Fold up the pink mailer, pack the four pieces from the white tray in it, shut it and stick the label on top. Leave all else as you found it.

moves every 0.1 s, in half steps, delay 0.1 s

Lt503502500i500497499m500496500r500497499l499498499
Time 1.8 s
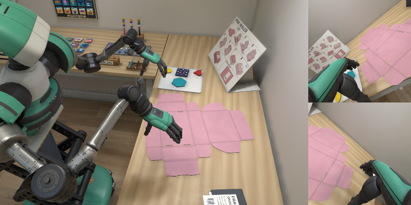C541 R504669401500600500599500489096t515488623i521606624m504606625r487607622l472604602e431648339 L493678512500600499401500511096t515512623i521394624m504394625r487393622l472396602e407679543

Lt517513494i502492496m500484495r498484493l497494496
Lt517519491i502493497m500483495r497484493l495496497
Lt516516491i502493497m501483494r497484492l495496497
Lt514509492i502493497m501484492r498485490l497496497
Lt517507492i501493497m500484491r498486489
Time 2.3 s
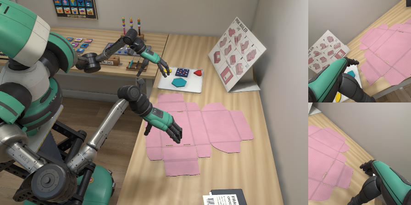C541 R504669401500600500599500489096t515488623i521606624m504606625r487607622l472604602e431648339 L493678512500600499401500511096t535527616i523387621m504373619r484374613l467393600e407679543

Lt516504493i501493496m500487492r498486488l499495496
Lt513502495i501493496m500491495r499491492l498495496
Lt515502493m500494496r500494495
Lt516502490i501494496m500494496r500497497l498496496
Lt516504488i500494496m500494496l499496496
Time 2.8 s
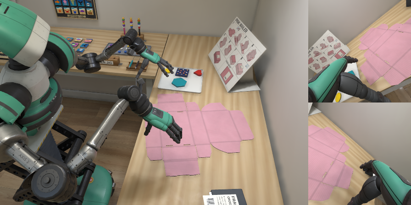C541 R504669401500600500599501489096t515488623i521606624m504606625r487607622l472604602e431648339 L493678512500600499401500511096t562525609i525378616m505355609r483356598l465387596e407679543

Lt515503488i500494495m500495496l499496496
Lt513499491i500494496m500496496
Lt514498488i501494495m500497497l498496496
Rt501500500i500501500 Lt514498486i501494495l498496496
Rt520512503i501507497m500504500r500501500 Lt512498488i501494495l499496496
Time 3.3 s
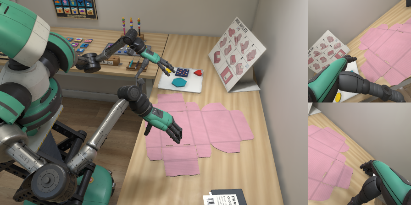C541 R504669401500600500599501489096t515488623i521606624m504606625r487607622l472604602e431648339 L493678512500600499401500511096t586525591i525372612m504347602r483355597l464385594e407679543

Rt550542495i502517492m500514497r499509497l499502499 Lt508498492l499496496
Rt558571477i504531479m500534488r498516493l495508495 Lt508497492i500494495l499496496
Rt532587458i504529478m500533485r496529483l491514489 Lt510495489i500494495l499496496
Rt492576457i503519484m501527483l491514486 Lt510495488i501495495l499496495
Ri502509491m501514488r497519485l494509490 Lt510494486i501495495l499496495
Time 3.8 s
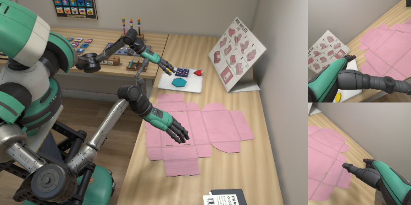C541 R504669401499600500599501488051t580572593i525635606m504642613r484631610l465615595e431648339 L493678512500600499401500511096t603519574i526365606m504347602r483355597l463380589e407679543

Rt481519490i501505495m500508492r499509491 Lt509495485i501495495l498496495
Rt490506498i501503496r499505494l498503496 Lt508495484i500495494
Rt496502499i500500499 Lt507495482i500495494l499497496 B500501500
Rt498501499i500500499 Lt506495481i500495494l500499499 B499508498
Ri500504495 Lt505494483i501495494 B497519495
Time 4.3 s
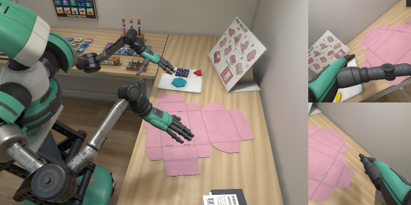C541 R504669401500600500599501489027t556604575i526639603m504653602r482645597l461619590e431648339 L493678512500600499401500511096t617507550i526360601m504347602r483355597l461375583e407679543

Lt504493484i501495494 B496533492
Ri501505494 Ll500501501 B495543490
Li500498497 B494549489
Li500500499l500501501 B494549489
Li500502502 B495545490
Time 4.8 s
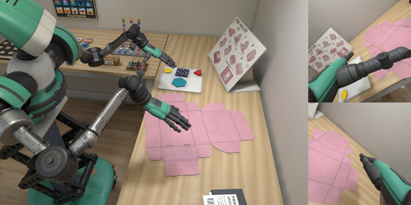C541 R503669416499600500599501485028t556604574i527641600m504653602r482645597l461619590e428648354 L496678527500600499401500514096t623496533i527355595m504347602r483355597l462376585e410679558

B496536491
B497525494
B498512497
R499500493i500499500
hold
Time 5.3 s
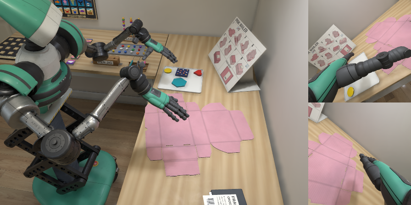C541 R502669427499600500599500483028t556604574i527640601m504653602r482645597l461619590e426648369 L498678538500600499401500517096t623496533i527356597m504347602r483355597l462377585e413679574

Ri500503496l499503497
hold
hold
Rl500502497
Rl500502497 L499498499
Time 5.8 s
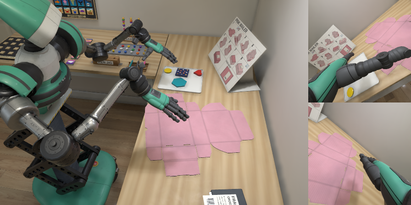C541 R502669427499600500599501483028t556604574i526640601m504653602r482645597l460622587e426648369 L498678538500600499401500517096t623496533i527356597m504347602r483355597l462377585e413679573

hold
hold
hold
hold
R498502504503500500500
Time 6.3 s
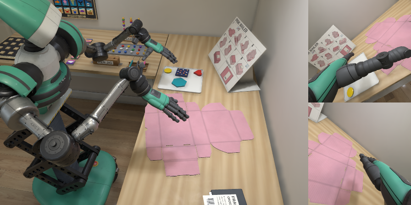C541 R502669427499600500599501483028t556604574i526640601m504653602r482645597l461621587e426648369 L497678538500600499401500517096t623496533i527356597m504347602r483355597l462377585e413679573

R495506510508500503500
R492510518514500506500
R487514525521498508500e496504496
R484516533528498510500e492504491
R479518540535500515500e490508492
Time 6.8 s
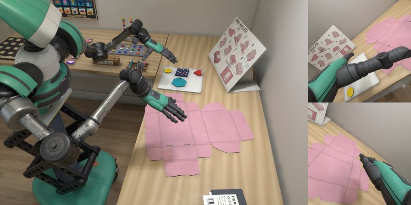C541 R500672432494599514598508485028t556604574i526640601m504653602r482645597l461621587e425650368 L497678538500600499401500517096t623496533i527356597m504347602r483355597l462377585e413679573

R476518548541502519500e490514495
R470514554548504521500e488516492
R467508559554506524500e486518491
R463500563559510530500e485520489
R461490564565512536500e484522491
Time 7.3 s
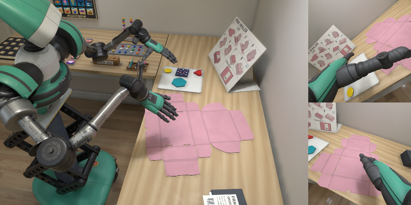C541 R493674446480585549595529489028t556604574i526640601m504653602r482645597l461621587e423653367 L497678538500600499401500517096t623496533i527356597m504347602r483355597l462377585e413679573

R461478562570516542500e479522489
R466462558575520548500e478522487
R470450548578522554500e475524487
R480438537580526560500e475526487
R493426522583530565500e472524487
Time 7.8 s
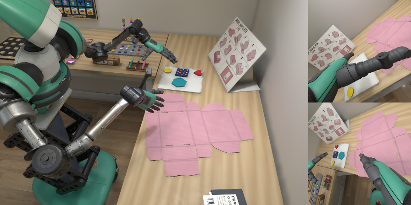C541 R484664462469527591575566505028t556604574i526640601m504653602r482645597l461622587e418658364 L497678538500600499401500517096t623496533i527356597m504347602r483355597l462377585e413679573

R505424506585532574500e470524487
R522420486585532580500e470522487
R539428465585534585500e470522487
R554442446586534590500e467524487
R566460427585534595500e465522488
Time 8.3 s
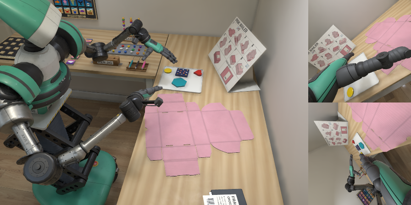C541 R490642460507448585529583548028t556604574i526640601m504653602r482645597l461622587e411664361 L497678538500600499401500517096t623496533i527356597m504347602r483355597l462377585e413679573

R573482410587532600500e465520488
R576508399585532601500l499502497e465520488
R575538392587532602500e464518490
R570564392585530604500e464516490
R557588395584528602500e465514491
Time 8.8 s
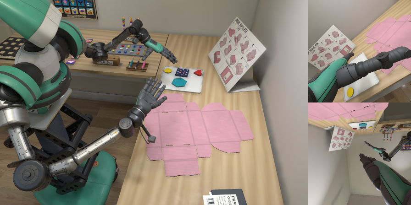C541 R512643433579444525495534594028t556604574i526640601m504653602r482645597l460622587e403668358 L497678538500600499401500517096t623497533i527356597m504347602r483355597l462377585e413679573

R541608402582528601500
R524620414581528599500
R511614431581526596500
R505590458586524592500e490514504
R505556488589524587500e508520517
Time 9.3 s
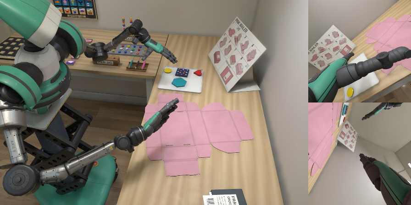C541 R520675409594531488524460588028t556604574i526641601m504653602r482645597l460622587e394671356 L497678537500600499401500517096t623497533i527356597m504347602r483355597l462377585e413679573

R496534517589518584500e518526526
R485518535585514582500e521524529
R473514545578506578500e521522529
R466512544560502570500e520516525
R467526527534500558500e516512521
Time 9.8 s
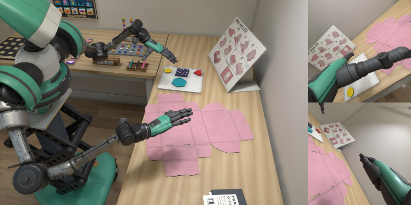C541 R514684419552583522569445547028t556604574i526641601m504653602r482645597l460622587e399677362 L497678538500600499401500517096t623497533i527356597m504347602r483355597l462377585e413679573

R473542506507498547500e515510516
R480554486487496536500e512506513
R481558476477494529500e512504511
R484552474478494523500e510502508
R484544476480496520500e508502506
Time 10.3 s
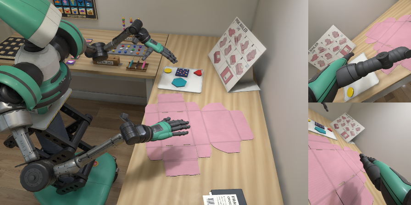C541 R507695417524595519581470550028t556604574i526641601m504653602r482645597l460622587e401678365 L497678538500600499401500517096t623497533i527356597m504347602r483355597l462377585e413679573

R485534481483496518500e505500506
R487524485487496512500e504500504
R491516490491496508500e503500503
R495510494494498505500
hold
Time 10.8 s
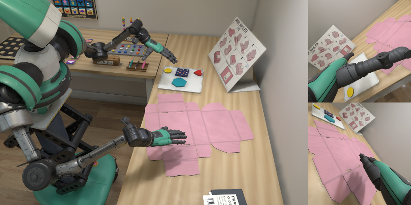C541 R504703412512599508582485555028t556604574i526641600m504653602r482645597l460622587e403679366 L497678538500600499401500517096t623497533i527356597m504347602r483355597l462377585e413679573

R499500499
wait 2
R500504500 L500504494500504500500
R500528500l500501498 L503536462499518496500
R501552501l500502497 L507570427496536493500
R500564500l500502498 L509592406496546490500
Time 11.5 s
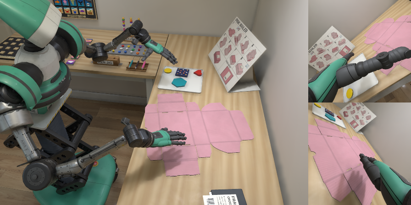C541 R504705412512599508582486555028t556604574i526641600m504653602r482645597l460622587e403679367 L498680535501600499402501521096t623497533i527356597m504347602r483355597l462377585e412680573

R501558501501500499500l499503497 L509592403495548488500
R500550500i500499500l500502498 L509594403495548488500
R500542500l499502497 L509592408495546488500
R500534500i501503496 L508592428495538491500
R500528500l500500499 L504590451496526493500
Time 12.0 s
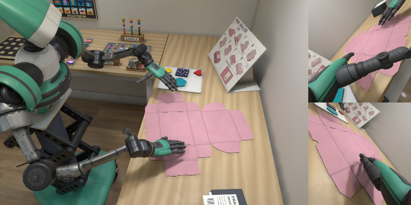C541 R504720412512599508582486555027t556604574i526638604m504653602r482645597l460624584e400683369 L500705509509599493421511560096t623497532i527356597m504347602r483355597l462377585e408689565

R500524500l501498502 L503582476
R499522501i500504495 L500570492499504499500
R499522501 L500554500
R499522501 L500542500
R500520500i500502497 L500524500
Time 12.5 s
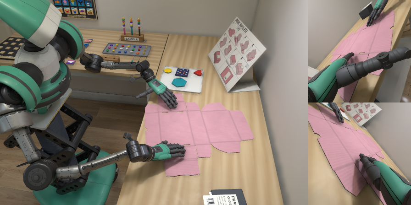C541 R504725412513599509582485555030t556604574i526642599m504655601r482645597l460623585e399685370 L501723504510599491426514566096t623497532i527356597m504346601r483355597l462377585e405692562

Ri500501497 Lm500502502
R500512500i501501498 Li500501501m500505505
Ri501501498m501497503 Li500502502m500508508r500501502
Ri501501498r500499501 Li500502503m500510511r500502502
R500512500i501500498m501496505 Li500502503m500509510r500502503
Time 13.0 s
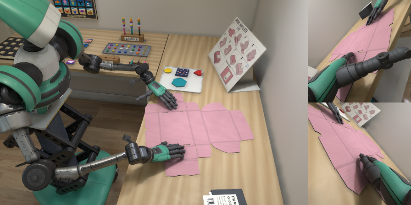C541 R504726412514598510582483555031t556604574i527644597m504656599r482645597l460623585e398685370 L501724504512599489427516566096t623497532i527357597m504345600r482355597l462377585e404692562

R500520500i501500497 Lm500507508r500502501
R500522500r500499502 Li500501500m501507508r500501500
Ri500499498m500494507 Li500498497m501506508r499495494
Ri500501497 Li500497495r499495494
Ri500499499r500497504 Li500498497m501507508r500495494
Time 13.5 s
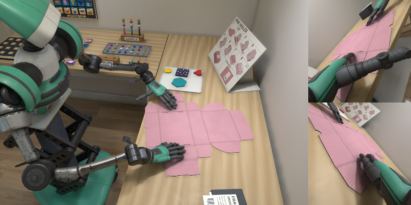C541 R504727412516598510581481555032t556604574i527645593m504657597r482647595l461623585e398686370 L501724504512599489427516566096t623497532i527356596m504345601r482355597l462377585e404692562

Ri500498503m500492509 Li500500501m501505505r500497495
R496514501m501491510r500496504 L497508500i500501502m501501500r500500499
R475516499495502510500i500499504m501490510r500495506 L485508498504502504500m501499498
R451516496m501490510r501496504 L469506495i500501501m501503502
R431516492495502510500m501491510r501496504 L458504495503504503500i500503503m502507508r500495493e471502507
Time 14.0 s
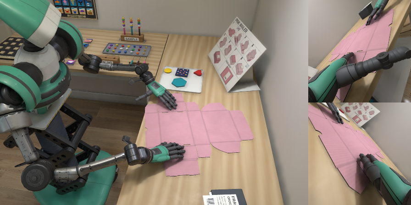C541 R503727412516598510582481554031t556604574i527644594m504656598r482646596l461623585e396686370 L500725504512599490427516566096t623497532i526355595m504343598r482354596l462377585e403692562

R425516492495502510500i500499503m501488513 L454504493i501504505m502511512
R425516492497502511500m502488513r501496504 L454504493501506504500i501505506m503508510
R428516492497502511500i500497504r501496505 L454506493503506506500i502505505m503506508r500501501
R428518492498502510500i500496504m502490512r501496505 L454508493i502503502r500503504
R428518492497502508500i500495506m502489512 L455508492504504504500i502501501m503508509
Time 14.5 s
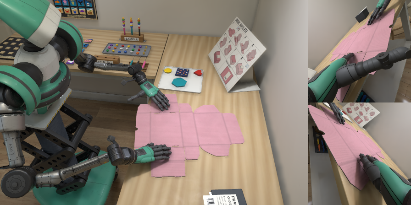C541 R487727411516598509583482552032t556604574i527645595m503656598r482646596l461623585e382685363 L490724503512599489429517568096t623497532i527358598m504345601r482350591l462377585e395692565

R427520490495502510500i500498502m502488513 L455508492504506504500i501500500m503510510
R425520492495502512500i500494506r501496504 L455508492m503508509
R427520493495502512500i501498502m503487513 L454508493505506506500i499499499m503507507
R427520493495502512500i501499501 L454508493505506506500i498499499
R425522492495502512500i501499500m503487513 L455508492i497499499m503505505
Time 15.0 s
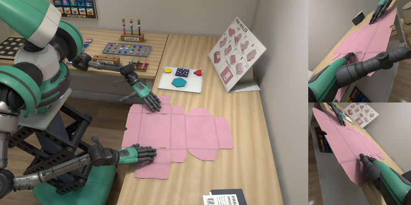C541 R469726410517598509585480549030t556604574i526643598m504655601r482644598l461623585e364677355 L478724501512599489431517570096t623497532i527356596m504345600r482355597l462377585e385690568

R428522492495502512500i501499500 L458508492503506506500m503507507
R449520494i501499500m503486513 L471506494i499500501m503509510r500495494
Ri501498500m503486514 Li500501502m503512512
Li501501501m503512512
Ri501496501m504485514 Lm503513513r500503504
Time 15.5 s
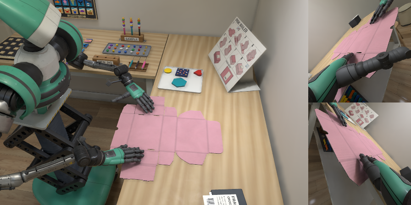C541 R459726409518598509586480547031t556604574i527644597m504655600r482644598l461623585e357672352 L471724500512599488432517572096t623497532i525356596m504345600r482351592l462377585e381689569

Ri501499499m504485515r501497504 Li502497496m503511512r500505506
R494506500i501502497m504484515 L499496501i503495494m503510511
R496482501i500499501 L501474499i504496494
R482472527498486507500i500501501m504484515 L529458511500500506500i501498496m503509509e537502502
R455482570504462499500i499500503r500500499 L569458538491496505500i499503503m501502502e555500502
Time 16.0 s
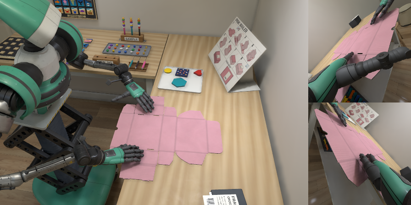C541 R459724409516598509586482548027t556604574i528643595m506649607r483642601l461623585e358670351 L472721499511599488432516572096t623497532i529353593m507353609r482355597l462377585e384689569

R431500602507444493500i499500502m502491508r499502497 L601464562483492508500i498503504m498494494e569498502
R425510611509438489500r499503497 L616470573477492507500m498493492
R440524589508450490500m500497503 L624480569473492506500m498495494
R468538548506472495500m500499500r500501499 L629490557469494504500
R492546515m499502498 L627506531463498504500m499498498
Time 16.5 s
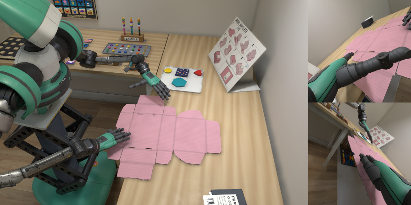C541 R444725432517596522557472577023t556604574i527643597m507640615r482645598l461623585e360669350 L498714514506596471427524564096t623497532i527356596m505348603r482355597l462377585e403688567

R504544502m499503497 L620524502457504501500
R507536499m498504497 L605540476458506498500
R504520499m498504496 L572546457471504494500
Rm498505496 L540546445488502492500
R500500500m499505495 L522536435496504493500
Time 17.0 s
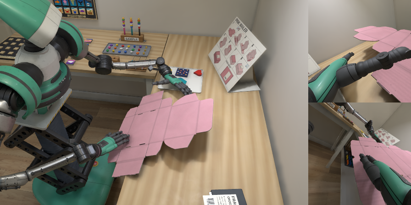C541 R445734433517596523556472578025t556604574i527643597m505645610r482645597l461623585e361673352 L523720510505582443429543556096t623497532i527356596m504346602r482355597l462377585e424690551

Rm499505495 L518522427497506494500
Rm499504495 L516510419499506496500
Rm499505494 L513506416500508497500
Rm499503496 L515502414499508499500
R497494500m500501499r499499501 L511500426499508499500
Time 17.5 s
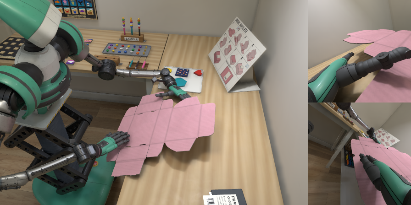C541 R445734433517596523556471578029t556604574i527643597m504653602r483646597l461623585e361673352 L527724493505581442434546559096t622497532i527356596m504346602r482355597l462377585e429690542

R494472500 L505500455
R501452504500502500500m501499501r499499502 Lt499503498
R527448516501508499500 L500500500t499503498
R559458530504518496500r500499500 Lt499502499
R593478543509528495500
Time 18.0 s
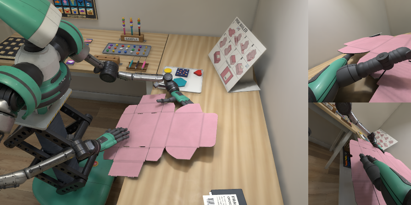C541 R446726434518596523558471577029t556604574i527643597m505653602r482645598l461623585e361672352 L528725482503581441436547561096t622499531i527356597m504346602r482355597l462377585e432689537

R606498550510532491500 Lt500500501i500500501
R595514546509528492500r500499500
R569526535505520493500r500503496 Li499501501
R536536519502510496500 Li499498497
R514544506 Li500496494
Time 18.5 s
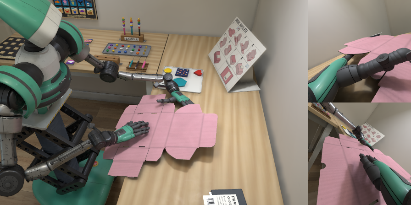C541 R470727445529593524572463559029t556604574i527643597m505653601r483642601l461623585e370694372 L529725483503581441436547561096t622500532i526357598m504346602r482355597l462377585e432689537

R504550499r499502496 Li501496494
R501550499500500503500m500499502 Li503498496
R499540499m499499502r499497503 Li503500500
Rt499500501r498499500 Li504503503
Rt499500501m499496505r498496503l499499501 Li503505507
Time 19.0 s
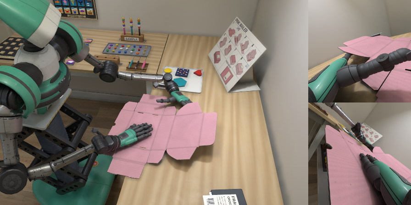C541 R471732445533591526570458557031t555604573i527646594m505656599r483647595l461624584e369694373 L528724483503581441436547561096t622500532i527354593m504346602r482355597l462377585e432689537

Ri500497504r498496503 Li502506507
Rt500499502i500496505r498495503l500499502 Li500505506
Rm500495506 Li499501502
R504528496494496511500i501495505r498498500 L501500499i498497497
R510526493494494511500i501495506r498499499l500499501 L503500497500504497500i498493491
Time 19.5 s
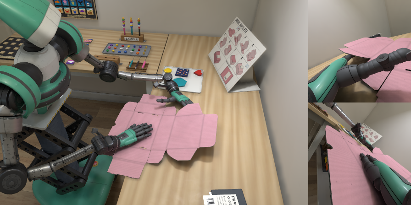C541 R471732445533590527570457557031t555605573i526646594m504656599r482647594l460624584e369694373 L528724483503581441436547561096t622500532i527361602m504346602r482355597l462377585e432689537

R516526491492490510500t500499502i501495506m500494507r499498500l500499502 L503500495500506497500i499495494
R520526490491490511500i500494506m500494507r499498501 L503500495500506497500i502495494
R523526490491488511500t498499503m500493508r500498503e539492495 L503500495500506497500i505496494
R522528488492490512500i499494507m500493508l500498502e537492496 Li508496494
R515528489492492512500m500493508r500499503 L503500497500504497500i510496494
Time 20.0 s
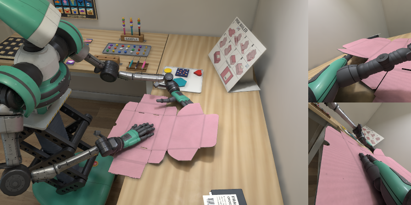C541 R475732444532590529565457562031t558603573i528645595m504655600r481645594l460623585e375691369 L528724482502580441439548563096t622500532i524355596m504346602r482355597l462377585e434688536

R508528490t495500503i499494507m500493508r501499503l499498501 L503500497i510497494
Rm500493507r501499503l499499500 Li508497494
Rt494501503i498494506r501498503l499500499 Li504498496
Rm500493507l499500499 Li497503503
Rr501498503l499500498 Li491507508
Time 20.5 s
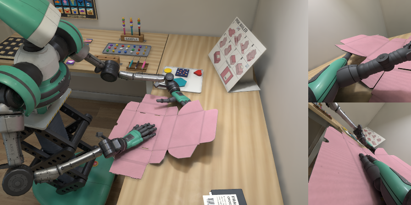C541 R477732444531590530563457564030t557603575i528643597m504653602r482645597l461621587e378690368 L528724481502580440440549564096t622500532i533352590m504346602r482355597l462377585e434688536

R500524494r501498503l499500498 Li487510512
R497502494t495500502i498494506l498501497 Li489506507
R495478497492502512500r501499502l498502496 Li495505505
R487460504492508510500t499500501i498494506l498503494 Li504498499
R477458513495516507500t503500498i498497504r501500500l500503496 Li513493494
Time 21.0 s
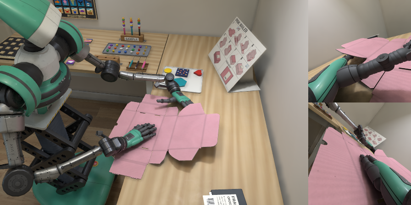C541 R476729444529592528565460565026t551604577i526639601m505651605r482644599l459621587e377690368 L529724481502580441440548564096t622500532i517363603m504346602r482355597l462377585e435688536

R462482529498532504500t504500498i500502499r500501498 Li513489487
R457510533500540503500i501505495m500504497 Li513494491
R471532521500528500500i501505495m500506494l500502498 Li510497494
R490542507m500502498 Li503499497
R500550500m500501498 Li493502502
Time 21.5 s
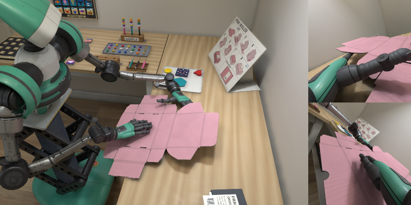C541 R469728449533592521579461548029t556604575i526643597m504653603r483645597l460623586e364698381 L529724481502580440441549564096t622500532i537353592m504346602r482355597l462377585e434688536

R499550499i500500499m500501499l500501498 Li487505507
R497540500497500505500i500500499m500499501r500499502 Li487507509
Ri501499501m500499501l500499500 Li487504505
R496526498i500497503m500498501r500496505 Li493504505
Rm500497503r500495506 Li502500500
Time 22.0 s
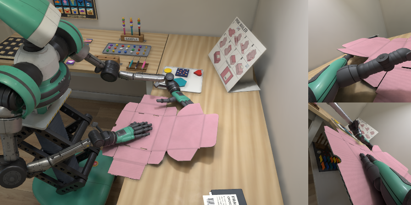C541 R470733449536591522577458547032t555605573i527647593m504657597r482648594l460624583e363699382 L528724481502580441441549564096t622500532i517360601m504346602r482355597l462377585e434688536

Ri500496504m500495504l500499501 Li513495495
Ri501497503m500497503r500495506l500498502 L500500500i513495495
R496526498494500511500t500499502m500497503r500494506l500499501 L490492492501518483500i513496495
R496526498494500514500i500497504m500495505r500494507l500498501 L475478485501544462500i513497494
R495526497492500515500t500498502i500497505m500495506l500499500 L470450484505562455500i510497494
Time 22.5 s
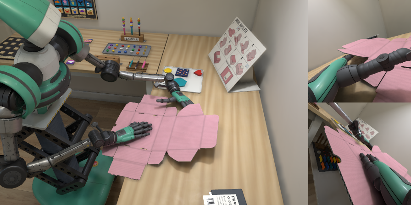C541 R470732449536591521578458548031t556604574i527646593m504656597r482647594l460624584e363699382 L527723481503580441449552568096t622500532i529358598m504346602r482355597l462377585e436687535

R495526497492498515500t501498502m500495507l500498501 L469424493512568460500i505496494
R495526497492498515500t500498502i500495506m500494507r500493508l500499499 L467410508524564470500i497497495
Rt499499502i500494508m500494507l500499499 L461410522536558481500i489499498
R495528497494500514500i500493508m500494507r500493508l500500498 L447424531544550492500i487501501
Rt501499502m500494508r500492508l500502496 L434440535548542500500i487504504
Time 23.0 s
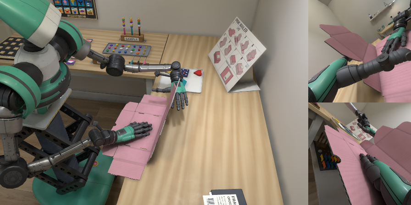C541 R469732449534592520578460548032t555604574i527646594m504655598r482647595l460623585e364699382 L519706481498588452503548588096t622500532i529354593m504346602r482355597l462377585e443678538

Rt501499502i500493508l500502495 L422466533554530506500i493504506
R495530497t500499502i500494507m500493508r500492508l500503494 L420484531559518509500i503504506
Rt500499501i500493508m500492509l499502496 L441504518569506502500i512504506e502476536
Ri500494507l499501498 L471514504578502491500i512503504e520462517
Ri501492508m500492509r500492509l500500499 L490522495570500483500i512502501
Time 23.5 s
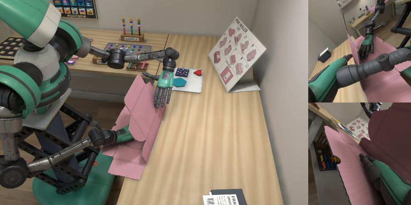C541 R469732449534592521578460548031t555604575i526645596m504655600r482646596l460624584e364699382 L501698491490599501524501597096t622500532i521358599m504346602r482355597l462377585e444673546

Rt502499501i501494506m500491510l500501499 L492528494552502480500i513497494
Ri501492507l500501499 L493524495529504485500i509496494
Rt500500501i500494506r500492508 Li502495494
Ri501493506m500492509r500492508l500501499 Li495495494
Rt500500499i501495504 L502512496i491495493
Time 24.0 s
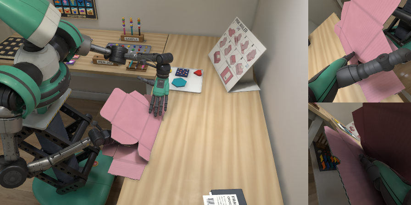C541 R469731449535591521578460548031t556603575i526644597m504654601r482645597l460624584e364699382 L499701492502593537521464591096t622500532i533355594m504346602r482355597l462377585e447669546

Rt502499500i501495504m501491509 L517502495496502504500i489496493
Rt501500500i501497502 L539492495481500512500i493498496
Ri501496502 L556492493471498513500i499500500
Ri501498500 L561502493471496510500i508501502
Rt501500500i501498500r500491509 L557514492477494504500i512503505
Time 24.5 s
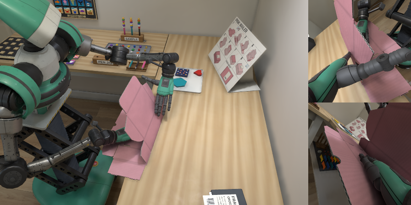C541 R469732449534592521578460548031t556604575i527645595m504655600r482646597l460625583e364699382 L505701490496596526523475594096t622500532i519350587m504346602r482355597l462377585e449668543

Rt500500501i501499499m500489511 L553522493481492503500i512506507
L550526498484488501500i512508509
Ri501496504r500490511 L549528507483484499500i506508509
Ri500497505m500488513r500489511 L542528538479480492500i498510510
Ri500497505m500487513 L529530574474474486500i492503504
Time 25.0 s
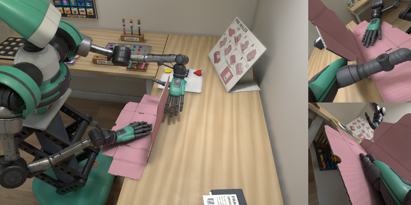C541 R469732449534592520578460548031t556604574i528644593m504655599r482646596l460625583e364699382 L519707489491599508513494599096t622500532i536359599m504346602r482355597l462377585e452665537

Ri500497505 L508538592467470484500i492497497
Rt499500501m500487513r500489511 L490548584462472488500i495494494
Ri499496505m501487513 L466544558468496494500
Rr501489511 L443530532483526499500i499497497
Ri500497503m501486513 L427514506494538500500
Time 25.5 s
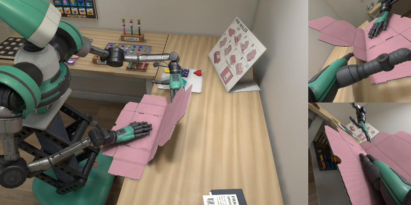C541 R469732449535592520578460548030t556604574i527644595m504655600r482645597l460625583e364699382 L518715506501598482496518598096t622500532i526357597m504346602r482355597l462377585e440676552

Rt500499501i500497504m501486514 L423506489500532500500i502499499
L427504469501518501500i504500500
Rm501486514 L435502454i506501500
Ri499496505r501488511 L451502442i504501501m501500500e473518508
Rt499500500i499495506m501485514 L468502435499502501500i499500500m503499499
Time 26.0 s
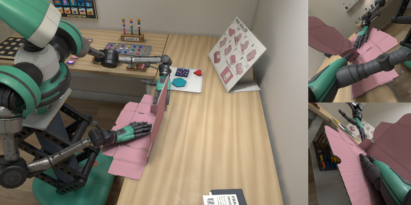C541 R469732449535591521578460548031t556603575i527644595m504654601r482645597l460625583e364699382 L499717501497598480516520597096t622500532i529357597m503347603r482355597l462377585e429682558

L487502444i497500500m503499499
Rt501500500m501485514r501489511 L499502460m501500499
R499532496492498515500t502500500r501488511 L505500490m499500500
R502532493492494515500 L503498521
R506532492492492515500t499500500r501489511 L499492568500496500500r501500501
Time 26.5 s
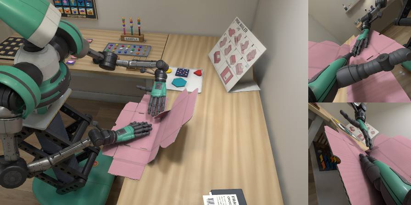C541 R470731449535591521577459549030t557603575i527644596m504653602r482644598l460625583e365698381 L496717492497598479517521596096t622500532i527357597m505346601r482355597l462377585e429683556

R509532492493492517500t499500500r501489511 L494484610501492501500r500502503
R509532492492492518500i498495505 L483466631501482501500r500501502
R512532492492490518500r500490510 L473446626500470500500r499500500e426478577
R512534492492490518500r500491509 L462418599500460500500r500499498e412476576
R512534492492492518500i497496504m500487512 L451394565501456501500r500499498e413470568
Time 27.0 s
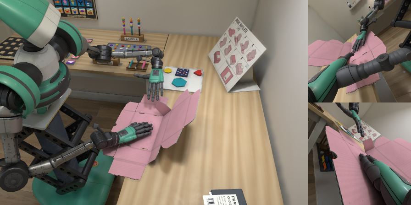C541 R472731448535591523573458554029t556603574i528643597m505652603r483643599l460625583e369696376 L492710516500598479505521598096t622500532i527357597m505346601r482356599l462377585e419679570

R509532492490494519500r499492508 L460414533501466501500r500500499e438474548
Rm500488512 L482458510
Ri497496505
Rm499488512 L507502499
Ri497496505r498492508
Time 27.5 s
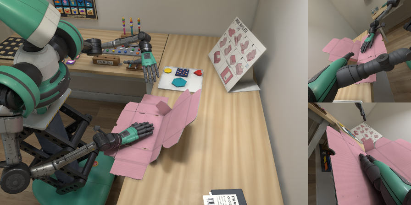C541 R473731447533591525571459557030t556603574i527643597m505653603r484644599l460625583e372695373 L485694526505598480483521596096t622500532i527357597m505346601r482356598l462377585e406675580

Rm499488511r498492507
Ri498497504m499489511
Ri498496504r498493507 L507504502
Ri498495505m499488511r498493507 L508506500
Rt499501500i499494506m499489511
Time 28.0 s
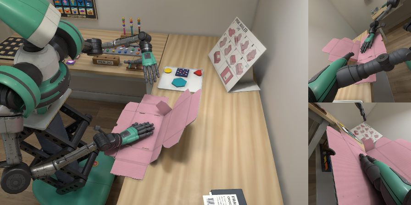C541 R473732447533591525571459557030t556603574i526644597m505654602r483644598l460625583e372695373 L485694526504598480483521596096t622500532i527357597m505346601r482356598l462377585e406675579

Ri499496504r498493507
Rm498488511
Rt501500500
Li500500501
Rt499500500i500496505 Lt496506519i499505507m500503504r500502502
Rt497501500r497494506 Lt479515549i499513513m500514512r501527519l502510509
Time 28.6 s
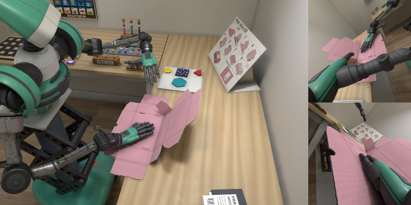C541 R473732447533591525571459557030t557604574i526644596m505653602r483644598l460625583e372695373 L485694526504598480483521596096t622500532i527356597m505346602r482356598l462377585e406675579

Ri500495505m498488512 Lt454518568i497528522m501530519r504578516l509545519
Rt499500500i500496505 Lt426510565i498528519m501540518r507596478l515576498
Rt502499500i500495505 Lt420498542r506568449l513568465
Rt502499500 Li499512506m501517504r503525459l505537461
Ri500496504 Ll504508475
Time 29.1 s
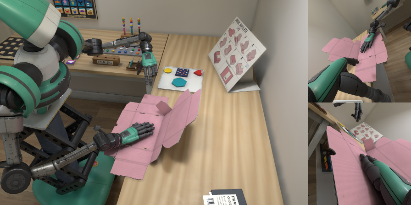C541 R473732447533591525571459557030t555604574i526644596m505654602r483645598l460625583e372695373 L485694526504598480483521596096t534517621i524389622m506389625r489459576l474459575e406675579

Rt499500500i500495505 Lt488497501r500500494l503500492
R502526496 L495510497496500501500l502499496
R504506499i501495506 L454538485479496497500e431552474
R504480499489498518500t501500500i501495506r497494506 L408568472464494492500e367582450
R489444499483484523500 L381584467457490491500
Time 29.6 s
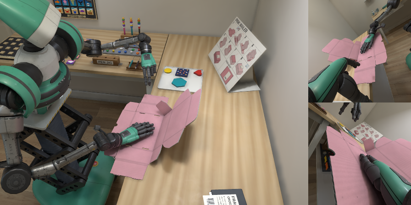C541 R473731447532592524571460557029t554604574i526643597m505653603r482644599l460625583e373695373 L482696524505597474483526595096t516513623i523396625m506394625r490460567l478461560e402678578

R477416499477468526500i500498501 L380582460457490491500
R492402500472450525500i500503497m500498502r502504496 L388574442459490491500
R523412498468436524500i500504495m501507494r502506494e640448498 L396564424466488493500
R565428498466428522500i500504496m501511490r502505495e664444536 L410552403476488494500
R584444500471432518500m501507492 L422544390483486496500e399484421
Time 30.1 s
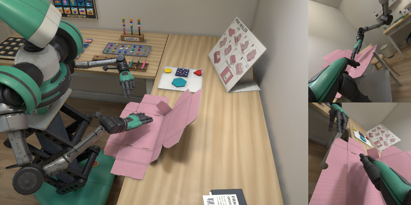C541 R474711446508599509550488586025t555604574i527642598m503647609r482644599l460625583e401683370 L452716509518580443477560577096t515512623i523396625m507394625r490460566l478461560e356691552

R561464502482456510500m501504495 L430536383487486498500e414464459
R523486501 L434532393490486498500e434452495
L455518432495492497500e464464511
hold
R500502500500500500500
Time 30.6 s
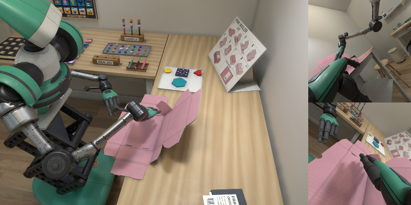C541 R483705446500600500526500597029t555604574i527644597m504653602r482645598l460625583e414678376 L437723486527574439471567569096t515512623i523396625m507394625r490460566l478461560e342684548

L503502500
hold
hold
L499500501
hold
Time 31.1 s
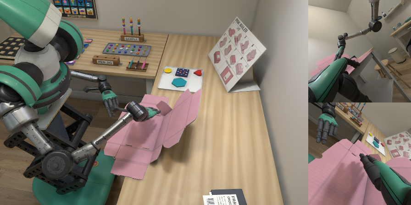C541 R483705446500600499526501597029t555604574i527644597m504653602r482645598l460625583e414678376 L437723486527574439471567569096t515512623i523396625m507394625r490460566l478461560e342684548

Rt503498501i500498502
Rt519481512i499490511m500494506r501491508l500498502
Rt521452530i498477520m501480516r502456523l502479517
Rt499425544i497469522m502464520r506412506l511438517
Rt456412538i498478514m502463515r507411461l518421485
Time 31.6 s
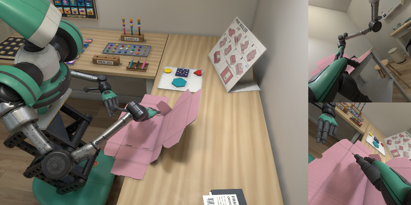C541 R483705446500600499526501597045t576573595i525627613m505639614r484614617l462611596e414678376 L437723486526574439471567569096t515512623i523396625m507394625r490460566l478461560e342684548

Rt442431520i499484508m501477507r505446450l513443461
Rt461463504m500489502l511480462
Rt484482497l505498484
Rt491492497r500500494l502500495
Rl501500497
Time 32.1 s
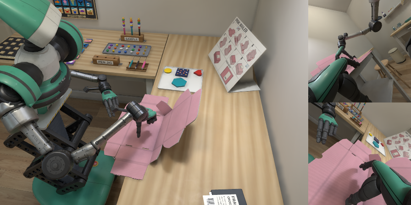C541 R483705446500600499526501597096t522492625i524606624m506607625r490540571l478539562e414678376 L437723486526574439471567569096t515512623i523396625m507394625r490460566l478461560e342684548

Rr500500498l500500498
Rr500500499
hold
hold
hold
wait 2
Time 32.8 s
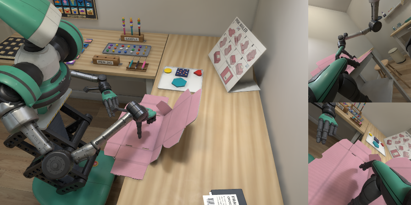C541 R483705446500600499526501597096t515487622i524606624m506607625r490540566l479539560e414678376 L437723486526574439471567569096t515512623i523396625m507394625r490460566l478461560e342684548

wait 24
R500510500t500509502i500498501m500497500 L496516493499494501500
R500520500t500512502i500492501m500492500 L495530486499488501500e489496491
R499526499i500489501m500488500 L493538480500486500500e490492498
R499524499t500506500i500489500m500488500 L495536480501486499500e494492505
R500522500t500505500i500496500m500495500 L495536480500486500500e496494501
R500524500t500501500i500501500 L494534481500486500500e497496500
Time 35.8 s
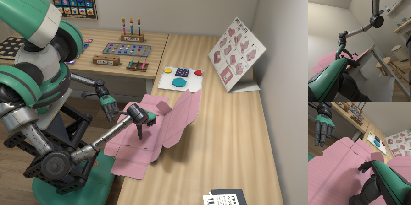C541 R483710445500600500526500597079t515500624i524594626m506595625r490540566l479539560e413679376 L437730483531574441465567566096t515512623i523396625m507394625r490460566l478461560e341683547

R500520500t500509500i500497500m500495500r500500499l500500499 L495522488e497498500
R500518500t500501500i500499500m500497500r500501500l499500500 L497508494500496500500e499500499
R500516500t500505500i500499500l500500499
R500518500t500497500i500499500r500500501l500500501
R499524499i500499500m500501501
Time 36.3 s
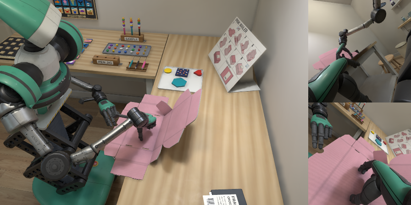C541 R483714446500600500526500597071t515505624i524592626m506590625r490541566l478539559e412680377 L436734480535574443461567563096t515512623i523396625m507394625r490460566l478461560e340682547

R500530497t500497500
Rm500503501 L503502500
R499532496
hold
Rm500504500
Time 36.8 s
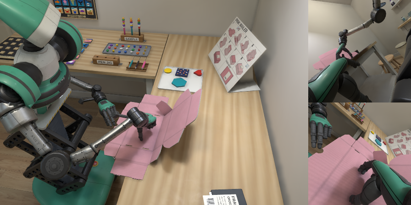C541 R483714446501600500526500597071t515503624i524590626m507588625r490540567l478539560e412680377 L436735480535574443461567563096t515512623i523396625m507394625r490460566l478461560e340682547

Rt499498500m500505500
Ri500501499m499505501
Rm499504501
Rt499498500 L504498499
hold
Ri500500501 L504498499
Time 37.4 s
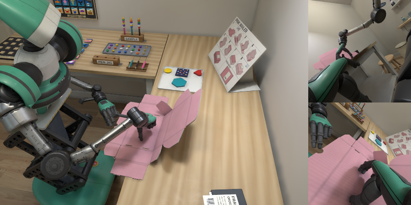C541 R483714446501600499526500597073t515503624i524591625m506591625r490540567l478539560e412681377 L436734480535574443461567563096t515512623i523396625m507394625r490460566l478461560e340683547

hold
Rm500504502
Ri500499500
Rt499498501
hold
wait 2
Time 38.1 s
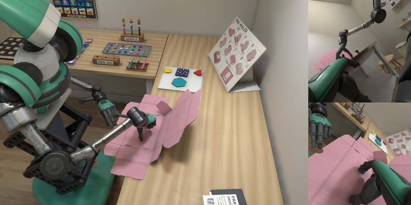C541 R483714446501600500526500597072t515503625i524590625m506590625r490540567l478539560e412680377 L436734480535574443461567563096t515512623i523396625m507394625r490460566l478461560e340682547

Rt500499500i500499500m500500501r500500499l501500499
Rt500507500i500495500m500496500r500500498l501500498
Rt500514500i499492501m500492500r500500497l501500497 L510500496t500491502i500504501m500504500
Rt500517500i499492501r500500497 L530498486t500485502i500510501m500510500
Rt500514500i499494500m500493500r500500497l501500497 L551492476t500484501i500510500m500512500
Rt500510500i500495500m500499500r500500497 L558478475t500489500i500507499m500512500
Rt500507500i500497500m500502500r500500497l500500498 L549460480t499491500i500507499m500512500
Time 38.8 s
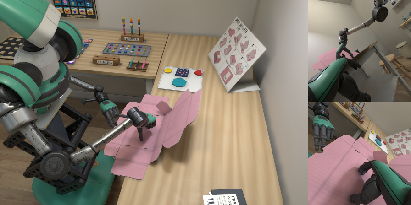C541 R483714446501600499526500596068t515504625i523589625m506585625r490540562l479539556e412680377 L442733477535574443461567563075t516497625i523407626m506405625r490460566l478461560e346687548

Rt500505500i500498500m500503500r500500497l500500498 L532438485t499488500i500510500m500512500
Rt500503500i500499500r500501498l500501498 L529424487501500501500t500488500i500511500m498511500
Rt501502500m500503500l500501499 L537422488503504503500t500490500i500511500m498511500
Ri501500500r499501501l500501501 L550428487505508503500t500491500i500511500m499512500
Rt501501501m500503501r499501502l500500502 L566436487516512509500t500491500i500512500m500505500
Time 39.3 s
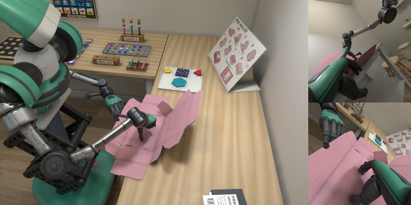C541 R484714446501600499527500596069t515504624i522590625m506587625r491541559l479540553e412680377 L450717474534574443463567564040t515481625i523422626m506429625r490460566l478461560e356689555

Rm500503501r500500503l500500503 L574446484529514517500m500502500
L580458485547512525500t501489497i500506499m500507498r500500498l500500499e664544500
Rt501500500r500500502l500499502 L579472486558510529500t502475491i499512496m499514495r500500497l500500498e682536479
Rr500500502 L572486487559508527500t504468487i498516495m499517493r500500497l501500497
L557496489551506521500t502479491i499512496m499509496r500500497l501499497
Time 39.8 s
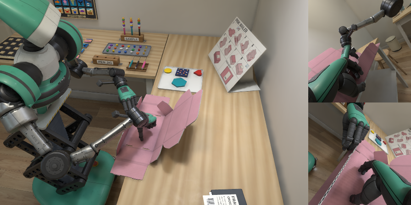C541 R484714446501600499527501596069t515504625i522589625m506587625r490541563l478539557e412680377 L466707470514593468463535586001t516458620i523439623m506444621r490460564l478461558e395698555

Ri501501501l501500501 L537500491533504513500t498518507i501493503m500487505r500500502l500500502
Rm500504501 L520500493515502508500m501483507r500500502l500500503
Rr500500501 L506502495503502503500m501481507l500500502
Ri501501500 L495500497490506498500m501484506r500500502l500500501
L479498503475510493500m500487504
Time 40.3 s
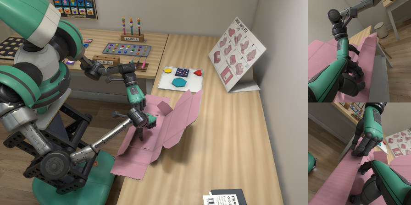C541 R484714446501600500526500596069t515504624i522589626m506588625r490541564l479539558e412680377 L472706469506599486463515592016t515469624i523436625m506439624r490460565l478461559e408697551

L465498512465516491500t500501500
L459502523468520491500
L463508531475522493500m500497501
L467510535480522496500m500501500
L471512545483524499500m500504499
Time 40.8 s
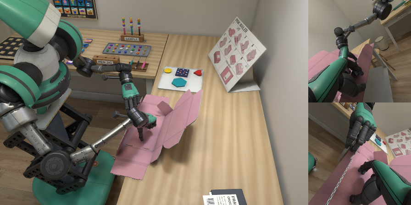C541 R484714446501600500526500596069t515504624i523589625m506588625r490541565l479539558e412680377 L464705473510593464477538590025t515471624i523435625m507426628r490460566l478461559e393696559

L478512565486530499500m500505499e472484525
L492514590487536501500m500505498e491482526
L508512614490542501500m500505498e518478529
L526512619493540501500e544478528
L549510582496528501500e563486510
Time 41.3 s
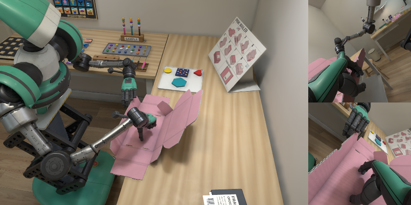C541 R484714446501600500526500596069t515504624i523589625m506588625r490541565l479539558e412680377 L460707491500588452501548588021t515471624i523435625m507433626r490460566l478461559e389691567

L568510533497516503500
L576508491
L571510468
L561508451m499501500
L547506439
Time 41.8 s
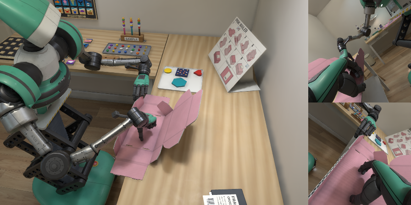C541 R484714446501600500526500596069t515504624i523589625m506588625r490541565l479539558e412680377 L474709498493586450512550586020t515471624i523435625m507435625r490460566l478461559e406690564

L528504432
L511508426m500492503
L497510428m500488504
L493506447m500490503
L494502476i501493502
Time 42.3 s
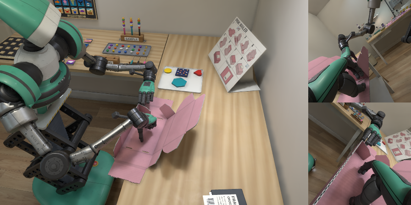C541 R484714445501600501527499596072t514499624i522584625m506589625r490541565l479539558e412681377 L480710484493586450512551585016t515471624i522442624m506436625r490460566l478461559e414692556

L508498515501498499500i502494502m500501500
L529492568500490500500i502494501m500503499
L538482611500478500500i501496501
L525472636500460500500i500499500
L506470624500452500500i499502500
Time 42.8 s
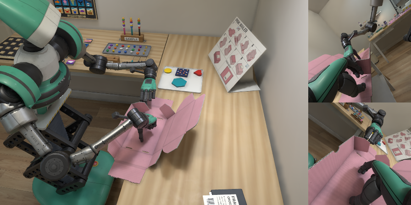C541 R484714445501600500527499596072t514500624i522585625m506590625r490541565l479539558e412680377 L484708492497586450507550586022t515471624i525433626m506435626r490460566l478461559e413691560

L497482575501466501500
L501494526
hold
L504502499
L503502500500500500500t500501500i500499500
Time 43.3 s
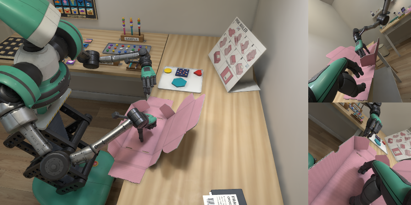C541 R484714445501600500527499596072t514500624i522585625m506589625r490541565l479539558e412680377 L485704509508587451487550586021t515471624i524435626m506435626r490460566l478461559e402688568

R494526503 L497508503492478497500t500507500i500494500m500494500
R496520501 L488516505484446491500t500512500i500488500m500488500
R493512501 L480524507478424490500t500516500i500484500m500484500
R493506501 L480522507478418487500t500517500i500483500m500483500
R496498501t501503500 L490532504482432489500t500518500i500483500m500483500
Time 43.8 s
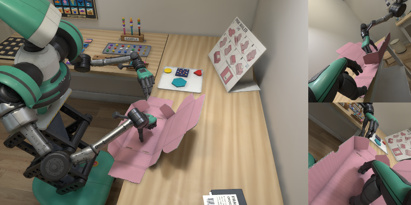C541 R484714445501600500526500596072t514501624i522587625m506590625r490541565l479539558e412680377 L483706510527581449464558573044t515482625i524423626m506423626r490460566l478461559e384693563

R497492500 L504544499488452492500t500518500i500483500m500483500
R500490500t501500500r500500501l500500501 L512550495493476495500t500517499i500487500m500483500
Rt500499500 L510546496496490498500t500513498i500491499m500487499
Rl500500501 L506536500499498499500i500493498
L501520501
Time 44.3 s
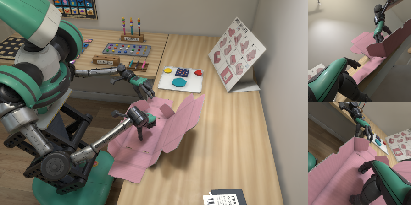C541 R483713445500600500526500597072t515503624i523590625m506591626r490541565l479539559e412680376 L484716511550574455445567550096t515510624i524398626m506396626r490460566l478461559e367698548

Lm500499500
hold
R500500500 L500500500
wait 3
L497504500
L497508500
L496512501
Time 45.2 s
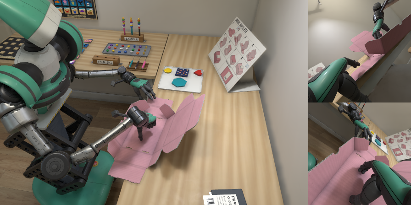C541 R483712445500600499526501597072t515503624i523590625m506591626r490541566l479539559e412680376 L485718511550574455445567550096t515513623i524395625m506393625r490460566l478461559e367698547

R499502499 L496514501
L494518503
L496522501
L497516500
hold
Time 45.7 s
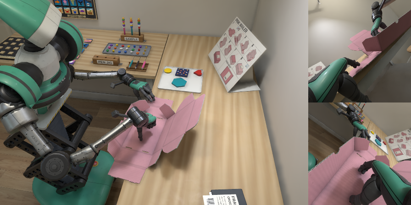C541 R483713445500600500526501597072t515503624i523590625m506591626r490541566l479539559e412680376 L483722511550574455445567550096t515513623i524395625m506393625r490460566l478461559e366698546

L500500500
hold
hold
hold
L499500501
L496500501
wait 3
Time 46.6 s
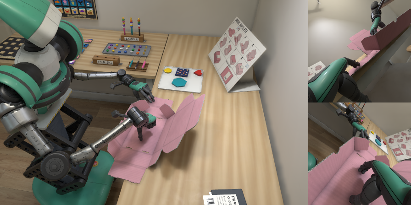C541 R483713445500600499526501597072t515503624i523590625m506591626r490541566l479539559e412680376 L483723511550574455445567550096t515513623i524395625m506393625r490460566l478461559e365698546

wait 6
L491502505
L484506509
L477508510
L478508509
L480508510
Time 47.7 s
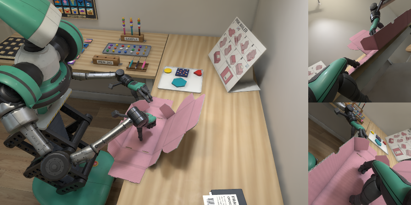C541 R483713445500600500526501597072t515503624i523590625m506591626r490541566l479539559e412680376 L480724513550574455445567550096t515513623i524394624m506393625r490460566l478461559e363698545

L480508510
L480510510e484490506
L478510509i500502501m500503501e482488513
L480510510i500503501m500505501e483486518
L478512512i500505502e484486515
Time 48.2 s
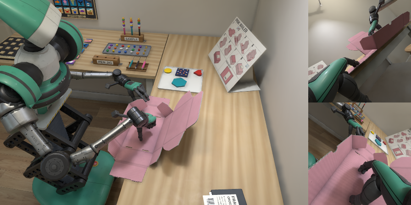C541 R483713445500600500526501597072t515503624i523590625m506591626r490541566l479539559e412680376 L475725515550574455445568549096t515513623i524391623m506389624r490460566l478461559e358696545

L478510512m500508502
L480508510i500507502m500509502
L488490505i500507502m501510502
L499472501i500507502m501510502
L503460500m500508502
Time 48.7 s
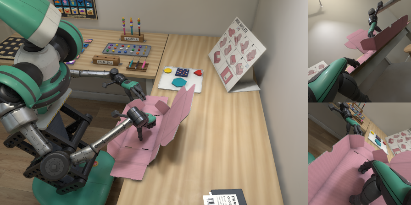C541 R483713445500600500526500597072t515503624i523590625m506591626r490541566l479539559e412680376 L471724517550574455445567549096t515513623i524396624m507394625r490460566l478461559e354693547

L504458499i500499500
R499498501 L501470499i500497499m500497499
L501486499i500497499m500495498
Lm500495499
Li500499500
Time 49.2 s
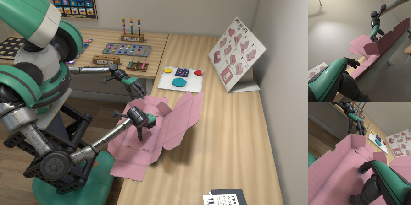C541 R483713445500600499526501597072t515503624i523590625m506591626r490541566l479539559e412680376 L472718517550574455445567550096t515513623i524395624m506395625r490460566l478461559e354691550

Li500499500
R500504500
R500510500
R500516500
R500518500
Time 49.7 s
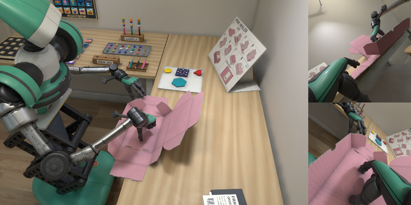C541 R483714445500600500526500597072t515503624i523590625m506590625r490541566l479539559e412680376 L472718517550574455445567550096t515513623i524394624m506394625r490460566l478461559e354691550

R499522499
R499528499
R500532497i500501500m500502500
hold
R499532496t500502501
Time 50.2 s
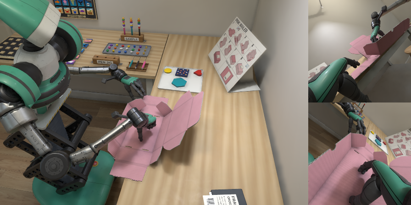C541 R483714446501600500526500597073t515502624i524590625m507590625r490541566l479539559e412680377 L471717517550574455445567550096t515513623i524394624m506394625r490460566l478461559e354691550

Ri500502500m499503501
hold
Rt499502500m499503501 L497500503501502501500
L465498526505514506500
L437500546508522509500
Rt499503501i501503500m499503501 L441526536504508504500
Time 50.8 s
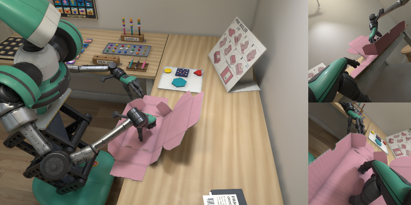C541 R483714446501600500526500597073t515502624i523590625m506590625r490541566l479539559e412680377 L464717521544577454447564556096t515513623i524394624m506394625r490460566l478461559e351688553

L466558507499486499500e457488464
Rm499504501 L487578485493470495500e463496453
L501574480493468495500e475500460
Rt499503500 L522550483497476497500e499506484
L545522484500486500500e521514505
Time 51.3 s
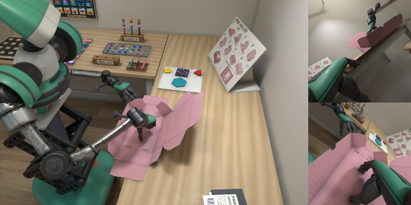C541 R483714446501600499526500597073t515503625i524591625m506590625r490541566l479539559e412680377 L460732521554574460440567544096t515513623i524394624m506394625r490460566l478461559e344687546

L556506485500492500500e536520516
Rm499504502 L555502486500494500500
L537500491
hold
hold
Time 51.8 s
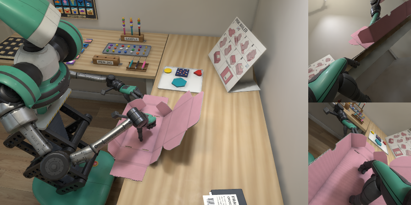C541 R483714446501600500526500597074t515502624i524592625m506590625r490541566l479539559e412681377 L470733518556574463438567541096t515513623i524394624m506394626r490460566l478461559e351691548

Ri499499500
Rt499504500i499498500
Rm500505501
Ri500499500 L504502499
Rt499505501m500506502 L507504499
hold
Ri500499500
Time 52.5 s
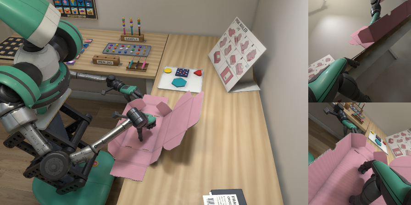C541 R483714446501600500526500596073t515502624i524591625m506590625r490541566l479539559e412681377 L471733518556574463438567541096t515513623i524394624m506394626r490460566l478461559e351691548

hold
hold
L506474497500502500500t500494501i500505501m500505499
Rm499506501 L510444496500506500500t500489501i500511501m500511499
Rt499505500 L514424495499518499500t500489501i500513501m500512500
Rm499507501 L519418494497530497500t500490501i500512500m500512501
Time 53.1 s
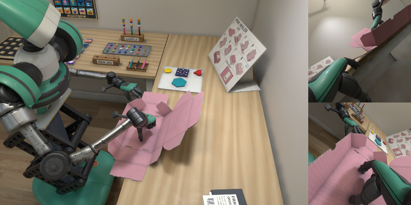C541 R483714446501600500526500596073t515503625i524591625m506590625r490541566l479539559e412681377 L471726517556574462440568542086t515505624i524403626m507403625r490460566l478461559e351690551

L519418485499540499500t500492500i500511500m500511500e557482578
L518422473501546501500t500494500i500504500m499505500e572478583
L514434455504550504500t500494500i500504500m499503500
Rm500506502 L513448445510552508500t501500500m499503500r500500499l501500500
L512470438515550511500t501486500i500510500m499509499r500499498l501500499
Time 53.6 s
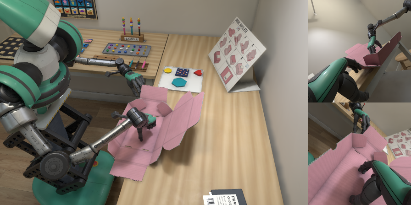C541 R483714445501600500526500596073t515503624i523591625m506591625r490541566l479539559e412681377 L473707510538574444459568562062t515493625i524415626m506417626r490460566l478461559e365685568

L510486440521546511500t502471496i499517498m500515496r500500497l501500497
L507500442522538510500t502465493i499518497m500514496r500500497
L504506445524532508500t499509500i500492500m501490501r500500501l500500502
L503508446524524508500m501482504r500500502l500500502
L503508452524518506500m501481503e572478508
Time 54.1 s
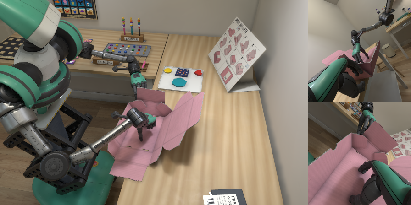C541 R483714445501600500526500596073t515503624i524591625m506591625r490541566l479539559e412681377 L473705495512585449480552583034t516474623i523426625m506424624r490460565l479461558e391679579

Rt498504501 L501506453521512505500i501493500m500489500r500500501l500500501
L499506457517506504500i501494500m500494500
Rt498505501 L499504463513502502500i501493500
L499504474507500502500i501491501m500497501
Rm501507501 L502502490i501490501m500499500
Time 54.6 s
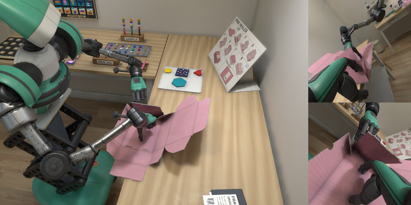C541 R483714446501600500527500596073t515502625i524591625m506590625r490541566l479539559e412681377 L472706486507592462486538591057t515489624i523422625m507413625r490460566l478461560e405676579

Rm501508501 L504502507494498500500i501488501
L508502533486494499500i502487500m500501500
L513502556480492502500i502488500m500504500
L520502573480500510500m500505500
Rt498504500 L528498582483512520500i500496500
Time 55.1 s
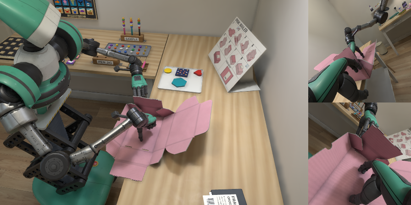C541 R483714445501600499527500596072t515504625i524591625m506591625r490541566l479539559e412681377 L474706493507589455482546587061t515489624i525411626m507414626r490460566l478461560e400675580

L538474590493526531500i499500500
L542442591505536536500i499505500
L537400574524536532500i499507500
Rt498503500 L529374544541530528500
Rm501506502 L514368485557506516500i500503500
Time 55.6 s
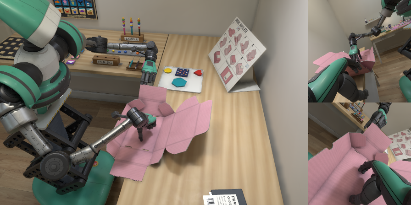C541 R483714445501600499527500596072t515503625i524591625m506591625r490541566l479539559e412681377 L480692513474589462493538592058t515489624i524415626m507417626r490460566l478461560e414671579

L504382427566480505500
L500420377565458501500
L505456359556446503500
L507484394534458502500
hold
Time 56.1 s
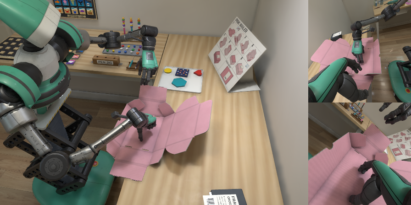C541 R483714445501600500527500596072t515503624i524590625m506591625r490541566l479539559e412681377 L480671492471595504469486594057t515489624i524417626m507417626r490460566l478461560e436660570

Rt497503500m500506501 L505502493500496500500
hold
hold
hold
hold
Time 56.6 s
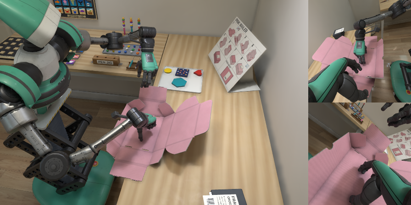C541 R483714445501600500527500596073t515503624i524590625m506591625r490541566l479539559e412681377 L480671489471596505465484592057t515489624i524417626m507417626r490460566l478461560e440659567

L507502499
hold
hold
hold
R499498499 L495506488503490497500t500505500i500495500m500495500
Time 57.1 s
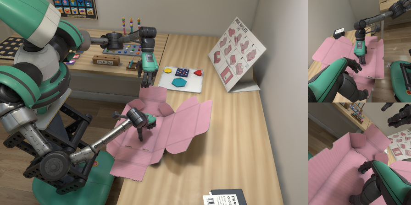C541 R483714445501600500527500596073t515503624i524590625m506591625r490541566l479539559e412681377 L480671489471596505465485592057t515489624i524417626m507417626r490460566l478461560e440659566

R497464500 L487512477504482496500t500511500i500489500m500489500
R499430501t499500500m501504501 L482514471506476495500t500516500i500485500m500485500
R497410497500502500500t502498500m500496499 L477510472507476493500t500517499i500487500m500483500
R494410478501510504500t502497500m500494499 L475510472507476493500t500512498i500491499m500487499
R490418456504522507500 L476510470506476492500i500494498
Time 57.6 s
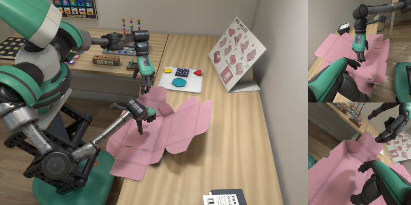C541 R483700445500600499527501596073t514505624i524590625m507594626r490541566l479539559e415677376 L477673484474596505450482584095t515508624i524399626m507398626r490460566l478461560e439660567

R486438419509540513500 L478512469506476492500
R479458390513556518500 L478512469507476493500
R480470373516564524500 L478512469507476493500
R483474373520566528500 L478510469507474493500
R491482385524566532500 L479510471507476493500
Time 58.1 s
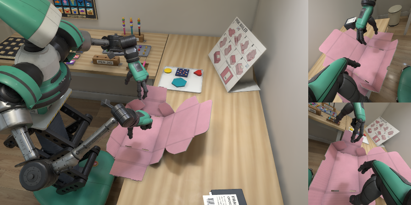C541 R478687422488599512564498577072t515503624i524590625m507591626r490541566l479539559e404673363 L471676476479598506432481571096t515512623i524399626m507393625r490460566l478461560e441661564

R500490395528564537500 L479510471505476493500
R508494404532562539500 L477512472505476493500
R512498411536560540500 L477512472507476493500
R512500414536558540500 L478512469507476493500e523498463
R511502423535554539500 L480510472507478493500e523490466
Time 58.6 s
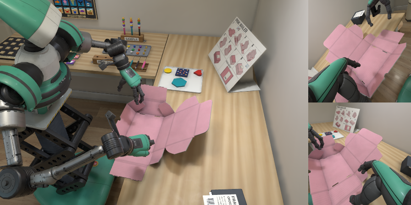C541 R478684398475584549594510532072t515503624i524590625m507591626r490541566l479539559e391671354 L466679469483598507417482553096t515512623i524399626m507393625r490460566l478461560e445663557

R506502449521534524500 L487506482504486496500e517490480
R502502482509514510500
hold
hold
hold
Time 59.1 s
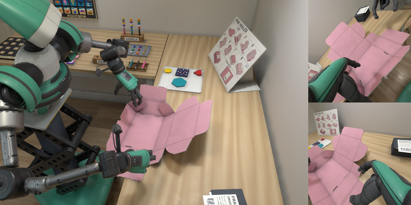C541 R480684390475572565597521514072t515503624i524590625m507591626r490541566l479539559e388670352 L463680466485598508413483546096t515512623i524399626m507393625r490460566l478461560e448661552

hold
hold
L496500501
hold
L496498501
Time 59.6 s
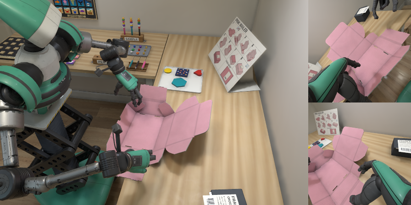C541 R480684390475572564597521514072t515503624i524590625m507591626r490541566l479539559e388670352 L463680466485598508413483546096t515512623i524399626m507393625r490460566l478461560e448661552

hold
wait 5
Rt500499500i500501500
Rt500492500i500510498m500505499r499500503l500500501
Rt499479496i499524492m499516496r499504523l501499511
Rt499470489i498531487m498528490r496534546l498513536
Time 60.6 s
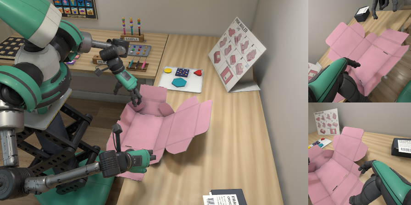C541 R480684390475572564597521514091t514494624i523602623m506598624r490540573l479538563e388670352 L463680466485598508413483546096t515512623i524399626m507393625r490460566l478461560e448661552

Rt501471483i498527485m498528488r497577538l493553542
Rt500481486i498516489m498523487r497582513l490581514
Rt501492492i499507494r501554492l492566490
Rt500497497l498531483
Rr501507496l501510491
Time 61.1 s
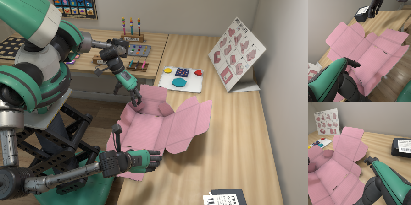C541 R480684390475572564597521514096t515464607i521629607m504630609r487628606l469619590e388670352 L463680466485598508413482546096t515512623i524398626m507393625r490460566l478461560e448661552

Rr501503498l500506493
hold
hold
hold
hold
hold
hold
hold
hold
hold
hold
hold
hold
hold
Rl500501499
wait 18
R500500500501500501500 L499504496500498500500
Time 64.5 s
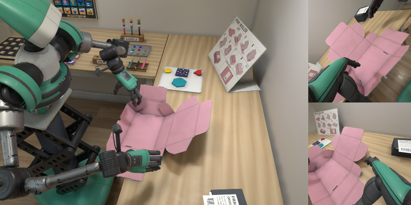C541 R480684390475572564597521514096t515463606i521630607m504631608r488631605l469625583e388670352 L463680466485598508413482546096t515512623i524398625m507393625r490460566l478461560e448661552

R506502495508504515500 L495530467501488504500e513500470
R513504491515510529500 L492560443505480509500e521504449
R521506487521514538500 L496582450504484507500e509514459
R521510487522514539500 L500588476
R519508488522512539500 L502588496
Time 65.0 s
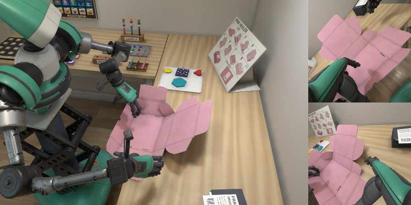C541 R482684388466559574592538511096t515463606i521630607m504631608r488631605l469625583e393669354 L461692457479597509410477536096t515512623i524398625m507393625r490460566l478461560e451662545

R516506491522512539500 L503580503
R516510491522512539500 L511560501
R516516491521514538500 L519538497
R519524497521514538500 L517524495
R520536504519512536500 L510522496
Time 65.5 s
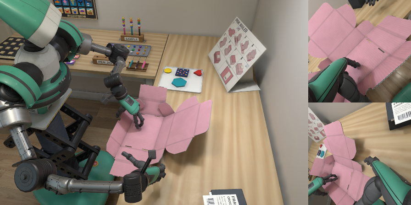C541 R486686386461530587575565512096t515463606i521630607m504631608r488631605l469625583e404668359 L464708457479597508410478536096t515512623i524398625m507393625r490460566l478461560e447669547

R515552516513508523500 L504522499
R511558525505504509500 L501520501
R506544519 L500518503t501500501m500499501
R504518507500500500500
R503506500 Lt501498501
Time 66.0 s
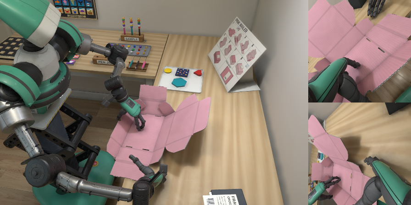C541 R489696390462518591566574514096t515463606i521630607m504631608r488631605l470624584e410670365 L465711456481598507409480537096t515515622i524397625m506395624r490460566l478461560e446670547

Lt500495502
Rl499502498
Lt500492502m500498502
Rl499502497 Lt499507497i500499500m500501500
Lt499512494
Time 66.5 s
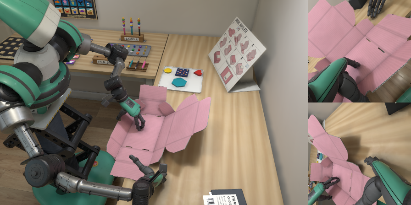C541 R489696390462518591566574513096t515463606i521630607m504631608r488631605l470624585e410671365 L465710456482598507409481537096t515515622i524397625m506395625r490460566l478461560e446670547

Lt499515492
Lt500511493m500500501
Rl498505494 Lt500503498i500501500m500499501
Rl498505493 Lt500497502
Rl498504495 Lt500494504
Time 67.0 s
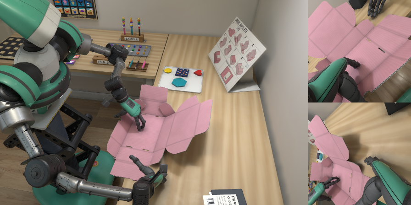C541 R489696390462518591566574513096t515463606i521630607m504631608r488631605l470624585e409671364 L465711456482598507409481537096t514531614i524398625m507396624r490460566l478461560e446670547

Rl498504495
Rl498504495
hold
Rl498504494
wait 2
R504498499l499503496 L504514502501500504500
R507492499501500501500 L511516501500502500500
R516490499499500501500l499503496 L515518502500504497500i500499500
R523492501499502501500l499501499 L518518502499504496500t500497502m500494501
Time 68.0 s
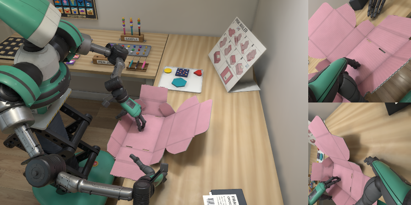C541 R490695390462518591566574513096t515463606i521630607m504631608r488631605l468627580e411670365 L467711456485599506409484539096t515528616i524398625m506399624r490460566l478461560e445670548

R528496504497502503500l501498502 L518518502499504496500t500494503i500499500m500493500
R528498504497502503500l501498504 L518520502497504497500m500496500
R530498503496502501500 L520520501499504496500
R525498501l500499502 L517518501499502496500m500500501
R518500502497502500500l500500501 L513518502499502499500m500499501
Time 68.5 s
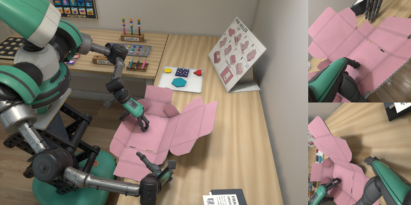C541 R496694391463520591565575510096t515463606i521630607m504631608r488631605l469625583e417666368 L471712455493600504409492542096t516528616i524397625m506396623r490460566l478461560e445670550

hold
R503502500
hold
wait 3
R507504499
hold
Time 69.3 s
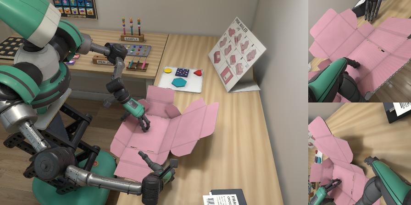C541 R497694391464521591565575509096t515463606i521630607m504631608r488631605l469624584e418666368 L471713455494600503410493542096t516528616i524397625m506395623r490460566l478461560e444670550

R506504500
hold
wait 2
L504512502505498509500t499496502e507494493
L504510502508500515500t500499500m500500501
L505510503509502519500t501500500i500499500m500499500
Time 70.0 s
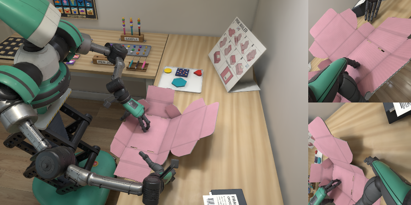C541 R497694391464521591565575509096t515463606i521630607m504631608r488631605l469624584e418665368 L471713455493600503410492542096t516528616i524397625m507395623r490460566l478461560e445670550

L504510504509504519500t500499500i500498499m500498500
L504512507506508516500t500499501
L502514509506512513500
L502516511505518512500m500497501
L502516514505522509500i500497499m500496501
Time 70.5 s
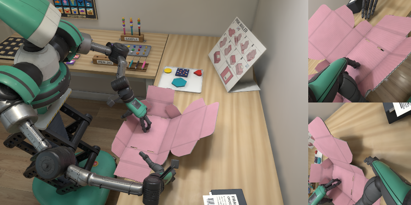C541 R498694391464521591565575509096t515463606i521630607m504631608r488631605l469624584e418665368 L472712456485599508413483547096t516528616i524397625m507396623r490460566l478461560e447667549

L505516517505528509500i500496499m500495501
L506514519507532510500
L506514519508534512500t499502499m500496502
L508514517508532512500m500496502
L508516517507532510500t498503498
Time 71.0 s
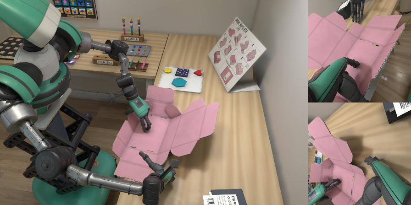C541 R498694391464521591565575509096t515463606i521630607m504631608r488631605l469624584e418665369 L474711459486598514427481566096t517526617i524393624m507394622r490460566l478461560e446665552

L508516517508534509500i500501500
L509518516508534509500i500502501
L509518516508534509500t498502499
L509518516508534509500m500498502
L509518516508534509500t498501499
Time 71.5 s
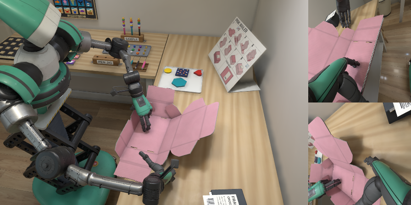C541 R498694391464521591565575509096t515463606i521630607m504631608r488631605l469624584e418665369 L477711462490598519448479583096t516528616i524394624m506393623r490460566l478461560e446662555

L511518515507534507500t498504497e507490496
L511520515507532507500
L508520512508522506500m501499501
Lm501500501
Lt498499501
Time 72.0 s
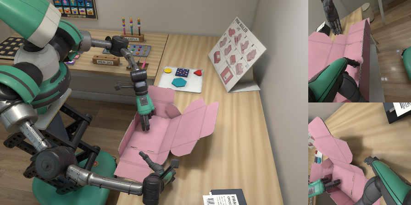C541 R498694391464521591565575509096t515463606i521630607m504631608r488631605l469624584e418665368 L480710464495598521472478593096t516531614i524395625m506392623r490460566l478461560e447660555

Lt498498501
Lt498498501m501501502
R499502514504500499500 Lt498498501
R498504540509500495500
R501504561510500496500
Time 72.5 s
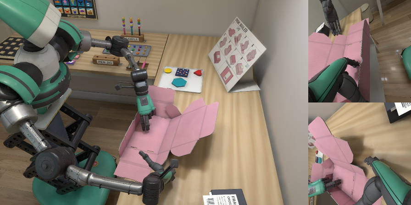C541 R497694393464520591566575510096t515463606i521630607m504631608r488631605l469624584e418666368 L480710464495598521472478594096t515529615i524395625m506392623r490460566l478461560e447660555

R512500567509498498500 Lt499498501m501502502
R516500563e509510516
R515502559502498496500e504510513
R502508547499500484500e480524499 Lt500498501m501503502
R483514532496502471500
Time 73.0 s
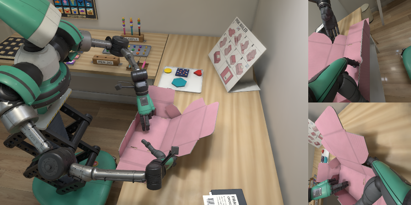C541 R499695410464518591570570514096t515463606i521630607m504631608r488631605l469624584e416673372 L480710464495598521472478594096t515528616i524395625m506392623r490460566l478461560e447660555

R468518518491506463500
R462518515491506460500 Lm501503502
R462518515491506460500
R462520518488506460500 Lm501504502
R462518521479508465500
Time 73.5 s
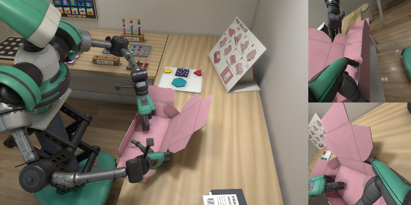C541 R492700414476535591588546506096t515463606i521630607m504631608r488631605l469624584e400681367 L480710464495598521472478594096t516528616i524395625m506392623r490460566l478461560e447660555

R460516525469510471500l500501498
R463512528470514481500l500501499
R470508530482520489500 Lm501505502
R479506527495526494500r499499500 Lt500499501
R486504526502528496500
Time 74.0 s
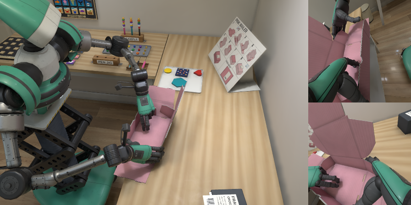C541 R484703419496556583595527487096t515463606i521630606m504631608r488631604l469625584e383683361 L480710464495598521472478594096t516528616i524395625m506392623r490460566l478461560e447660555

R491502526503528497500
R496502525503528500500 Lm501505502
R499500520501522501500 Lt499502499
Ri500498502 Lt499503498
Lt499504498
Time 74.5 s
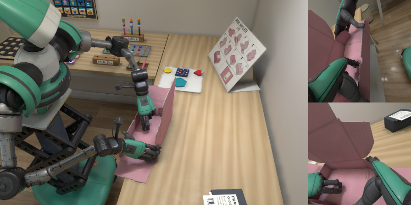C541 R482703425515556582590525466096t515463606i521631606m504631608r487630604l469625583e375686363 L480710464495598521472478594096t516525618i524395625m506393623r490460566l478461560e447660555

Lt499504498
Ri500497502m501499500 Lm501505502
Lt498506497
R503502503500500500500i501496503 Lt498508496m501506502
R500506503497500494500m500498501 Lt498508495
R498510504495498488500 Lt498509495
R496514504494498484500 Lt498508495
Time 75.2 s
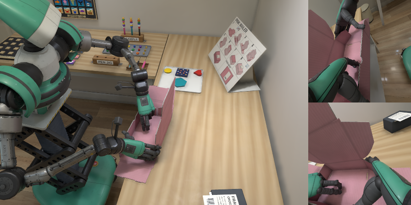C541 R482704425517556581591523465096t515463606i521630607m504630608r487630604l469625583e374686363 L480711464495598521472478594096t516528616i524395625m506393623r490460566l478461560e447660555

R498514504494498484500m500499500
R500512503496498490500t498501500i500496502m500501500
Rm500501500
L497518508508502506500m501506503
Rt492502501 Lt498503498i500499500
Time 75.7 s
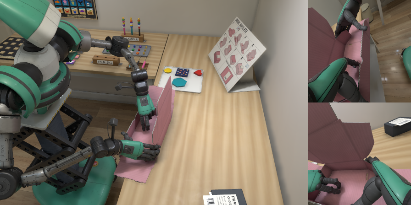C541 R482705425521556580593514465096t520463605i521629607m504631608r487630604l469625583e371687363 L480711464495598521472478594096t516530615i524395625m506393623r490460566l478461560e447660555

Rt491502501i501498502
R513510502497498497500t491502501 L503518506508498506500t498502499
R528510499497494497500t490502501i501498501 L515520502508494506500
R544510495497490497500t490502501l501499501 L528520499508490506500t498501499i500499500
R554512492497488497500t489503501i500501500 L536518498508488506500t499503499
R557512489499488496500i500501500 L540518496510488505500t498502499m498502502
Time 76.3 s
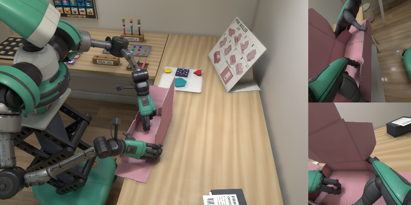C541 R485705425518557580594515469096t519463605i521627608m504631608r487630604l469625583e375686363 L482710463494598521469478593096t516529616i524396625m509396624r490460566l478461560e448661554

R556512487499488496500t488503502i500501500 L541518495510486505500m497501502
R544514490499490499500 L533518495m497501501
R526514493497492497500t487504502r500501500l500500499 L520520501507494505500t497504497m496500501
R513514496 L510520505507496505500t497505497m496499501
Rt486504502i500500499l501500500 Lm495497501
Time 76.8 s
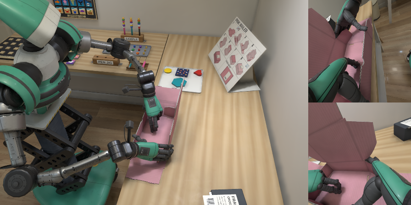C541 R495704423511556582596515477096t518463606i521629608m504631608r487631604l470624584e386685365 L489711461492598520462478590096t516529615i524395625m509398624r490460566l478461560e450661549

Rt485504502l500501500 L507518505
Rt484504502r501499501 L507514505t498485506i500505501m496506502
Rl500499501 L504498502507494505500t499485507i500510501m498512502
Rl500500501 L504476499507490505500i500514501m499515502
R506514497499498496500 L504444499503492503500i500511499m500512500
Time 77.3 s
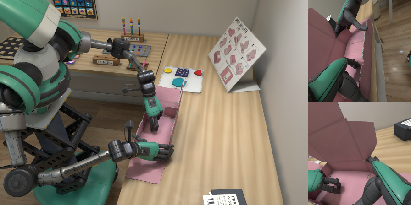C541 R495704423511557582596515477096t518463606i521630607m504631608r488631605l469625584e386685365 L489710461491597522461477589096t516522619i523401626m506401625r490460566l478461560e450660549

Rl500501499 L505416503496496498500i500510500m501512500
Rt484505502 L507394520489506497500i500510500m501505500e500460533
L515386538481514493500i500505500m500505500
R503512497i500500501r499500500 L524406575468522491500i500504500
L531440609457528491500t500481504i500508499m500509498r500500499l501500499
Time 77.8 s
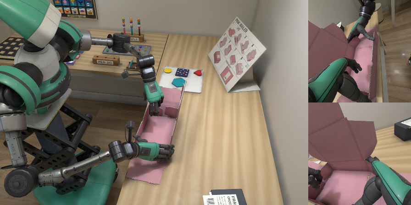C541 R495704423511556582596516477096t518463606i521630606m504631608r488631605l469625583e386685365 L491687466495599513463486592079t515513623i523418625m506418626r490460566l478461560e448652559

Rr499500499 L537470637449532492500t500493502i500502500m500501500r500499500l501500500
L539484642445532490500t500491500i500499500r500499500
L542494642442532490500t500493499r500500501
Ri501499501 L542504637442532490500t500492499
L541534624440528492500t500490500
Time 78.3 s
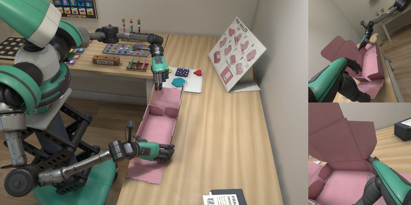C541 R495704423511556582596515477096t517463606i521631607m504631608r487631604l469625583e386685364 L501680498502595468489532594062t515497625i523420625m506420625r490460566l479461560e429655578

R503514497t485505503i501498501 L537570607439526495500t500495500i500503500m500503499r500500499
L524606557448522499500t500499500i500499500m500500499e526564445
L510622499460518501500t500496500i500499500m500499500
Ri500499501l500499501 L500594473480512502500t500491500i500503500m500503500
Rt485506503 L498548480t501477497i499511499m500510498r500500497l500500498
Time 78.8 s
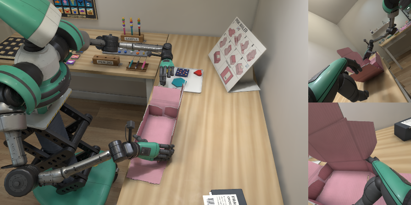C541 R495704423511556582596516477096t517463606i521629607m504631608r487631604l469625583e386685364 L506699511495572431506569572054t515489625i523420625m506420625r490460566l479461560e434669566

Rr501500501 L500510494500500500500t500499499i500499500m500499500r500500501l499500500
Rl500501499 Lt500506500m500495501r500500501l500500501
hold
hold
hold
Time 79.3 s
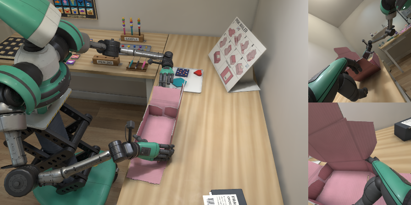C541 R495704423511556582596516477096t517463606i521630607m504631608r488631605l469625583e386685365 L506702510494572431506570572051t515486624i523420625m506420625r490460566l479461560e434669566

Ri500499500 L504502499
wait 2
Rl500499501
Rr499500500
hold
Ri500500501l500501499 L502496490500502500500
Rr500500499 L499486466500506500500
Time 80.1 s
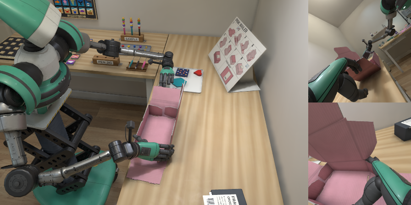C541 R495704423511556582596516477096t517463606i521629607m504631608r487631605l469624584e386685365 L506702510494572431506570572051t515486624i523420625m506420625r490460566l479461560e434669566

Ri500501500 L497476443500508500500
L495468435501508501500
Rt485507504i500499500 L492464437503508500500
L491464436504508499500e509492498
Rr500500501l500499501 L491470433507508499500e513490494
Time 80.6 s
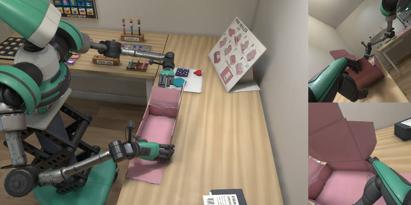C541 R495704423511556582596516477096t518463606i521630607m504631608r487631604l469626583e386685365 L504695496490573432511569572051t515486624i523420625m506420625r490460566l479461560e436669563

L490480431511508498500e516490488
L492488440511506498500
R499514499 L495494464507504499500m500499500
R496514498l500501499 L501498489
R494514500r501500500
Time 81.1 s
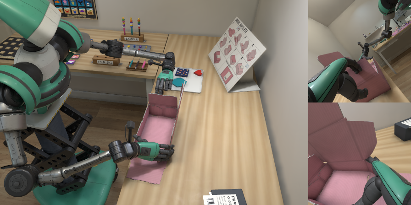C541 R495704423511556582596516477096t518463606i521630607m504631608r487631605l469624584e386685365 L502691484487578438516563576051t515487624i523420625m506420625r490460566l479461560e439668561

R494514500 L503502500
hold
hold
Rl500499501
Ri500500501r499500500
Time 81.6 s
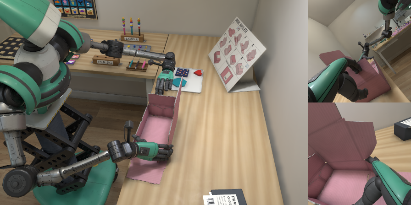C541 R494704423511556582596516477096t518463606i521630607m504631608r488631605l469626583e385685364 L502691484487577438516563576052t515487624i523420625m506420625r490460566l479461560e439668561

hold
Ri500499501 L500502497
R499514499 L498504477507502499500
L494510452516504497500
R499514499 L489520437524504494500
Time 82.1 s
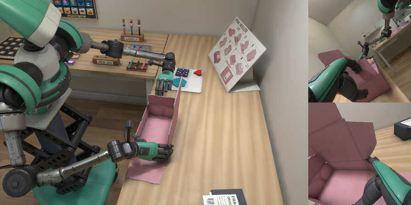C541 R494704423511556582596515476096t518463606i521631607m504631608r487631605l469625584e385685364 L502692480487580442518560578051t515487624i523421625m506419625r490460566l479461560e440668559

Ri500498501r501500500 L489532440530502495500
L492542456539500492500i500497500
Rt484506503 L496548471544498490500
L499536487533498492500
hold
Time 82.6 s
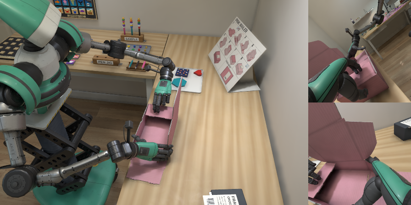C541 R494704423511556582596516477096t518463606i521630607m504631608r488631604l469625584e385685364 L500701471492594467521534592052t515487624i523419625m506420625r490460566l479461560e444666556

R500514500 Li500501500
Ri501499502
hold
L501504499507500499500t500495500i500504500e505490503
L502510496523500496500i500505500e514480498
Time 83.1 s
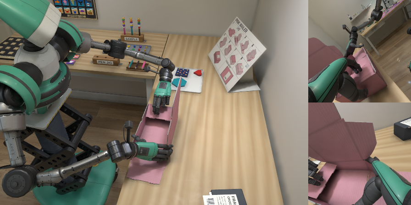C541 R494704423511556582596515476096t518463606i521631607m504631608r488631604l469625584e385685364 L500702471493595470521530593051t515486624i523420625m506419625r490460566l479461560e445664556

Ri500497501 L502514496532500493500t500495500i501500500e519476491
L502512496527502494500t500496500i500499500
L503510500517500495500t500496500
Rl501500500 L501508501509500498500
L501506504504500499500t500497500i500502500m500502500
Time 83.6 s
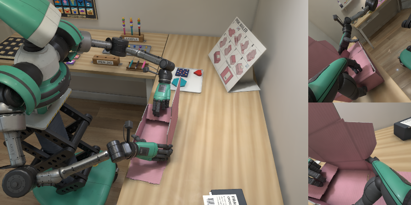C541 R494704423511556582596516476096t518463606i521629607m504631608r488631604l469625583e385685364 L500704472498599488523512597045t515480624i524420625m506419625r490460566l479461560e447661554

L503506503503500500500t500495499i500504500m500504499r500500499l500500499
L504506504503500500500t500495499i500505500m500505499r500500498l500500498
Ri500499500 Lt500495499
L503504506503500500500i499505500r500500498l500500498
Ri500500501 Lm500503500
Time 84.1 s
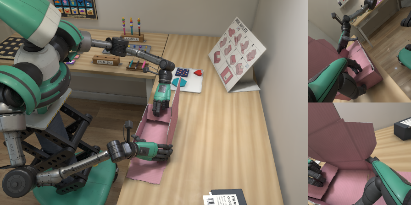C541 R494704423511556582596516476096t518463606i521629607m504631608r488631604l469625583e385685364 L500705472498599490523510597039t516476624i524422625m506421625r490460564l479461558e448660554

Ri500500501 L503504506i499506500m500504500
L503504506501500499500i500506499
Rl501499501 L503504506t500498500i500506499
L503504506503500500500t500497500m500503500
L503504506503500500500m500503500
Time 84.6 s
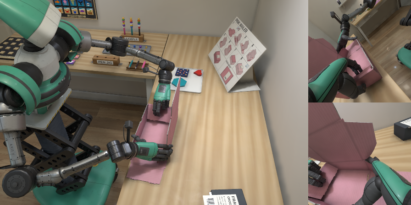C541 R494704423511556582596515477096t518463606i521630607m504631608r488631604l470624584e385685364 L500705473498600491523509597034t516473623i524424625m506424625r490460563l478461557e447660555

L504502504t500498500m500504500
L504502504503500500500t500498500i500505500
Rl501499501 Li500506500m500504499
Ri500499500 Lt500498500m500504499
Rl501498502 L503500503i499506499m500504499
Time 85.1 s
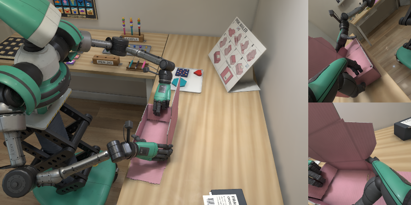C541 R494704423511556582596515477096t518463606i521629607m504631608r488631604l470623585e385685364 L500706474498600493523507597028t516469623i524426626m506426625r490460563l478461557e448660555

L503498503t500498499m500504499
Rl501499502 Li499506499
Ri500501500l501499502 L503496500
Rl501498502 L503494500
hold
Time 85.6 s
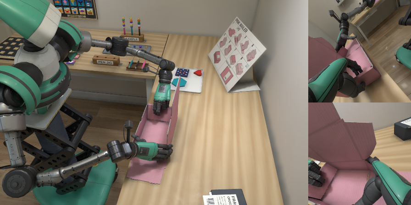C541 R494704423511556582596515477096t518463606i521630607m504631608r488631604l471621588e385685364 L500705474498600494523507597025t516468623i523428625m506428625r490460563l478461557e448660555

Rt484506502
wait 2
L501498501
Rl500501500
L503498500
hold
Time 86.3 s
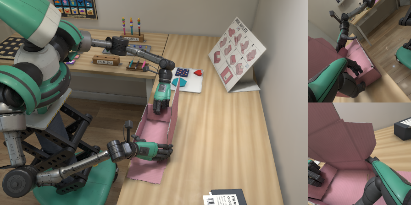C541 R494704423511556582596516477096t517463606i521630607m504631608r488631604l471621588e385685364 L500705474498600493523507597025t516468623i523428625m506428624r490460563l478461557e448660555

Rl500501498
hold
Rl500502497
Rt484506503l500502498
Rl500501499 Lm500501500
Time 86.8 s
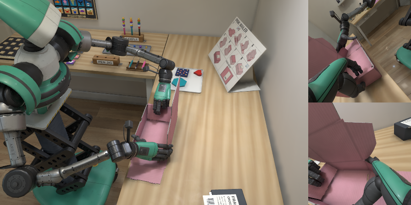C541 R494704423511556582596516477096t517463606i521630607m504631608r488631604l470622586e385685364 L500705474498600493523507597025t516468623i523429625m506429624r490460563l478461557e448660555

hold
Rl501499501 L501500501493500501500
Rt484506503 L503498503480500505500
Rl501499501 L503498506477500504500
Rl501499501 L504500504486500502500t499497500
Rl501499502 Lm500502500r500499499
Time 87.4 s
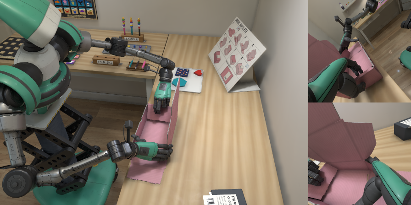C541 R494704423511556582596516477096t517463606i521630607m504631608r488631604l470623585e385685364 L500704475496599483522517596025t516469623i523429625m506428625r490460563l478461557e446662556

Rl501499502
Lt500497499i500505499m500503499
Rl501498501 Lt500495499
Rl500500499 Lt500494499i500506499m500504499l501499499
Rl500501499 Lt500493498
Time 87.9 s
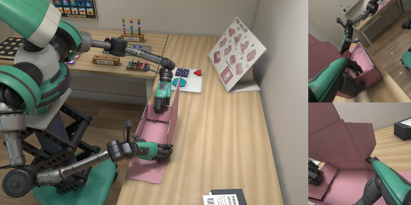C541 R494704423511556582596515477096t517463606i521630607m504631608r488631604l471621588e385685364 L501704475496598481523519596024t516468623i524429625m507429625r490459562l478461557e446662556

Rl500501500 Lt500492498i499507499m499504499r500500499
Lt500491497i499507499m499505499
Rl500500499 Lt501490497i499508499l500500499
Rl500499500 L501500499t501488496i499508498m500505499r500500499
Lt501487496i499508498m500505499
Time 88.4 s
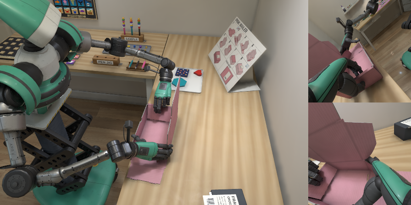C541 R494704423511556582596516477096t517463606i521630607m504631608r488631604l471621588e385685364 L501704475496598482523519596019t516466623i524432625m506432624r490459562l479460556e446662556

Rl500502498 Lt501486496i499508498m500505499
Rt484506502l499504495 L501500499491500502500t501485495i499508498m500505498l500500499
Rl499504495 L500500500478500506500t501484495i499509498m500506498r500499499
L500500500477500507500t502483494m500506498
Ri500499500l499503496 Lt502482493i499509497m500506498
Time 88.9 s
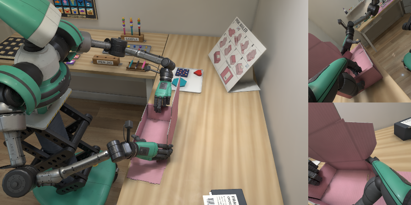C541 R494704423511556582596516477096t517463606i521630607m504631608r488631604l470622587e385685364 L501704475494596473522527594013t515464623i523435625m506435624r490459560l479460554e444664557

Lt503481493i499509497m500507498r499500499
Rl499503496 Lt503481492i499510497
Rl499503496 Lt503479491m500508497l500499499
Rl499503495 Lt503478491i499510497r500500499
Rl499504494 Li499511497m499508497
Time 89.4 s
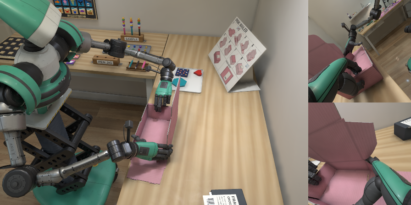C541 R494704423511556582596516477096t516463606i521630607m504631608r488631604l470624585e385685364 L501704476493595471521530593011t515463623i523436625m507436624r490458559l478459554e444664557

Rl499504494 Lt503477489i499512496m499509496
Rt485507504i500500501l498504493 L497500497t504475489r500499499l501500499
hold
L497502497t504474488i498513496m499510496
Lt504473487i498514495m499511495r500500499
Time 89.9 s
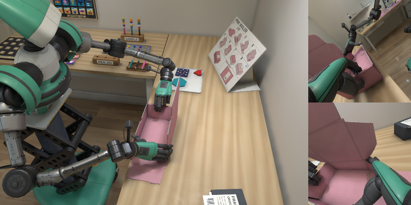C541 R494704423511556582596516477096t516463606i521630607m504631608r488631604l468627580e385685364 L501704476493595471521530593011t516462623i524436625m506436624r490458558l479459553e444664557

Rl500502498
Rt484507503l500501498 Lt504471486i497515495m500512495
Rl501500500 Lt504470485i497516494l500499499
Rr499500500l501498503
Rl501497504 Lt505469483i498517493m499513494r500499499
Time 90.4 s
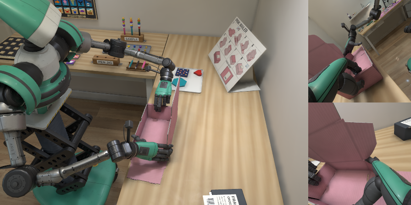C541 R494704423511556582596516477096t516463606i521630607m504631608r488631604l468627580e385685364 L501704476493595471521530593011t515462623i523436625m506436624r490458557l478458552e444664557

Ri500498500l501498502 L499500499493500501500
Rl501499502 L497500500486498502500t505468482m500514493
Rt484507504l500499502 L499500501481498503500
Ri501500500 L499500501480500505500
Rl500500501 L500500500480500505500t505470484i498519493r500500499l500500499
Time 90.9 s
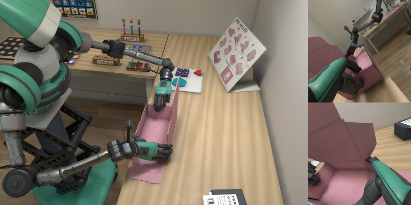C541 R494704423511556582596516477096t516463606i521629607m504631608r487631604l469625584e385685364 L500704476492592461520540589010t516460622i523435625m507435624r490457557l478458552e442667558

L501502499483500505500
Rt484507504i500501500 L500500497487500504500
Rl500501498 Lm498517492
Ri499500500
hold
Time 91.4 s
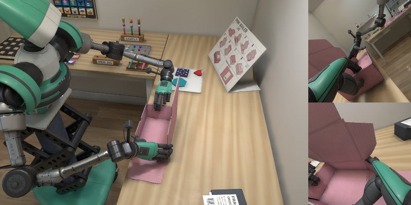C541 R494704423510556582596516477096t516463606i521630607m504631608r487631604l470623585e385685364 L500704477490588454518547586010t516460622i525435625m507434625r490457556l478458551e440669558

hold
L497500494t503479491i497515495m499512495
L495500491503498500500t501494498i499504499m500504499
Rl499503496 L495500488511498498500t500501500i500499500m500499500e504486507
L495500486523500496500i501498500m500498500
Rl499503496 L498504483530500495500t501500499i501497500m500497500
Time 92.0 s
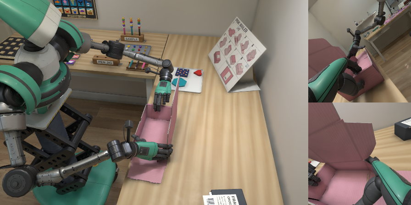C541 R494704423510556582596516477096t516464606i521630607m504631608r487631604l470624584e385685364 L500704476492591458518542589015t515464623i524434625m507434625r490457556l478458551e440668559

Rl499503496 L498510483533500495500t501499499i500498500m500498500
L498516486532500493500t501498499i500498500m500498500
Rl500501498 L498516489530500495500t501497499i500498500m500498500
L500514492
Rt485507503l501499502 L500508494507500499500t501495498m500500499
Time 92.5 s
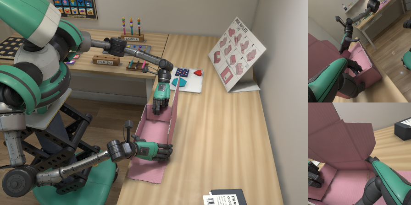C541 R494704423510556582596516477096t516464606i521630607m504631608r487631604l469627580e385685364 L499706474497599484520516597025t516469623i525429626m507429626r490457556l478458551e445662557

Rl501498503 Lt500503501i498502499r500503510l501503509
Rr501500500 Lt500498500i498505499m500504499r500503509l501503508
Lt501491498i498508498m499507498r500501504l501501504
Rl500499501 Lt502480494i499511498m499510498r500499498l500499498
Rl500499501 Lt502479493r500500497l501500497
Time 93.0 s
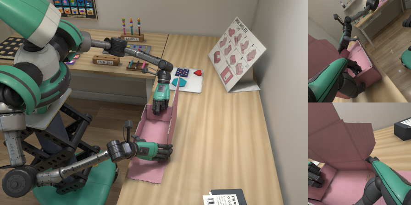C541 R494704423511556582596516477096t516463606i521630607m504631608r488631604l469625583e385685364 L499707474497599484520516597019t515468623i523434624m506434624r490459563l479460557e445662557

Rl500499502 Lt501483495i500505499m500504499r500500497l501500498
Rl501499502 Lt501490498i500502500m500501500r500500497l500499498
Lt502482493i499506498m500505498l500500498
Rl500500499 Lt504469486i498513496m500511496r500499498l500499498
Lt504466483i498515495m500513494r500499498l500499498
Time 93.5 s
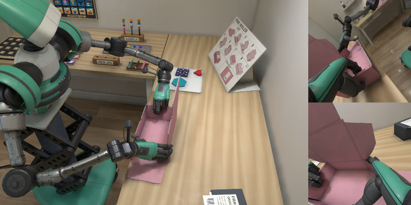C541 R494704423511557582596515477096t516463606i521630607m504631608r488631604l470624585e385685364 L499707475497599485520516597016t515466623i523435624m506435624r490459559l479460553e445662557

Rt485508504 L500500497t504465483i498516495m499515495
Rl500501499 Li498516495r499499498l500499499
L500500497499500501500t504465482m499514494l500499499
Rl499502497 L501502499496500501500r499499499
Rl499503497 L501502499494500503500r500499499
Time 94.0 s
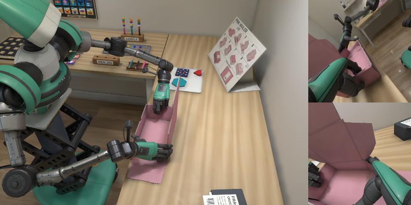C541 R494704423511556582596516477096t516463606i521630607m504631608r488631604l470624585e385685364 L499707475497599484520516597014t515465623i523437625m506436624r490458556l478458551e445662558

L501500499494500503500
Rl499502497 L501500499493500501500
L501500499490500501500
Rt485508505r499500500l500500501 L501500499489502502500
Ri501500501 L501498499490502504500
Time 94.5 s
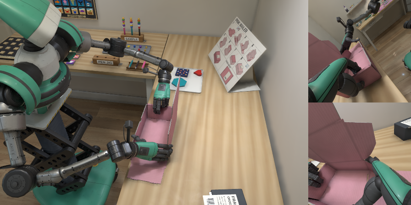C541 R494704423511556582596516477096t516463606i521630606m504631608r488631604l469626581e385685364 L499707475496597477520524595013t515464622i523436625m506436624r490457556l478458551e443664558

Rl501499502 L501498499490500504500
L500498500489500502500
L500500500489500502500
Ri500499500 L500498497490500501500
L502498496491500502500
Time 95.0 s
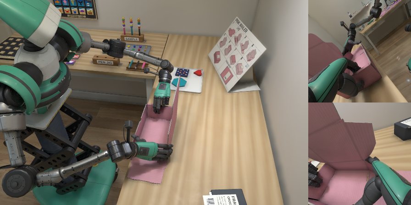C541 R494704423511556582596516477096t516463606i522630607m504631608r487631604l469625583e385685364 L499707476494595470519531593012t515463622i523436625m506436625r490457556l478458551e442665559

hold
Ri499499500
hold
hold
Ri500500501 L499498499490498495500t504468483
L499498501482496489500
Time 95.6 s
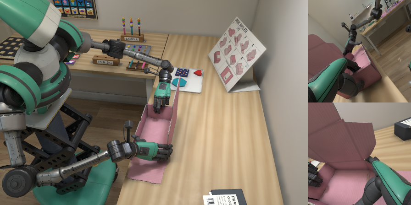C541 R494704423510556582596516477096t516463606i521630606m504631608r487631604l469625583e385685364 L500707476494594468519533592012t515463622i523436625m506436625r490457556l478458551e442666559

L497500503478494487500
L499500501475494490500
L499500501476494494500t503471485i498517494m500515493e476516516
L499500499476496497500
L500500497477500502500
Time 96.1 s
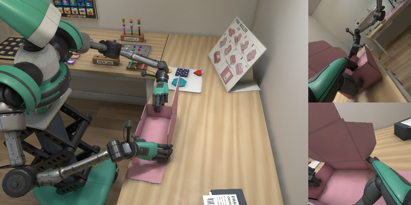C541 R494704423510556582596516477096t516463606i521630607m504631608r487631604l469625583e385685364 L499706477504586450517549586008t514460621i523437625m507436625r490457556l478458551e435670564

Rt485508504 L501502499479500503500
L501502499480500505500
L501498499481500503500
L499496499486502502500
hold
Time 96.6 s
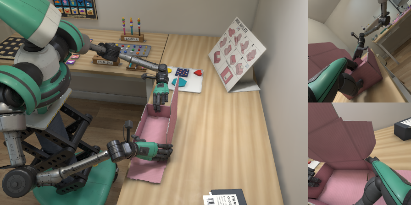C541 R494704423511556582596515477096t516463606i521630607m504631608r487631604l469625583e385685364 L500707477502580440515559579007t513460621i523437624m507437625r490457556l478458551e433673563

Rr501499500l500499501 L500496497
hold
hold
Rl500501499 L500494494507504499500
L502492493521506500500
L502492490528506502500
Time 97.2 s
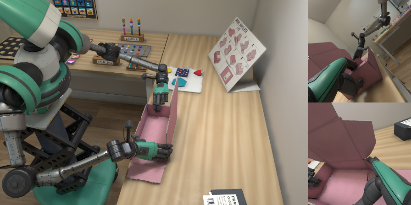C541 R494704423511556582596516477096t516463606i521630607m504631608r488630604l469625583e385685364 L500707477502583444517555582006t513460621i523438624m507438624r490457556l478458551e435672563

Rt485509505r499501500 L502494490530506503500t505473486i499513495m499513493
L502496490531504502500e527468494
Ri501500500 L499496490533504500500t505471485i498515495m499516493
L499498490535504500500
Ri501500500 L498498489537504502500t505470484m498516493
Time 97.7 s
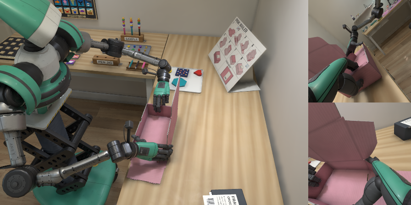C541 R494704423510556582596516477096t516463606i521630607m504631608r487631604l469625583e385685364 L500706476500595468519531593004t514459621i524440624m507439624r490458554l478458551e441664561

Ri501499500 L498500489538504503500t505469483i497516494m498517492
L498502489535502503500
L499502493524502503500t505467482
Rl500499501
hold
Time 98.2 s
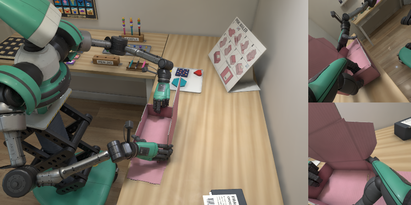C541 R494704423510556582596516477096t516463606i521630606m504631608r487631604l469625583e385685364 L500706475499600491520509598003t514460622i523442624m507442624r490457555l478458551e446660557

Lt506466481i498514495m499514494
Ri500499501l500499501
Rl501499501
Rl501499501
Ri499499501 L500504497t503472486i498510496m498511494
Rt485510506 L500510497t502476489i498508497m498509496
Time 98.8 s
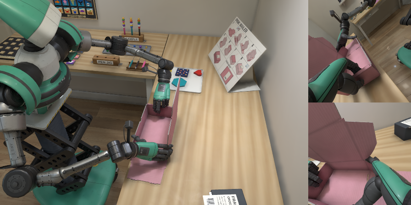C541 R494704423510556582596516477096t516463606i522630607m504631608r487631604l470623585e385685364 L500706476499600492521508598003t515460622i524442625m507442624r490457555l478458551e446660557

L500516497t502479491i499506498m499507497
L500516497t502481492i499505498m500505498
L500520497t502483493i500504498m500504498
L500524497t502484494i499504499
Rl500501500 L500526497t502485495i500503500m499504499
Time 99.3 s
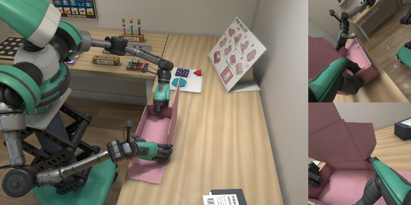C541 R494704423510556582596516477096t516464606i521630607m504631608r487631604l470623585e385685364 L500707476499600492521508598004t515460623i524441625m506441624r490457555l478458551e446661557

Rt485509505 L500530497t502487496i498507498m500506498
L499536499
Rl500501499 L500538500t502487496m500505498
Ri501498502l500501498 L500538500i499505498
Rl500501498 L500538500
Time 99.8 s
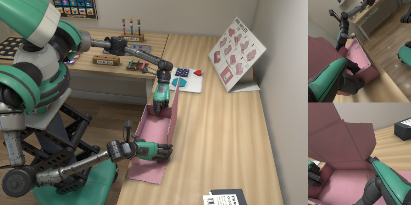C541 R493704423510556582596515477096t516464607i521630607m504631608r487631604l469625584e385685364 L500707475501600491521508597005t515462624i523443624m506442624r490457554l478458551e446661556

Ri501498501 Lt502486495
Rl500501498 Lm500503499
hold
Rt484508504
hold
L500536503504500507500
hold
Rl499503496
R501516501t485507503 L496534504t502485495
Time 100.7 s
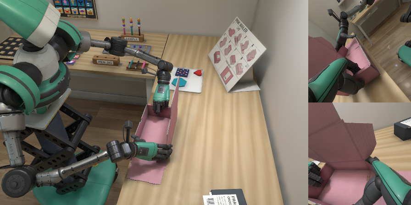C541 R493704423511556582596516477096t516464607i521629607m504631608r487631604l470623586e385685364 L500708475501600492521508597005t515463624i523443624m506443623r490457554l478458551e446661556

R489512502499498499500i500499501l499504495 L480532507503498506500t502483494i499505499m499504499
R474510504500498503500l499504494 L460528509503496506500e480502529
R463508506500498506500 L444524510504496507500i499505498m500504498e475500538
R459504505500498506500l500501498 L440520511504496507500e474500537
R459502505501498507500t489505502 L441518512503496506500e471502537
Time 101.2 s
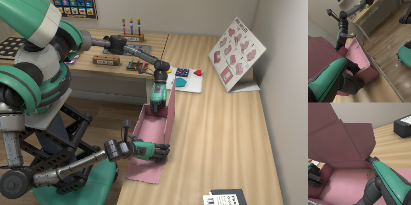C541 R489704424508556582595519477096t513466607i522630606m504631608r487631604l469627580e382684362 L495707476501600492519507598005t514463624i523443624m506443624r490457555l478458551e444660561

R463502504501498507500t491504502m500498501 L446514511501496504500e471498534
R476502503501498504500t494503501m500498500 L463514509
Rt497502501i498498501
Rt499501500
Rt501500500
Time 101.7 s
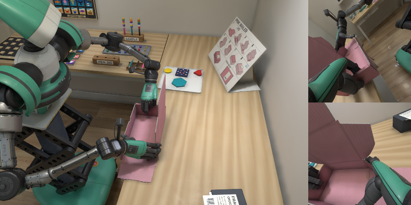C541 R482703425505556583594524478096t507467608i522630607m504630608r487631604l469626582e377683360 L485707477501600492517507598005t514462624i523442624m506442624r490457555l478458551e438660568

Rt502499500i499498501m499499501
Rt503499500l499502498
Rt503498500i499499501m500500501
R500502500t504498499l500500499
Rt504498499m500501500
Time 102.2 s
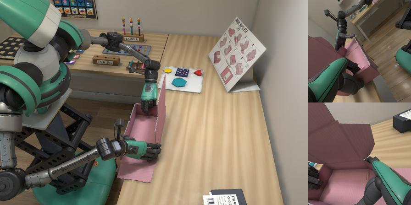C541 R482704424505556583595524479096t511465608i520629608m504630608r487631604l468627580e377683360 L485707477501600492517507598005t514462624i523442624m506442624r490457555l478458551e438660568

Rl501499502 Lt503485494
Rr501499500 Lt501493498i500503499m500502499
Ri500501500l501499502 L497512503t500501500i500499500m500499500
Ri501501499l501498502
Rt500500499 L498510504t500501500i500498500m500498500
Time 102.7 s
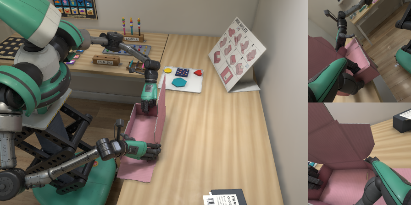C541 R482704424505556583595524479096t515464607i520629608m504631608r488630604l469626582e377682360 L485707477501600492517507598006t514463624i523442624m507442624r490457555l478458551e438660568

Rl500499501 L498500504t500501500i500498500m500498500
Rl500499502 L500488503t500503500i500496500m500496500
Rl500500501 L500466503t501511500i500490501m500490501r500500503l500500502
L500442500t501516500i500485501m500485501r500501504l501502505
R500500500l500501499 L504434486503498500500t501519500i500482501m500482501r500502507l501503504
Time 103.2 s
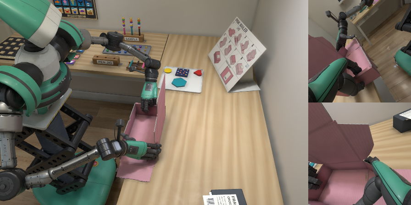C541 R482704424504556583595524479096t515464606i521630607m504631608r488630604l469624584e377683360 L485703478499600493517507598023t514471624i523433625m507433624r490457557l478458552e439658568

L513438464506496500500t501517500i500483500m500483500r500501503l501502504
L522460429510494499500i500490500m500490500r500500502l500500503
L528492400513494499500t500506500r500500502l500500503e561494413
L521532406510496499500
L510568448r500500502
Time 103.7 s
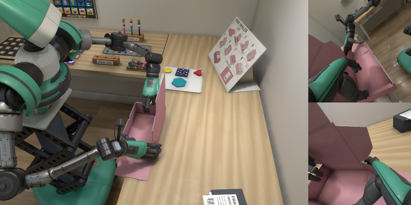C541 R482704425504556583595524479096t515464606i521630607m504631608r488630604l469625583e377683360 L488693465500600499514501599061t515491624i523415626m507415625r490459562l478460558e448656557

L501588486r500500502
L499590501l501500501
L500570503
L500546500r500501501
L500528500
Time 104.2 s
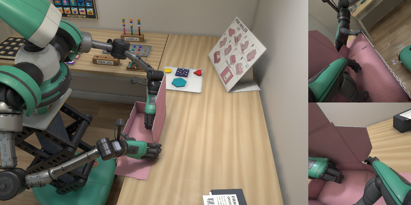C541 R482704425504556583595524479096t515464606i521630607m504631608r488630604l469625583e377683360 L490711459500600501513499599062t515492624i523415626m507415625r490459565l479461560e449662551

L500524500
R497500484500494500500 L497526503
R495502459500486500500 Li500498500m500499501
R496502439500480500500
R495500435500478500500
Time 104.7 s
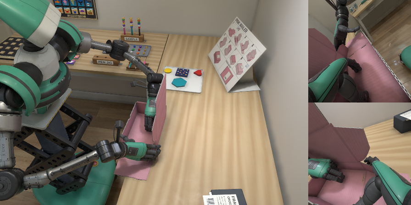C541 R481704421501556583596524483096t515464606i521630607m504631608r488630604l469625583e377681358 L490713458500600498513501599061t514492624i523416625m507415625r490460566l479461560e448664550

R495506440499478493500 Lt501499501i501497501
R496518450498480480500 Li501496501m499498501
R486524472497498470500
R470516497496522466500 Li501496500m499498501
R467506511497528473500 L498526504i501495500
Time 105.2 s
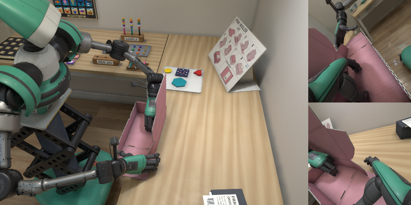C541 R478707408499557582599509494096t515464606i521630607m504631608r488630604l469625583e368679356 L490713458500600499513501599061t515492625i524416625m506415625r490460566l479461560e448664551

R481500509501516486500 Lt501499500
Lm500498501
Li501495500
Li501494500
R501500501499502501500 Lt501500500
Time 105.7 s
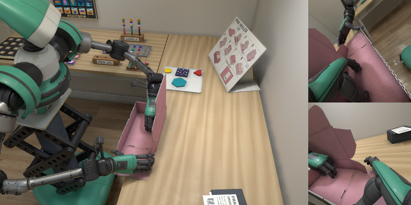C541 R474707410513557581599500484096t515464606i521630607m504631608r488630604l469625583e362679356 L490713458501600499513501599061t515492625i524416625m506415625r490460566l479461560e448664551

R495500507499504501500e495490494
R492502512500506500500e489490494
R491502516500506500500 Li501493500
R491502516501506501500
R494500511
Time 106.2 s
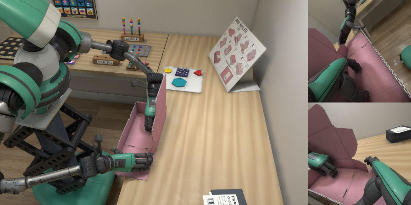C541 R473707412517558580598500480096t514463605i521630607m504631608r488630604l469625583e359677355 L490713458501600499513501599061t515492624i524416625m506414625r490460566l479461560e448664551

Rt502500501
Rt503500501 Lt501500500i501493500
R504502504500502500500 Li501493500
Rt504500501
Lm500497501
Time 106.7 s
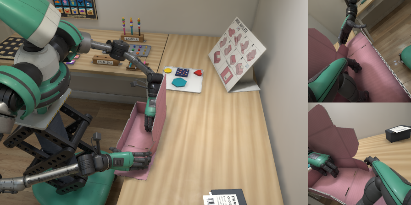C541 R472706413517557580598500479096t513463606i521630607m504631608r488630604l469625583e359677355 L490713458501600498513501599062t515492624i524414625m506415625r490460566l479461560e448664551

Rt503501501i501498502m500499502r499499502l498500500
Rt488505505i501495506m500495507r498495506l497491510 Li500494500
Rt486506505i501494506m500490507r498488508l499492509 Li500495500
Rt485507503i501486507m500486506r499485508l500492508
R504508502t491504501i502485508m500485506r500484507l501488509 Li500496500
Rt497508504i501494505m500487505r500484505l501488509 Li500497500m500497502
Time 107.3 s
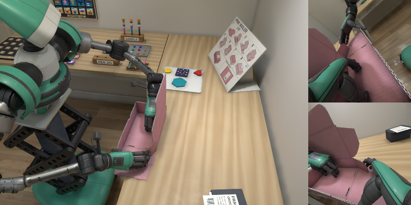C541 R472706413517557580598501479096t501470612i522622613m504621616r486619613l468615595e359677355 L490713458501600498513501599063t515492624i524412625m506414625r490460566l479461560e448664551

Rt500516507i499494504m500488504r501485504l502487508
Rt503521507i499499501m500488503r501486504l503487506 Li499498500
Rt504521506i499494504m500493505r501488503l503488505
Rt502516503i499493504m500488503r501488503l502492503 Li499499500
Rt501508500i499484505m500486502
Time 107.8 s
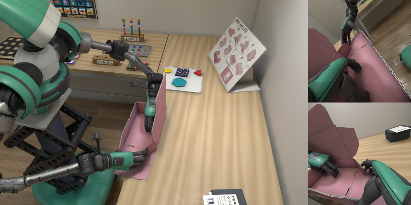C541 R472707413517557580598500479096t500496622i522612621m504603624r487594620l472591608e359677356 L490713458501600498513502599063t515492624i524412626m506415625r490460566l479461560e448664551

Ri499483504m500487500
Ri499484503m501494500 Li499500500
Ri499483502m500496500
Ri500483501 Li500501500
Ri500484500
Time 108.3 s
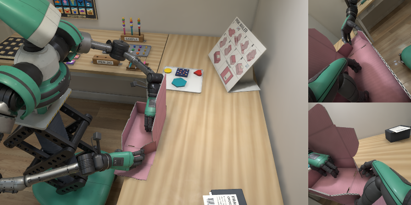C541 R472707413518557580598500479072t500501621i521588626m504588625r488587622l473589609e359677356 L490713458501600498513502599063t515492624i524413625m506415625r490460566l479461560e448664551

Li500501500
Li499502500
Lm500495502
Lt502498501
Ri500512500 Lt502498500i500502500
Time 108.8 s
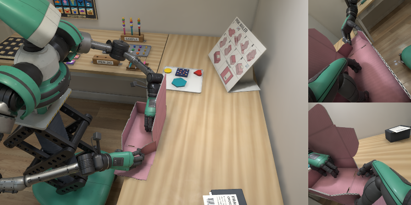C541 R472707413518557580598500479065t500501621i521575626m504587625r488587622l473589609e359677356 L490713458501600498513502599063t515493624i524413625m506415625r490460566l479461560e448664551

R507500502 Li500503500
R515500505i500513499
R522502510i500513499 Lm500494501
R525504510t501500500i500514499m500498500
R525504513i501517499 Lm502493501
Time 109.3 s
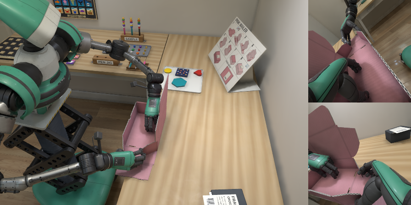C541 R473706413518557580598500478068t500501621i521579625m503589625r488587622l473589609e360678356 L490713458501600498513502599063t516493624i523414625m505416625r490460566l479461560e448664551

R522504515i501517499m500497500 Lt501497501m502494502
R519504521i501517499m500495500
R515504529 Li501501501m502497502
R515504538 Lt500497500m501498501
R516504545 Lt500491500i500503500m500504500r500500499l500500499
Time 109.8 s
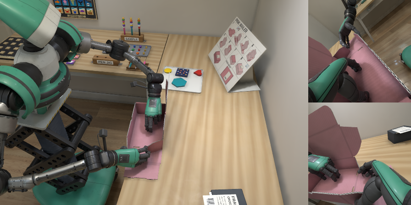C541 R477706417518557580598499478072t500501621i521583626m503591625r488587622l473589609e364682359 L490713458501600498512501599065t515494625i523416625m506411625r490460566l479461560e448664551

R517504546t501504500i499506499 Lt501483499i500507500m500509499r500500497l500500497
R516504542i498505499 Lt502473497i500512499m500514498
R515504538i498502499 Lt502477497i500509499r500500497l501500497
R511502525 Lt501489499i501506500m500503500r500500497
Rt501502500i500507500 Lt500505501i501502501m500497501l501499498
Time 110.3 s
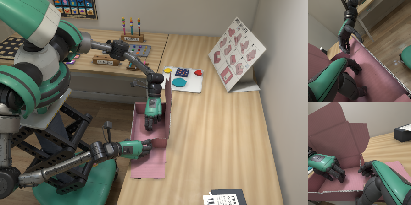C541 R480707427518557580598500478066t501504621i520585625m503585625r488587622l473589609e369688364 L490713458501600499512501599038t516474623i522419625m506423624r490460563l479461557e448664550

Ri502509500 Lt499516502i502500501m500496502r500500502l500500502
R503502500i503510500 L503502500500500500500t499524502i502495501m500492501r500501503l500501503
Ri504511499 Lt499525501i503494501r500501503
Ri503506500 Lt499523499i501494500m500494500r500500502l500500502
Ri500497500 Li500499500m500498500
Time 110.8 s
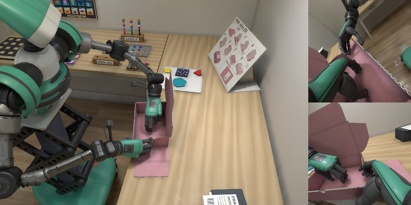C541 R481707428517557580598500479070t501505621i523595625m503585625r488587622l473589609e369688365 L490713457500600497512503599062t515492625i524414626m506415625r491461564l479461558e448664550

Ri498492501 Lr500499501
Ri497493500 Lt500496501i499501500r500499501
Ri498496500 Lt501491501
Lt501491501i499502499m501500500
Ri500499500 Lt501493500
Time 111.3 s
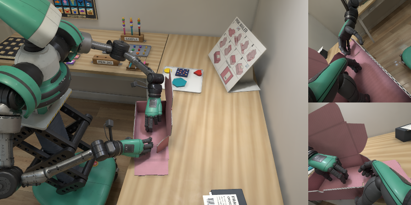C541 R480707428517557580598500479066t501505621i521588625m503585625r488587622l473589609e369688365 L490713457501600497512502599069t514498624i524414626m506414625r491460566l479461559e448664551

R501500504 L499508501501500501500t500494500
R502500509 L498514504503500500500t500494500i500499500
R504500510 L497520505504502502500t500494500
R504502510 L497526508507502502500
R504502513 L494528508t500494501i501500501m500502501
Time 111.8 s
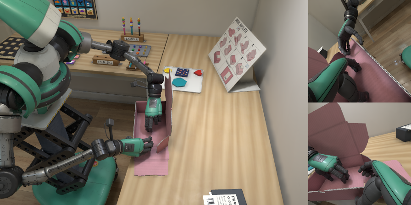C541 R481706430517557580598500479065t501505621i521587625m503585625r488587622l473589609e370689366 L490713458501600498513501599065t515494624i523415625m506413625r491460566l479461559e448664550

R502502517 Lt500494501i501500501m500503501
R496500517 L495528507m500504501
R489500512
R488500508500500500500
R494502505 Li502500501m500505501
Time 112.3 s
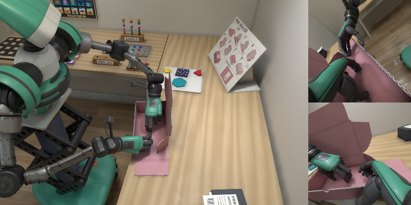C541 R480706433518557580598500479065t501505621i521587625m503585625r488587622l473589609e370690368 L490713458501600499513501599063t515492625i523414625m506412625r491460566l479461559e448664550

hold
Lm501506501
Li502500500
Rt514498503i500504500m501505500r500504500l500503499
R501502499t514492503i500509500m501511500r500509500l500508497 Lt500495499m500506500
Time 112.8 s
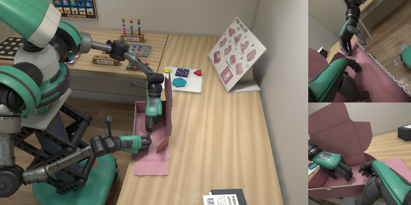C541 R479706433517558580598500479066t502505621i521587625m503585625r488588622l472589609e369690368 L490713458501600498512502599063t515492625i524415626m507413626r491460566l479461559e448664550

R503502495t510488503i500511501m501515501r500514500l500511495
R502502482t503490501 Lm500507500
R502502469i500505500 Li502499500
R498502453 Lt501497500
R497500443
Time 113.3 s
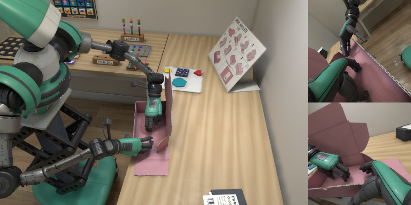C541 R478707429517557580598500479093t515492624i521601626m504601626r488602622l473598606e368689365 L490713458501600498513502599062t515491624i524415625m506413625r491460566l479461559e448664550

R494498433 Lm500507500
R493496429
R488496427499500499500 Lt501498501i501500500
R484488428495498491500 Lm500506501
R472468439486496470500
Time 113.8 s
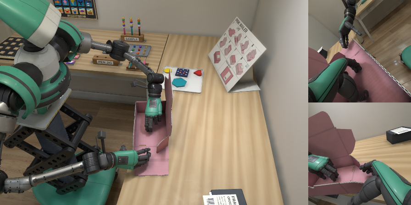C541 R476706412518558580598499479094t515492624i521601626m504601626r488602622l473598606e363679356 L490713458501600499513501599061t515491624i524414625m506415625r491460566l479461559e448664550

R459450454479492449500e420482504
R454440469472492436500e407524546 Li500500501m500504501
R457442476472492436500e415556579 Lt501498501
R474462486481496458500e448546565
R490486495492498483500e480524531 Lt501499500i500499500m500503500
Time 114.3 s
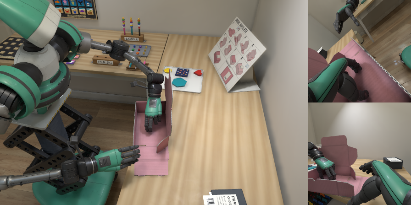C541 R466693402540560569588453489094t515492624i521601626m504601626r488602622l473598606e345678361 L490713458501600499513501599060t515490625i524414626m506416625r491460566l479461559e448664550

Re498508507 L497530508t501500500
hold
Lt502500500
Lt502501500m501502501
hold
R501502501
Lt502502500m501502501
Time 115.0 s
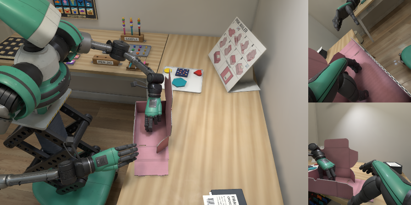C541 R466692401542559569586450490094t515492624i521601626m504601626r488602622l473598606e342681365 L490713458501600499513501599060t515490625i524414625m506416625r491460566l479461559e448664550

Lm501501501
Li499500500
hold
Rt502500500i500501499m500499499l499500500 Lt502503500
Rt499513500m500484500r500488501l497496502 Lm501500501
Rt498524502i501488503m499484501r499483502l495489504
Rt498534501i501483503m499488502r496483501l497485505
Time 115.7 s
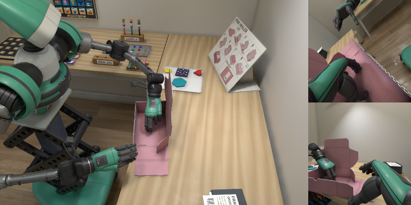C541 R466692402542559569586450490080t515500625i521598627m504592626r488595623l471594608e342681365 L490713458501600499513501599061t515491624i524414625m506416625r491460566l479461559e448664550

R503500500t500528499i501483502m499489501r497483499l498484504 Lt502503500m501499501
Ri500487501m500489501r499483498l499484502
Ri500495500m500488500r502484497l501485501 Lt503504500
Rm500488499r502484496l504485500 Li499501500
Ri500501500m500488498r502485495l506486498 Lm502498501
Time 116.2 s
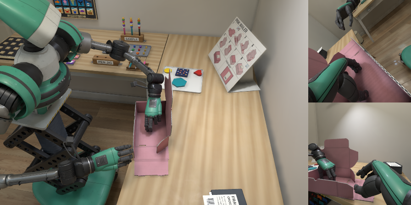C541 R466692402542559569586450490026t515532625i522574629m503573627r486567621l469567613e342681365 L490713458501600499513501599061t515491624i524414625m506416625r491460566l479461559e448664550

Ri500503500m501490498r502486494l506487498 Lt502504500
Rr502486493l506487496
Ri500502500r502487492l505488496 Li499501501
Rm500499500r502488491 Lm501498502
Rr502489490l502494497
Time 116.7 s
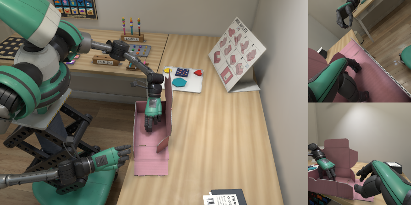C541 R466692402542559569586450490020t515533624i522574629m504561625r489544610l478546608e342681365 L490713458501600498513502599064t516493624i523414625m507415625r491460566l479461559e448664550

R503502500496494498500r502489490
R493504498480468496500r501490489l502498498 L498532507t501501500m500498501
R485508498464442492500r501491489l502498498 L498534507
R482510498454428488500r501493489l502498498 L498536507i500502500
R486516502453426483500r501496491l502498497 L498538507t500500501m500498501
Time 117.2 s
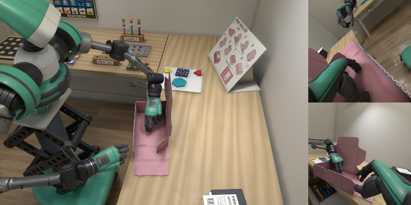C541 R462694401523571566580447529020t515533624i522574630m504561625r492527591l479539604e350681361 L490713458501600498513502599065t516494624i523414626m507415625r491460566l479461559e448664550

R491530508455428476500r500499494l502498497 Lt500499501
R501546516459432467500r500500495l502498497
R510560523467440460500r500501495l502497496 Lt500498500m499497501
R521562527475448460500r500501495l502497496
R533552524486460475500r500501495l502497496 Lt499497500m499497502
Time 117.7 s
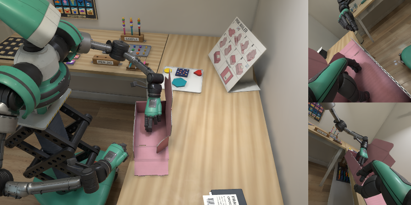C541 R460704404514585550538449577020t515533624i522574630m504561625r492526582l480536600e364681358 L490713458501600498513501599064t516494625i523414625m507415625r491460566l479461559e448664550

R546536521493470490500r499502496l503497496 Li501502500
R553520514499480499500r499502496l503498496 Lt499497500
R558508510500484500500r499502496l503498496 Lt499496500
R560502513500484500500r500502496l502498496 Lm499497502
R558502520500486500500r500502496l502498496 Lt499495501
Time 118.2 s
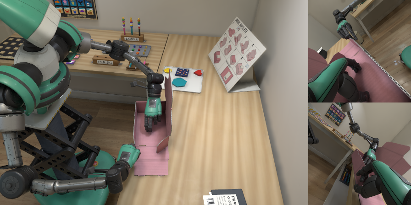C541 R471710408509586550515450585020t515533624i522574630m504561625r491529573l482532594e383685363 L490713458501600498513502599065t516494624i523414625m507415625r491460566l479461559e448664550

R554502530499490501500r500503496l502498496 Li502503501
R546500539499494501500m499501501r500503497l502499496 Lt499494500m499496502
R536500549r500502498l502499496
R524502554m499502501l502499496
R511504554i501507500m500501500l502499495 Lt498494500
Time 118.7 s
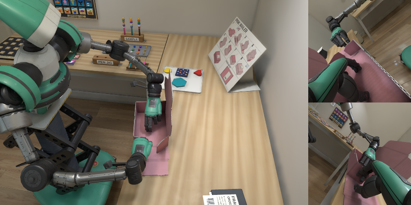C541 R482710419505587550509450586019t515533624i522573629m503561626r491532567l482530588e399685371 L490713458501600498513502599064t516493624i523414626m507414625r491460566l479461559e448664551

R501502552m501500500l502499495e497508508
R493502546m501499499l502499495 Lt498493500
R490502536i500504500l502500495 Lm498497502
R495504521i500503500l502500495 Li502504500
R504502496i500504500l501500495 Lt498493500
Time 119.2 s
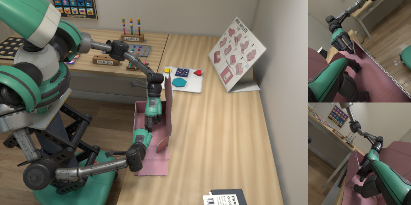C541 R480710429506587549510450586022t515533624i522579629m504561625r491532567l483529581e398687373 L490713458501600498513502599064t515493624i524414626m506414625r491460566l479461559e448664551

R523500445501502499500l501500495 Lt498492500
R535496396504510499500i501503500l501500495
R539494363513536496500i501503500l501500495 Li500503500
R530494368520552495500l501501495 Lt498492500
R516498413514540498500l501501496
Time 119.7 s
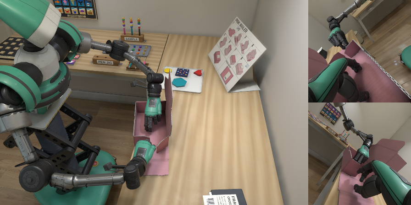C541 R486708409515584553522445581025t515533624i523584629m504561625r491532567l482529574e397685369 L490713458501600498513502599064t515493624i525415625m506414625r491460566l479461559e448664551

R507500466506518500500l501501496 Lt498491500
Rl501501496 Li500502500
Rl501501496 Lt499493500
Rl501502496 Lm500497502
Rl501502496 Li499502500
Rl500502496 Lt499495500
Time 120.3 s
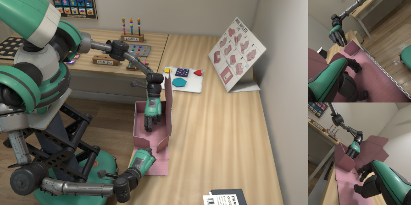C541 R487708402523581554531441575025t515533624i523584629m504561625r491533567l481532565e391686367 L490713458501600499513501599060t514490624i524415625m506414625r491460566l479461559e448664550

R507504499l500502496
Rr499500500l500502496 Lt499496500
R507504499l500502497
R506504500 Li499501501
Lt500497501
hold
R519506497503516500500l501500500 Lt500498500
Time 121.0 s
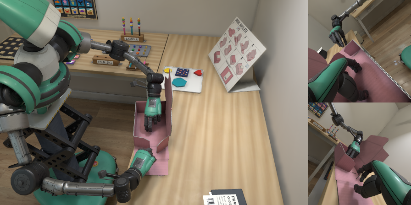C541 R487708402523581554531441575025t515533624i523584629m504561625r491533567l480534560e391686367 L490713458501600498513501599060t515490625i524415626m506414626r491460566l479461559e448664550

R541510492506540497500e473514506 Li498501500m501497501
R551512503507550496500e465522512 Lt500499500
R544508522507544496500e468524518 Lt500499500i498500500
R528506540506534495500e469524520
R513504545504526496500e467520517 Lt500499500i498500500
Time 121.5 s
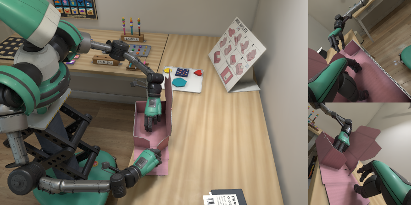C541 R496709404540578548550437560025t515533624i523584629m504561625r491533567l480534561e386690369 L490713458501600498513501599060t515490624i524415626m506414625r491460566l479461559e448664550

R497504548503516497500 Lt501500500
R487504549501510499500 Lt500501500
R486504550
R489504553i500502500
R497502554i500503499 Li497499500
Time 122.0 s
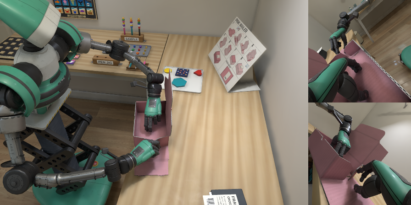C541 R494709416547576544555435553025t515533624i523584629m504561625r491533567l480534561e379693372 L490713458501600498513502599060t515490624i524415625m506415625r491460566l479461559e448664550

R506502554i500504499 Lt501501501
R514502552 Lt501502501m502496502
R519502548i501504500
R521504535i501504499 Li500499500
R516502524
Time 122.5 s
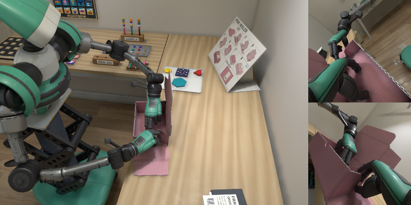C541 R496709429547576544555435553027t515532624i523588629m504561625r491533567l480534561e382695376 L490713458501600499513501599061t515491625i522415625m507415625r491460566l479461559e448664550

R511502509i500504499 Lt500503500
R504502496 Lm500496502
R495504459i500504499 Li501500501
R482504408i500503499 Lm500495502
R469500372i500503499 Lt499504500
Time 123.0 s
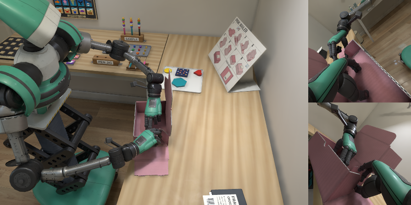C541 R495709423547576544555435553029t515533624i523592627m504561625r491533567l480534561e379694374 L490713458501600499513501599061t516490625i522414626m507415625r491460566l479461559e448664550

R461490363 Lt499504499
R451468377498504504500 Li502500500m499495501
R442440399494510508500 Lt499504500
R432416421491514511500 Lt499504500
R427402434491514514500 Lt499505500
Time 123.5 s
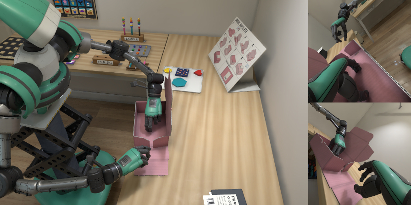C541 R481698394547579539561439551030t515533624i523594626m504561625r491533567l480534561e364685361 L490713458501600498513502599061t515491624i523414625m507415625r491460566l479461559e448664550

R446422457494510511500e442434453 Li503500500
R475462482495504507500e473464476
Re493490493 Lt499505500m498494502
R506502500
hold
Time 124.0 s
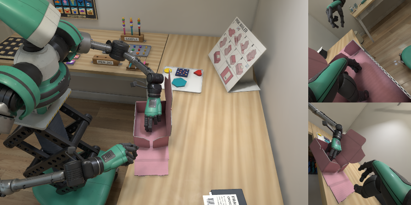C541 R473688389545583534566444551030t515533624i523594626m504561625r491533567l480534561e356676356 L490713458501600498513502599062t515491624i524414625m507415625r491460566l479461559e448664550

Ri500501500
Rt500495501i500503499m500503501
Rt500480502i500506499m500516503r500502500 Lt499506501
Rt500466501i500509499m501531503r500504500l500501500 Li500500501m499493502
Rt501463498i500507499m502535500r500504501l500503500
Rt501474496i500505499m502529497r499505500l500503501
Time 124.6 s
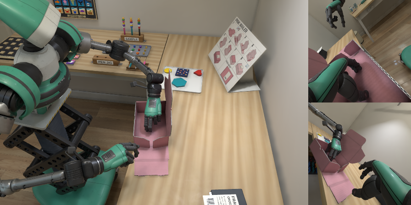C541 R473688389545583534566444551061t514514627i523601625m504578628r491535567l480535560e356676355 L490713458501600499513501599061t515491625i525414625m506415625r491460566l479461559e448664550

Rr499503499l500501500
Rr499503499l500501500 Li500501500
Rl500501500
R501504499t500508501i500497501m500497500r500501500l500502499 L498538507504502502500t500507499m499492502
R487508498503500503500t500514501i500491501m500491500 L490534501504514502500
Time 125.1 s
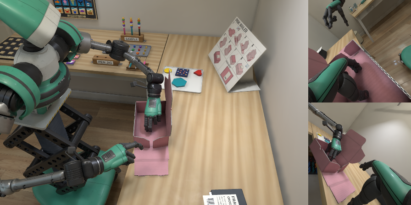C541 R473688389545583534566444551096t515488623i523606624m506606625r490540566l479538561e356676355 L490713458501600499513501599061t515491625i524414626m506415625r491460566l479461559e448664550

R473512500504500504500t500515501i500489501m500488500l500501499 L480532496505524503500t500507499i499500500m500492502
R465514500504500507500t500513500i500488500m500488500 L471530489505532503500m501491502
R460512498503500506500t500512500i500489500m500488500 L467526487507530502500t500499500i501500500
R461512495504500507500t500507500i500489500m500488500 L475516490508522500500t500496501m502491502
R462514497505500506500t500505500i501500500m500499500 L486506499t501495501
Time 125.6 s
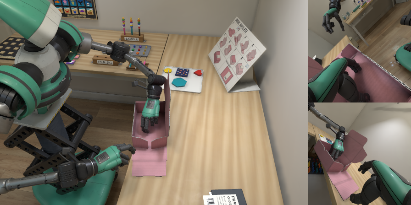C541 R466690389542584536568445549067t515508624i523590626m506590625r490540566l479539560e350677358 L486713456501600497530502595068t514498624i523416625m505415625r491460566l479461559e449665547

R462514499504500507500t500515499i500496500m500496499r500500498l500500499 L496496504507502502500t500496501i501499501m502493502
R462512499503500506500t500502500i500497500m500497500r500500499l500499500 L501488510505494503500t500497500i500499500m502494501
R459512499503498506500m500495500r500500501l500500501 L510490520504486502500m502497501
R459512499505498506500t500499500i500498500r500500501l500500501 L520494528501478499500m500504499
R459514499505500506500t500497500i500498500m500498500e465494518 L521502532501474499500m499507499
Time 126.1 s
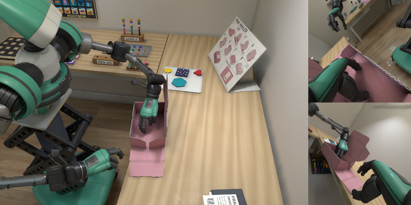C541 R455693388537584539570447548052t515515624i523583626m506582625r490540566l478539560e339678364 L486711458500600501527499596066t515492625i524414625m507407627r491460566l479461559e449664549

R460512498504500507500i500498500m500499500e467494517 L517508528500478500500m499506498
R459512499503500506500e469496520 L509514516500488500500
R460514501503498506500e471498521 L504522504e498500504
R460514498504498507500 L500524500
R463512498 L501528501m500500501
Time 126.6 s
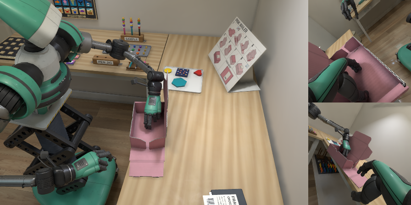C541 R445696388534585541572449546052t515514624i523581626m506580625r490540566l478539560e332677369 L489713462500600500515500599062t515492625i524415625m506415625r491460566l479461559e447664553

R480508499503500503500 L500528503
Lm500499501
R504502499
L501528504i500497501m500498501
hold
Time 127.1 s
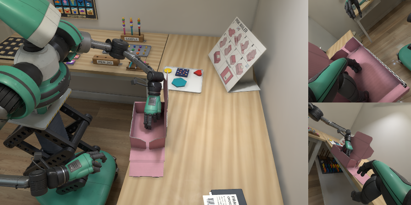C541 R440697388532584543573449545052t515514624i523580626m506580625r490540566l478539560e328677372 L489713462500600499515501599062t515493624i524416625m506416625r491460566l479461559e447663553

Lm500497501
hold
R504500499 Lt500499500i499496500
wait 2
R513502502497498503500
R553502514485482508500 Lm500497502
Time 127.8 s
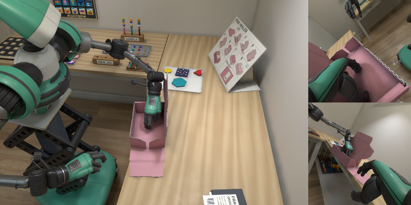C541 R440697388532585543573449545052t515514624i523580626m506580625r490540566l478539560e329677372 L489713462500600499515501599061t515492624i524415625m506415625r491460566l479461559e447663553

R598504528474466513500 L501526501i499496501
R608504527471462513500
R587506522474470510500e628424409 Li499495500
R566504516480478507500e604434442 L500526503m499496501
R560504513481480506500e593474475 L500524503
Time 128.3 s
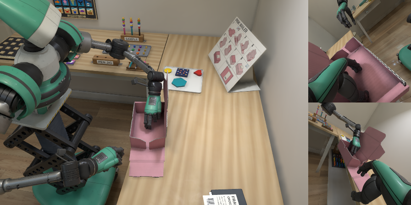C541 R459699393514594531562468571052t515513624i523580626m506580625r490540566l478539560e360663347 L489713462500600498516502599061t515492624i524415626m507415625r491460566l479461559e447663553

R563506513483480505500e595524507 Lm499496501
R577514520478476506500e616558533 Lm500496501
R591524526471472510500e640556549 L501522501
R592532525470472508500 L501520501i500495500
R580540520471478504500 Lm500495501
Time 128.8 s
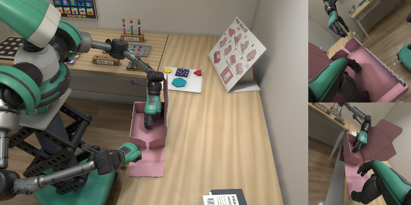C541 R474702396503599516550484585052t515513624i523580626m506580625r490540566l478539560e383671352 L489713462500600499516501599062t515491624i523415625m506415625r491460566l479461559e447663553

R556546512479486500500 L500518500506498500500
R536544508486492499500 L500516500t500501500
R520540501492496500500
R508536500 L500514500
R490524498499506499500 L499514499506506500500i500497500
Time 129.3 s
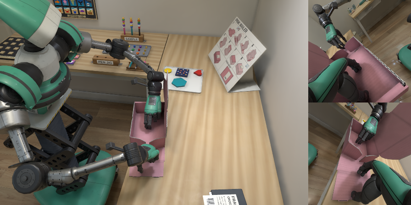C541 R487713399499600499538501592052t515513624i523580626m506580625r490540566l478539560e400674360 L489713462500600499515501599063t515492624i523414625m507414625r491460566l479461559e447663553

R472512498500514500500 L497514497506514500500
R456512496501518501500 L496514496504518502500
R452512497500518503500 L493514493504520502500m500496502
R452512497499518501500i501499500 L495514494504520499500i501499500
R455512500499518501500i501498500 L493514495506520500500i501500500
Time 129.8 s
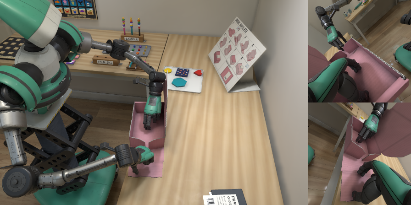C541 R479714399500600499549500587052t514514624i523582625m506580625r490540566l478539560e389674355 L489713461500600499526501596064t515492624i523412625m505415625r491460566l479461559e449664550

R465512500500512503500 L493514498504514502500i501501500
Rt502498501i501497500 L494514500
R493512498i501497500 Li500502500
R497512500t503497501i501497500 Li500502500m502497501
hold
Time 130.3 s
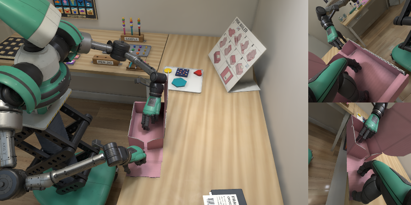C541 R474714399500600499555501583051t514515624i524581625m506580625r490540566l478539560e384673353 L488713461501600499533501594064t515492624i524413625m506413625r491460566l479461559e449664549

R497504500i500497500
R496480498t503497500
R497448505503490500500 Li499501500m501499502
R495416521506468497500t500500499i500501500
R493412544509450495500t499501500
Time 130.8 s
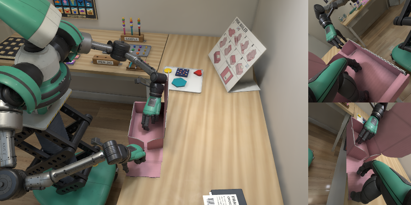C541 R474709399500600499553501584052t517512625i524578625m506580625r490540566l478539560e385672352 L488713460500600499533501594063t515492624i524414625m507413625r491460566l479461559e449664549

R496430568510448496500i499502500 Lm500499501
R501456585507458499500t499501500
R505482592504470499500
R504506580503480500500 Lm500500501
R500536548 Li501500500
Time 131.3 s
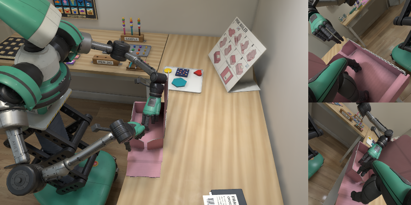C541 R473694416502600506519494598052t516513624i523580625m506580625r490540566l478539560e399673358 L488713460500600499533501594063t515492624i523415625m507413625r491460566l479461559e449664549

R498550518
R489548502
R483532499 Lm500501501
R480516499
R482504500
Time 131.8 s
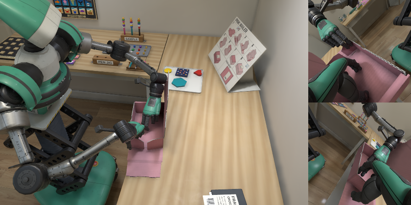C541 R471704423501600507515493599052t515513624i523580625m506580625r490540566l478539560e398676361 L488713460500600499533501594063t515492624i524415625m507413625r491460566l479461559e449664549

R480500502i501500500
R483500502
Lm499502502
R494502500i502499500
Li499500500
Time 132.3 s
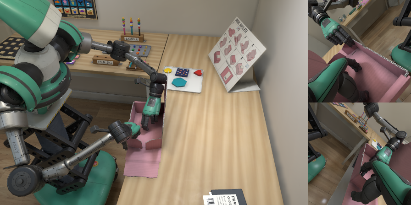C541 R468704423501600507516493598052t515513624i522581625m506580625r490540566l478539560e395676359 L488713460500600499534501594063t515492624i524414625m508413625r491460566l479461559e449664549

Lm498503501
Ri503498500
Lm498504501
Ri503497500
R493500501 Lm497504501
R487500501
R483500502
R483500499 Lm498504501
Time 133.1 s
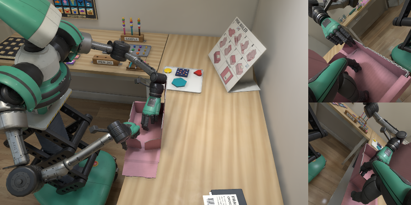C541 R466704423501600507516493598053t515513624i524582625m506580625r490540566l478539560e393676359 L488713460500600499534501594063t515492624i523414625m506414625r491460566l479461559e449664549

R487502498i502496500
R493500498
R506494500500498500500i502495500
R518482500500500500500 Lm499505501
R522460494501508499500 L503504506
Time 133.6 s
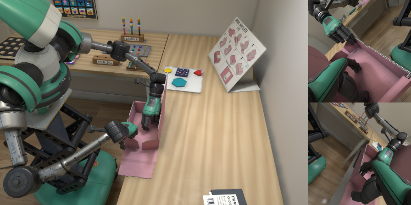C541 R465704423501600507517493598052t515513624i524580625m506580625r490540566l478539560e393676358 L488713460500600499534501594063t515492624i523414625m505414625r491460566l479461559e449664549

R515438487504516499500i499500500 L503492506506498500500m500505501
R491448449509528498500i498503500 L504488513506482500500
R467472406517538495500e385450434 L500488521503462500500m501500500
R453496400522538494500e361432432 L497494521501462499500m501497499
R456506430520530493500e380428450 L495498510500478497500m501496499
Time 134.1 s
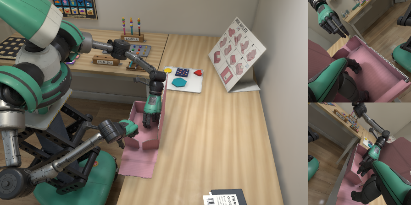C541 R464693411506599514537485592052t515513624i524580625m506580625r490540566l478539560e377667348 L489712464499600501518499598061t515492624i523414625m506418626r491460566l479461559e447662555

R464514457519524494500e407448474 L498504504500492500500
R472516466519522494500e414478494 L501508504500494500500
R471514467519520494500e418516517 L503508503
R465516464519522494500e413552541 L500506503500496500500
R451530458525532489500e384580577 L499510501
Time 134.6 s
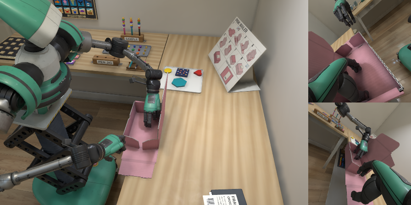C541 R456696401517594529553467578052t515513624i524580625m506580625r490540566l478539560e354665349 L489713465500600501510499599062t515492624i523414625m506414625r491460566l479461559e446663556

R437546451532544482500e356588618 L499514501500498500500
R436560461528552475500 L499518501
R450572486517554468500 L500526503
R471564504507542475500 L500528503
R490538507502522487500 L500528503m500498501
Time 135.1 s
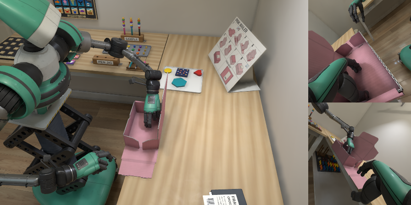C541 R444708394549580534567440544052t515513624i524580625m506580625r490540566l478539560e324682384 L488713464500600499509501600061t515492624i523416625m506416625r491460566l479461559e445664556

R501512501 Li501498501m500497501
hold
hold
Lt499499500i500497500
Lm499496501
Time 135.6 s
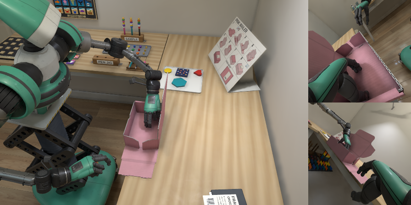C541 R443711394553579531567438540052t515513624i524580625m506580625r490540566l478539560e323682386 L489713464500600498509502600061t516492624i524416625m507416625r491460566l479461559e445664556

R503518503501508499500 Li500496500
R502548509502520496500
R499574514503532495500
R501582516503536492500e488518600 Lm500496501
R511570512502532493500e500518578 Li501496501
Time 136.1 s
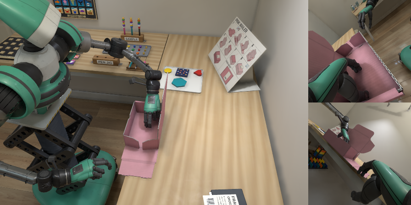C541 R443723396561576522571435526052t515513624i524580625m506580625r490540566l478539560e320686401 L488713465500600499509501600062t515492624i524416625m506415625r491460566l479461559e445664556

R529550506502524496500e517522543 Lm500495502
R548528500501516499500e529528511 Li501496501
R558512496500510500500e535526485
R551490494500506500500e527516467 Li500495500
R533466495 Lt498500500
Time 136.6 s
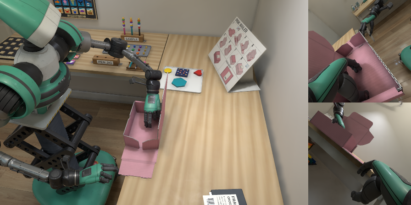C541 R453729397566574514572433516051t515513624i524580625m506579625r490540566l478539560e327691404 L489713465501600498509502600061t516491624i524415626m506415625r491460566l479461559e445663557

R519444497501492499500
R516432499501480499500m500502500
R517424501500468497500
R521422505500462497500m500503500 Li502496500m501496501
R526420514500454500500m499504501
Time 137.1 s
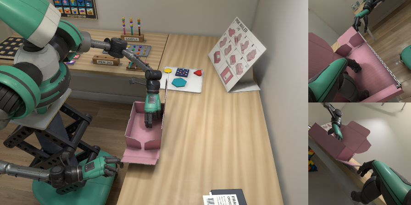C541 R457712397564572526566431529051t515513624i524580625m507578625r490540566l478539560e330689389 L489713464501600498508502600061t516491624i523414626m505414625r491460566l479461559e445663557

R530424524500448503500 Lt497502501
R532430533498442504500m499504500
R536438540498434504500i500505500m500501500 Li502497499m502496501
R540446550497430503500i501508501m501499500 Lt497502500m502497501
R545458559496428504500i501508501
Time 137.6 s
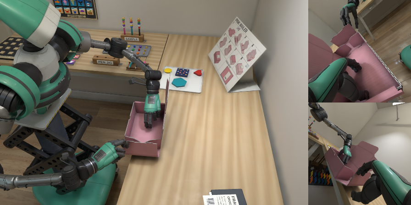C541 R463697405545574550548433556051t515513624i523576625m506582626r490540566l478539560e347688371 L489713464501600499508501600064t515492625i525412625m506413625r491460566l479461559e445663556

R545470565493432504500i501507501m500498500 Lt497501499i499502500
R545480565490440504500i500502500 Li499503501
R542492565487452504500i500498500 Li499504501m501499502
R539504564484466503500t499503500
R534516561480480505500 Li499504501
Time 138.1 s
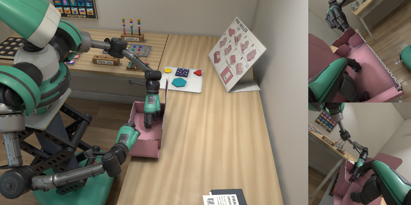C541 R471692421513580559516440578055t516511624i524582626m506580626r490540566l478539560e382685364 L489713464501600499508501600066t515493624i524412625m507413625r491460566l479461559e445663556

R530526554474492504500t499504500 Lt498499500i499505500m500499502
R522536542467498505500
R517548531459500505500t498504500 Li499506500m500500502
R512542516463502504500
Lt499498500
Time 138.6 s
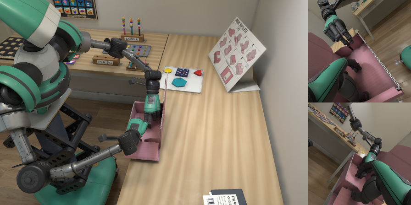C541 R476702431505594533513467594051t515514624i524581626m506580626r490540566l478539560e398682367 L488713464501600498509502600065t514493624i524414625m506413625r491460566l479461559e445664556

R504508502
hold
Rt499500500 Lt499497500m501501501
R503498500499500501500t500503500i500497500m500497500
R503484497491500502500t500508500i500492500m500491500 L500530508
R503468495486500502500t500512500i500487500m500488500 L498532507
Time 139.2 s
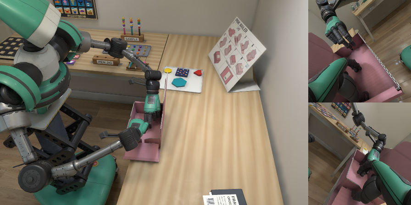C541 R476702431505595530513470594050t515515624i524580626m506579626r490540566l478539560e399682367 L488713464501600498509502600064t514493624i524414626m506413625r491460566l479461559e445664556

R503458492480500502500t500511500i500487500m500487500 L498534507t500496500
R502462487479500503500i500487500m500488500 L498536507m500502501
R503472479480502499500t501509498i499493498m500495498r500500499l501500499
R502486469482504498500t502523493i498487496m500489495r500500497l501500497 Lt500495500
R502494463483504496500t500499500i500498500m500498500r500501500l501500500 L500536508
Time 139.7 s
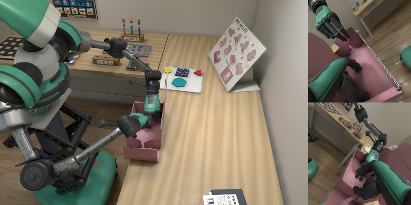C541 R476694427504599515514485598018t515529624i524561626m506562625r490540566l479539560e403676364 L488713464501600498509502600064t514493624i524415625m506413625r491460566l479461559e445664556

R505496466485504498500t499497502r500500501l500500501 Lm500502501
R504500478490504498500t500497501i500502500m500501501r500500501l500500501 Lt500494500
Rt502518494i499492497m500492497r500500498l500501498
Rt500499500i500501500m500501500r500500501l501500500 Li499504500
Rt500505499i500498500m500498499r500500499l500500499 Lt500493501m500503502
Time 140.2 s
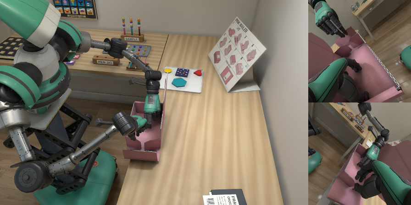C541 R476693420507600504517495598002t516539622i523556624m506557624r490540565l479539559e402673361 L488713464501600498509502600064t514493624i524414625m506413625r491460566l479461559e445664556

Rt499491504i501505502m500505502r500500501l500500501
Rl500500501 Lt501493501
Lm500504501
Ri500501500 Lt501492500i500503500
R507502502
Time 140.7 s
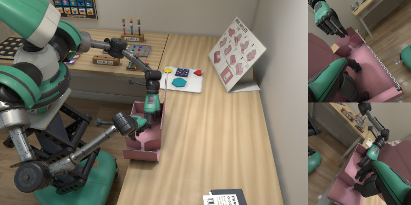C541 R476693420507600504517495598010t515534625i524560625m506559625r490540566l479539560e402673361 L488713464501600498509501600064t515493625i523415625m506414625r491460566l479461559e445664556

hold
hold
R503502500 Lt501491500
hold
R502510490 Lm500505501
R503520473497502500500
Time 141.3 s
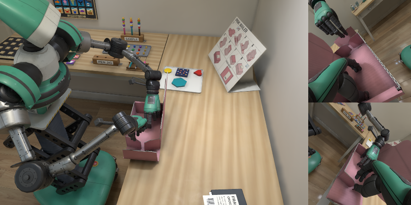C541 R476693420507600504517495598010t515534625i524560625m506560625r490540566l479539560e402673361 L489713464501600498509501600064t515493625i523415625m507413625r491460566l479461559e445664556

R502534469496504498500 Li500503500
R502546482497504497500e475502487 Lt501490499
R503548503499504496500 Li500502500
R506538524502504496500 Lm499506501
R506524543503502495500
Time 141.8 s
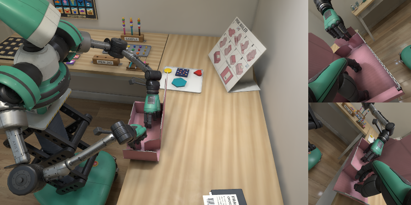C541 R476702417509600502520496598010t515534625i524560625m506560625r490540566l479539560e397674359 L489713464501600498509502600061t515490624i524415625m507414625r491460566l479461559e445664556

R504514555504500496500 Lt501494500
R501506561
R497502559 Lt500497501
R490500552 Lt500498501i501501500
R482502543i500501501 Lt500499501
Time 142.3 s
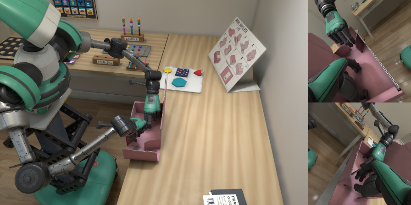C541 R475704431512599504520493598010t515534625i524559625m506560625r490540566l479539560e399678364 L488713464501600498509501600058t515488624i523416625m506414625r491460566l479461559e445664556

R480502531 Lt500500501i501501501
R480502523 Lt500501501i501500501
R488502514
R495502507 Lt500502500
Ri501502500 Lt500503500i501499500
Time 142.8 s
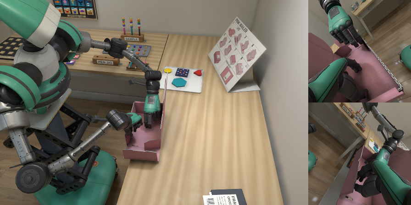C541 R470704436512599504520493598010t515534625i523558625m506560625r490540566l479539560e398679364 L488713464501600499509501600057t515488625i524416626m506415626r491460566l479461559e445664556

Ri501503500 Lt500504500i500498500
R512502489500500497500 Lt500504500
R529502466500500494500i501504501 Lt499505500i500497500
R534502440496500490500i501503501 Lt499506500
R526502421494500487500 Li501496500
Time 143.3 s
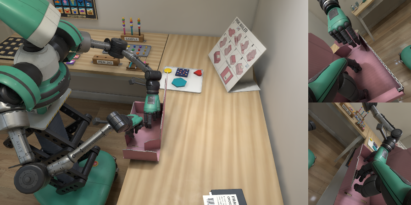C541 R473704432515599504520493598011t515534625i524561626m506560625r490540566l479539560e398679363 L488713463501600498509501600057t515488624i524416626m506415625r491460566l479461559e445664556

R519502416490502482500 Lt500507500
R523502420490502477500i500499499 Lt500508500
R538502444489502467500 Li501495500m499504501
R554502476490502458500i499498500 Lt499509500
R553502514494502460500 Lt499510500i501494500m500503501
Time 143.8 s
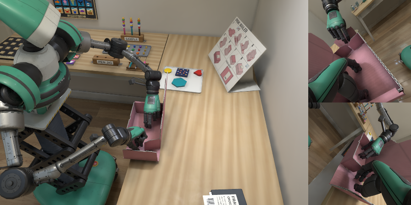C541 R482703414539592495520496598011t515534625i524560625m506560625r490540566l479539560e389675356 L488713463501600498509501600058t515489624i524416625m506415625r491460566l479461559e445664556

R534502544499502472500
R521506562501502483500 Lt500511500i500495500
R518504565502500490500
R521502559m500501501
R525502552 Lm500503501
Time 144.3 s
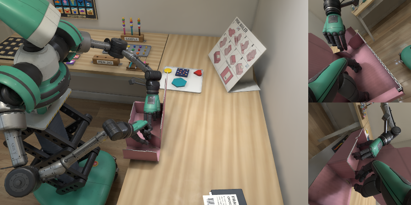C541 R488703427553585495520493598010t515534625i523559626m506559625r490540566l479539560e392680362 L488713464501600498509502600067t515496625i524414625m506415625r491460566l479461559e445664556

R533502543m500501501 Lt500503500
R537502532 Lt500501500
R533502519 Lt501499500
R523504511 Lt501497500i499497500
R514502504m500502501 Lt501496500
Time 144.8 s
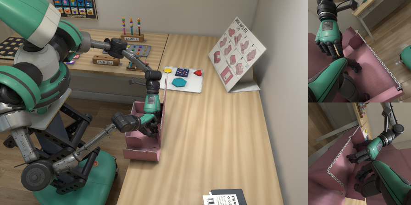C541 R495703434553585495520493598010t515534625i523559626m506559625r490540566l479539560e399682368 L488713464501600498509502600069t515498624i524413625m506414625r491460566l479461559e445664556

R507502502 Lt501495500i499498500
R501502499m500502500 Lt501494500
R495502494 Lt501493500
R483502478501500504500 Lt501492500i499499500
R467502457502500511500 Lt501491500m500505501
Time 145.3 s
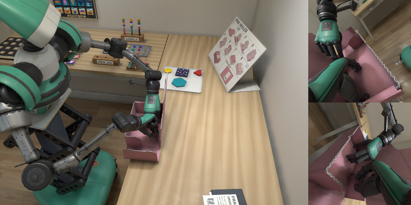C541 R494703433553585495520493598011t515534625i523559626m506561626r490540566l479539560e400682368 L488713464501600498509502600070t515497624i524413625m506413625r491460566l479461559e445664556

R462504434505502520500m500499500 Lt501490500i499500500m500506501
R472504418506502527500 Lt501489500i498501500
R481506413508504533500 Lt501490500
R483508416508504536500 Lt502490500i498501500m500506501
R482514423509506537500 Lt501491501i499502500m500507501
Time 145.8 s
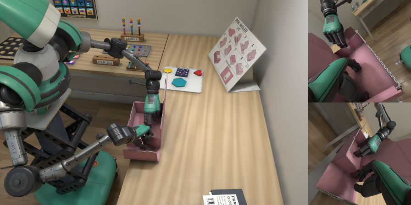C541 R485704416535594499524492597011t515534625i523559626m506560626r490540566l479539560e393677359 L488713464501600498509502600065t515493624i523413625m506413625r491460566l479461559e445664556

R478518431509506537500 Lt501492501
R478522439508508536500
R480526448507508529500
R483530454506506522500t500499500 Li500502500
R484532458503504516500 Li500503501
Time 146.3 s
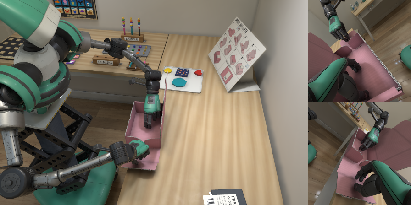C541 R478708400509599505531492595009t515535624i523559626m506560626r490540566l479539560e391673355 L488713464501600499509501600063t515491624i523413625m506414625r491460566l479461559e445664556

R488528465501504510500
R492526473 Lt501494501m500507502
R497520479 Lm500507501
Rt500498500 Lt501494500i500503500
R493492495506506500500
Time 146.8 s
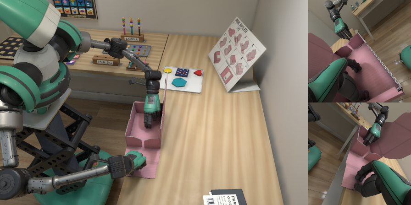C541 R474713393503600506534493594007t516537624i523559626m506560626r490540566l479539560e387673354 L488713464501600498509501600062t515491625i523414626m506414626r491460566l479461559e445664556

R476464497517520501500t499495501 Li500503500
R462448494523528498500t499496501
R458454495524528494500t500500501e416454463 Lt500494500
R460468498523526493500t500501500e414446467 Li500503500
R462474499522526491500e416448476
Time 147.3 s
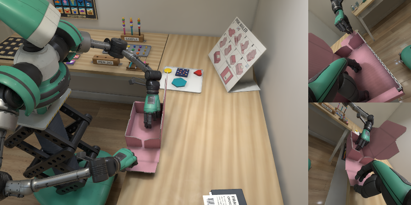C541 R467704392509598520549478584012t515533625i523559626m506560626r490540566l479539560e374667348 L488713464501600498509502600062t515492625i524414626m506414625r491460566l479461559e445664556

R462476502522526491500e414474494
R459488505523526487500e404524525
R453502505525530483500e388566560
R449512500524532481500e379578584
R450514499521530481500e390562590
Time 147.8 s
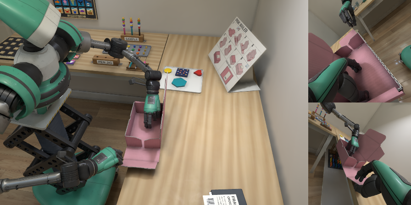C541 R456700394527590535563456564011t515534624i523559626m506560626r490540566l479539560e351667351 L489713464501600498509502600063t515492624i524414625m507415625r491460566l479461559e445664556

R469510498513520488500 Lt500493500i500504500
R490506501
hold
hold
hold
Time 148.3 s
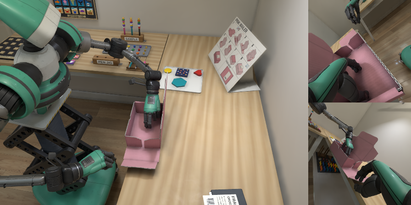C541 R450701394538584538566447552011t515534624i523559626m506560626r490540566l479539560e335675364 L488713464501600498509502600062t515492624i524415625m506415625r491460566l479461559e445664556

R500524503502514493500t500495500i500506500m500505500
R494546505504528486500t500489500i500511500m500510500 L498534510
R491558508504536483500t500485500i500515500m500515500 Lt499493500
R495556510504536483500t500484500i500516500m500515500 L498532510i500503500
R502554509504536483500
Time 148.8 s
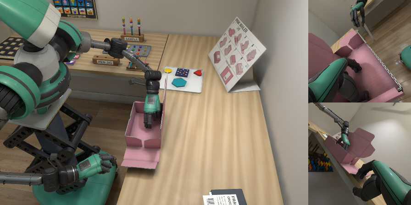C541 R449710395552579532570439539036t515522625i523572626m506573626r490540566l479539560e328680375 L488713464501600498509502600062t515492624i524415625m506414625r491460566l479461559e445664556

R511548506504532486500 Lm500506500
R522532504500522492500
R535516500500514497500e518516502
R541506498 L500532508
R541498498
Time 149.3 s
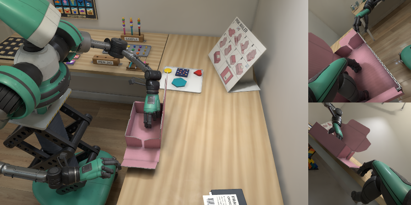C541 R454718395564574521570433523052t515513625i523580626m506580626r490540566l479539560e326687391 L488713464501600499509501600061t515491624i524414625m506415625r491460566l479461559e445664556

R533478500500488497500
R524458506502474496500 Lt500495500m500505501
R519444510500464497500
R520440514500460500500 Lm500504501
R524440521499454501500
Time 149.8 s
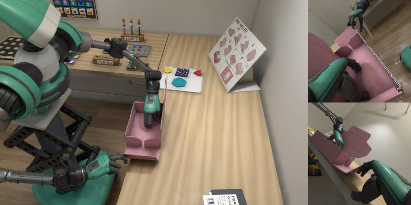C541 R460709397561572532564431534052t515513625i523580626m506580626r490540566l479539560e334689382 L488713464501600499509501600061t515491624i524414625m506415625r491460566l479461559e445664556

R528444528500448503500
R531448537498442504500
R531454537497442503500i501500500e608484438 Lm500503501
R523470525499460501500
hold
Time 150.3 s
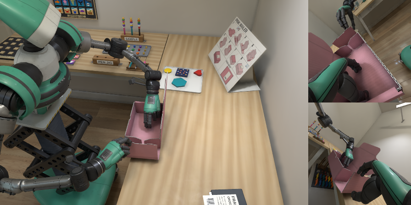C541 R466696405539574554543433561052t515513625i524580626m506580626r490540566l479539560e355686365 L488713464501600499509501600061t515491624i524414625m506415625r491460566l479461559e445664556

hold
Lt500496500
Lm500502501
R498502486500502500500
R487502458501506499500
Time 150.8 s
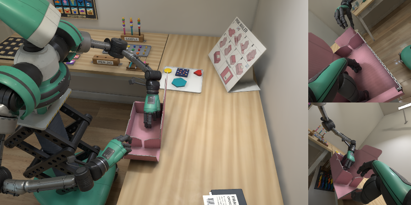C541 R466695406537574556541433562052t515513625i524580626m506580626r490540566l479539560e359685363 L488713464501600499509501600061t515491624i524414625m506415625r491460566l479461559e445664556

R480510432503510497500
R480522424506510497500
R488542441507508496500 Lm500501501
R494564473507504496500
R500578503507502496500e500524530
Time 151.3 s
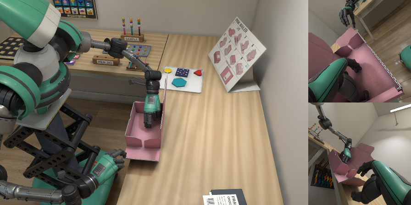C541 R461702391544570557542428555052t515513625i524580626m506580626r490540566l479539560e353688368 L488713464501600499509501600061t515491624i524414625m506415625r491460566l479461559e445664556

R503580519506500497500 Lt500497500i500504501
R504572523503500497500
R508568533i499495500m501505502
R509564540i498489500m501506502 Lm500499501
R510560550i498485500m502505502 Li501497500m500497501
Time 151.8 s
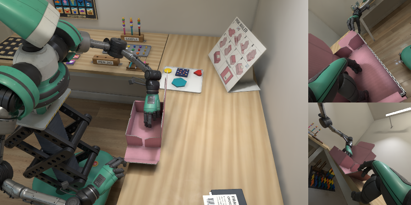C541 R461713393549564559539423550057t515513625i525592625m504578624r490540566l479539560e353692374 L488713464501600498508502600055t515491624i523423625m506419625r491460566l479461559e445664556

R510550556i498482500 Li501489501m500494501
R512532559i498481499m503511503 Li502483502m500491502
R511512554i498481499m504517505 Lt502495501i502479502m500489503
R510494547i498484499m504524506 Li502476501m500487502
R509484543494494503500m504529506 Lt502496500i502474500m500487502
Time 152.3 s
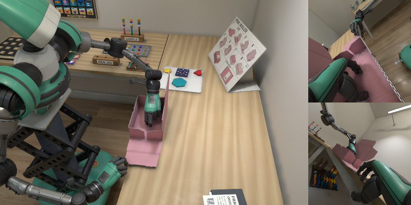C541 R462719401548565559541424550044t515513625i524581625m505563621r490540566l479539560e353695378 L489713465501600499508501600052t514492625i523428625m506420625r491460566l479461559e445663557

R509480540496492504500m506533506 Li502474500m501487502
R509486535496492504500m507537506 Li502477499m501489502
R508498527m507539505
Rm506541504 Lt501499500m501490501
Rm506539502 Li499509501m501488502
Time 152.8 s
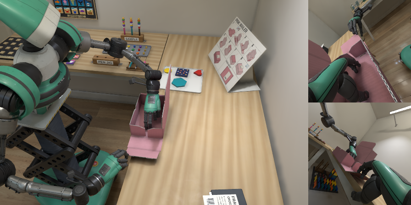C541 R462714405547565560540424552050t515513625i525585626m507571623r490540566l479539560e353694377 L489713465501600499508501600070t515493624i525399624m506417624r491460566l479461559e445664557

Ri497481498m505537501 Li499514501
Ri497477498m505535500 Li499513501m501488503
Ri496474497m504534500 Lt501495501i499511501m501487503
Ri496472497 Lt501494501i499511501
Ri496470496m503533500 L497528503i499512500m501486502
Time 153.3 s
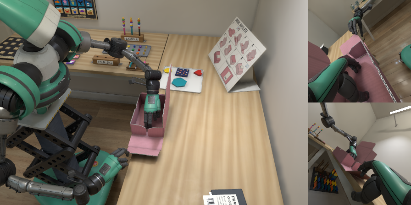C541 R462714406546565560540424552056t515513624i525591625m507578625r490540566l479539560e353695377 L489713464501600499508501600066t515494625i524409625m506417625r491460566l479461559e445664557

R507508507i496468495 L497520503t501493500i499511500m501485502
R505506503i496466494m503534499 L497510503i499510500
R506504497i496465494e505492485 L499498501i499507500
R505504493i496463493m502534499 L497490500t500501500i500503500
R497502481i495462493 L500490500t499504500i500496500
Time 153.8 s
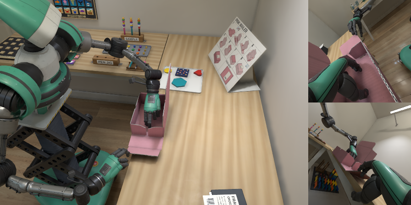C541 R463715405546566560540425552056t515513625i525589625m507579625r490540566l479539560e353694376 L488713465500600500509500600059t516487625i523421625m507405627r491460566l479461559e445663557

R487500471i495465492 L501494501503502500500i501494500m501500500
R484500464 L501500504m500504500
R485502462m503529498 L501502504501502501500m499507500
R485502462i495465492m503528498 L501502504500504500500t500501500m499509499
R485502462m504528498 L503502503m499508499
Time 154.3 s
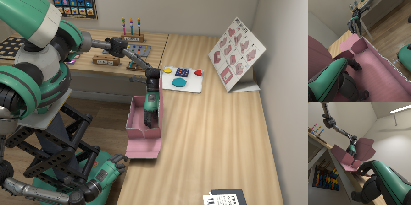C541 R460715397545567559541426553056t515513625i525585625m505582626r490540566l479539560e352692374 L489712466500600501511499599065t515491625i524415625m507408626r491460566l479461559e445662557

R485502462m504527499 L501502504500502500500m499506499
R485502465 L501502504
R491500478m505527499 L501506504
R498500491m505526499 L501514501
Rm506526499 L501520501
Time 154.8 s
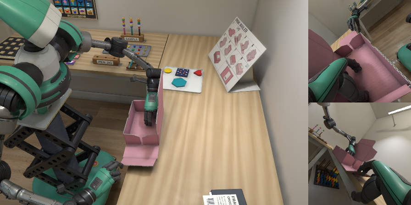C541 R457715390545567559541426553055t515513625i525585625m505582626r490540566l479539560e351691373 L489712466500600501512499599062t515492625i524415625m506413625r491460566l479461559e445663557

R499502499 L500522500m500501500
Rm506526498 L500522500
Rm507525498 L500528503m500501501
Li499498501m500501501
hold
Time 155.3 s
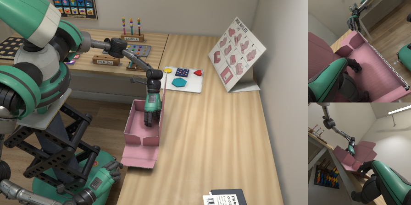C541 R457715390545567559541426553055t515513625i525586625m505581626r490540566l479539560e351691373 L489713466501600499512501599062t515492624i524416625m507414625r491460566l479461559e445664557

hold
Ri500508500m499488500 Lt500499500i499497501
Ri500510500m498489500 L500528503506500500500i499496500
Ri500513499
Ri501515498
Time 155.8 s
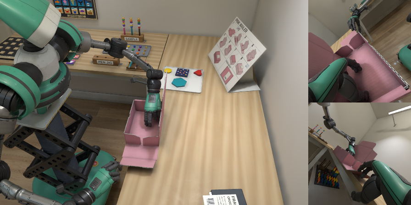C541 R456715390545567559540426554054t515513625i525594625m504571626r490540566l479539560e351691373 L489713466500600499512501599062t515493624i524417625m506415625r491460566l479461559e445664557

Ri501512498m500498500 Li499495500m500500501
R506502500500500500500
Ri499500501 Lt500498500i499494500
Ri498491503
Ri497486503
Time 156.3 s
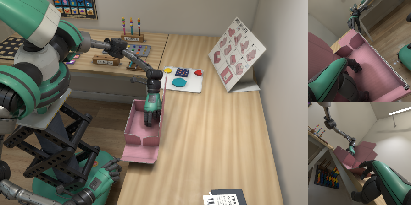C541 R456715390545567559539426554058t515513625i527603624m504569626r490540566l479539560e351691373 L489713466500600499512501599062t515493624i524416625m506415625r491460566l479461559e445664557

Li499493500m500500501
Ri498493501 Lt500498500
hold
hold
Li499492501
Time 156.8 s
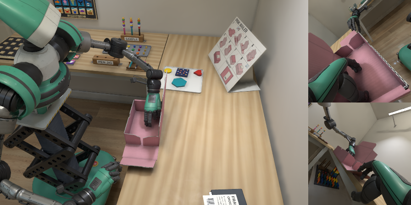C541 R456715390545567559540426554051t515513625i524589627m504569626r490540566l479539560e351691373 L489713466501600499512501599062t515492624i524416625m506414625r491460566l479461559e445664557

Lm500500502
R499506490500502500500i500505498m503511499 L500530503t500498500i499492500
R489514470501508501500i500499498e483494499 L500532503
R484530464501514501500i500496498 L501534501i499492499
R489548475499518501500i500491500 L500536503
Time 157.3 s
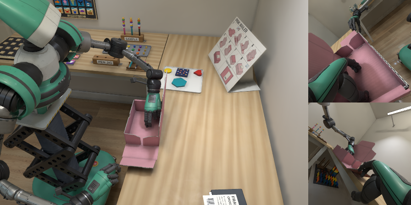C541 R455716386547567558542425552056t515513625i524589626m506579625r490540566l479539560e350691373 L489713466501600498512502599065t515493624i523409626m507415625r491460566l479461559e445664557

R501556501499520501500t500504500i500502500m500499500 Li500499500
R514556525500522500500t501510499i500501500m500496499r500500498l500500498 Lt499496500i501500500m500498502
R522544545500520500500t500499500i500496500m500501500r500500501l500499500 Li500501500
R524530557500516500500t500496500i500493500m500502500r500500501l500500501 Li500502500
R522516561499510501500l500500501 Lt499495501i500503500m499497502
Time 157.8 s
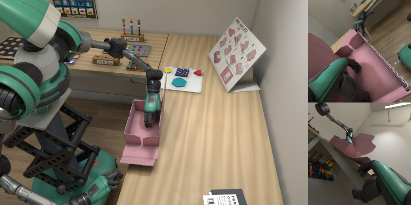C541 R456728390556567549550425544049t515517624i524583626m507579625r490540566l479539559e346695382 L489713466501600498512501599066t516493624i523410625m507416625r491460566l479461559e445664557

R520508558500506500500e492506521 Li500504500
R516502553e494502514 Li501505501
R512500549 Lt499495500i501506500
R508492541 Lt499494500m499496502
R506482527 Li501507500
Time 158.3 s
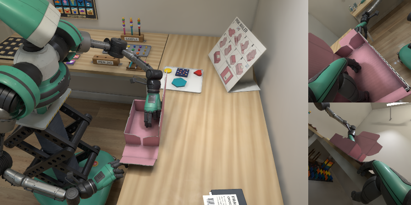C541 R459729404558566547551425543052t515513624i524580626m507580625r490540566l478539560e344696388 L489713466501600499512501599065t515493625i524411625m507416625r491460566l479461559e445664556

R506472516
R507470510501498501500 Lt498494500i500506501m499495502
R507468507501494501500 Lt498493500i500507501
R508468509499490501500
R509466510500488500500 Li500508500
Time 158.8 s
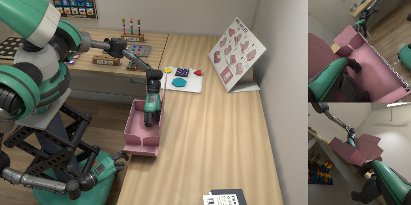C541 R460722408557567549550425544051t515513624i524579626m506580625r490540566l478539560e343695387 L489713466501600499512501599064t515493624i524412625m507416625r491460566l479461559e445664557

R511466515500486500500i500502500 Lm499494502
R509472513500490500500i500503500
R507486507500494500500 Lt499492500i500508500
Ri501504499
Li499508501
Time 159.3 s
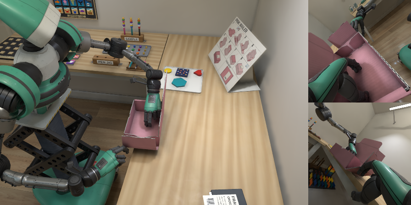C541 R461716410553567553546425548051t515513624i523579625m506580625r490540566l478539560e346694382 L489713466501600499512501599063t515493624i524414625m506415625r491460566l479461559e445664557

Ri501504500 Lm498493503
Lm498493502
R506500500 Lt499493500i499507500
R512488511497490503500 Lm499492502
R522474521496480504500 Lt500494500
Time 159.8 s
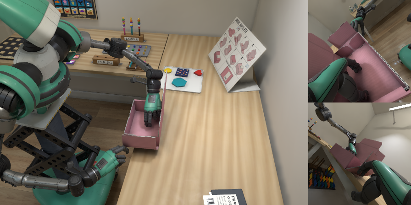C541 R461715411552567553546425548052t515513624i524580625m506580625r490540566l478539560e346695382 L489713466501600498512502599060t514491624i524415626m506416626r491460566l479461559e445664557

R527468530496472504500
R528472531496472504500 Li500506500m499491502
R527476533494472505500 Li500506499m499491501
R525478531493472507500i500502500 Lt500495499
R527472521494472505500 Lt501495500
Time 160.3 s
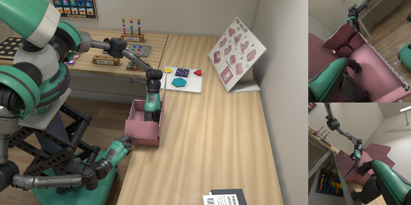C541 R465708418537571560536429561052t515513624i524580625m506580625r490540566l478539560e358693374 L489713466501600498512501599060t514490624i524416625m506415625r491460566l479461559e445664557

R528466513493472504500 Lt501496500m499491502
R530462513494470503500 Li499505500
R534462523494468503500 Lt501496500i499504500
R538470539491468502500i500506501 Lm500490502
R537484550483470505500 Lt501497501i499504501
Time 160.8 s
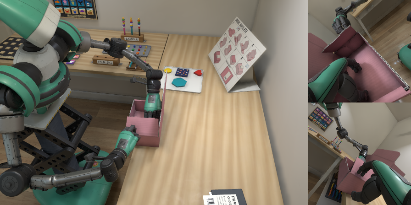C541 R472699424516576563518435574053t515513624i524582625m506580625r490540566l478539560e383690369 L489713466501600499512501599060t514490624i524416625m506415625r491460566l479461559e445664557

R532496554471476507500
R527506551459484508500 Li499504501
R519518536452494506500i500498500 Lt501498500i499503500
R512526522453498505500i500497500 Lt501499500i499503500
R507522507470500503500
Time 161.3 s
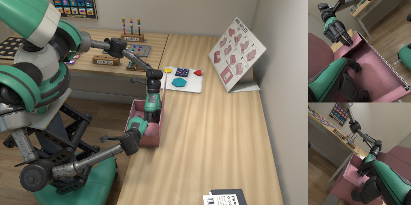C541 R477701434505593536511464593053t515513624i524582626m506580625r490540566l478539560e399684369 L489713466501600499512501599061t515490624i524416625m507412625r491460566l479461559e445664556

Rm500500501e509490492 Li499502500
Lm499494502
Lt502499500m499495502
Lt502500500i499501500
R506506500499502499500t500505500i500495500 Lm499496502
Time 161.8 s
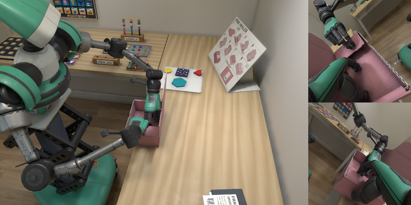C541 R477702434504595531511469594052t515513624i524581626m507581626r490540566l478539560e400682368 L489713466501600498512501599062t515491624i524416625m506412625r491460566l479461559e445664557

R506512497493504493500
R506516497492504491500t500501500i500499499m500499499 Li499500500
R506514495495502491500t500506499i499496499m500495499r500500499l501500499 Li499499501m499497503
R506512495r500500498l501500498 Lt502500501
R506510495497502497500i499495500 Lm499498502
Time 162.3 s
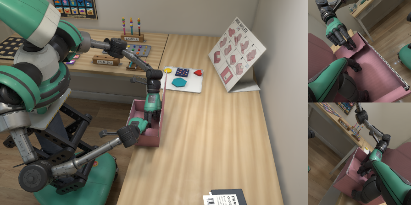C541 R477704433511596527511472595046t515517624i524579625m507579625r490540566l479539559e398682367 L489713466501600498512502599062t515491624i524417626m506412626r491460566l479461559e445664557

R506508495t500505500i500494500m500496500r500501498 Li499498500
R505508493499500499500m500496500l500501499 Lt502501500i500498500
R505508493i500494499m500496499 Lm499499501
R505508493501500499500t499504500i499493499m500495499 Li500497500
R505508493 Lt502501500
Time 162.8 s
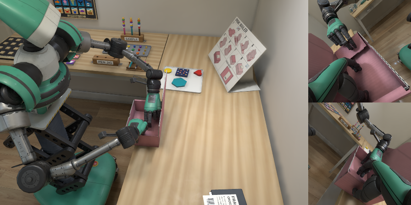C541 R477705432512596526511473596039t515521624i524576625m507576625r490541563l479540557e397683367 L489713466501600498512502599062t515491624i523416626m506412626r491460566l479461559e445664557

R505508493t500503499 Lt502502500m499500501
R505508493499502499500i500494499 Li500496499
R505506493 Lm499501501
R505506493t500502500i500496500
R505506493499500499500 L501536507m499501502
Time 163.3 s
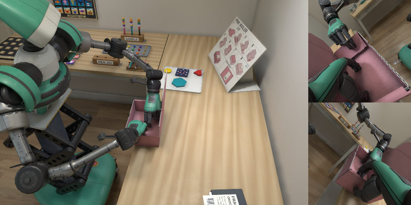C541 R477706431514596526511472595034t515525623i524574625m507574625r490541563l479540557e396683366 L489713466501600499512501599063t515492624i523414625m506413625r491460566l479461559e445664556

R503506492 Lt503502501i500498501m499502502
R503506492
R503506495500500500500
R504504496 Lm499502502
Rt500503500i499494499m499495499r500500499
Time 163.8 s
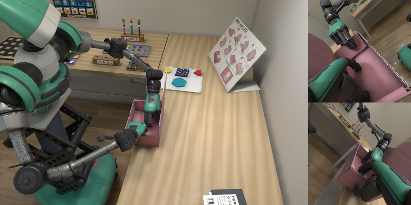C541 R477707430515595526511473596033t515526623i524575626m507574625r490541563l479540557e395683366 L489713466501600499513501599063t515492625i523414626m506413625r491460566l479461559e445664556

R504502499t500504499i499493499l500500499 L504502499500500500500m499503502
Rt500505499i499492499m500494499 Lt502502500
Rt500505499i500492499m500494499r500500499 L504504499i501500500m499503501
R500500500t501507499m500495500 Lt498499500i500502500m500500499
Rt501509498i500494499m500495499l500500499
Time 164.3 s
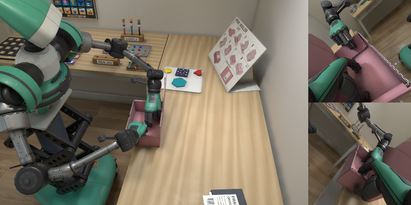C541 R477707430515596526511473596026t515529623i524570625m506570624r490541562l479540556e395683365 L490713465501600498513502599064t517494625i524413626m506415627r491460566l479461559e445664557

Rt501511498i499493499m500494499r500500499 Lm500500499
Rt501512497i499492498m500493498 Lt499499499
Rt501513496i499492498 Lm501500499
Rt502514496i499492498m500493498r500501499 L499504501
Rt502515496l500500499 L499512501501500501500
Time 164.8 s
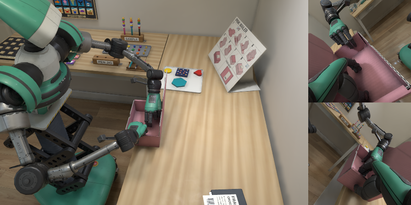C541 R477707430515596525511473596018t515532623i523565625m506565624r490541561l478540555e395683365 L490713465501600498513502599062t515492624i523415626m506415625r491460566l479461559e445664556

R500500500t502515495i499493499m499494498 L497520503504498502500
Rt502517494i499492498m499492497r499500499 L495528507507498502500
R501500499t502519494i499491498m499491497 L495536510i500499500
R503500500503500500500t502520493i499490497l501501499 L497538508507500502500
R503500500506500500500t502521492i499489497m500490496r500500499 Lt501500501m500500501
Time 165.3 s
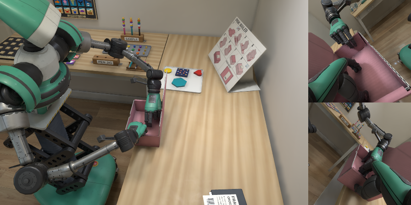C541 R477707430515595526511472595015t515534623i523564625m506564625r490541560l478540554e395683366 L489713466501600498511501599062t514491624i523414625m507414625r491460566l479461559e445664556

R503500500506500500500t503522492i499488497m500489496 Lt501501501i501500500
R503500500506500500500t503523491m500488496 Lm499500501
R503498497507500499500t503525490i498488496m499488495 L495538507507500502500
R503498497510500499500
R503498497510500499500t503527489i498487495m499487494r500501499l500500499 Li501499501
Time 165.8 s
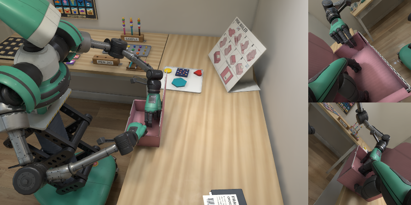C541 R477707430516594532511467594014t515534623i523563625m506564625r490542559l479541554e393684366 L489713466501600499511501599062t514492624i523415625m507415624r491460566l479461559e445664556

R503496497510500499500t504527488i499486495m500486494 Lt502500501m499499502
hold
Rt504529487i498485495m500485493r500500499 Lm499498502
Li502498501
Rt504530485i498484494m499484492r500500499l500501499
Rt505531485i498483494 Lt503501500
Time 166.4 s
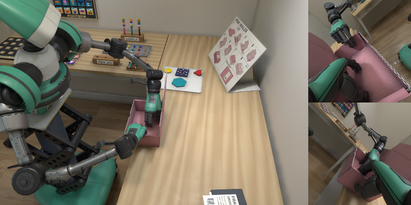C541 R477707429516592535511463592014t515534623i523563626m507564626r490542558l478541553e392685366 L489713466501600499511501599061t514492625i523415625m507415625r491460566l479461559e445664556

R504498499507500499500t505532484i498483493m499483491r500501499
R504500496516500497500 Lt503501499
R504500496523502496500t505534483i497482493m498482491
R504502496526502496500m498481490r500500499l500500499 Li502497500m499497501
R504502496526500496500
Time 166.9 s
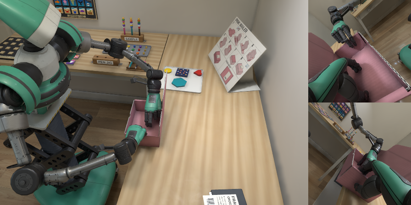C541 R477707429519588544510453588013t516535623i524564626m506564626r490543557l478542552e390686367 L489713466501600498511502599062t515492624i523415626m507415625r491460566l479461559e445664556

R504502496524500497500
R504502496520500498500 L495538507m498497501
R503502497516500499500t504532484i496480492m497479488
R504502499513500499500 Lt502501501
Lm499498502
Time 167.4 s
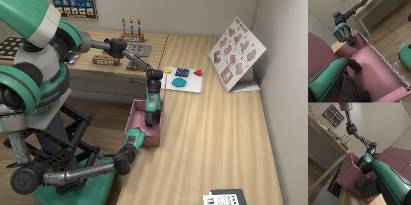C541 R477707429521579558509440579012t516537622i523563625m508564626r490543556l478542551e387690370 L490713466501600498511502599062t515491624i524414625m506413625r491460566l479461559e445664556

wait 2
Lm500499502
hold
Lt502502500
R504500502499500499500t505528487i498483494m497481489
R505500506477502499500t504520492i499487496m498484492r500501499
R505500512455504498500t503513495i499491497m499488493
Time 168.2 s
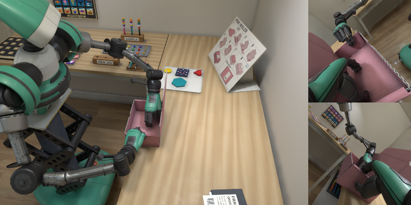C541 R477707429521580556509441581012t515537622i523563625m506564626r490543556l478542551e387689369 L490713466501600499511501599062t515492624i524415625m506414625r491460566l479461559e445664556

R503500516439504498500t503509497i499494498m500490495 Lm500499502
R503504519434504498500t502507498i499497499m499493496
R505508517433502501500t501506499i500499500m499496498
R505508514438502502500t501505499i500501500m500498499 Lt501502500m501499501
R505508509459502502500t501505499m500500501
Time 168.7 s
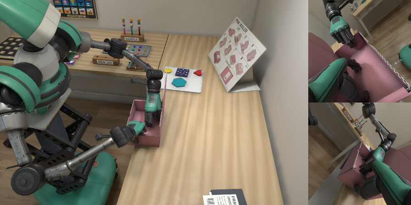C541 R477707430523597507511490599013t516533624i523561625m506560623r490544555l478542551e398680365 L490713466501600498511501599062t515492624i524415625m506414625r491460566l479461559e445664556

Rt500505499 Li501497501m501499502
R503506500496500501500t500504499i500498500m500502501r500499501
R503506500m500501500l501500501
Rt499505499
Rt500515496i499495499m500495499r500499502l501499502
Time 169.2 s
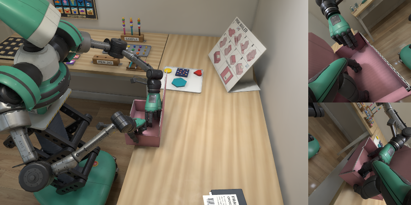C541 R477708430523597494511504599015t517532624i523561625m506562624r490543556l478542551e400679365 L490713466501600498511502599062t516492624i524415626m506414626r491460566l479461559e445664557

Rt502528489i498489496m500489496 Li500496499m501500501
Rt504537481i498484493m499485493r499500500
Ri498484493l500501499
R503504500508500500500t504537481i498483494m499485493r500501498
R503502500523500498500t503534482i498487495 Lt500501501
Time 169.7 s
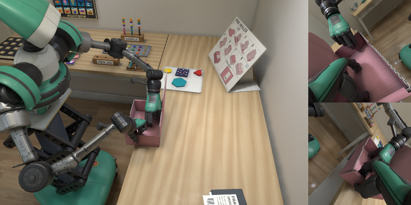C541 R477708429522597494511504599003t516537622i523556623m505556622r490542557l478541552e399680365 L490713466501600499511501599063t515492624i524415625m506414625r491460566l479461559e445664556

R501502499536500498500i498489496l500500499
R503502497538498498500
R504502496540500496500
R503502497540500496500t504531483i497488494 Li499495501
R503502497540500496500
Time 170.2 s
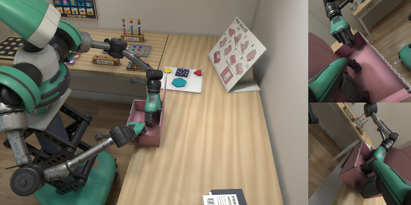C541 R477708429525594522511475596003t515539622i523557624m504558624r490543556l478542551e390683364 L490713466501600499511501599062t515492625i524415625m506414625r491460566l479461559e445664556

R506502497540500496500t504530484i498487494m501485491
R506500497540500496500 Lt500502499
R503500497540500496500
R503500500533500498500
R503500500 Li499495500
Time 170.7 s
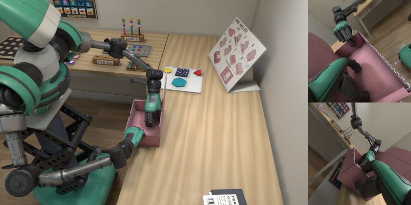C541 R477708429528583548510448585004t516539621i524558624m509559625r490543556l478542551e385688367 L490713466501600498511502599062t515492624i524415626m506414625r491460566l479461559e445664557

hold
Rt504529486i496484494m496483490
hold
Lt499502500m502501501
hold
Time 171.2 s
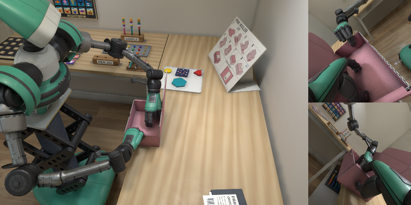C541 R477708429529581551510444583005t515539621i523559624m510559625r490543556l478542551e384689368 L490713466501600498511502599062t515492624i524415626m506414625r491460566l479461559e445664557

Li499495499
R505496503497496505500t506529486i498484494m495482489
R505494506485492511500 Lt500502501
R507494507478492514500 Lt500502501
R508494506476494516500t507530485i498488495m504483489 Li500496500
R508496506474496516500 Lm501500502
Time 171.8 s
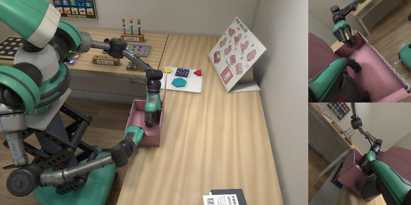C541 R477708429521589541510457590004t514537622i523556624m500558624r490543556l478542551e390685365 L489713466501600499511501599063t515492625i523413625m507415625r491460566l479461559e445664556

R508496506472496514500 Li501497501
R508496506471496515500
R508496506471498518500t506532484m504485491
R508496506471498518500t506534483i498487495m504484491 Li501498500
R508496506472498517500
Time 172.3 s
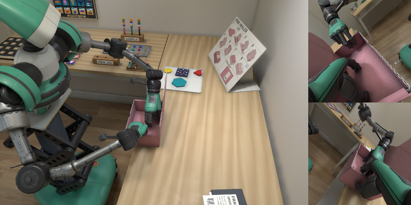C541 R477707429509597520510479597004t515537623i522556623m500556622r490543555l478542551e399681365 L490713466501600499511501599063t515492625i523413626m507415625r491460566l479461559e445664556

R507498505482500513500
Rt505535482m497486493 Lm500499502
hold
R503498500499500501500 Lt500501499i501499500m499499502
R506498500
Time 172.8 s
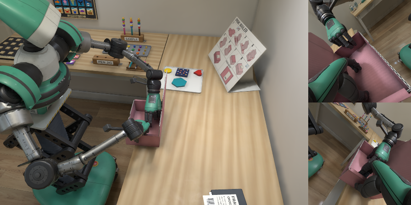C541 R477707430501600508511492599003t514537623i522555624m501555622r490543556l478542551e405678367 L489713466501600499511501599063t515492625i523414625m507415625r491460566l479461559e445664556

hold
R506500500t505529486i500491496m504489494 Li501499501
R506506500t504525490i500494498m505491496
R506512500t503521491i500495498m504492496 Lt500500501i502500501
R504516499t501519493i500497499m502494498 Lm499498502
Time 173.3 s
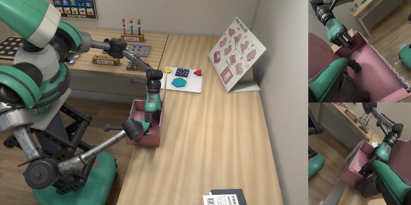C541 R477707430501600507511493599004t515536624i523555624m504555623r490543556l478542551e405678367 L489713466501600498511502599063t515493624i523413626m507415625r491460566l479461559e444664557

R503520500t500517493m500495498 Lt500500501
R503524500t500516494i500498499m499496498
R503528500t500515495 Li502501500
R503532500t500515495i500499500m500497499
R503536500t501515495i499496499
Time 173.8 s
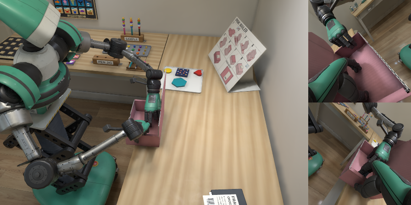C541 R477708430503600507510492599005t515536624i523556624m506555622r490544555l478542551e405678367 L489713466501600498511501599063t514492625i524413626m506415625r491460566l479461559e445664556

R504538499 Lt501500500
R503538500t501515495
R501538499 Lt502500500i501502500
Rt501515495
Lm500497502
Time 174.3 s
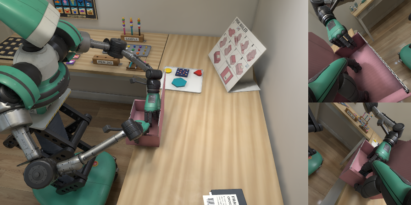C541 R477708430504600507510492599005t516535624i523555624m506555623r490544555l478542551e404678367 L489713466501600498511501599063t514492624i524413625m506415625r491460566l479461559e445664556

hold
Rm499498500 Lt503499500i501503500
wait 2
R503528497t501518494i499496498m500496498 L498528507
R507522496i499495498 L503520506i500503500
R518520490501504507500t501518493 L514516498508502503500t503499500
R529520479 L526514487507504502500t501500500
R540520472500506506500 L538516479505504503500t499500500i499500500m500497501
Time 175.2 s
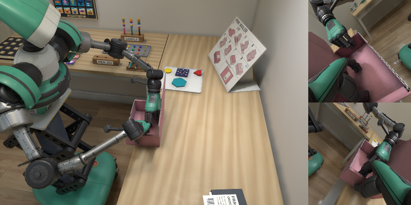C541 R478708429503600507511493599005t516536624i523555624m506555623r490544555l478542551e405678367 L490713465501600499512500599061t517491624i524416625m506415625r491460566l479461559e445664556

R541520471500506506500 L542516475505504503500t498500500i499498500m500497501
R540520470501508504500 L544516474505504503500
R539520468 L542514475506504500500
R537520469500506506500 L542514475506504500500m500495502
R536520471500506506500 L541516477503504500500i500499500
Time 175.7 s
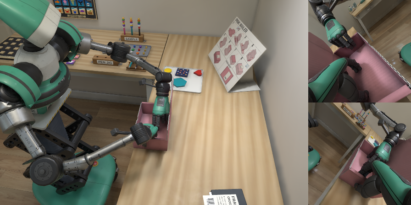C541 R487708424504600507513493599005t516536623i523555624m506556624r490544556l478542551e409677369 L500713460500600500515500599061t515491624i523415625m507415625r491460566l479461559e450664545

R525520477 L529516485m499495502
R514520485
L504514499506500500500
Lm499494502
hold
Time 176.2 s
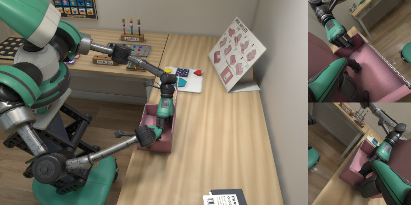C541 R490708421503600506515493599005t516536623i523556624m506556624r490544556l478542551e411675370 L504713457500600500517500599062t515491624i524414625m507415625r491460566l479461559e453663539

B502500500
B507500500
B515500500
B524500501
Lm499495501 B530501501
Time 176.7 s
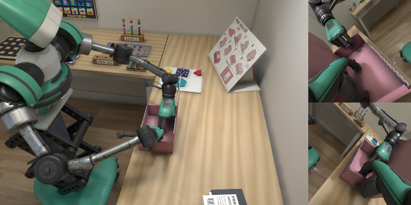C541 R495708420504600506515493599005t516536623i523555624m506556624r490544556l478542551e416675369 L508713456501600501517499599062t515491624i524414625m506414626r491460566l479461559e458663538

B534501501
Rt502517494m500495497 Lm499496501 B536501501
Lm499496501 B536500501
B533500501
Rm499495498 Lm499497501 B527500500
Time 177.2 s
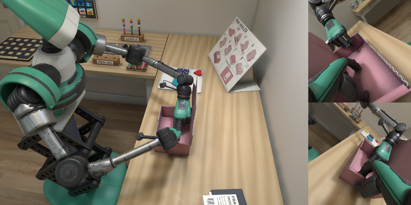C541 R513708418503600507515493599005t516535624i523555624m506555623r490544555l478542551e434675366 L526713454500600500517500599063t515492624i524414625m506413625r491460566l479461559e475663535

B521501501
Rt501518493 B513501500
Rm500496498
Li500501500
Lm499498502
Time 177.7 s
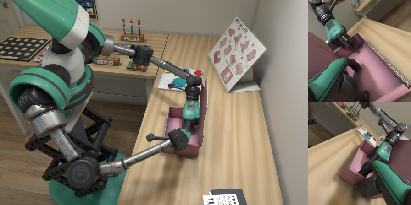C541 R519708417504600506515493599005t516536623i523555624m506556623r490544555l478542551e440675366 L532713453500600500517500599063t515492624i523414625m506413625r491460566l479461559e481663535

Rt501518494
Rm500495498 Lm500498502
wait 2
R504502499500500500500 L504502499500500500500m501498501
hold
Lm501498501
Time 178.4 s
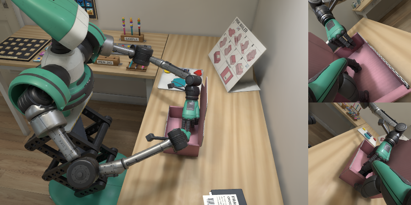C541 R519708417504600506514493599005t516536624i523556624m507556624r490543556l478542551e440675366 L533713453501600499517500599062t515492624i523415625m506414626r491460566l479461559e481663535

hold
Lm500498501
L500500500500500500500
hold
hold
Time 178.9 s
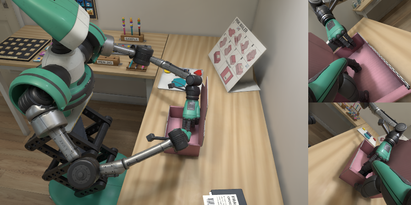C541 R520708417504600506515493599005t516536624i523556624m507556624r490543556l478542551e440675366 L533713453501600499516500599062t515492624i523415625m506414626r491460566l479461559e481663535

Lm500499500
Rt502516494m499494497 Lm500499499
Rt501508498i500497499m500497499 Lt500506500i500494500m500493499
R500502500t500499500i500501500m501500500 L499502499501500501500t500512500i500488500m500488499
R500486500m500501500 L499486499t500516500i500484500m500486500
R499460499t500499500i500502500m500502500 L499462499t500512500i500491501m500489500
R497426484499510501500t500498500i500502500m500502500 L497424503t500506499i500495500
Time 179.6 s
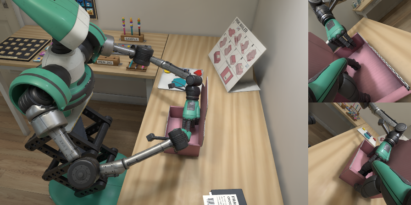C541 R520707417503600506515493599008t516534624i523557624m507557624r490543556l478542551e440675366 L533713453500600500517500599086t515503625i524402626m506402626r491460566l479461559e481663535

R491402463496522504500t500497500i500503500m500503500 L491392505m500498500
R481398431494542505500t500491500i500509500m500510500r500498503l500499501 L483398532500492500500
R473416401493562507500t500491500i500510500m499510499r500497504l501498505 L472438574500480500500m500501500
R464436376493576507500i500506499m498503497r500498506l501499504 L478480619501464501500t499513497e451490619
R459448359494584505500t499497500i499492499m497485496 L500498650503452500500t498530495e435486625
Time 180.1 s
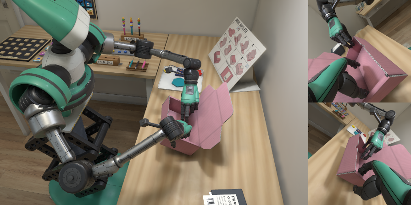C541 R517686407502600503540496592041t516527624i524580626m509587628r490541559l478540553e436668357 L529692457500600499511501599073t517485627i524397625m506396626r491460566l479461559e480657543

R469460375494568503500i497479499m494466496l500500502 L519510668504446502500t496557497e426482621
R500500500500500500500i494469500m489452498r500500502 L500500500500500500500t490581507i500513502m500522500
Ri499491499m499487498r500500502l500500502 Lt497502497i500518501
Rt500501500i500497500m501500501r500500502 Lt499481502
Ri500500501m501504502r500500502l500500502 Lt501478501i500508498
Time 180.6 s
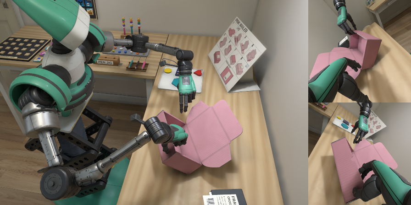C541 R512682398500600502560498580029t515523624i523569624m506566623r490540564l478540557e428666350 L528689467500600497496503600075t514504624i523413627m506417626r491459566l479461559e475656555

Lt501489500i500504499m500501500
hold
Lt500498500
R500500500500504500500t500502500i501498500m500498501l501499501 L500500508t500503500i500496500m500495500
R494502500497522500500t500505500i501495500m500496501 L497496554t500509500i500490500m500489500
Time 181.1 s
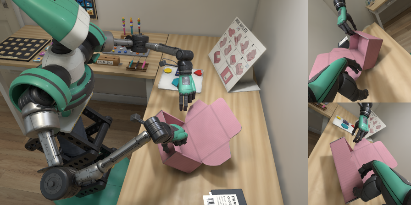C541 R512682398500600502560498580030t515524624i523569625m506570625r490540566l478540559e428666350 L528689467500600497496503600055t515489625i523418626m506419626r491459566l479461559e475656555

R489504499497542500500m500496500 L496492606500496500500t500515500i500485500m500485500
R482506498497556500500t500499500i500495500m500494500 L500494637501476501500t500517499i500487500m500483499
R478510496497562500500t500498500i500495500m500495500 L502500640501454501500i500489499e421468592
R473516494500558500500i500495500m500495500 L508506635504434502500e413458589
R471522494501552499500i500495500m500494500 L511510632504424502500e409454579
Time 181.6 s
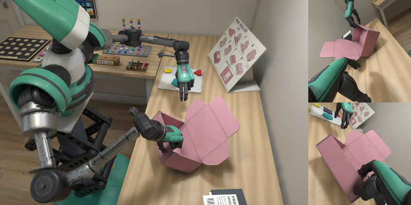C541 R508684397500600499587500549021t515526624i524562625m506562626r490540566l479539560e418665346 L528689495501600498476503597095t515509624i524399625m506397625r491459566l479461559e459650575

R466528493501540501500i499495500m500495500 L513514634504426502500e414454563
R466530493500530500500i499495500m500494500 L512516637501434501500e419452551
R468532491500518500500i500494500m500494500 L514518638501444501500e431452537
R469536493500510500500i500494500m500494500 L514520638500452500500
R472538493t500504499i500498499m500498499 L514520638501456499500
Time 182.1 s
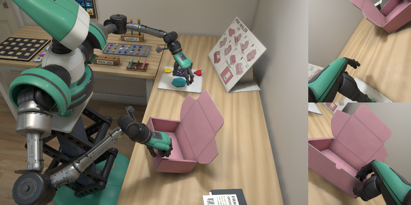C541 R500691395501600500597499523013t515525624i524554626m506553626r490540566l479539560e407663343 L532693529500600499426500568096t515509624i524397625m506397625r491459566l479461559e440638587

R475538493t501511498i499496498m499497498r500500499l500500499 L514522638501456499500
R479534495t501516497i499495498m499495497r500500497l500500497 L515520637500456500500
R483532496t500503501i500499501m500499501r500500501l500500501 L514524632500456500500
R486528496t499500502m501503502l500500501 L511550611501464501500
R487532498t500499501i500501500m501504503r500500502 L508572581503474500500
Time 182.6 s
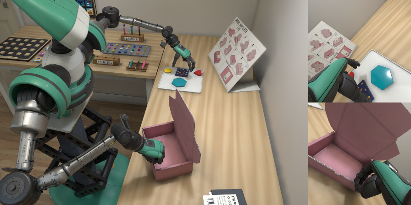C541 R495698394501600500597499522000t515536623i523549625m506546622r490540564l479539558e401661341 L536698560500600499408500539096t515509624i524397625m506397625r491459566l479461559e433633589

R492534497t501505498i499498498m500502501r500500498l500501499 L506558540503486500500
R497516497t501506497i499498498r500500497l501500497 L504524513
Rt501509498i499494499m499495499r500500497l501500497 L500502500
R497502500t500509498m500494499r500500497
Rt500509498i499493498m500493498r500500497l500500498
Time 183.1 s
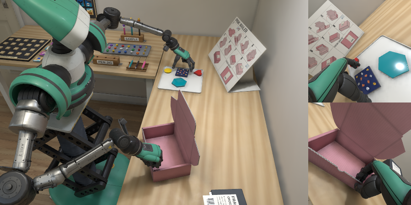C541 R493703394500600500597500522000t516536623i523550625m506550625r490540563l479539557e399660341 L537708571500600500404500527096t515509624i524397625m506397625r491459566l479461559e434634589

Rt500511497i498493497m500493497r500500497l500500498
Rt501513496r500500497l500501498
Rm499495497r500500497l501501498
hold
Rt501514495i499496498r499501498l500501498 L499496499
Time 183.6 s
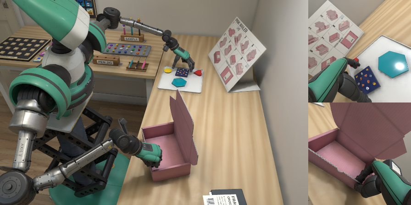C541 R493703394501600500597499522000t515534624i523547625m507548625r491540559l479540554e399660341 L537708571500600500404500527096t515509624i524397625m506397625r491459566l479461559e434634589

hold
hold
Rr500501499l500501499
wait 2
R509500522500508500500t501520493i498493497m499492496r500502499
R517498546501516501500t501522492m499491495
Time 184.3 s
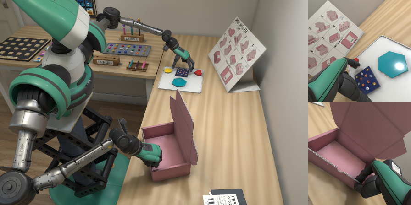C541 R493703394501600500598499522000t515535624i523547625m506548625r490541556l478542551e399660341 L537707571500600500404500527096t515509624i524397625m506397625r491459566l479461559e434634589

R524496562501520501500i498493497
R525496564500518500500t502523491
R525498564500518500500 L499500501
R524498562500518500500
R524498559500520500500
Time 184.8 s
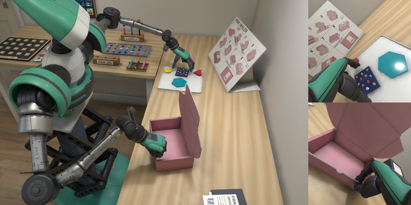C541 R499702409500600500600500506000t515535624i523547624m508548625r490543556l478542551e415678353 L537707571500600501404500527096t515509624i524397625m506397625r491459566l479461559e434634589

R524498559500520500500
R524500559500518500500
R524500559500518500500
R524500559500518500500
R524502557499516499500
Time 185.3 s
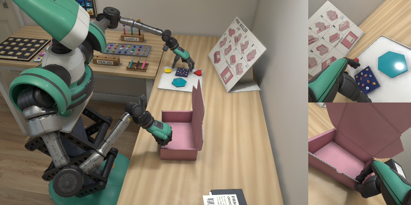C541 R505702422500600500600500491000t515535624i523547624m508548625r490543556l478542551e427684365 L536707571500600501404500527096t515509624i524397625m506397625r491459566l479461559e434634589

R516502536499510499500
hold
R500500500
Ri498494497m497491494
hold
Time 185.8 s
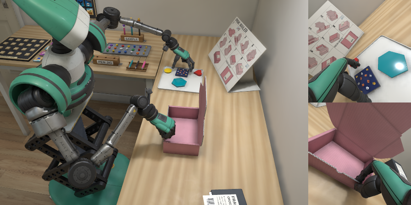C541 R508703429500600500599500483000t515535624i523547624m508548625r490543556l478542551e433686373 L536708571500600500404500527096t515509624i524397625m506397625r491459566l479461559e434634589

hold
hold
R496498498
R494498500
hold
hold
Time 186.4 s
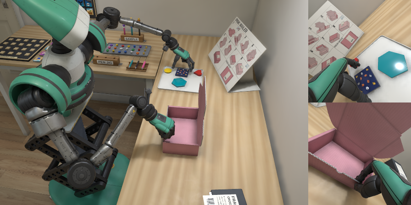C541 R508703429500600500599500483000t515535624i523547624m508548624r490543556l478542551e433686373 L536707571500600500404500527096t515509624i524397625m506397625r491459566l479461559e434634589

Rt503523491i498495498m497490494
hold
Rt502515495i499497499m498493496 L500504500t500494501i500506501m500505501
Rt500503499i500499500m500498499 L501518499t500493501m500506501
Rt500499500i501500500m501500500 L501530499i500506500m500506500
Rt500498500i500501500m500501500 L501528499t500496500i500504500m500505500
R500498500t500499500i500502501m500502500 L500516500i500503500m500505500
Rt500498500i500503501m500503500e504496496 Lt500497500i500504500m500505500
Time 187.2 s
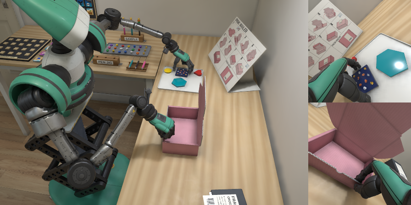C541 R508703429500600500599500483001t515532624i523547625m508549625r490543556l478542551e433687373 L537712570500600500404500527082t515502625i523405626m506404625r491459566l479461559e435636589

Rt500494500i500510501m500509500r500499502l500499501 Lt500497500m500505500
Rt500489500i501518501m500516500r500497503l500500503 Lt500497500i500503500m500505500
R499492499t500489500i501519500m500517500r500498506l500499503 Lt500497500i500504500m500505500
R497472500t500494500i500514500m499512501r500499504l501498506 L500500500t500502500m500499500
R496450496t500499500 Lt500501500i500499500m500501500
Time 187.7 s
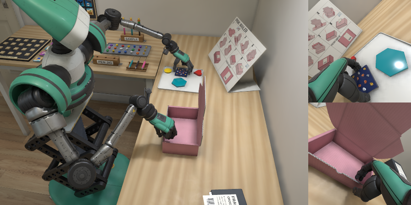C541 R508702429500600500599500483027t515522624i524564626m508565625r490540559l478541554e433686372 L537713570500600500404500527074t515499625i523410626m506410625r491459566l479461559e435636589

R496434487500492500500t500503500r500500502l500500503 Lt500494500i500501500m500503499
R496432463500478500500m499500500r500500502l500500502 Lt500487500i500504500m500506499r499500497l500500498
R497440422500452500500r500500502 Lt500485500i500507500m500507499
R498450384499432501500t500501500r500500502 Lr500500497l501500497
R502456364499420501500r500500502 Lt501485500i500508500m500510499r500500497
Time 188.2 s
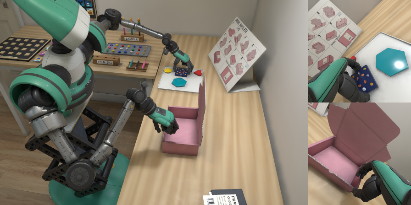C541 R507688422500600500600500499032t515523624i523570626m506570625r490540563l478539559e434681366 L537713571500600500404500527072t515497624i524411625m506411625r490460564l479461558e435636589

R507462362500418500500r500500502 Ll501499498
R514466363501416499500 Lr500500497l500500498
R514472380501426499500
R508482428501454499500 Li499507500m500508499r500499497l500500498
R503494476500482500500
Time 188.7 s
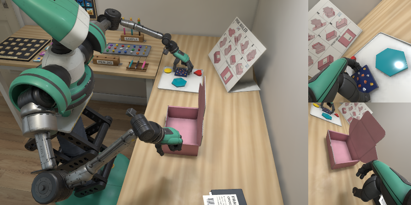C541 R509678387500600500575499566032t515523624i523570626m506570625r490540566l479539559e421667348 L537713570500600500404500527071t515498624i524412625m507412625r490460560l479461554e435636589

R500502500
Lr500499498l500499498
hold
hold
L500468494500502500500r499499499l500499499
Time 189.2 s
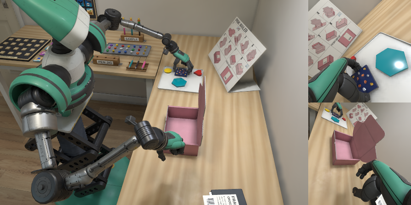C541 R509678386500600500573500569032t515523624i523570626m506570625r490540566l479539559e422667348 L537713570500600500404500527071t515498624i524412625m507412625r490458557l478459552e435636589

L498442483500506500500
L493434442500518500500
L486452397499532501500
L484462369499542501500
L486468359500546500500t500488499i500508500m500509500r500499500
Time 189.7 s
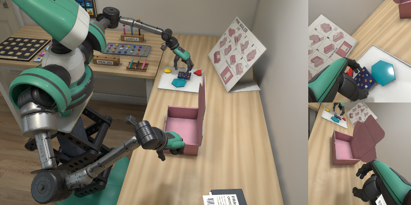C541 R509678386500600500573500568032t515523624i523570626m506570625r490540566l479539559e422667348 L535701556500600500409500541052t516485625i523418625m507419624r490458556l478458551e434634589

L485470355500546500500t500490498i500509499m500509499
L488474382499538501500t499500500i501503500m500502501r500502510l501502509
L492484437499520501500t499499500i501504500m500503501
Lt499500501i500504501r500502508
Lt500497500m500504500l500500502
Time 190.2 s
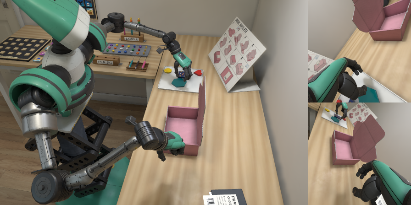C541 R509678386500600500573500569032t515523624i523570626m506570625r490540566l479539559e422667348 L532695530500600501425499566035t515477624i524427625m507427625r490460565l479461559e441640587

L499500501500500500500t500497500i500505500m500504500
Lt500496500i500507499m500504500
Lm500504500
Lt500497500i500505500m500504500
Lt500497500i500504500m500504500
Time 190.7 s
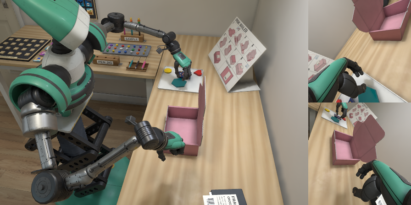C541 R509678386500600500573500568032t515523624i523570626m506570625r490540566l479539559e422667348 L532695530500600501425499566024t515473624i523435625m506433625r490460566l478461560e441640587

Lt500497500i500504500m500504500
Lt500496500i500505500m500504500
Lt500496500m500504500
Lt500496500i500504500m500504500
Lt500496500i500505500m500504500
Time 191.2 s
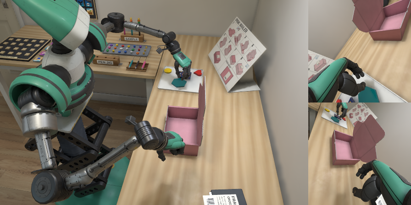C541 R509678386500600500573500568032t515523624i523570626m506570625r490540566l479539559e422667348 L532695530500600501425499566012t515467624i524442625m506440625r490460566l478461560e441640587

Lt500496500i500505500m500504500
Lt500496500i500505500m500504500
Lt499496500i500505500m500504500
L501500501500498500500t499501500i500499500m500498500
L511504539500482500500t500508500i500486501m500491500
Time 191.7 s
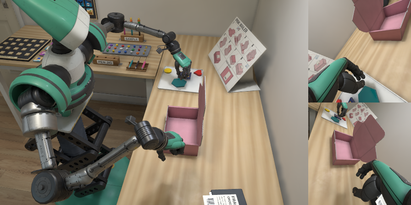C541 R509678386500600500573500568032t515523624i523570626m506570625r490540566l479539559e422667348 L532695530500600501425499566000t515462624i524448626m506445625r490460566l478461560e441640587

L522510588500460500500t500514500i501483500m500485500
L529514625499446499500t500517500i500482499m500483500
L530518629499444499500t500518500i500482499m500483500
L527540610500452500500t500518500i499481500m500483500
L520568582501462499500t500518500i500482500m500483500
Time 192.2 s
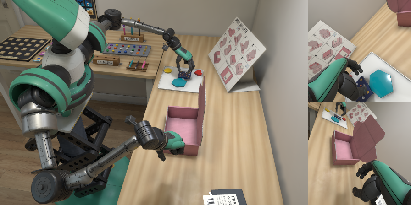C541 R509678386500600500573500568032t515523624i523570626m506570625r490540566l479539559e422667348 L539700557500600500405500531052t515486624i524419625m507419625r490460566l478461560e436636588

L512562546501478499500t500518500i500483500m500483500
L503530519t500517499i500485500m500483500
Lt500512499i500491500
L499500499i500495499
hold
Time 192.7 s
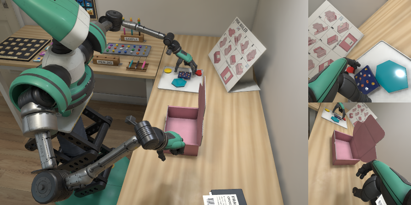C541 R509678386500600500573500568032t515523624i523570626m506570625r490540566l479539559e422667348 L540708563500600500402500521096t515509624i524399626m507397625r490460566l478461560e437638588

hold
Li500499500
Lt500496501i500502501m500502500
L499510499t500493501i500507501m500505500
L500526500i500506500m500505500
L500530500t500496500i500504500m500505500
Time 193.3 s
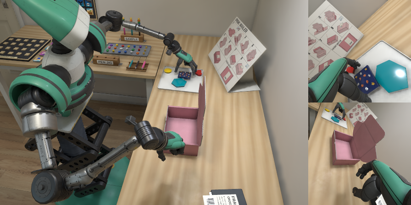C541 R509678386500600500573500568032t515523624i523570626m506570625r490540566l479539559e422667348 L540710562500600500402500522088t515505625i524402626m507400625r490460566l478461560e438639588

L500522500t500497499i500503499m500505500
L500510500t500497500i500505500m500505500
Lt500496500i500505500m500505500
Lt500494500i500506500m500505500
Li500505500m500505500
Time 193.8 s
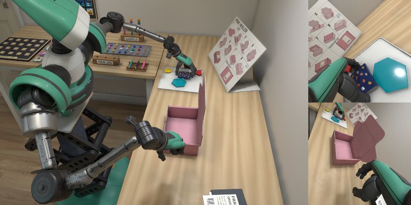C541 R509678386500600500573500568032t515523624i523570626m506570625r490540566l479539559e422667348 L540714562500600500402500522078t515500624i524408625m507406625r490460566l478461560e438640588

Lt500501500i499500500m500505500
Li500499500m500505500
Lm500505500
Lt500492500i500504500m500501500r500500499
Lt501484500i500507500m500504500r500500497l501500497
Lt501479500i499509500m500507500
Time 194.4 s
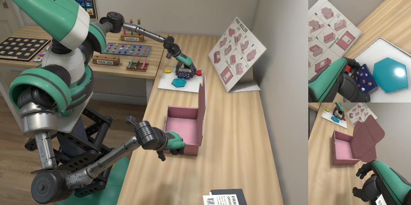C541 R509678386500600500573500568032t515523624i523570626m506570625r490540566l479539559e422667348 L540714562500600500402500522073t515498624i524410625m506411625r490460566l478461560e438640588

Lm500508500r500500497
L500500500t500480499i499511500m500510499r500500497l501500498
Ll501500498
Lr500500497l500500498
Ll500500498
Lr500499497l500500498
hold
Lr500499498l500499498
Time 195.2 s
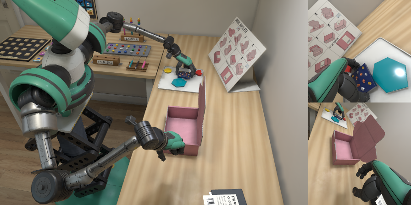C541 R509678386500600500573500568032t515523624i523570626m506570625r490540566l479539559e422667348 L540714562500600500402500522071t514497624i524411625m507411625r490460559l479461553e438640588

hold
hold
L499500501r500499499l500499499
hold
hold
Lt502481499r500498499
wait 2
L500472497
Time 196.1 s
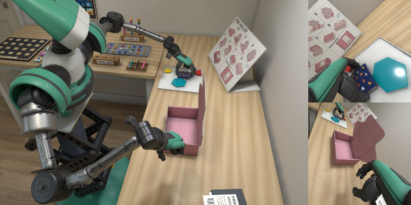C541 R509678386500600500573500568032t515523624i523570626m506570625r490540566l479539559e422667348 L540714563500600500402500522071t515497624i524411625m507411625r490457556l478459551e438640588

L498446489500504500500
L493436450500520500500
L485446409500536500500
L482458379500546500500
L481462372499550501500
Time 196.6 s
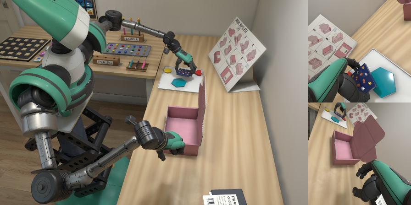C541 R509678386500600500573500568032t515523624i523570626m506570625r490540566l479539559e422667348 L537701547501600500409500541071t515497624i524411625m507411625r490457556l478459551e438638588

L482466366499552501500
L479466366499552501500
L480470364500550500500t500481499e551536473
L480474364500550500500e561536464
L483480362500548500500
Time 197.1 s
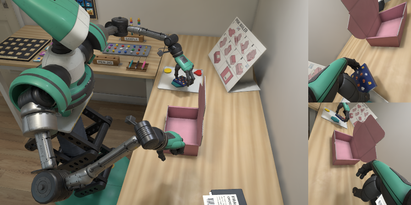C541 R509678386500600500573500568032t515523624i523570626m506570625r490540566l479539559e422667348 L532693514501600500435500576071t515497624i524411625m507411625r490457556l478459551e449647582

L486488362499546501500
L489496362499542501500
L489502362500542500500
L489502362500542500500e574528415
L488502361500542500500
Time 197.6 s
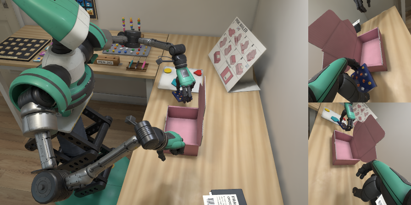C541 R509678386500600500573500568032t515523624i523570626m506570625r490540566l479539559e422667348 L529692482500600500466500594071t515497624i524411625m507411625r490457556l478459551e464656568

L489502362500542500500
L489502371500538500500
L492500416499524499500
L496500466499510499500
hold
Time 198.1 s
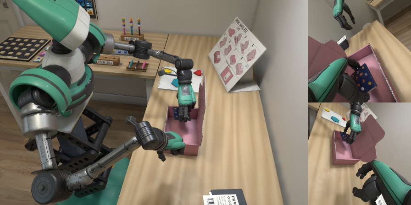C541 R509678385500600500573500569032t515523624i523570626m506570625r490540566l479539559e422667348 L526693453500600501495499600071t515497624i524411625m507411625r490457556l478459551e479660544

hold
L500498503
hold
hold
hold
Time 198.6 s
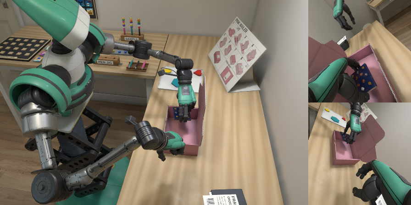C541 R509678386500600500573500568032t515523624i523570626m506570625r490540566l479539559e422667348 L526692454500600500495500600071t515497624i524411625m507411625r490457556l478459551e479660544

hold
L500536500
L500574500
L499594501
L499582501500502500500e489524499
L499562501
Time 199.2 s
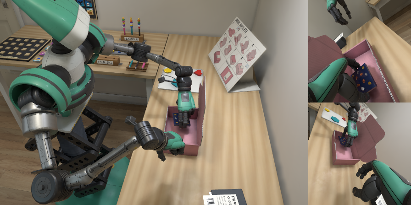C541 R509678386500600500573500568032t515523624i523570626m506570625r490540566l479539559e422667348 L526704454500600500494500600071t515497624i524411625m507411625r490457556l478459551e477664544

L500538500
L500518500
hold
hold
Lt501485500i500508500m499507500
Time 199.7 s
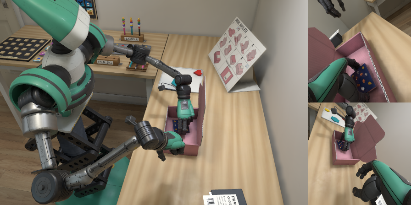C541 R509678386500600500573500568032t515523624i523570626m506570625r490540566l479539559e422667348 L526713454500600500495500600071t515497624i524411625m507411625r490457556l478459551e476667544

Lt500495500i500503500m500502500
Lt500501500i500499500m500499500
Lt500501500i500499500m500499500
L500498500t500501500i500498500m500498500
Lt500502500i500497500m500497500
Lt500505500i500494500m500494500r500501501l500501501
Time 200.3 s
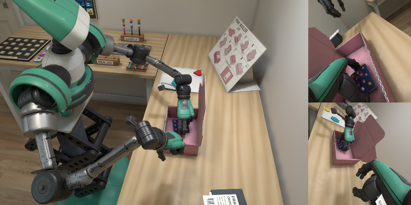C541 R509678386500600500573500568032t515523624i523570626m506570625r490540566l479539559e422667348 L526713454500600500495500600075t515499624i524409625m507409625r490457556l478459551e476667544

Lt500509500i500490500m500490500r500501502l501502503
Lt500510499i500489499m500488500r500502506l501502505
Lr500501504
Lr500501506
Li500499500r500501505l500500502
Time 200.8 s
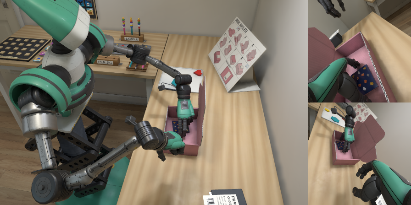C541 R509678386500600500573500568032t515523624i523570626m506570625r490540566l479539559e422667348 L526713454500600500495500600096t515511623i524396624m507395625r490459561l479461556e476667544

Lr500501503
Lr500500502l500500502
hold
Ll500500502
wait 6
L500498500
L500488500
L500470500
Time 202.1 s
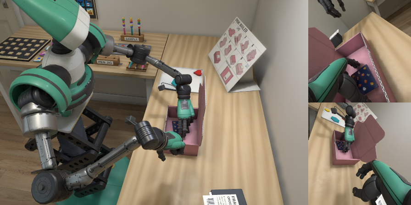C541 R509678386500600500573500568032t515523624i523570626m506570625r490540566l479539559e422667348 L526713454500600500495500600096t515511623i524395624m507395625r490459566l478461560e476667544

L500426500
L500390508500496500500
L502396547500486500500
L506432591500472500500
L510470625499462501500e451474598
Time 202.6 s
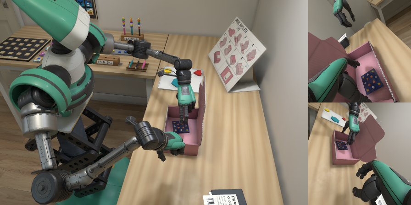C541 R509678385500600500573500568032t515523624i523570626m506570625r490540566l479539559e422667348 L527693460501600500489500599096t515511623i524395624m507395625r490459566l478461560e477661547

L511490638499456501500
L511500644501456501500
L511502644501456501500
L508502643500454500500
L505508643500450500500
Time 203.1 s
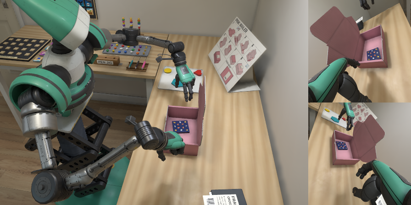C541 R509678386500600500573500568032t515523624i523570626m506570625r490540566l479539559e422667348 L530691498500600500449500586096t515511623i524395624m507395625r490459566l478461560e457652576

L502514643500446500500
L498522642500444500500
L495526641500442500500
L494532634501442501500
L494556613501450501500
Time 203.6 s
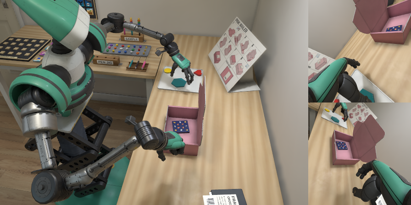C541 R509678386500600500573500568032t515523624i523570626m506570625r490540566l479539559e422667348 L530697534500600499415500552096t515511623i524395624m507395625r490459566l478461560e437637588

L497578583501464499500
L498562545501480499500
L499526517
hold
hold
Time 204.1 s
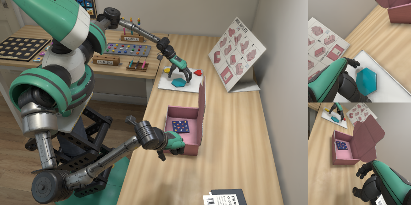C541 R509678386500600500573500568032t515523624i523570626m506570625r490540566l479539559e422667348 L530708545500600500407500536096t515511623i524395624m507395625r490459566l478461560e434634589

hold
hold
hold
hold
hold
hold
L500500500
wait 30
L500516500t500490502i500508501m500506501
L501530499
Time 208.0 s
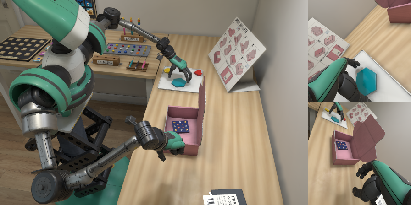C541 R509678386500600500573500568032t515523624i523570626m506570625r490540566l479539559e422667348 L530709545500600500407500537096t515509623i524398625m507396625r490459566l478461560e434635589

L499530499t500491501i500507500m500506500
L500518500t500495500i500505500m500505500
Lt500497500i500505500m500505500
L500502500t500496500i500506500m500505500
Lt500495500i500501500m500505500
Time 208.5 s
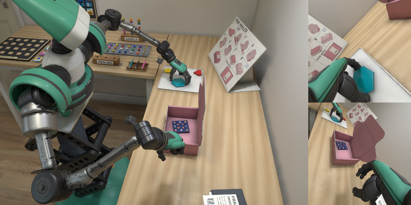C541 R509678386500600500573500568032t515523624i523570626m506570625r490540566l479539559e422667348 L530713545500600500407500537078t515500624i524408625m507405625r490459566l478461560e435637589

Lt501500500m500505500
Lt500501500m500505500
Lt500495500i499504500m500502500
Lt500486500i499507500m500504500r500500498l501499498
Lt500480500i499510501m500507500r500500497
Lt501481500m500508500l501500497
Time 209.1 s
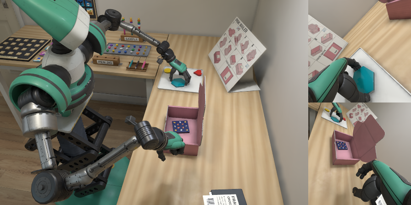C541 R509678386500600500573500568032t515523624i523570626m506570625r490540566l479539559e422667348 L530713545500600500407500537075t515498624i524408625m507407625r491459565l479460558e435637589

Lt501480500i500512501m500510500r499500497l500500498
Lr499500497l500500498
Lr500500497l500500498
L500502500499500499500i499511500r500500497l501499498
hold
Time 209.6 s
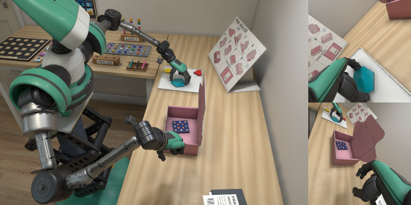C541 R509678386500600500573500568032t515523624i523570626m506570625r490540566l479539559e422667348 L530713545500600500407500537074t515498624i524409626m507408625r490460560l479460555e435637589

L499502501499500499500r500499497l500499498
L499498501
L500492500
L500476500r500499498l500499498
L500458497
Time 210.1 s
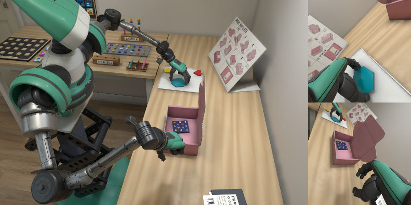C541 R509678386500600500573500568032t515523624i523570626m506570625r490540566l479539559e422667348 L530713545501600499407501536074t515498624i524409625m507408625r490459557l478459553e435636589

L498446480500510500500
L493440447500528500500r499499499
L490440415501546501500t501486498i500511499m499510499
L487450393501556501500t499503500i501502500m500502500r500502510l501503509
L491470422501540501500t499500500i501505500m500504500
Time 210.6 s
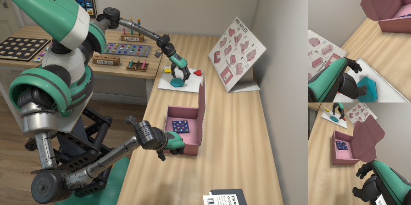C541 R509678386500600500573500568032t515523624i523570626m506570625r490540566l479539559e422667348 L529700536501600500414501551041t516476624i523422625m506419625r490458556l478458551e435635589

L496488466500518500500t499500501i500504501m500504501
Lt500498500i500505500
Lt500497500i500506500m500505500r500500501
L500500500500500500500t500496500i500507500m500505500
Li500506500m500505500
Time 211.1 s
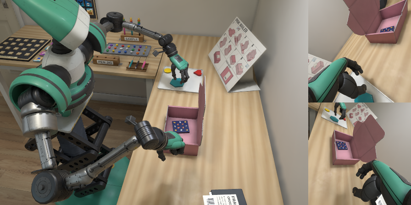C541 R509678386500600500573500569032t515523624i523570626m506570625r490540566l479539559e422667348 L527696526501600500425501566031t515475624i524430626m506427625r490460566l479461560e439639587

Lt500497500i500506500m500505500
Lt500496500i500507500m500505500
L499498501t500496500i500506500m500505500
Lt500496500i500507500m500505500
Lt500496500i500507500m500505500
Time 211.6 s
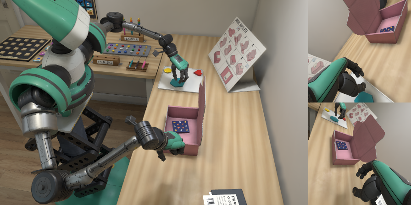C541 R509678386500600500573500568032t515523624i523570626m506570625r490540566l479539559e422667348 L527696526501600500425501566018t515469624i524440626m506434625r490460566l479461560e439639587

Lt500496500i500507500m500505500
Lt500496500i500506499m500505500
Lt500495500m500505500
L500500506500498500500t500501500i500496500m500500499
L500506545500476500500t500508500i500487500m500493500
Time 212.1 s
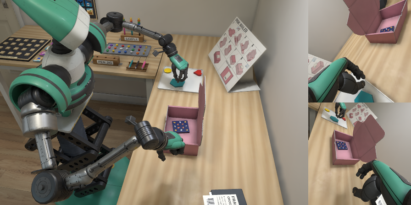C541 R509678386500600500573500568032t515523624i523570626m506570625r490540566l479539559e422667348 L527696526501600500425501566003t515463624i524449625m506442626r490460566l479461560e439639587

L501518591500452500500t500514500i500483501m500487500
L502544601499448501500t500517500i500483500m500484500
L501570579499460501500t500518500i500481500m500483500
L501558543500478500500t500518500i500480500m500483500
L501528516t500518500i500481500m500483500
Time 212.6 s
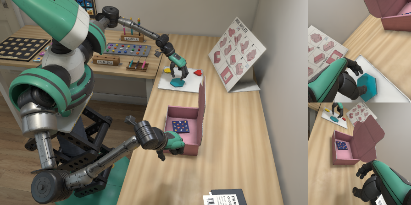C541 R509678386500600500573500568032t515523624i523570626m506570625r490540566l479539559e422667348 L528707544500600499408500539047t515484625i524423626m506421625r490460566l479461560e433633589

L501502501501498499500t500518500i500482500m500483500
Lt500517499i500484499m500483500
Lt500512499i499489499m500487500
Li499494499
hold
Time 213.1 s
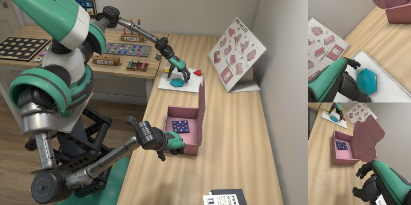C541 R509678386500600500573500568032t515523624i523570626m506570625r490540566l479539559e422667348 L528708545500600500407500537096t515510624i524396625m506396626r490460566l479461560e433633589

L499504499
L499512499
L497520500501500499500
L497524500500500497500
L499522499500500497500
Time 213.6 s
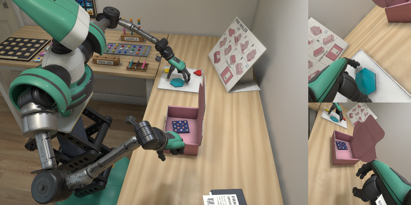C541 R509678386500600500573500568032t515523624i523570626m506570625r490540566l479539559e422667348 L528710545501600500407500537096t515511623i523395625m506395626r490460566l479461560e434634589

L499516499
L500510500501500499500
hold
hold
hold
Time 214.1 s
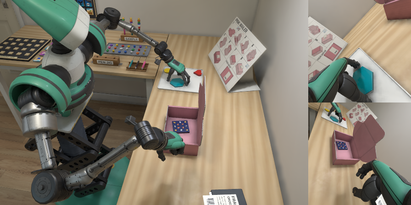C541 R509678386500600500573500568032t515523624i523570626m506570625r490540566l479539559e422667348 L528714544502600501407502537096t515511623i523395625m506395625r490460566l479461560e434635589

L499502501501500499500t500494501i500504501m500502500
L499504501t500492501i500507501m500505500
L500504500501500499500t500492501
Lt500492501i500504500m500505500
Lt500492501i500504500m500505500
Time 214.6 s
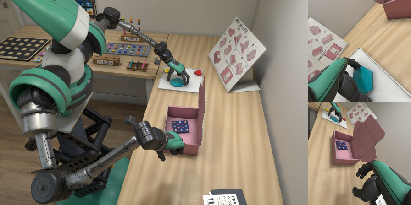C541 R509678386500600500573500568032t515523624i523570626m506570625r490540566l479539559e422667348 L528714544503600501407503537092t515508623i523402626m506399625r490460566l479461560e434635589

L500504500t500492501i500504500m500505500
Lt500492501i501504500m500505500
Li501504500m500505500
Lt500492501i500504500m500505500
Li500504500m500505500
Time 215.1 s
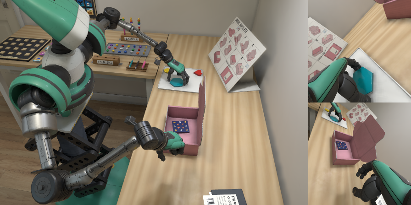C541 R509678386500600500573500568032t515523624i523570626m506570625r490540566l479539559e422667348 L527714544503600502407502537081t515504624i524408626m506407625r490460566l479461560e434635589

Li500504500m500505500
Lt500493501i500504500m500505500
Lt500497500i500505500m500500501
Li500505500m500499500
Lt501493501i500501500m500502500
Lt501487501i499503500m500505499r500499498l500500498
Lt501480501i499506500m500509499r500500497
L500506500500500500500t501480501i499507500r500500497l501500497
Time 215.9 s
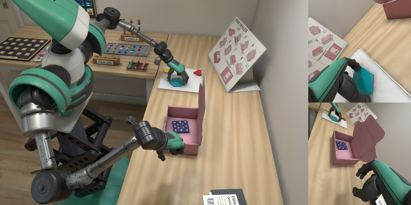C541 R509678386500600500573500568032t515523624i523570626m506570625r490540566l479539559e422667348 L528714544503600502407502537076t515503624i524412625m506411625r490459565l479461559e434635589

L501506501501500501500t501479501i500509500m500509499r500500497
Lr500500497l501499497
Lr500500497
L500506500r500500497l500500498
Lr500500497l500500498
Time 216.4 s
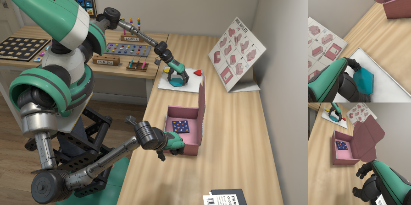C541 R509678386500600500573500568032t515523624i523570626m506570625r490540566l479539559e422667348 L528714544503600502407502537074t515502624i524413625m506412625r490460560l479460555e434635589

hold
Lr500499498l500499498
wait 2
L500504500r499499499l500499499
L500502500
L500498500
L500496500r500498499
L500492500
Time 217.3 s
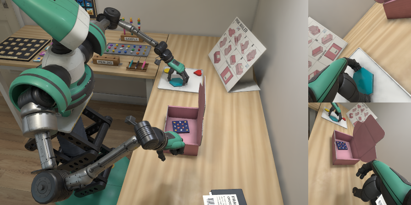C541 R509678386500600500573500568032t515523624i523570626m506570625r490540566l479539559e422667348 L528713544502600502407501537074t515501624i524412625m506412625r490458556l478459551e434635589

L500486500
L500482500
L500482500
L500488500
hold
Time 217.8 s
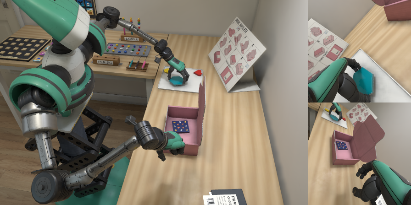C541 R509678386500600500573500568032t515523624i523570626m506570625r490540566l479539559e422667348 L528710544502600502407501537074t515501624i524412625m506412625r490457556l478459551e433633589

hold
L498476486499506501500
L495454470499516501500
L493446444500530503500
L490454423500540503500
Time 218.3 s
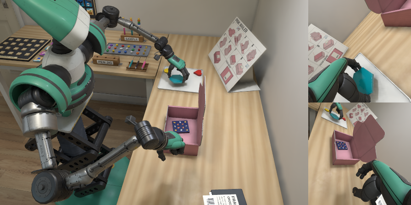C541 R509678386500600500573500568032t515523624i523570626m506570625r490540566l479539559e422667348 L527704541502600502410501543074t515501624i524412625m506412625r490457556l478459551e433632589

L491460409500548503500
L489462407499548501500
L491466406497548503500
L492468408497546503500
L495474405499542501500e561550466
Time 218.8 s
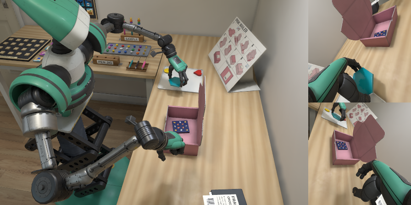C541 R509678386500600500573500568032t515523624i523570626m506570625r490540566l479539559e422667348 L524694516500600500437500578074t515501624i524412625m506411625r490457556l478459551e443644585

L498482402499538501500
L501490400500532500500
L503496401500528500500
L505500401500526500500
L505500401499526501500
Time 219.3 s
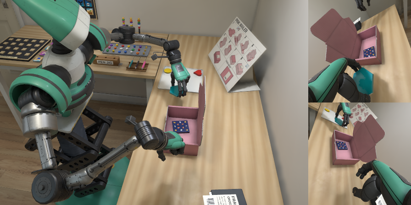C541 R509678386500600500573500568032t515523624i523570626m506570625r490540566l479539559e422667348 L524691491500600500462500592074t515501624i524412625m506411625r490457556l478459551e459656573

L505502401500526500500
L505500401500526500500
L505502401500526500500
L505500401499524499500e551508422
L505500401499524499500e547502420
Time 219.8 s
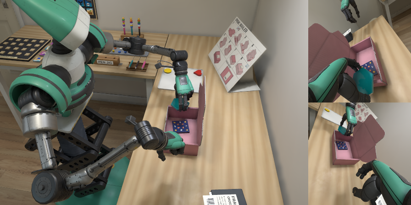C541 R509678386500600500573500568032t515523624i523570626m506570625r490540566l479539559e422667348 L526692466500600500484500599074t515501624i524412625m506412625r490457556l478459551e473661554

L505500407499524499500
L502500439500516500500
L500498476
hold
hold
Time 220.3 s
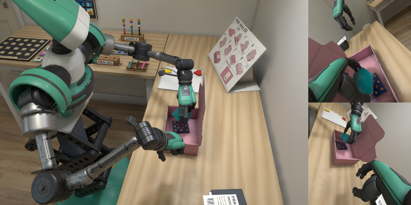C541 R509678386500600500573500569032t515523624i523570626m506570625r490540566l479539559e422667348 L526692453500600500495500600074t515501624i524412625m506411625r490457556l478459551e479661543

Lt500481500
L500504500
L500526500
L500552500
L499566501
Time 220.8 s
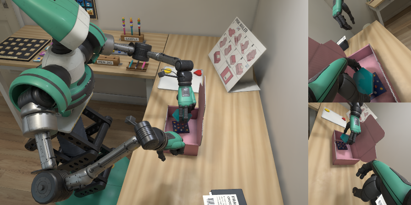C541 R509678386500600500573500568032t515523624i523570626m506570625r490540566l479539559e422667348 L526697453500600500495500600074t515501624i524412625m506411625r490457556l478459551e478663543

L499564501
L499554501
L500542500500502500500
L500528500
L500520500
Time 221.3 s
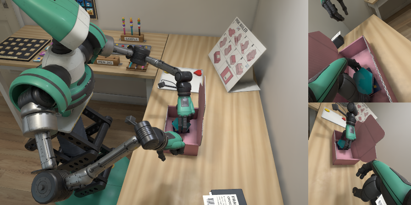C541 R509678386500600500573500568032t515523624i523570626m506570625r490540566l479539559e422667348 L526709453500600500495500600074t515501624i524412625m506411625r490457556l478459551e476668542

L499510501
hold
hold
hold
L500500500500500500500
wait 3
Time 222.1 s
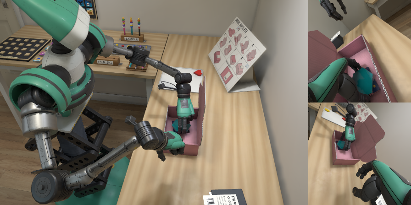C541 R509678386500600500573500568032t515523624i523570626m506570625r490540566l479539559e422667348 L526710453500600499495501600074t515501624i524412625m506411625r490457556l478459551e475669543

L500500500500500500500
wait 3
Lt500487501i499506500m500507500
L500502500t500496500i500502500m500502500
L500504500503500500500t500501500i500499500m500499500
Lt500501500i500499500m500499500
L500502500t500502500i500498500m500498500
Lt500502500i500498500m500498500
Lt500505500i500492500m500493500r500501502l500501501
Lt500503500r500502504l500501503
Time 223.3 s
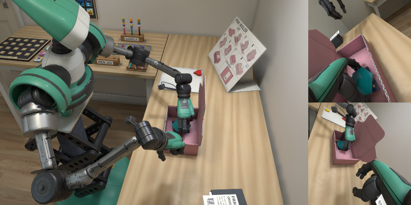C541 R509678386500600500573500568032t515523624i523570626m506570625r490540566l479539559e422667348 L526711453500600500496500600080t515504624i524409625m506409625r490457556l478459551e475669542

Lt500499500r500503505
Lr500501506l501501505
Lr500500504
Lr500499503l500500503
Lr500500502l500500502
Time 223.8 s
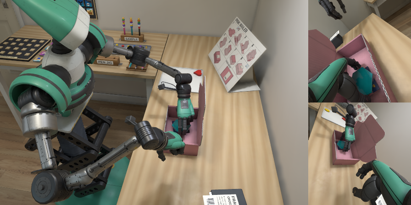C541 R509678386500600500573500568032t515523624i523570626m506570625r490540566l479539559e422667348 L526711453500600500495500600087t515505624i524402625m507403625r490459564l479460557e475669542

hold
L500492500r500501501
L499466501r500501501l500500501
L499434501
L500404500
L499398499
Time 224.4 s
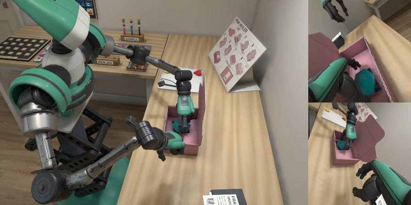C541 R509678386500600500573500568032t515523624i523570626m506570625r490540566l479539559e422667348 L526703453500600500496500600087t515505624i524402625m507403625r490460566l478460559e477665543

L500430500
hold
L500498500
hold
Lt500497500i500501500m500501500
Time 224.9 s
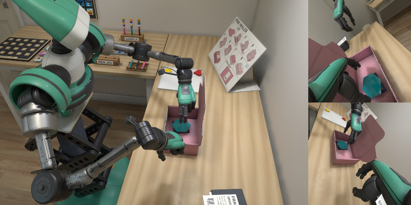C541 R509678386500600500573500568032t515523624i523570626m506570625r490540566l479539559e422667348 L526691453500600500496500600087t515505624i524402625m507403625r490460566l478460559e479662542

L502500536500480500500t500491500i500507500m500507500
L508500590500450500500i500512500m500512500
L511500635500426500500t500493500i500506500m500506500
L512500648499420499500t500494500i500505500m500505500e424476622
L511500646499420499500t500492500m500502500
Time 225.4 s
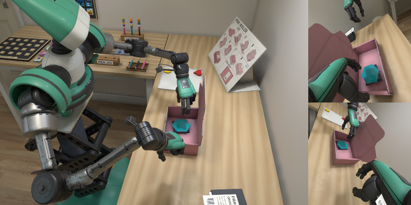C541 R509678386500600500573500569032t515523624i523570626m506570625r490540566l479539559e422667348 L528691468500600500467500594069t515496624i524412625m506412625r490460566l478460559e472662556

L512500642500420500500t501485500i499507500m500507500r500499498l501500498
L516500641500420500500t500497500i500502500m500502500r500499500l501501500
L525502642500420500500t500504500i500499500m500499500r500500501
L535506641500422500500m500498500l500500501
L546510636500422500500
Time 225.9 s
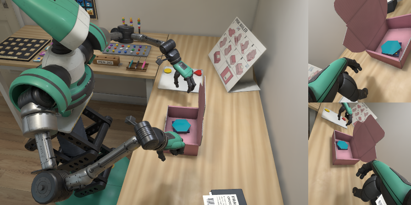C541 R509678386500600500573500568032t515523624i523570626m506570625r490540566l479539559e422667348 L533692508501600499411501545059t515489624i524415625m506415625r490460566l479461559e450650580

L555514633501424501500
L558516631501424501500
L558518631500424500500
L558518631500422500500e521508487
L559516632501424499500
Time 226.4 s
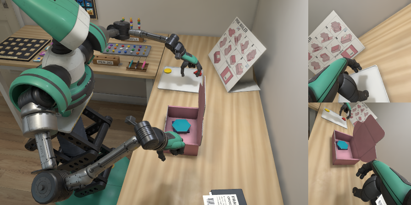C541 R509678386500600500573500568032t515523624i523570626m506570625r490540566l479539559e422667348 L546695538500600499401500488061t515491624i524415625m506415625r490460566l479461559e449649582

L560516629501424499500
L553538613501432501500
L542566589501446501500
L525568555501466501500
L512540522501484499500
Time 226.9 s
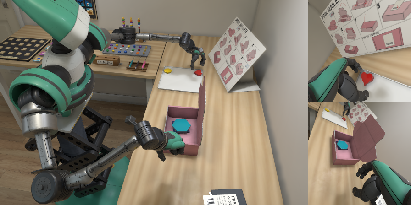C541 R509678386500600500573500568032t515523624i523570626m506570625r490540566l479539559e422667348 L560705569500600499427499431061t515491624i524415625m506415625r490460566l479461559e459656573

hold
hold
L499500499
hold
hold
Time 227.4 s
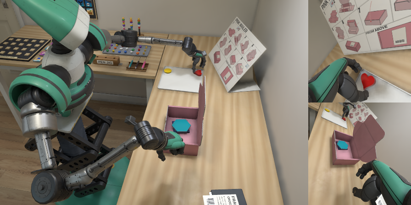C541 R509678386500600500573500568032t515523624i523570626m506570625r490540566l479539559e422667348 L561708571500600500430500429061t515491624i524415625m506415625r490460566l479461559e459657572

hold
L500500500
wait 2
L500502500t500498500i500501500
L499510499t500496500i500502500m500501500
L497518497t500491500i500504500m500504500r500500498l500500499
L495518494t500498500i500501500m500501500r499500500l500501500
L493512493t500502500m500501500r500500501l500500501
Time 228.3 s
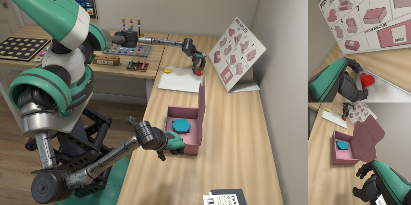C541 R509678386500600500573500568032t515523624i523570626m506570625r490540566l479539559e422667348 L561710571500600500430500429055t515487624i524417625m506416625r490460566l479461559e459658572

L492506491r500500501l500500501
L491502490
L491502490i500501500
L493504493
L496506496
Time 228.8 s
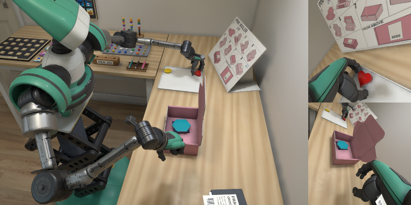C541 R509678386500600500573500568032t515523624i523570626m506570625r490540566l479539559e422667348 L559712568500600500430500429057t515489624i524417625m506417625r490460566l478461560e458658573

L496506498
hold
hold
hold
hold
L500500500t500497500i500503500m500503500
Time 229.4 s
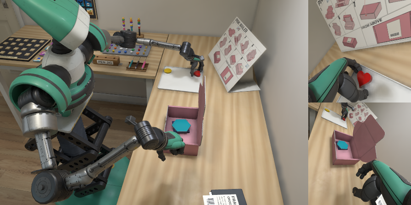C541 R509678386500600500573500568032t515523624i523570626m506570625r490540566l479539559e422667348 L558713568500600500430500429056t515489624i524418625m506417625r490460566l478461560e457658573

L500500500501500499500t500495500i500505500m500505500
Lt500495500i500505500m500505500
Lt500495500i500505500m500505500
L500500500t500496500i500505500m500505500
Lt500496500i500505500m500505500
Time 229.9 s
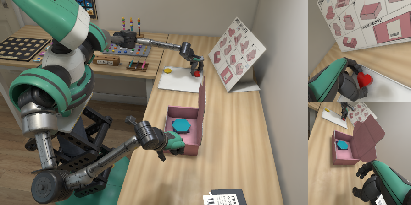C541 R509678386500600500573500568032t515523624i523570626m506570625r490540566l479539559e422667348 L558713568501600500430501429045t515483624i524424625m506424625r490460566l478461560e457659573

Lt500501500i500499500m500505500
Lt500499500i500501500m500501500
Lt501493499i499504499m500502499r500500499l501500499
Lt501485498i499507499m500504498r500500497l501500497
Lt501483497i499508499m500506498
Lr500500497l501500497
L500498500i499509498m500507498r500500497l501500497
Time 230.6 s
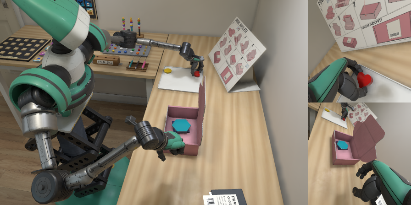C541 R509678386500600500573500568032t515523624i523570626m506570625r490540566l479539559e422667348 L558714568501600500430501429041t515482624i524425625m506427625r490460564l479461557e457659573

L500494500r500500497
L500488500r500500497l500500498
L497470497500502500500
L493448490500506500500i499509499r500499497l500500498
L482442465500520500500
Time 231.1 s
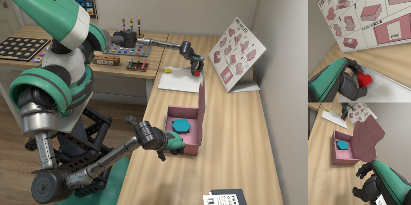C541 R509678386500600500573500568032t515523624i523570626m506570625r490540566l479539559e422667348 L558710567501600501429501429040t515482624i524426625m506427625r490460560l479461554e457657574

L466452429500540500500
L453466403500554503500r499499498l500499499e464470532
L448474391500560503500e467468529
L446476389499562501500
L445478388499564501500r500498499l500499499
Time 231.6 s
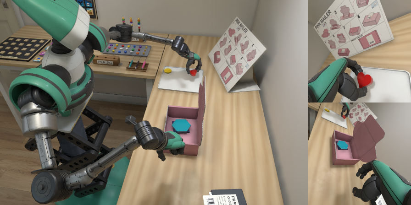C541 R509678386500600500573500568032t515523624i523570626m506570625r490540566l479539559e422667348 L548699547501600501408501461040t515482624i524426625m506427625r490459557l479460552e449650581

L447476387499564501500
L445478385500564503500
L448478385500562503500
L451478385499562501500
L458484382499558501500
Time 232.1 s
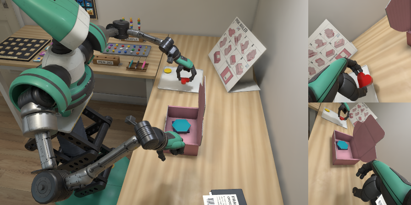C541 R509678386500600500573500568032t515523624i523570626m506570625r490540566l479539559e422667348 L535694522500600501400500509040t515482624i524426625m506427625r490457556l478459551e448648582

L466490378499554501500
L474496375499550501500
L481498374499548501500e558536448
L484500375499546501500
L486500373500544500500
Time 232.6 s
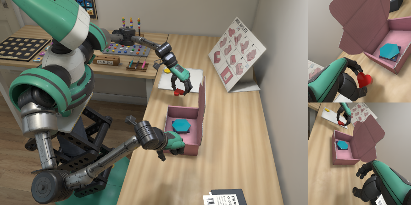C541 R509678386500600500573500568032t515523624i523570626m506570625r490540566l479539559e422667348 L527692492500600500415500553040t515482624i524426625m506427625r490457556l478459551e458656574

L485502376500544500500
L485502376500544500500
L485502376499544501500
L487500375499544501500
L485500376499544499500
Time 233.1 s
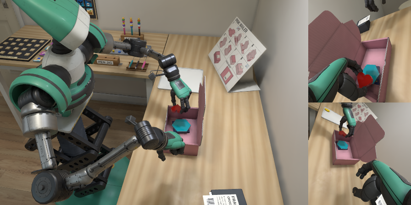C541 R509678386500600500573500568032t515523624i523570626m506570625r490540566l479539559e422667348 L523692460500600501442499581040t515482624i524426625m506427625r490457556l478459551e472664554

L484500375499544499500e541498402
L487500402499534499500e528494421
L494500449500518500500e514494458
L498500489
L500500503497500500500
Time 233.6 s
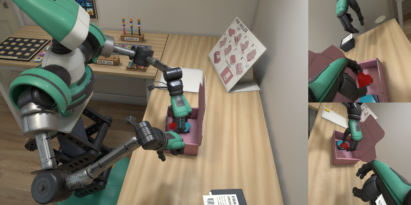C541 R509678385500600500573500568032t515523624i523570626m506570625r490540566l479539559e422667348 L520692435500600501470499595040t515482624i524426625m506427625r490457556l478459551e481664533

hold
hold
L500526500
L500556500
L499574501
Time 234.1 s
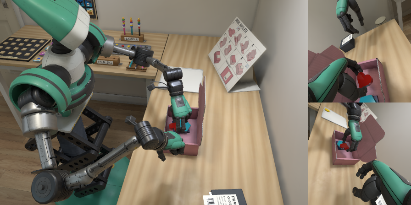C541 R509678386500600500573500568032t515523624i523570626m506570625r490540566l479539559e422667348 L520694435500600500470501595040t515482624i524426625m506427625r490457556l478459551e481664533

L500570500
L500562500
L500550500
L500536500
L500524500
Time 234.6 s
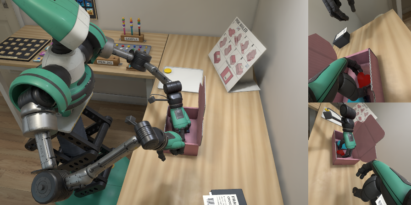C541 R509678386500600500573500568032t515523624i523570626m506570625r490540566l479539559e422667348 L520710435500600500469500595040t515482624i524426625m506427625r490457556l478459551e477671533

hold
L499504501
hold
hold
L500500500500500500500
hold
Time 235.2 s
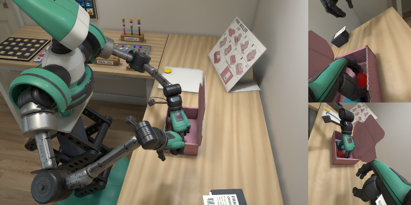C541 R509678386500600500573500568032t515523624i523570626m506570625r490540566l479539559e422667348 L520713435500600499470501595040t515482624i524426625m506427625r490457556l478459551e476672533

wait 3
L500500500
hold
hold
Lt502485497m500506499l500499500
Lt501493499i499504499m500503499
L499502501t500501500i500499500m500500499l500501500
L500504503503500500500m500499500l500501500
Lt500501500i500498500m500498500
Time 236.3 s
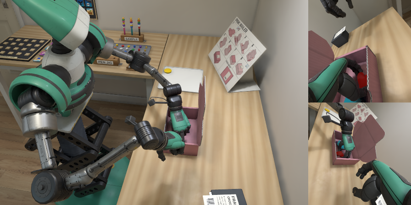C541 R509678386500600500573500568032t515523624i523570626m506570625r490540566l479539559e422667348 L520713435500600499470501595043t515483624i524425625m506426624r490457556l478459551e476672533

Lt500502500i500498500m500498500
Lt500503500i500496500m500496500
L500502500t500509500i500489500m500491500r500501502l501501502
Li500487500m500491501r500502506l501501505
Li500487500r500501504l501501504
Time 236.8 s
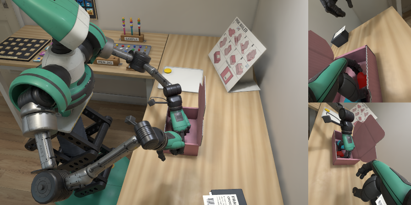C541 R509678386500600500573500568032t515523624i523570626m506570625r490540566l479539559e422667348 L520713435500600500470500595051t515487624i524422625m506421624r490457556l478459551e476672533

hold
Lm500498500r500502504l500500502
Lt500499500i500503500
Li500505500m500497500
Lr500500502l501500502
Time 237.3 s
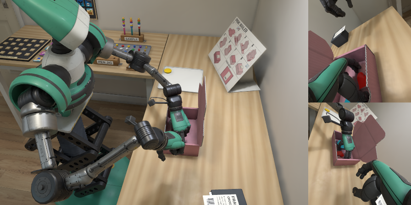C541 R509678386500600500573500568032t515523624i523570626m506570625r490540566l479539559e422667348 L520713435500600500470500595065t515493624i524410625m506415625r490461564l478460557e476672533

L500498500i500504500m500497501
L500492500r500499501
L500456500r500499501l500500501
L500404500m500501500
L502386523i500499500
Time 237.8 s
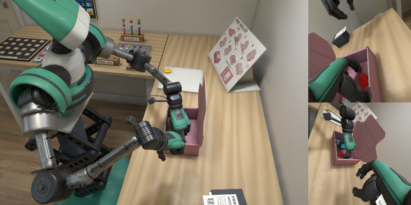C541 R509678386500600500573500568032t515523624i523570626m506570625r490540566l479539559e422667348 L520705435500600500470500595063t515492624i524415625m506413626r490460566l479461559e478669533

L504406558l500500501
L510446598
L515474624499502501500
L517496638
L516500641
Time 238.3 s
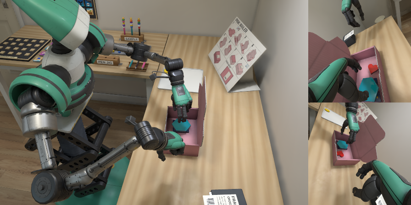C541 R509678386500600500573500569032t515523624i523570626m506570625r490540566l479539559e422667348 L522691455501600499470501595063t515492624i524414625m506413626r490460566l478461560e476664546

L515500640501502501500e450474591
L515500640
L515500640501502501500
L514500641501502501500
L508502641501502501500
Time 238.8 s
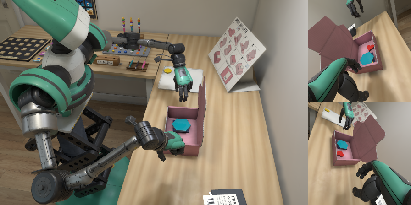C541 R509678386500600500573500568032t515523624i523570626m506570625r490540566l479539559e422667348 L527691490501600500471500596063t515492624i524414625m506414626r490460566l478461560e463659568

L500506640501502501500
L490510638
L480512636500502500500
L473514634
L470516634501502501500
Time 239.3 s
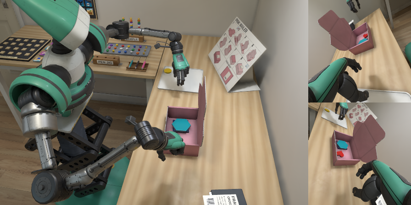C541 R509678386500600500573500568032t515523624i523570626m506570625r490540566l479539559e422667348 L524694528501600500473501596063t515492624i524414625m506414626r490460566l478461560e444646585

L470516634500502503500
L470514634
L471514636500502500500
L470516634
L472536619500504500500
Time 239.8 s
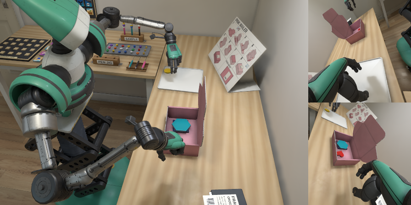C541 R509678386500600500573500568032t515523624i523570626m506570625r490540566l479539559e422667348 L517698562501600499474501597063t515492624i524414625m506414626r490460566l478461560e433631589

L478564592
L487566557501502501500
L494538524
L498508504
hold
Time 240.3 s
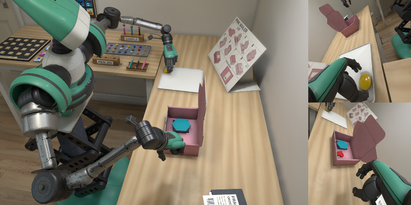C541 R509678386500600500573500568032t515523624i523570626m506570625r490540566l479539559e422667348 L515709576500600499475501597063t515492624i524414625m506414626r490460566l478461560e434634589

hold
L500500500
Lt500499500i500502500
L501510501t500494500i500506500m500505499
L501524507497500500500m500505499
L501530507t500495500i500506500m500505500
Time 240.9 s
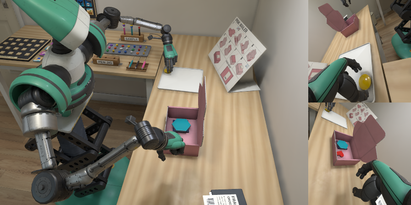C541 R509678386500600500573500568032t515523624i523570626m506570625r490540566l479539559e422667348 L515709576500600500475500597060t515490624i524416625m506415625r490460566l478461560e434634589

L501524504t500496500i500505500m500504500
Lt500496500i500505500m500504500
L499504499t500496500i500505500m500505500
L499500499t500496500i500504500m500504500
Lt500501500i500499500m500504500
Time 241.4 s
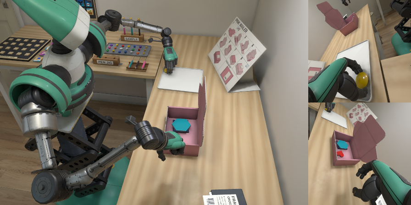C541 R509678386500600500573500568032t515523624i523570626m506570625r490540566l479539559e422667348 L515714577500600499475501597045t514484624i524425625m506423625r490460566l478461560e435637589

Lm500504500
Lt501497500i500501500m500501500
Lt501490499i499505499m500502499r500500498l501500498
Lt501485498i499507499m500504499r500500497
Lt501485497i499507499m500506498r500500497l501500497
Lt501485498i499508500m500507499r500500497
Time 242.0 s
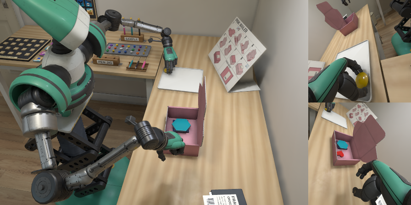C541 R509678386500600500573500568032t515523624i523570626m506570625r490540566l479539559e422667348 L515714577500600499475501597042t515482624i524426625m506425625r490460564l479461558e435637589

Li499508499r500500497l501500498
Lr500500497l500500498
L500498500r500500497l500500498
L500496500
L500490500t500486498r500499497l500499498
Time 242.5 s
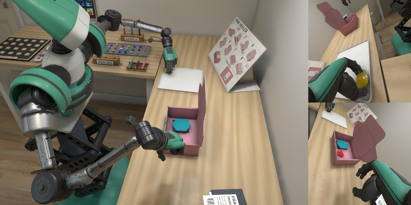C541 R509678386500600500573500568032t515523624i523570626m506570625r490540566l479539559e422667348 L515713577500600499475501597041t515482624i524426625m506426625r490460560l479460554e435637589

L499480499
L499458493
L501442477r499499498l500499498
L505446442500502500500
L508462407500504500500
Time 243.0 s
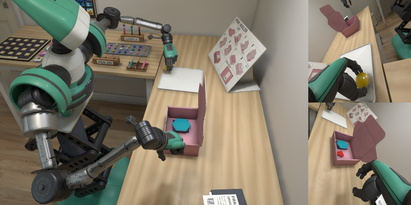C541 R509678386500600500573500568032t515523624i523570626m506570625r490540566l479539559e422667348 L515706575500600499475501597041t514483624i524426625m506426625r490459557l478459552e434633589

L508474386500506500500m500506498r500498499
L509476382500506500500
L509478382500506500500
L509478382500504500500
L508478380500504500500
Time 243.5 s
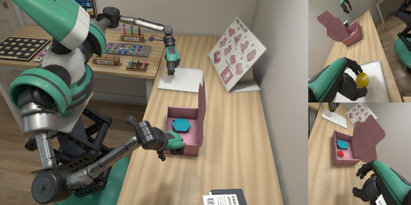C541 R509678386500600500573500568032t515523624i523570626m506570625r490540566l479539559e422667348 L516699548500600500479500598041t514483624i524426625m506426625r490457556l478459551e435634589

L508478380500506500500e541548482
L511478380
L511478380500504500500
L511486380500506500500
L514488380
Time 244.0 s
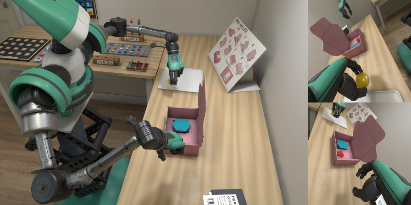C541 R509678386500600500573500568032t515523624i523570626m506570625r490540566l479539559e422667348 L518693518500600500483500599041t514483624i524426625m506426625r490457556l478459551e446647584

L516494381499504499500
L516498381499504499500
L518502379500506500500
L518502379500506500500
L518502379499506499500e564518418
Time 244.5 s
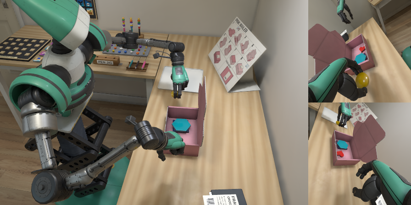C541 R509678386500600500573500568032t515523624i523570626m506570625r490540566l479539559e422667348 L523692485499600500489500599041t514483624i524426625m506426625r490457556l478459551e466661563

L519500381499504499500
L519500381500504497500
L516500392499504499500
L509500433499504499500
hold
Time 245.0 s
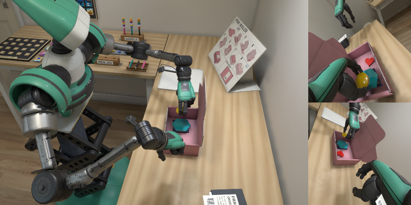C541 R509678386500600500573500568032t515523624i523570626m506570625r490540566l479539559e422667348 L526692458500600500493500600041t514483624i524426625m506426625r490457556l478459551e477663545

L501500501
hold
hold
L500520500
L499550501
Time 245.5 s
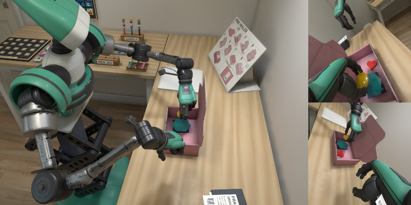C541 R509678386500600500573500568032t515523624i523570626m506570625r490540566l479539559e422667348 L527692455500600500494500600041t514483624i524426625m506426625r490457556l478459551e478663543

L499568501
L499564501
L500550500
L499536501
L500518500
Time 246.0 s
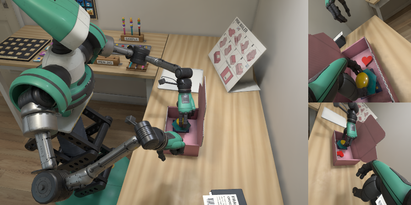C541 R509678386500600500573500568032t515523624i523570626m506570625r490540566l479539559e422667348 L527706455500600500494500600041t514483624i524426625m506426625r490457556l478459551e475668543

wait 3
Lt501489498i500504499m500504499
Lt500497500i500501500m500501500
Lt500501500i500499500m500499500
Lt500501500i500499500m500499500
Lt500502500i500498500m500498500
Lt500502500i500497500m500497500
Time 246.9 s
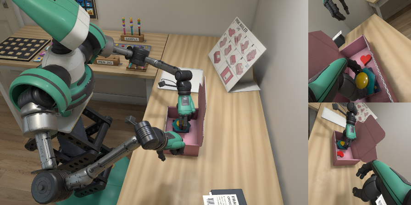C541 R509678386500600500573500568032t515523624i523570626m506570625r490540566l479539559e422667348 L527708455500600499493501600046t514485624i524425625m506424625r490457556l478459551e475669543

Lt500506500i500492500m500493500r500501502l500501501
Lt501506500i500491500m500492500r500502504l500501503
Lt501505500i500492500m500493500r500503505
Lt501501500i499494500r500501506l501501505
Lt500499500i500500501
L500500500t500498500i500502500m500498501r500499503l500500503
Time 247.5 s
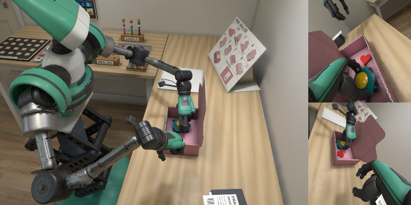C541 R509678386500600500573500568032t515523624i523570626m506570625r490540566l479539559e422667348 L527708455500600499493501600060t515491624i524415625m506416625r490460561l478460555e475669543

L500496500i500503500r500500502l500500502
L500490500r500500502l500500502
L500470500
L500424500m500502500r500501501
L499392499l501501501e523456501
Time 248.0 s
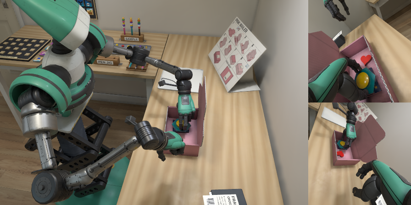C541 R509678386500600500573500568032t515523624i523570626m506570625r490540566l479539559e422667348 L527704455500600500494500600058t515489624i523417625m506415626r490459565l478460559e476667543

L499418499m500502500
hold
hold
L501500501
hold
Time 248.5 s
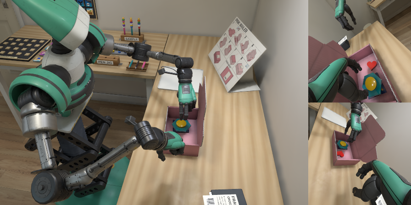C541 R509678386500600500573500568032t515523624i523570626m506570625r490540566l479539559e422667348 L527691455500600500494500600057t515489624i523417625m506417626r490460566l479461560e478662543

hold
R513484496518522505500i500498500m500499500 L492448491499466499500t500497500i500503500m500504500
R526468493535544509500t500505499i500496499m500497499r500500499 L487396482496432496500t500491500i500509500m500509500
R533458492545556511500t500501500i500499500m500499500r499500500 L481362476492414494500t500489500i500512500m500512500
R533460492546554512500 L481364476492412494500t500493500i500507500m500504500
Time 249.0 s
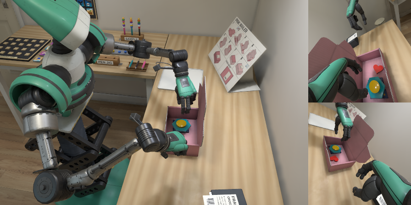C541 R513673385498598519587493548027t515526624i523568625m506568625r490540565l479539559e423668349 L525675452502600498459503591041t515482625i523425625m506425626r490460566l479461560e479658545

R540462494547552514500r500500501 L490368477492412494500t500496499i500502500m500503499l500500499
R550468496552550516500 L503374476492412494500t500500499i500502500m500503500l500499500
R568476504556540517500 L534392478492412491500t500497500i500503500m500504500
R587486510561528520500 L566410478492414488500i500502500m500501500
R604498517563512519500 L600442480495426488500t501491499i500504499m500503499r500499498l500500498
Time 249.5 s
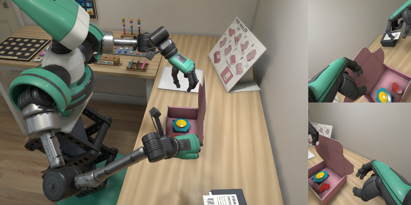C541 R528665387499578562599494508029t515524624i523569626m506569625r490540566l478539559e432671355 L530646446512599496408513537031t515477624i523430625m506430625r490460566l479460560e488643531

R606508523559504517500 L614470484496442490500t500499500i500501500m500501500r500499500l500501500
R573508518539500511500 L581494492497466494500t500497500i500502500m500503500
R531502510 L534500499t499503501i500499501m500500501r500500501l500500501
Li500499500m500499500
L496498501501500499500
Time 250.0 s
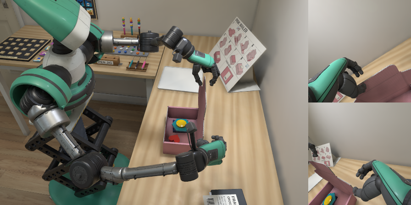C541 R543665391494557582600501506029t515524624i523569626m506569625r490540566l478539559e444669364 L546642444517599498402517511027t515474624i523432626m506432625r490459566l479461560e489637521

L499502499
hold
hold
L500518500t500496500i500502500m500503500e500502506
L499534499t500494500i500504500m500505500
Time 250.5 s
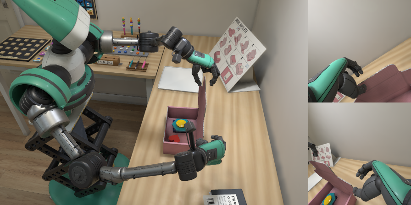C541 R543665391495557582600500506029t515524624i523569626m506569625r490540566l478539559e444669364 L546643444517598498402517511028t515475625i523431625m506431625r490459566l478461560e489637521

L499540499t500494500i500504500m500505500
L500534497t500495500i500504500m500505500
L501520499t500495500i500504500m500505500
Lt500495500i500504500m500505500
Lt500495500i500504500m500505500
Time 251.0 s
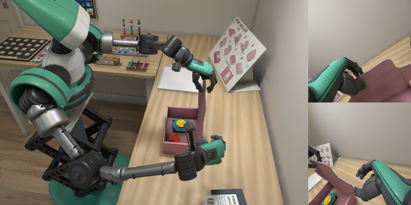C541 R543665391495557582600500506029t515524624i523569626m506569625r490540566l478539559e444669364 L546650443517598498402517511012t515466625i524438625m506440625r490459566l478461560e489641522

Lt500495500i500505500m500505500
Lt500495500i500505500m500505500
Lt500495500i500505500m500505500
Li500505500m500503500
Lt500499499i500505500m500500499
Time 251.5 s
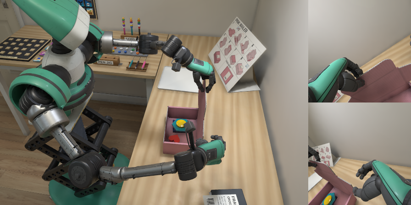C541 R543665391495557582600500506029t515524624i523569626m506569625r490540566l478539559e444669364 L546650444517598498402517511001t515461625i524445626m507445626r490459566l478461560e489641522

Lt500495498i500501499m500503498
Lt501490497i499502499m499505498r500500499l501500499
Lt501485495i499504498m499507497r500500497l501500497
L486504502498500483500t502483494i498507497m499508496
L460510506495500456500m500509496r500500497l501500497
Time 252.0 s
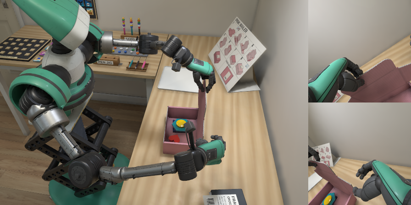C541 R543665391495557582600500506029t515524624i523569626m506569625r490540566l478539559e444669364 L546650443518598498402518511000t515459625i524445625m506445626r490459564l479461558e489641522

L440522508494500433500r500500497
L439534507493500420500l500500498e480550564
L446548506493500417500t501485494i498508497m498510495r500500497l500500498e477550550
L456560505493500417500e477552534
L469570504493500417500t501487495r500499497l500499498e478556517
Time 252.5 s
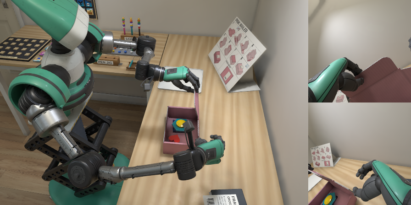C541 R542665391495557582600500506029t515524624i523569626m506569625r490540566l478539559e444669364 L533654445577564491437577507000t515454623i523442626m506442627r490460559l479461554e484653537

L479580503493500417500e480556502
L493588501493500417500e484554482
L506586500493500420500r499499498l500499498e488552460
L510568499495502437500t502487495m500513495e491540457
R500500500 L504538499499502466500t502486494i499510497m500512495l500499499
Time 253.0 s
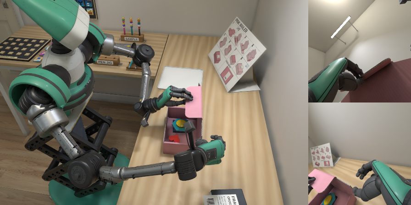C541 R543665391495557582600500506029t515524624i523569626m506569625r490540566l478539559e444669364 L532668445599505489495600500000t515456624i523442626m505442627r490458557l478459552e481663534

hold
L500508500500500500500
hold
hold
hold
L501504499501500507500t501488495i499507497m500509496r500499500
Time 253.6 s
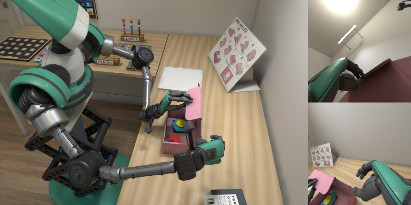C541 R542665391495557582600500506029t515524624i523569626m506569625r490540566l478539559e444669364 L532670445599495489505600499000t516456624i524442626m506442627r490458556l478459551e480666530

L500502500502500511500t500496499i500502499m500503499
L499500499502500514500t500501500i500499500m500499500r500501500
L499498499502500514500t500501500i500499500r500501500
L500496500501500513500t500502500i499499500m500499500
L499492501502500514500t500502500i499499500m500499500
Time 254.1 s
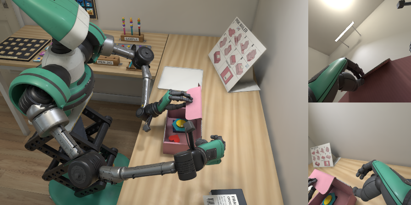C541 R542665391495557582600500506029t515524624i523569626m506569625r490540566l478539559e444669364 L531669445599503489497600500004t516458624i525439627m506439628r490459556l478459551e480665532

L500484500503500527500t500507500i499496499m499496499r500500501l500501501
L501474501505498541500t500513500i499492498m499492497r500501502l500501504e504478523
L498458504505498560500t500514500i499490498m500490496r500501506l500501503e507468526
L491446508506500575500i500492498r500501504l501501506e510460523
L471436521505502584500i500497499m501498499r500500503l501501504e508458527
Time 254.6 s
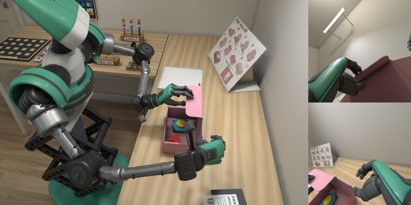C541 R543665391495557582600500506029t515524624i523569626m506569625r490540566l478539559e444669364 L531665446595531490469595503025t515470624i523430625m506430625r490460559l478460554e481661536

L452438543503504584500t500502500i501502501m500503501r500500502l501501504e502460536
L462452574490512582500i500504501m500504501r500500502l500500502
L486472601476520578500i500504501r500500502
L506486621466522576500r500500502
L517494627461524573500r500500502
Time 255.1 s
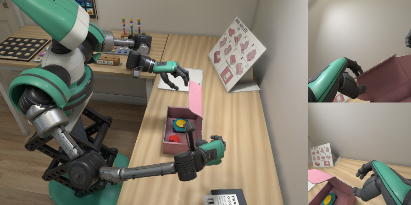C541 R542665390495557582600500506029t515524624i523569626m506569625r490540566l478539559e444669364 L523654459552584481416553507030t515475624i523430625m506430625r490460564l478461559e478653552

L536504627452526567500r500500502e387464626
L557514623447528558500e397466595
L579522618444526548500
L596532602441522536500
L608552554443510524500
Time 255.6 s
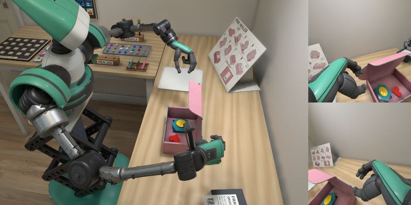C541 R542665391495557582600500506029t515524624i523569626m506569625r490540566l478539559e444669364 L532655488496582442402507518029t515475624i523431626m506431625r490460566l478461559e454646579

L602562503450500516500
L565548479468496510500
hold
L500502494
hold
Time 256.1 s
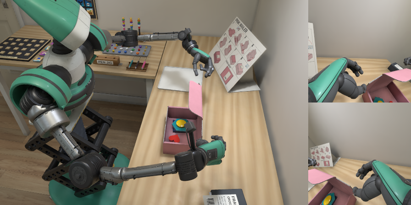C541 R543665391495557582600500506029t515524624i523569626m506569625r490540566l478539559e444669364 L551665492484556419402500519029t515475624i523431626m506431625r490460566l478461559e460657572

hold
hold
hold
L500500497
hold
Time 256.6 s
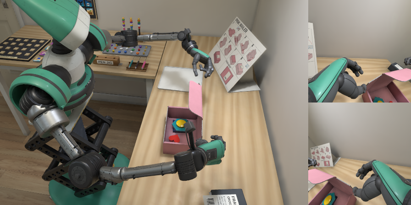C541 R543665391495557582600500506029t515524624i523569626m506569625r490540566l478539559e444669364 L551665492484556419402500519029t515475624i523431626m506431625r490460566l478461559e460657572

hold
hold
R495512515t500505500i500494500m500495500 L494510484t500496500i500506500m500504500
R490524533500502500500 L489522467
R489530542t500505500i500493500m500495500 L487530455t500496500i500506500m500504500
R492526539t500504500i500493500m500495500 L490528458t500496500i500506500m500504500
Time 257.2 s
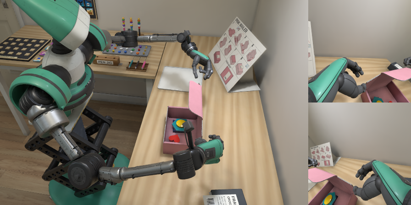C541 R541668395496558582600500505020t515529624i523564626m506564625r490540566l478539559e442673365 L550668488484556419402500519021t515472624i523436626m506434625r490460566l478461559e460659571

R495526539t500504500i500493499m500495500 L492526461i500506500m500504500
R497526538t500504500i500493499m500495500 L492524464t499497500i500506499m500505500
R499516525t500504500i500494500m500494500 L496516477t499496500i500506499m500505500
Rt500504500i500495500m500494500 Lt500496500i500505500m500505500
Rt500504500i500501500m500494500 Lt500496500i500504500m500505500
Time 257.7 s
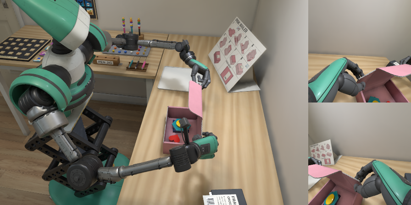C541 R541674403496558582600500505007t515534624i524555626m506557626r490540566l478539559e440677367 L548673480484556419402500519010t515467624i524444625m506440625r490460566l478461559e461661569

Rt500505500m500495500 Lt500496500i500504500m500505500
Rt500503499i500496499m500499499 Lt500496500i500501500m500505500
Rt501509497i499492498m499496497r500500497l500500498 Lt500499500i500501500m500502500
Rt501515494i498490497m499493495 Lt501494498i499504498m500501499r500500499
Rt502516494r500500497l501500497 Lt501487495i498508497m500503497r500500497l501500497
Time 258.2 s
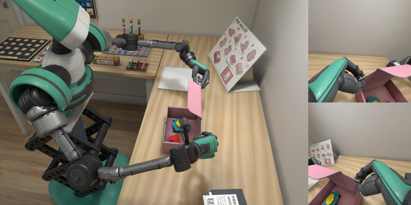C541 R541674403496557582600500505000t515537624i524552626m506552625r490540566l478539559e440677367 L548673480484556419402500519002t515464625i524447626m506447625r490460566l478461559e461661569

Rt502516494i498490497m500493497r500500497 L499498499t501483493i497510496m500506496
Rr500500497l501501498 Lt501485494r500500497
Rr500500497l501501498 Lt501485495i497511496r500500497l501500498
Rr500500497l500500498 Lm499505498r500500497l501500498
Rt501517494m499494497l500500498 Li498510496r500500497l500500498
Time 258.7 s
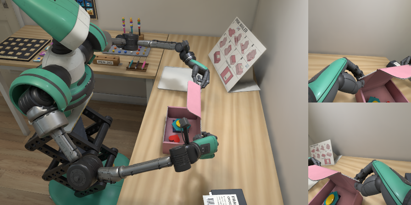C541 R541674403496557582600500505000t516538624i525551626m507551625r490540561l479540555e440677367 L548673480484556419402500519000t515462624i523448626m507448624r490460562l479461556e461661569

Rr500501497l500500498 L499498501r500500497l500500498
hold
Ri496491496l500501498 Lt502484494r500499498l500499498
hold
Rr499501499
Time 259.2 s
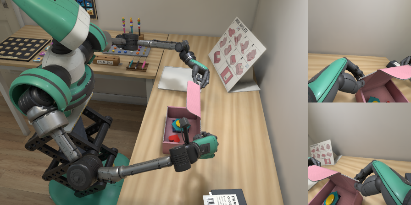C541 R541674403496557582600500505000t515538624i524551626m506551625r490541557l479541552e440677367 L548673480484556419402500519000t515462624i524448626m506449624r490460558l479460553e461661569

Lr500499499l500499499
R491500502503512500500 L492500500499488501500
R476502506506532500500m500495497r500502499l500501500 L479504497496468501500
R460504509507548499500 L463504495494456500500r499499499e454490539
R457504515509552498500 L458504489493452498500e455508527
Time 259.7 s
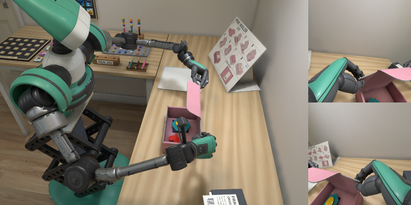C541 R539674403507556583600500491000t515538624i523551626m507551625r490543556l478542551e430682365 L546674480495555416400500505000t515462624i524449625m506448624r490459557l478459551e456659574

R461504522509552498500 L460506482492452497500e461538505
R466506528510552496500 L465506475490450498500e467572481
R465508539510558496500 L463506468489444497500e473602452
R466508549512566495500t504515494m499493497 L462508464488436495500
R472510552510572493500 L465508458489432494500
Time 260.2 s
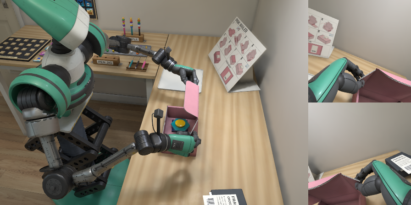C541 R530675407548550572584499445000t515538624i523552626m507551624r490543556l478542551e413695372 L538674477534549420408501461000t516462624i524447626m506449624r490458556l478459551e447676569

R479508554510574491500 L471508456489432494500
R484508554509572492500t500517494e494544637 L476508452490432492500e515588358
R487508555509568492500e511520590 L476508449490436492500e517564364
R479516540506542489500e497506527 L469516463492460491500
R470528524506514489500e465504491 L463528480493488493500
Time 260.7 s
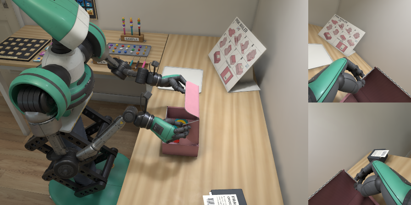C541 R527675416583542537540500409001t516536625i523553626m507551625r490543556l478542551e411704397 L533675470574541446441500419001t517462624i524445626m506448624r490458556l478459551e448694543

R464540514505498490500e440504478 L459540494495502491500t498484494r500499499
R465544515505496490500e436502485 L462546497495506491500
R471550513505496490500 L466550495493506493500m499508496
R475554511503494492500 L471554494495506494500
R480558510505494493500 L475558493495504494500
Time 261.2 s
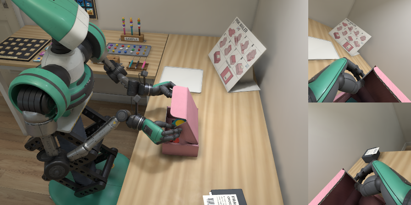C541 R518684418590530531533499405001t514537624i524554626m507553626r490543556l478542551e395705395 L524683470581529449447500415001t515462624i525444627m506446625r490457556l478459551e438697546

R482554510505496493500 L481558493495504494500
R490538509 L489542494
R498520510
Rm498490495 Lt503485495m500509495
hold
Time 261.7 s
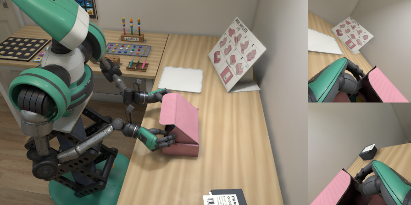C541 R514691418592524532533499405002t514537624i524554627m507553626r490543556l478542551e388704395 L520690470582523448447500415001t513462624i525444627m505446625r490457556l478459551e433698548

hold
hold
Lt502492498i498507498m500505498
Lt499500500i500501500m499500500
Lt500501500i500499500m500499500
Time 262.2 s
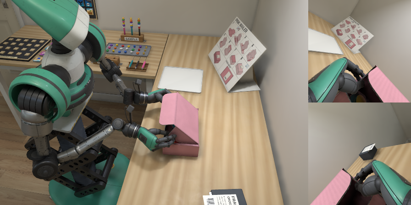C541 R514691418592524532533500405001t514537624i524554627m506553626r490543556l478542551e388704395 L520690470582524448446500416003t514463624i525444627m506446625r490457556l478459551e433698548

Lt500501500i499499500m500498500
Lt500501500i499500499m500497500
Lt500502500i499500499m500497500
Lt500508500i500491499m500492500r500500503l500501502
Lt501513500i499487497m500487500r500501504l501502505
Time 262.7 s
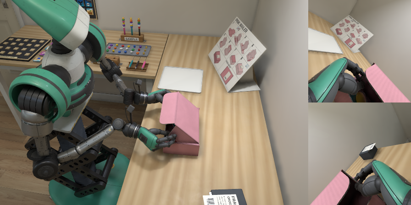C541 R514691419591525532533500406001t513537624i524553626m506553626r490543556l478542551e388704395 L520691469581524447445500416011t514466625i525438627m506442625r490457556l478459551e434697548

R501504504 Lt501517500i498483496m500483500r500502507l500501504
Lt501512500i498486497m500485500
Lt500506499i499496500m500490499r500499503l500500502
Lt500501500i500502502m500497500r500500502
R500504503500498500500t504517494m500491495 Lm500501500r500500502l501500502
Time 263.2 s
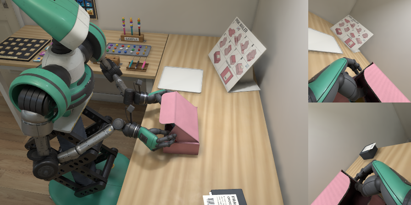C541 R515691419591525533534500406000t513537624i524553626m506552625r490543556l478542551e388704395 L520691469581525447445500416048t515483624i523420624m506421625r490459563l478460556e434697548

Ll501500503
Li500501500m500502500r500500501l501500503
Li500501500r500501501l500501503
L500500500l500501503
L499500501
L490500504
L477498510
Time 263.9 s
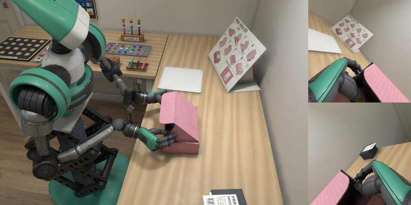C541 R515692419591524533534500406000t515537624i524553626m507552625r490543556l478542551e388704395 L520691469581525447445500416044t515483625i523423626m506423625r490460566l479461561e434697548

L473496527503510500500l500500499e487474555
L479496546506530500500e491434607
R501502501 L497496562513552502500e485390645
L512498570517568504500l500500499e475354652
L519488563524576506500e485330629
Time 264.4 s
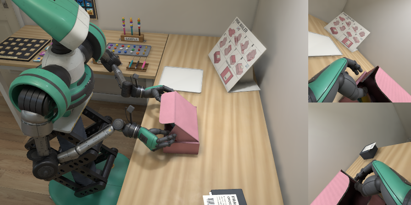C541 R515692419591524533534500406000t515537624i524552626m507552625r490543556l478542551e388704395 L515691477570528434431503428044t515483625i523423626m506423625r490460566l479461561e430686567

L521474548532578509500e516314596
L520460528535566509500
L515456511532546506500
L511460503528530504500
L510462499528524504500
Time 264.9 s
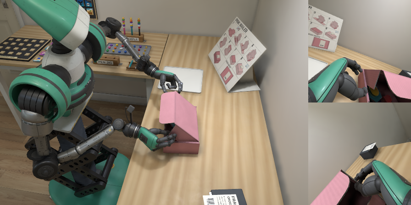C541 R515692419591524533534500406000t515537624i524552626m507552625r490543556l478542551e388704395 L518685486522550416403509479044t515483625i523423626m506424625r490460566l479461560e434646588

L510462496529524506500
L508456488534528507500
L505452479538532506500
L506448473541534506500
L500446449549530507500e600560440
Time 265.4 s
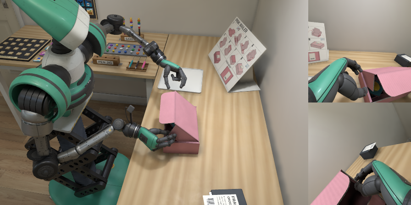C541 R515692420591524533534500406000t515537624i524552626m507552625r490543556l478542551e388704395 L519674484501574433401508507044t515483625i523423626m506424625r490460566l479461560e444647585

L496446420559526506500e641556400
Rt501517494m498491494 L489454389561512502500e662534363
L484470369557498497500e655506337
L479482357553486490500e634470320
L477488354550482487500e607448307
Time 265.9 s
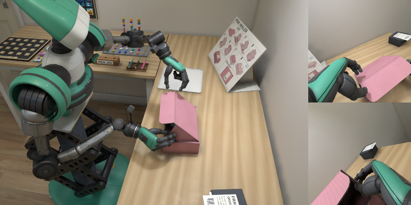C541 R515692420591524533534500406000t515537624i524552626m506551624r490543556l478542551e388704395 L517665465491595470402498522044t515483625i523423626m506423625r490460566l479461560e473654560

L484506359540484488500e571452318
L492536368527490494500e535476342
L501552402513496496500
L506548449504498499500
L508534485
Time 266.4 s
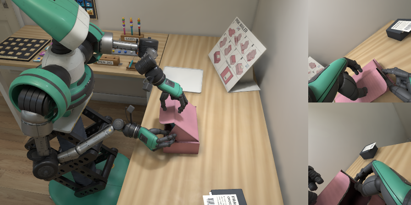C541 R515692419591524533534500406000t514537624i523552626m506551624r490543556l478542551e388704395 L514671432500600501401500512044t515483625i523423626m506423625r490460566l479461560e488646518

hold
hold
hold
hold
hold
L501502501t501499499
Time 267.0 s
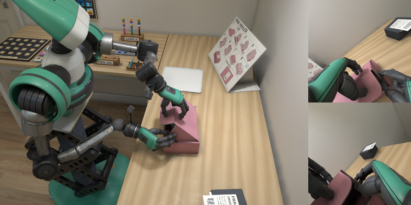C541 R515692419591524533534500406000t514537624i523552626m506551624r490543556l478542551e388704395 L515674432500600500401500511045t515484625i523423626m506423625r490460566l479461560e488647518

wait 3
Rt501512496i498493497m500495497
Rt500503499i500498499m500498499 Lt500498500
Rt500499500i500501500m500501500
R500500500t500499500i500501500m500501500
Rt500498500i499502500m500502500
Rt500498500i499502500m500503500 Lt500498501
Rt500494499i500508499m500507500r500499502l500499501
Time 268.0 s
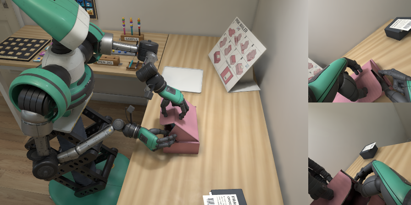C541 R515692419591525533534500406004t515535625i524554626m506553624r490543556l478542551e388704395 L515674432500600500401500511045t515484624i523423626m506423625r490460566l479461560e488648518

Rt500490500i500515500m500513501r500498504l500498503
Rt500486500i500516500m500517501r500498507l501498506 Lt500498500
Rt500488500i500513500m500515501r500499504l500499504
Rt500494500r500500504l500500502
Rr500500502l500500502
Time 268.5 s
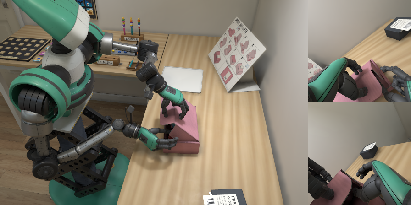C541 R515692419591525533535500406036t515521624i523572626m506572625r490541562l478540556e388704395 L515674432500600500401500511044t515483625i523423626m506423625r490460566l479461560e488648518

Rr500500502
Rr500500502 Lt500499499
Rl501500501
Rr500499501
R497500500r500499501l501500501
R494498500l500499501
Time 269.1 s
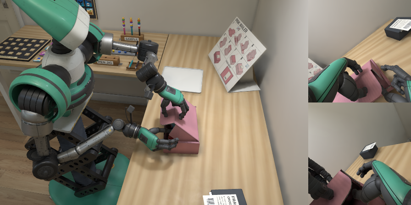C541 R515692419591525533535500406041t514519624i523575626m506575626r490541565l479540559e388704395 L515674432500600500401500511044t515483624i523423626m506423625r490460566l479461560e488648518

R489498497
R478496493e481492482
R468496483499492501500e468484459
R472498463493468504500e466456388 Lt499499500
R483500445488442505500e474420330
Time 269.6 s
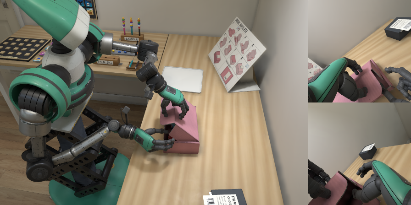C541 R510691417589525537538500408041t514519624i523575626m506575625r490540566l478539559e384703391 L515674432500600500401500511044t515483624i523423626m506423625r490460566l479461560e488647518

R498496440484430503500e499380302
R509496447483428505500 Lt500499501
R514494458483440505500
R517494471484458503500 Lt501500501
R517496482484470501500 Lt501500500
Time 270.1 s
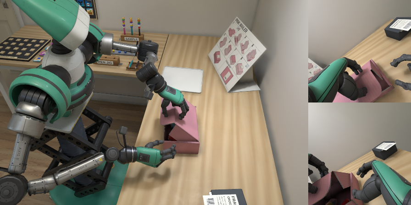C541 R509691406557536574581492442041t514519624i523575626m506575625r490540566l478539559e386674349 L515674432500600500401500511044t514483625i523423626m506423625r490460566l479461560e488648518

R518498487486474499500
R518498487486476499500
R518498487484476501500
R518498490484478501500
R519498491486482499500
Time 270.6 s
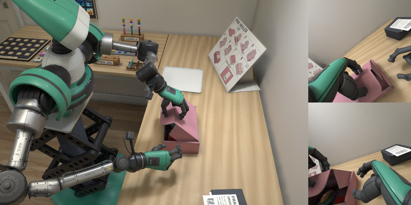C541 R513691403540546579592486462041t514519624i523575626m506575625r490540566l478539559e396656339 L515674432500600500401500511044t515483625i523423626m506423625r490460566l479461560e488648518

R519498497487486498500
R517498498486488496500
R516498499487488498500
R517498498487488498500 Lt501501499
R517496498487488498500
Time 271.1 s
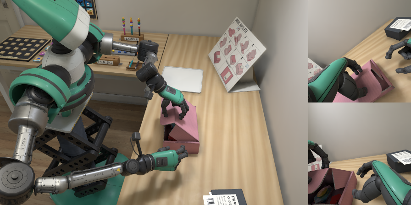C541 R517691402531555578595480476041t514519624i523575626m506575625r490540566l478539559e407644337 L515674432500600500401500511044t515483624i523423626m506423625r490460566l479461560e488648518

R516498499485488498500
R517498498485488498500
R517498498485486498500 L500500500
R533498498475476496500e553464511
R555496496461464492500 Lt501500501
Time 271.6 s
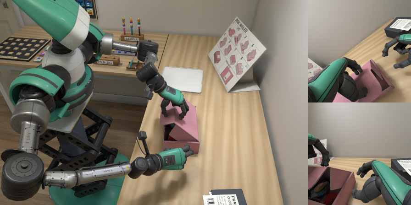C541 R521691401524563574596476489041t514519624i523575626m506575625r490540566l478539559e414637337 L515674432500600500401500511045t515484624i523423626m506423625r490460566l479461560e488648518

R571498498447454489500
R576502507440450481500
R571514528441450467500 Lt500499500
R558532558449454452500 Lt500499500
R540554577461462444500
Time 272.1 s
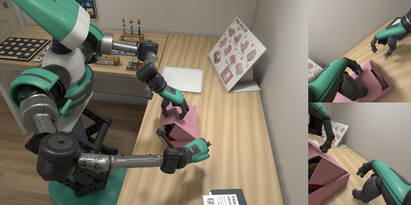C541 R538693403513588545585467541041t514519624i523575626m506575625r490540566l478539559e436628346 L515674432500600500401500511045t516484625i523423626m506423625r490460566l479461560e488648518

R521570578473472449500
R502568560484482464500 Lt500499500
R484540533494492481500
R475512511
R480500502i501500500 Lt499498500
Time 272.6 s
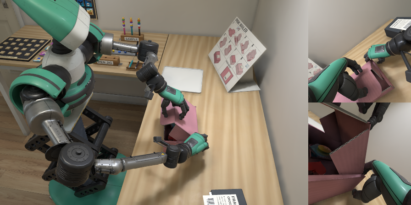C541 R541707416533588533563453562042t514519624i523575626m506575625r490540566l478539559e442644350 L515674432499600500401499511046t515485625i523423626m506423625r490460566l479461560e488648518

R490500501500500500500
hold
Ri501499500 Lt501496500
hold
hold
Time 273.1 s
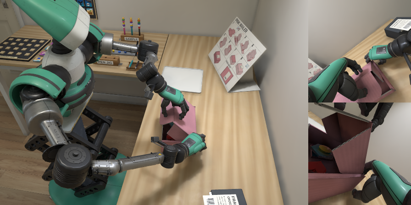C541 R540707416533588533563453562042t514519624i523576626m506575625r490540566l478539559e441643350 L515674432499600500401499511046t514485625i523423626m506423625r490460566l479461560e488648518

L494514508499498472500t502496500
Ri501498499 L488530514496496447500
L489540515495496440500t501496499
L502542511495498453500e496514520
L519538507498498480500
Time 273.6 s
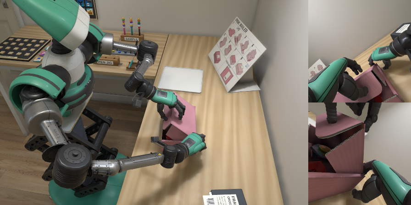C541 R539707416533588533563453562041t514519624i524575625m506575625r490540566l478539559e441643350 L515680434533594497406533508044t517483624i523423626m506423625r490460566l479461560e487651522

L532530503501498504500t498497500
L528518502501500510500
Ri500499501 L514508501
L504502502500500500500t499495500
Lt499494500
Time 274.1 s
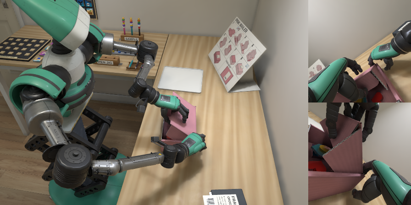C541 R540707416533588533563453562042t514519624i524576626m506575626r490540566l478539559e441643350 L519684434530595497405530508046t515485624i523423626m506423625r490460566l479461560e487652523

hold
L497510503499500490500
L485524508497502473500r500500501
Ri501497500 L474536510496504460500
Ri501497499 L468540510497502455500t499495499e493520501
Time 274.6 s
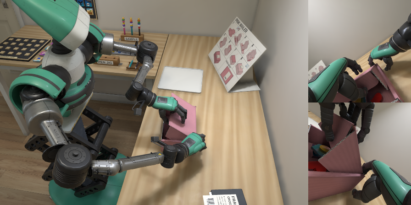C541 R539707416533588533563453562042t514519624i524576626m506575626r490540566l478539559e441643350 L517687434540591496409540509045t515483625i523423626m506423625r490460566l479461560e487653524

L468532507499500474500
Ri500498499 L474520504501500513500
Ri499500500 L481510503503500548500
Ri499502501 L489508502506500570500r500500499e500498506
L491512502508500568500t500495500r500500499
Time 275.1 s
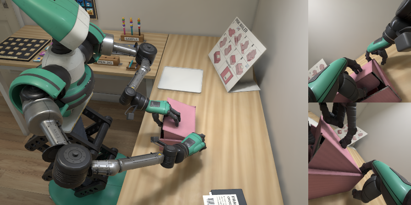C541 R539707416533588533563453562040t514519624i524573625m506575626r490540566l478539559e441643350 L511692436535594496407535509048t514483624i524421626m506419626r490460567l479461560e485656525

Ri500501500 L493518501504500553500t501495500i500501500m500502500
L492524500502500536500t501490499i500505499m500506499r500500498l500499499
L492526500502500520500t502488498i500506499m500507498r500500497l501500497
L493520501501500510500t501493499i500504499m500505499r500500497l501500497
L496512501501500504500i500504500m500503500r500500497
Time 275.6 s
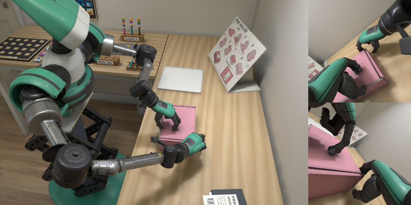C541 R539707416533588533563453562041t514519624i524575625m506575625r490540566l478539559e441643350 L508696436501600499401502510037t515476623i524423625m506423624r490460564l479461558e485658524

L499510501t501499500i499505500m500502500r500500497l500500498
Lt500501500i499505500r500500497l500500498
Lt500503501i500503500m500501500l500499498
R501498499t501503500i500498500m500497500 L501506501t500499501i500503500r500499499
R505488488t501505500i500495500m500495500 L501484507t501493500i500506500m500503500r500499499l500499499
R509476471500502500500t500505500m500495500 L506462519t501490498i499507499m500505499r500499499l500499499
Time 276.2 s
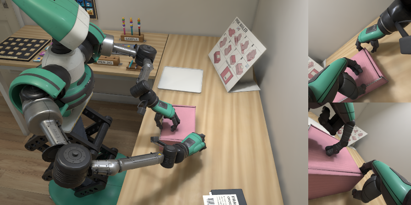C541 R539706416533588533563453562038t515520624i524574625m506574625r490540566l478539559e441643350 L508696436500600500401500510032t515474623i524427625m506426624r490459560l479460554e485658524

R500462441502510496500t500501500i500499500m500499500 L521442554499504499500t501488497i499507499m500507499r500499498l500499498e501470555
R485456417503518492500t500505499i500498500m500497499r500500499 L533444588500514500500t499508501i500500501m500502501r500501503l500501503e492466596
R478460418503520489500t500502500i500498500m500498500r500500501 L535460587500526500500t499512503l500501503
R487478455t500505499m500497499r500500499 L519482548
R496494487501504499500t500498500m500500501r500501500 Lt500504501r500500502l500500502
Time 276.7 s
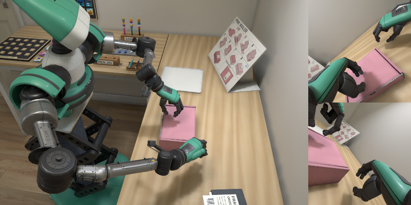C541 R537697400542586531566449554028t515526624i524569625m506569625r490540566l478539559e429641343 L514685451500600500402500522028t515474624i523431626m506431625r490460562l478460556e483652542

Rt500499500r500501500 Lr500500502
Rr500500501 Lr500500502l500500502
Rm500500499 Lr500500502
R499498501 Lr500500502l501500501
R495494488501502499500 L502496509500508500500l501501501
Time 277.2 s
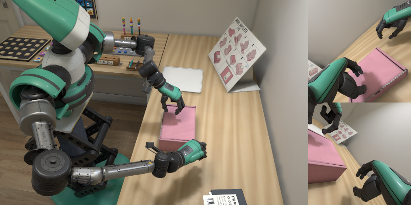C541 R538697400541586531567448554028t515525624i524568625m506569626r490540566l478539559e429641343 L514685451500600500403500523031t515476624i523431626m506430625r490460565l478460558e483652542

R492490473502506496500 L510494518500520500500
R489486461502510496500 L516492526500528500500
R488482460503512495500 L515492529501530501500
R482474438505518490500 L521494532501546501500
R472468412506524486500 L528498537501566501500
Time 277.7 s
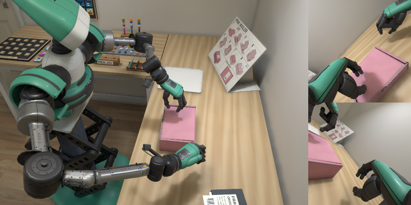C541 R536694392547583529568445548028t515525624i524568625m506569625r490540566l478539559e421641339 L517684456500600500409499541031t515476624i523431626m506430625r490460566l479461559e479650551

R472474409507526483500 L528498534501566501500
R480488432506520486500 L519496524500548500500
R487502453505516488500 L513498515500534500500
R490502458506516486500 L512500513500530500500
R490504458506516486500 L513500515500530500500
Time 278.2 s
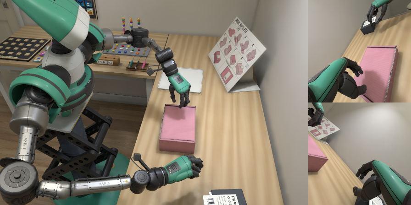C541 R531690375560576524569436534028t515525624i524568625m506569625r490540566l478539559e408647337 L522683462500600501434499575031t515476624i523431626m506430625r490460566l479461559e475649558

R488504457505516485500 L512500516500532500500
R488508454505518482500 L512500516501534501500e500492503
R486514448507522481500 L512500516501536501500
R485518444508522479500 L513498515501536501500
R485518444508522479500 L513500515501538501500
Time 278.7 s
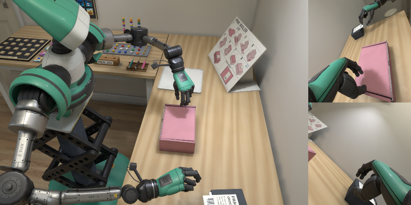C541 R528691364573566517563425520028t515525624i524568625m506569625r490540566l478539559e397661341 L526684466500600502457498590031t515476624i523431626m506430625r490460566l479461559e475648560

R496524445509524474500e480590556 L517500519501546501500
R519540440509526465500 L525500531501564501500
R530546449509524465500 L525498531500564500500
R523530474504514478500 L518500517499540501500
L504500504500514500500
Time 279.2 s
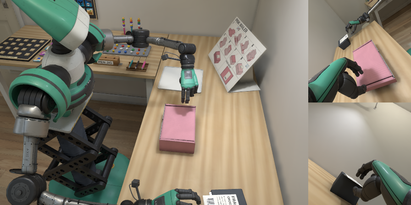C541 R530698349589545505545411503028t515525624i524568625m506569625r490540566l478539559e395684356 L531684472500600502501498600031t515476624i523431626m506430625r490460566l479461559e477649555

hold
hold
L500500500
hold
R501502501
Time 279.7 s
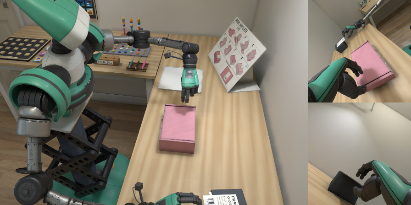C541 R531699349591542503542409502028t515525624i524568625m506569625r490540566l478539559e397686358 L531684473500600502507498600031t515476624i523431626m506430625r490460566l479461559e478649554

R501500501
hold
hold
hold
R520498501t500504500i500496500m500496500
R540498502
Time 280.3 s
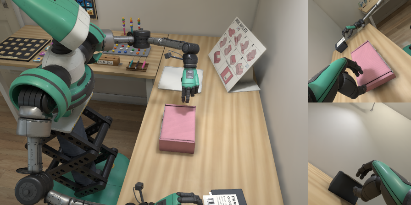C541 R531700349591542503542409502028t515525624i524568625m506569625r490540566l478539559e397687358 L531684473500600502507498600031t515476624i523431626m506430625r490460566l479461559e478649554

R547498504i500495500m500496500
R538498503t500503500i500495500m500496500
R521498503t500503500i500495500m500496500
Rt500503500i500495500m500496500
Rt500503500i500495500m500496500
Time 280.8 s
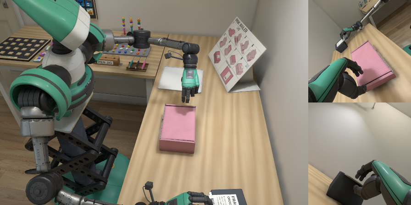C541 R540699349591542503542409502016t515530624i524561625m506562625r490540566l478539559e406687359 L531684473500600502507498600031t515476624i523431626m506430625r490460566l479461559e478649554

Rt500503500i500495500m500496500
Rt500503500i500495500m500496500
Rt500503500i500494500m500496500
Rt500503500i500500499m500496500
Rt500504500i499501499m500496500
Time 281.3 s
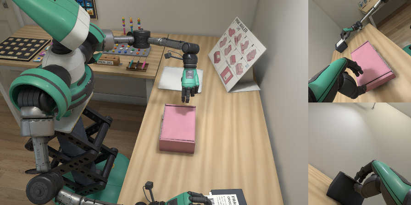C541 R540699349591542503542409502005t515535624i524555626m506556625r490540566l478539559e406687359 L531684473500600502507498600031t515476624i523431626m506430625r490460566l479461559e478649554

Rm500495500
Rt499504500m500501500
Rt499504500m500501499
Rt500504499i500498500m500496498r500500499
Rt501510496i499494498m499490496r500500497l501501498
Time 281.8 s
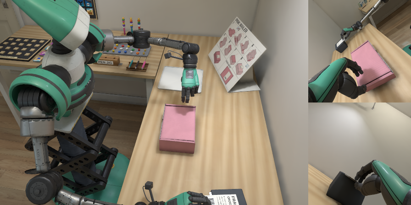C541 R540699349591542503542409502001t515539624i523556625m507555626r490540566l478539559e406687359 L531684473500600502507498600031t515476624i523431626m506430625r490460566l479461559e478649554

Rt502517492i498490496m499487494
Rt503518492m499487494r500500497l501501497
Rr500500497
Rt502517493m497487494r500500497l500500498
Rr500500497l500500498
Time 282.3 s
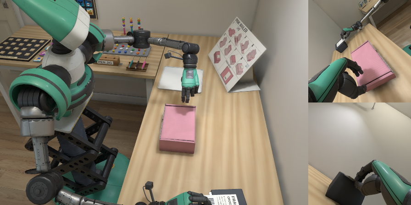C541 R540699349591541503541409502000t516541623i523553624m508554626r490540562l479540556e406687359 L531684473500600502507498600031t515476624i523431626m506430625r490460566l479461559e478649554

R500502500r500500497l500500498
R499488499
R499472499r500501497l500501498
R499452499500500503500
R497434500501500504500
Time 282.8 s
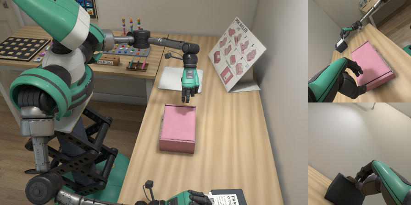C541 R540696349591542503542409502000t515542623i523553624m504552625r490541558l479540553e406686359 L531684473500600502507498600031t515476624i523431626m506430625r490460566l479461559e478649554

R497416500500500506500i499492497r499501499l500501498
R497408505501500507500
R493410531500502508500
R487422563501502507500m501491495r500501499
R479452602500504503500
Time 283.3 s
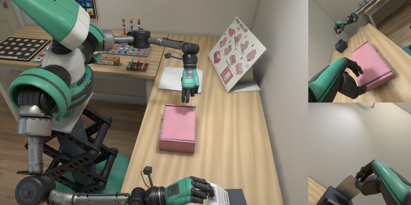C541 R539677351588547503547412501000t515542623i523553625m504551625r490542556l478542551e402680352 L531684473500600502507498600031t515476624i523431626m506430625r490460566l479461559e478649554

R473478629500506500500
R471494641500508500500
R471494641500508500500
R471494641500508500500
R468496641500506500500e494550637
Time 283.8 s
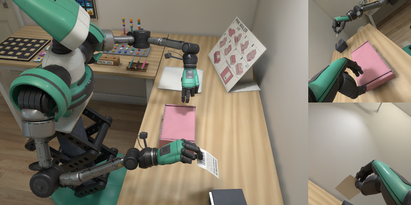C541 R533671382587548498548413499000t516542623i524553625m505551625r490543556l478542551e401698375 L531684473500600502507498600031t515476624i523431626m506430625r490460566l479461559e478649554

R470496643500506500500e489532620
R470500643500506500500e486518601
R471502641500506500500e485510591
R471508641500506500500t500516493i498491496e484504578
R471510641500506500500e491500562
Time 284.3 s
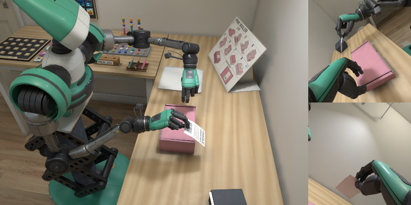C541 R526670418587549493549413496000t516542623i524553625m505551625r490543556l478542551e399706405 L531684473500600502507498600031t515476624i523431626m506430625r490460566l479461559e478649554

R472512633500506500500e502498538
R481508587499504499500e509500516
R493502534499502499500e507500502
hold
hold
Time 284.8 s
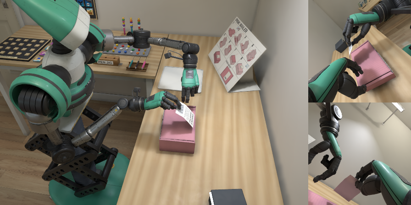C541 R521672443587548489548412494000t516542623i524553624m505551625r490543556l478542551e398706415 L531684473500600502507498600031t515476624i523431626m506430625r490460566l479461559e478649554

hold
hold
hold
R499498499
hold
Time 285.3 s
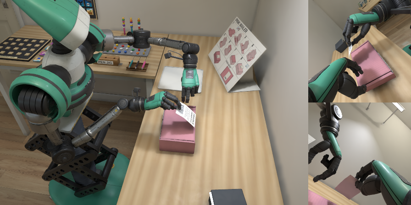C541 R521672443587548489548412494000t516542623i524553624m505551625r490543556l478542551e398706414 L531684473500600502507498600031t515476624i523431626m506430625r490460566l479461559e478649554

hold
hold
R494522505e494500484
R490542509e492502467
R484554509e490500456
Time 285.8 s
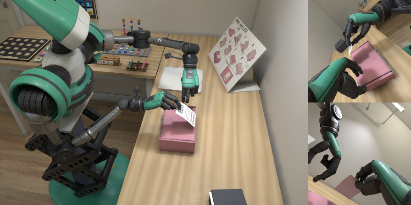C541 R520675443587548489548412494000t516542623i524553624m505551625r490543556l478542551e397706411 L531684473500600502507498600031t515476624i523431626m506430625r490460566l479461559e478649554

R483552508500500503500e492500456
R480550505501500504500e492498456 L500498500
R477550504501500507500e495498456
R477550504501500510500e497496457
R480546502501500513500e500496465
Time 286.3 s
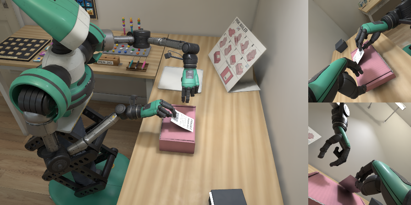C541 R515686445586550489550414493000t516542623i524553624m505551625r490543556l478542551e396706402 L531684473500600502507498600031t515476624i523431626m506430625r490460566l479461559e478649554

R487530501501500510500e501496477
hold
hold
hold
R500498500500496500500 L499498457
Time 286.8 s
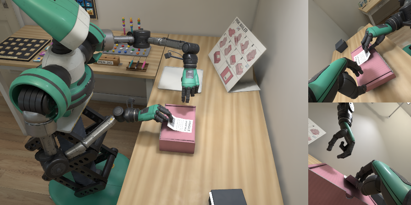C541 R513693445582556489555417493000t516542623i524553624m505551625r490543556l478542551e396705397 L531684473500600502507498600031t515476624i523431626m506430625r490460566l479461559e478649554

R499498499500494500500 L498496413500498500500
R500500494500492500500 L496496388e535494428
R499500493500492500500 L496498391
R499500496500492500500 L496514399
R499498499500494500500 L495532413
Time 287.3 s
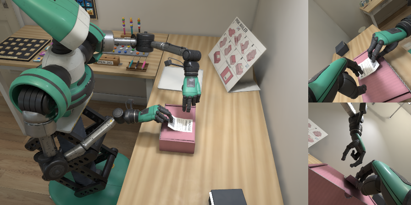C541 R512693444583556494556417496000t516542623i524553624m505551625r490543556l478542551e396705393 L530683451500600503506497600031t515476624i523431626m506430625r490460566l479461559e485649537

R500498500500496500500 L496544447
L498542480
R499500501 L500536500
L499528501
L500522500
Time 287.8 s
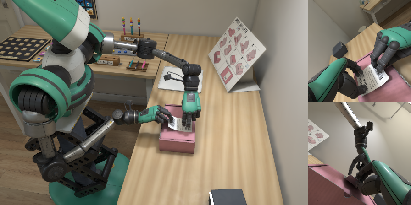C541 R512693444583556496556417497000t516542623i524553624m505551625r490543556l478542551e395704392 L530693442500600502506498600031t515476624i523431626m506430625r490460566l479461559e485653532

L500520500
Rt499516493i497490496 L500520500
L501520501
L500520503i501498500
Li501497500
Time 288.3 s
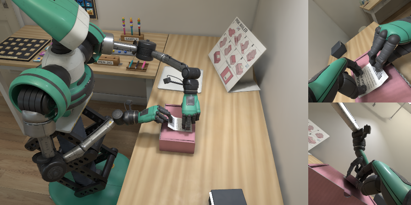C541 R512693445583556496556417497000t515542623i522552625m505551625r490543556l478542551e395704392 L530696441500600501506499600030t515477625i523432625m506431625r490460566l479461559e485654532

hold
Li501497501m500499501
Li501496501
Rt500508497i500496498m500495498
R501498499t501500500i500499500m500499500
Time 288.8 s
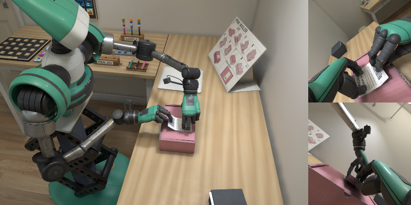C541 R512693445583556496556417497000t515542623i522552625m505551625r490543556l478542551e395704392 L530696441501600501506499600030t515476624i524432625m506431625r490460566l479461559e485654532

Rt500499500i500501500m500501500 Li501495501
Rt500499500i499502500m500502500 Lm500498501
Rt499498500i500503500m500503500
Rt499498500i500503500m500503500
Rt499490500i501509501m500511500r500500503l500499503 Li501494502m500498502
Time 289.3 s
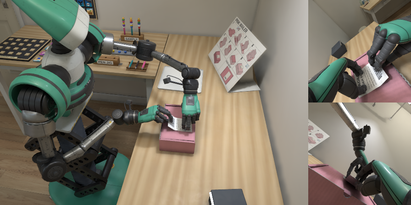C541 R512693445583556496556417497001t515538624i522555625m505554626r490543556l478542551e396704392 L530696442501600501506499600030t515476624i524431625m506430625r490460566l479461559e485654532

Rt500488500r500499504 Lt499500500
Rt500488500i501506500m501507500r500498507l501498506
Rt500492500l500499504
Ri501501500r500500503l500500503 Li501493501
Rr500500502l500500502 Lm499498501
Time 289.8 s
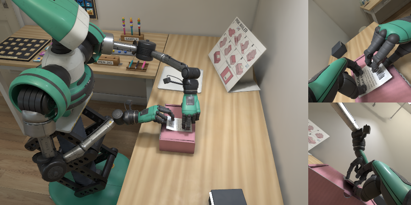C541 R512693444583556496555417497024t515525624i523564625m506564626r490541563l478540556e396704392 L530696442501600500506499600030t515476624i524432625m506430625r490460566l479461559e485654532

Rt499500500i500501500r500500502
Rt499501500
R500498500t499502500r500500502l501500501 Li501492501
Rt499503500 Lt499501500m500498502
R501498499t499503500
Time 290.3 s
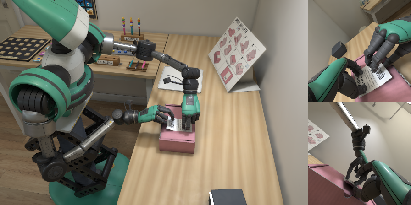C541 R512693445583555496555417497025t515524624i524565625m506564626r490541566l479540559e396704392 L530696442501600501506499600030t515476624i523431625m506430625r490460566l479461559e485654532

R500498497t500503500l500499501
R499498499
R494500500t500502500 Li501493501
R492500500500498500500
R489502499500494500500
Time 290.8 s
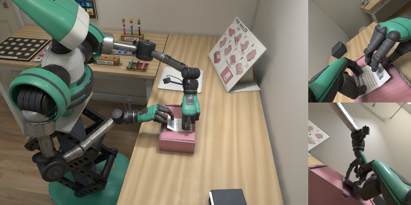C541 R511692445583555496555417497022t515528624i524565625m506564626r490541566l478539560e395704392 L530696442501600500506500600032t515477624i524429625m506431625r490460566l479461559e485654532

R486500499500488500500 Lm501497502
R480498499501482501500
R472496498501480501500 Li501495501
R463496498500484500500
R460496479500486500500 L500520503
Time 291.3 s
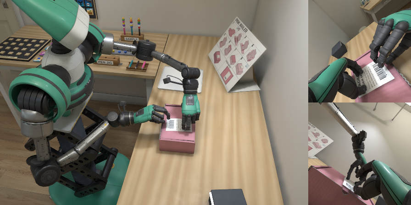C541 R506692445583556505556417503021t515529624i524565625m506564626r490541566l478539560e391702385 L530696442501600500506500600032t515477624i524429625m506430625r490460566l479461559e485654532

R460494447499486501500
R469496412498472504500 Li501496501
R488496387498454504500e462388362 Lm500497502
R510492376497442508500e474382378 Li500497501
R532490371494450514500e502394407
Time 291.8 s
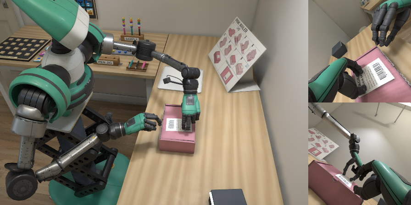C541 R498690430579557523555418516021t515529624i524565625m506564626r490541566l478539560e381686361 L530696442501600500506500600032t515477624i524429626m507430625r490460566l479461559e485655532

R554484371492466515500e531410427 Lt501499500m500496502
R566482370492480515500e547422442
R562490383491488516500e545438457 Lm500496501
R539490427495496510500e530462476 Li500497501
R517496471
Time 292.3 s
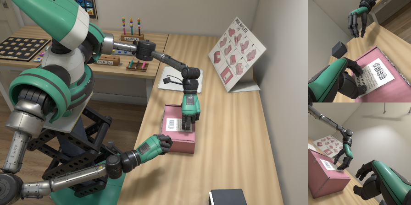C541 R508687399562568540557427537021t515529624i524565625m506564626r490541566l478539560e388664343 L530696442501600500506500600031t515476624i524429626m506431625r490460566l479461559e485655532

Lm500495502
hold
Li500498500
Lm501496501
hold
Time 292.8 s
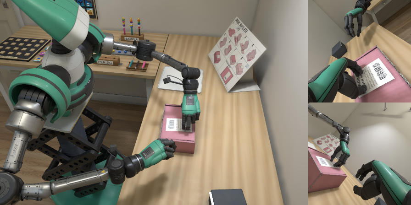C541 R510687396561569539558428538021t515529624i524565625m506564626r490541566l478539560e389663342 L530696442501600500506500600032t515476624i524429626m506430625r490460566l479461559e485655532

R503504500
hold
Li500499501
R504502499
hold
Li500499500m500496502
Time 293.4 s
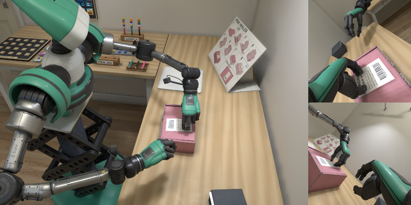C541 R510687396561569539558428538021t515529624i524565625m506564626r490541566l478539560e389663342 L530696441501600500506500600031t515476624i524429626m507430625r490460566l479461559e485655532

L510514502e503492492
L524504500i500499500
R503500500 L528506499
L518518500i500501500
Lm500497502
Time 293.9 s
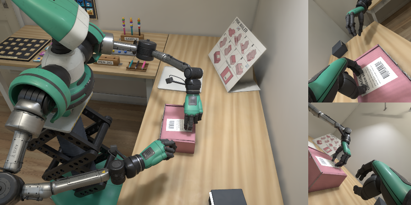C541 R510687396561569539558428538021t515529624i524565625m506564626r490541566l478539560e389663342 L533696441500600501506499600032t515476624i524429626m507429625r490460566l479461559e486653530

L504514504
L486508505m499496502
L457504509m499497502
L449508509
L468518507
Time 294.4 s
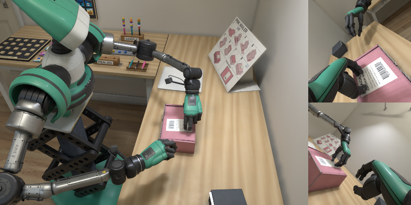C541 R511687396561569539558428538021t515529624i524565625m506564626r490541566l478539560e389663342 L530696441501600501506499600032t515476624i524430625m505429626r490460566l479461559e485654532

L489520502m501498501
L496518501
L480510505
L454502509m501497502
L450506510
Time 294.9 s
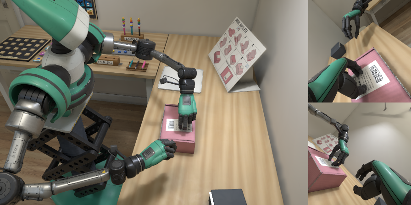C541 R511687396561569539558428538021t515529624i524565625m506564626r490541566l478539560e389663342 L524696442501600501505499600031t515476624i524431625m506430625r490460566l479461559e483655537

L468516507m501497501
L489520502
hold
L480510505m501497502e500496508
L457500509
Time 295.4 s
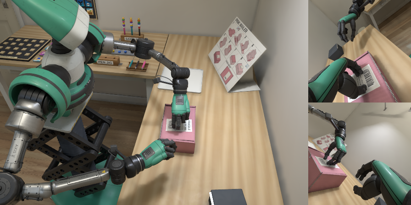C541 R510687396561569539558428538021t515529624i524565625m506564626r490541566l478539560e389663342 L519696443501600500505499600030t515476624i523431625m506431625r490460566l479461559e482656539

L453504507
L470516505
L489522502
hold
hold
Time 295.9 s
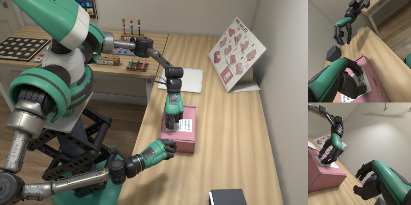C541 R510687396561569539558428538021t515529624i524565625m506564626r490541566l478539560e389663342 L512696444502600500505499600031t515476624i524431625m506430625r490460566l479461559e481656543

hold
L497514505
L495492510
L496466520504496502500
L503450554497488500500m501498501
L508448595493478498500m500502499
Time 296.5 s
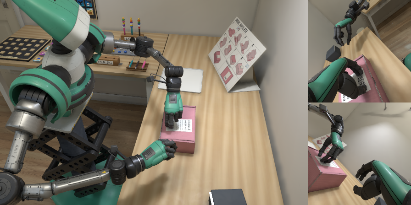C541 R511687396561569539558428537021t515529624i524565625m506564626r490541566l478539560e389663342 L512694445500600501505499600032t515476624i524430625m507428627r490460566l479461559e481655544

L508456622489472499500e439474611
L509460629489470499500m499502499
L510462628489470499500
L509464627489472499500
L509464627489472499500
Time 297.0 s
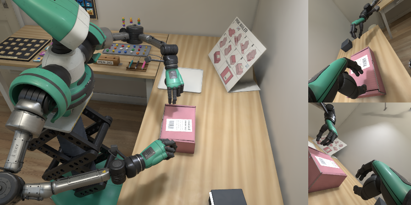C541 R511687396561569539558428538021t515529624i524565625m506564626r490541566l478539560e389663342 L515682473503600493482507598031t515476624i524430625m506430626r490460566l479461559e466648570

L509466621489472499500
L506476578494482500500
L501490531
hold
L503502497
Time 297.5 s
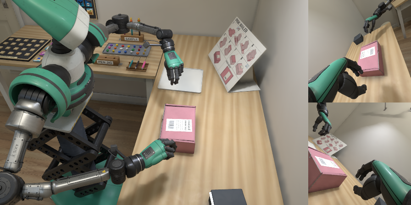C541 R510687396561569539558428538021t515529624i524565625m506564626r490541566l478539560e389663342 L516676496505599487465515593031t515476624i524430625m506430626r490460566l479461559e448641583

hold
hold
hold
hold
L499498499
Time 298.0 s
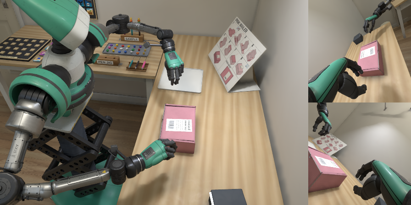C541 R511687396561569539558428538021t515529624i524565625m506564626r490541566l478539560e389663342 L517676495505599487465514593031t515476624i524430625m506430626r490460566l479461559e449641583

hold
L499500501
hold
hold
L496510445506514500500
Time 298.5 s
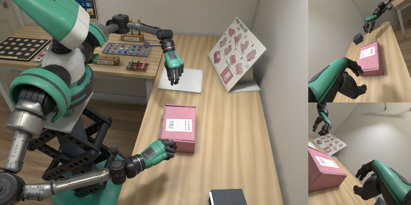C541 R511687396561569539558428538021t515529624i524565625m506564626r490541566l478539560e389663342 L516676495505599487465514593031t515476624i524430625m506430626r490460566l479461559e449641583

L493522391513530502500e594538437
L491530355517540504500e620542406
L492530357517540504500e611534393
L491536361515540502500e597530383
L490546375514536501500e577524385
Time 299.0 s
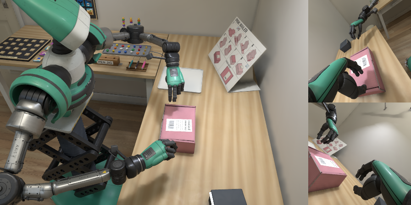C541 R511687396561569539558428538021t515529624i524565625m506564626r490541566l478539560e389663342 L514683464500600499495501600031t515476624i524430625m506430626r490460566l479461559e473650561

L492564416508524500500
L495576461
L497566494
L500536503499500499500
L501510504
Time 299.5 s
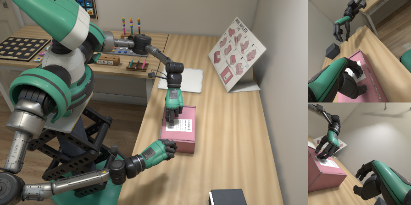C541 R511687396561569539558428538021t515529624i524565625m506564626r490541566l478539560e389663342 L513696453500600502506498600030t515476624i524431625m506431625r490460566l479461559e478655550

L505504503
L530500500
L551498497
L544506498
R500500500 L521516500
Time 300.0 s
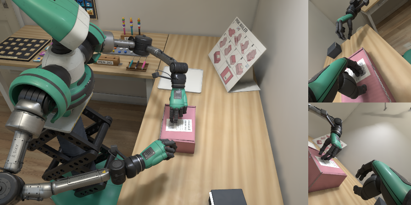C541 R511687396561569539558428538021t515529624i524565625m506564626r490541566l478539560e389663342 L519696452500600502506498600031t515476624i524430625m506431625r490460566l479461559e480655547

L505514503m500498501
L507508505
L531500502i500498501
L552496499i499498501m500497502
L545506497m500497501
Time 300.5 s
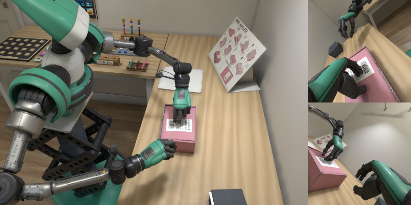C541 R510687396561569539558428538021t515529624i524565625m506564626r490541566l478539560e389663342 L523696452500600502506498600031t515476624i524430626m506430625r490460566l479461559e481655545

L521516500
hold
L507512505
L528504502i500499500e509490486
L550496498e516484470
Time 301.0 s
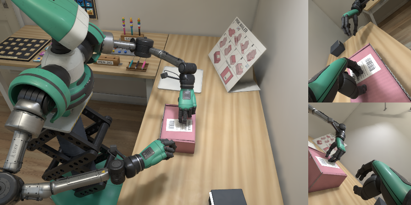C541 R510687396561569539558428538021t515529624i524565625m506564626r490541566l478539560e389663342 L527696451500600501506499600031t515476624i523430626m506430625r490460566l479461559e482655541

L547506498i500499500
L523516498m500498501
L505520503
Li500499500
Lm500497502
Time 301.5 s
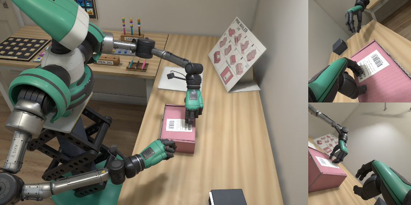C541 R510687396561569539558428538021t515529624i524565625m506564626r490541566l478539560e389663342 L534696450501600501506499600031t515476624i523430625m506430625r490460566l479461559e484653536

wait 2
Li501499501
hold
L501504507
L499478511504498502500i500498501m500496502
L490458533500492500500m500496502
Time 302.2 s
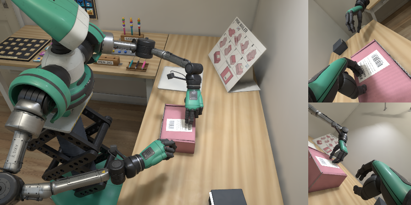C541 R510687396561569539558428538021t515529624i524565625m506564626r490541566l478539560e389663342 L534696450501600501506499600031t515476624i524430625m506430625r490460566l479461559e484653537

L475444568493482498500i499500500m500500501
L460450603490474498500i500501500m500502499
L454456616489472499500m500503498e431482629
L454460619487470501500
L455460618487470501500
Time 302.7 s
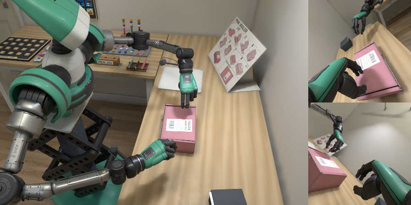C541 R511687396561569539558428538021t515529624i524565625m506564626r490541566l478539560e389663342 L527684471502600496488505599031t515476624i524430626m506429625r490460566l479461559e471649564

L453460618489470499500
L453458618489470499500
L461466594492476500500
L480482550
L495496512499498501500
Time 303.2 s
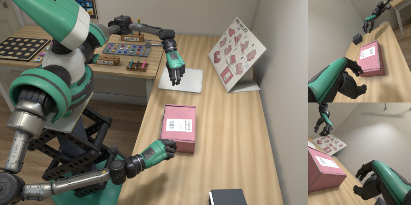C541 R510687396561569539558428538021t515529624i524565625m506564626r490541566l478539560e389663342 L517675497506599487465514593031t515476624i524430626m506430625r490460566l479461559e447640584

hold
hold
hold
hold
hold
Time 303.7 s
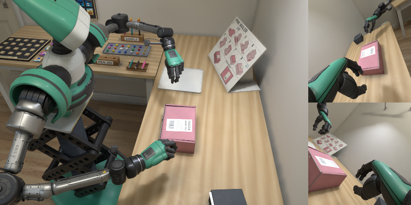C541 R511687396561569539558428538021t515529624i524565625m506564626r490541566l478539560e389663342 L517675498505599487465514593031t515476624i524430626m506430625r490460566l479461559e447640584

hold
hold
hold
hold
hold
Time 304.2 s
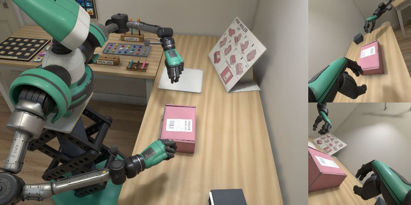C541 R511687396561569539558428538021t515529624i524565625m506564626r490541566l478539560e389663342 L517675498505599487465514593031t515476624i524430626m506430625r490460566l479461559e447640584

hold
hold
hold
hold
hold
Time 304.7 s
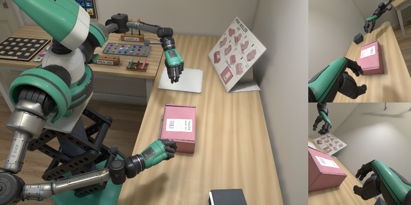C541 R511687396561569539558428538021t515529624i524565625m506564626r490541566l478539560e389663342 L517675498505599487465514593031t515476624i524430626m506430625r490460566l479461559e447640584

done
